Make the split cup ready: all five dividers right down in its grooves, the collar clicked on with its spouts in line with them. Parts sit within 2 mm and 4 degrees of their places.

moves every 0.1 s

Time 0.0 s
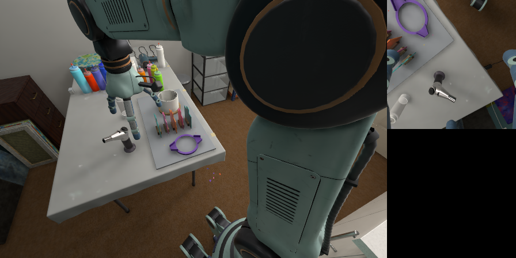C547 R458579338499600501428500430142t500418647i571541647m429541647e525509282 E456548

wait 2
R500501500
Re499494500
Re499490501
Re499488501
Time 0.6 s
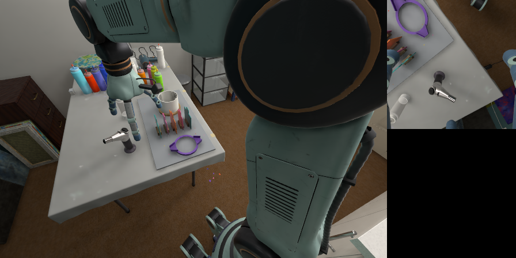C547 R458581339499600501428500430142t500418647i571541647m429541647e524509283 E456548

Re499488501
Re499485501
Re498483501
R500501500e498482502
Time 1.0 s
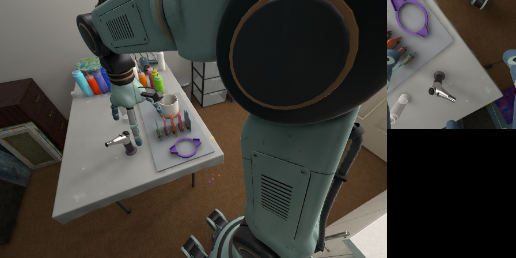C547 R457587339499600501428500430142t500418647i571541647m429541647e523510284 E456548

Re497482502
Re497481503
Re496481503
Re496480503
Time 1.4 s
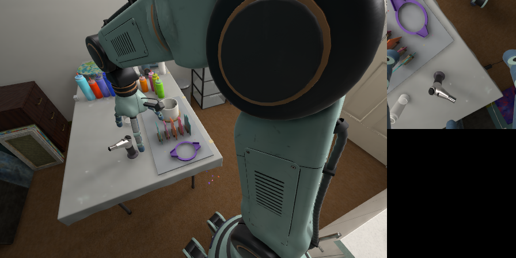C547 R457595340499600501428500430142t500418647i571541647m429541647e521509285 E456548

R501500500e496480504
Re495479504
Re494479505
Re494480505
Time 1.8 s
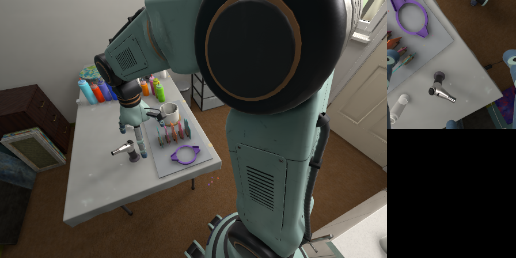C547 R457605340499600501428500430142t500418647i571541647m429541647e518511288 E456548

Re494483505
R500499499e495485504
Re496488503
Re497491503
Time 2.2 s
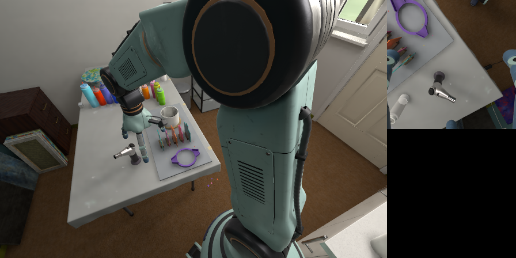C547 R456612340499600501428500430142t500418647i571541647m429541647e516511290 E456548

R500500500
hold
hold
hold
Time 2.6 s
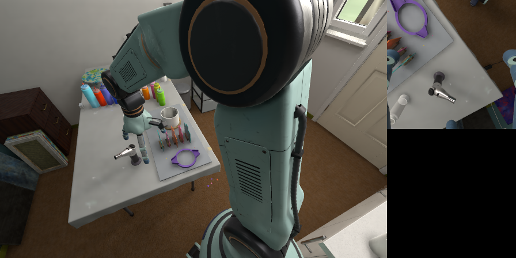C547 R456614340499600501428500430142t500418647i571541647m429541647e515511290 E456548

hold
hold
hold
B505498498
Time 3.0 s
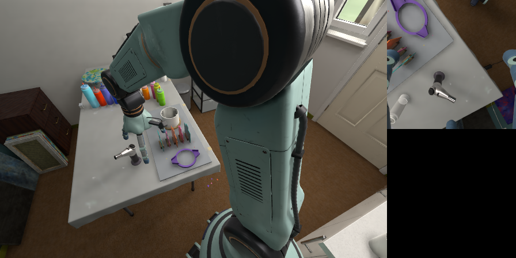C547 R456613340499600501428500430142t500418647i571541647m429541647e516511290 E456548

B516492495
B530484490
B540479487
B543478486
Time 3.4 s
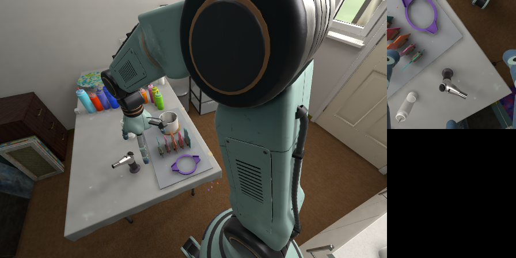C547 R456613340499600501428500430142t500418647i571541647m429541647e516511290 E456548

B538480487
B527486491
B511494496
hold
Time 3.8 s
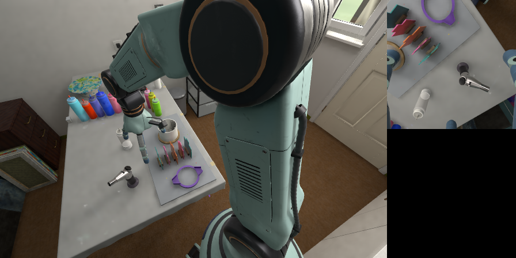C548 R457614340499600500428500430142t500418647i571541647m429541647e516511289 E456548

hold
hold
hold
hold
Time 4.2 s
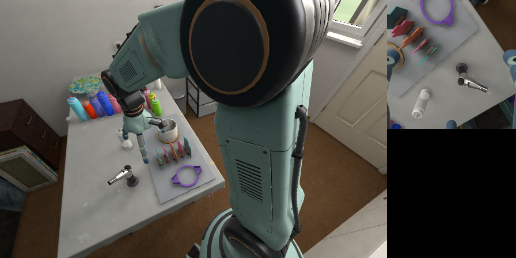C547 R456613340499600501428500430142t500418647i571541647m429541647e516511290 E456548

hold
hold
R502509509500503500500t500512500i490494500m510494500
R504519518500505500500
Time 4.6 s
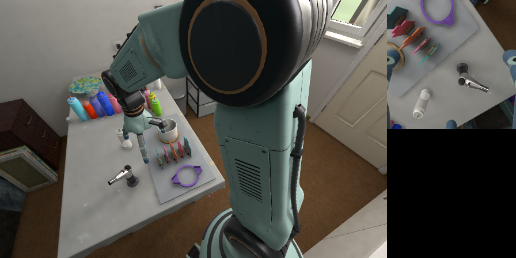C547 R457615342499600501427500431142t500421647i568539647m432539647e515511291 E456548

R505524523500506500500t500510499i491495499m509495499
R506524523500507500500t500507499i491495499m509495499
R506525523500507500500t500506500i490495500m510495500
R506525522500507500500t500505500i489494500m511494500
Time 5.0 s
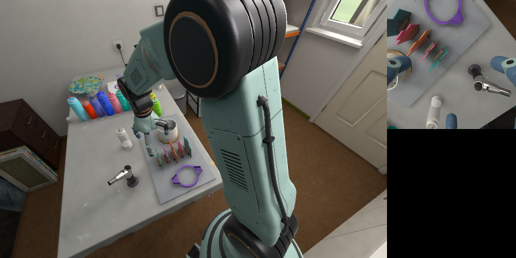C547 R459624350500600500422500438116t500433646i557533646m443533646e510515299 E456548

R506524523501506500500t500506500i489494500m511494500
R506524523501506501500t500507500i490494500m510494500
R506526521500507501500t500508500i490494500m510494500
R505527520500507500500t500508500i490494500m510494500
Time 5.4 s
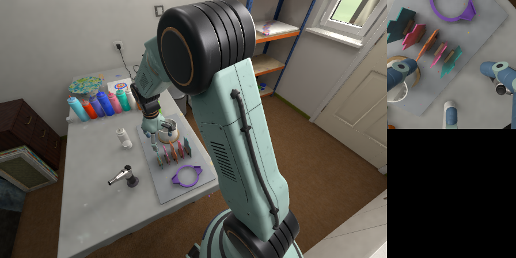C547 R461637361499600500415499447088t500442647i542525647m458525647e506521308 E456548

R504528517501507500500t500509500i490494500m510494500
R503530512501506500500t500509500i490494500m510494500
R502531508501505500500t500511500i490494500m510494500
R501530505t500512500i490494500m511494500
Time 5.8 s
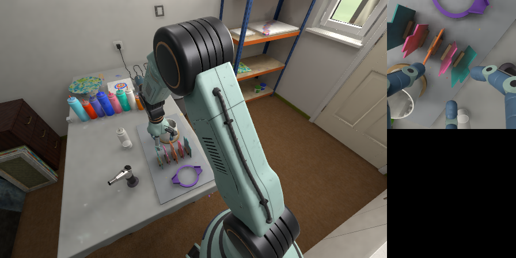C547 R463648367499600500411499454065t500452647i532519647m468519647e501528316 E456548

R501525502500502500500t500512500i490494500m510494500
R500519500t500512500i495497500m505497500
R500510500t500512500i496498500m503498500
Rt500502500i496498499m504498499
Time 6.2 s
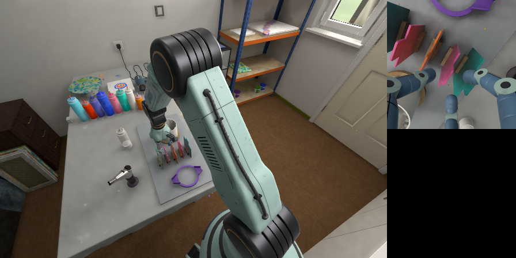C547 R463658368499600500410499456039t500469647i522513647m478513647e499532320 E456548

Rt500508497i486492494m514492494
Rt500503499i497498499m503498499
Rt500510497i492495496m508495496
R500503500t500501502i501501503m499501503
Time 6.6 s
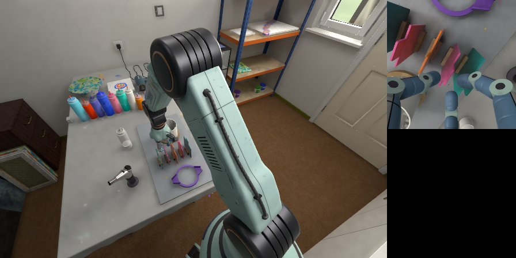C547 R463658368499600500410499456023t500475645i515508644m485508644e499532320 E456548

R500506500501500500500t500501502
R500509500t500501502i501501503m499501503
R500510500t500504500i498498501m502498501
R501509501t500505500i496498500m504498500
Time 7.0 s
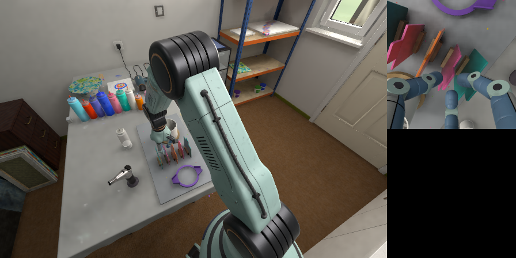C547 R463661368499600501410500456020t500479647i514508647m486508647e498533322 E456548

R501506501t500505500i496497500m504497500
R501503500t500505500i496497500m505497500
Rt500505500i496497500m504497500
R501500500t500505500i495498500m505497500
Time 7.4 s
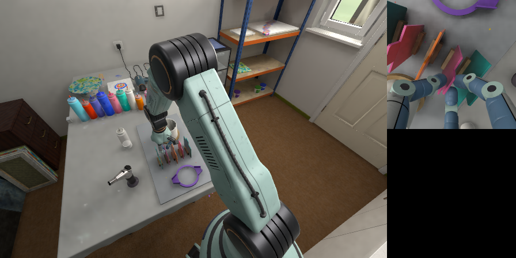C547 R463663368499600501410500456008t500485647i510505647m491505647e497534322 E456548

Rt500505500i495498500m505497500
Rt500505500i495497500m505498500
R500499500t500508495i489493492m511493492
R500491500t500517489i478487482m522487481
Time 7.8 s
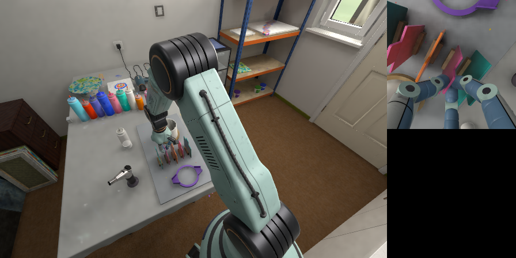C547 R463663368499600501410500456002t500488647i506504648m494504648e497534322 E456548

R500480500t500524483i471483472m529483472
R500468500500503500500t500523485i472484474m528484474
R500460501500508500500i472484475m528484475
R499452501500518500500
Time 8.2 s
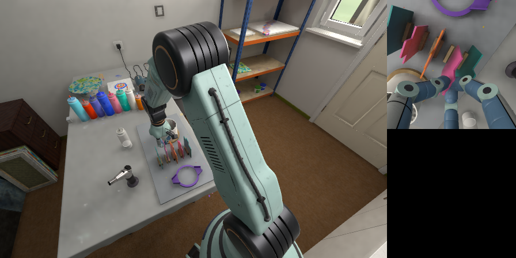C547 R464650368499600501408500461000t500490645i505503645m495503646e501528317 E456548

R499449504499527500500
R498460517499530500500
R496475533499531500500
R494490544499532500500
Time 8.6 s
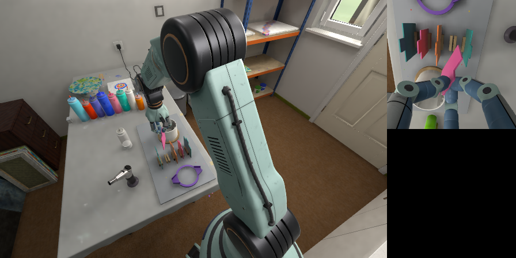C547 R463633375499600501400499503000t500490645i505503645m495503646e505524315 E456548

R494499548500533500500
R495503548500533500500
R495503548500533500500
R494504548501533500500
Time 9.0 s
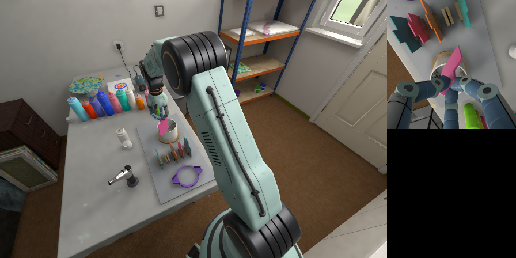C547 R460633396499600500414499551000t500490645i505503645m495503646e502536328 E456548

R494504547501532500500
R495503545501530500500
R495503542501528500500
R496506533501521500500
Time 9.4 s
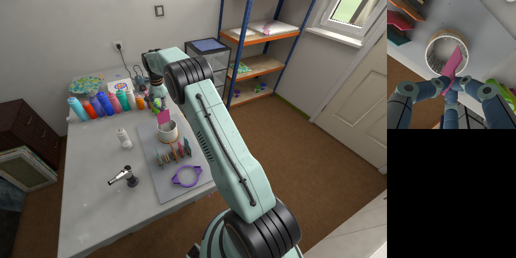C547 R458634415500600500445500584000t500490645i505503645m495503646e499553340 E456548

R497508523501514501500
R498506512
hold
R500499500500500500500
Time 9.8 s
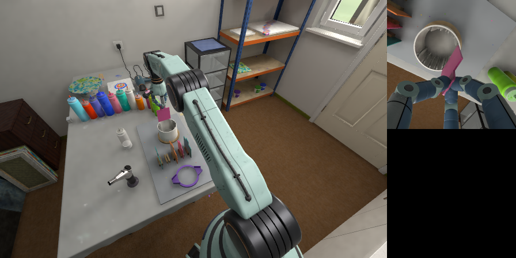C547 R457636421499600501456499590000t500490645i505503645m495503646e498562345 E456548

hold
hold
R500504500501500499500
R499507500
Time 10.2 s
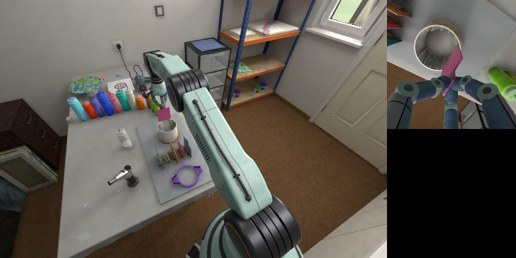C547 R457637421500600501456499590000t500490645i505503645m495503646e498562345 E456548

R499509500
R500509500
R500511500
R500514499
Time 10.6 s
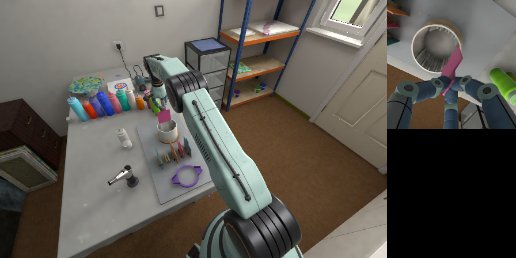C547 R457641421500600501456499590000t500490645i505503645m495503646e497563345 E456548

R500521499
R500527500
R500532500
R500533500
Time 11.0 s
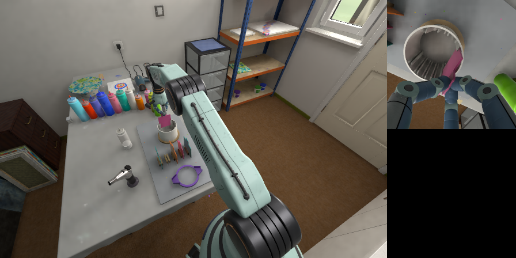C547 R457652421500600501456499590000t500490645i505503645m495503646e496567346 E456548

R500527500
R500520499
R500512499
R500506500
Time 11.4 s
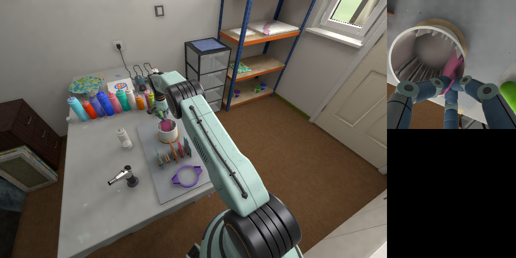C547 R457661421500600501456499590000t500490645i505503645m495503646e496572348 E456548

hold
R500501500
hold
hold
Rt500517490i478487483m522487483
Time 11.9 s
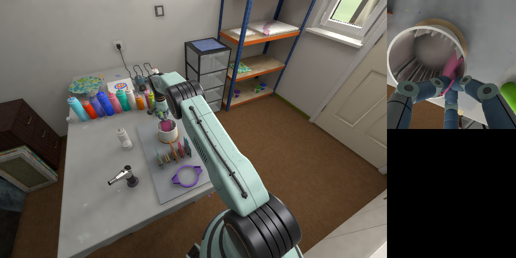C547 R457662421500600501456499590000t500490645i505503645m495503646e496572348 E456548

R500499501t500506497i492495495m508495495
R500498501t500499500i501500500m499500500
R500497501t500497500i502501500m498501500
R500492500t500496499i504502499m496502499
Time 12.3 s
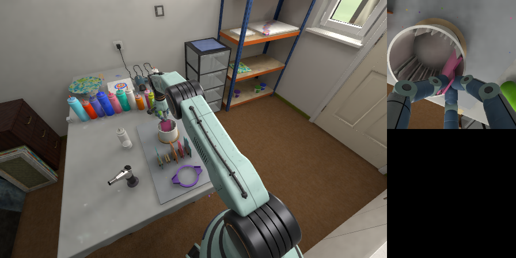C547 R457661421500600501456499590004t500486646i507504646m493504646e496572348 E456548

R500485500500499500500t500494500i507504500m493504500
R501476499500495500500t500494500
R504472496500489500500t500499501i505503501m495503501
R512477485500480500500
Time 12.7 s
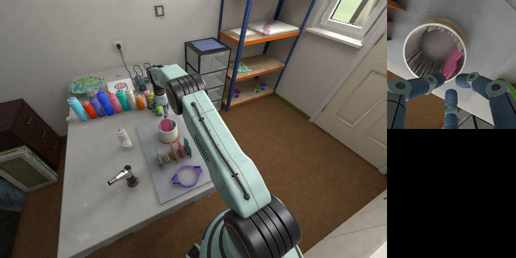C547 R458651420500600502446498584017t500482646i514508646m486508646e497566346 E456548

R521486475500472500500
R527493469500468500500
R528498467499468499500
R528499467499469499500
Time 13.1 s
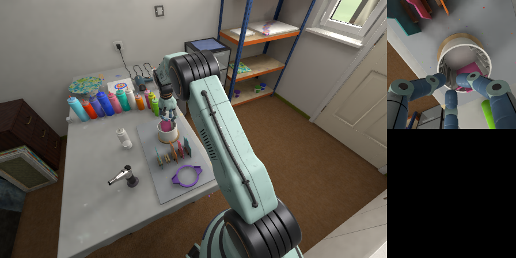C547 R469649407499600502414499551017t500483646i514508646m486508647e502547338 E456548

R528499468499468500500
R528500467499468500500
R527500468500468499500
R527499467500468499500
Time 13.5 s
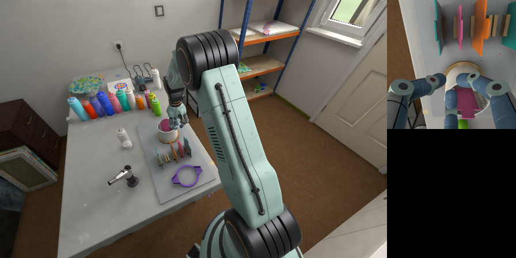C547 R481649393499600502400499505017t500483646i514508646m486508647e508535330 E456548

R527501468499469500500
R524509472499468500500
R519519478500470499500
R510526488500480499500
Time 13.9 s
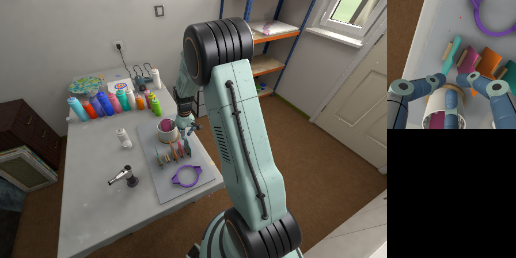C547 R491654382499600502408500461017t500483646i514508646m486508647e512529325 E456548

R503527496499490500500
R501523499
R500516500
R500508499
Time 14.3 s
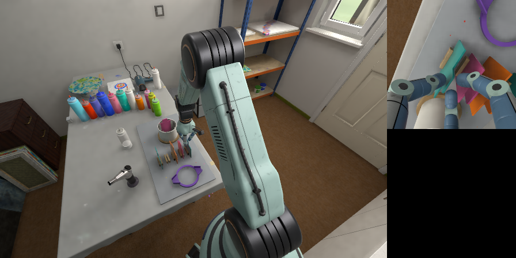C547 R491663382499600500410499456017t500483646i514508646m486508647e511533329 E456548

R500502500
hold
hold
R501500501t500505500i496498500m504498500
R501500501501500500500
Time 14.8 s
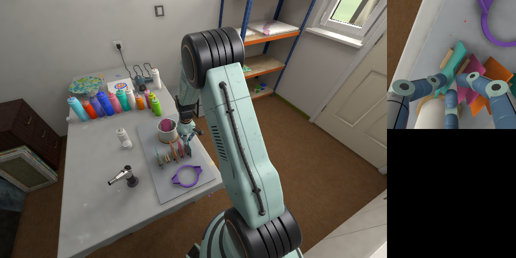C547 R492663382499600501410499457013t500485646i513507647m487507647e511533330 E456548

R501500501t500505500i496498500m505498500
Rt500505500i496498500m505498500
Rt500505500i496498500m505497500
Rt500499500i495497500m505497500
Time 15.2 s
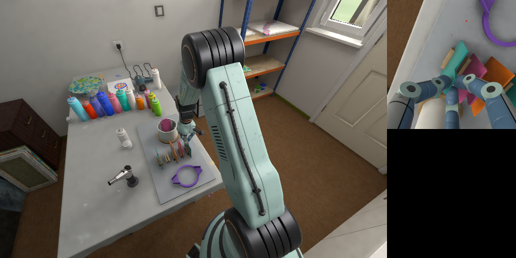C547 R492663382499600502410499456005t500490647i509506647m492506648e511533330 E456548

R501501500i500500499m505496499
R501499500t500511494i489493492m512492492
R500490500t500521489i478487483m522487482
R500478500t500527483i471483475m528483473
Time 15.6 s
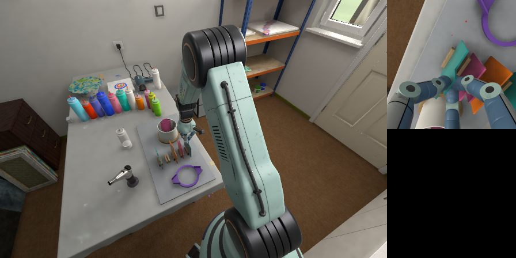C547 R492660382499600501410499456000t500491646i506504645m496504646e511532329 E456548

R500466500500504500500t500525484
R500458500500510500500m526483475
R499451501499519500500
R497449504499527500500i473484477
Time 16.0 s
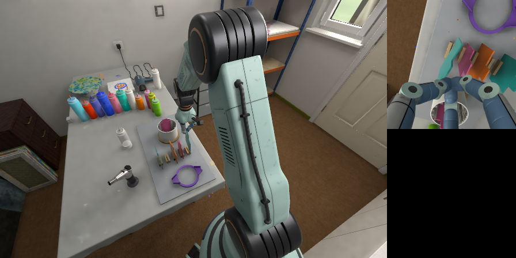C547 R492641382499600502403499476000t500494645i506502644m495502645e515524320 E456548

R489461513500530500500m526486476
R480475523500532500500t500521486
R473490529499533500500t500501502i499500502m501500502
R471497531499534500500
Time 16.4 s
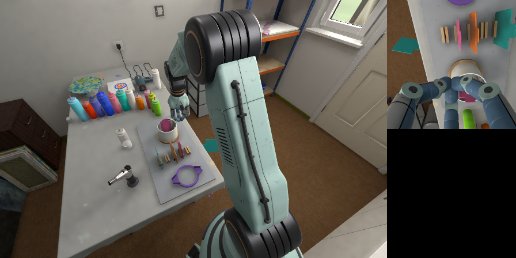C547 R483631392499600501403499524000t500493647i506504646m494504647e513525320 E456548

R471500532499534500500t500503501i498499501
R471500532500534500500t500511494i486492492m515491491
R471500532501535500500t500521486i475485480m526485479
R471500532501534500500t500525483i471483475m530482473
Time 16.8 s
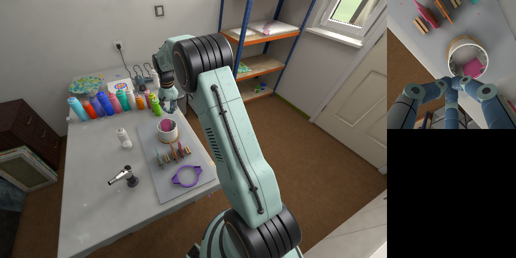C547 R470631406500600501428500569000t500494647i505503647m495503647e506537331 E456548

R471501531500533501500t500526482i469482472m532481470
R473504529500531501500m532481471
R481511522501520501500
R489516513
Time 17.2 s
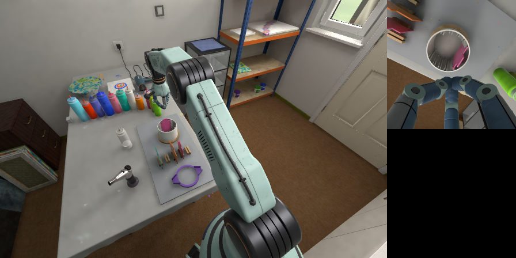C547 R460634416500600501457499590000t500494646i505503647m495503647e500552340 E456548

R495511505
hold
hold
R500500500500500500500
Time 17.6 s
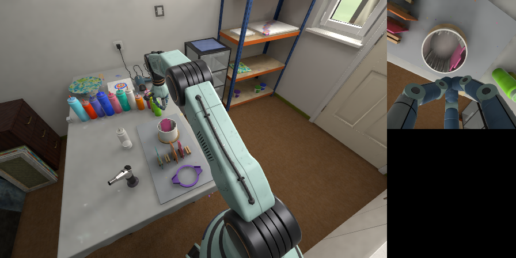C547 R459636417499600501457499590000t500494646i505503647m495503647e499554341 E456548

hold
hold
R511500499499501501500t500524484i470483474m531482473
R523500499497502502500t500503498i488493492m513492491
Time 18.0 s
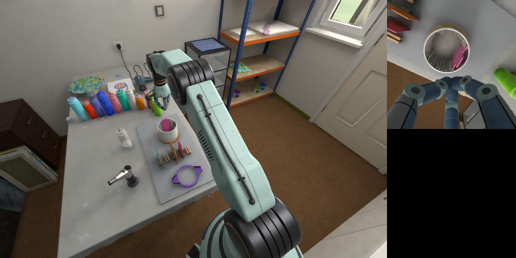C547 R463636417499600500458499591000t500494647i505503647m495503647e500554341 E456548

R533500499496502504500t500462508i531518508m470517507
R539501499495502505500t500430502i556533504m444532503
R546501499494503505500t500435499i562536499m438537499
R552502498492503506500t500460493i542525493m456525493
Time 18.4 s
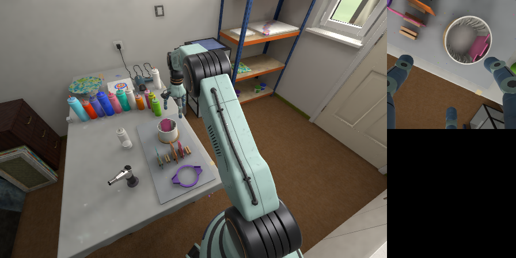C547 R480637416491599492461504592121t500428650i558534652m442533652e510548342 E456548

R553501498492503506500t500483494m479512493
R554501498493504506500t500492497
R555502498492504506500
R554502498492504506500i501500499
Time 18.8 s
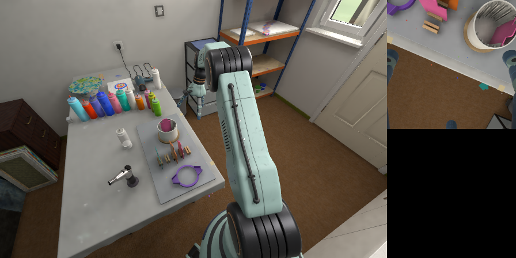C547 R504637415481596482466511593142t500417646i570541647m429541647e523547345 E456548

R555502498492504506500t500501500
R554501498493503506500
R555502498493503506500
R554502498493503506500
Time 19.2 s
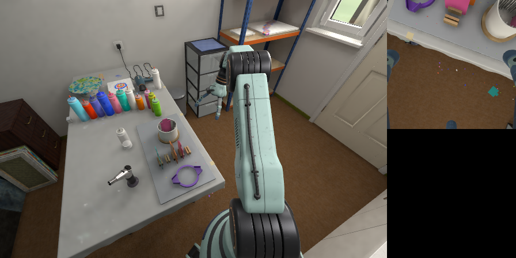C547 R527638414471592473469518593142t500418646i570541647m429541646e537551349 E456548

R553502498492503506500
R552502499493504506500
R547503499494503505500
R540502498494502504500
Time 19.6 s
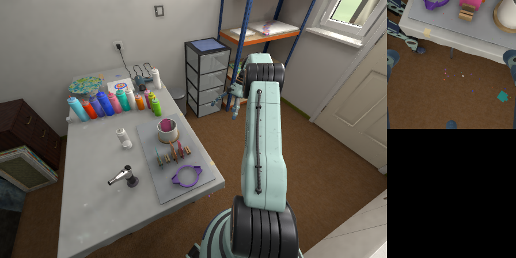C547 R548638413462586465472525593142t500418646i571541647m429541646e552560353 E456548

R532502498495502503500
R524501499497502503500
R513501500498501502500
R504501500
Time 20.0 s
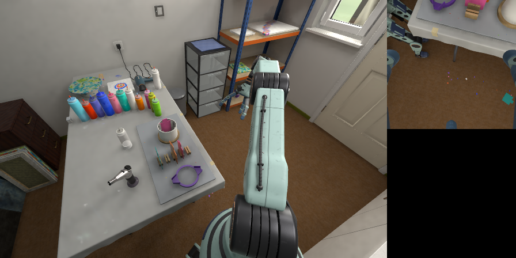C547 R557639413458583463473528592142t500418646i571541647m429541646e559568355 E456548

hold
hold
E501500
E511502
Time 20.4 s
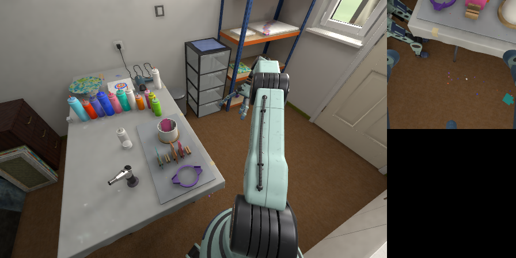C547 R557639413458583462473528592142t500418646i571541647m429541646e560568355 E456548

E529505
E554508
E580512
E606516
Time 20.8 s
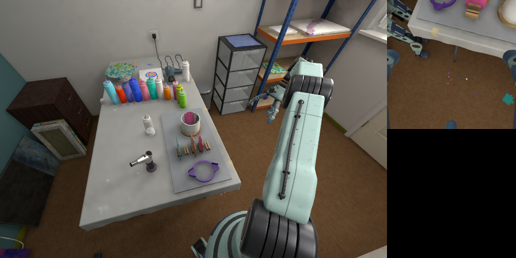C550 R599638395451583473496528596142t500418646i571541647m429541646e588568338 E470550

E628520
E647524
E662526
E671527
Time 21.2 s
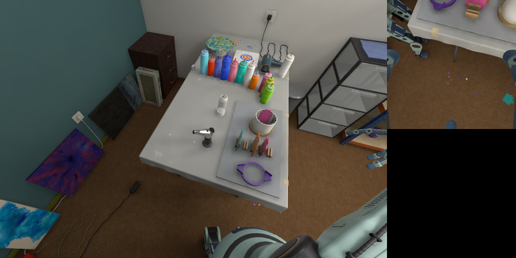C555 R677636307445583508553528580142t500418646i571541647m429541646e634566269 E506556

E677528
E678528
E672527
E662525
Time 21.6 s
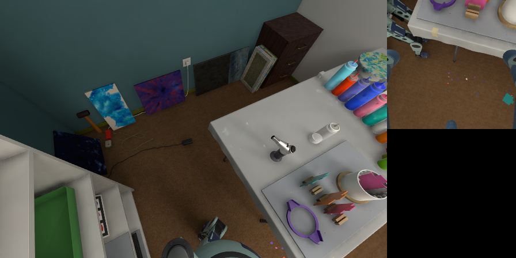C562 R680634167466583544594528520142t500418646i571541647m429541646e622564169 E550563

E647523
E628520
E607517
E582513
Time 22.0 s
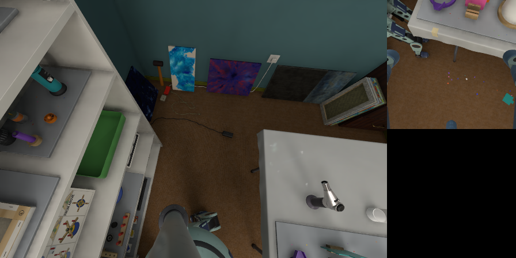C567 R619633086494583556591528469142t500418646i571541647m429541646e570563118 E582567

E555509
hold
hold
hold
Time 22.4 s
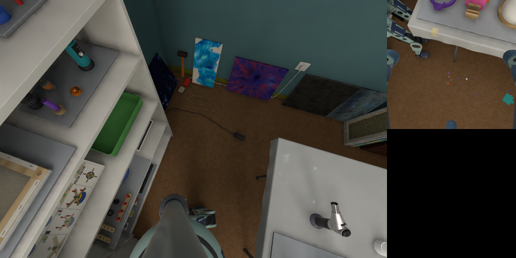C568 R596633072502583556585528456142t500418646i571541647m429541646e553562110 E590569

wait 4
E496499
E482499
E459498
E431496
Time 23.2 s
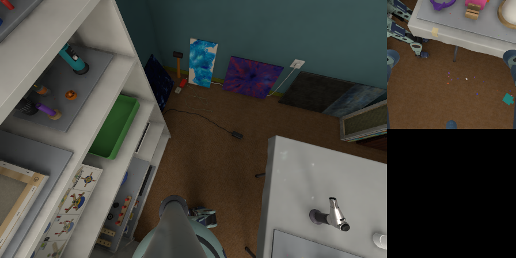C568 R606633078498583556588528461142t500418646i571541647m429541646e561562113 E586569

E404494
E379493
E359492
E343491
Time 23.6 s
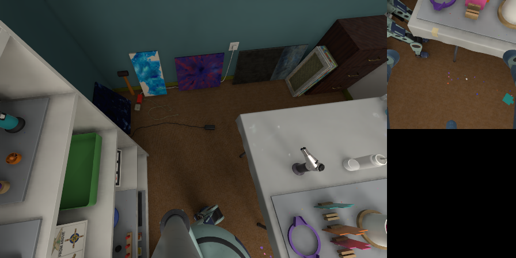C567 R668633143473583549596528506142t500418646i571541647m429541646e611563153 E559567

E333491
E328490
E329491
E336491
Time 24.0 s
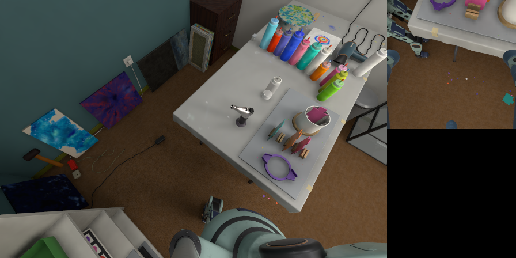C564 R688634278447583518567528569142t500418646i571541647m429541646e639563247 E517565

E349492
E365492
E388493
E413495
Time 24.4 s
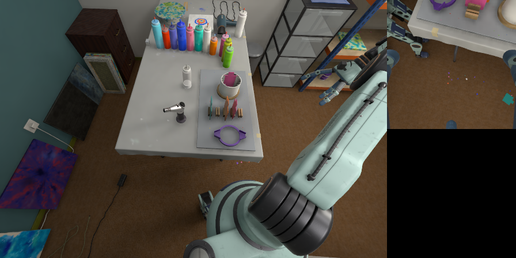C562 R630634376446583484515528595142t500418646i571541647m429541646e607564323 E482563

E442497
hold
hold
hold
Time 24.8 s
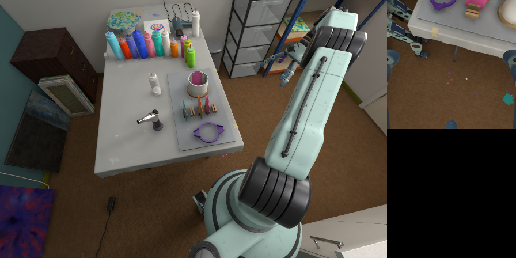C562 R600634398451583474496528596142t500418646i571541647m429541646e588564341 E470562

hold
hold
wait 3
B500498500
B500495500
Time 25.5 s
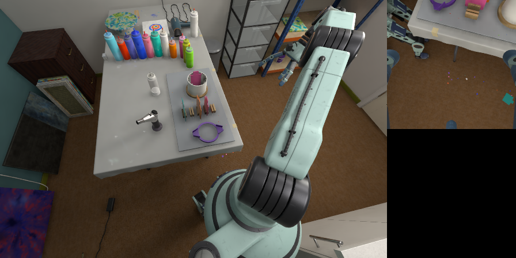C562 R599634399451583473496528596142t500418646i571541647m429541646e588564342 E470562

R501500500 B501492500
B502490500
B502487500
B502484500
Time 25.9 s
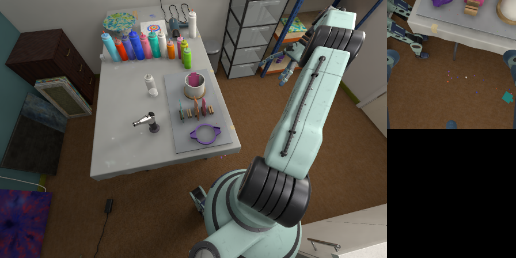C562 R599634398451583473496528596142t500418646i571541647m429541646e587564341 E470562

B502482500
B503480500
B503477499
B504474499
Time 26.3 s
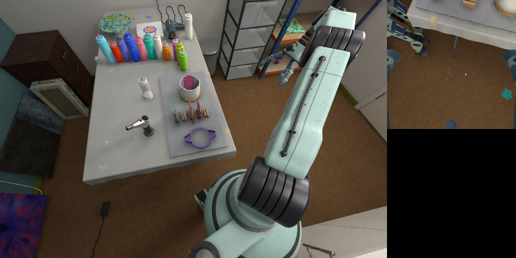C562 R599634398451583474496528596142t500418646i571541647m429541646e587564341 E470562

B504472500
B504471500
B504470500
B505468500
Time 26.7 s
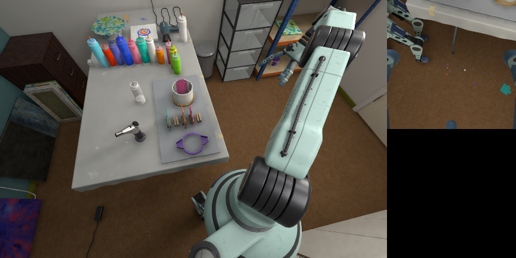C562 R599634398451583473496528596142t500418646i571541647m429541646e586564341 E470562

B505466499
B505465499
B505463500
B505462500
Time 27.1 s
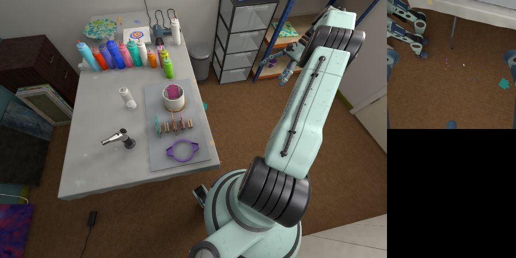C562 R599634398451583473496528596142t500418646i571541647m429541646e586564341 E470562

B505462499
B506461499
B506460500
B506460500
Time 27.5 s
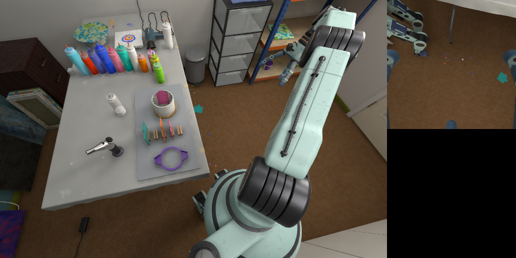C562 R599634398451583473496528596142t500418646i571541647m429541646e586564340 E470562

B506460500
B506460499
B505460499
B505461500
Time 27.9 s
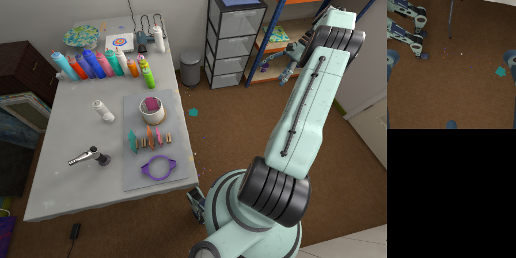C562 R599635398451583473496528596142t500418646i571541647m429541646e586564340 E470562

B505461500
B506461500
B506463499
B505465499
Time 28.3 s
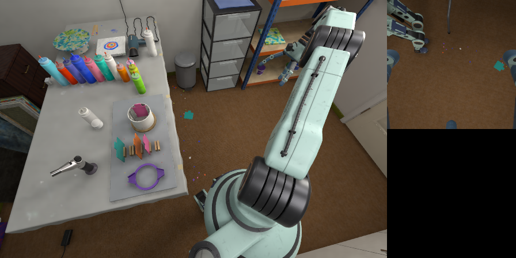C562 R599635398451583473496528596142t500418646i571541647m429541646e587564341 E470562

B504466500
B504468500
B505469500
B505471500
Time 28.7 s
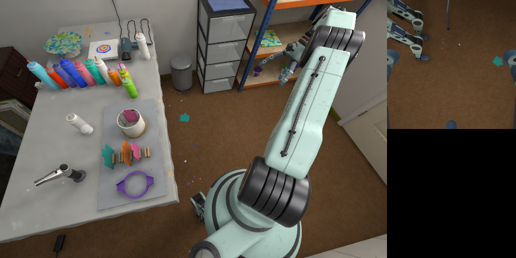C562 R599634398451583473496528596142t500418646i571541647m429541646e586564341 E470562

B504472500
B503474499
B503477499
B503480500
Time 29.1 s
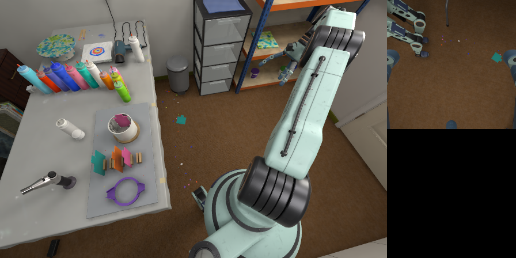C562 R599635398451583473496528596142t500418646i571541647m429541646e586564341 E470562

B503482500
B502484500
B502486500
B501489500
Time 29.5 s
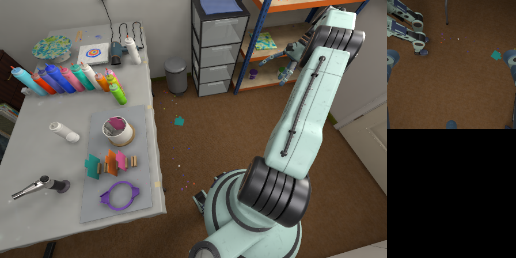C562 R599634398451583473496528596142t500418646i571541647m429541646e587564341 E470562

B501492500
B501495500
hold
hold
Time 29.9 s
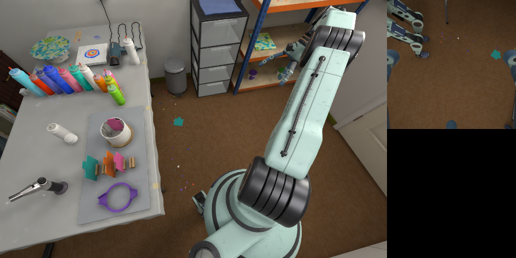C562 R599634398451583473496528596142t500418646i571541647m429541646e588564342 E470562

hold
R490500496501492499500
R480500493502484497500
R471499490502478496500
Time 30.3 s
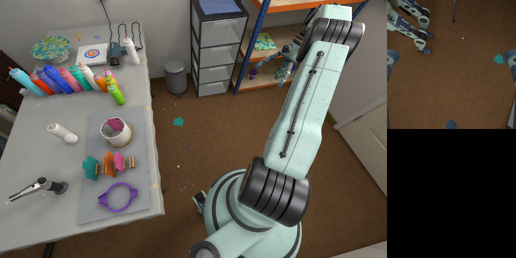C562 R593634396458585468481526595142t500418646i571541647m429541646e583560342 E470562

R466499487503474496500
R463499485504470496500
R461499485504468496500
R460499485505468497500
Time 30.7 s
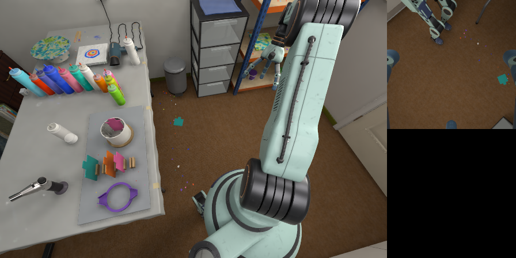C562 R580635390476588459447524582142t500418646i571541647m429541646e568546340 E470562

R460499484505469497500
R461499483506469498500
R461499484506468499500
R461499484506468500500
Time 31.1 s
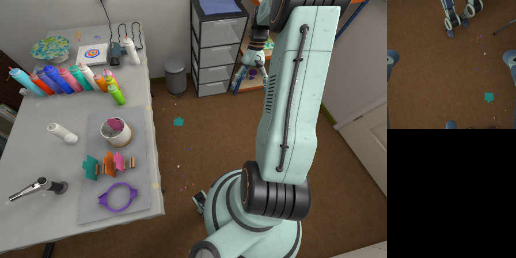C562 R561634383501593463413519545142t500418646i571541647m429541646e552533334 E470562

R461499484506469500500
R461499483506469501500
R462499483505469502500
R462499483505469503500
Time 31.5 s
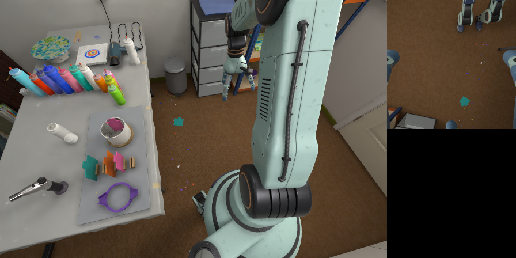C562 R545634376514596475401515502142t500418646i571541647m429541646e540523323 E470562

R462500484505469504500
R461500483505469505500
R461499483504468505500
R463499483503469505500
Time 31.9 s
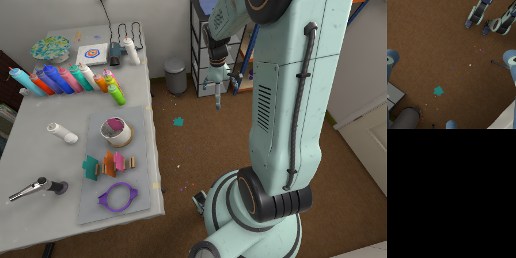C562 R528634369517598489411511456142t500418646i571541647m429541646e533517313 E470562

R463500484503469506500
R463500484502469507500
R462500484501469507500
R463500484501469507500
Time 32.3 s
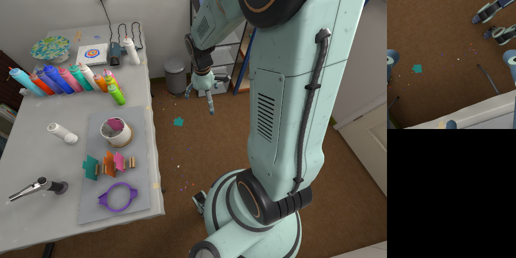C562 R512634362511599499440506420142t500418646i571541647m429541646e529513305 E470562

R463500484500469507500
R465499485499470506500
R468500486498473506500
R473500489498478505500
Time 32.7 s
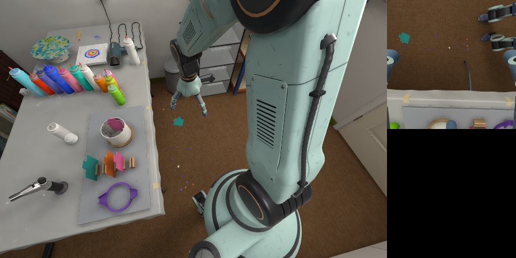C562 R497634355503600501478501402142t500418646i571541647m429541646e526512301 E470562

R480500492499483504500
R489500495499490503500
hold
R500500500
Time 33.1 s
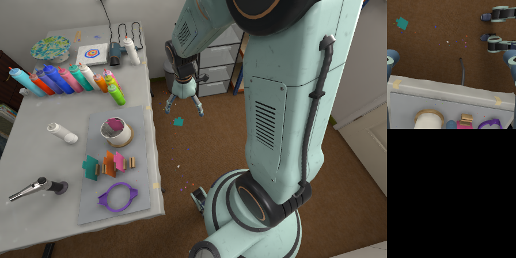C562 R493634353500600500491500400142t500418646i571541647m429541646e525512300 E470562

hold
hold
B504499500
B510497500
B517495499
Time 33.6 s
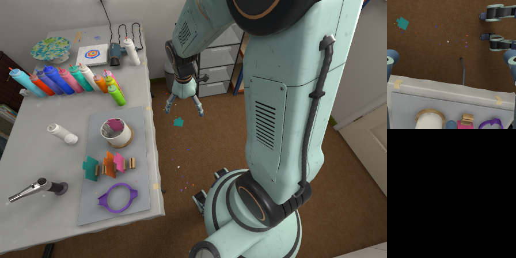C562 R492634354500600500490500400142t500418646i571541647m429541646e525512302 E470562

B524494499
B530492499
B537491499
B543489499
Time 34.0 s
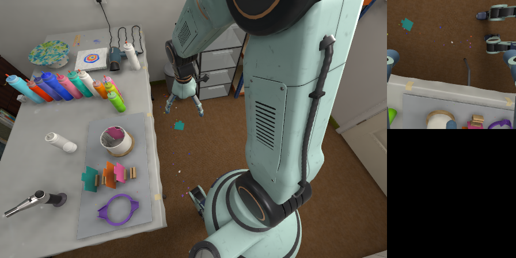C562 R493634354500600500490500400142t500418646i571541647m429541646e525512301 E470562

B549487498
B553486498
B557485498
B560484498
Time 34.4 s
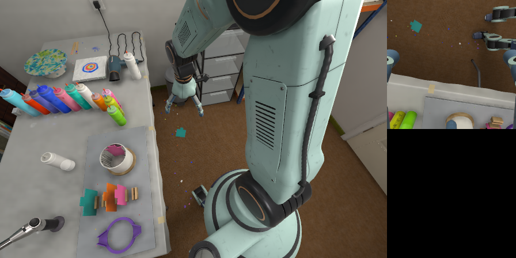C562 R493634353500600500490500400142t500418646i571541647m429541646e525512300 E470562

B563484498
B566483498
B569482498
B570481498
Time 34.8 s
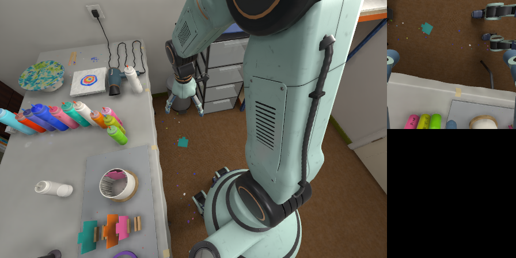C562 R493634353500600500490500400142t500418646i571541647m429541646e525512300 E470562

B571481498
B569482498
B568483497
B566483497
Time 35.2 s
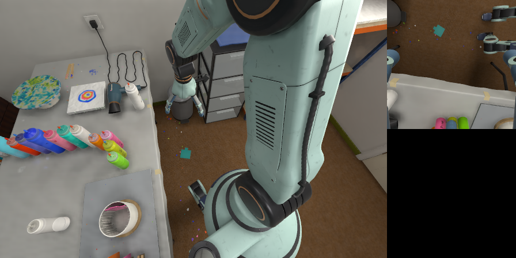C562 R493634353500600500490500400142t500418646i571541647m429541646e525512300 E470562

B564483498
B562484499
R500500501 B557485498
B552486498
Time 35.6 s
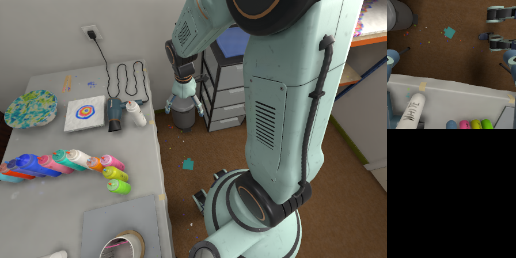C562 R493635353500600500490500400142t500418646i571541647m429541646e525512299 E470562

B548488498
B543489499
B537490499
B530492499
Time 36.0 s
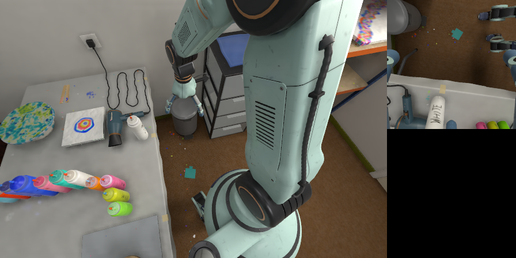C562 R493634353500600500490500400142t500418646i571541647m429541646e525512300 E470562

B523494499
B516496499
B510498500
hold
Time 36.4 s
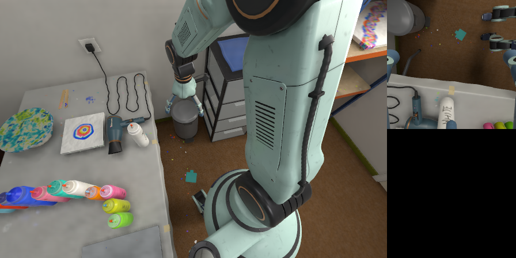C562 R493634353500600500490500400142t500418646i571541647m429541646e525512300 E470562

hold
hold
hold
hold
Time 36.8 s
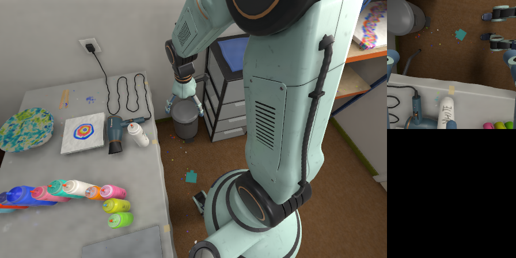C562 R492634354500600500490500400142t500418646i571541647m429541646e525512300 E470562

hold
hold
hold
R500502500
R500506499e500506500
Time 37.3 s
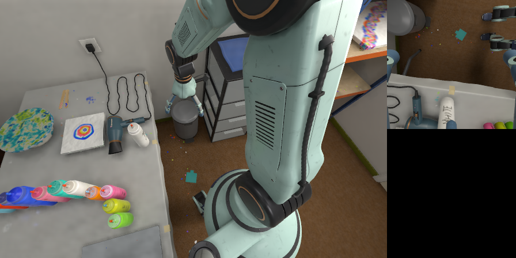C562 R492635354500600500490500400142t500418646i571541647m429541646e525512300 E470562

R501510499e501512498
R501514498e502518497
R501516499500500500500e502521497
R500520500e501523498
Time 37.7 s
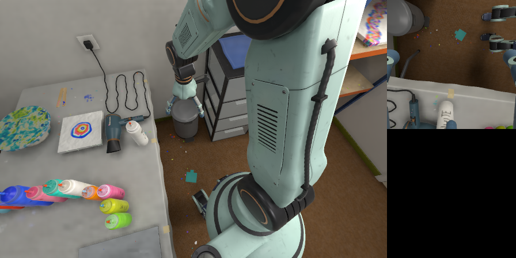C562 R493635353500600499490499400142t500418646i571541647m429541646e525512300 E470562

R499524501e500525500
R499525501e499524501
R500522501e500522500
R500520501e501521499
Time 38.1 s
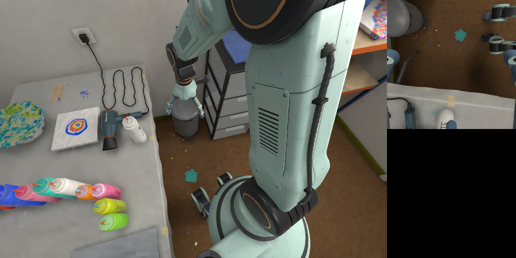C562 R493636352500600499490499400142t500418646i571541647m429541646e526513299 E470562

R500519500e501520498
R500520500e500520499
R500519501e500520499
R500520501e500520500
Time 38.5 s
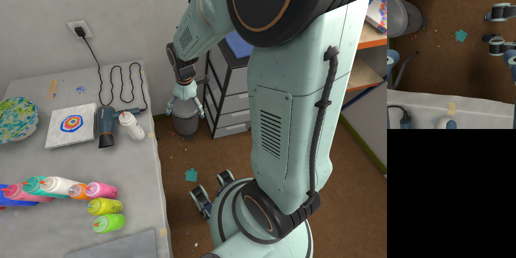C562 R493635352500600499490499400142t500418646i571541647m429541646e526514298 E470562

R500522500e499521501
R499520500e500520500
R499521500e500521501
R500521500e500521501
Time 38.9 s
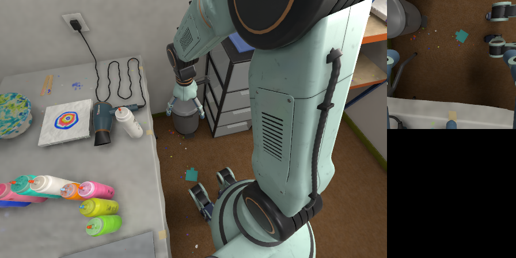C562 R494636351500600499490499400142t500418646i571541647m429541646e526514298 E470562

R500522501e499521501
R500522501e500521501
R500522500e500521501
R500520500e500520500
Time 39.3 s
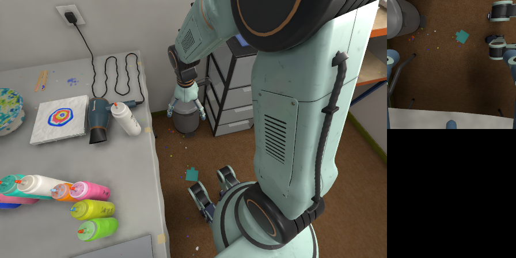C562 R495636350500600499490499400142t500418646i571541647m429541646e527514297 E470562

R499521501e500521501
R499522501e500521501
R500521500e500521500
R500519500e500520499
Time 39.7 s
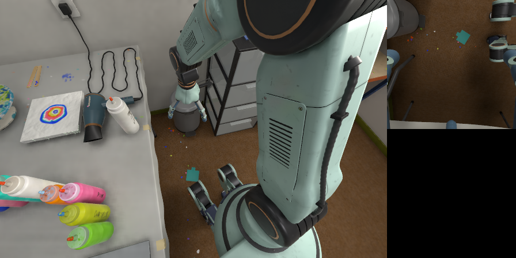C562 R496635347500600499490499400142t500418646i571541647m429541646e529513294 E470562

R500520500e500520500
R500521500e500520500
R500521500e500520500
R500520500e500520500
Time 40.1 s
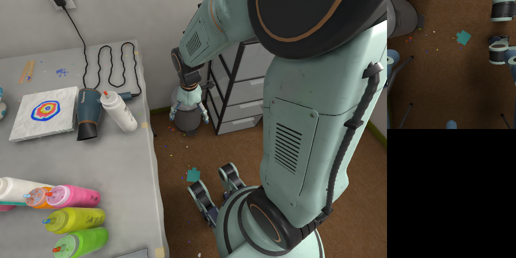C562 R498634345500600499490499400142t500418646i571541647m429541646e530513292 E470562

R500519500e500518500
R500518499e500517500
R500515499e501515499
R500510500e501510499
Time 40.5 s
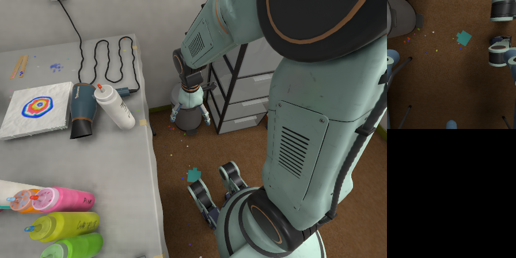C562 R499633342500600499490499400142t500418646i571541647m429541646e531510289 E470562

R501507500e500505500
hold
R500502500
hold
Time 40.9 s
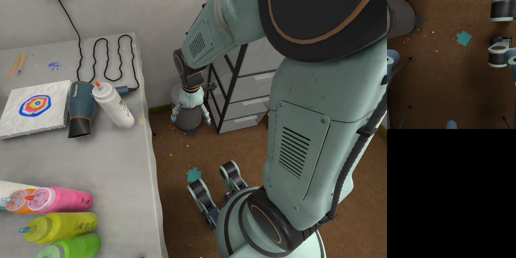C562 R499633342500600499490499400142t500418646i571541647m429541646e531510289 E470562

hold
hold
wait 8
R500502500t500501500i499499500m501499500
R499512502t500513500i490494500m511494500
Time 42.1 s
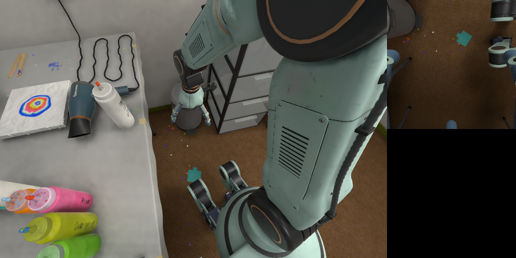C562 R499634342500600499490499400142t500419646i570540647m430540647e531511289 E470562

R497523504i490494500
R496531507t500511500i491495500m510495500
R496537508t500507500i491495500m509495500
R495544509t500505500i490495500m510494500
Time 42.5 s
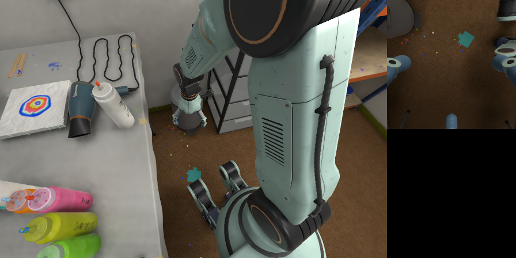C562 R497649345500600499490499400114t500434647i556533647m444532647e526517299 E470562

R495549509t500505500i491495500m510494500
R495551509t500505500i491495500m510494500
R495554509t500507500i491494500m510494500
R496554507t500508500i491494500m510494500
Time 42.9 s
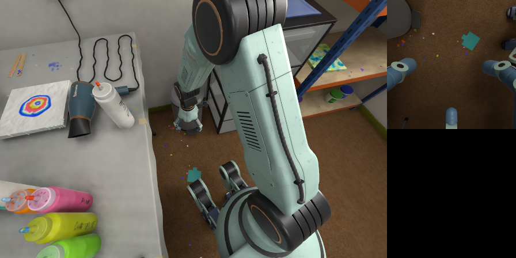C562 R495672349500600499490499400092t500441647i545526647m456525647e518531313 E470562

R497554505t500509500i490494498m510494496
R498554504502500501500t500509500i490494494m510494492
R499555502t500508500i490494490m510494488
R499554500t500510497i495497494m504498494
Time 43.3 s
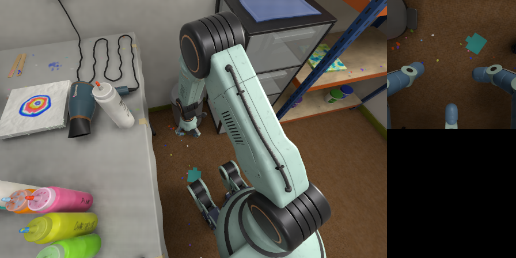C562 R494696351500600500490499400064t500452647i532518639m470517637e511549324 E470562

R500554499t500512492i496498494m503498495
R500554499t500512490i497499496
R501555499t500505494
R501555499t500503496
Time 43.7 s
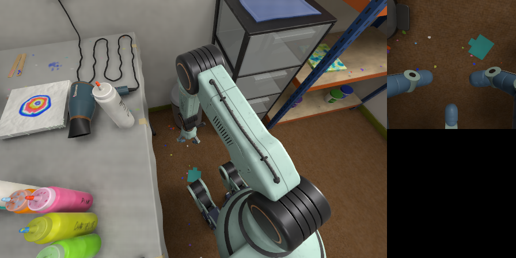C562 R494720350500600500490499400052t500465637i529517635m471516634e506570332 E470562

R501554499t500502497i500500499
R500554499t500503500i497498498m504498498
R500554498t500499502i500500499m500501500
R501554498t500501500m500501500
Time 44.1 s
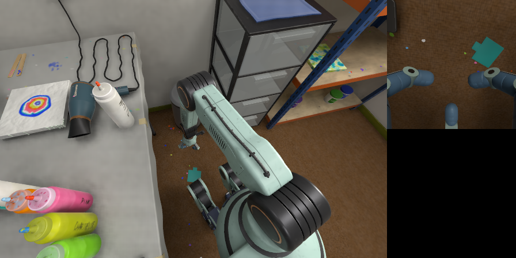C562 R494744350500600499490499400049t500466637i527516633m473516634e505593334 E470562

R501554498t500501498m498501501
R502554497t500501497
R503555495m499500500
R505552491
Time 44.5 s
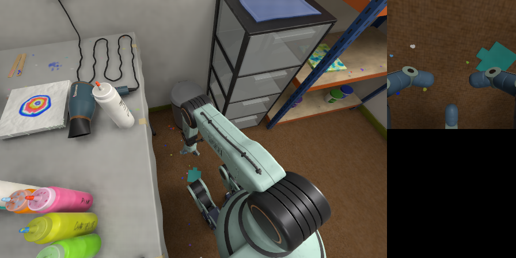C562 R495767348500600499490499400050t500467634i528517633m471516634e506618332 E470562

R508551486
R510548481
R512545478
R512538478
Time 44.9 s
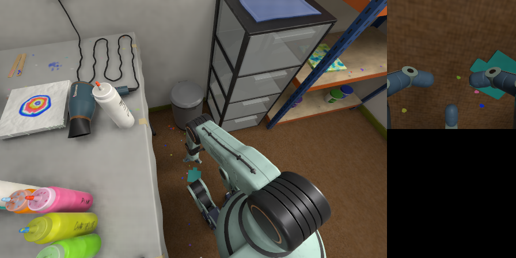C562 R500788340500600500490500400050t500467634i528517633m471516634e510639325 E470562

R511532480
R510527482501500500500
R508522485
R506516489
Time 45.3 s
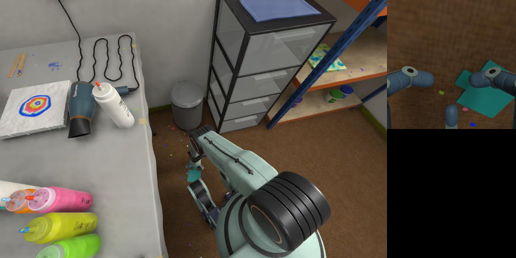C562 R504799332500600500490500400050t500467634i528517633m471516634e513650318 E470562

R505512492
R503507495
hold
R500500500
hold
R500501500
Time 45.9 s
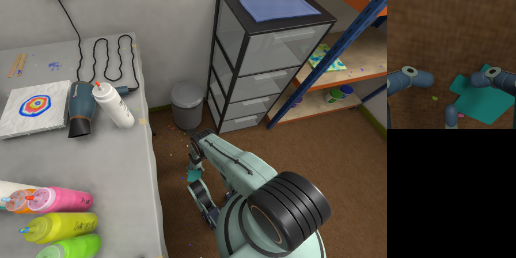C562 R505801331500600500490500400050t500467634i528517633m471516634e515654316 E470562

R499505499
R498509498501500500500
R498509499502500501500
R499508500502500501500
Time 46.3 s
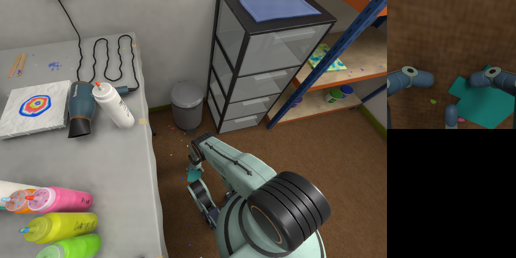C562 R504804330499600502491502400050t500467634i528517633m471516634e515657314 E470562

R500507500
R500505500
R500504500
R500503501
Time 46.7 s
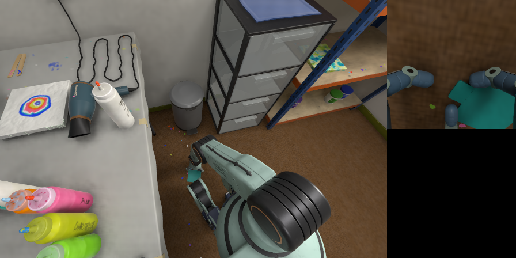C562 R504807331499600503490503400050t500467634i528517633m471516634e517660311 E470562

R500502500
Ri500500501
hold
hold
Rt500510499i496497500m505497500
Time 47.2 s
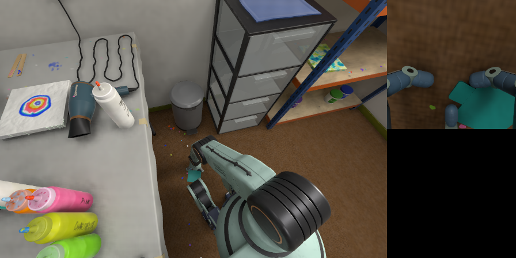C562 R504807331499600503490502400050t500467634i528517633m471516633e517660311 E470562

Ri496497499m505497499
R500502501m505497499
Ri495497499m505497499
Rm505497500
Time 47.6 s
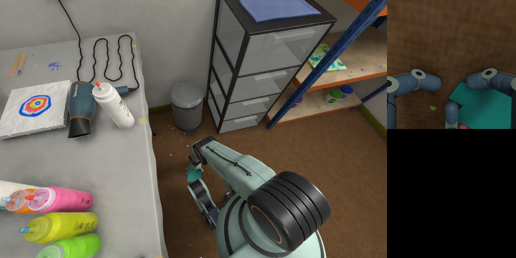C562 R504807331499600503490503400035t500477633i524514632m477513632e517661311 E470562

Ri496498500
Rt500500499i499500499m501500499
Rt500503498i495497497m505497497
Rt500507496i490495494m510495494
Rt500508496i487493493m513493493
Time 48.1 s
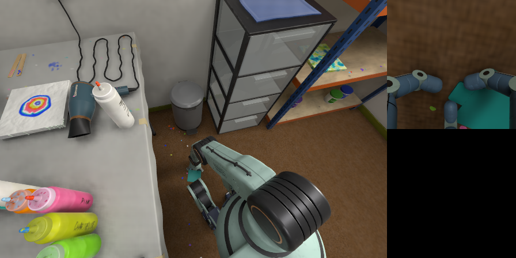C562 R504807331499600503490503400031t500480631i523511632m478511632e517661311 E470562

Ri488495494m512495493
Rt500501500i489497495m511497495
Rt500493504i497502501m501503501
Ri497502502
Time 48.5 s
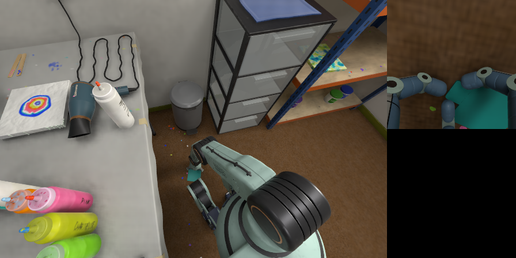C562 R504807331499600503490503400027t500483630i523509632m478508632e517661310 E470562

R500499500t500494503i496503501m502504501
R500499499i496503501m503504501
R500498500i496503500m504503500
R500496500i495502499m505503499
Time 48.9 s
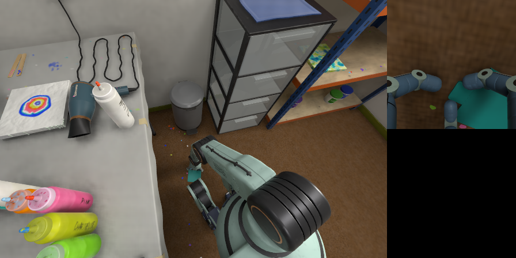C562 R504807331499600503490503400033t500477632i522512634m478512634e517660311 E470562

R499494501i495501499
R498492502i495500498m505500498
R498489503i494500498m506499498
R498487505i494499497m506498497
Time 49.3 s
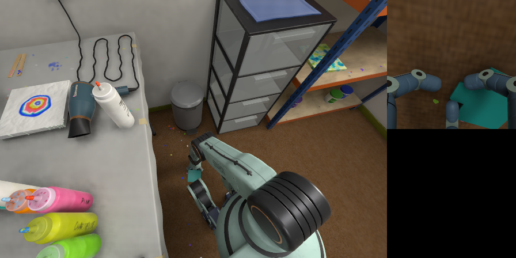C562 R503803331499600503490503401034t500477633i522513634m478514634e515656314 E470562

R497487508m507498497
R495486511i493498496m507498496
R495485513m508497496
R494483516
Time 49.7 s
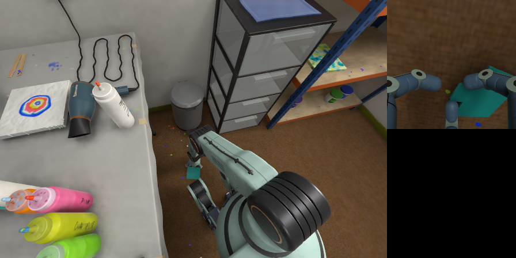C562 R502798335499600503490503401033t500477633i522512634m478513634e513650319 E470562

R494481517i492499496m509497496
R494479516499500499500i492499496m509497495
R495479515m510498495
R495478514499500500500i491498495
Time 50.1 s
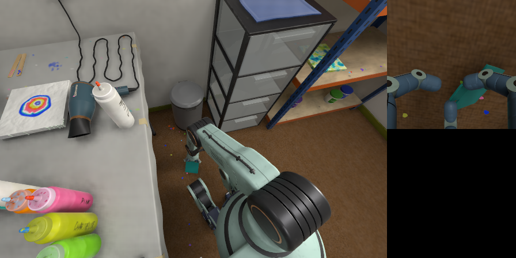C562 R499788343500600502490502400033t500477633i522512634m478511633e511641324 E470562

R495477513m510499495
R495476511i490498495m511499495
R496476511499500499500
R497476510i489499494m512499494
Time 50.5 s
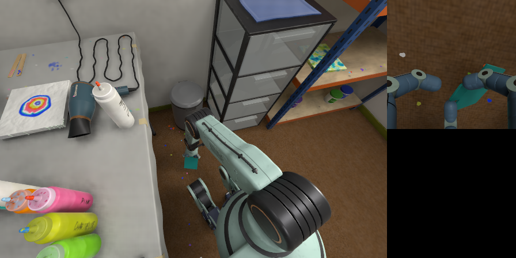C562 R497778348499600502490502400033t500477633i522512633m478511633e509631328 E470562

R497476508
R497478507499500500500
R497481506i488498494m513499494
R498484506
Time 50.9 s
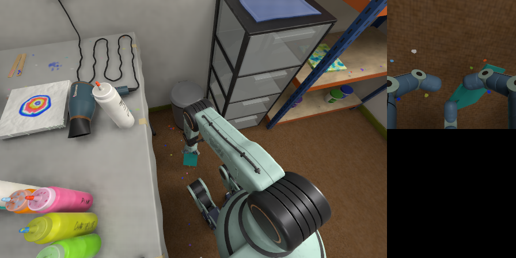C562 R496768351500600501490501400033t500477633i522512633m478511633e508622332 E470562

R499490504i487498494
R499496502i487498493m514499493
Ri486498493
Rm515499493
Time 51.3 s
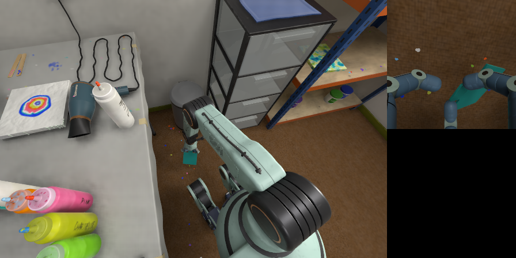C562 R496766352500600501490501400033t500477633i522512633m478511633e508619332 E470562

hold
R500495500i485498493
R500487501i485498492m516499492
R499480502i484498492
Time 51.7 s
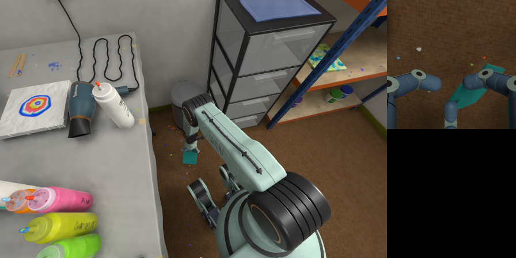C562 R496762352500600501490501400033t500477633i522512633m478511633e507617333 E470562

R498475502
R498469503i483498492m517499492
R498465503
R498460504i483498491m518499491
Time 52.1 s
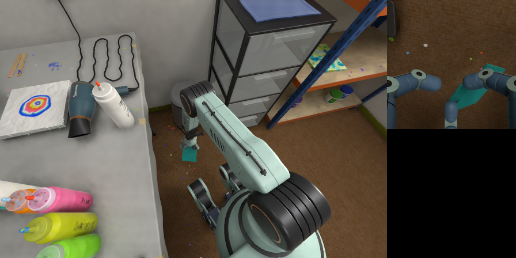C562 R495748353500600501490501400033t500477633i522512633m478512633e506604335 E470562

R498456503i482498491
R498453503
R498451503i481498490
R498450503m519498490
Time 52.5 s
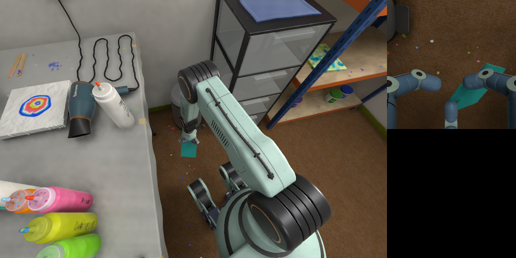C562 R494727355499600501490501400033t500477633i522512633m478512633e506584335 E470562

R499450503
R499450502i480497489
R499449501m520498490
R499450500i479497489m520498489
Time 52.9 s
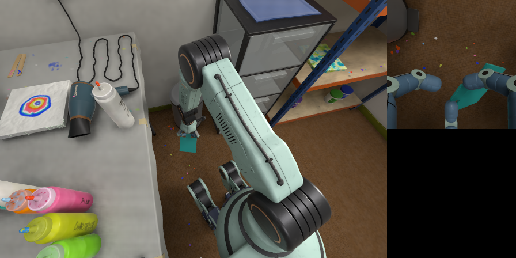C562 R494705355499600501490501400033t500477633i522512633m478512633e509564330 E470562

R500450500
R500450499i479497488
R500449499i478497488m521497489
R501451498m521497488
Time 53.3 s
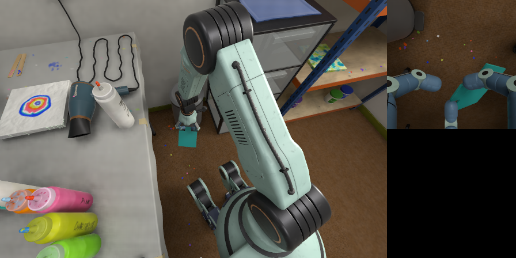C562 R494683355499600501490501400033t500477633i522512633m478512633e513545322 E470562

R501451498i478497487
R501450498i477497487m522497488
R502450497m522497487
R502450497
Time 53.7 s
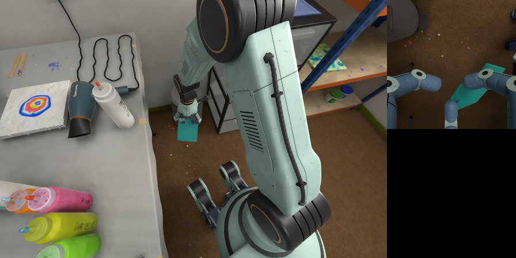C562 R495661354500600501490501400033t500477633i522512633m478512633e519529312 E470562

R502451497i476497486m523497487
R501451497
R501451497m523497486
R501451497i475497485m524497486
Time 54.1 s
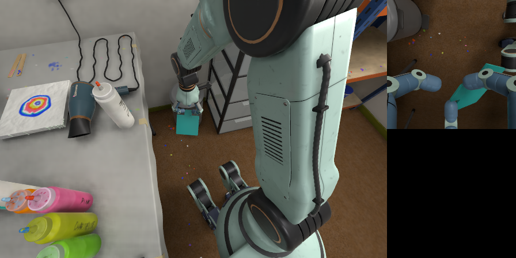C562 R496639352500600501490501400033t500477633i522512633m478512633e526517299 E470562

R502451498
R502455498
R501460498m525496485
R501464498i474496484
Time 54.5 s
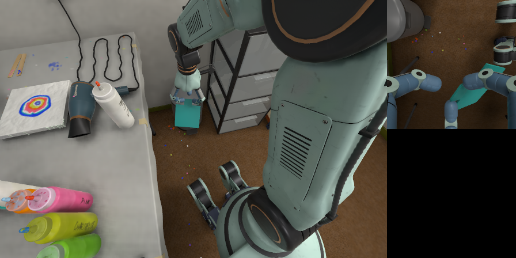C562 R496620351500600501490501400033t500477633i522512633m478512633e532510289 E470562

R501468498
R501473498m525496484
R500478499i473496483m526496484
R500485499
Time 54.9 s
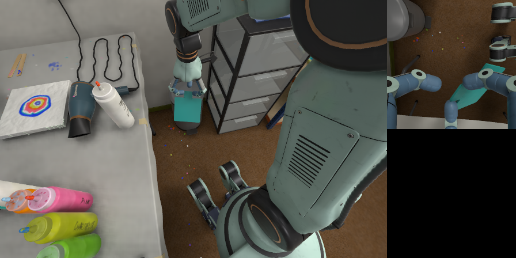C562 R497609350500600501490501400033t500477633i522512633m478512633e535507283 E470562

R500493500
R500499500i472496482m527496483
hold
hold
R500499500m527496482
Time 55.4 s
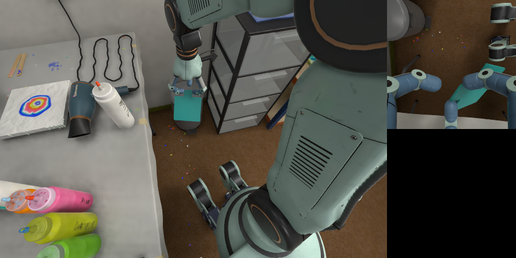C562 R497608350500600501490501400033t500477633i522512633m478512633e536507282 E470562

R500497500i471496481m528496482e500498500
R500493500e500494499
R501488500m528495481e501490499
R501483499i470496480e501486498
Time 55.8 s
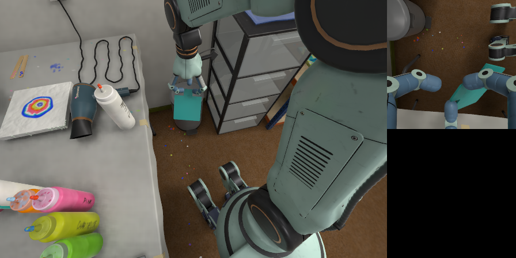C562 R497607350500600501490501400033t500477633i522512633m478512633e536508282 E470562

R500479499m529495481e501483498
R500475500e502481497
R500472500i470496479m529495480e502480497
R500475500e502480498
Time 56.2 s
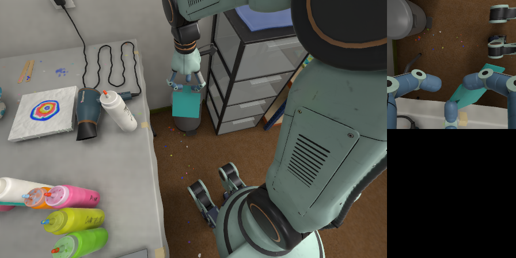C562 R496605352500600501490501400033t500477633i522512633m478512633e535508283 E470562

R500478500i469496479m530495480e501480499
R500479500i469496478m530495479e501479499
R500480500e500479500
R500481500e500479500
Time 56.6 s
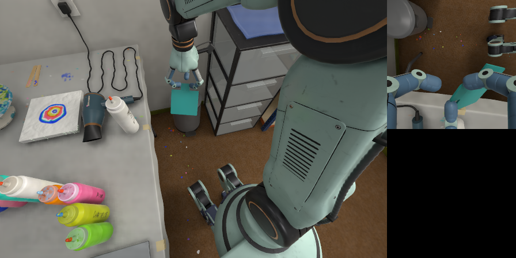C562 R494605355500600501490501400033t500477633i522512633m478512633e534509286 E470562

R500480501m531495478e500479500
R500479501e500479500
R500479500i468496477e500479500
R499481500e500479500
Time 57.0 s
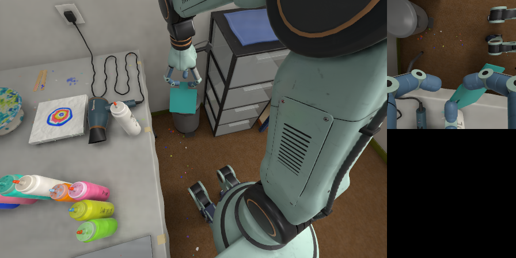C562 R493606358500600501490501400033t500477633i522512633m478512633e532510288 E470562

R499479500m531495477e500479500
R500480501e500480500
R500481501e500480500
R500480500e500480500
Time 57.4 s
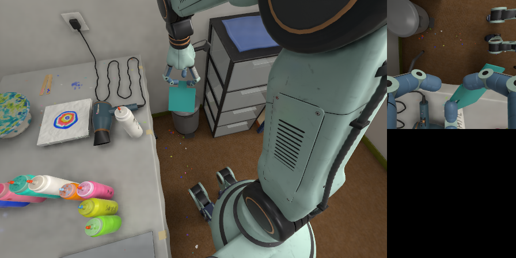C562 R491607359500600501490501400033t500477633i522512633m478512633e531510290 E470562

R500480500i468496476e500480500
R500480500e500480500
R499479501e500480500
R499479501e500480500
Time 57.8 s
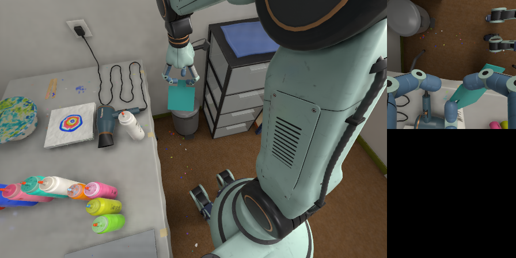C562 R491606360500600501490501400033t500477633i522512633m478512633e531510291 E470562

R500480500e500480500
R500479500e500479500
R500478501m532496476e500478500
R500479501e500478501
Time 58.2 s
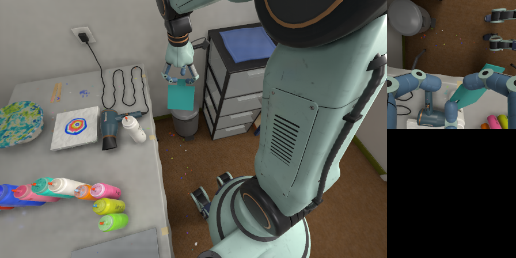C562 R491606361500600501490501400033t500477633i522512633m478512633e530510292 E470562

R500478500i468497476e500477500
R500479500e500477500
R500480500e499477501
R500483500e499477503
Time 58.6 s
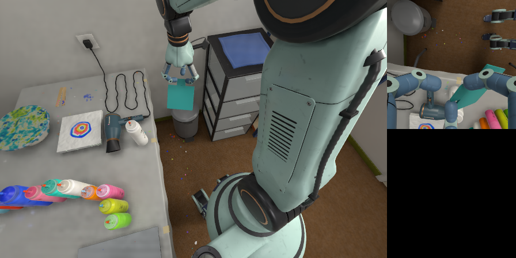C562 R490606361500600501490501400033t500477633i522513633m478512633e530510292 E470562

R500488500e498477504
R500493499e498484503
hold
hold
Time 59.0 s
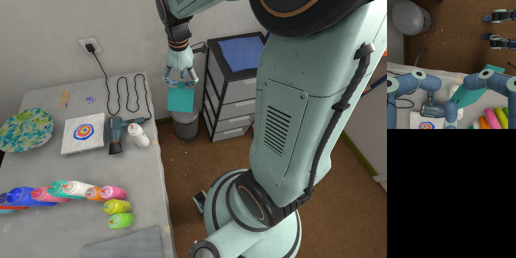C562 R490610361500600500490500400033t500477633i522513633m478512633e529508293 E470562

hold
hold
hold
hold
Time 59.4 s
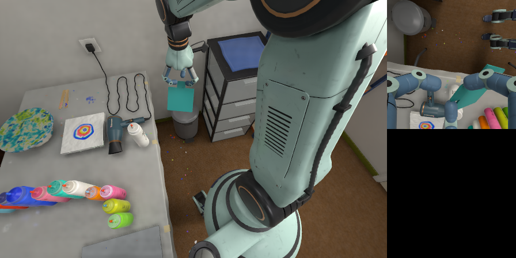C562 R490609361500600501490501400033t500477633i522513633m478512633e529508294 E470562

hold
Rm532497476
hold
hold
B500500501
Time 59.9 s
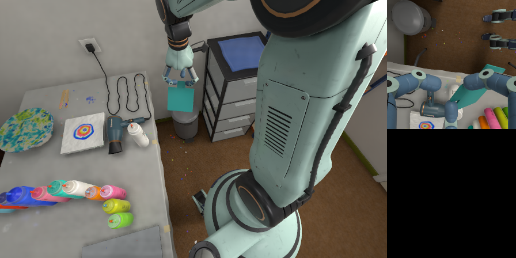C562 R490609361500600501490501400033t500477633i522513633m478512633e529508294 E470562

B499502506
B498505513
B497507521
Rm533497476 B496509527
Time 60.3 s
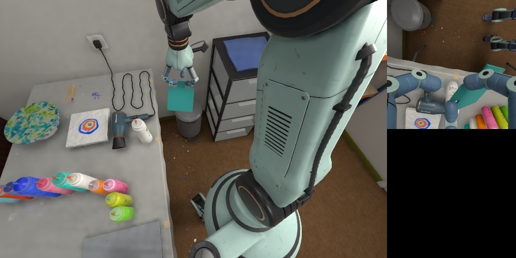C562 R490609361500600501490501400033t500477633i522513633m478512633e530508294 E470562

B495512535
B494514541
B492516548
B491517553
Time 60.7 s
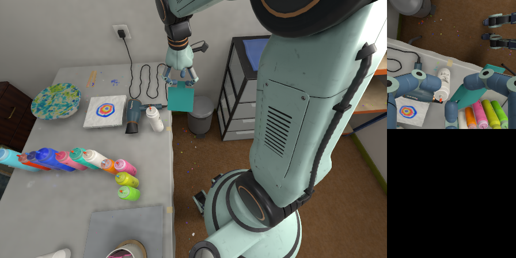C562 R490609361500600501490501400033t500477633i522513633m478512633e531508295 E470562

B491519559
Ri467497476 B490521564
R500500500 B489522569
B489523572
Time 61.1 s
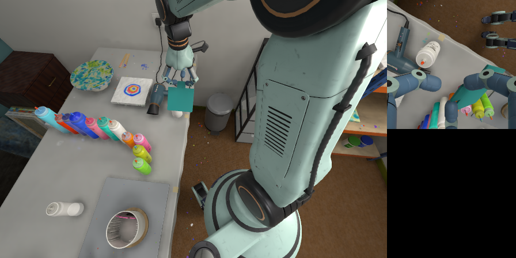C562 R490609361500600501490501400033t500477633i522513633m478512633e531508295 E470562

B488524575
B487526578
B487526581
Ri468495476 B487527583
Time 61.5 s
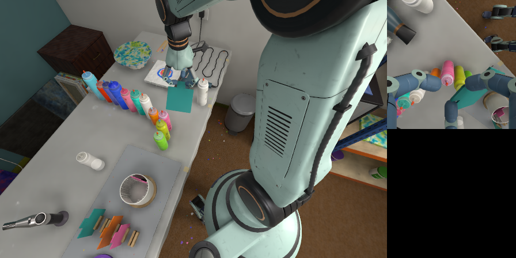C562 R490609361500600501490501400034t500477633i522516634m478512633e531508295 E470562

B486527585
Rm533498476 B486527584
B486527584
B487527582
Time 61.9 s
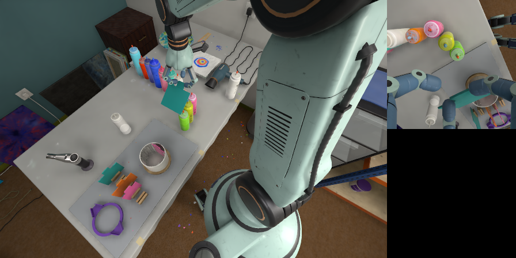C562 R490609361500600501490501400035t500477633i519523633m478509633e529508294 E470562

B487526580
Ri476480480m529507479 B488525579
Ri481479484m520516487 B488525577
Ri509493507m490511512 B488523572
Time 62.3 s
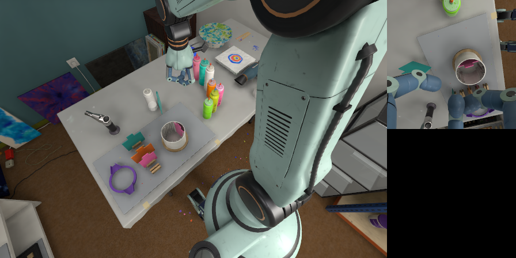C562 R490609361500600501490501400015t500477633i500518620m503504614e531508295 E470562

Ri515494510m482511517 B489522569
Ri517495510m481510517 B490521564
Ri510498505m486506510 B491520559
Ri507499503m491499504 B492517553
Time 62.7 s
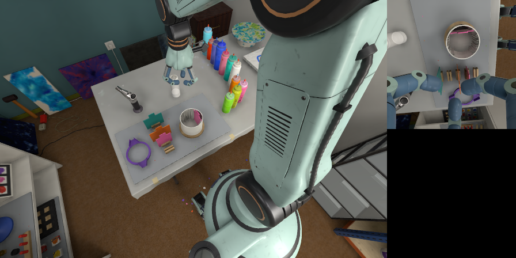C562 R490609361500600501490501400028t500477633i517513632m484514632e531508295 E470562

B493515548
B494513541
Rm499499500 B495512534
B496509527
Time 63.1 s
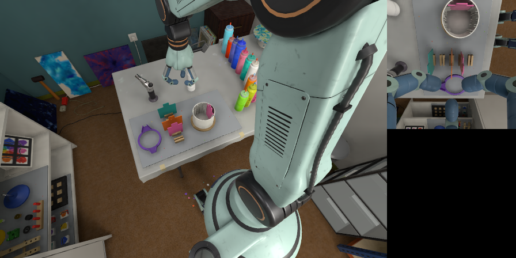C562 R490609361500600501490501400030t500477633i519512632m480512633e530508294 E470562

B497507521
B498505514
hold
hold
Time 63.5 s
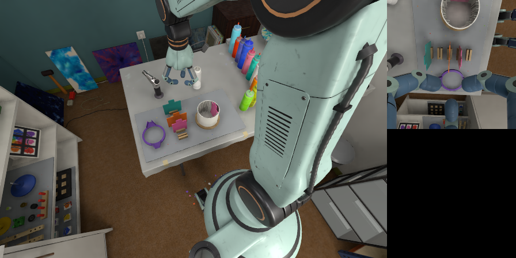C562 R490609361500600501490501400030t500477633i519512632m480511633e529508294 E470562

hold
hold
hold
hold
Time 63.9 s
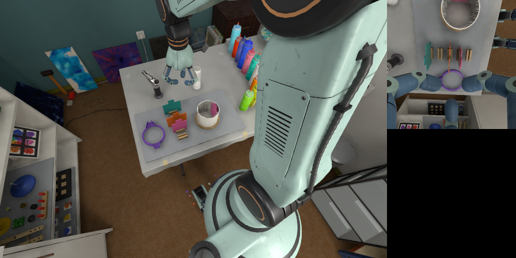C562 R490609361500600501490501400030t500477633i519512632m480511633e529508294 E470562

hold
hold
hold
hold
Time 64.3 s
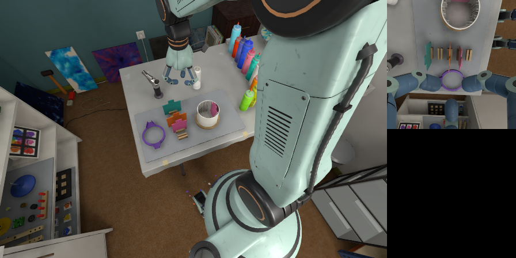C562 R490609361500600501490501400030t500477633i519512632m480511633e529508294 E470562

hold
hold
hold
B499501498
B498502493
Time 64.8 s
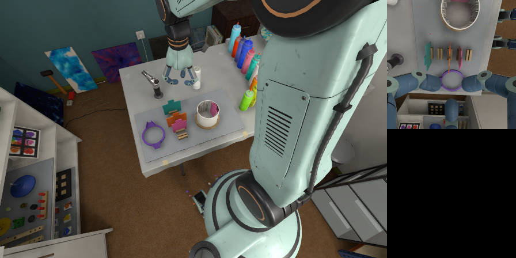C562 R490609361500600501490501400030t500477633i519512632m480511633e529508294 E470562

B496505485
B493508477
B490511470
B488514464
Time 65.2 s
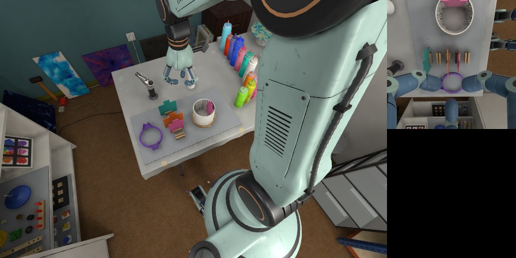C562 R490609361500600501490501400030t500477633i519512632m480511633e529508294 E470562

B487516457
B485518450
B483520444
B481523438
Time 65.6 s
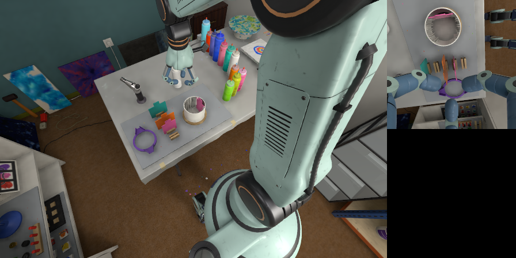C562 R490609361500600500490500400030t500477633i519512632m480511633e529508295 E470562

B480525434
B479527429
B479528427
B477529423
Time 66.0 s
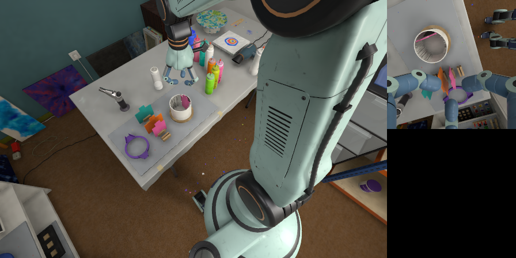C562 R490609361500600501490501400030t500477633i519512632m480511633e529508294 E470562

B477530420
B476531419
B476531417
B476531417
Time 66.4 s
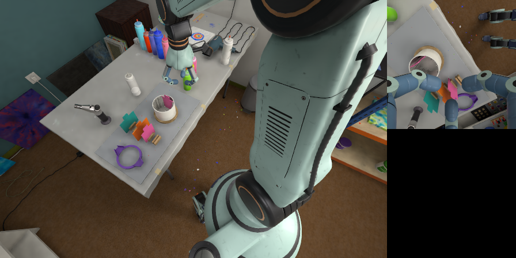C562 R490609361500600501490501400030t500477633i520512632m480511633e529508296 E470562

B476531417
B475532416
B476531419
B476530420
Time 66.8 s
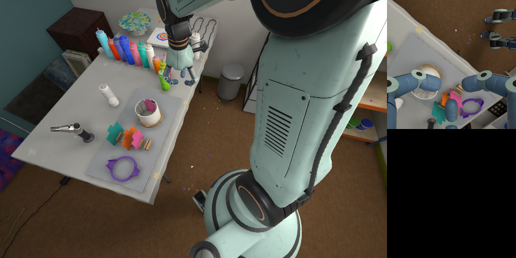C562 R490609361500600501490501400030t500477633i520512632m480511633e529508295 E470562

B477529422
B478528426
B480526431
B481524435
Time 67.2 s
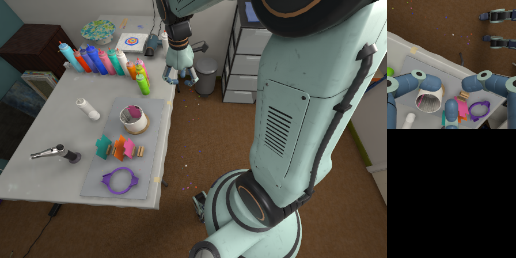C562 R490609361500600501490501400030t500477633i520512632m480511633e529508294 E470562

B482522440
B483520446
B485518452
B487516458
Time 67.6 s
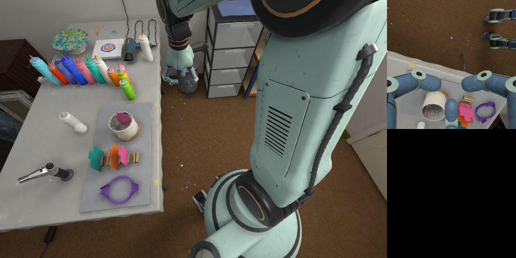C562 R490609361500600501490501400030t500477633i520512632m480511633e529508295 E470562

B489513464
B491510471
B493508478
B496505485
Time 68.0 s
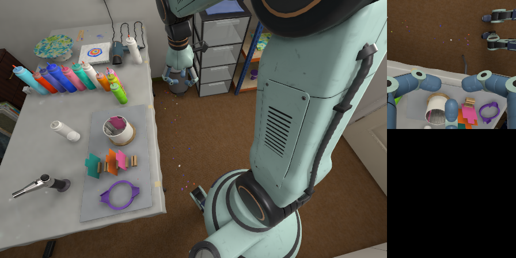C562 R490609361500600501490501400030t500477633i520512632m480511633e529508294 E470562

B498502493
hold
hold
hold
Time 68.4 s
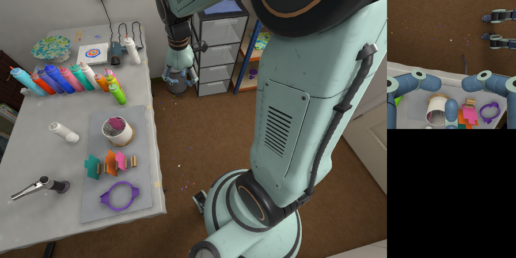C562 R490609361500600501490501400030t500477633i520512632m480511633e529508294 E470562

hold
hold
B500502500
B499504500
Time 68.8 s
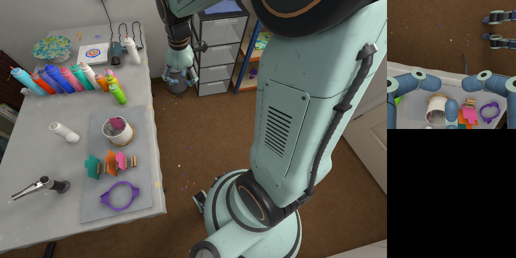C562 R490609361500600501490501400030t500477633i520512632m480511633e529508294 E470562

B499507500
B499510500
B498513500
B498516500
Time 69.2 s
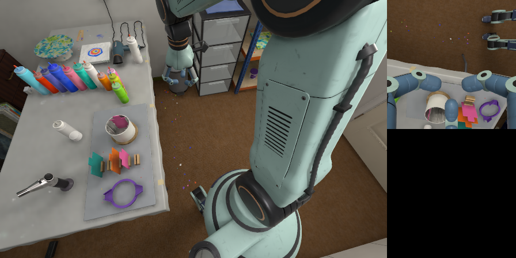C562 R490609361500600501490501400030t500477633i520512632m480511633e530508294 E470562

B497518500
B497520500
B497522500
B497525501
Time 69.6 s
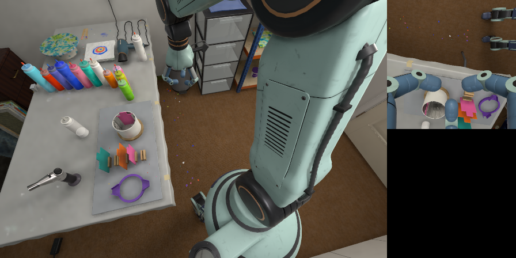C562 R490609361500600501490501400030t500477633i520512632m480511633e530508294 E470562

B496527501
B496529500
B496531500
B495532500
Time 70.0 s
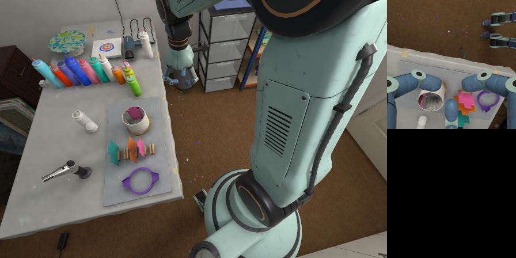C562 R490609361500600501490501400030t500477633i520512632m480511633e531508295 E470562

B495533500
B495536501
B495537501
B495538500
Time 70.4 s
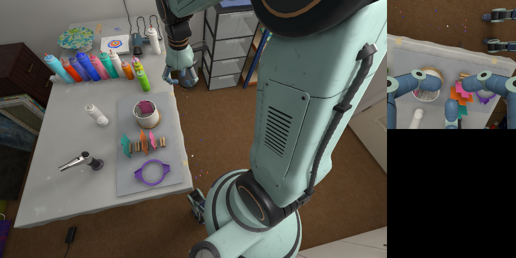C562 R490609361500600501490501400030t500477633i520512632m480511633e531508295 E470562

B494538500
B494539501
B494540501
B495541500
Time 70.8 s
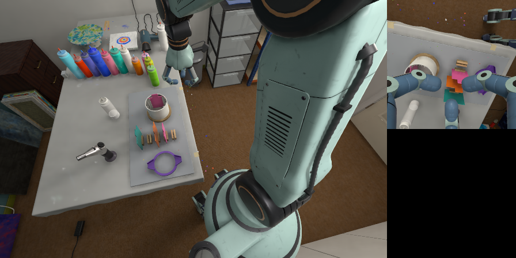C562 R490609361500600501490501400030t500477633i520512632m480511633e531508295 E470562

B495540500
B494540500
B494540501
B494540501
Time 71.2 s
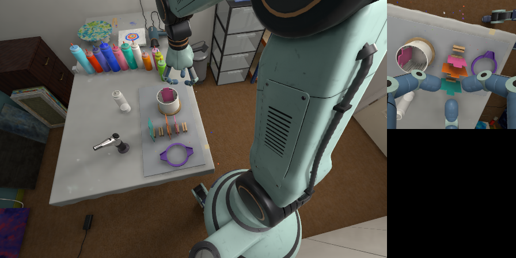C562 R490609361500600501490501400030t500477633i520512632m480511633e531508295 E470562

B495539500
B495537500
B495536500
B495535500
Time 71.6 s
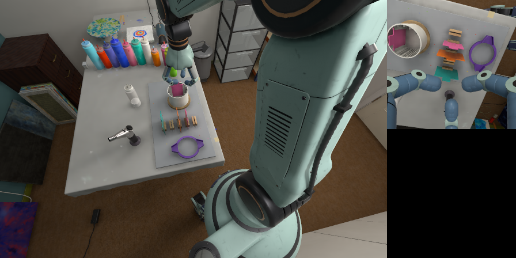C562 R490609361500600501490501400030t500477633i520512632m480511633e531508295 E470562

B495535500
B495533501
B495531501
B496529500
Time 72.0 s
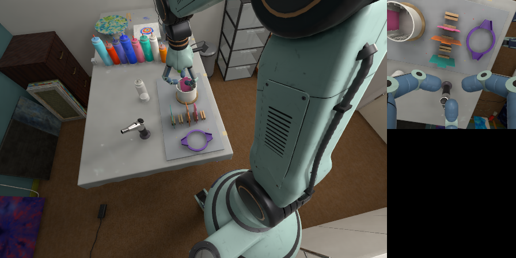C562 R490609361500600501490501400030t500477633i520512632m480511633e531508295 E470562

B496527500
B497525500
B497523500
B497521500
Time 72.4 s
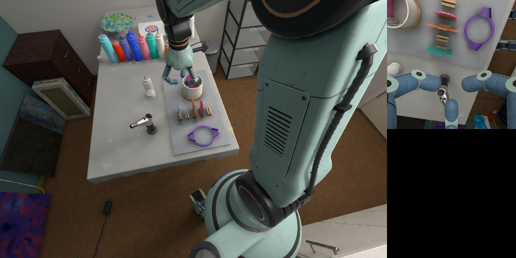C562 R490609361500600501490501400030t500477633i520512632m480511633e530508294 E470562

B497518501
B498515501
B498513500
B499510500
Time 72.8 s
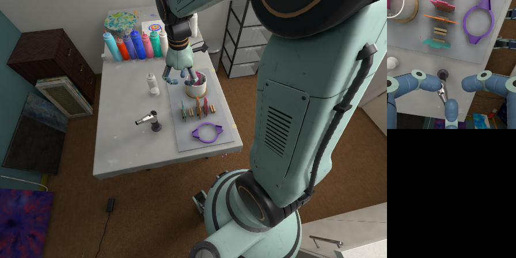C562 R490609361500600501490501400030t500477633i520512632m480511633e530508294 E470562

B499507500
B499504500
hold
hold
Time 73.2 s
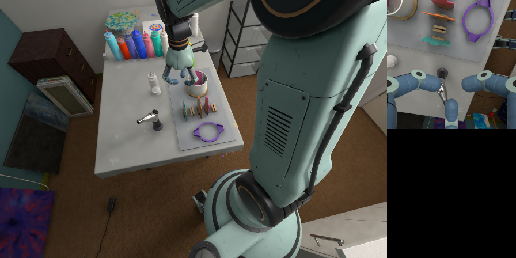C562 R490609361500600501490501400030t500477633i520512632m480511633e529508294 E470562

hold
hold
hold
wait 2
B500502499
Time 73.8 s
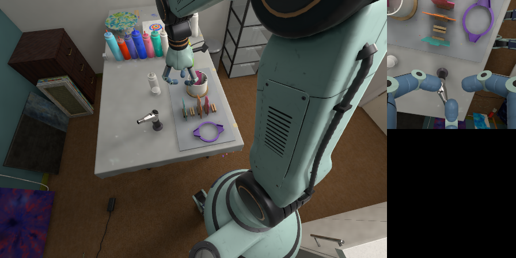C562 R490609361500600501490501400030t500477633i520512632m480511633e529508294 E470562

B500504499
B500506499
B500508498
B501509498
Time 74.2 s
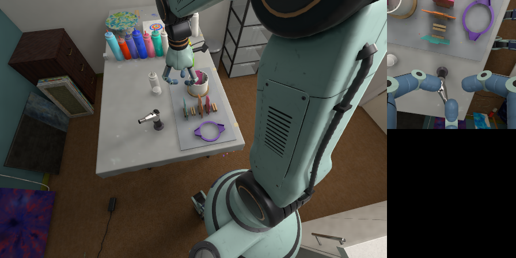C562 R490609361500600501490501400030t500477633i520512632m480511633e529508294 E470562

B501511498
B500512497
B500514496
B501516496
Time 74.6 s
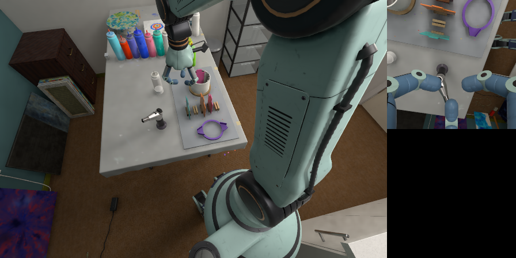C562 R490609361500600501490501400030t500477633i520512632m480511633e529508294 E470562

B501517496
B501518496
B501520495
B500522495
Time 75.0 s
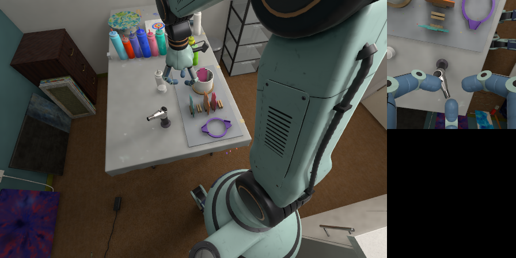C562 R490609361500600501490501400030t500477633i520512632m480511633e529508294 E470562

B500523494
B501524494
B501526494
B501528494
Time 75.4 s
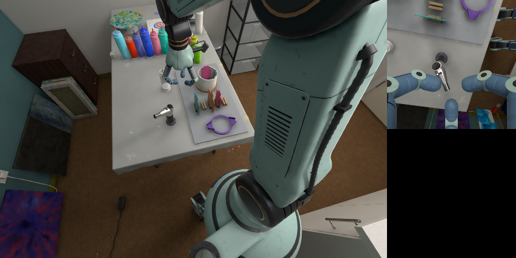C562 R490609361500600501490501400030t500477633i520512632m480511633e529508293 E470562

B501529493
B502529493
B502531493
B501532492
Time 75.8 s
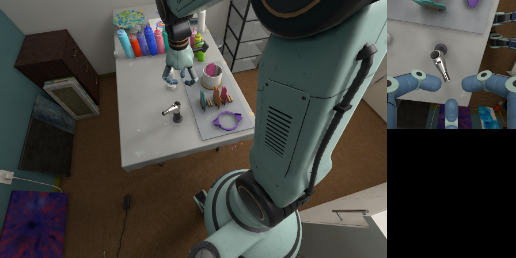C562 R490609361500600501490501400030t500477633i520512632m480511633e529508293 E470562

B501533492
B501534492
B502535492
B502536491
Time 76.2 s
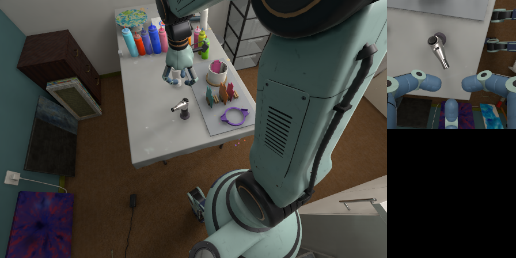C562 R490609361500600501490501400030t500477633i520512632m480511633e529508294 E470562

B502537491
B501537491
B501538491
B501539491
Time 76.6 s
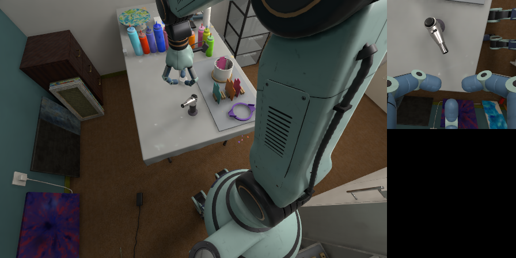C562 R490609361500600501490501400030t500477633i520512632m480511633e529508294 E470562

B502540490
B502540490
B502540490
B502541490
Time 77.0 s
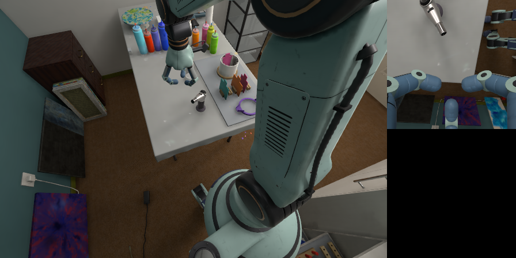C562 R490609361500600501490501400030t500477633i520512632m480511633e527508293 E470562

B502541490
B502541491
B501541490
B501542490
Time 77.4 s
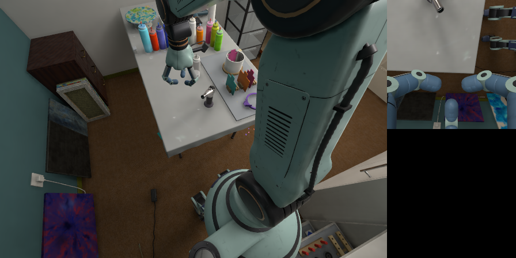C562 R490609361500600501490501400030t500477633i520512632m480511633e529508293 E470562

B502541490
B502540490
B502540490
B502541491
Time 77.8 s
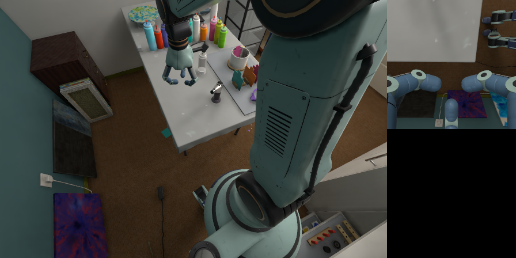C562 R490609361500600501490501400030t500477633i520512632m480511633e529508293 E470562

B502541491
B501540490
B501540490
B502539491
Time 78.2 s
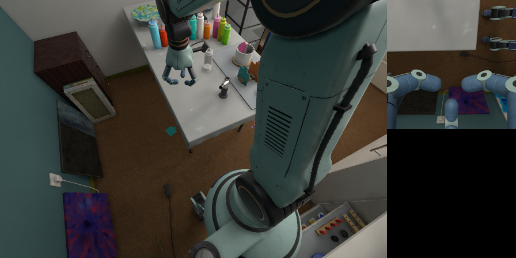C562 R490609361500600501490501400030t500477633i520512632m480511633e529508294 E470562

B502538491
B502538491
B501538491
B501537491
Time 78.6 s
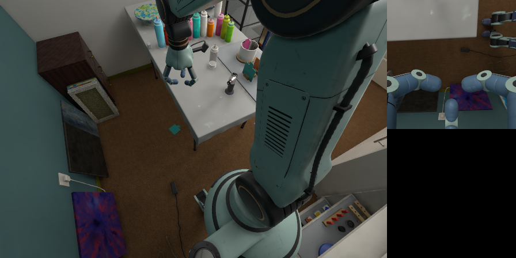C562 R490609361500600501490501400030t500477633i520512632m480511633e529508294 E470562

B502536491
B502535491
B501534492
B501533492
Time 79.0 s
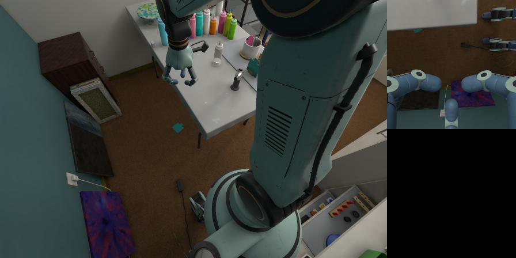C562 R490609361500600501490501400030t500477633i520512632m480511633e529508293 E470562

B501531493
B501530493
B501529493
B502528493
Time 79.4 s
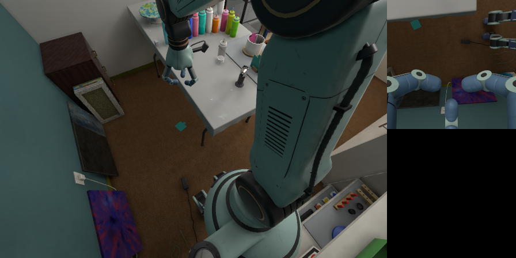C562 R490609361500600501490501400030t500477633i520512632m480511633e529508294 E470562

B501527493
B501526494
B501525494
B501523495
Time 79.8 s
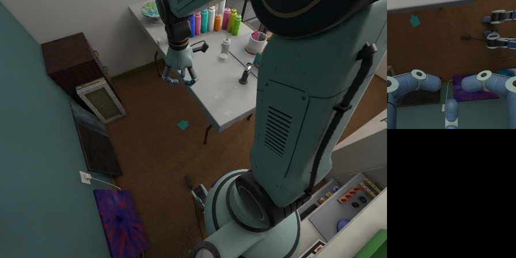C562 R490609361500600501490501400030t500477633i520512632m480511633e529508294 E470562

B501522495
B501520495
B501518495
B500517496
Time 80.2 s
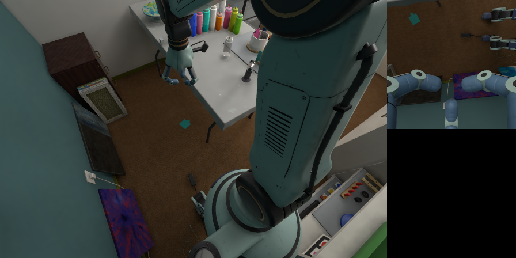C562 R490609361500600501490501400030t500477633i520512632m480511633e529508293 E470562

B500516497
B500513497
B501512497
B501510497
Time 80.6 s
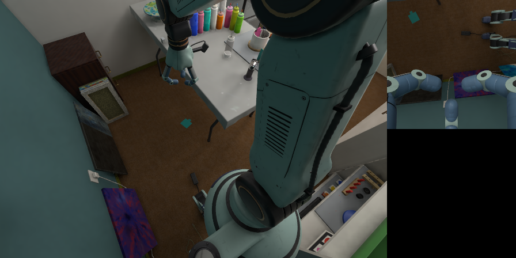C562 R490609361500600501490501400030t500477633i520512632m480511633e529508294 E470562

B500509498
B500507498
B500505499
B500503499
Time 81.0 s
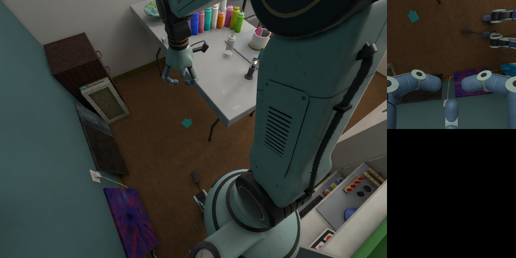C562 R490609361500600501490501400030t500477633i520512632m480511633e529508294 E470562

B500502500
hold
hold
hold
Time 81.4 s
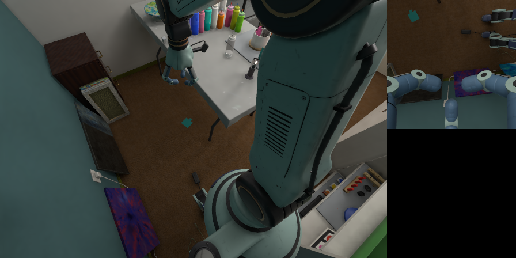C562 R490609361500600501490501400030t500477633i520512632m480511633e529508294 E470562

hold
B504500500
B510501500
B517501500
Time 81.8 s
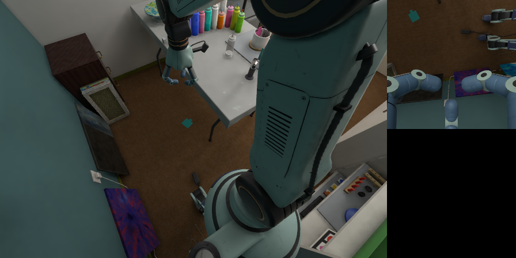C562 R490609362500600501490501400030t500477633i520512632m480511633e529508294 E470562

B524501500
B530502500
B537503500
B543503500
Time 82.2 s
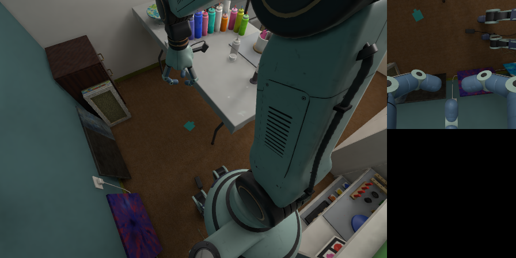C562 R490609361500600501490501400030t500477633i520512632m480511633e529508294 E470562

B549503501
B553503501
B558503500
B562504500
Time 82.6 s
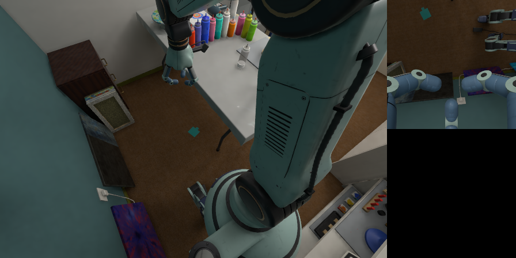C562 R490609361500600501490501400030t500477633i520512632m480511633e529508294 E470562

B565504500
B568504500
B570504500
B572504501
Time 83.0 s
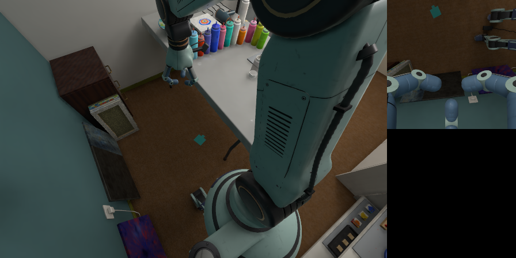C562 R490609361500600501490501400030t500477633i520512632m480511633e529508294 E470562

B573505501
B572505500
B572504500
B571504501
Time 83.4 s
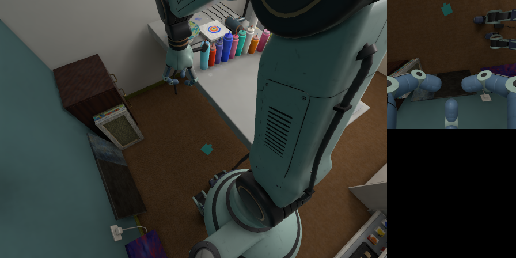C562 R490609361500600501490501400030t500477633i520512632m480511633e529508294 E470562

B568504501
B567504500
B564504500
B560504500
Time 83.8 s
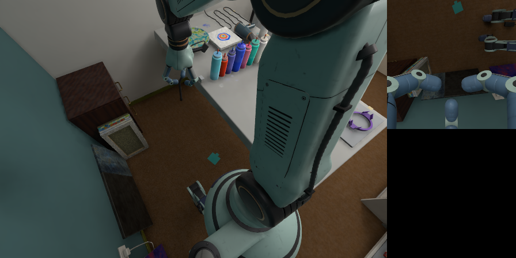C562 R490609361500600501490501400030t500477633i520512632m480511633e529508294 E470562

B555503500
B549503500
B544503501
B538503501
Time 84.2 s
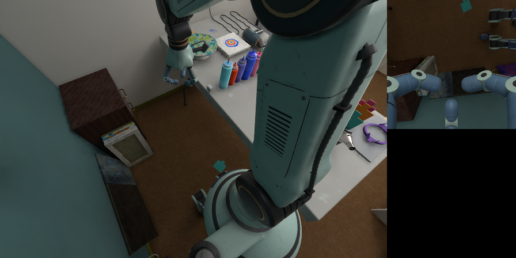C562 R490609361500600501490501400030t500477633i520512632m480511633e529508293 E470562

B532502500
B526501500
B519501500
B512501500
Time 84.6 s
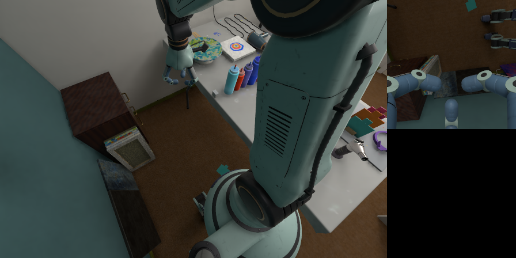C562 R490609361500600500490500400030t500477633i520512632m480511633e529508293 E470562

hold
hold
hold
hold
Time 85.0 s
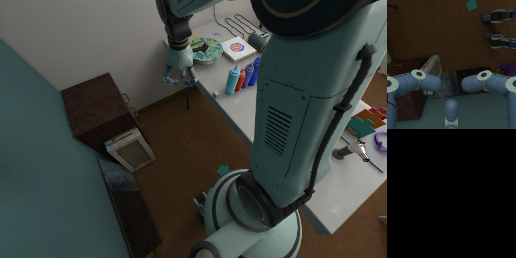C562 R490609361500600501490501400030t500477633i520512632m480511633e529508294 E470562

hold
hold
hold
R499500499 B500500499
R498500499 B500500498
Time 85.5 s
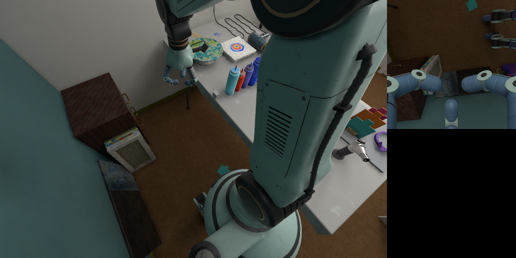C562 R490609361500600501490501400030t500477633i520512632m480511633e529508294 E470562

R498500498500499500500 B500500496
R497500498 B500500495
R496500498500499500500 B500500495
R496500498500498500500 B500500494
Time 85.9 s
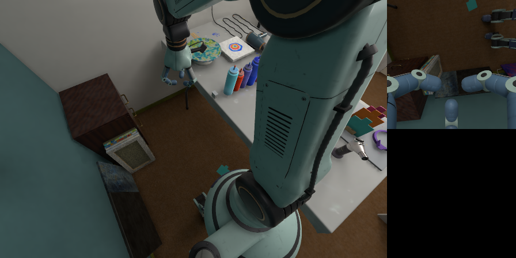C562 R489609361500600501491501400030t500477633i520512632m480511633e529508293 E470562

R496500497 B500500493
R495500496500499500500 B500500492
R494500496500498500500 B501499491
R493500496500498500500 B501499490
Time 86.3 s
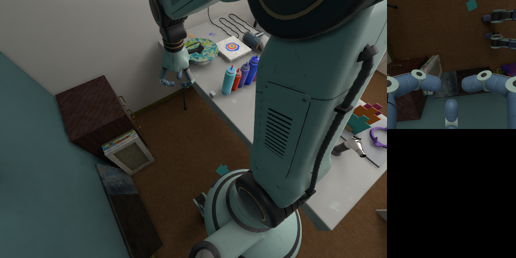C562 R487609359500600501494501400030t500477633i520512632m480511633e528508293 E470562

R493500496500498500500 B500500489
R493500495500497500500 B500500488
R492500493500497500500 B501500487
R492500493500497500500 B501500487
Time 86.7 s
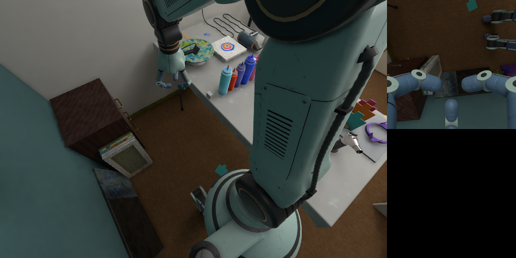C562 R483609357500600501498501400030t500477633i520512632m480511633e528508293 E470562

R491500494500497500500 B500500486
R490500493500497500500 B500499485
R490500492500497500500 B501499484
R491500492500497501500 B501500483
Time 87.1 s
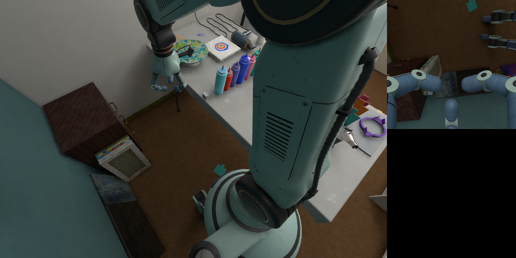C562 R479609354500600501502501400030t500477633i520512632m480511633e527508292 E470562

R489500492499497501500 B501500482
R489500490500496500500 B501499482
R489500490500496500500 B501499482
R489500490500496500500 B500500481
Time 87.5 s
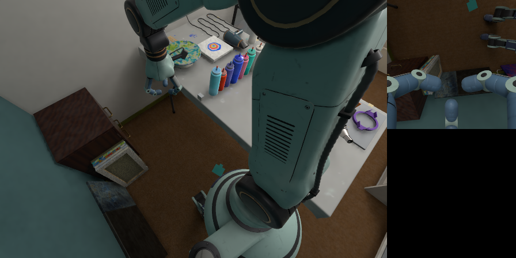C562 R475609349500600501508501400030t500477633i520512632m480511633e526508290 E470562

R489500490500496500500 B500500480
R488500488500496500500 B501499479
R489500489500496500500 B501499479
R489500489499496500500 B501500478
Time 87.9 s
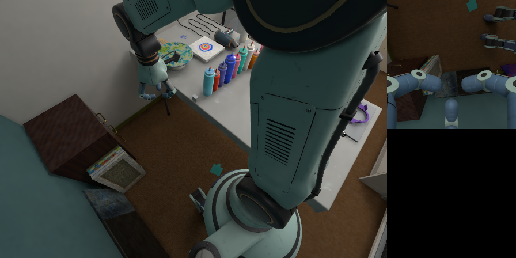C562 R470609344500600501514501401030t500477633i520512632m480511633e525508289 E470562

R488500487499496500500 B501500478
R487500486500495500500 B501499477
R489500487500495500500 B501499477
R490500487500495501500 B501499476
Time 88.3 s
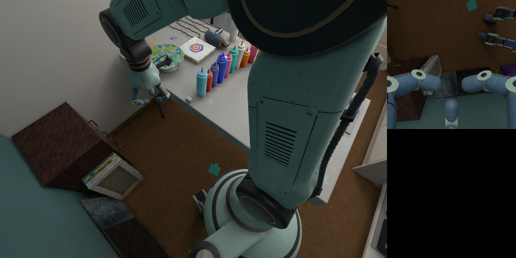C562 R465609339500600501521501402030t500477633i520512632m480511633e524508288 E470562

R488500485500495501500 B501500476
R488500484500495500500 B501500476
R488500485500496500500 B501499476
R489500485499495500500 B501499475
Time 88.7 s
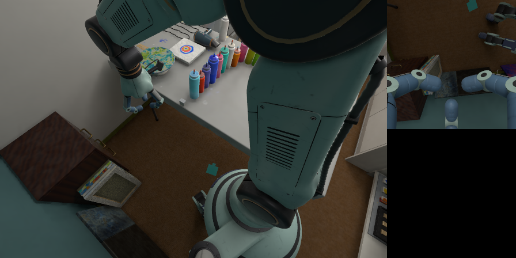C562 R460609332500600501528501404030t500477633i520512632m480511633e523507287 E470562

R490500485499495500500 B501499475
R489500483500495500500 B501500475
R489500483500495500500 B501500475
R490500484500495500500 B501499475
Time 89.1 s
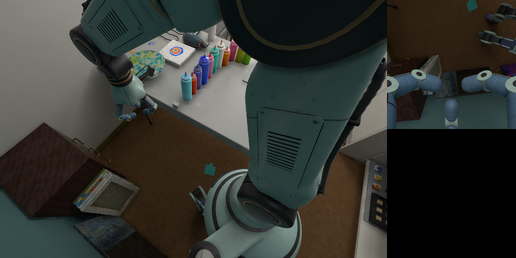C562 R455609325500600501535501406030t500477633i520512632m480511633e522507285 E470562

R490500484500495500500 B501499474
R491500484500495500500 B501499475
R491500482499495500500 B501499475
R491500482499495500500 B501500475
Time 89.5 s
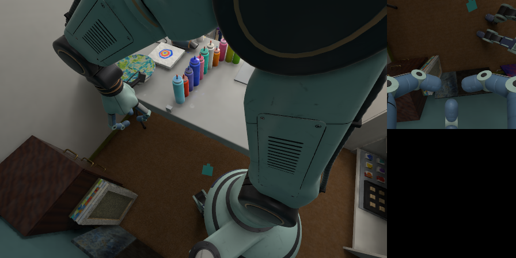C562 R451609318500600501542501409030t500477633i520512632m480511633e521507283 E470562

R492500483500495500500 B501500475
R492500483500495500500 B501499475
R492500483500495501500 B501499475
R493500483500495501500 B501499476
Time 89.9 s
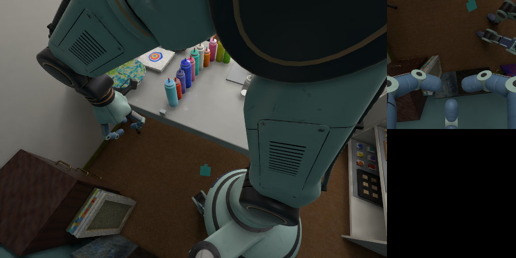C562 R447609310500600501549501413030t500477633i520512632m480511633e520507282 E470562

R493500482499495500500 B501500476
R493500482499496500500 B501500476
R493500483500496500500 B501499476
R494500483500495500500 B501499476
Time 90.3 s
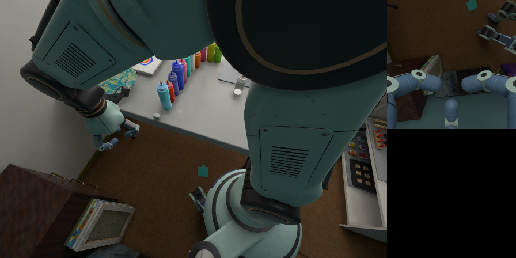C562 R445609302500600501555501416030t500477633i520512632m480511633e519507280 E470562

R496500484500495500500 B500499477
R495500483500496500500 B500500478
R495500483500496500500 B501500478
R496500484499495500500 B501500478
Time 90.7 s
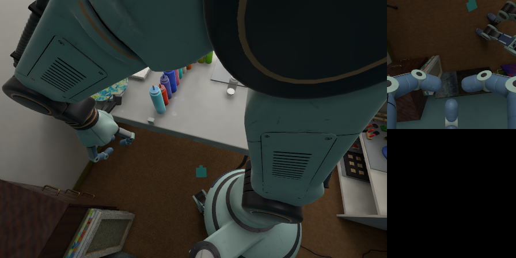C562 R442609295500600501560501420030t500477633i520512632m480511633e518507279 E470562

R496500485499495500500 B501499479
R497500485500496500500 B501499480
R497500485500496500500 B501499480
R497500486500497500500 B501500481
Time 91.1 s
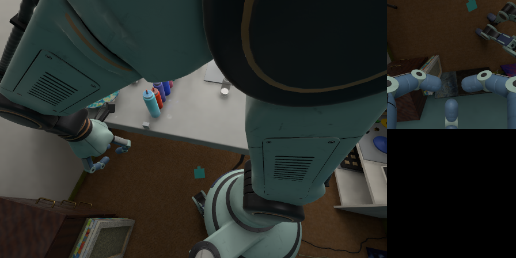C562 R441609288500600501566501424030t500477633i520512632m480511633e517507277 E470562

R497500486500497500500 B501500482
R498500487500496500500 B500500483
R499500487499496500500 B500499483
R499500487499497500500 B501499483
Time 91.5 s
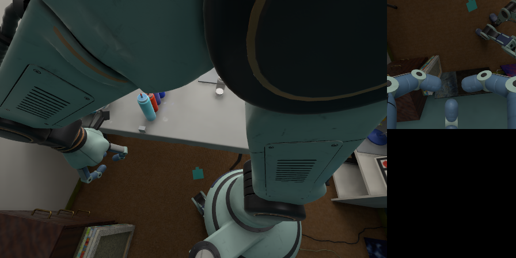C562 R440609283500600501569501428030t500477633i520512632m480511633e517507276 E470562

R498500488500497500500 B501500484
R498500490500497500500 B501500486
R498500489500497500500 B500500486
R499500490 B500499487
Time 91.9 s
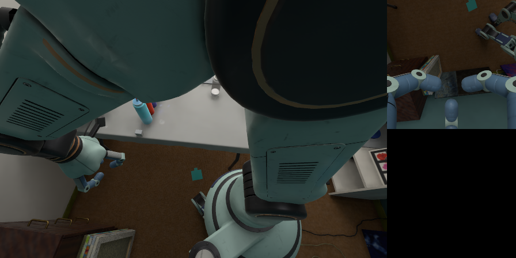C562 R439609277500600501573501431030t500477633i520512632m480511633e517507274 E470562

R500500491500498500500 B500499488
R500500492500498500500 B501500489
R499500492500498500500 B501500490
R498501492499498500500 B500500491
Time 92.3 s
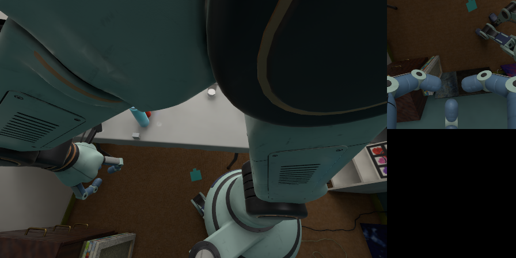C562 R439609274500600501575501433030t500477633i520512632m480511633e517507273 E470562

R500500493499498500500 B500500491
R501499494 B500500492
R500500495500499500500 B500500494
R499500496500499500500 B500500495
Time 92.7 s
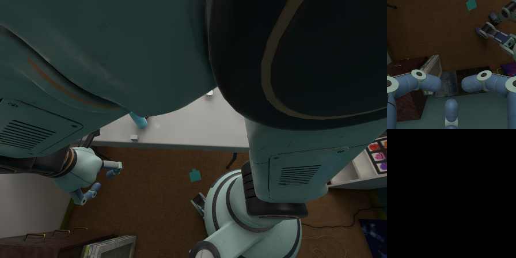C562 R439609271500600500576500435030t500477633i520512632m480511633e516507273 E470562

R499500497500499500500 B501500495
R500500498500499500500 B501500496
R500500499 B500500497
R500500499
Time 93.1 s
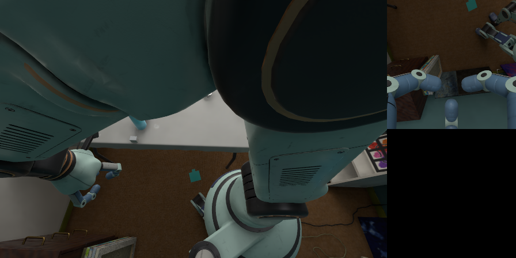C562 R439609270500600500577500436030t500477633i520512632m480511633e516507272 E470562

hold
R500500499
hold
hold
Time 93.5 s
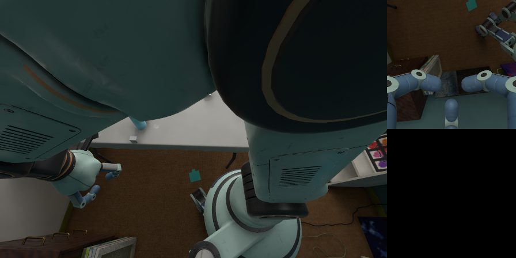C562 R439609270500600500577500436030t500477633i520512632m480511633e516507273 E470562

R500501500
R500505499e500505500
R501509499e501510501
R501513499e502516501
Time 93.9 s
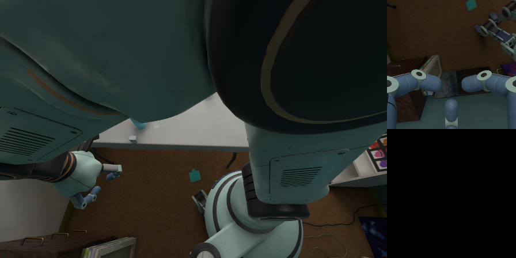C562 R439609269500600500577500436030t500477633i520512632m480511633e516506272 E470562

R500516499500500500500e502520501
R500520500e501523501
R500523501e501524501
R500526501e499524501
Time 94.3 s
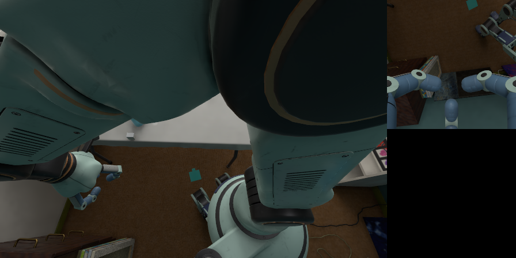C562 R439609269500600500577500436030t500477633i520512632m480511633e517506273 E470562

R500523500e500523501
R500521500e501522501
R500520501e501522501
R500520501e500521501
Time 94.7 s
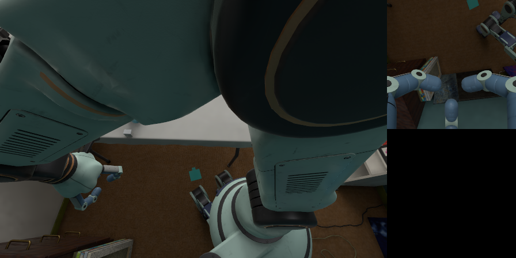C562 R440610269500600500577500436030t500477633i520512632m480511633e517507273 E470562

R499521501e499520501
R499520500e499520501
R500521500e500520501
R500520500e500520502
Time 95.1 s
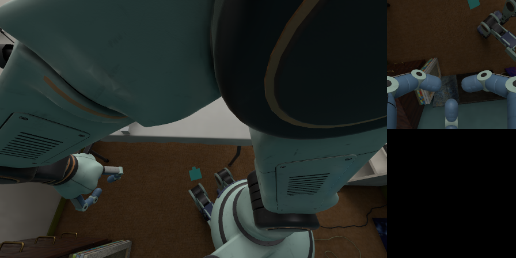C562 R440610268500600500577500436030t500477633i520512632m480511633e517507273 E470562

R500520500e500520502
R500521500e500520502
R500521501e500521503
R499522501e499522503
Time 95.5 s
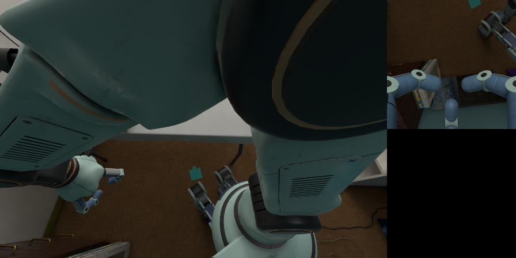C562 R441610267500600500577500436030t500477633i520512632m480511633e518507272 E470562

R499520500e500521504
R500521500e500521504
R500521500e500522505
R500520500e500522505
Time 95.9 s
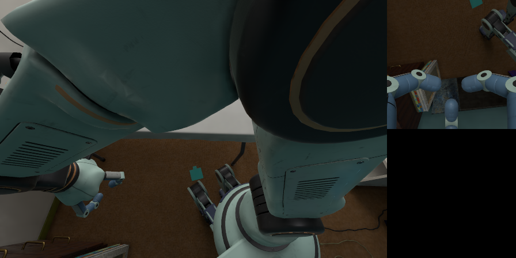C562 R442610265500600500577500436030t500477633i520512632m480511633e519507272 E470562

R500521500e500522505
R500521501e500522506
R500519501e501522506
R500521500e500522506
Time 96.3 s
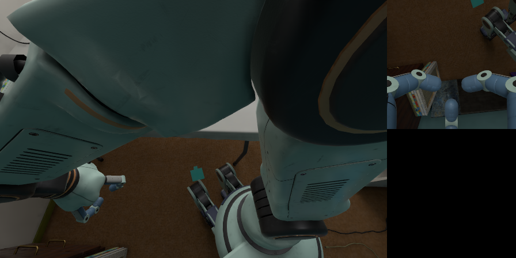C562 R443609262500600500577500436030t500477633i520512632m480511633e521507271 E470562

R500520499e500521505
R500519500e500520505
R501519500e500520505
R500518499e500519504
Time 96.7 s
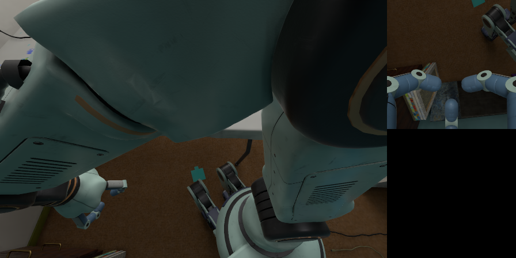C562 R445608259500600500577500436030t500477633i520512632m480511633e522507271 E470562

R500516499e500517503
R500512500e501514502
R500508500e500508501
R500505499
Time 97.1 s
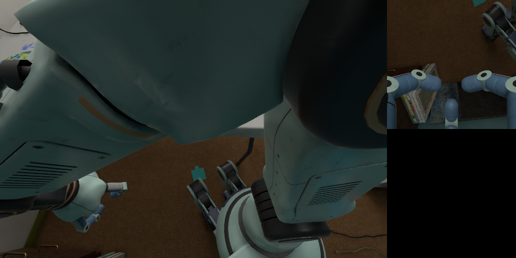C562 R446608258500600500577500436030t500477633i520512632m480511633e523507271 E470562

hold
hold
hold
R500514502500502500500t500492500i508504500m493504500
R500529503500504500500t500490502i509505502m491505502
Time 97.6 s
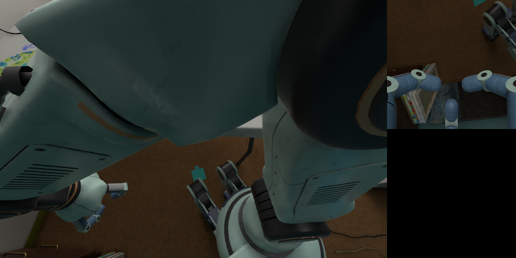C562 R445610258500600500576500435033t500475633i521512632m479512633e521508271 E470562

R500541503500506500500
R500545503501507500500t500496501
R500553504501509500500m498501500
R500558504500510501500
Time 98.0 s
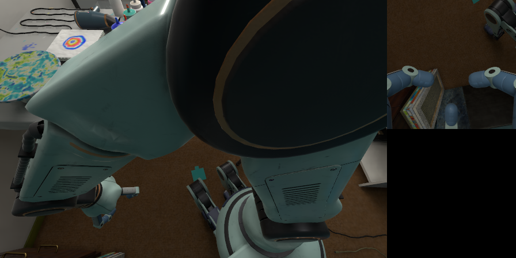C562 R445630260501600500569500427050t500467634i528516634m472516634e511512271 E470562

R500560505500510501500
R500562505500510501500
R500563505500510500500
R500563505500510500500
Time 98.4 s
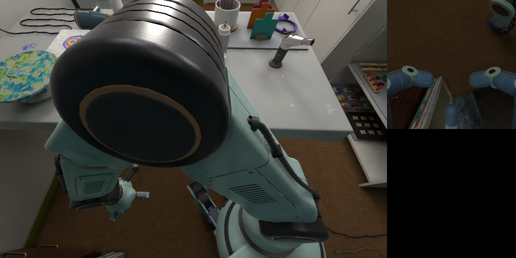C562 R445657262501600500557500418050t500467634i528517634m471516634e494524273 E470562

R500563505501510501500
R500563505501510501500
R499562504500510501500
R499563505500510501500
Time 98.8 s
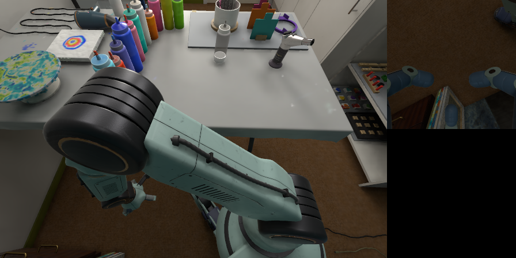C562 R445685264501600500544500410050t500467634i528517634m471516634e477543275 E470562

R499563505501510501500
R499563505501510501500
R498562505500509501500
R498563506500509501500
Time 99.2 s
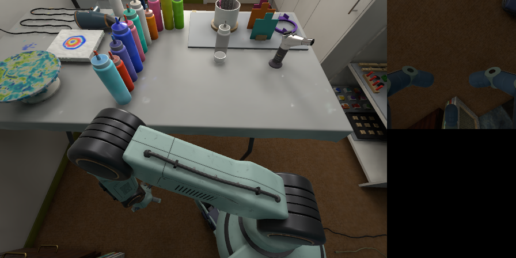C562 R445713266501600500530500405050t500467634i528517634m471516634e466567278 E470562

R498563506
R499564508
R500562511
R502561513
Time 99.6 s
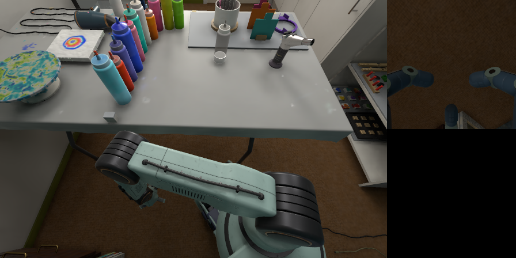C562 R445737268501600500526499403050t500467634i528517634m471516634e462594280 E470562

R504563516
R505561519
R507559521
R509559524
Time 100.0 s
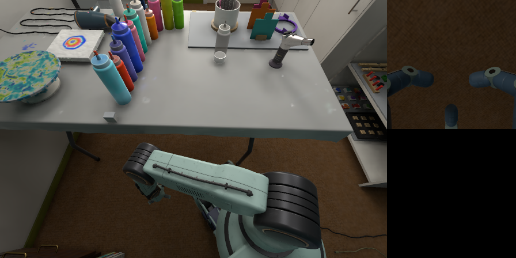C562 R449767276501600500526499403050t500467634i528517634m471516634e467620284 E470562

R512556529
R516552534
R520543539
R523534542
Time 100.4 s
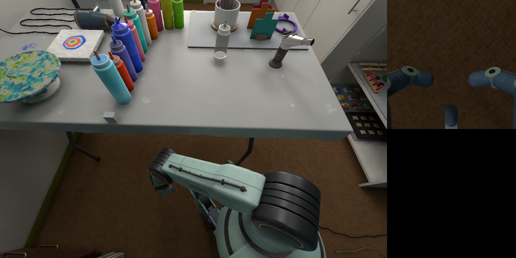C562 R457789290501600500526499403050t500467634i528517634m471516634e480643289 E470562

R524526541
R523519537
R523514534
R524512531
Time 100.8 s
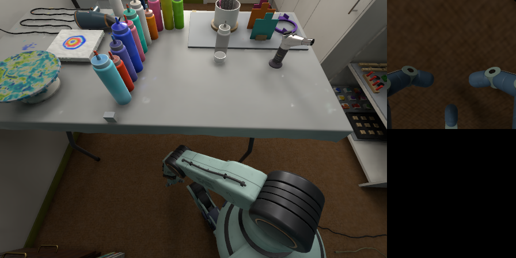C562 R467798306500600500526500403050t500467634i528517634m471516634e492652296 E470562

R525510529
R526508528
R527507526
R528506525
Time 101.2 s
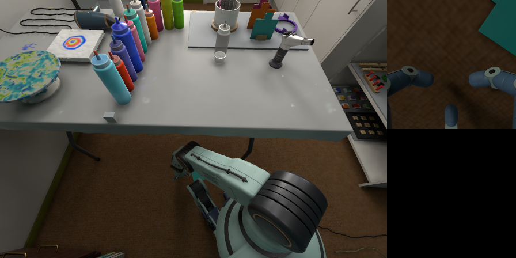C562 R477801317500600500526500403050t500467634i528517634m471516634e501656303 E470562

R529505525
R530504523
R532503521
R533503520500501500500
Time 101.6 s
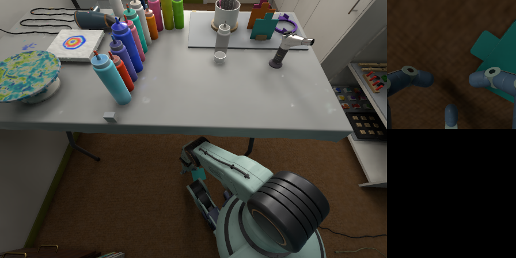C562 R492803328500600500526500403050t500467634i528517634m471516634e510658309 E470562

R529502517
R526501514500500500500
R520501511
R515501508
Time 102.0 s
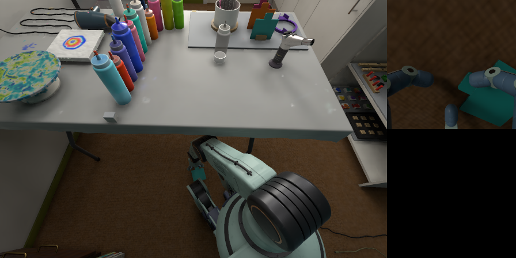C562 R503804335500600500526500403050t500467634i528517634m471516634e517658313 E470562

R508500504
R502500501
hold
hold
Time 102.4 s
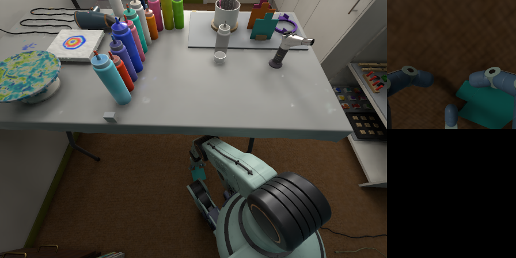C562 R505804336500600500526500403050t500467634i528517634m471516634e518658314 E470562

R500501496501500500500t500505499i497498499m504498499
R501502492502500501500t500505498i495497498m506497498
R501503492i497498499m503498499
R502503494t500504497i493496496m507496496
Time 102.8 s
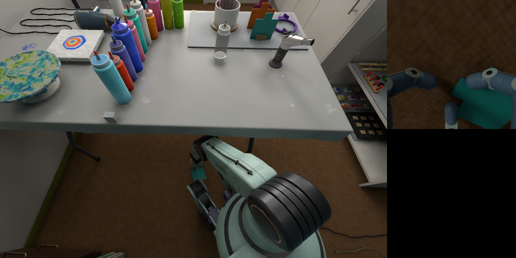C562 R506805333499600502526502403041t500471632i525514633m475514633e518658314 E470562

R502504497t500500501i500500499m499500500
R501505499t500502500i495497498m505497498
R500504500t500498501i503501501m497502501
R499503500
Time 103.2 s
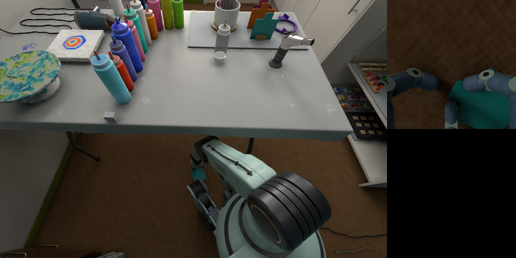C562 R506806333499600502526502403035t500473632i522512631m478512631e519660312 E470562

Ri503502502
R500501500m499501501
hold
hold
R500501500t500506500i496497500m504497500
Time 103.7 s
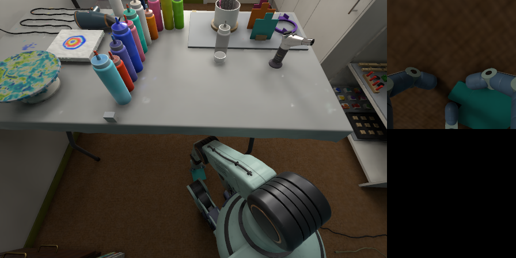C562 R506807333499600502526502403042t500471632i525514633m475515633e519661311 E470562

hold
Ri495497500m504498500
Rt500500499i498499499m502499499
Rt500503498i492496496m508496496
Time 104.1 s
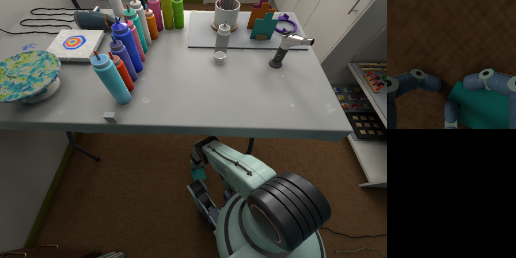C562 R506807333499600502526502403034t500476632i522512633m478512633e519661311 E470562

Rt500508495i486492491m514492491
Rt500510494i482491488m518491488
Rt500507497i483493490m517494490
Rt500501500i485497492m515497492
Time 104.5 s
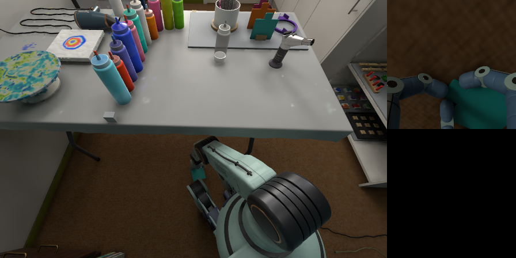C562 R506807333499600502526502403024t500486627i522506631m478506631e519661311 E470562

Rt500497502i487499494m513500494
R500499500t500492506i497505502m503505502
R500498500i496506502m503506502
R499497501i496506501m504506501
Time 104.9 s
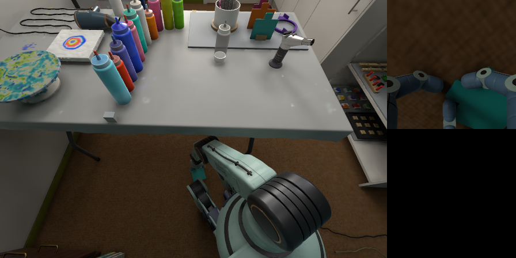C562 R506807333499600502526502403031t500479632i522511634m478511634e519661312 E470562

R499496502i495504500m505504500
R498495504i495502498m505502498
R496495506i494500498m506501498
R491496502i494499497m506500497
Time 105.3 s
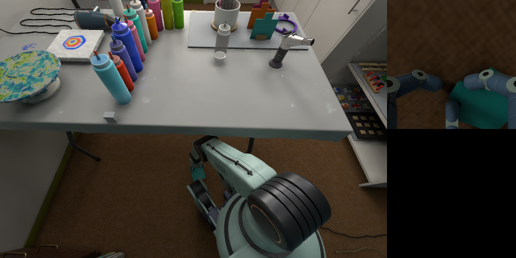C562 R505805334499600502526502403033t500478633i522514635m478514635e518659313 E470562

R486498496m507499497
R482498492i493498496m507498496
R480498490i492498496m508498496
R476498489i492498495m508497495
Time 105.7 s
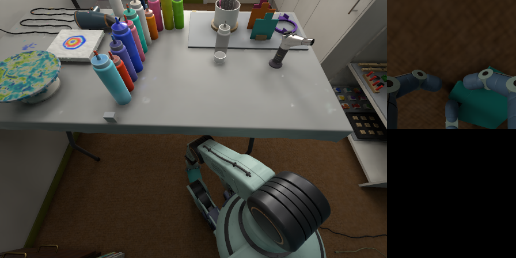C562 R498804331499600502526502403033t500478633i522513634m478513634e513658311 E470562

R473497487i491498495m509497495
R472496484
R470495481i490498495m510498495
R469494479m510498495
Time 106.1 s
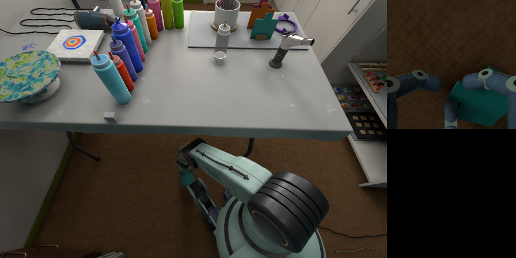C562 R484802323499600502526502403032t500478633i522512634m478512634e505657306 E470562

R470493477i489498494m511497495
R471493475i488498494m511497494
R472492474m512497494
R474491473i488498494
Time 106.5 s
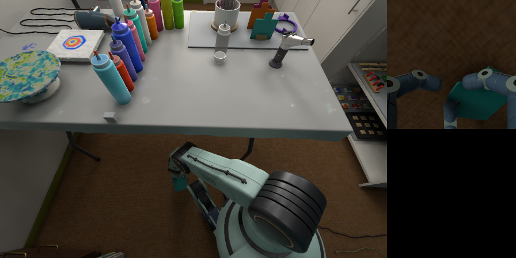C562 R471799313499600502526502403032t500478633i522511633m478511633e496654300 E470562

R475489473499500499500i487498493m513498493
R476488472m514498493
R478487471i486498493
R478485471m515498493
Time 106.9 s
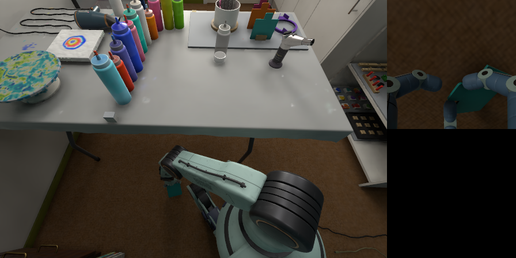C562 R461794300500600502526502403032t500478633i522511633m478511633e487649294 E470562

R480484471i485498493
R481481473i485498492
R483479473i484498492m516499492
R484476474m517499492
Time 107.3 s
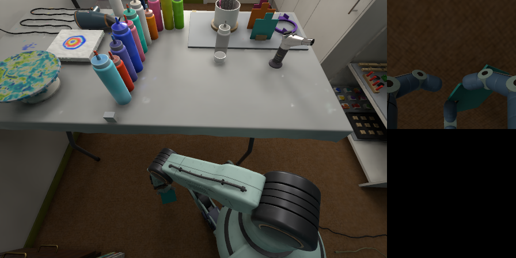C562 R452785288500600502526502403032t500478633i522512633m478511633e478641288 E470562

R485474476i483497491
R486472478
R488472479499500499500i482497491m518499491
R490472482m519499491
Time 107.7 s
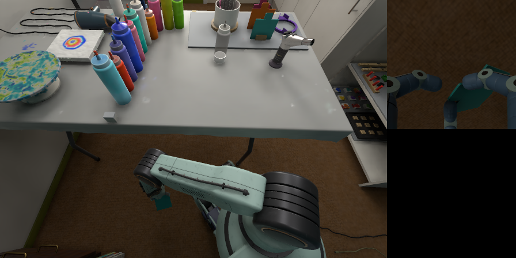C562 R446773279500600501526501403032t500478633i522511633m478511633e470629283 E470562

R492474484i481497490m519499490
R493477486m520498490
R494480488
R495483490i480497489
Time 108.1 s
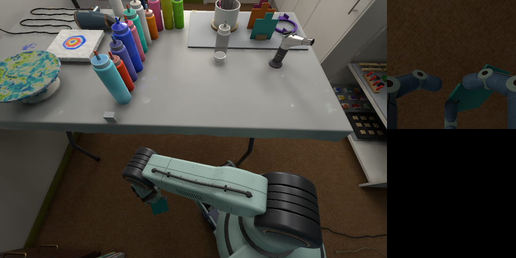C562 R443764273500600501526501403032t500478633i522512634m478511634e465618280 E470562

R496486491m521498489
R498492495i479497488
Rm522498488
Ri478496488
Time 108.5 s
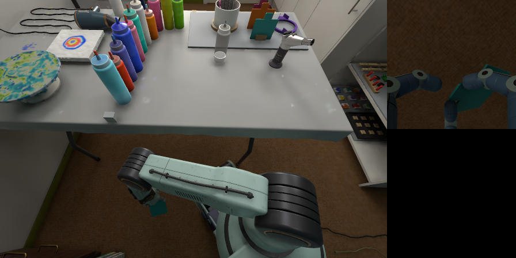C562 R442761271500600501526501403032t500478633i522512634m478512634e464615279 E470562

Ri478496487
R499498500i477496487m523497487
R499491500
R498484501500501500500i476496486m524497486
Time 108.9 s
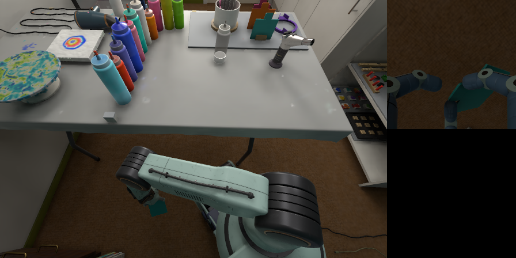C562 R442758271500600501525501403032t500478633i522511634m478512634e464613279 E470562

R498477501500508500500
R497472501500516500500
R497469501500523500500i475496485m525497485
R497467502500527500500
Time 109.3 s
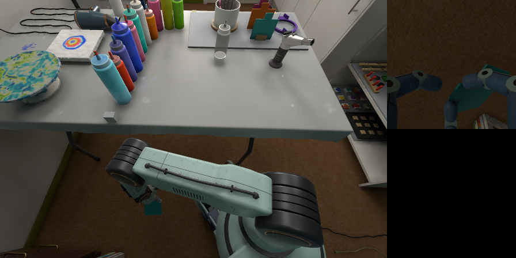C562 R440746272500600501499501400032t500478633i522511634m478512634e462602280 E470562

R497465502500528499500m526497485
R497465502500528499500i474496484m526497484
R498465502500528499500
R498464502500528500500i473496483m527496483
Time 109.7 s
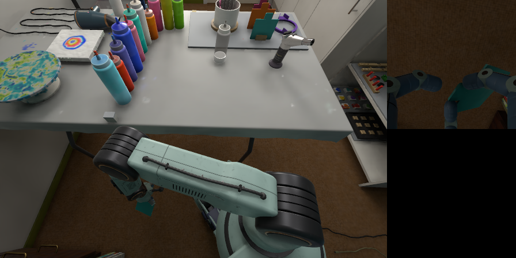C562 R439730273500600501457501410032t500478633i522512633m478512634e463587281 E470562

R497464501500528500500
R497465501500528499500
R498464501500528499500i472495482m528496482
R498464502500528500500
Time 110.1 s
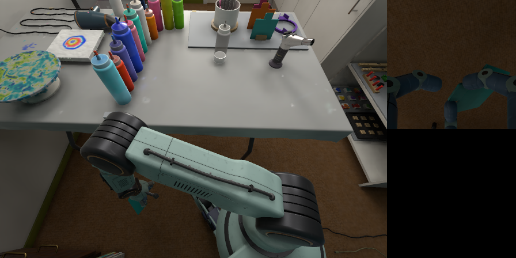C562 R438715273500600500424500435032t500478633i522511633m478512634e465572281 E470562

R498465502500529500500
R498465502500528499500i471495481m529496481
R499465502500527499500
R498464502500528500500i470495480m530496480
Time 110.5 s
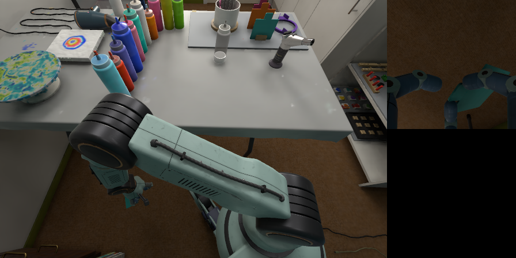C562 R437699274500600500404500473032t500478633i522511633m478512634e470559281 E470562

R499465501500529500500
R499464501500529500500
R499464502500528499500i469495479m531495479
R500465502500528499500
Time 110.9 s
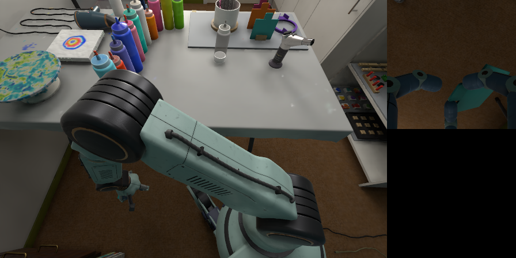C562 R437683275500600500401500515032t500478633i522511633m478512634e477546280 E470562

R500464502500529500500i469495478m531495478
R500464502500528500500
R500464502500528500500m532495478
R500465502500528499500i468495478
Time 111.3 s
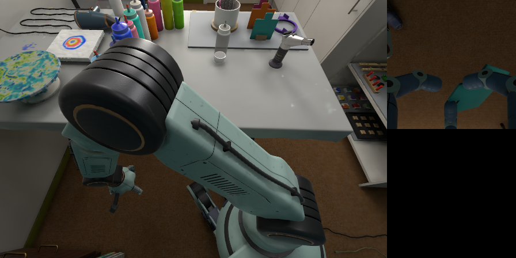C562 R437668275500600500417500556032t500478633i522512633m478512634e485535279 E470562

R500465501500528499500m532495477
R500465501500528500500i468495477
R500465502500528500500
R501464502500528499500
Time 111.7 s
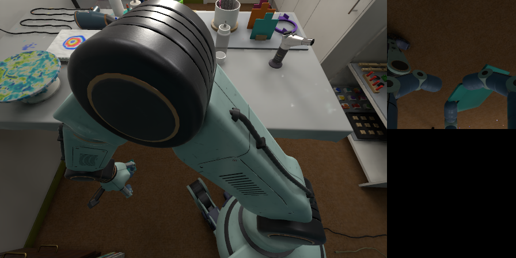C562 R437652276499600499448500585032t500478633i522512633m478512633e494526278 E470562

R501464502500528499500
R501465502501528500500m532496476
R502465503501528500500
R503465503500527499500i468496476
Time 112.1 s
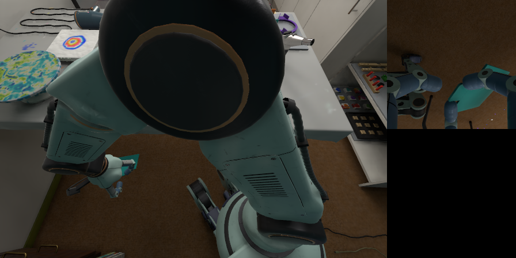C562 R438637277499600500487500599032t500478633i522512633m478512633e503518277 E470562

R505464504500519499500
R507462505500511500500
R511460507500505500500
R514458509
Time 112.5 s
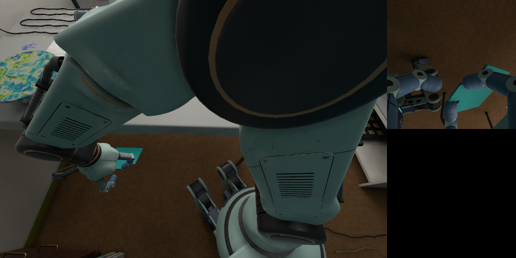C562 R442620280499600500503500600032t500478633i522512633m478512633e514512276 E470562

R517459510m533496476
R520460510
R520465510i467496476
R519469510
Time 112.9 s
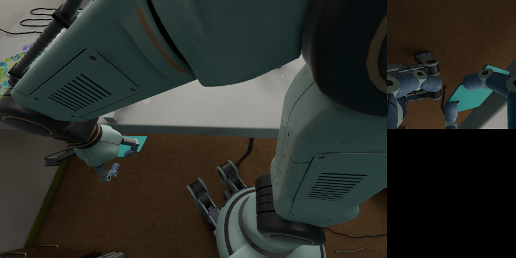C562 R451603284499600500502500600032t500478633i522512633m478512634e529506275 E470562

R518473510i467497476m533497476
R517478509
R514482507
R511485506
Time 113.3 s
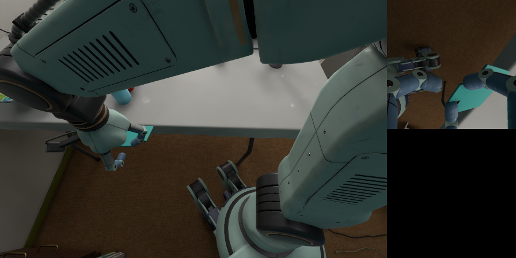C562 R458594288499600500502500600032t500478633i522512633m478512634e538504274 E470562

R506491503
R502497501
hold
hold
R503500507
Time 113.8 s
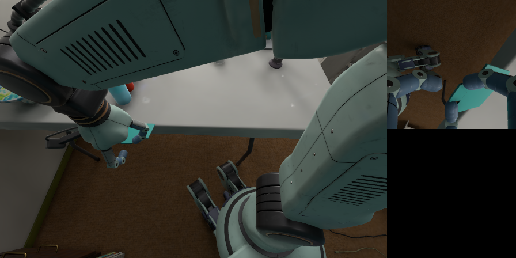C562 R459592288500600500502500600032t500478633i522512633m478512634e540504273 E470562

R506500515
R508500520
R509500523i467497475
R511500527
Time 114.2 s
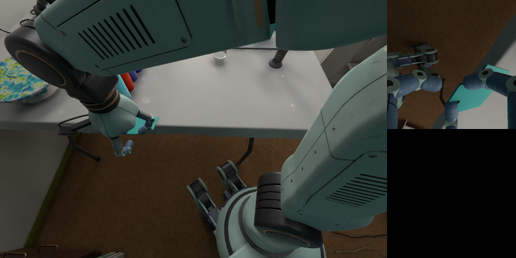C562 R462592296500600499502501600032t500478633i522512633m478513634e541504273 E470562

R513501530i466498475
R514501532
R515500536
R516500539
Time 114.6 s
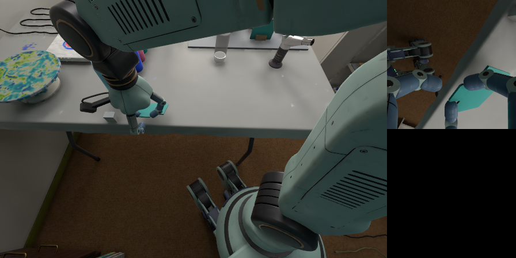C562 R467593308500600499502501600033t500478633i522513633m477513634e541504273 E470562

R516501539
R516501540m534497475
R516501541
R516501540500500500500i472485477m533501476
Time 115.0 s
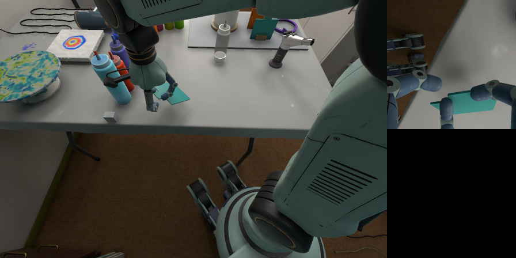C562 R475593328500600499502501600030t500478633i511529629m484499628e538505275 E470562

R516501539i479478481
R516501541i500489499m501508500
R516502542i514491508m486509513
R516502541i517493510m482508515
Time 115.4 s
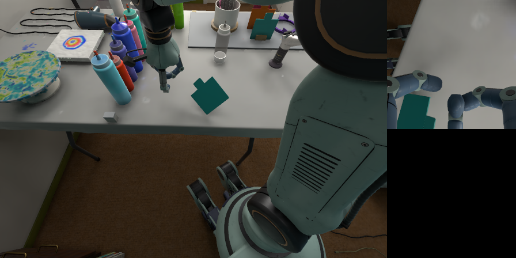C562 R482593346499600499502501600013t500478633i504516625m501505616e534507282 E470562

R516502540i515496508m483507514
R515502541i508499505m487503510
R515502540m493501505
R515502540
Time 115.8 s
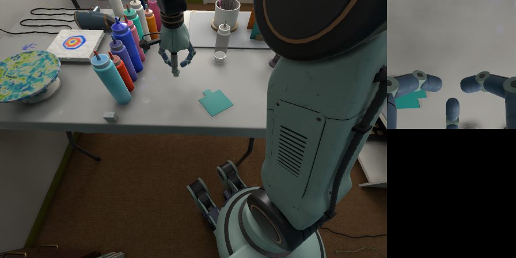C562 R488594364500600499502501600027t500478633i518511633m483511632e531512291 E470562

R515502541i501500500
R515502542
R514502541
R514503540
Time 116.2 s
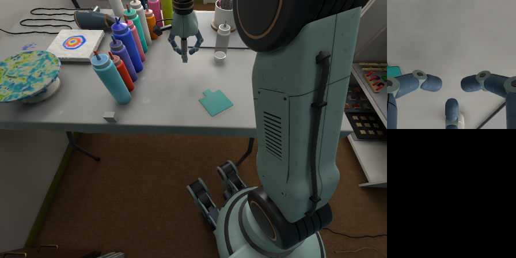C562 R495595382500600499502501600028t500478633i519511633m482511632e529519304 E470562

R514503539
R513502536
R511502533
R510502530
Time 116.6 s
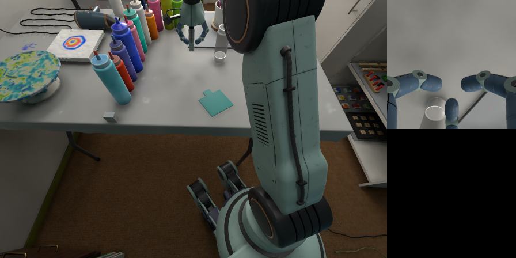C562 R500596396500600499502501600028t500478633i519511633m482511632e528529316 E470562

R509502527
R508502523
R507502519
R506501516
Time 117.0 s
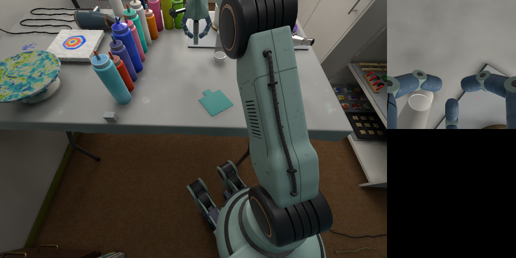C562 R504596408500600499502501600028t500478633i519511633m482511632e529539325 E470562

R504501513
R502501508
hold
hold
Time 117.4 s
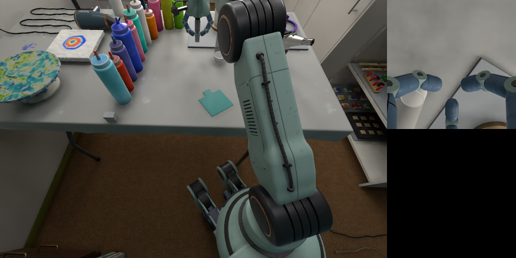C562 R505597411500600499502501600028t500478633i519511633m482511632e529544329 E470562

hold
R498500490t500491500i508504500m492504500
R497500478
R496500469
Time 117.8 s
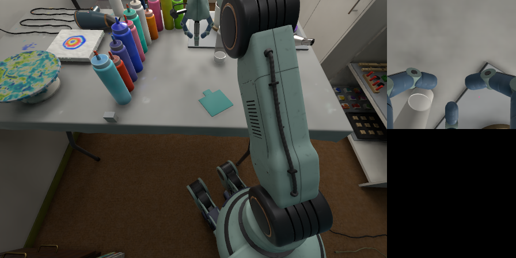C562 R504597405500600500502500600042t500470633i525514633m475514632e529537324 E470562

R495501464i503502500
R495502458500499500500
R496501455499497500500
R499502454498491500500
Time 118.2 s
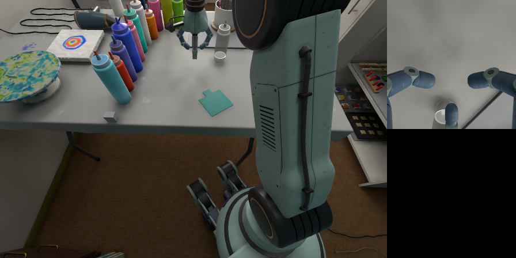C562 R502598387500600500498500600046t500469633i527515633m474515632e530522309 E470562

R503504454496485499500
R508506455496482499500
R513507456496481499500
R518507458495481499500
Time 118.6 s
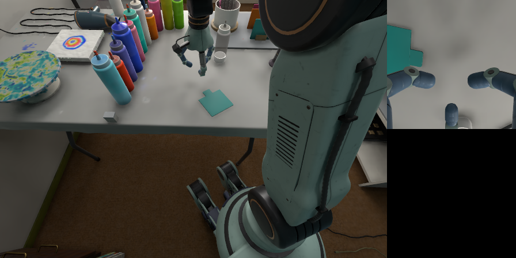C562 R507601368502600495472505596046t500469633i527516633m474515632e533513295 E470562

R520508460495481499500
R520509464496482499500
R518510468496485499500
R513514477497490499500
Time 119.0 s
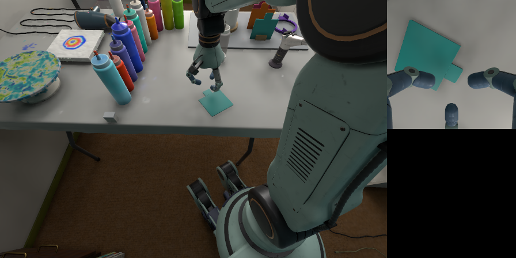C562 R515605353505599491449510586046t500469633i527516633m474515632e537507284 E470562

R508519486498494500500
R504518493499497500500
R501514497
R500508499
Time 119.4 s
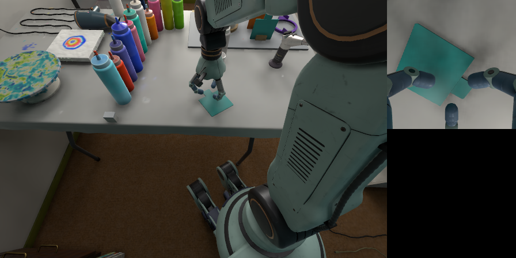C562 R517612350506599490446511583046t500469633i527516633m474515632e537507284 E470562

hold
hold
hold
R500503503
R501506505
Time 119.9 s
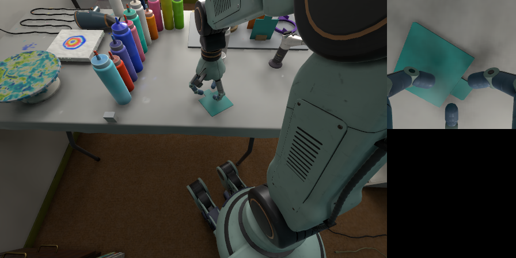C562 R517613351506599490446511583046t500469633i527516633m474515632e537508285 E470562

R501507503
R501507500
R501506499
R500504500
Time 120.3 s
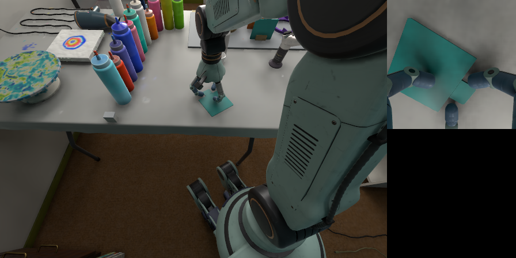C562 R517616351506599490446511583046t500469633i527516633m474515632e536508287 E470562

R500502500
hold
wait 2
Rt500504500i496497500m504498500
hold
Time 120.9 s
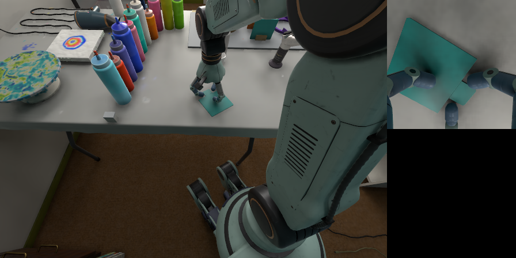C562 R517616351506599490446511583042t500471633i525514633m475514632e536508287 E470562

Ri496497500m504498500
Rt500505500i495498500m504497500
Rt500503499i497499499m502498499
Rt500507496i491495494m509495495
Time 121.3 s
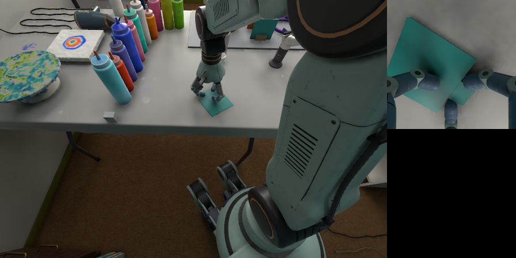C562 R517616351506599490446511583034t500476632i522512633m477512633e536508287 E470562

Rt500510494i485492490m515492490
Rt500509495i484492490m516492490
Rt500504498i485495491m515495491
Rt500499501i487498493m513498494
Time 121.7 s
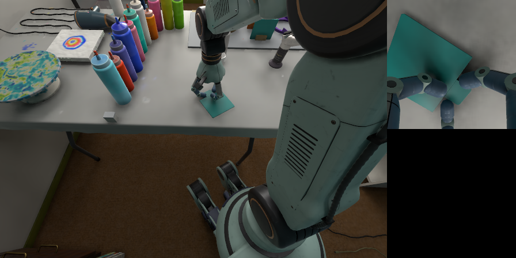C562 R517616351506599490446511583025t500485627i522506631m478506631e536508287 E470562

Rt500492506i497505502m503505502
R500498500t500493505i497506502m503506502
R500496500m503504501
R500496500i496504500m504504500
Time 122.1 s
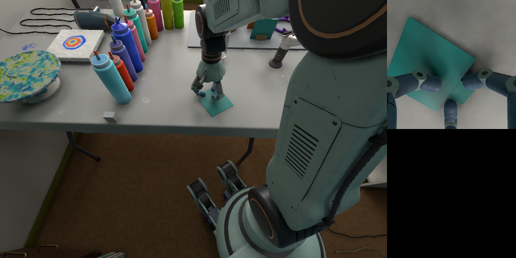C562 R517615351506599490446511583032t500478632i522512634m478512634e536508286 E470562

R498496500500498500500i496502499
R494497499500496499500m505502498
R490498497500493499500i495500497
R486499495499489500500i495499497m505499497
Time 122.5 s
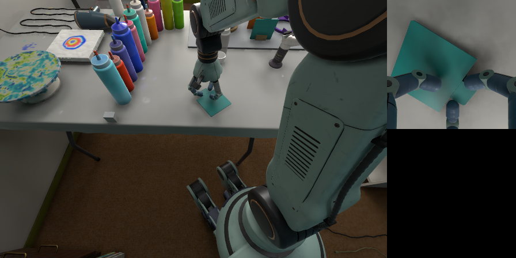C562 R515614350507599491441512580034t500477632i522514635m478515634e536508286 E470562

R482500494499486500500i494499497m506498497
R478501493500482500500i494498497
R476500491500480500500i493498496m507497496
R475500489500479501500
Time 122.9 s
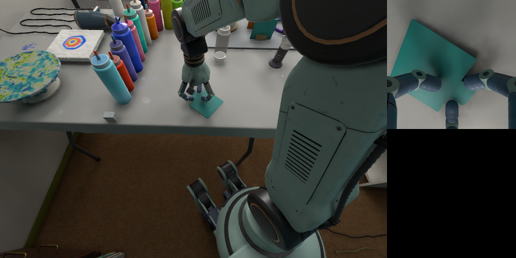C562 R504614346510599493420512559033t500477632i522513634m478513634e534508286 E470562

R476500488500479501500i492498496
R477500488500480500500i492498496m508497496
R478500487500479500500i492497496
R480500487500479500500i491497496m509498496
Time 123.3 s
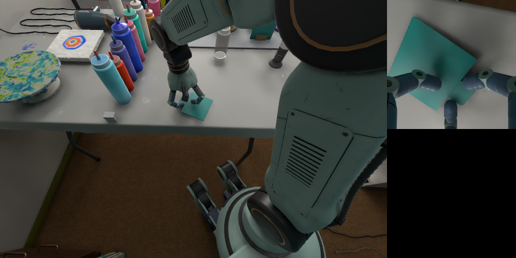C562 R495614341512599497406512531033t500477632i522512633m478511633e533508284 E470562

R481500487500479500500m510498496
R481500486499479501500i491498495
R483500486499479501500i490498495m510498495
R484500486500479500500m511499495
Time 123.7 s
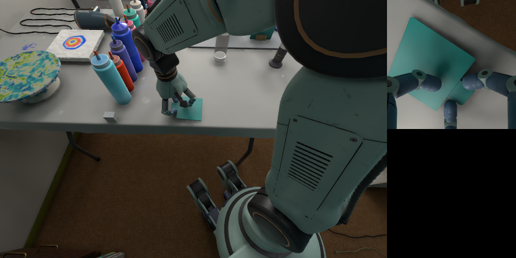C562 R487614335512599500401512500032t500477632i522511633m478511633e532508283 E470562

R485500486500479500500i489498495
R487500486500479500500m512499495
R488500485500479500500
R489500486499480500500i488499494m512499494
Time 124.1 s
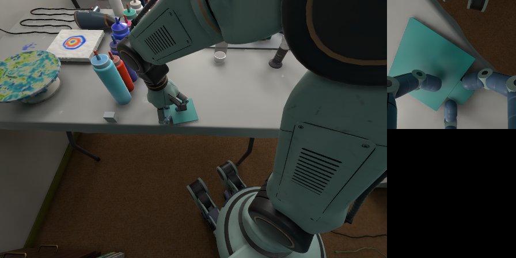C562 R481614329512599505406513469032t500477632i522511633m478511633e532507281 E470562

R490500487499479500500m513499494
R491500487500479500500i487499494
R493500488500479501500
R494500489500479501500i486499493m514499493
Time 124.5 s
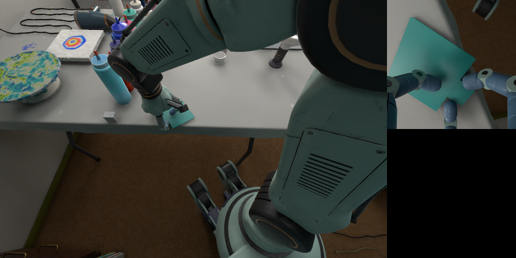C562 R478614324510599508420513441032t500477632i522511633m478511633e533506279 E470562

R494500489500479500500
R495499490499479500500m515499493
R496499491499479500500i485499493
R498500492500480500500m515499492
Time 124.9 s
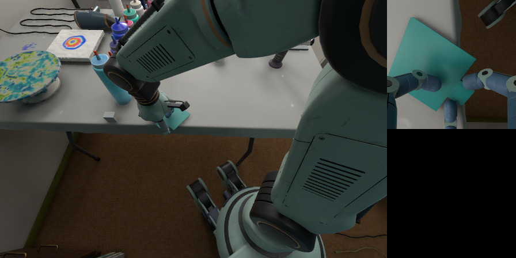C562 R475614319507599511443513419032t500477632i522512633m478511633e535506277 E470562

R498501493500482500500i484498492m516499492
R498500495500485500500i484498492
R499500496500488500500
R500500497500491500500i483498491m517499491
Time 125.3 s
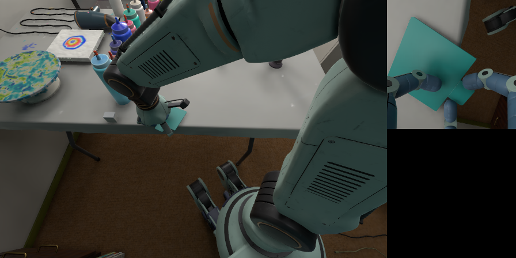C562 R475614317505599512461513409032t500477632i522512633m478511633e536505276 E470562

R500500499500494500500
Ri482498491
Rm518499491
hold
Ri481498490m519499490
R499501499
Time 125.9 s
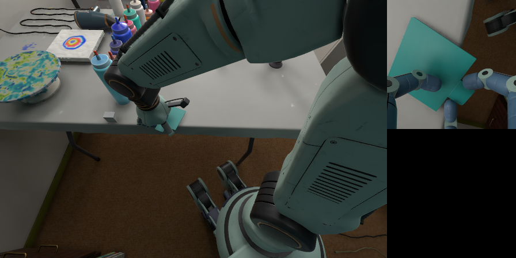C562 R475614317504599513464513408032t500477632i522512633m478511633e536505276 E470562

R499503498m519499490
R499504498i480498489
R500504499m520499489
R500503499
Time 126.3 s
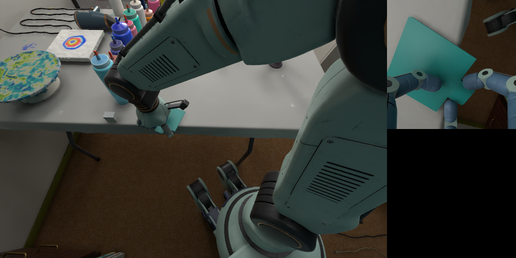C562 R475616316504599513464513408033t500477632i522512633m478512633e536505276 E470562

Ri479497488
Rm521499488
Ri478497488
hold
Ri478497487m522499488
Rt500491500i485502489m514504489
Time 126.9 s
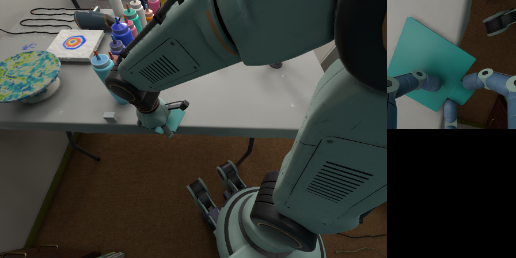C562 R474616316504599513464513408033t500477632i522512633m478512633e536505276 E470562

Ri486503489m513504489
Ri487503489m512504490
Ri488502491m511501492
Ri489502493m511500493
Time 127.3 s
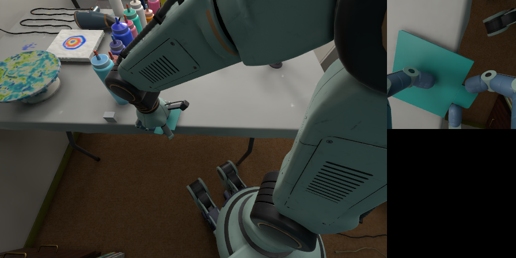C562 R474616316504599513464513408043t500468632i522515629m477519630e536505276 E470562

R500499500i490502495m510498494
R499494499i491502496m510497495
R498487495i492502497m509496496
R497482493i493502498m509495497
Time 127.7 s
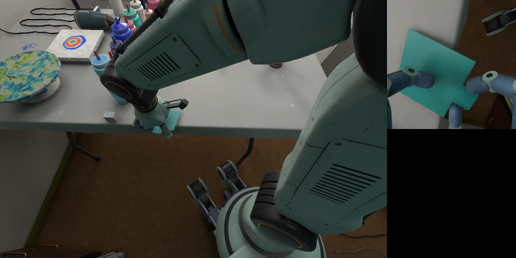C562 R474612315504599513464513408044t500468632i522516629m477519630e537505275 E470562

R497482493m508495497
R497487495i494501499m508497498
R499494497m507498498
Ri495500499m506498498
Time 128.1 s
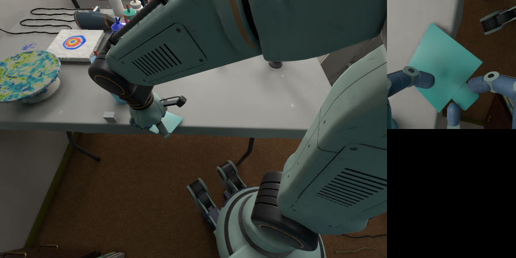C562 R473608313504599513464513408043t500468632i523519631m478517631e540504274 E470562

R500500500i495500499m505498499
Ri496500499m504498499
Ri496499499m502498499
Ri504499502m494501502
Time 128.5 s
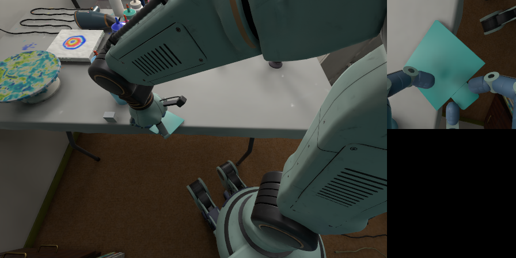C562 R473608313504599513464513408043t500468632i522519631m478515631e540504274 E470562

Rt500494506i509502507m490504507
Rt500480513i523509514m477512515
Rt500462514i532515514m469517514
Rt500461508i535517508m466519508
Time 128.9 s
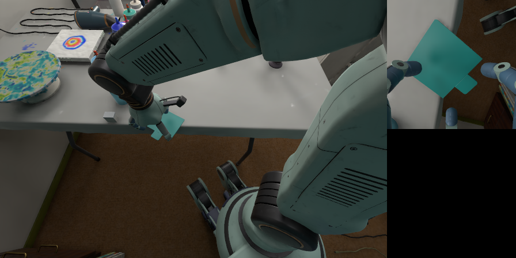C562 R473608313504599512464513408102t500439648i550530647m450529647e540504274 E470562

Rt500473501m477513502
Rt500485499i516508499m484509499
Rt500494499
hold
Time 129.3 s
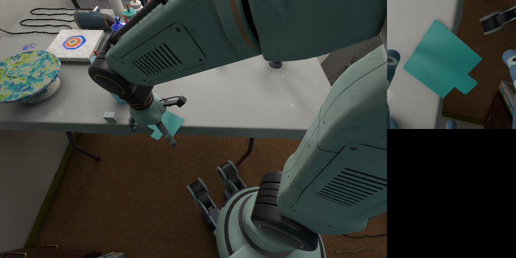C562 R473608313504599512464513408142t500418647i571540647m430541647e540504274 E470562

R499500499t500505500i495497500m505497500
R497498495t500513500i489494500m511494500
R494497490501500499500
R493497487506500496500t500509499i492495499m509495499
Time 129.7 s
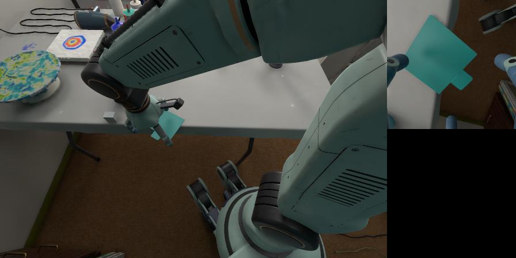C562 R472607310506599514464515408124t500431647i561535647m439535647e539504274 E470562

R493498488513501493500t500505499i491495499m509495499
R493499488517502492500t500504500i491495500m510494500
R493498488519502491500t500505500i490494500m510494500
R494498488520502491500t500507500i489494500m511494500
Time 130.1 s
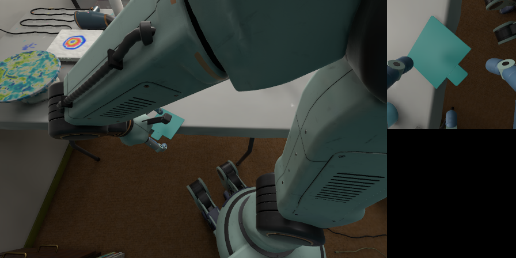C562 R469606306518590539465543416102t500437647i550528647m451528647e533505275 E470562

R493499488519501491500t500508500i490494500m510494500
R493499488519501491500t500508500i490494500m510494500
R493499489520502491500t500508500i490494500m510494500
R493501489520502490500t500508500i490494500m510494500
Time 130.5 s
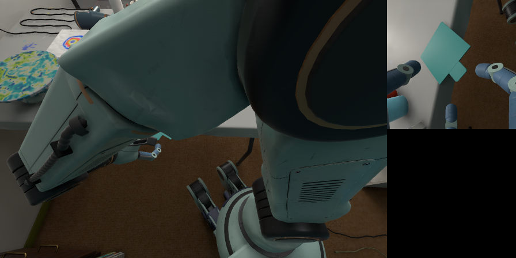C562 R466605301530572562471569434076t500447647i537521647m463521647e520509273 E470562

R493503488520502490500t500509500i489494500m510494500
R494504489519502491500t500511500i489494500m510494500
R495506489519502490500t500512500i489494500m510494500
R495509491519502490500t500512500i490495500m510495500
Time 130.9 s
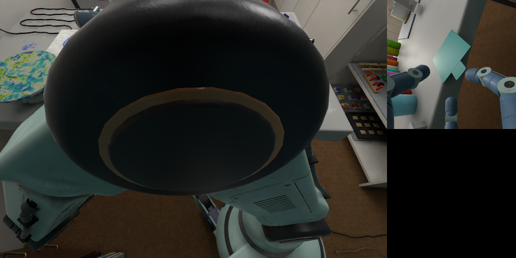C562 R464606297541547578480588458049t500461647i525514647m475514647e502517267 E470562

R495511493520502490500t500512500i495497500m505498500
R496513495520501491500t500513500i496498500m504498500
R498514496519501491500t500502499i496498499m503498499
R499514498519502490500t500509497i486492494m514491494
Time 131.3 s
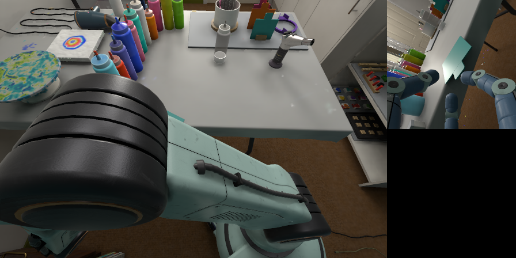C562 R463611295548516586493599486033t500472646i519511646m481511646e484530262 E470562

R500514500518502491500t500503499i497498499m503498499
R502514503512501494500t500512497i490494495m510494495
R504512506t500501502i507504503m493504503
R505508509501500500500t500501500i501500500m501500500
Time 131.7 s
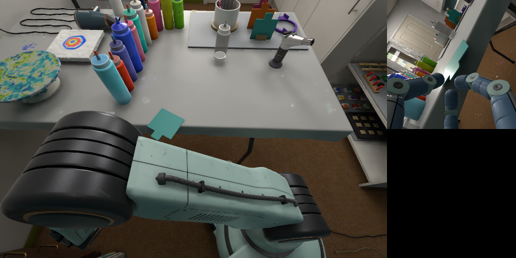C562 R464616296550500587500600501019t500479645i514508644m486508644e475542261 E470562

R505505510t500497502i508505503m492505503
R504503506i505503502m495503502
hold
hold
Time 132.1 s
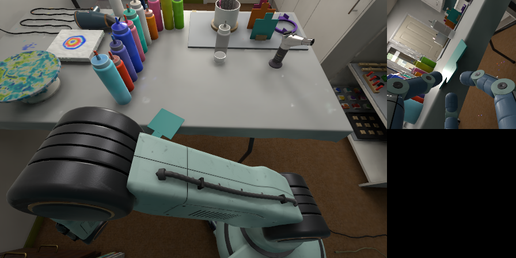C562 R465617298550500587499600501029t500477646i519511647m481511647e475543262 E470562

hold
R501502502
R503503505
R505503507
R506501509
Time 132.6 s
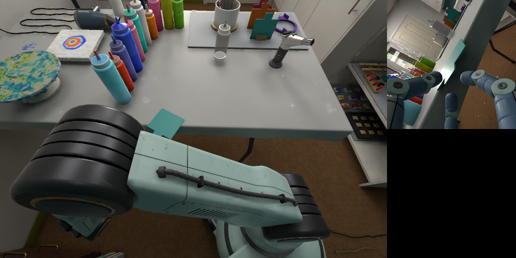C562 R466618300550500587499600501029t500477647i519511647m480511647e475543264 E470562

R506500510
R505500509
R504500507
R503499505
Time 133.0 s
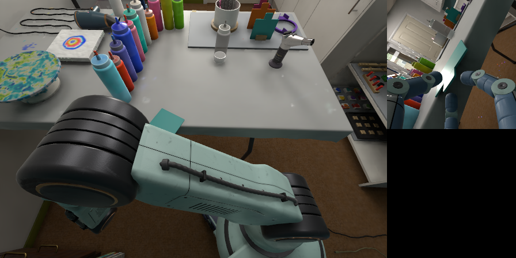C562 R469618304550500587499600501029t500477647i519511647m480511647e476542266 E470562

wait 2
R500500500
hold
Rt500505500i496497500m504497500
hold
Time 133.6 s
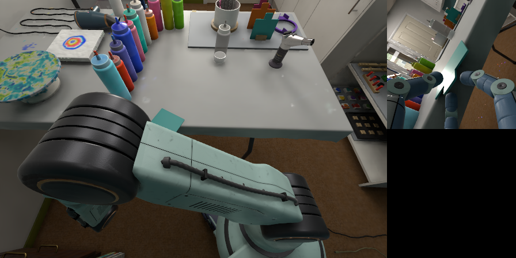C562 R469617305550500587499600501025t500480647i518510647m482510647e476542266 E470562

Rt500505500i495497500m505497500
Rt500505500i495497500m505498500
Rt500505500i495497500m505498500
Rt500505500i495497500m505497500
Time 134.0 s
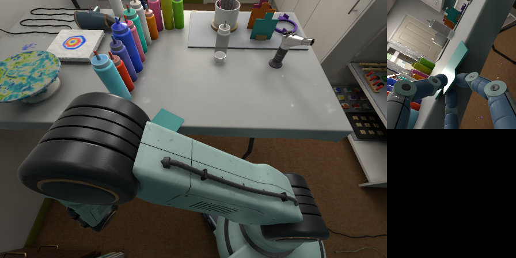C562 R469617305550500587499600501013t500486647i512507647m487508647e476542266 E470562

Rt500505500i495497500m505497500
Rt500505500i495497500m505497500
Rt500503500i494497500m505497500
Rt500500499i494496499m501499499
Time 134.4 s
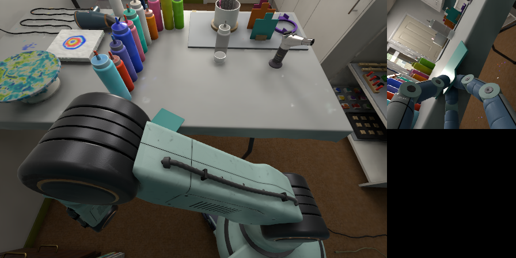C562 R469617305550500587499600501004t500489648i508505648m492505648e476542266 E470562

Rt500510495i488492492m511493493
Rt500520488i479487482m522487483
Rt500527482i473483473m529483474
Rt500525483i474483475
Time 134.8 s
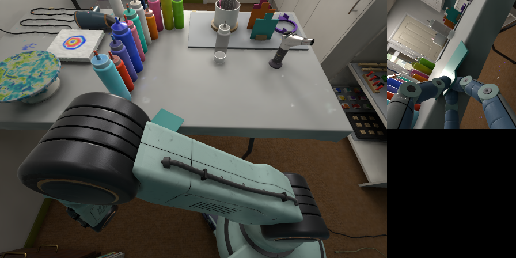C562 R469617305550500587499600501000t500491646i505504646m495504645e476542266 E470562

Ri474483476
R500498500t500524484i473483475m527483476
R500496500t500524485
R500494500
R500492500499500500500
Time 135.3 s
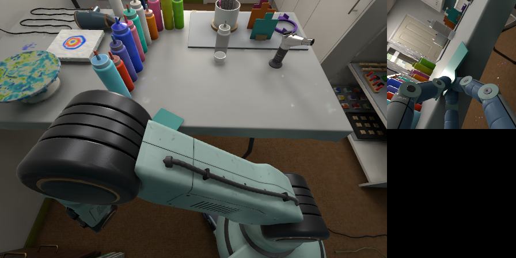C562 R469616305550500587499600501000t500491646i505504646m495504645e477540267 E470562

R499488499498500501500
R498485497497500502500
R497483495493500504500
R496481493489500506500
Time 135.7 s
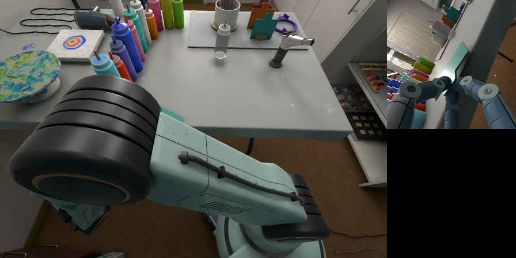C562 R468610304550507587496600494000t500491646i505504646m495504645e482534266 E470562

R494479490486500508500
R493478488484500510500
R492477486481500511500
R492478485480500511500
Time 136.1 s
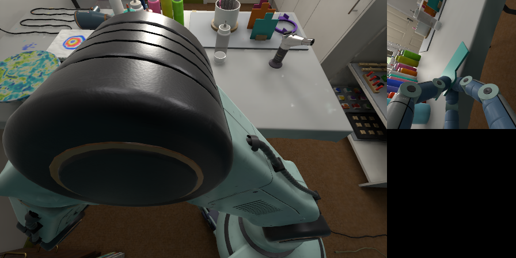C562 R465601298546535582482594470000t500491646i505504646m495504645e496520266 E470562

R491480485480500512500
R491482486479501512500
R493485487478500512500
R494488490478500513500
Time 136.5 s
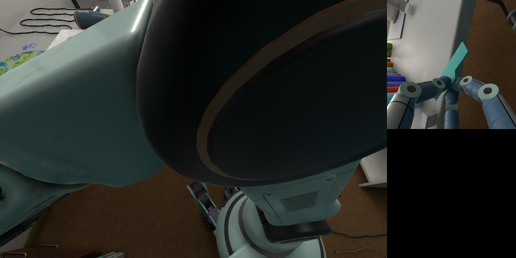C562 R462594292537566566467575443000t500491646i505504646m495504645e512511268 E470562

R496492494477501513500
R498495496477500512500
R499497498478500512500
R500498500478500513500
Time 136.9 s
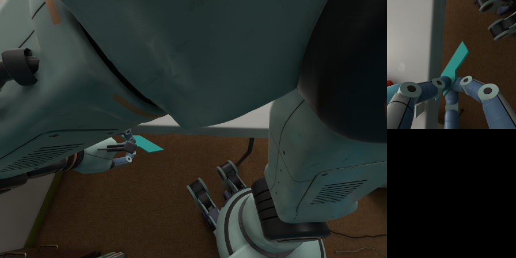C562 R460593289523589539456546422000t500491646i505504646m495504645e526506272 E470562

R501498502478501513500
R502499502480500511500
R501500502482500510500
R500499501485500509500
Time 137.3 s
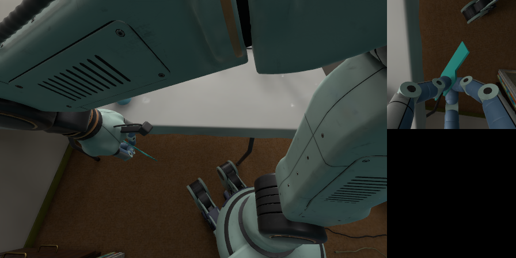C562 R460593289507599511451512414000t500491646i505504646m495504645e538504273 E470562

R500499501490500506500
R500500501495500503500
R500500501498500501500
hold
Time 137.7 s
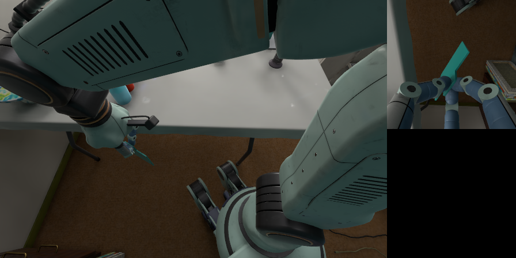C562 R460592289501600501451501413000t500491646i505504646m495504645e541504273 E470562

hold
hold
R500499499
R500497499
R500493500e501495499
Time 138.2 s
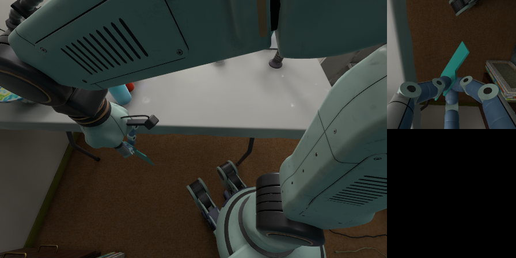C562 R460591289501600501451501413000t500491646i505504646m495504645e541504273 E470562

R500488500e501490499
R501483500e501485497
R501479499e501482496
R500475499e501480495
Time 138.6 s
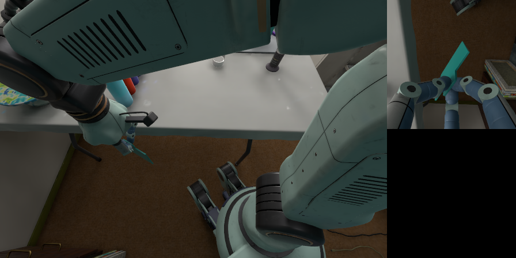C562 R459590290501600501451501413000t500491646i505504646m495504645e540505273 E470562

R500472499e502479495
R500475500e501479494
R500479500e499478495
R500480500e499478495
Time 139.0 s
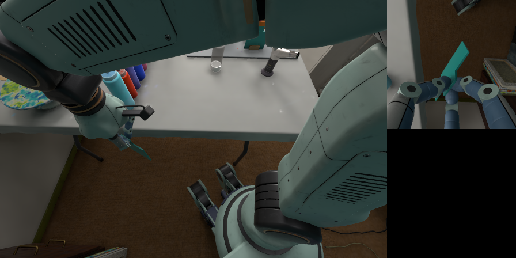C562 R458589292501600501451501413000t500491646i505504646m495504645e539504273 E470562

R500479500e499478495
R500481501e499478495
R500480501e499478495
R500480500e499478496
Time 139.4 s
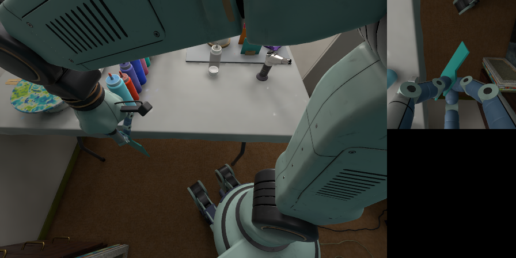C562 R456590295501600501451501413000t500491646i505504646m495504645e537505274 E470562

R500481500e499479496
R499481501e499479497
R499481501e499480497
R500480500e500480497
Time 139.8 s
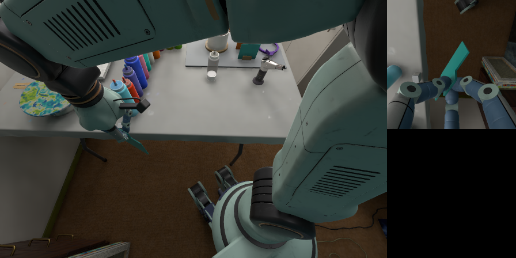C562 R455590297501600501451501413000t500491646i505504646m495504645e535505275 E470562

R500481500e500480497
R500481500e499480498
R500480501e500480498
R500481501e500480499
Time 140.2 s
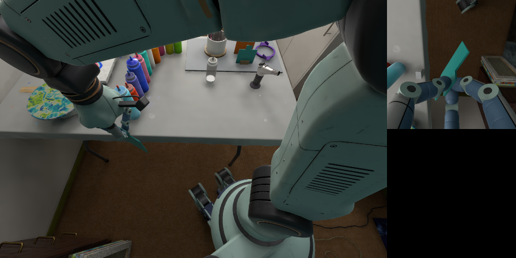C562 R454590299501600501451501413000t500491646i505504646m495504645e534505275 E470562

R500480501e500480499
R499479500e500480499
R499479500e500480499
R500480500e500480499
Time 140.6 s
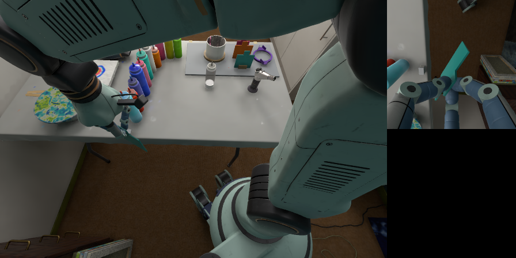C562 R454590299501600501451501413000t500491646i505504646m495504645e533505275 E470562

R500481501e500480499
R500480501e500479499
R500479500e500478499
R500478500e500477499
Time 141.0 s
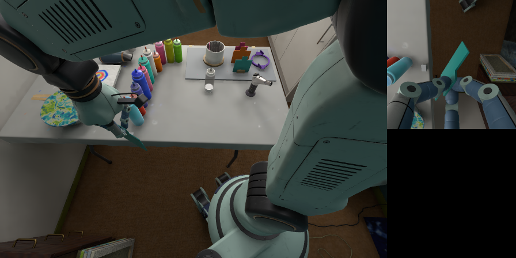C562 R453590300501600501451501413000t500491646i505504646m495504645e533505275 E470562

R500479500e500477499
R500481500e499477499
R500485500e498476500
R500490500e497480500
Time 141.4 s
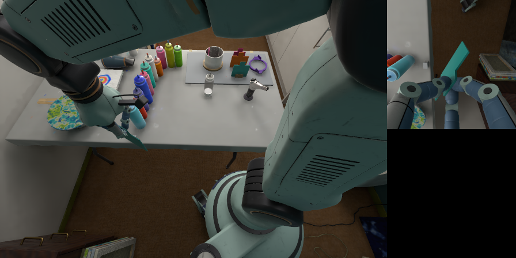C562 R453592300501600501451501413000t500491646i505504646m495504645e532505276 E470562

R500494500e499489500
R500499499499500500500
hold
hold
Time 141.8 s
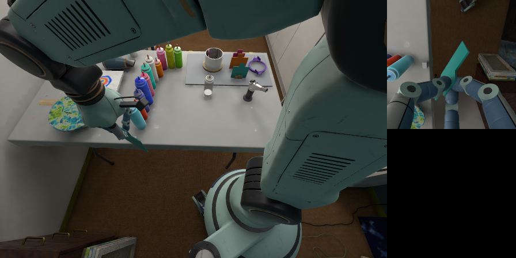C562 R453593300501600500451500413000t500491646i505504646m495504645e531503276 E470562

hold
R500499501
B500500501
B500500507
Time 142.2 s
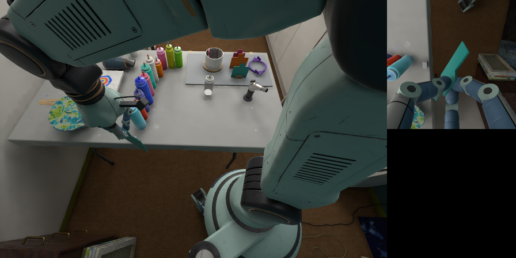C562 R453593300501600500451500413000t500491646i505504646m495504645e531503276 E470562

B500500516
B500501526
B499501535
B499501544
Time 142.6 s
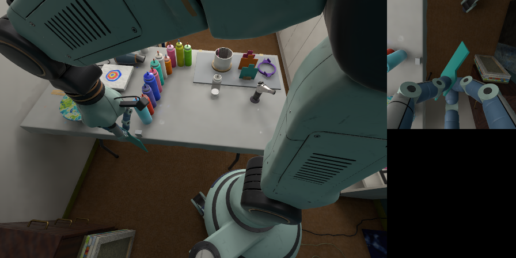C562 R453593300501600500451500413000t500491646i505504646m495504645e532503276 E470562

B499501553
B499501561
B499501567
B498501571
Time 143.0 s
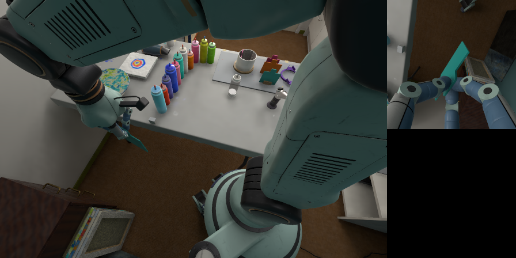C562 R453593300501600500451501413000t500491646i505504646m495504645e532503276 E470562

B498501575
B499501579
B499502581
B499502580
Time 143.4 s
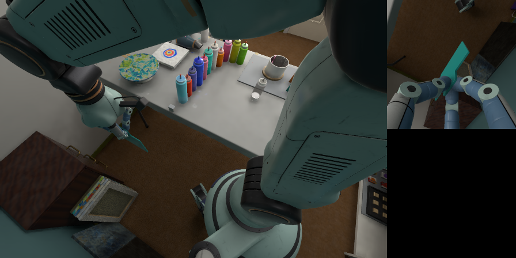C562 R453593300501600500451501413000t500491646i505504646m495504645e532503276 E470562

B498502580
B498501577
B498501573
B499501570
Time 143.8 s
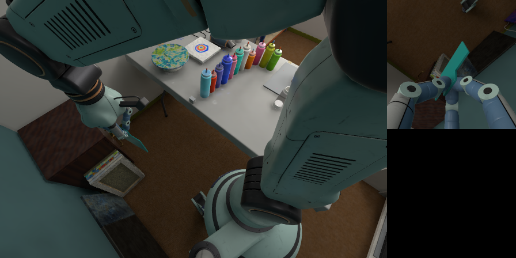C562 R453593300501600500451501413000t500491646i505504646m495504645e531503276 E470562

B499501564
B499501557
B499501547
B499501539
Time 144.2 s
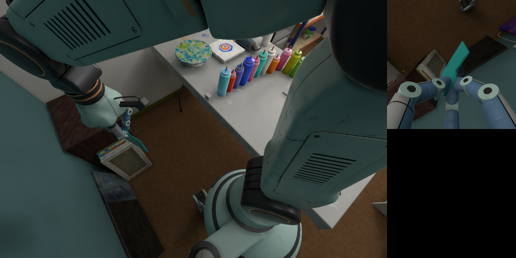C562 R453593300501600500451501413000t500491646i505504646m495504645e531503276 E470562

B500501530
B500500521
B500500510
hold
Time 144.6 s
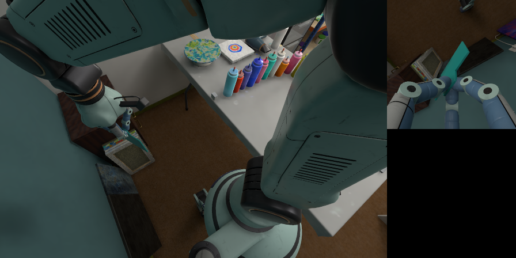C562 R453593300501600500451500413000t500491646i505504646m495504645e531503276 E470562

hold
hold
hold
hold
B498500500
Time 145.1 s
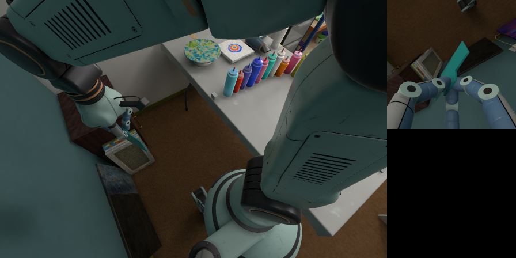C562 R453593300501600500451500413000t500491646i505504646m495504645e531503276 E470562

B493500500
B486499500
B479499501
B473499501
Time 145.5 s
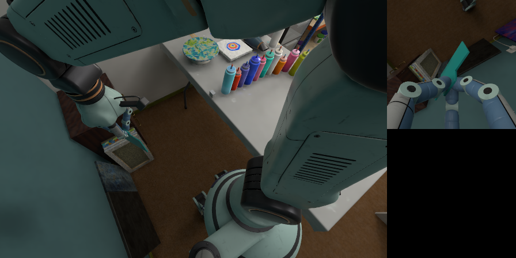C562 R453593300501600500451500413000t500491646i505504646m495504645e531503277 E470562

B466499501
B459498500
B455498500
B450498501
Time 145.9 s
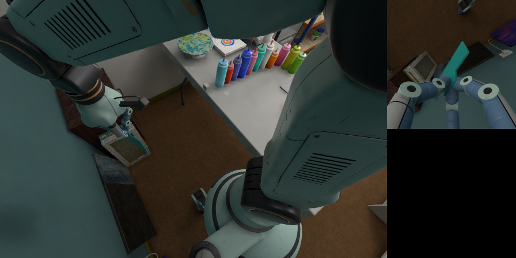C562 R453593300501600500451500413000t500491646i505504646m495504645e531503276 E470562

B444498501
B440497501
B436497501
B433497502
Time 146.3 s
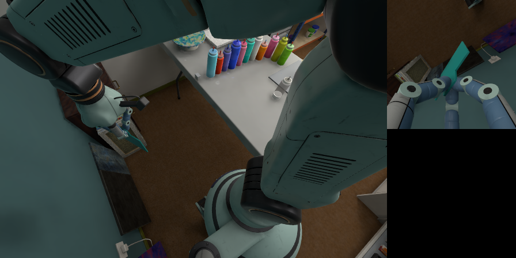C562 R453593300501600500451500413000t500491646i505504646m495504645e529503279 E470562

B431497502
B428497501
B428497501
B427497501
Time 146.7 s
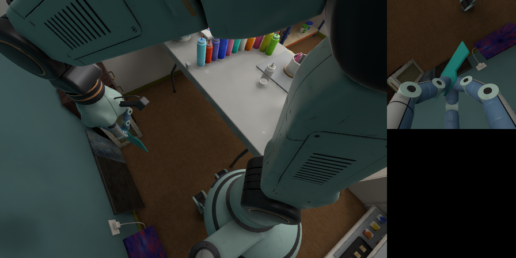C562 R453593300501600500451500413000t500491646i505504646m495504645e529503279 E470562

B428497501
B428497501
B430497502
B431497502
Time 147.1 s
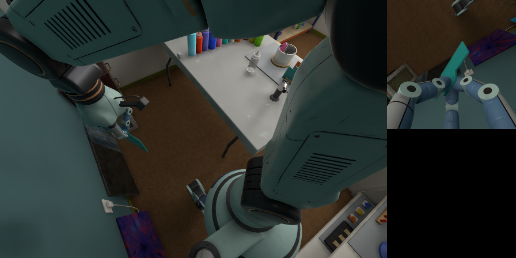C562 R453593300501600500451500413000t500491646i505504646m495504645e529503279 E470562

B435497501
B437497501
B441497501
B445498501
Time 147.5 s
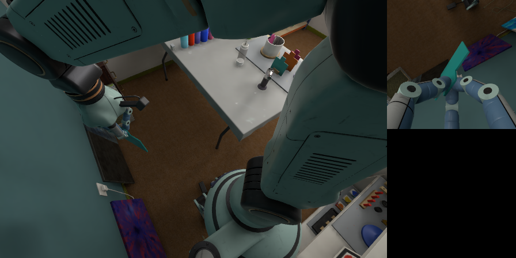C562 R453593300501600500451500413000t500491646i505504646m495504645e530503279 E470562

B451498501
B457498501
B463498501
B470499500
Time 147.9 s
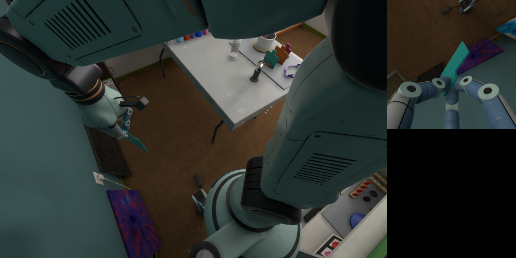C562 R453593300501600500451500413000t500491646i505504646m495504645e530503278 E470562

B476499500
B482499500
B488500500
hold
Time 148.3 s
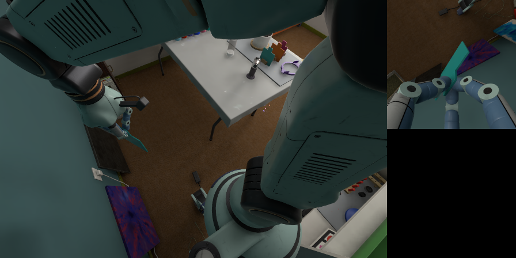C562 R453593300501600500451500413000t500491646i505504646m495504645e531503276 E470562

hold
hold
hold
hold
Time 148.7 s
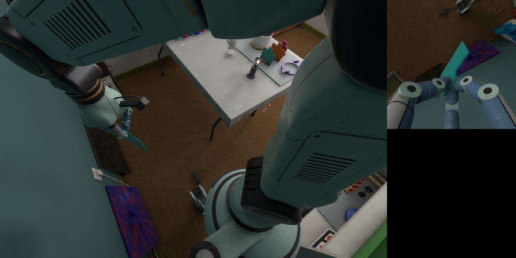C562 R453593300501600500451500413000t500491646i505504646m495504645e531503276 E470562

hold
hold
hold
hold
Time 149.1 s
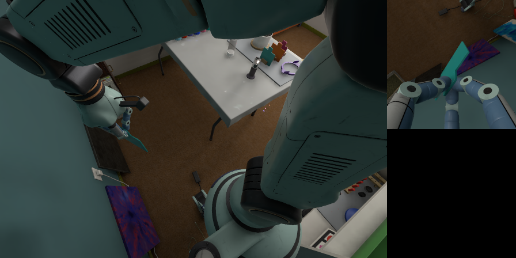C562 R453593300501600500451500413000t500491646i505504646m495504645e531503276 E470562

B500498500
B501496500
B501494500
B501493500
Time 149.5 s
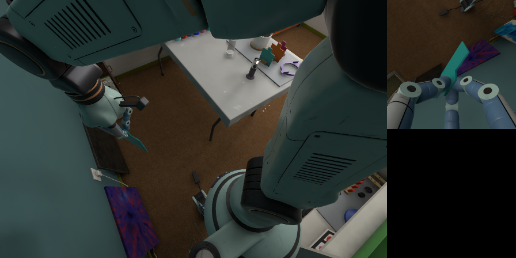C562 R453593300501600500451500413000t500491646i505504646m495504645e531503275 E470562

B502491500
B502489500
B502487500
B502485500
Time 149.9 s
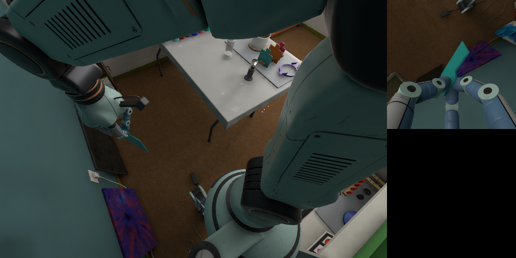C562 R453593300501600500451500413000t500491646i505504646m495504645e531503275 E470562

B503483500
B503482500
B504480501
B504479501
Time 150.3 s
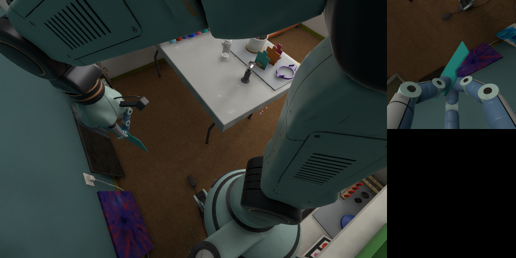C562 R453593300501600500451500413000t500491646i505504646m495504645e531503275 E470562

B504477500
B504475500
B504474500
B504473500
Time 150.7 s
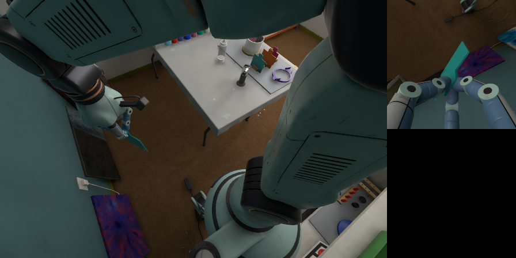C562 R453593300501600500451500413000t500491646i505504646m495504645e530503275 E470562

B505471500
B505469500
B505468500
B506467501
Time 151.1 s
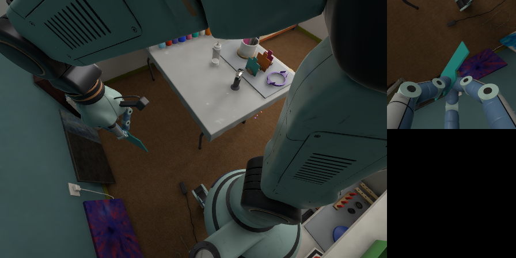C562 R453593300501600500451500413000t500491646i505504646m495504645e530503275 E470562

B506467501
B506466500
B506464500
B506463500
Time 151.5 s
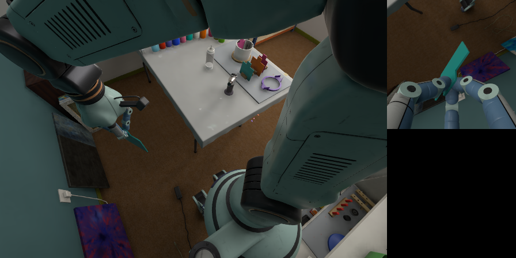C562 R453593300501600500451500413000t500491646i505504646m495504645e530503275 E470562

B506462500
B506462500
B507461501
B507461501
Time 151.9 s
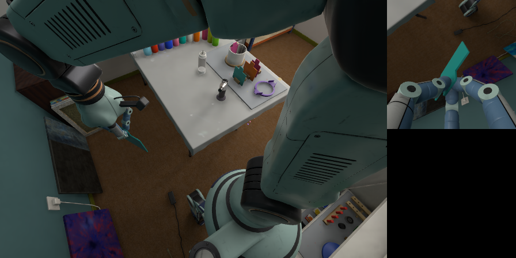C562 R453593300501600500451500413000t500491646i505504646m495504645e530503275 E470562

B507460500
B507460500
B507459500
B507459501
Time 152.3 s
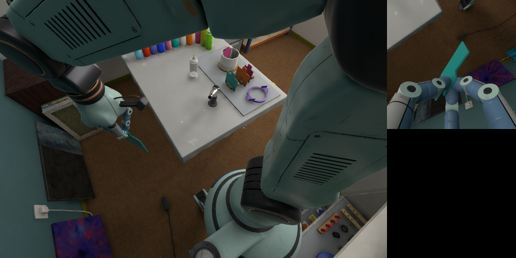C562 R453593300501600500451500413000t500491646i505504646m495504645e530503274 E470562

B507459501
B507459500
B507459500
B507459500
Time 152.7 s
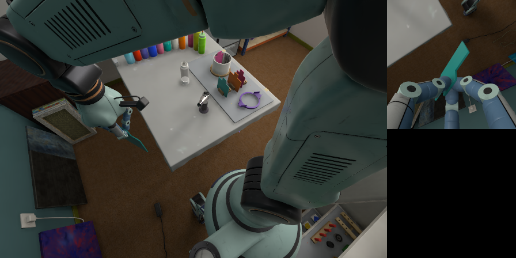C562 R453593300501600500451500413000t500491646i505504646m495504645e530503274 E470562

B506459501
B506460500
B507461500
B507461500
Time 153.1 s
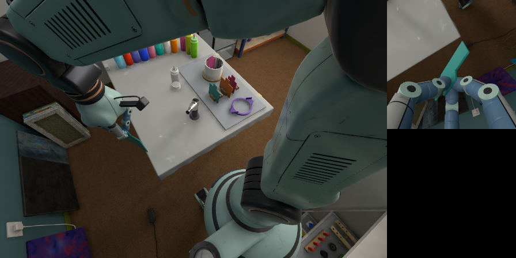C562 R453593300501600500451500413000t500491646i505504646m495504645e530503275 E470562

B507461501
B506461501
B506462500
B506463500
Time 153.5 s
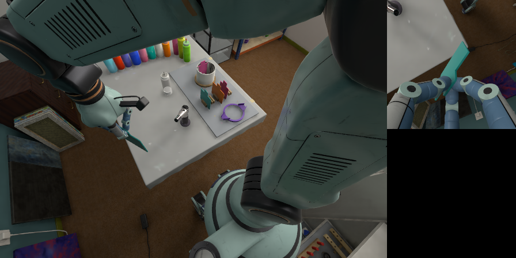C562 R453593300501600500451500413000t500491646i505504646m495504645e530503275 E470562

B506464500
B506466500
B506467500
B506467501
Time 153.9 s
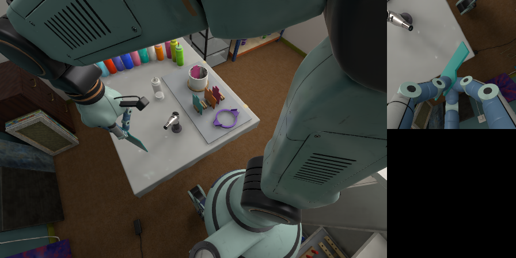C562 R453593300501600500451500413000t500491646i505504646m495504645e530503275 E470562

B505468501
B505470500
B505471500
B505473500
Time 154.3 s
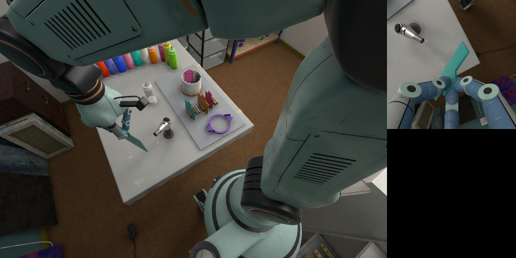C562 R453593300501600500451500413000t500491646i505504646m495504645e531503276 E470562

B504475500
B504476500
B504477500
B503478500
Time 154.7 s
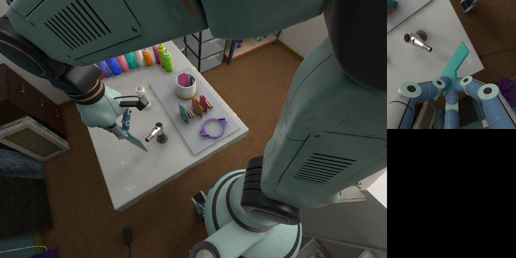C562 R453593300501600500451500413000t500491646i505504646m495504645e530503275 E470562

B503480501
B503482501
B503485500
B502486500
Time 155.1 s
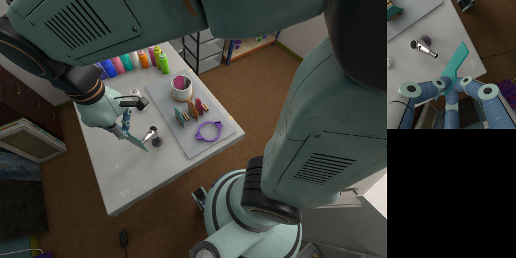C562 R453593300501600500451500413000t500491646i505504646m495504645e531503275 E470562

B502487500
B502489500
B502491500
B501493500
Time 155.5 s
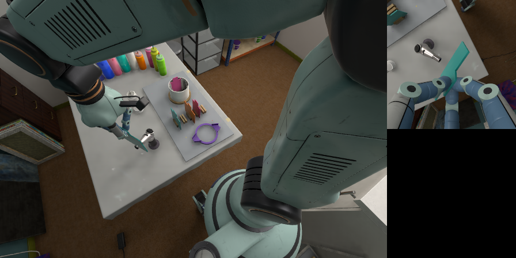C562 R453593300501600500451500413000t500491646i505504646m495504645e531503275 E470562

B501495500
hold
hold
hold
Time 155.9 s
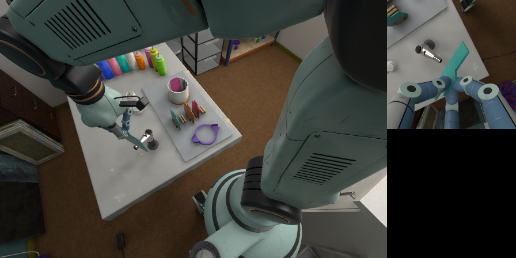C562 R453593300501600500451500413000t500491646i505504646m495504645e532503276 E470562

hold
hold
hold
R502503510500506500500
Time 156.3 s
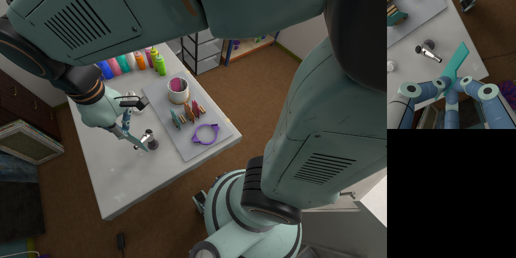C562 R453593300501600500450500413000t500491646i505504646m495504645e531503276 E470562

R504506521500512500500
R507509531500517500500
R508511538501522500500
R509513544501526500500
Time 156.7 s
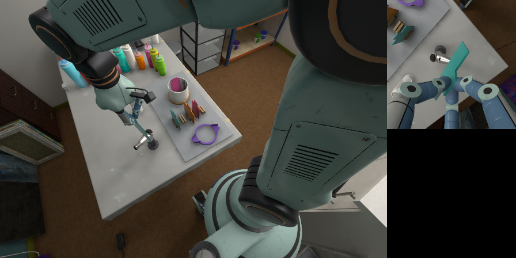C562 R456597315501600500428500431000t500491646i505504646m495504645e529504278 E470562

R510514548501528500500
R511515551501530500500
R512515552501531499500
R512516554501531499500
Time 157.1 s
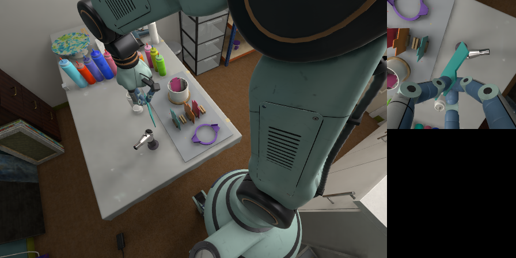C562 R461604337501600499405501469000t500491646i505504646m495504645e524507286 E470562

R511516554502531500500
R511516554502531500500
R512516554501531499500
R512516554501531499500
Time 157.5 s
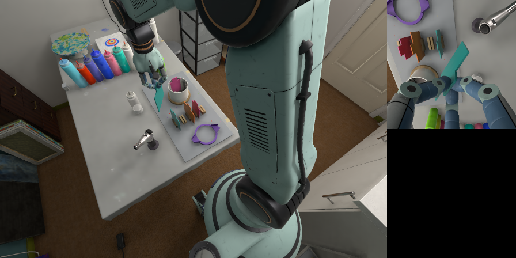C562 R466610361501600499401502515000t500491646i505504646m495504645e518513299 E470562

R511516554501532500500
R511516554502532500500
R511516553502531499500
R511516553501531499500
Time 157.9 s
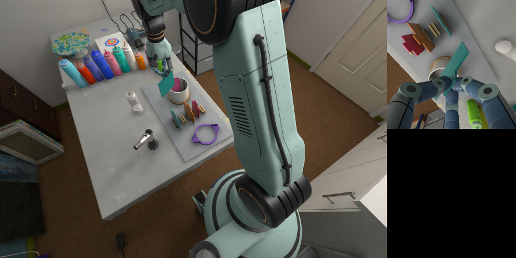C562 R471617384502600499419502558000t500491646i505504646m495504645e514523314 E470562

R511516554501530500500
R510516553501527500500
R510515549501523499500
R508517540501513500500
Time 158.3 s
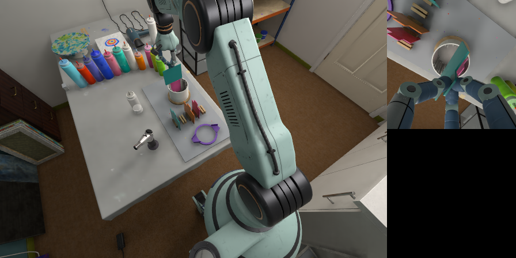C562 R475624405502600498446503584000t500491646i505504646m495504645e512539330 E470562

R506519531
R503520518501500500500
R501518508
R500510502
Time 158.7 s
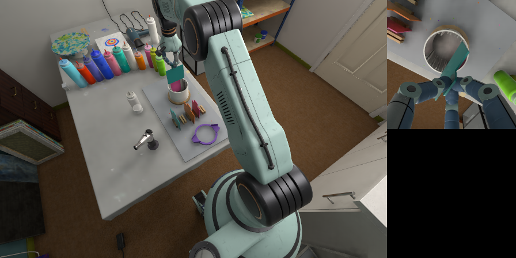C562 R477632413502600499447502585000t500491646i505504646m495504645e512549337 E470562

R500504500
hold
hold
R500503500
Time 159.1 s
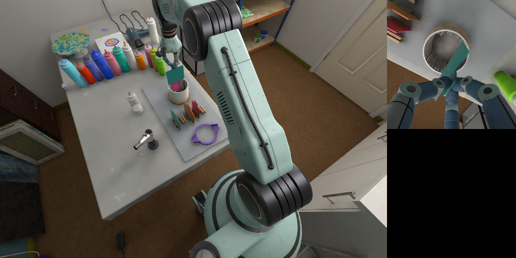C562 R476632413502600499447502585000t500491646i505504646m495504645e512549337 E470562

R500507501500501501500
R500509501
R500509500
R500511500
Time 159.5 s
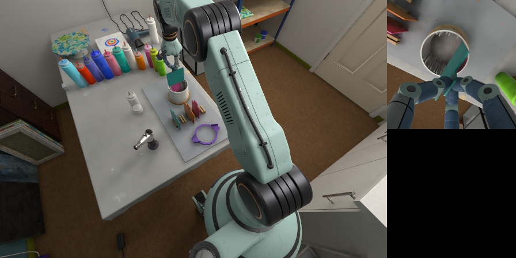C562 R476636413501600499447501585000t500491646i505504646m495504645e512550338 E470562

R500514500
R500521500
R500527500
R500528500
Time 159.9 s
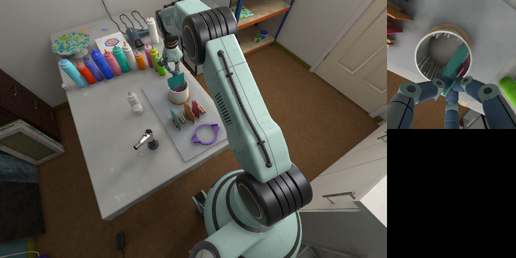C562 R476646413501600499447501585000t500491646i505504646m495504645e511554339 E470562

R500527499
R501522499
R501518499
R500512500
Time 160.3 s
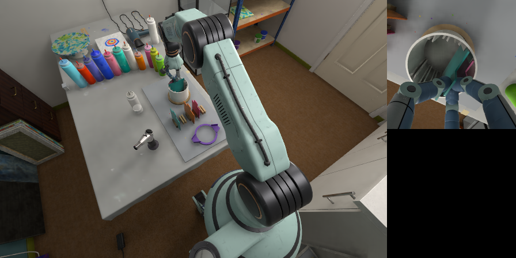C562 R477654413501600499447501585000t500491646i505504646m495504645e510558341 E470562

R500506500m527483476
R500502500
hold
hold
hold
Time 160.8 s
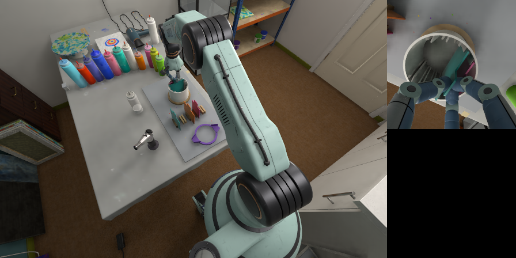C562 R477656413501600499447501585000t500491646i505504646m495504645e510559341 E470562

Rt500513493i485491489m515491490
R500499500t500501500i499500500m501500500
R500497500t500498500i502501500m498501500
R500495500t500496500i503501500m497502500
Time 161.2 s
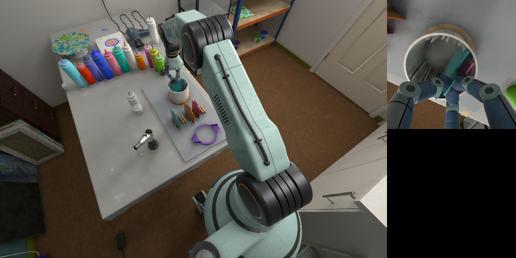C562 R477656413501600499447501585003t500489647i506506647m493506646e510559341 E470562

R500491500t500494499i507503499m494502499
R500485499500499500500t500493499i507503500m494502500
R501477498500494500500t500497500m495502501
R503472494500488500500i503501501
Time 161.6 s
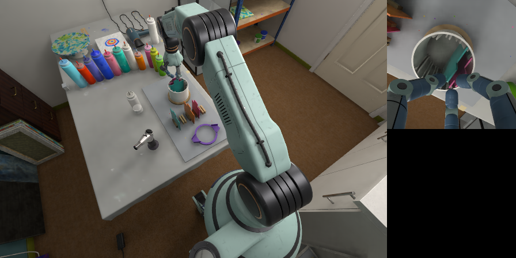C562 R477648412501600499442501582016t500483646i513509646m487508646e511555340 E470562

R507478483500480500500m498501501
R511487472500473501500
R514494467500469501500
R515497465500468500500
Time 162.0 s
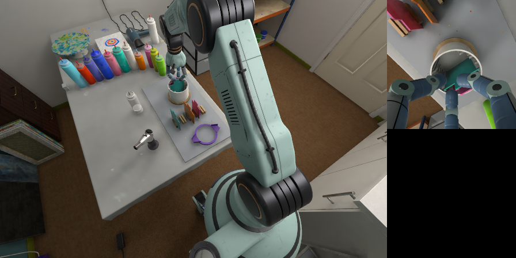C562 R482643400500600501415500552017t500483646i514509647m486509647e514541332 E470562

R515499464500468500500
R514500464499469500500
R515500465499469500500
R515500466500469500500
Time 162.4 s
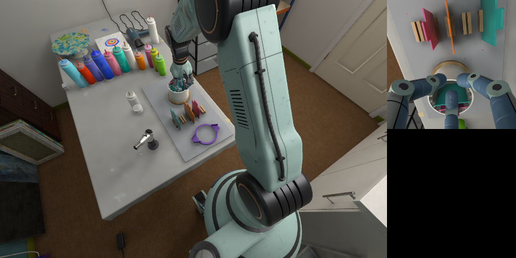C562 R488643385500600501400500507017t500483646i514509647m486509647e518529323 E470562

R515500466500469500500
R514502466499469500500
R511512472499468500500
R508523481499470500500
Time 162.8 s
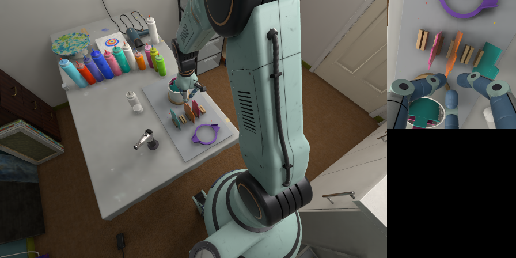C562 R494646372499600501408500461017t500483646i514509647m486509647e521522316 E470562

R504529490499480500500
R502529497500490500500
R500522499
R500516500500499500500
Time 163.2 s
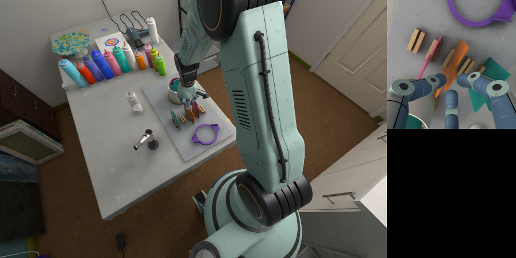C562 R495657370499600500415500448017t500483646i514509647m486509647e519527321 E470562

R500508500
hold
hold
R500499500t500504500i496497500m504497500
hold
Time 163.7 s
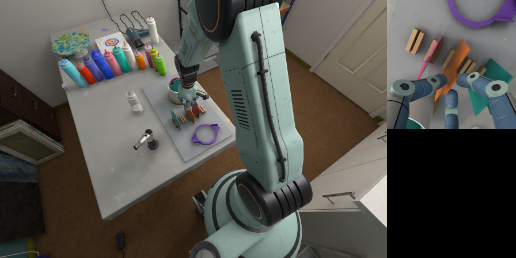C562 R495659370499600500415499448014t500485646i513508647m487508647e518528322 E470562

Rt500504500i496497500m504497500
Rt500504500i495497500m505497500
Rt500504500i495497500m505497500
Rt500499500i495497500m505497500
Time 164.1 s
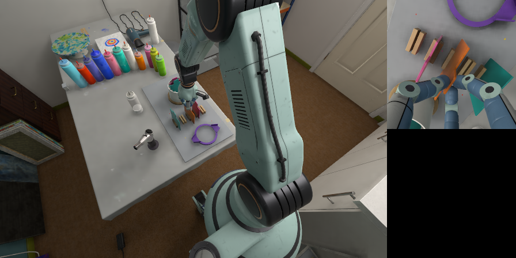C562 R495658370499600500415499448005t500489647i509505647m491505647e518528322 E470562

Rt500501499i498498498m502498498
R500499500t500511494i488492491m512492491
R500490500t500521488i478487482m522487482
R500478500500501500500t500526484i472483476m528484476
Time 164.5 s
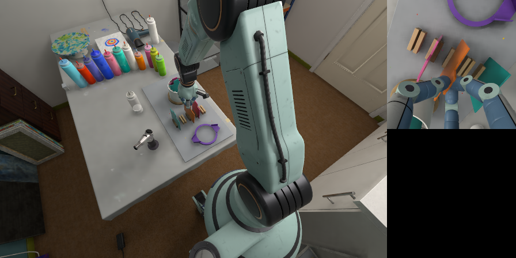C562 R495656370499600500415499448000t500490646i505504645m494504645e519527321 E470562

R500467500500504500500m527484477
R500458500500509500500t500523485i473483476m527484476
R500452501500518500500
R499451503500526500500
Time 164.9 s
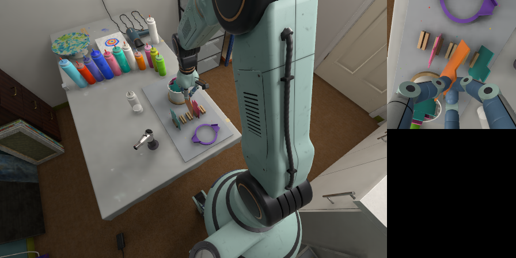C562 R495637371499600501406499466000t500491646i505504645m495504645e523519312 E470562

R495460513499530500500
R491474523499531500500
R488489531499532500500
R486496535499534500500
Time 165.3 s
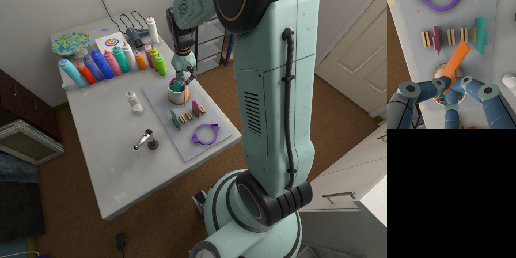C562 R491627381499600500401499513000t500491646i505504645m495504645e523518312 E470562

R486500536500534500500
R486501536500534500500
R487500535500534500500
R487500535500534500500
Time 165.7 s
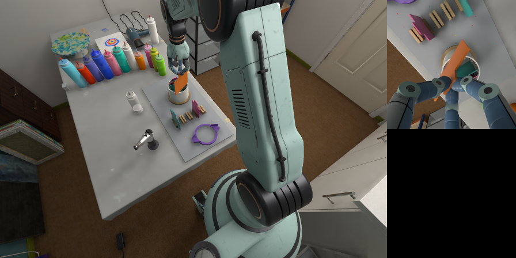C562 R485627396499600500420500560000t500491646i505504645m495504645e519528323 E470562

R486501536500534500500
R487503534501532500500
R490510525501521500500
R495516514
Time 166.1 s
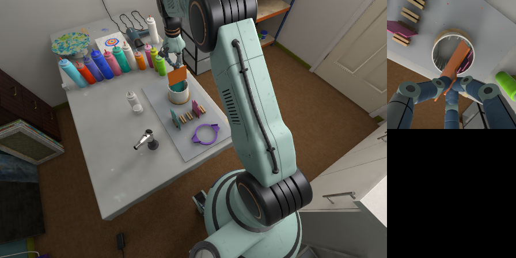C562 R480629408499600500447500585000t500491646i505504645m495504645e515540332 E470562

R498512506
hold
R500500500
R500500500
hold
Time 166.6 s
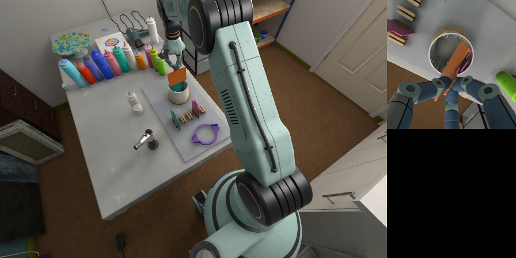C562 R479632409499600500447499585000t500491646i505504645m495504645e514543334 E470562

R499503500500501500500
R498507499499502499500
R498509499
R499510500
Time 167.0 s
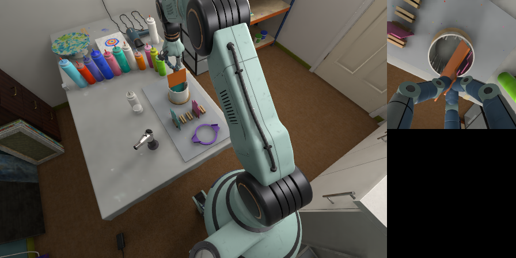C562 R479634409500600499449500586000t500491646i505504645m495504645e514544335 E470562

R500511500
R501514500
R501520500
R500527500
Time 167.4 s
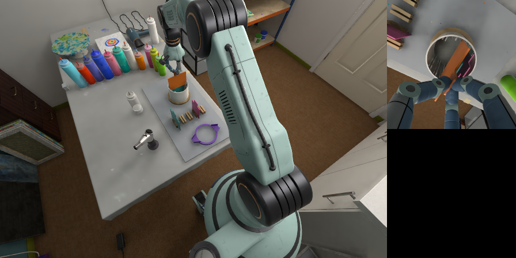C562 R479640409500600499449500586000t500491646i505504645m495504645e513547336 E470562

R500530500
R500528500
R500524499
R500518499
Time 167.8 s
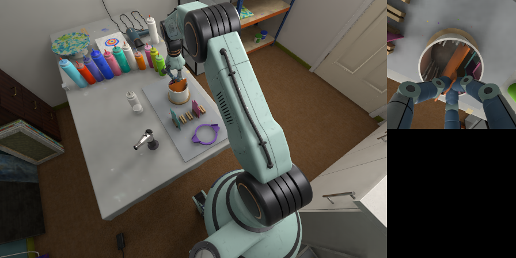C562 R479653409500600499449501586000t500491646i505504645m495504645e512552339 E470562

R500511499
R501507499
hold
hold
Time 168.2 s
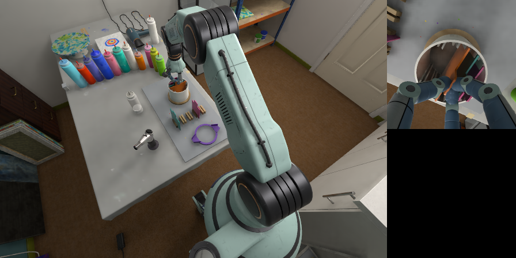C562 R479656409500600500449500586000t500491646i505504645m495504645e512553339 E470562

R500500500
hold
Rt500517489i479487483m521487483
Rt500506497i492495495m508495495
R500499500t500499500i501500500m499500500
R500497500t500497500i503501500m497501500
R500496499t500495500i504502500m496502500
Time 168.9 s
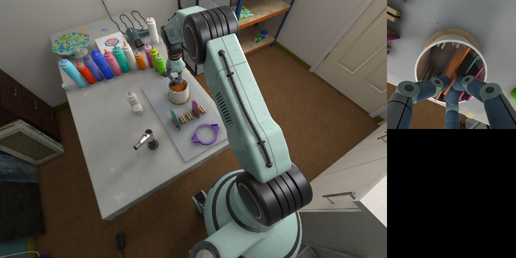C562 R479656409500600499449500586004t500488646i507505646m493506646e512553339 E470562

R500490499t500494500i506503500m494503500
R500484499500499500500t500496500i507503500m493503500
R500476498500494500500i506502501m494502501
R500473493500488500500i503501501m497501501
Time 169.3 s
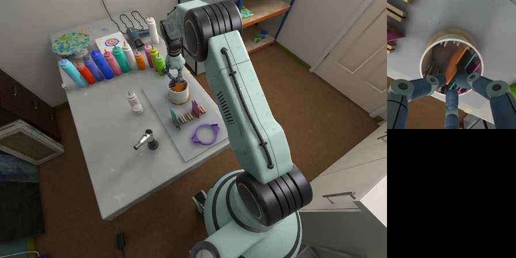C562 R479649408500600500445500584017t500483646i514508646m486509646e512550337 E470562

R499478481500480500500t500500501
R498487468500473500500
R497494461500469500500
R497498459500468500500
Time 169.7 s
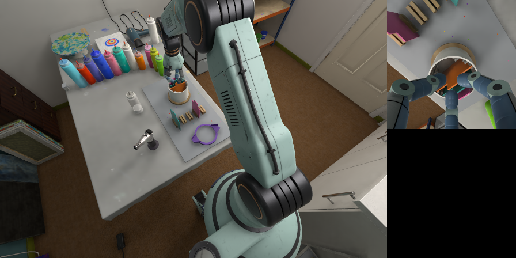C562 R478643397500600500419500558018t500483647i515509647m485509647e513538329 E470562

R498500459500468500500
R498500460499468500500
R497499459499468500500
R497499459500468500500
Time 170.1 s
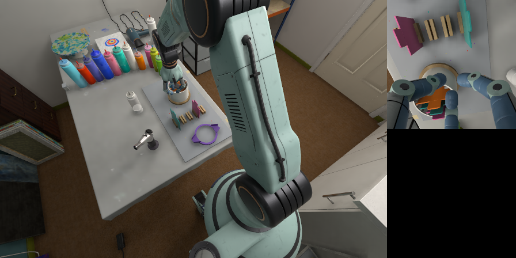C562 R477643379500600501401500513018t500483647i515509647m485509647e513528319 E470562

R498500459500468500500
R498502461499468500500
R498512469499469500500
R499523476500471500500
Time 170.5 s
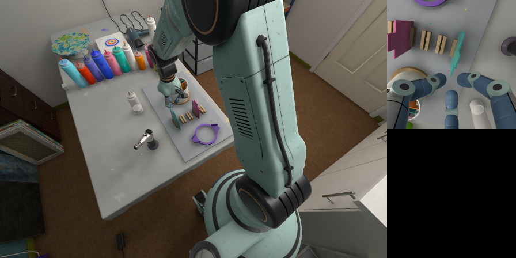C562 R476645363499600501406500465018t500483647i515509647m485509647e513522312 E470562

R500529487500480500500
R500528496499490500500
R500524500499496500500
R500516501
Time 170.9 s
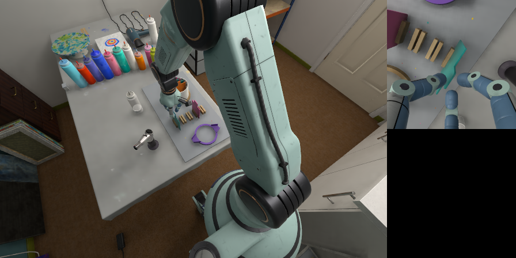C562 R476657359500600500415500447018t500483647i515509647m485509647e510527315 E470562

R500508500
hold
hold
hold
R500501500t500506500i496497500m504497500
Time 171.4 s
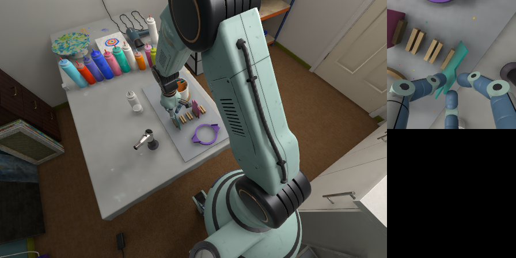C562 R476659359499600500415500447018t500483647i515509647m485509647e509528316 E470562

hold
R501500500t500506500i495497500m505497500
Rt500506500i495497500m505497500
Rt500501500i495497500m505497500
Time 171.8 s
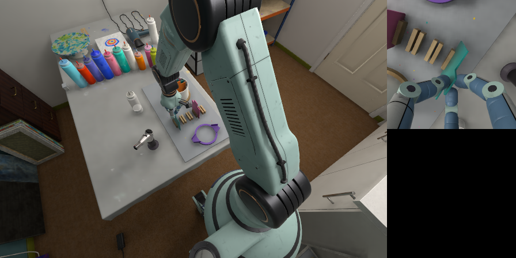C562 R477659359499600500415500447007t500490648i510506647m489506647e509528317 E470562

R500500501t500500499i499499499m505497499
Rm506496499
R500498500t500513494i488492493m511493493
R500489500t500523488i477486484m520487484
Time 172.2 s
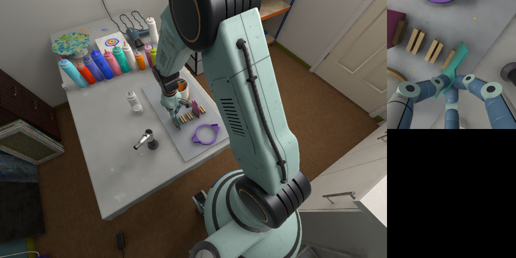C562 R477658359499600500415500447002t500489647i508505646m494504647e509528316 E470562

R500478500501501500500t500529482i470482475m527483475
R500467500501505500500
R500459500500510500500t500526483
R499451501499518500500t500525483i472482475m526481475
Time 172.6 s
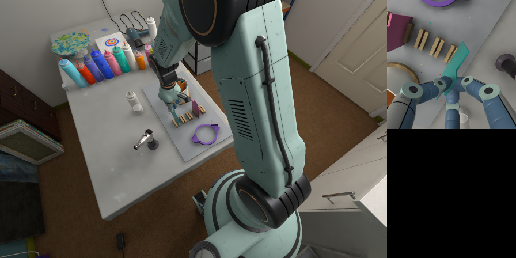C562 R477645359499600502411500454000t500492646i505505646m495505646e514521310 E470562

R500450504499526500500
R502460516500531500500
R503475528500532500500
R503488537499532500500
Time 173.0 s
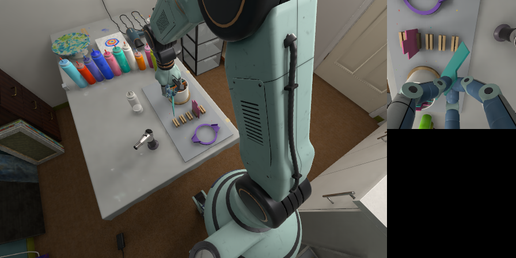C562 R477628366499600502400499496000t500492646i505505646m495505646e519516306 E470562

R504497541499533500500
R505500542500534500500
R505500541500534500500
R505500541500534500500
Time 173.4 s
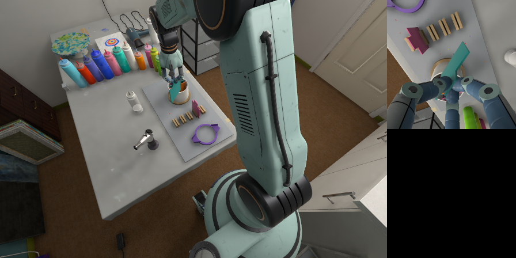C562 R479627383499600500411499545000t500492646i505505646m495505646e517524316 E470562

R505500542500534500500
R504501542501534500500
R504503539501531500500m525480475
R503510528501519500500
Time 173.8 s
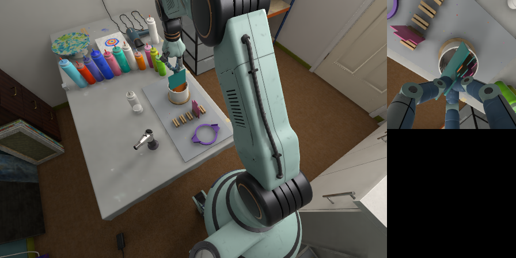C562 R481627401499600500443499582000t500492646i505505646m495505646e516534327 E470562

R502516516501507500500
R501512507
hold
hold
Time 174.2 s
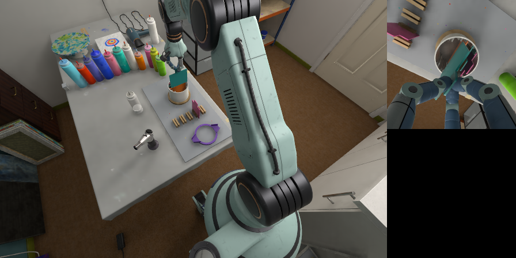C562 R482631405499600501448499585000t500492646i505505645m495504646e516538331 E470562

hold
R499504499499499500500
R499508499498498499500
R500510499
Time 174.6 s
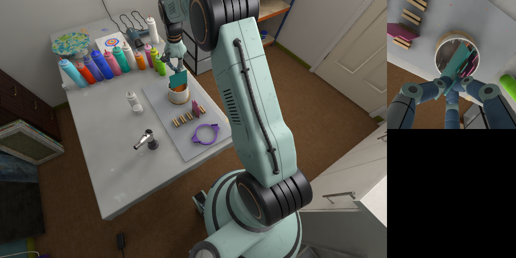C562 R481633405500600500447500585000t500492646i505505645m495504646e515540332 E470562

R500510500
R500510500
R500514500
R500521500t501525483m524479475
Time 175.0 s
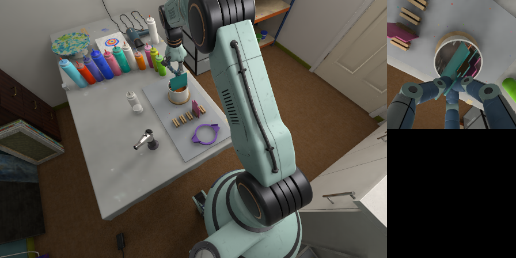C562 R481638405500600499446501584000t500492646i505505645m495504646e514542333 E470562

R500527499
R500529500
R500528500
R500523499
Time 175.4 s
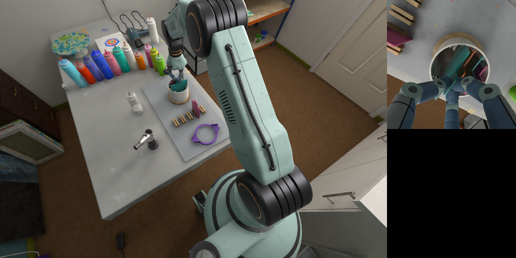C562 R481650405500600499446501584000t500492647i505505645m495504646e513547336 E470562

R501518499
R501512499
R500507500t501525483
R500503500t501525483m527483475
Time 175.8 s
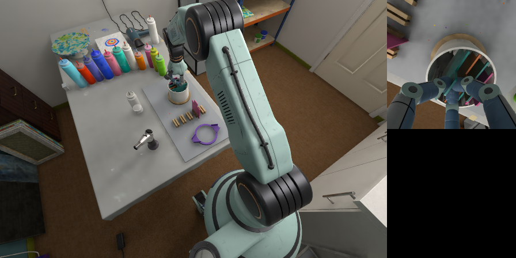C562 R481656405500600499446501584000t500492647i505505645m495504646e513549337 E470562

Rt501525483
Rt501525483
Rt501525483
Rt501519488i478486483m522486482
Rt500507496i492495495m508495495
R500499499t500499500i501500500m499500500
R500497499t500497500i503501500m497501500
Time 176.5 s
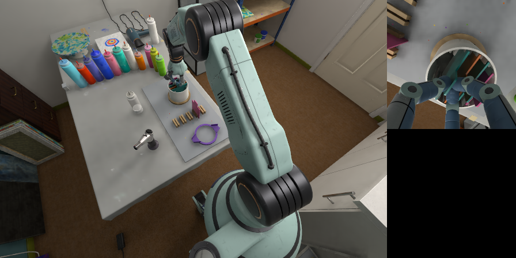C562 R481656405500600499446501584002t500491647i506506646m494506647e513549337 E470562

R500495500t500495500i504502500m496502500
R500489500t500493500i507502500m493503500
R501483499500498500500t500494500i508502500m493502500
R502476497500491500500t500497500i505501501m495501500
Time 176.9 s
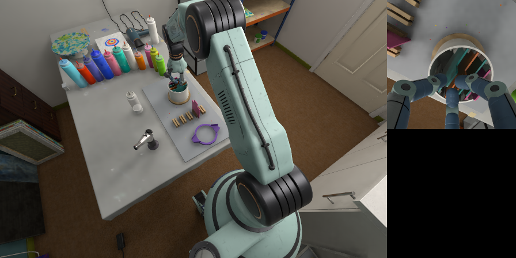C562 R482651405500600499445501584015t500484647i512508646m488508647e513547336 E470562

R505472494500484500500m498500500
R511479485500475500500
R517489476500468500500
R520496472500466500500
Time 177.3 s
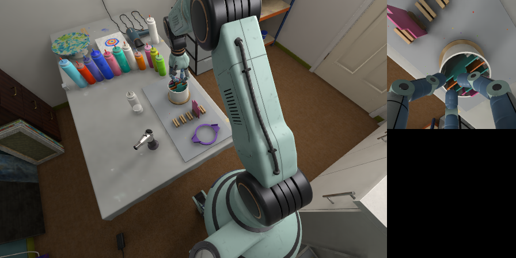C562 R486643399500600500420500560018t500483647i515509647m486508647e516537330 E470562

R521499472500465500500
R521500472500465500500
R520499471500465500500
R520499472499466500500
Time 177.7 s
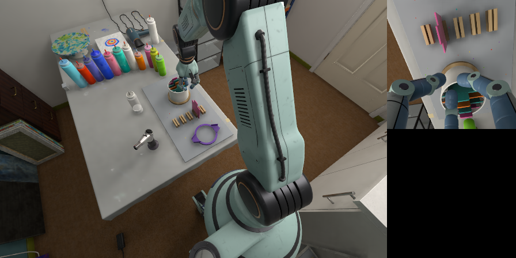C562 R495643386500600501401500511018t500483647i515509647m486508647e521527322 E470562

R520502473499465500500
R517511477500465500500
R513520482500467500500
R507527490500475500500
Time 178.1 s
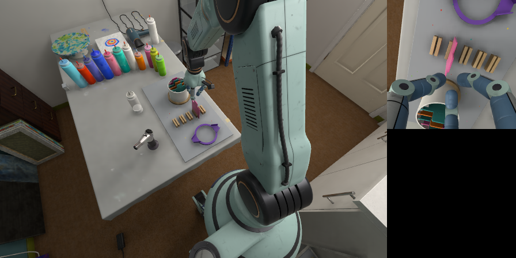C562 R503647377499600501408500461018t500483647i515509647m486508647e524523319 E470562

R502529496500484500500
R500525499500493500500
R500518500500498500500
R500510500
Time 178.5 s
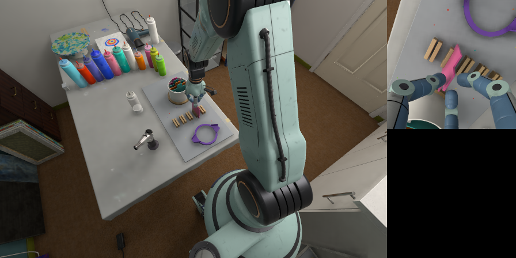C562 R503658375499600501415500448018t500483647i515509647m486508647e522528324 E470562

hold
hold
hold
R501499501t500506500i495497500m504498500
R502499501
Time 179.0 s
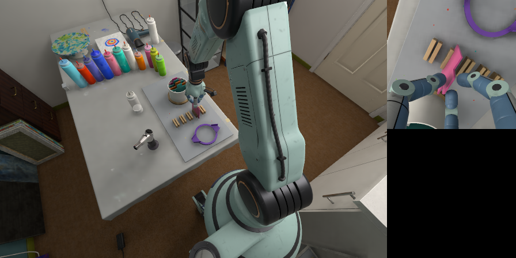C562 R503659376499600501415500448016t500484647i514508647m486508647e522528324 E470562

R502500501t500506500i495497500m504497500
Rt500506500i495497500m504497500
Rt500506499i495497499m504497500
Rt500500499i499499499m505497500
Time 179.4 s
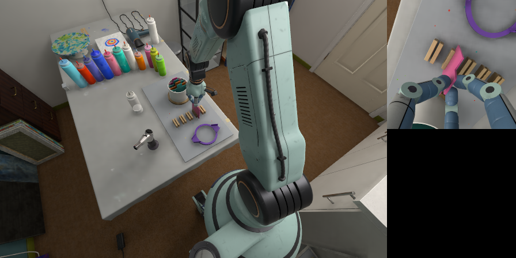C562 R504658376499600501415500448005t500490648i509506648m490506647e523528324 E470562

Rm506496499
R500499500t500507497i493495496m506496496
R500490500t500518491i482489488m515490488
R500480500t500526485i473483479m524485479
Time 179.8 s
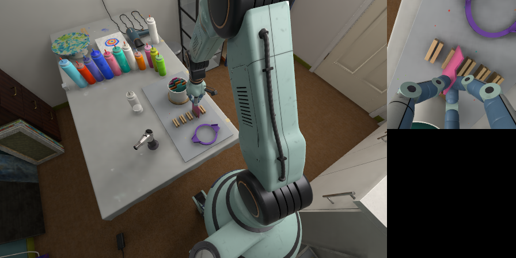C562 R504657376499600501415500448001t500491647i506505646m494505646e523527323 E470562

R500471500500502500500t500527482i472481475m527482475
R500463500500506500500
R500457501500515500500
R499456501499522500500t500525483i474481476
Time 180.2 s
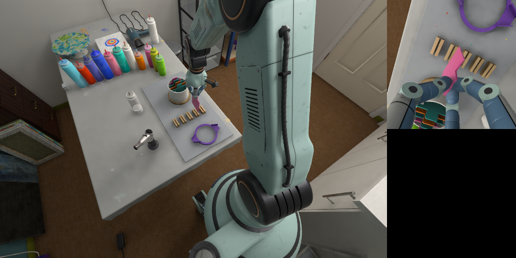C562 R504641376499600502409500458000t500492646i505505646m494505646e526520315 E470562

R497461504499523500500
R494470508499523500500
R490482514499526500500
R486490519500529500500
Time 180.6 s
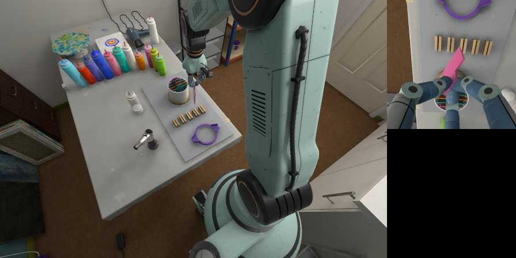C562 R501628379499600501400499494000t500492646i505505646m494505646e527517311 E470562

R484496521500531500500
R484499520500531500500
R484500520500531500500i474480477m526481476
R484500521500531501500
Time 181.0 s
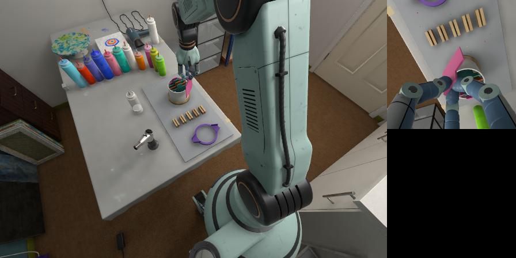C562 R494627388500600501408499539000t500492646i505505646m494505646e523522317 E470562

R484500521500532501500
R485500521500531500500
R484501521500530500500
R485504520500527500500
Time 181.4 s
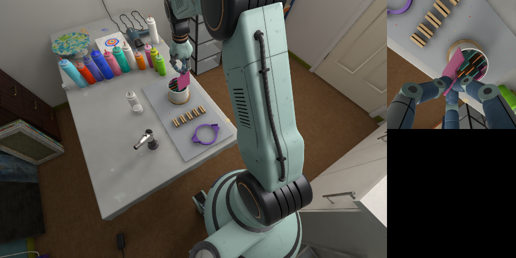C562 R487627397499600500436499577000t500492646i505505646m494504646e519529324 E470562

R489510515501517500500
R493515509
R497511504i475480476m525481476
hold
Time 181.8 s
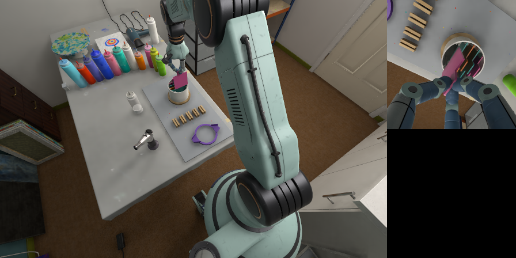C562 R484631401500600501448499586000t500492646i505505646m494504646e517535328 E470562

hold
Rt500526482i476479477
R500501500
R500504500498498501500
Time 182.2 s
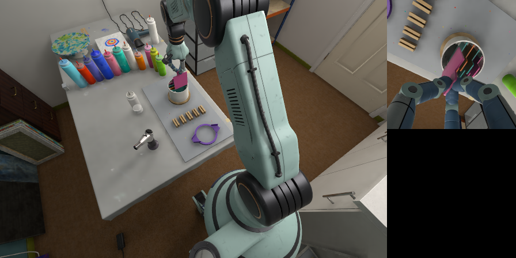C562 R484631402499600501448499585000t500492646i505504646m494504646e517534328 E470562

R499507499497497501500
R500509500498498501500
R500510500
R500511500
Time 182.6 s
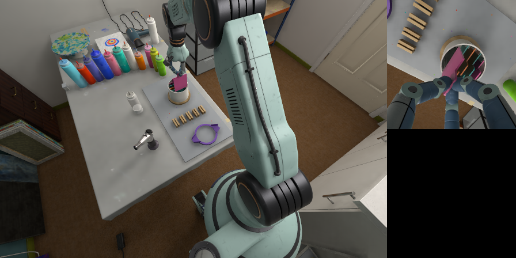C562 R484635401498600498446500584000t500492646i505504646m494504646e517537330 E470562

R500514499
R500521499m524480477
R500527500
R500530500
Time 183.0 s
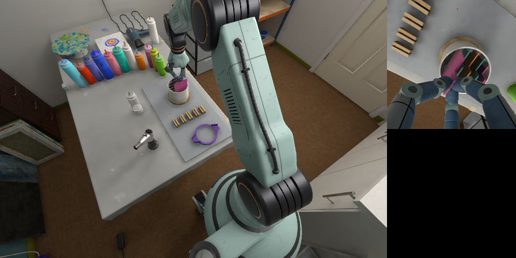C562 R484644401498600498446501584000t500492647i505504646m494504646e516540333 E470562

R500528500
R500523500
R501518499i477479478
R501512499
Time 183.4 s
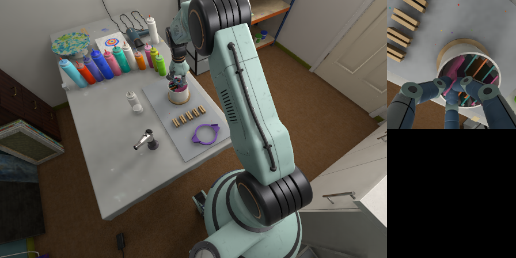C562 R484654401498600498446500584000t500492647i505505646m494504646e514545336 E470562

R501506500
R500503500
hold
hold
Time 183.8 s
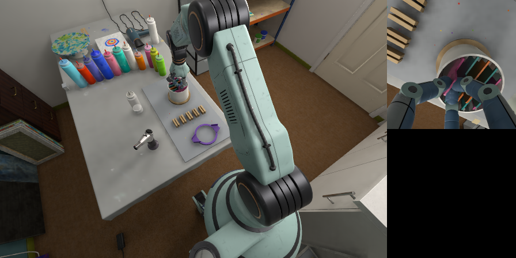C562 R484656401498600498446500584000t500492647i505505646m494504646e514546336 E470562

hold
Rt500514492i487489491m513489491
R501499499t500499500i499500500m501500500
R500497499t500498500i502501500m498501500
R500496500t500496499i503502499m497502499
R500490500t500491499i509504499m492504499
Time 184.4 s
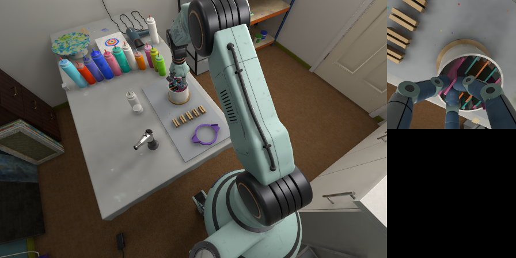C562 R484655401498600498446500584006t500488646i507507646m491507646e514545336 E470562

R501483500t500478500i522510500m479510500
R502476498t500475501i531516500m470516500
R504473493t500466500i534518500m467518500
R511479479t500463500i533519500m467519500
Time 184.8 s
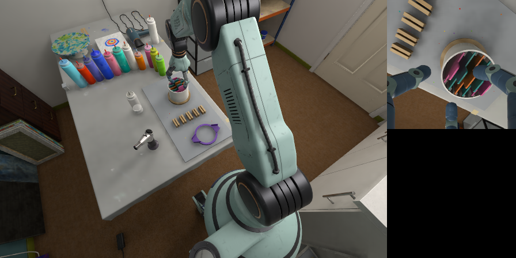C562 R485645399498600499446500584077t500454647i540524647m460523647e516540332 E470562

R520489465500501499500t500469500i529516500m471516500
R524496459
R526500456t500490499m491505499
R526503455500500500500
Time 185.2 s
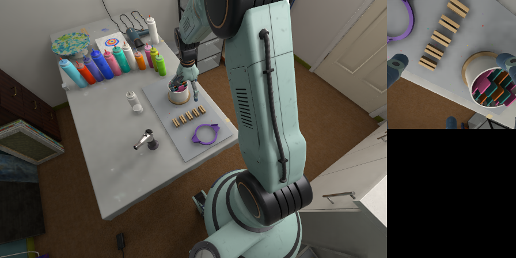C562 R496644381498600499446500584130t500428647i563537647m437536647e521526322 E470562

R525506455
R525511456
R524517459500501499500
R522524462
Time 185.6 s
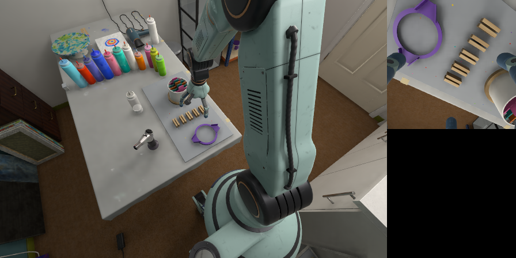C562 R507650363499600501447499585132t500426647i564537647m436537646e526519313 E470562

R520529465
R519532467
R519533468500501500500
R515530474
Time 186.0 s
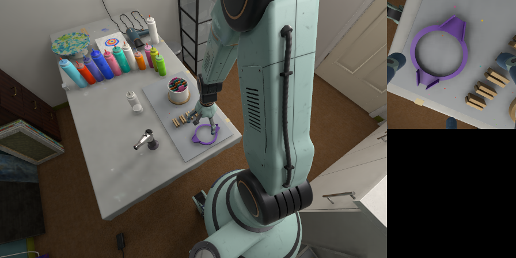C562 R515664349498600500448499585132t500426647i564537647m436537646e526520316 E470562

R511528480
R507525488
R504520495
R501511498
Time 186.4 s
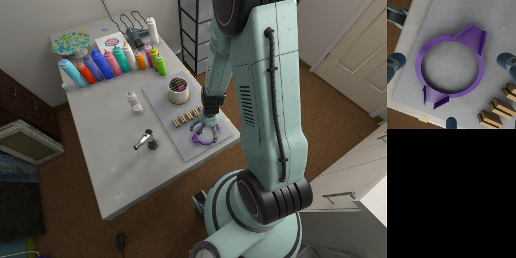C562 R518674344499600500448499585132t500426647i564537647m436537646e524526323 E470562

R500504499
hold
hold
R500508501
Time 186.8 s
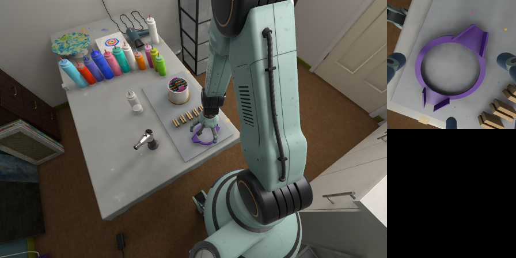C562 R517674344499600501448499585132t500426647i564537647m436537646e524527324 E470562

R501516501
R501518501
R500516501501500499500
R500512500
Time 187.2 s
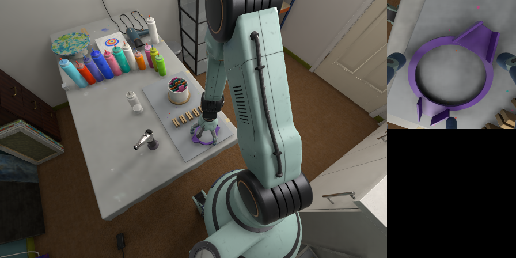C562 R518682344499600501448499585132t500426647i564537647m436537646e522533329 E470562

R500508500
hold
hold
hold
hold
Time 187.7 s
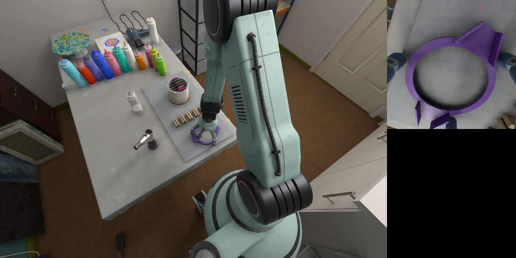C562 R518683345500600501448499585132t500426647i564537647m436537646e521535330 E470562

R499500500t500506500i496498500m505497500
hold
R499500500501500499500t500505500i496498500m505498500
Ri496498500m505498500
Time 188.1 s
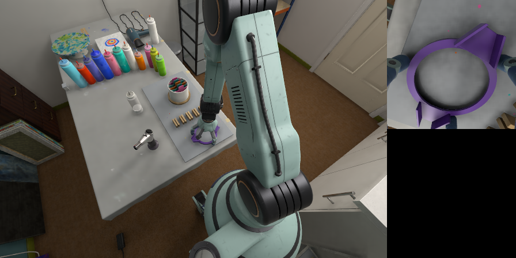C562 R517683344500600502448498585121t500432647i560535647m441534646e521535330 E470562

Ri496498500m505497500
Rt500497500i501500500m505497500
Rt500504501i493496501m507496501
Rt500517502i478487501m520489501
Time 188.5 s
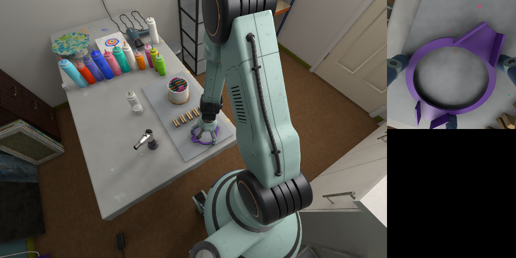C562 R517683344500600502448498585118t500430647i559534647m445532646e521535330 E470562

Rt500528501i464479498m534481497
Rt500530500i461477496m537479495
hold
Rm536479495
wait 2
R500499500
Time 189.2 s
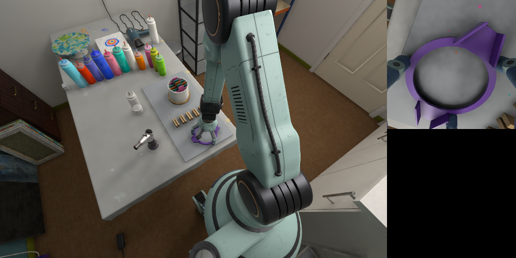C562 R518683344500600502448498585114t500433647i557533647m447531647e521535330 E470562

R500496500
R499487500
R499478501
R497469505t500526494i470481488m526485489
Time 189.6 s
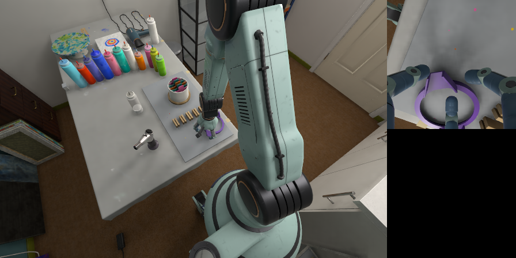C562 R517678344500600502448498585048t500459647i525514645m478513643e522530326 E470562

R495461509t500522492i482489490m517490491
R488461521499501500500t500484501i503502505m495502506
R480464535t500487504i509505509m491505510
R475469544t500498503i508505508m492505508
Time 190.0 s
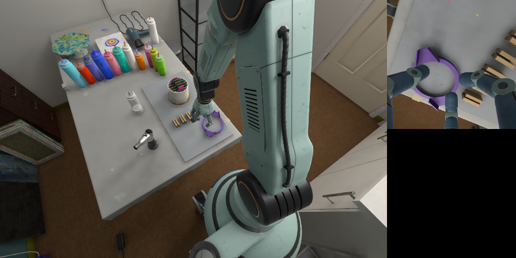C562 R511659356501600501448499586040t500458647i519511646m482510646e525521316 E470562

R473472548t500505500i500500502m500500502
R472477548t500506499i496498500m504498500
R471480550t500505500i496498500m504497500
R471487551i496498500m504497500
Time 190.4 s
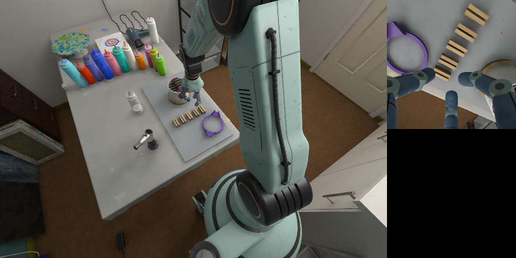C562 R499649376501600501448500586030t500468646i516509646m485509647e522524319 E470562

R470493552t500504500i496498500m504497500
R469498553t500505500i496498500m504498500
R470500552t500505500i496498500m505498500
R473501547t500505500i496498500m505498500
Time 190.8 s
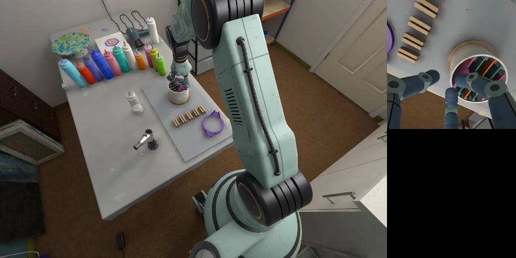C562 R486648398501600500448500586019t500474647i512507647m490506647e516537330 E470562

R477502541t500505500i496497500m505497500
R483508529t500505500i496497500m505497500
R490513517t500505500i495497500m505497500
R495509508t500505500i495498500
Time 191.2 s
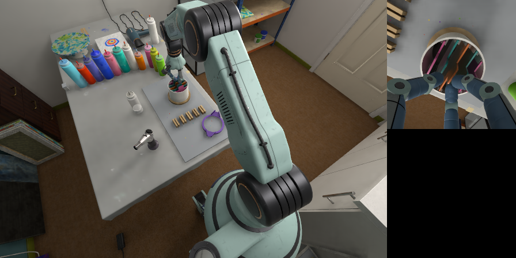C562 R479652409501600501448500586008t500480647i508504647m494503648e512550338 E470562

R499503502501500500500t500505500i495498499
Rt500505500i496498499
Rt500505500
R500499500t500499500i507505499m492506499
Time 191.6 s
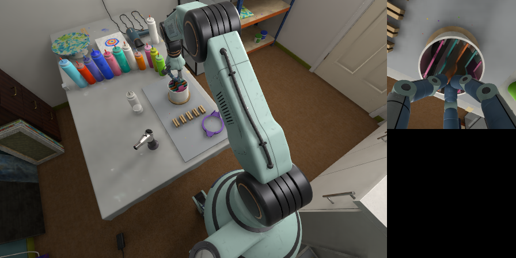C562 R479652409501600501448499586003t500486647i507503648m494503648e512551338 E470562

R502493498t500486500i518511499m481512499
R505488495t500478500i525515499m477514499
R512489487500498500500t500466500i532519500m468519500
R519494479500496500500t500465500i535520500m465520500
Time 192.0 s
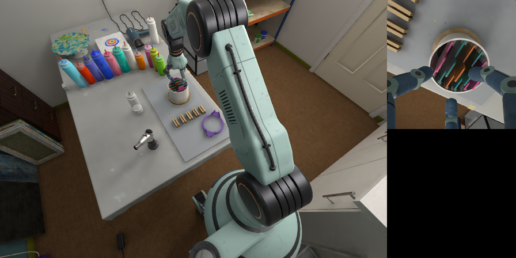C562 R483648405501600502447499585067t500456647i535520647m466520648e513546336 E470562

R525497473500492500500t500463499i534520499m465520499
R529499470500488500500t500476499
R531501467499487500500t500486499i512507499
R531501466499487500500
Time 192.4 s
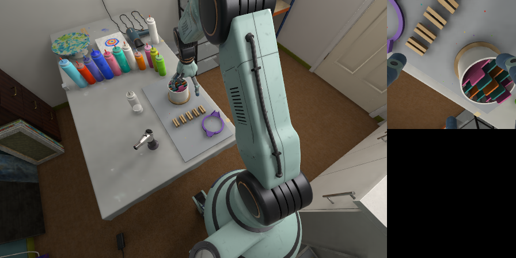C562 R496648392500600502433499574130t500426647i563537647m437536647e519534328 E470562

R532503466500487500500
R532506467500486500500
R531511467499486499500t500501500
R529515468499487499500
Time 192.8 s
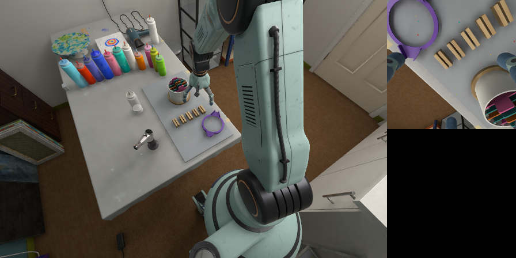C562 R509652378500600502419499559132t500425646i564537647m437536646e525525322 E470562

R528519470499487500500
R527521471500487500500
R527524471500487499500
R525525473500487499500
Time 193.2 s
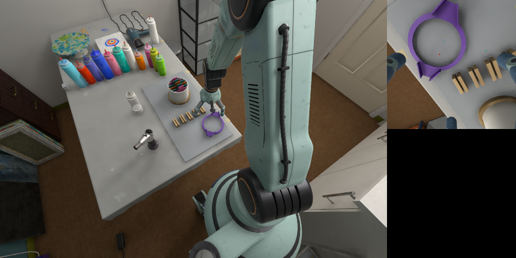C562 R521661366500600502409499542131t500426646i564537647m437536646e529524321 E470562

R521526477500488500500
R517525482500490500500
R510522489
R504519495
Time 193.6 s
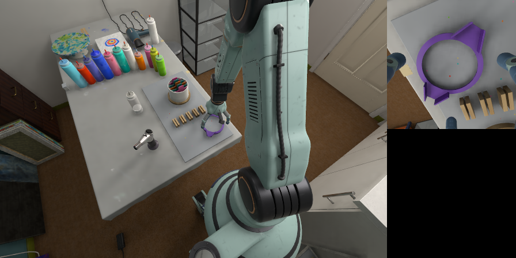C562 R527672359500600502405499531131t500426646i564537647m437536646e531528326 E470562

R501511499
R500503500500500500500
R500500500
hold
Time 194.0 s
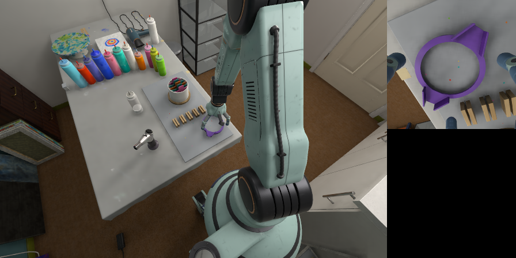C562 R527674359500600502405499531131t500426646i564537647m437536646e531530328 E470562

R500502500
R501508500
R501515501
R501517502
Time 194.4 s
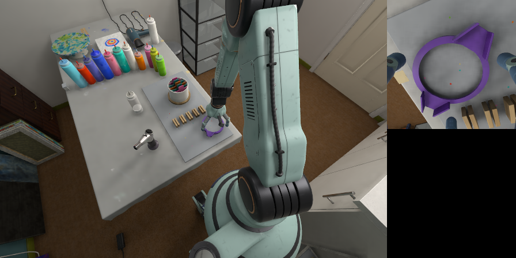C562 R528678360500600502405499531131t500426646i564537647m437536646e531532331 E470562

R500516501
R500512500
R500508500500500500500
hold
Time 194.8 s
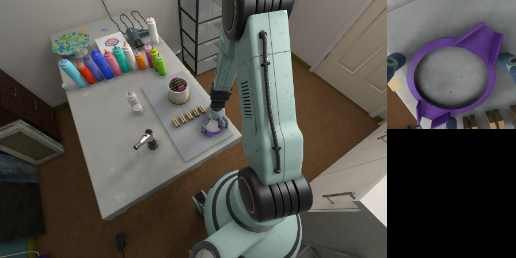C562 R528683360500600502405499531131t500426646i564537647m437536646e530537335 E470562

R500501500
hold
hold
R499501499499499500500t500505500i496498500m505497500
R498502499
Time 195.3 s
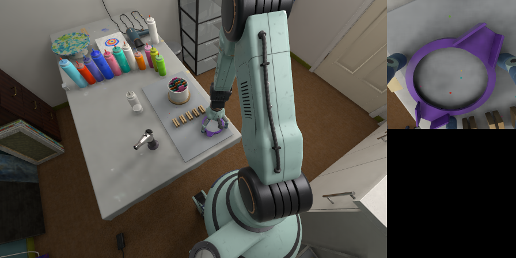C562 R527683359500600501405499530126t500429647i562536647m439535646e530537335 E470562

Rt500504500i496498500m505497500
Rt500503500i496498500m505497500
Ri496497500m505497500
Rt500502500i496497500m501500500
Rt500504501i493496501m508496501
Rt500516502i478488501m523487501
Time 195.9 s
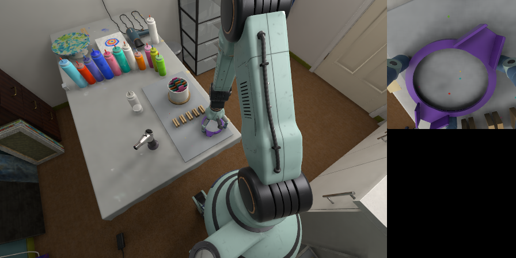C562 R527683359500600501405499530118t500431646i558533646m443533646e530537335 E470562

Rt500528501i465480498m536479497
Rt500530500i462478496m538478495
hold
Rm536479495
hold
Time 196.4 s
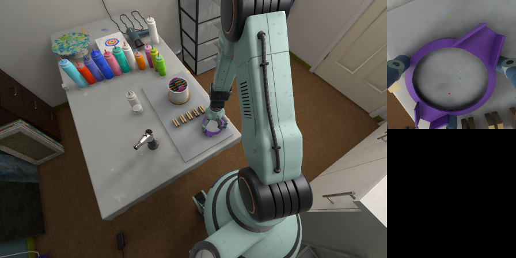C562 R527683359500600501405499530114t500433647i556533647m446531647e530537335 E470562

R500500500500500501500
hold
hold
R500499500
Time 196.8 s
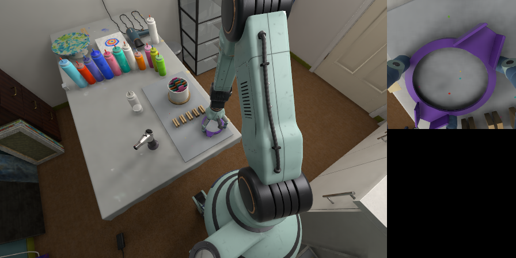C562 R527683359499600501405499530114t500433647i556533647m446531647e530537335 E470562

R500496500i464477496m536478494
R500487501
R499478501500501500500
R497468503499504500500m535478495
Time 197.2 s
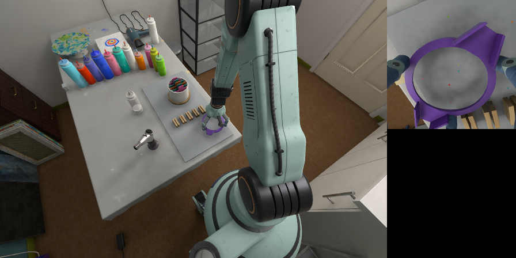C562 R527676359499600501405499532114t500432647i557532647m446531647e531533332 E470562

R493460507499508500500
R485460516500511499500
R477463525500513499500
R472468531500514500500
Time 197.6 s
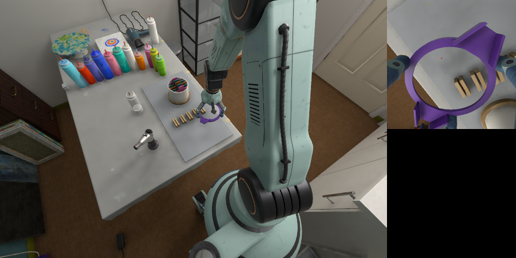C562 R519659368500600501412499548114t500432647i557532647m446531647e530524322 E470562

R468471535500515500500
R467477535500515500500
R465482537500514500500
R464488538500514500500m534477495
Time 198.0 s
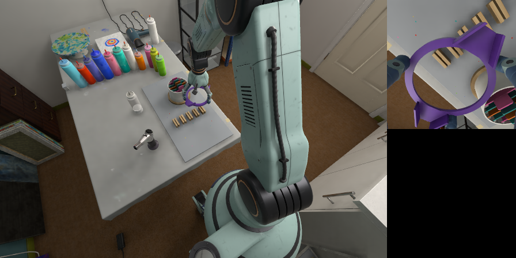C562 R504649383500600501425500566114t500432647i557532647m446531647e525526323 E470562

R464494539500515500500
R463498540501515500500
R463500540501514500500
R464501538501513500500
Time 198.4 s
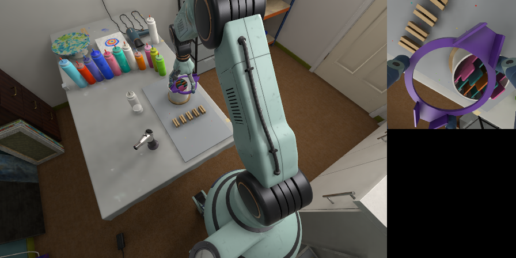C562 R489648400501600500441500581114t500432647i556532647m446530647e517537331 E470562

R469502533501511500500i464476496
R477507525501507500500
R486512515
R494510507
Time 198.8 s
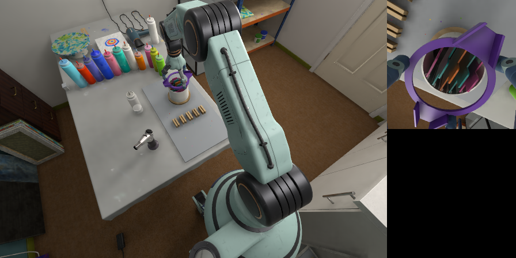C562 R480651409502600500448501586114t500432647i557532647m446530647e512550338 E470562

hold
R500500500
hold
R500501500
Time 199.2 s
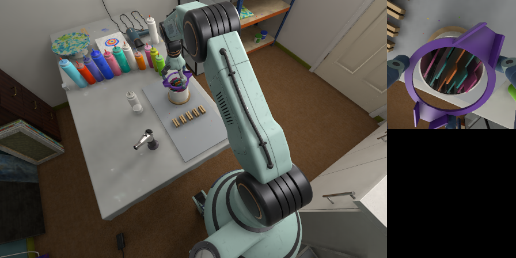C562 R479652409502600501448500585114t500432647i557532647m446530647e512551338 E470562

R500506500500499501500
R499511500499499501500
R499513500
R500512500i465475496m534477495
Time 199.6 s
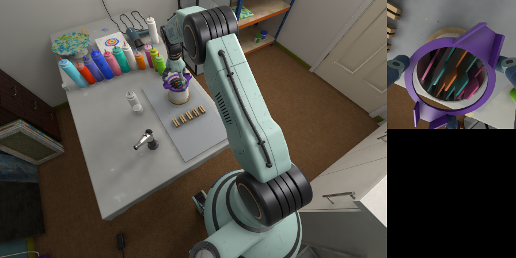C562 R479656409501600500447500585114t500432647i557532647m446530647e511553339 E470562

R500510500
R500507500
R500506500
R500505500
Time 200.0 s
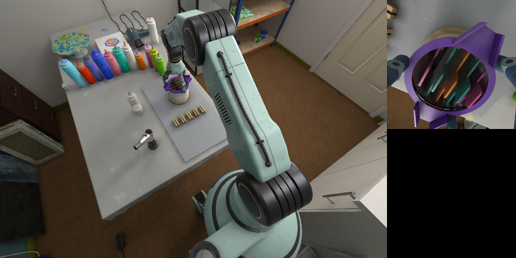C562 R479660409501600500447500585114t500432647i557531647m446530647e511555340 E470562

R500506500
R500506500
R500505500
R500505500
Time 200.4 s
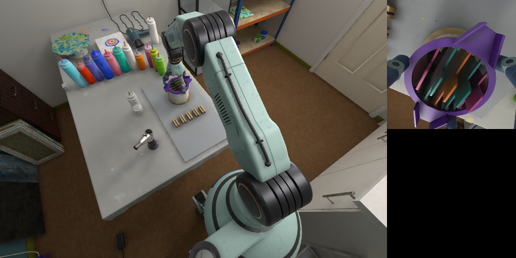C562 R479661410500600501447500585114t500432647i557531647m446530647e511556341 E470562

hold
R501503500
R501501499
R501498499
R501496500
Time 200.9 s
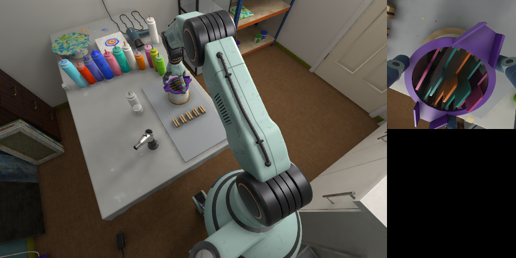C562 R479661409500600500447500585114t500432647i557531647m446530647e511556340 E470562

R501494500
R500494500
hold
hold
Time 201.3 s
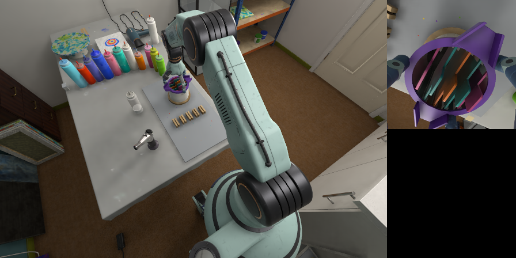C562 R479660409500600501447500585114t500432647i557531647m446530647e511555340 E470562

hold
R500500499
R500502499
R501503500m533476495
R501503500
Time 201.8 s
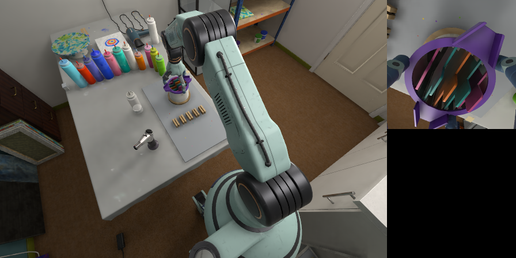C562 R479660409500600501447500585114t500432647i557531647m446530647e511556340 E470562

hold
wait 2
Rt500516501i482487501m517488500
Rt500499500i500500501m500500501
Rt500498500i502501500m498501500
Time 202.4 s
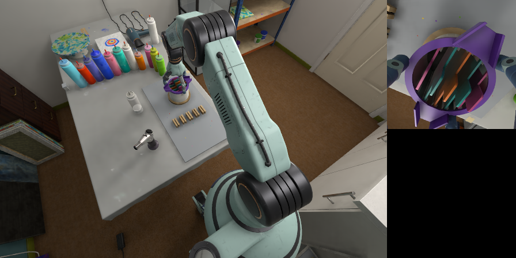C562 R479661409500600501447500585118t500430647i559532647m444531647e511556340 E470562

Rt500496500i503502500m497501500
Rt500491500i508505500m490506500
Rt500490500i514509499m484510499
Rt500494500i510507499m487508499
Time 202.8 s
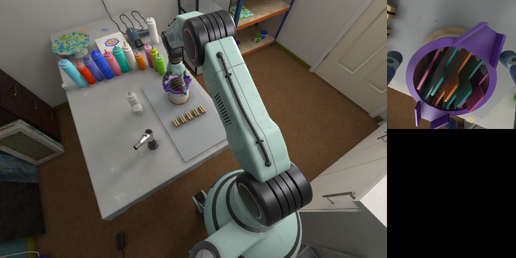C562 R479661409501600500447500585142t500420647i571540647m431539647e511556340 E470562

Rt500496500i504503500m495504500
Rm500501500
hold
R500494500i499500500
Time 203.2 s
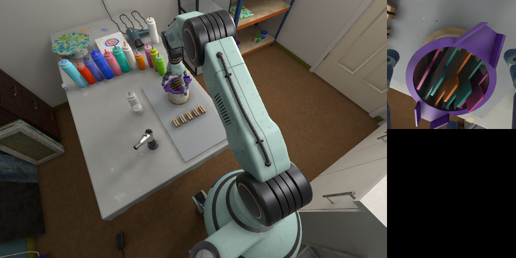C562 R479661409501600500447500585142t500417647i572541647m429541647e511556340 E470562

R500483500
R500471500
R500462500
R500460500
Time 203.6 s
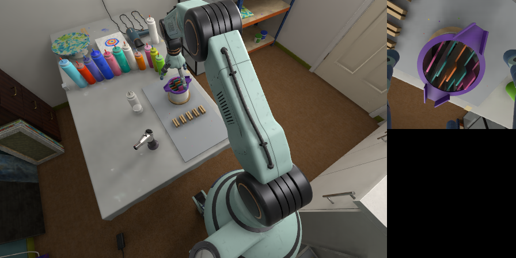C562 R479647409501600501447500585142t500418647i571541647m429541646e512550338 E470562

R500463500
R499473501
R499488501
R500498500
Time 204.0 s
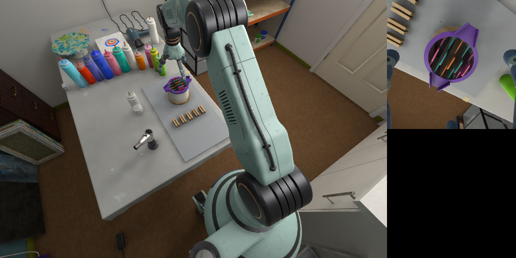C562 R479638409501600500447500585142t500418647i571541647m429541646e513546335 E470562

hold
hold
hold
hold
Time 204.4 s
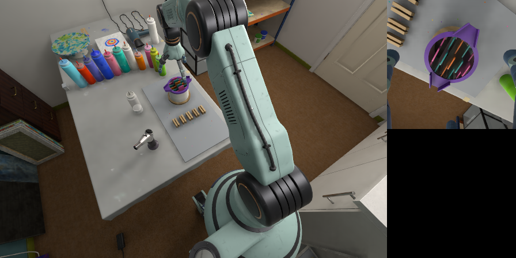C562 R479638409501600500447500585142t500418647i571541647m429541646e513546335 E470562

hold
hold
hold
hold
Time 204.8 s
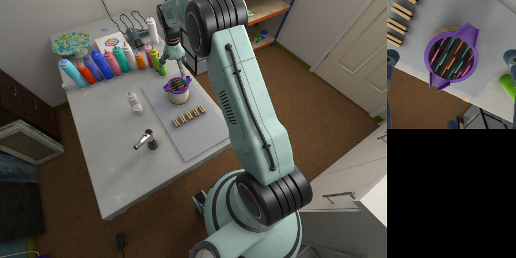C562 R479638409501600500447500585142t500418647i571541647m429541646e513546335 E470562

done
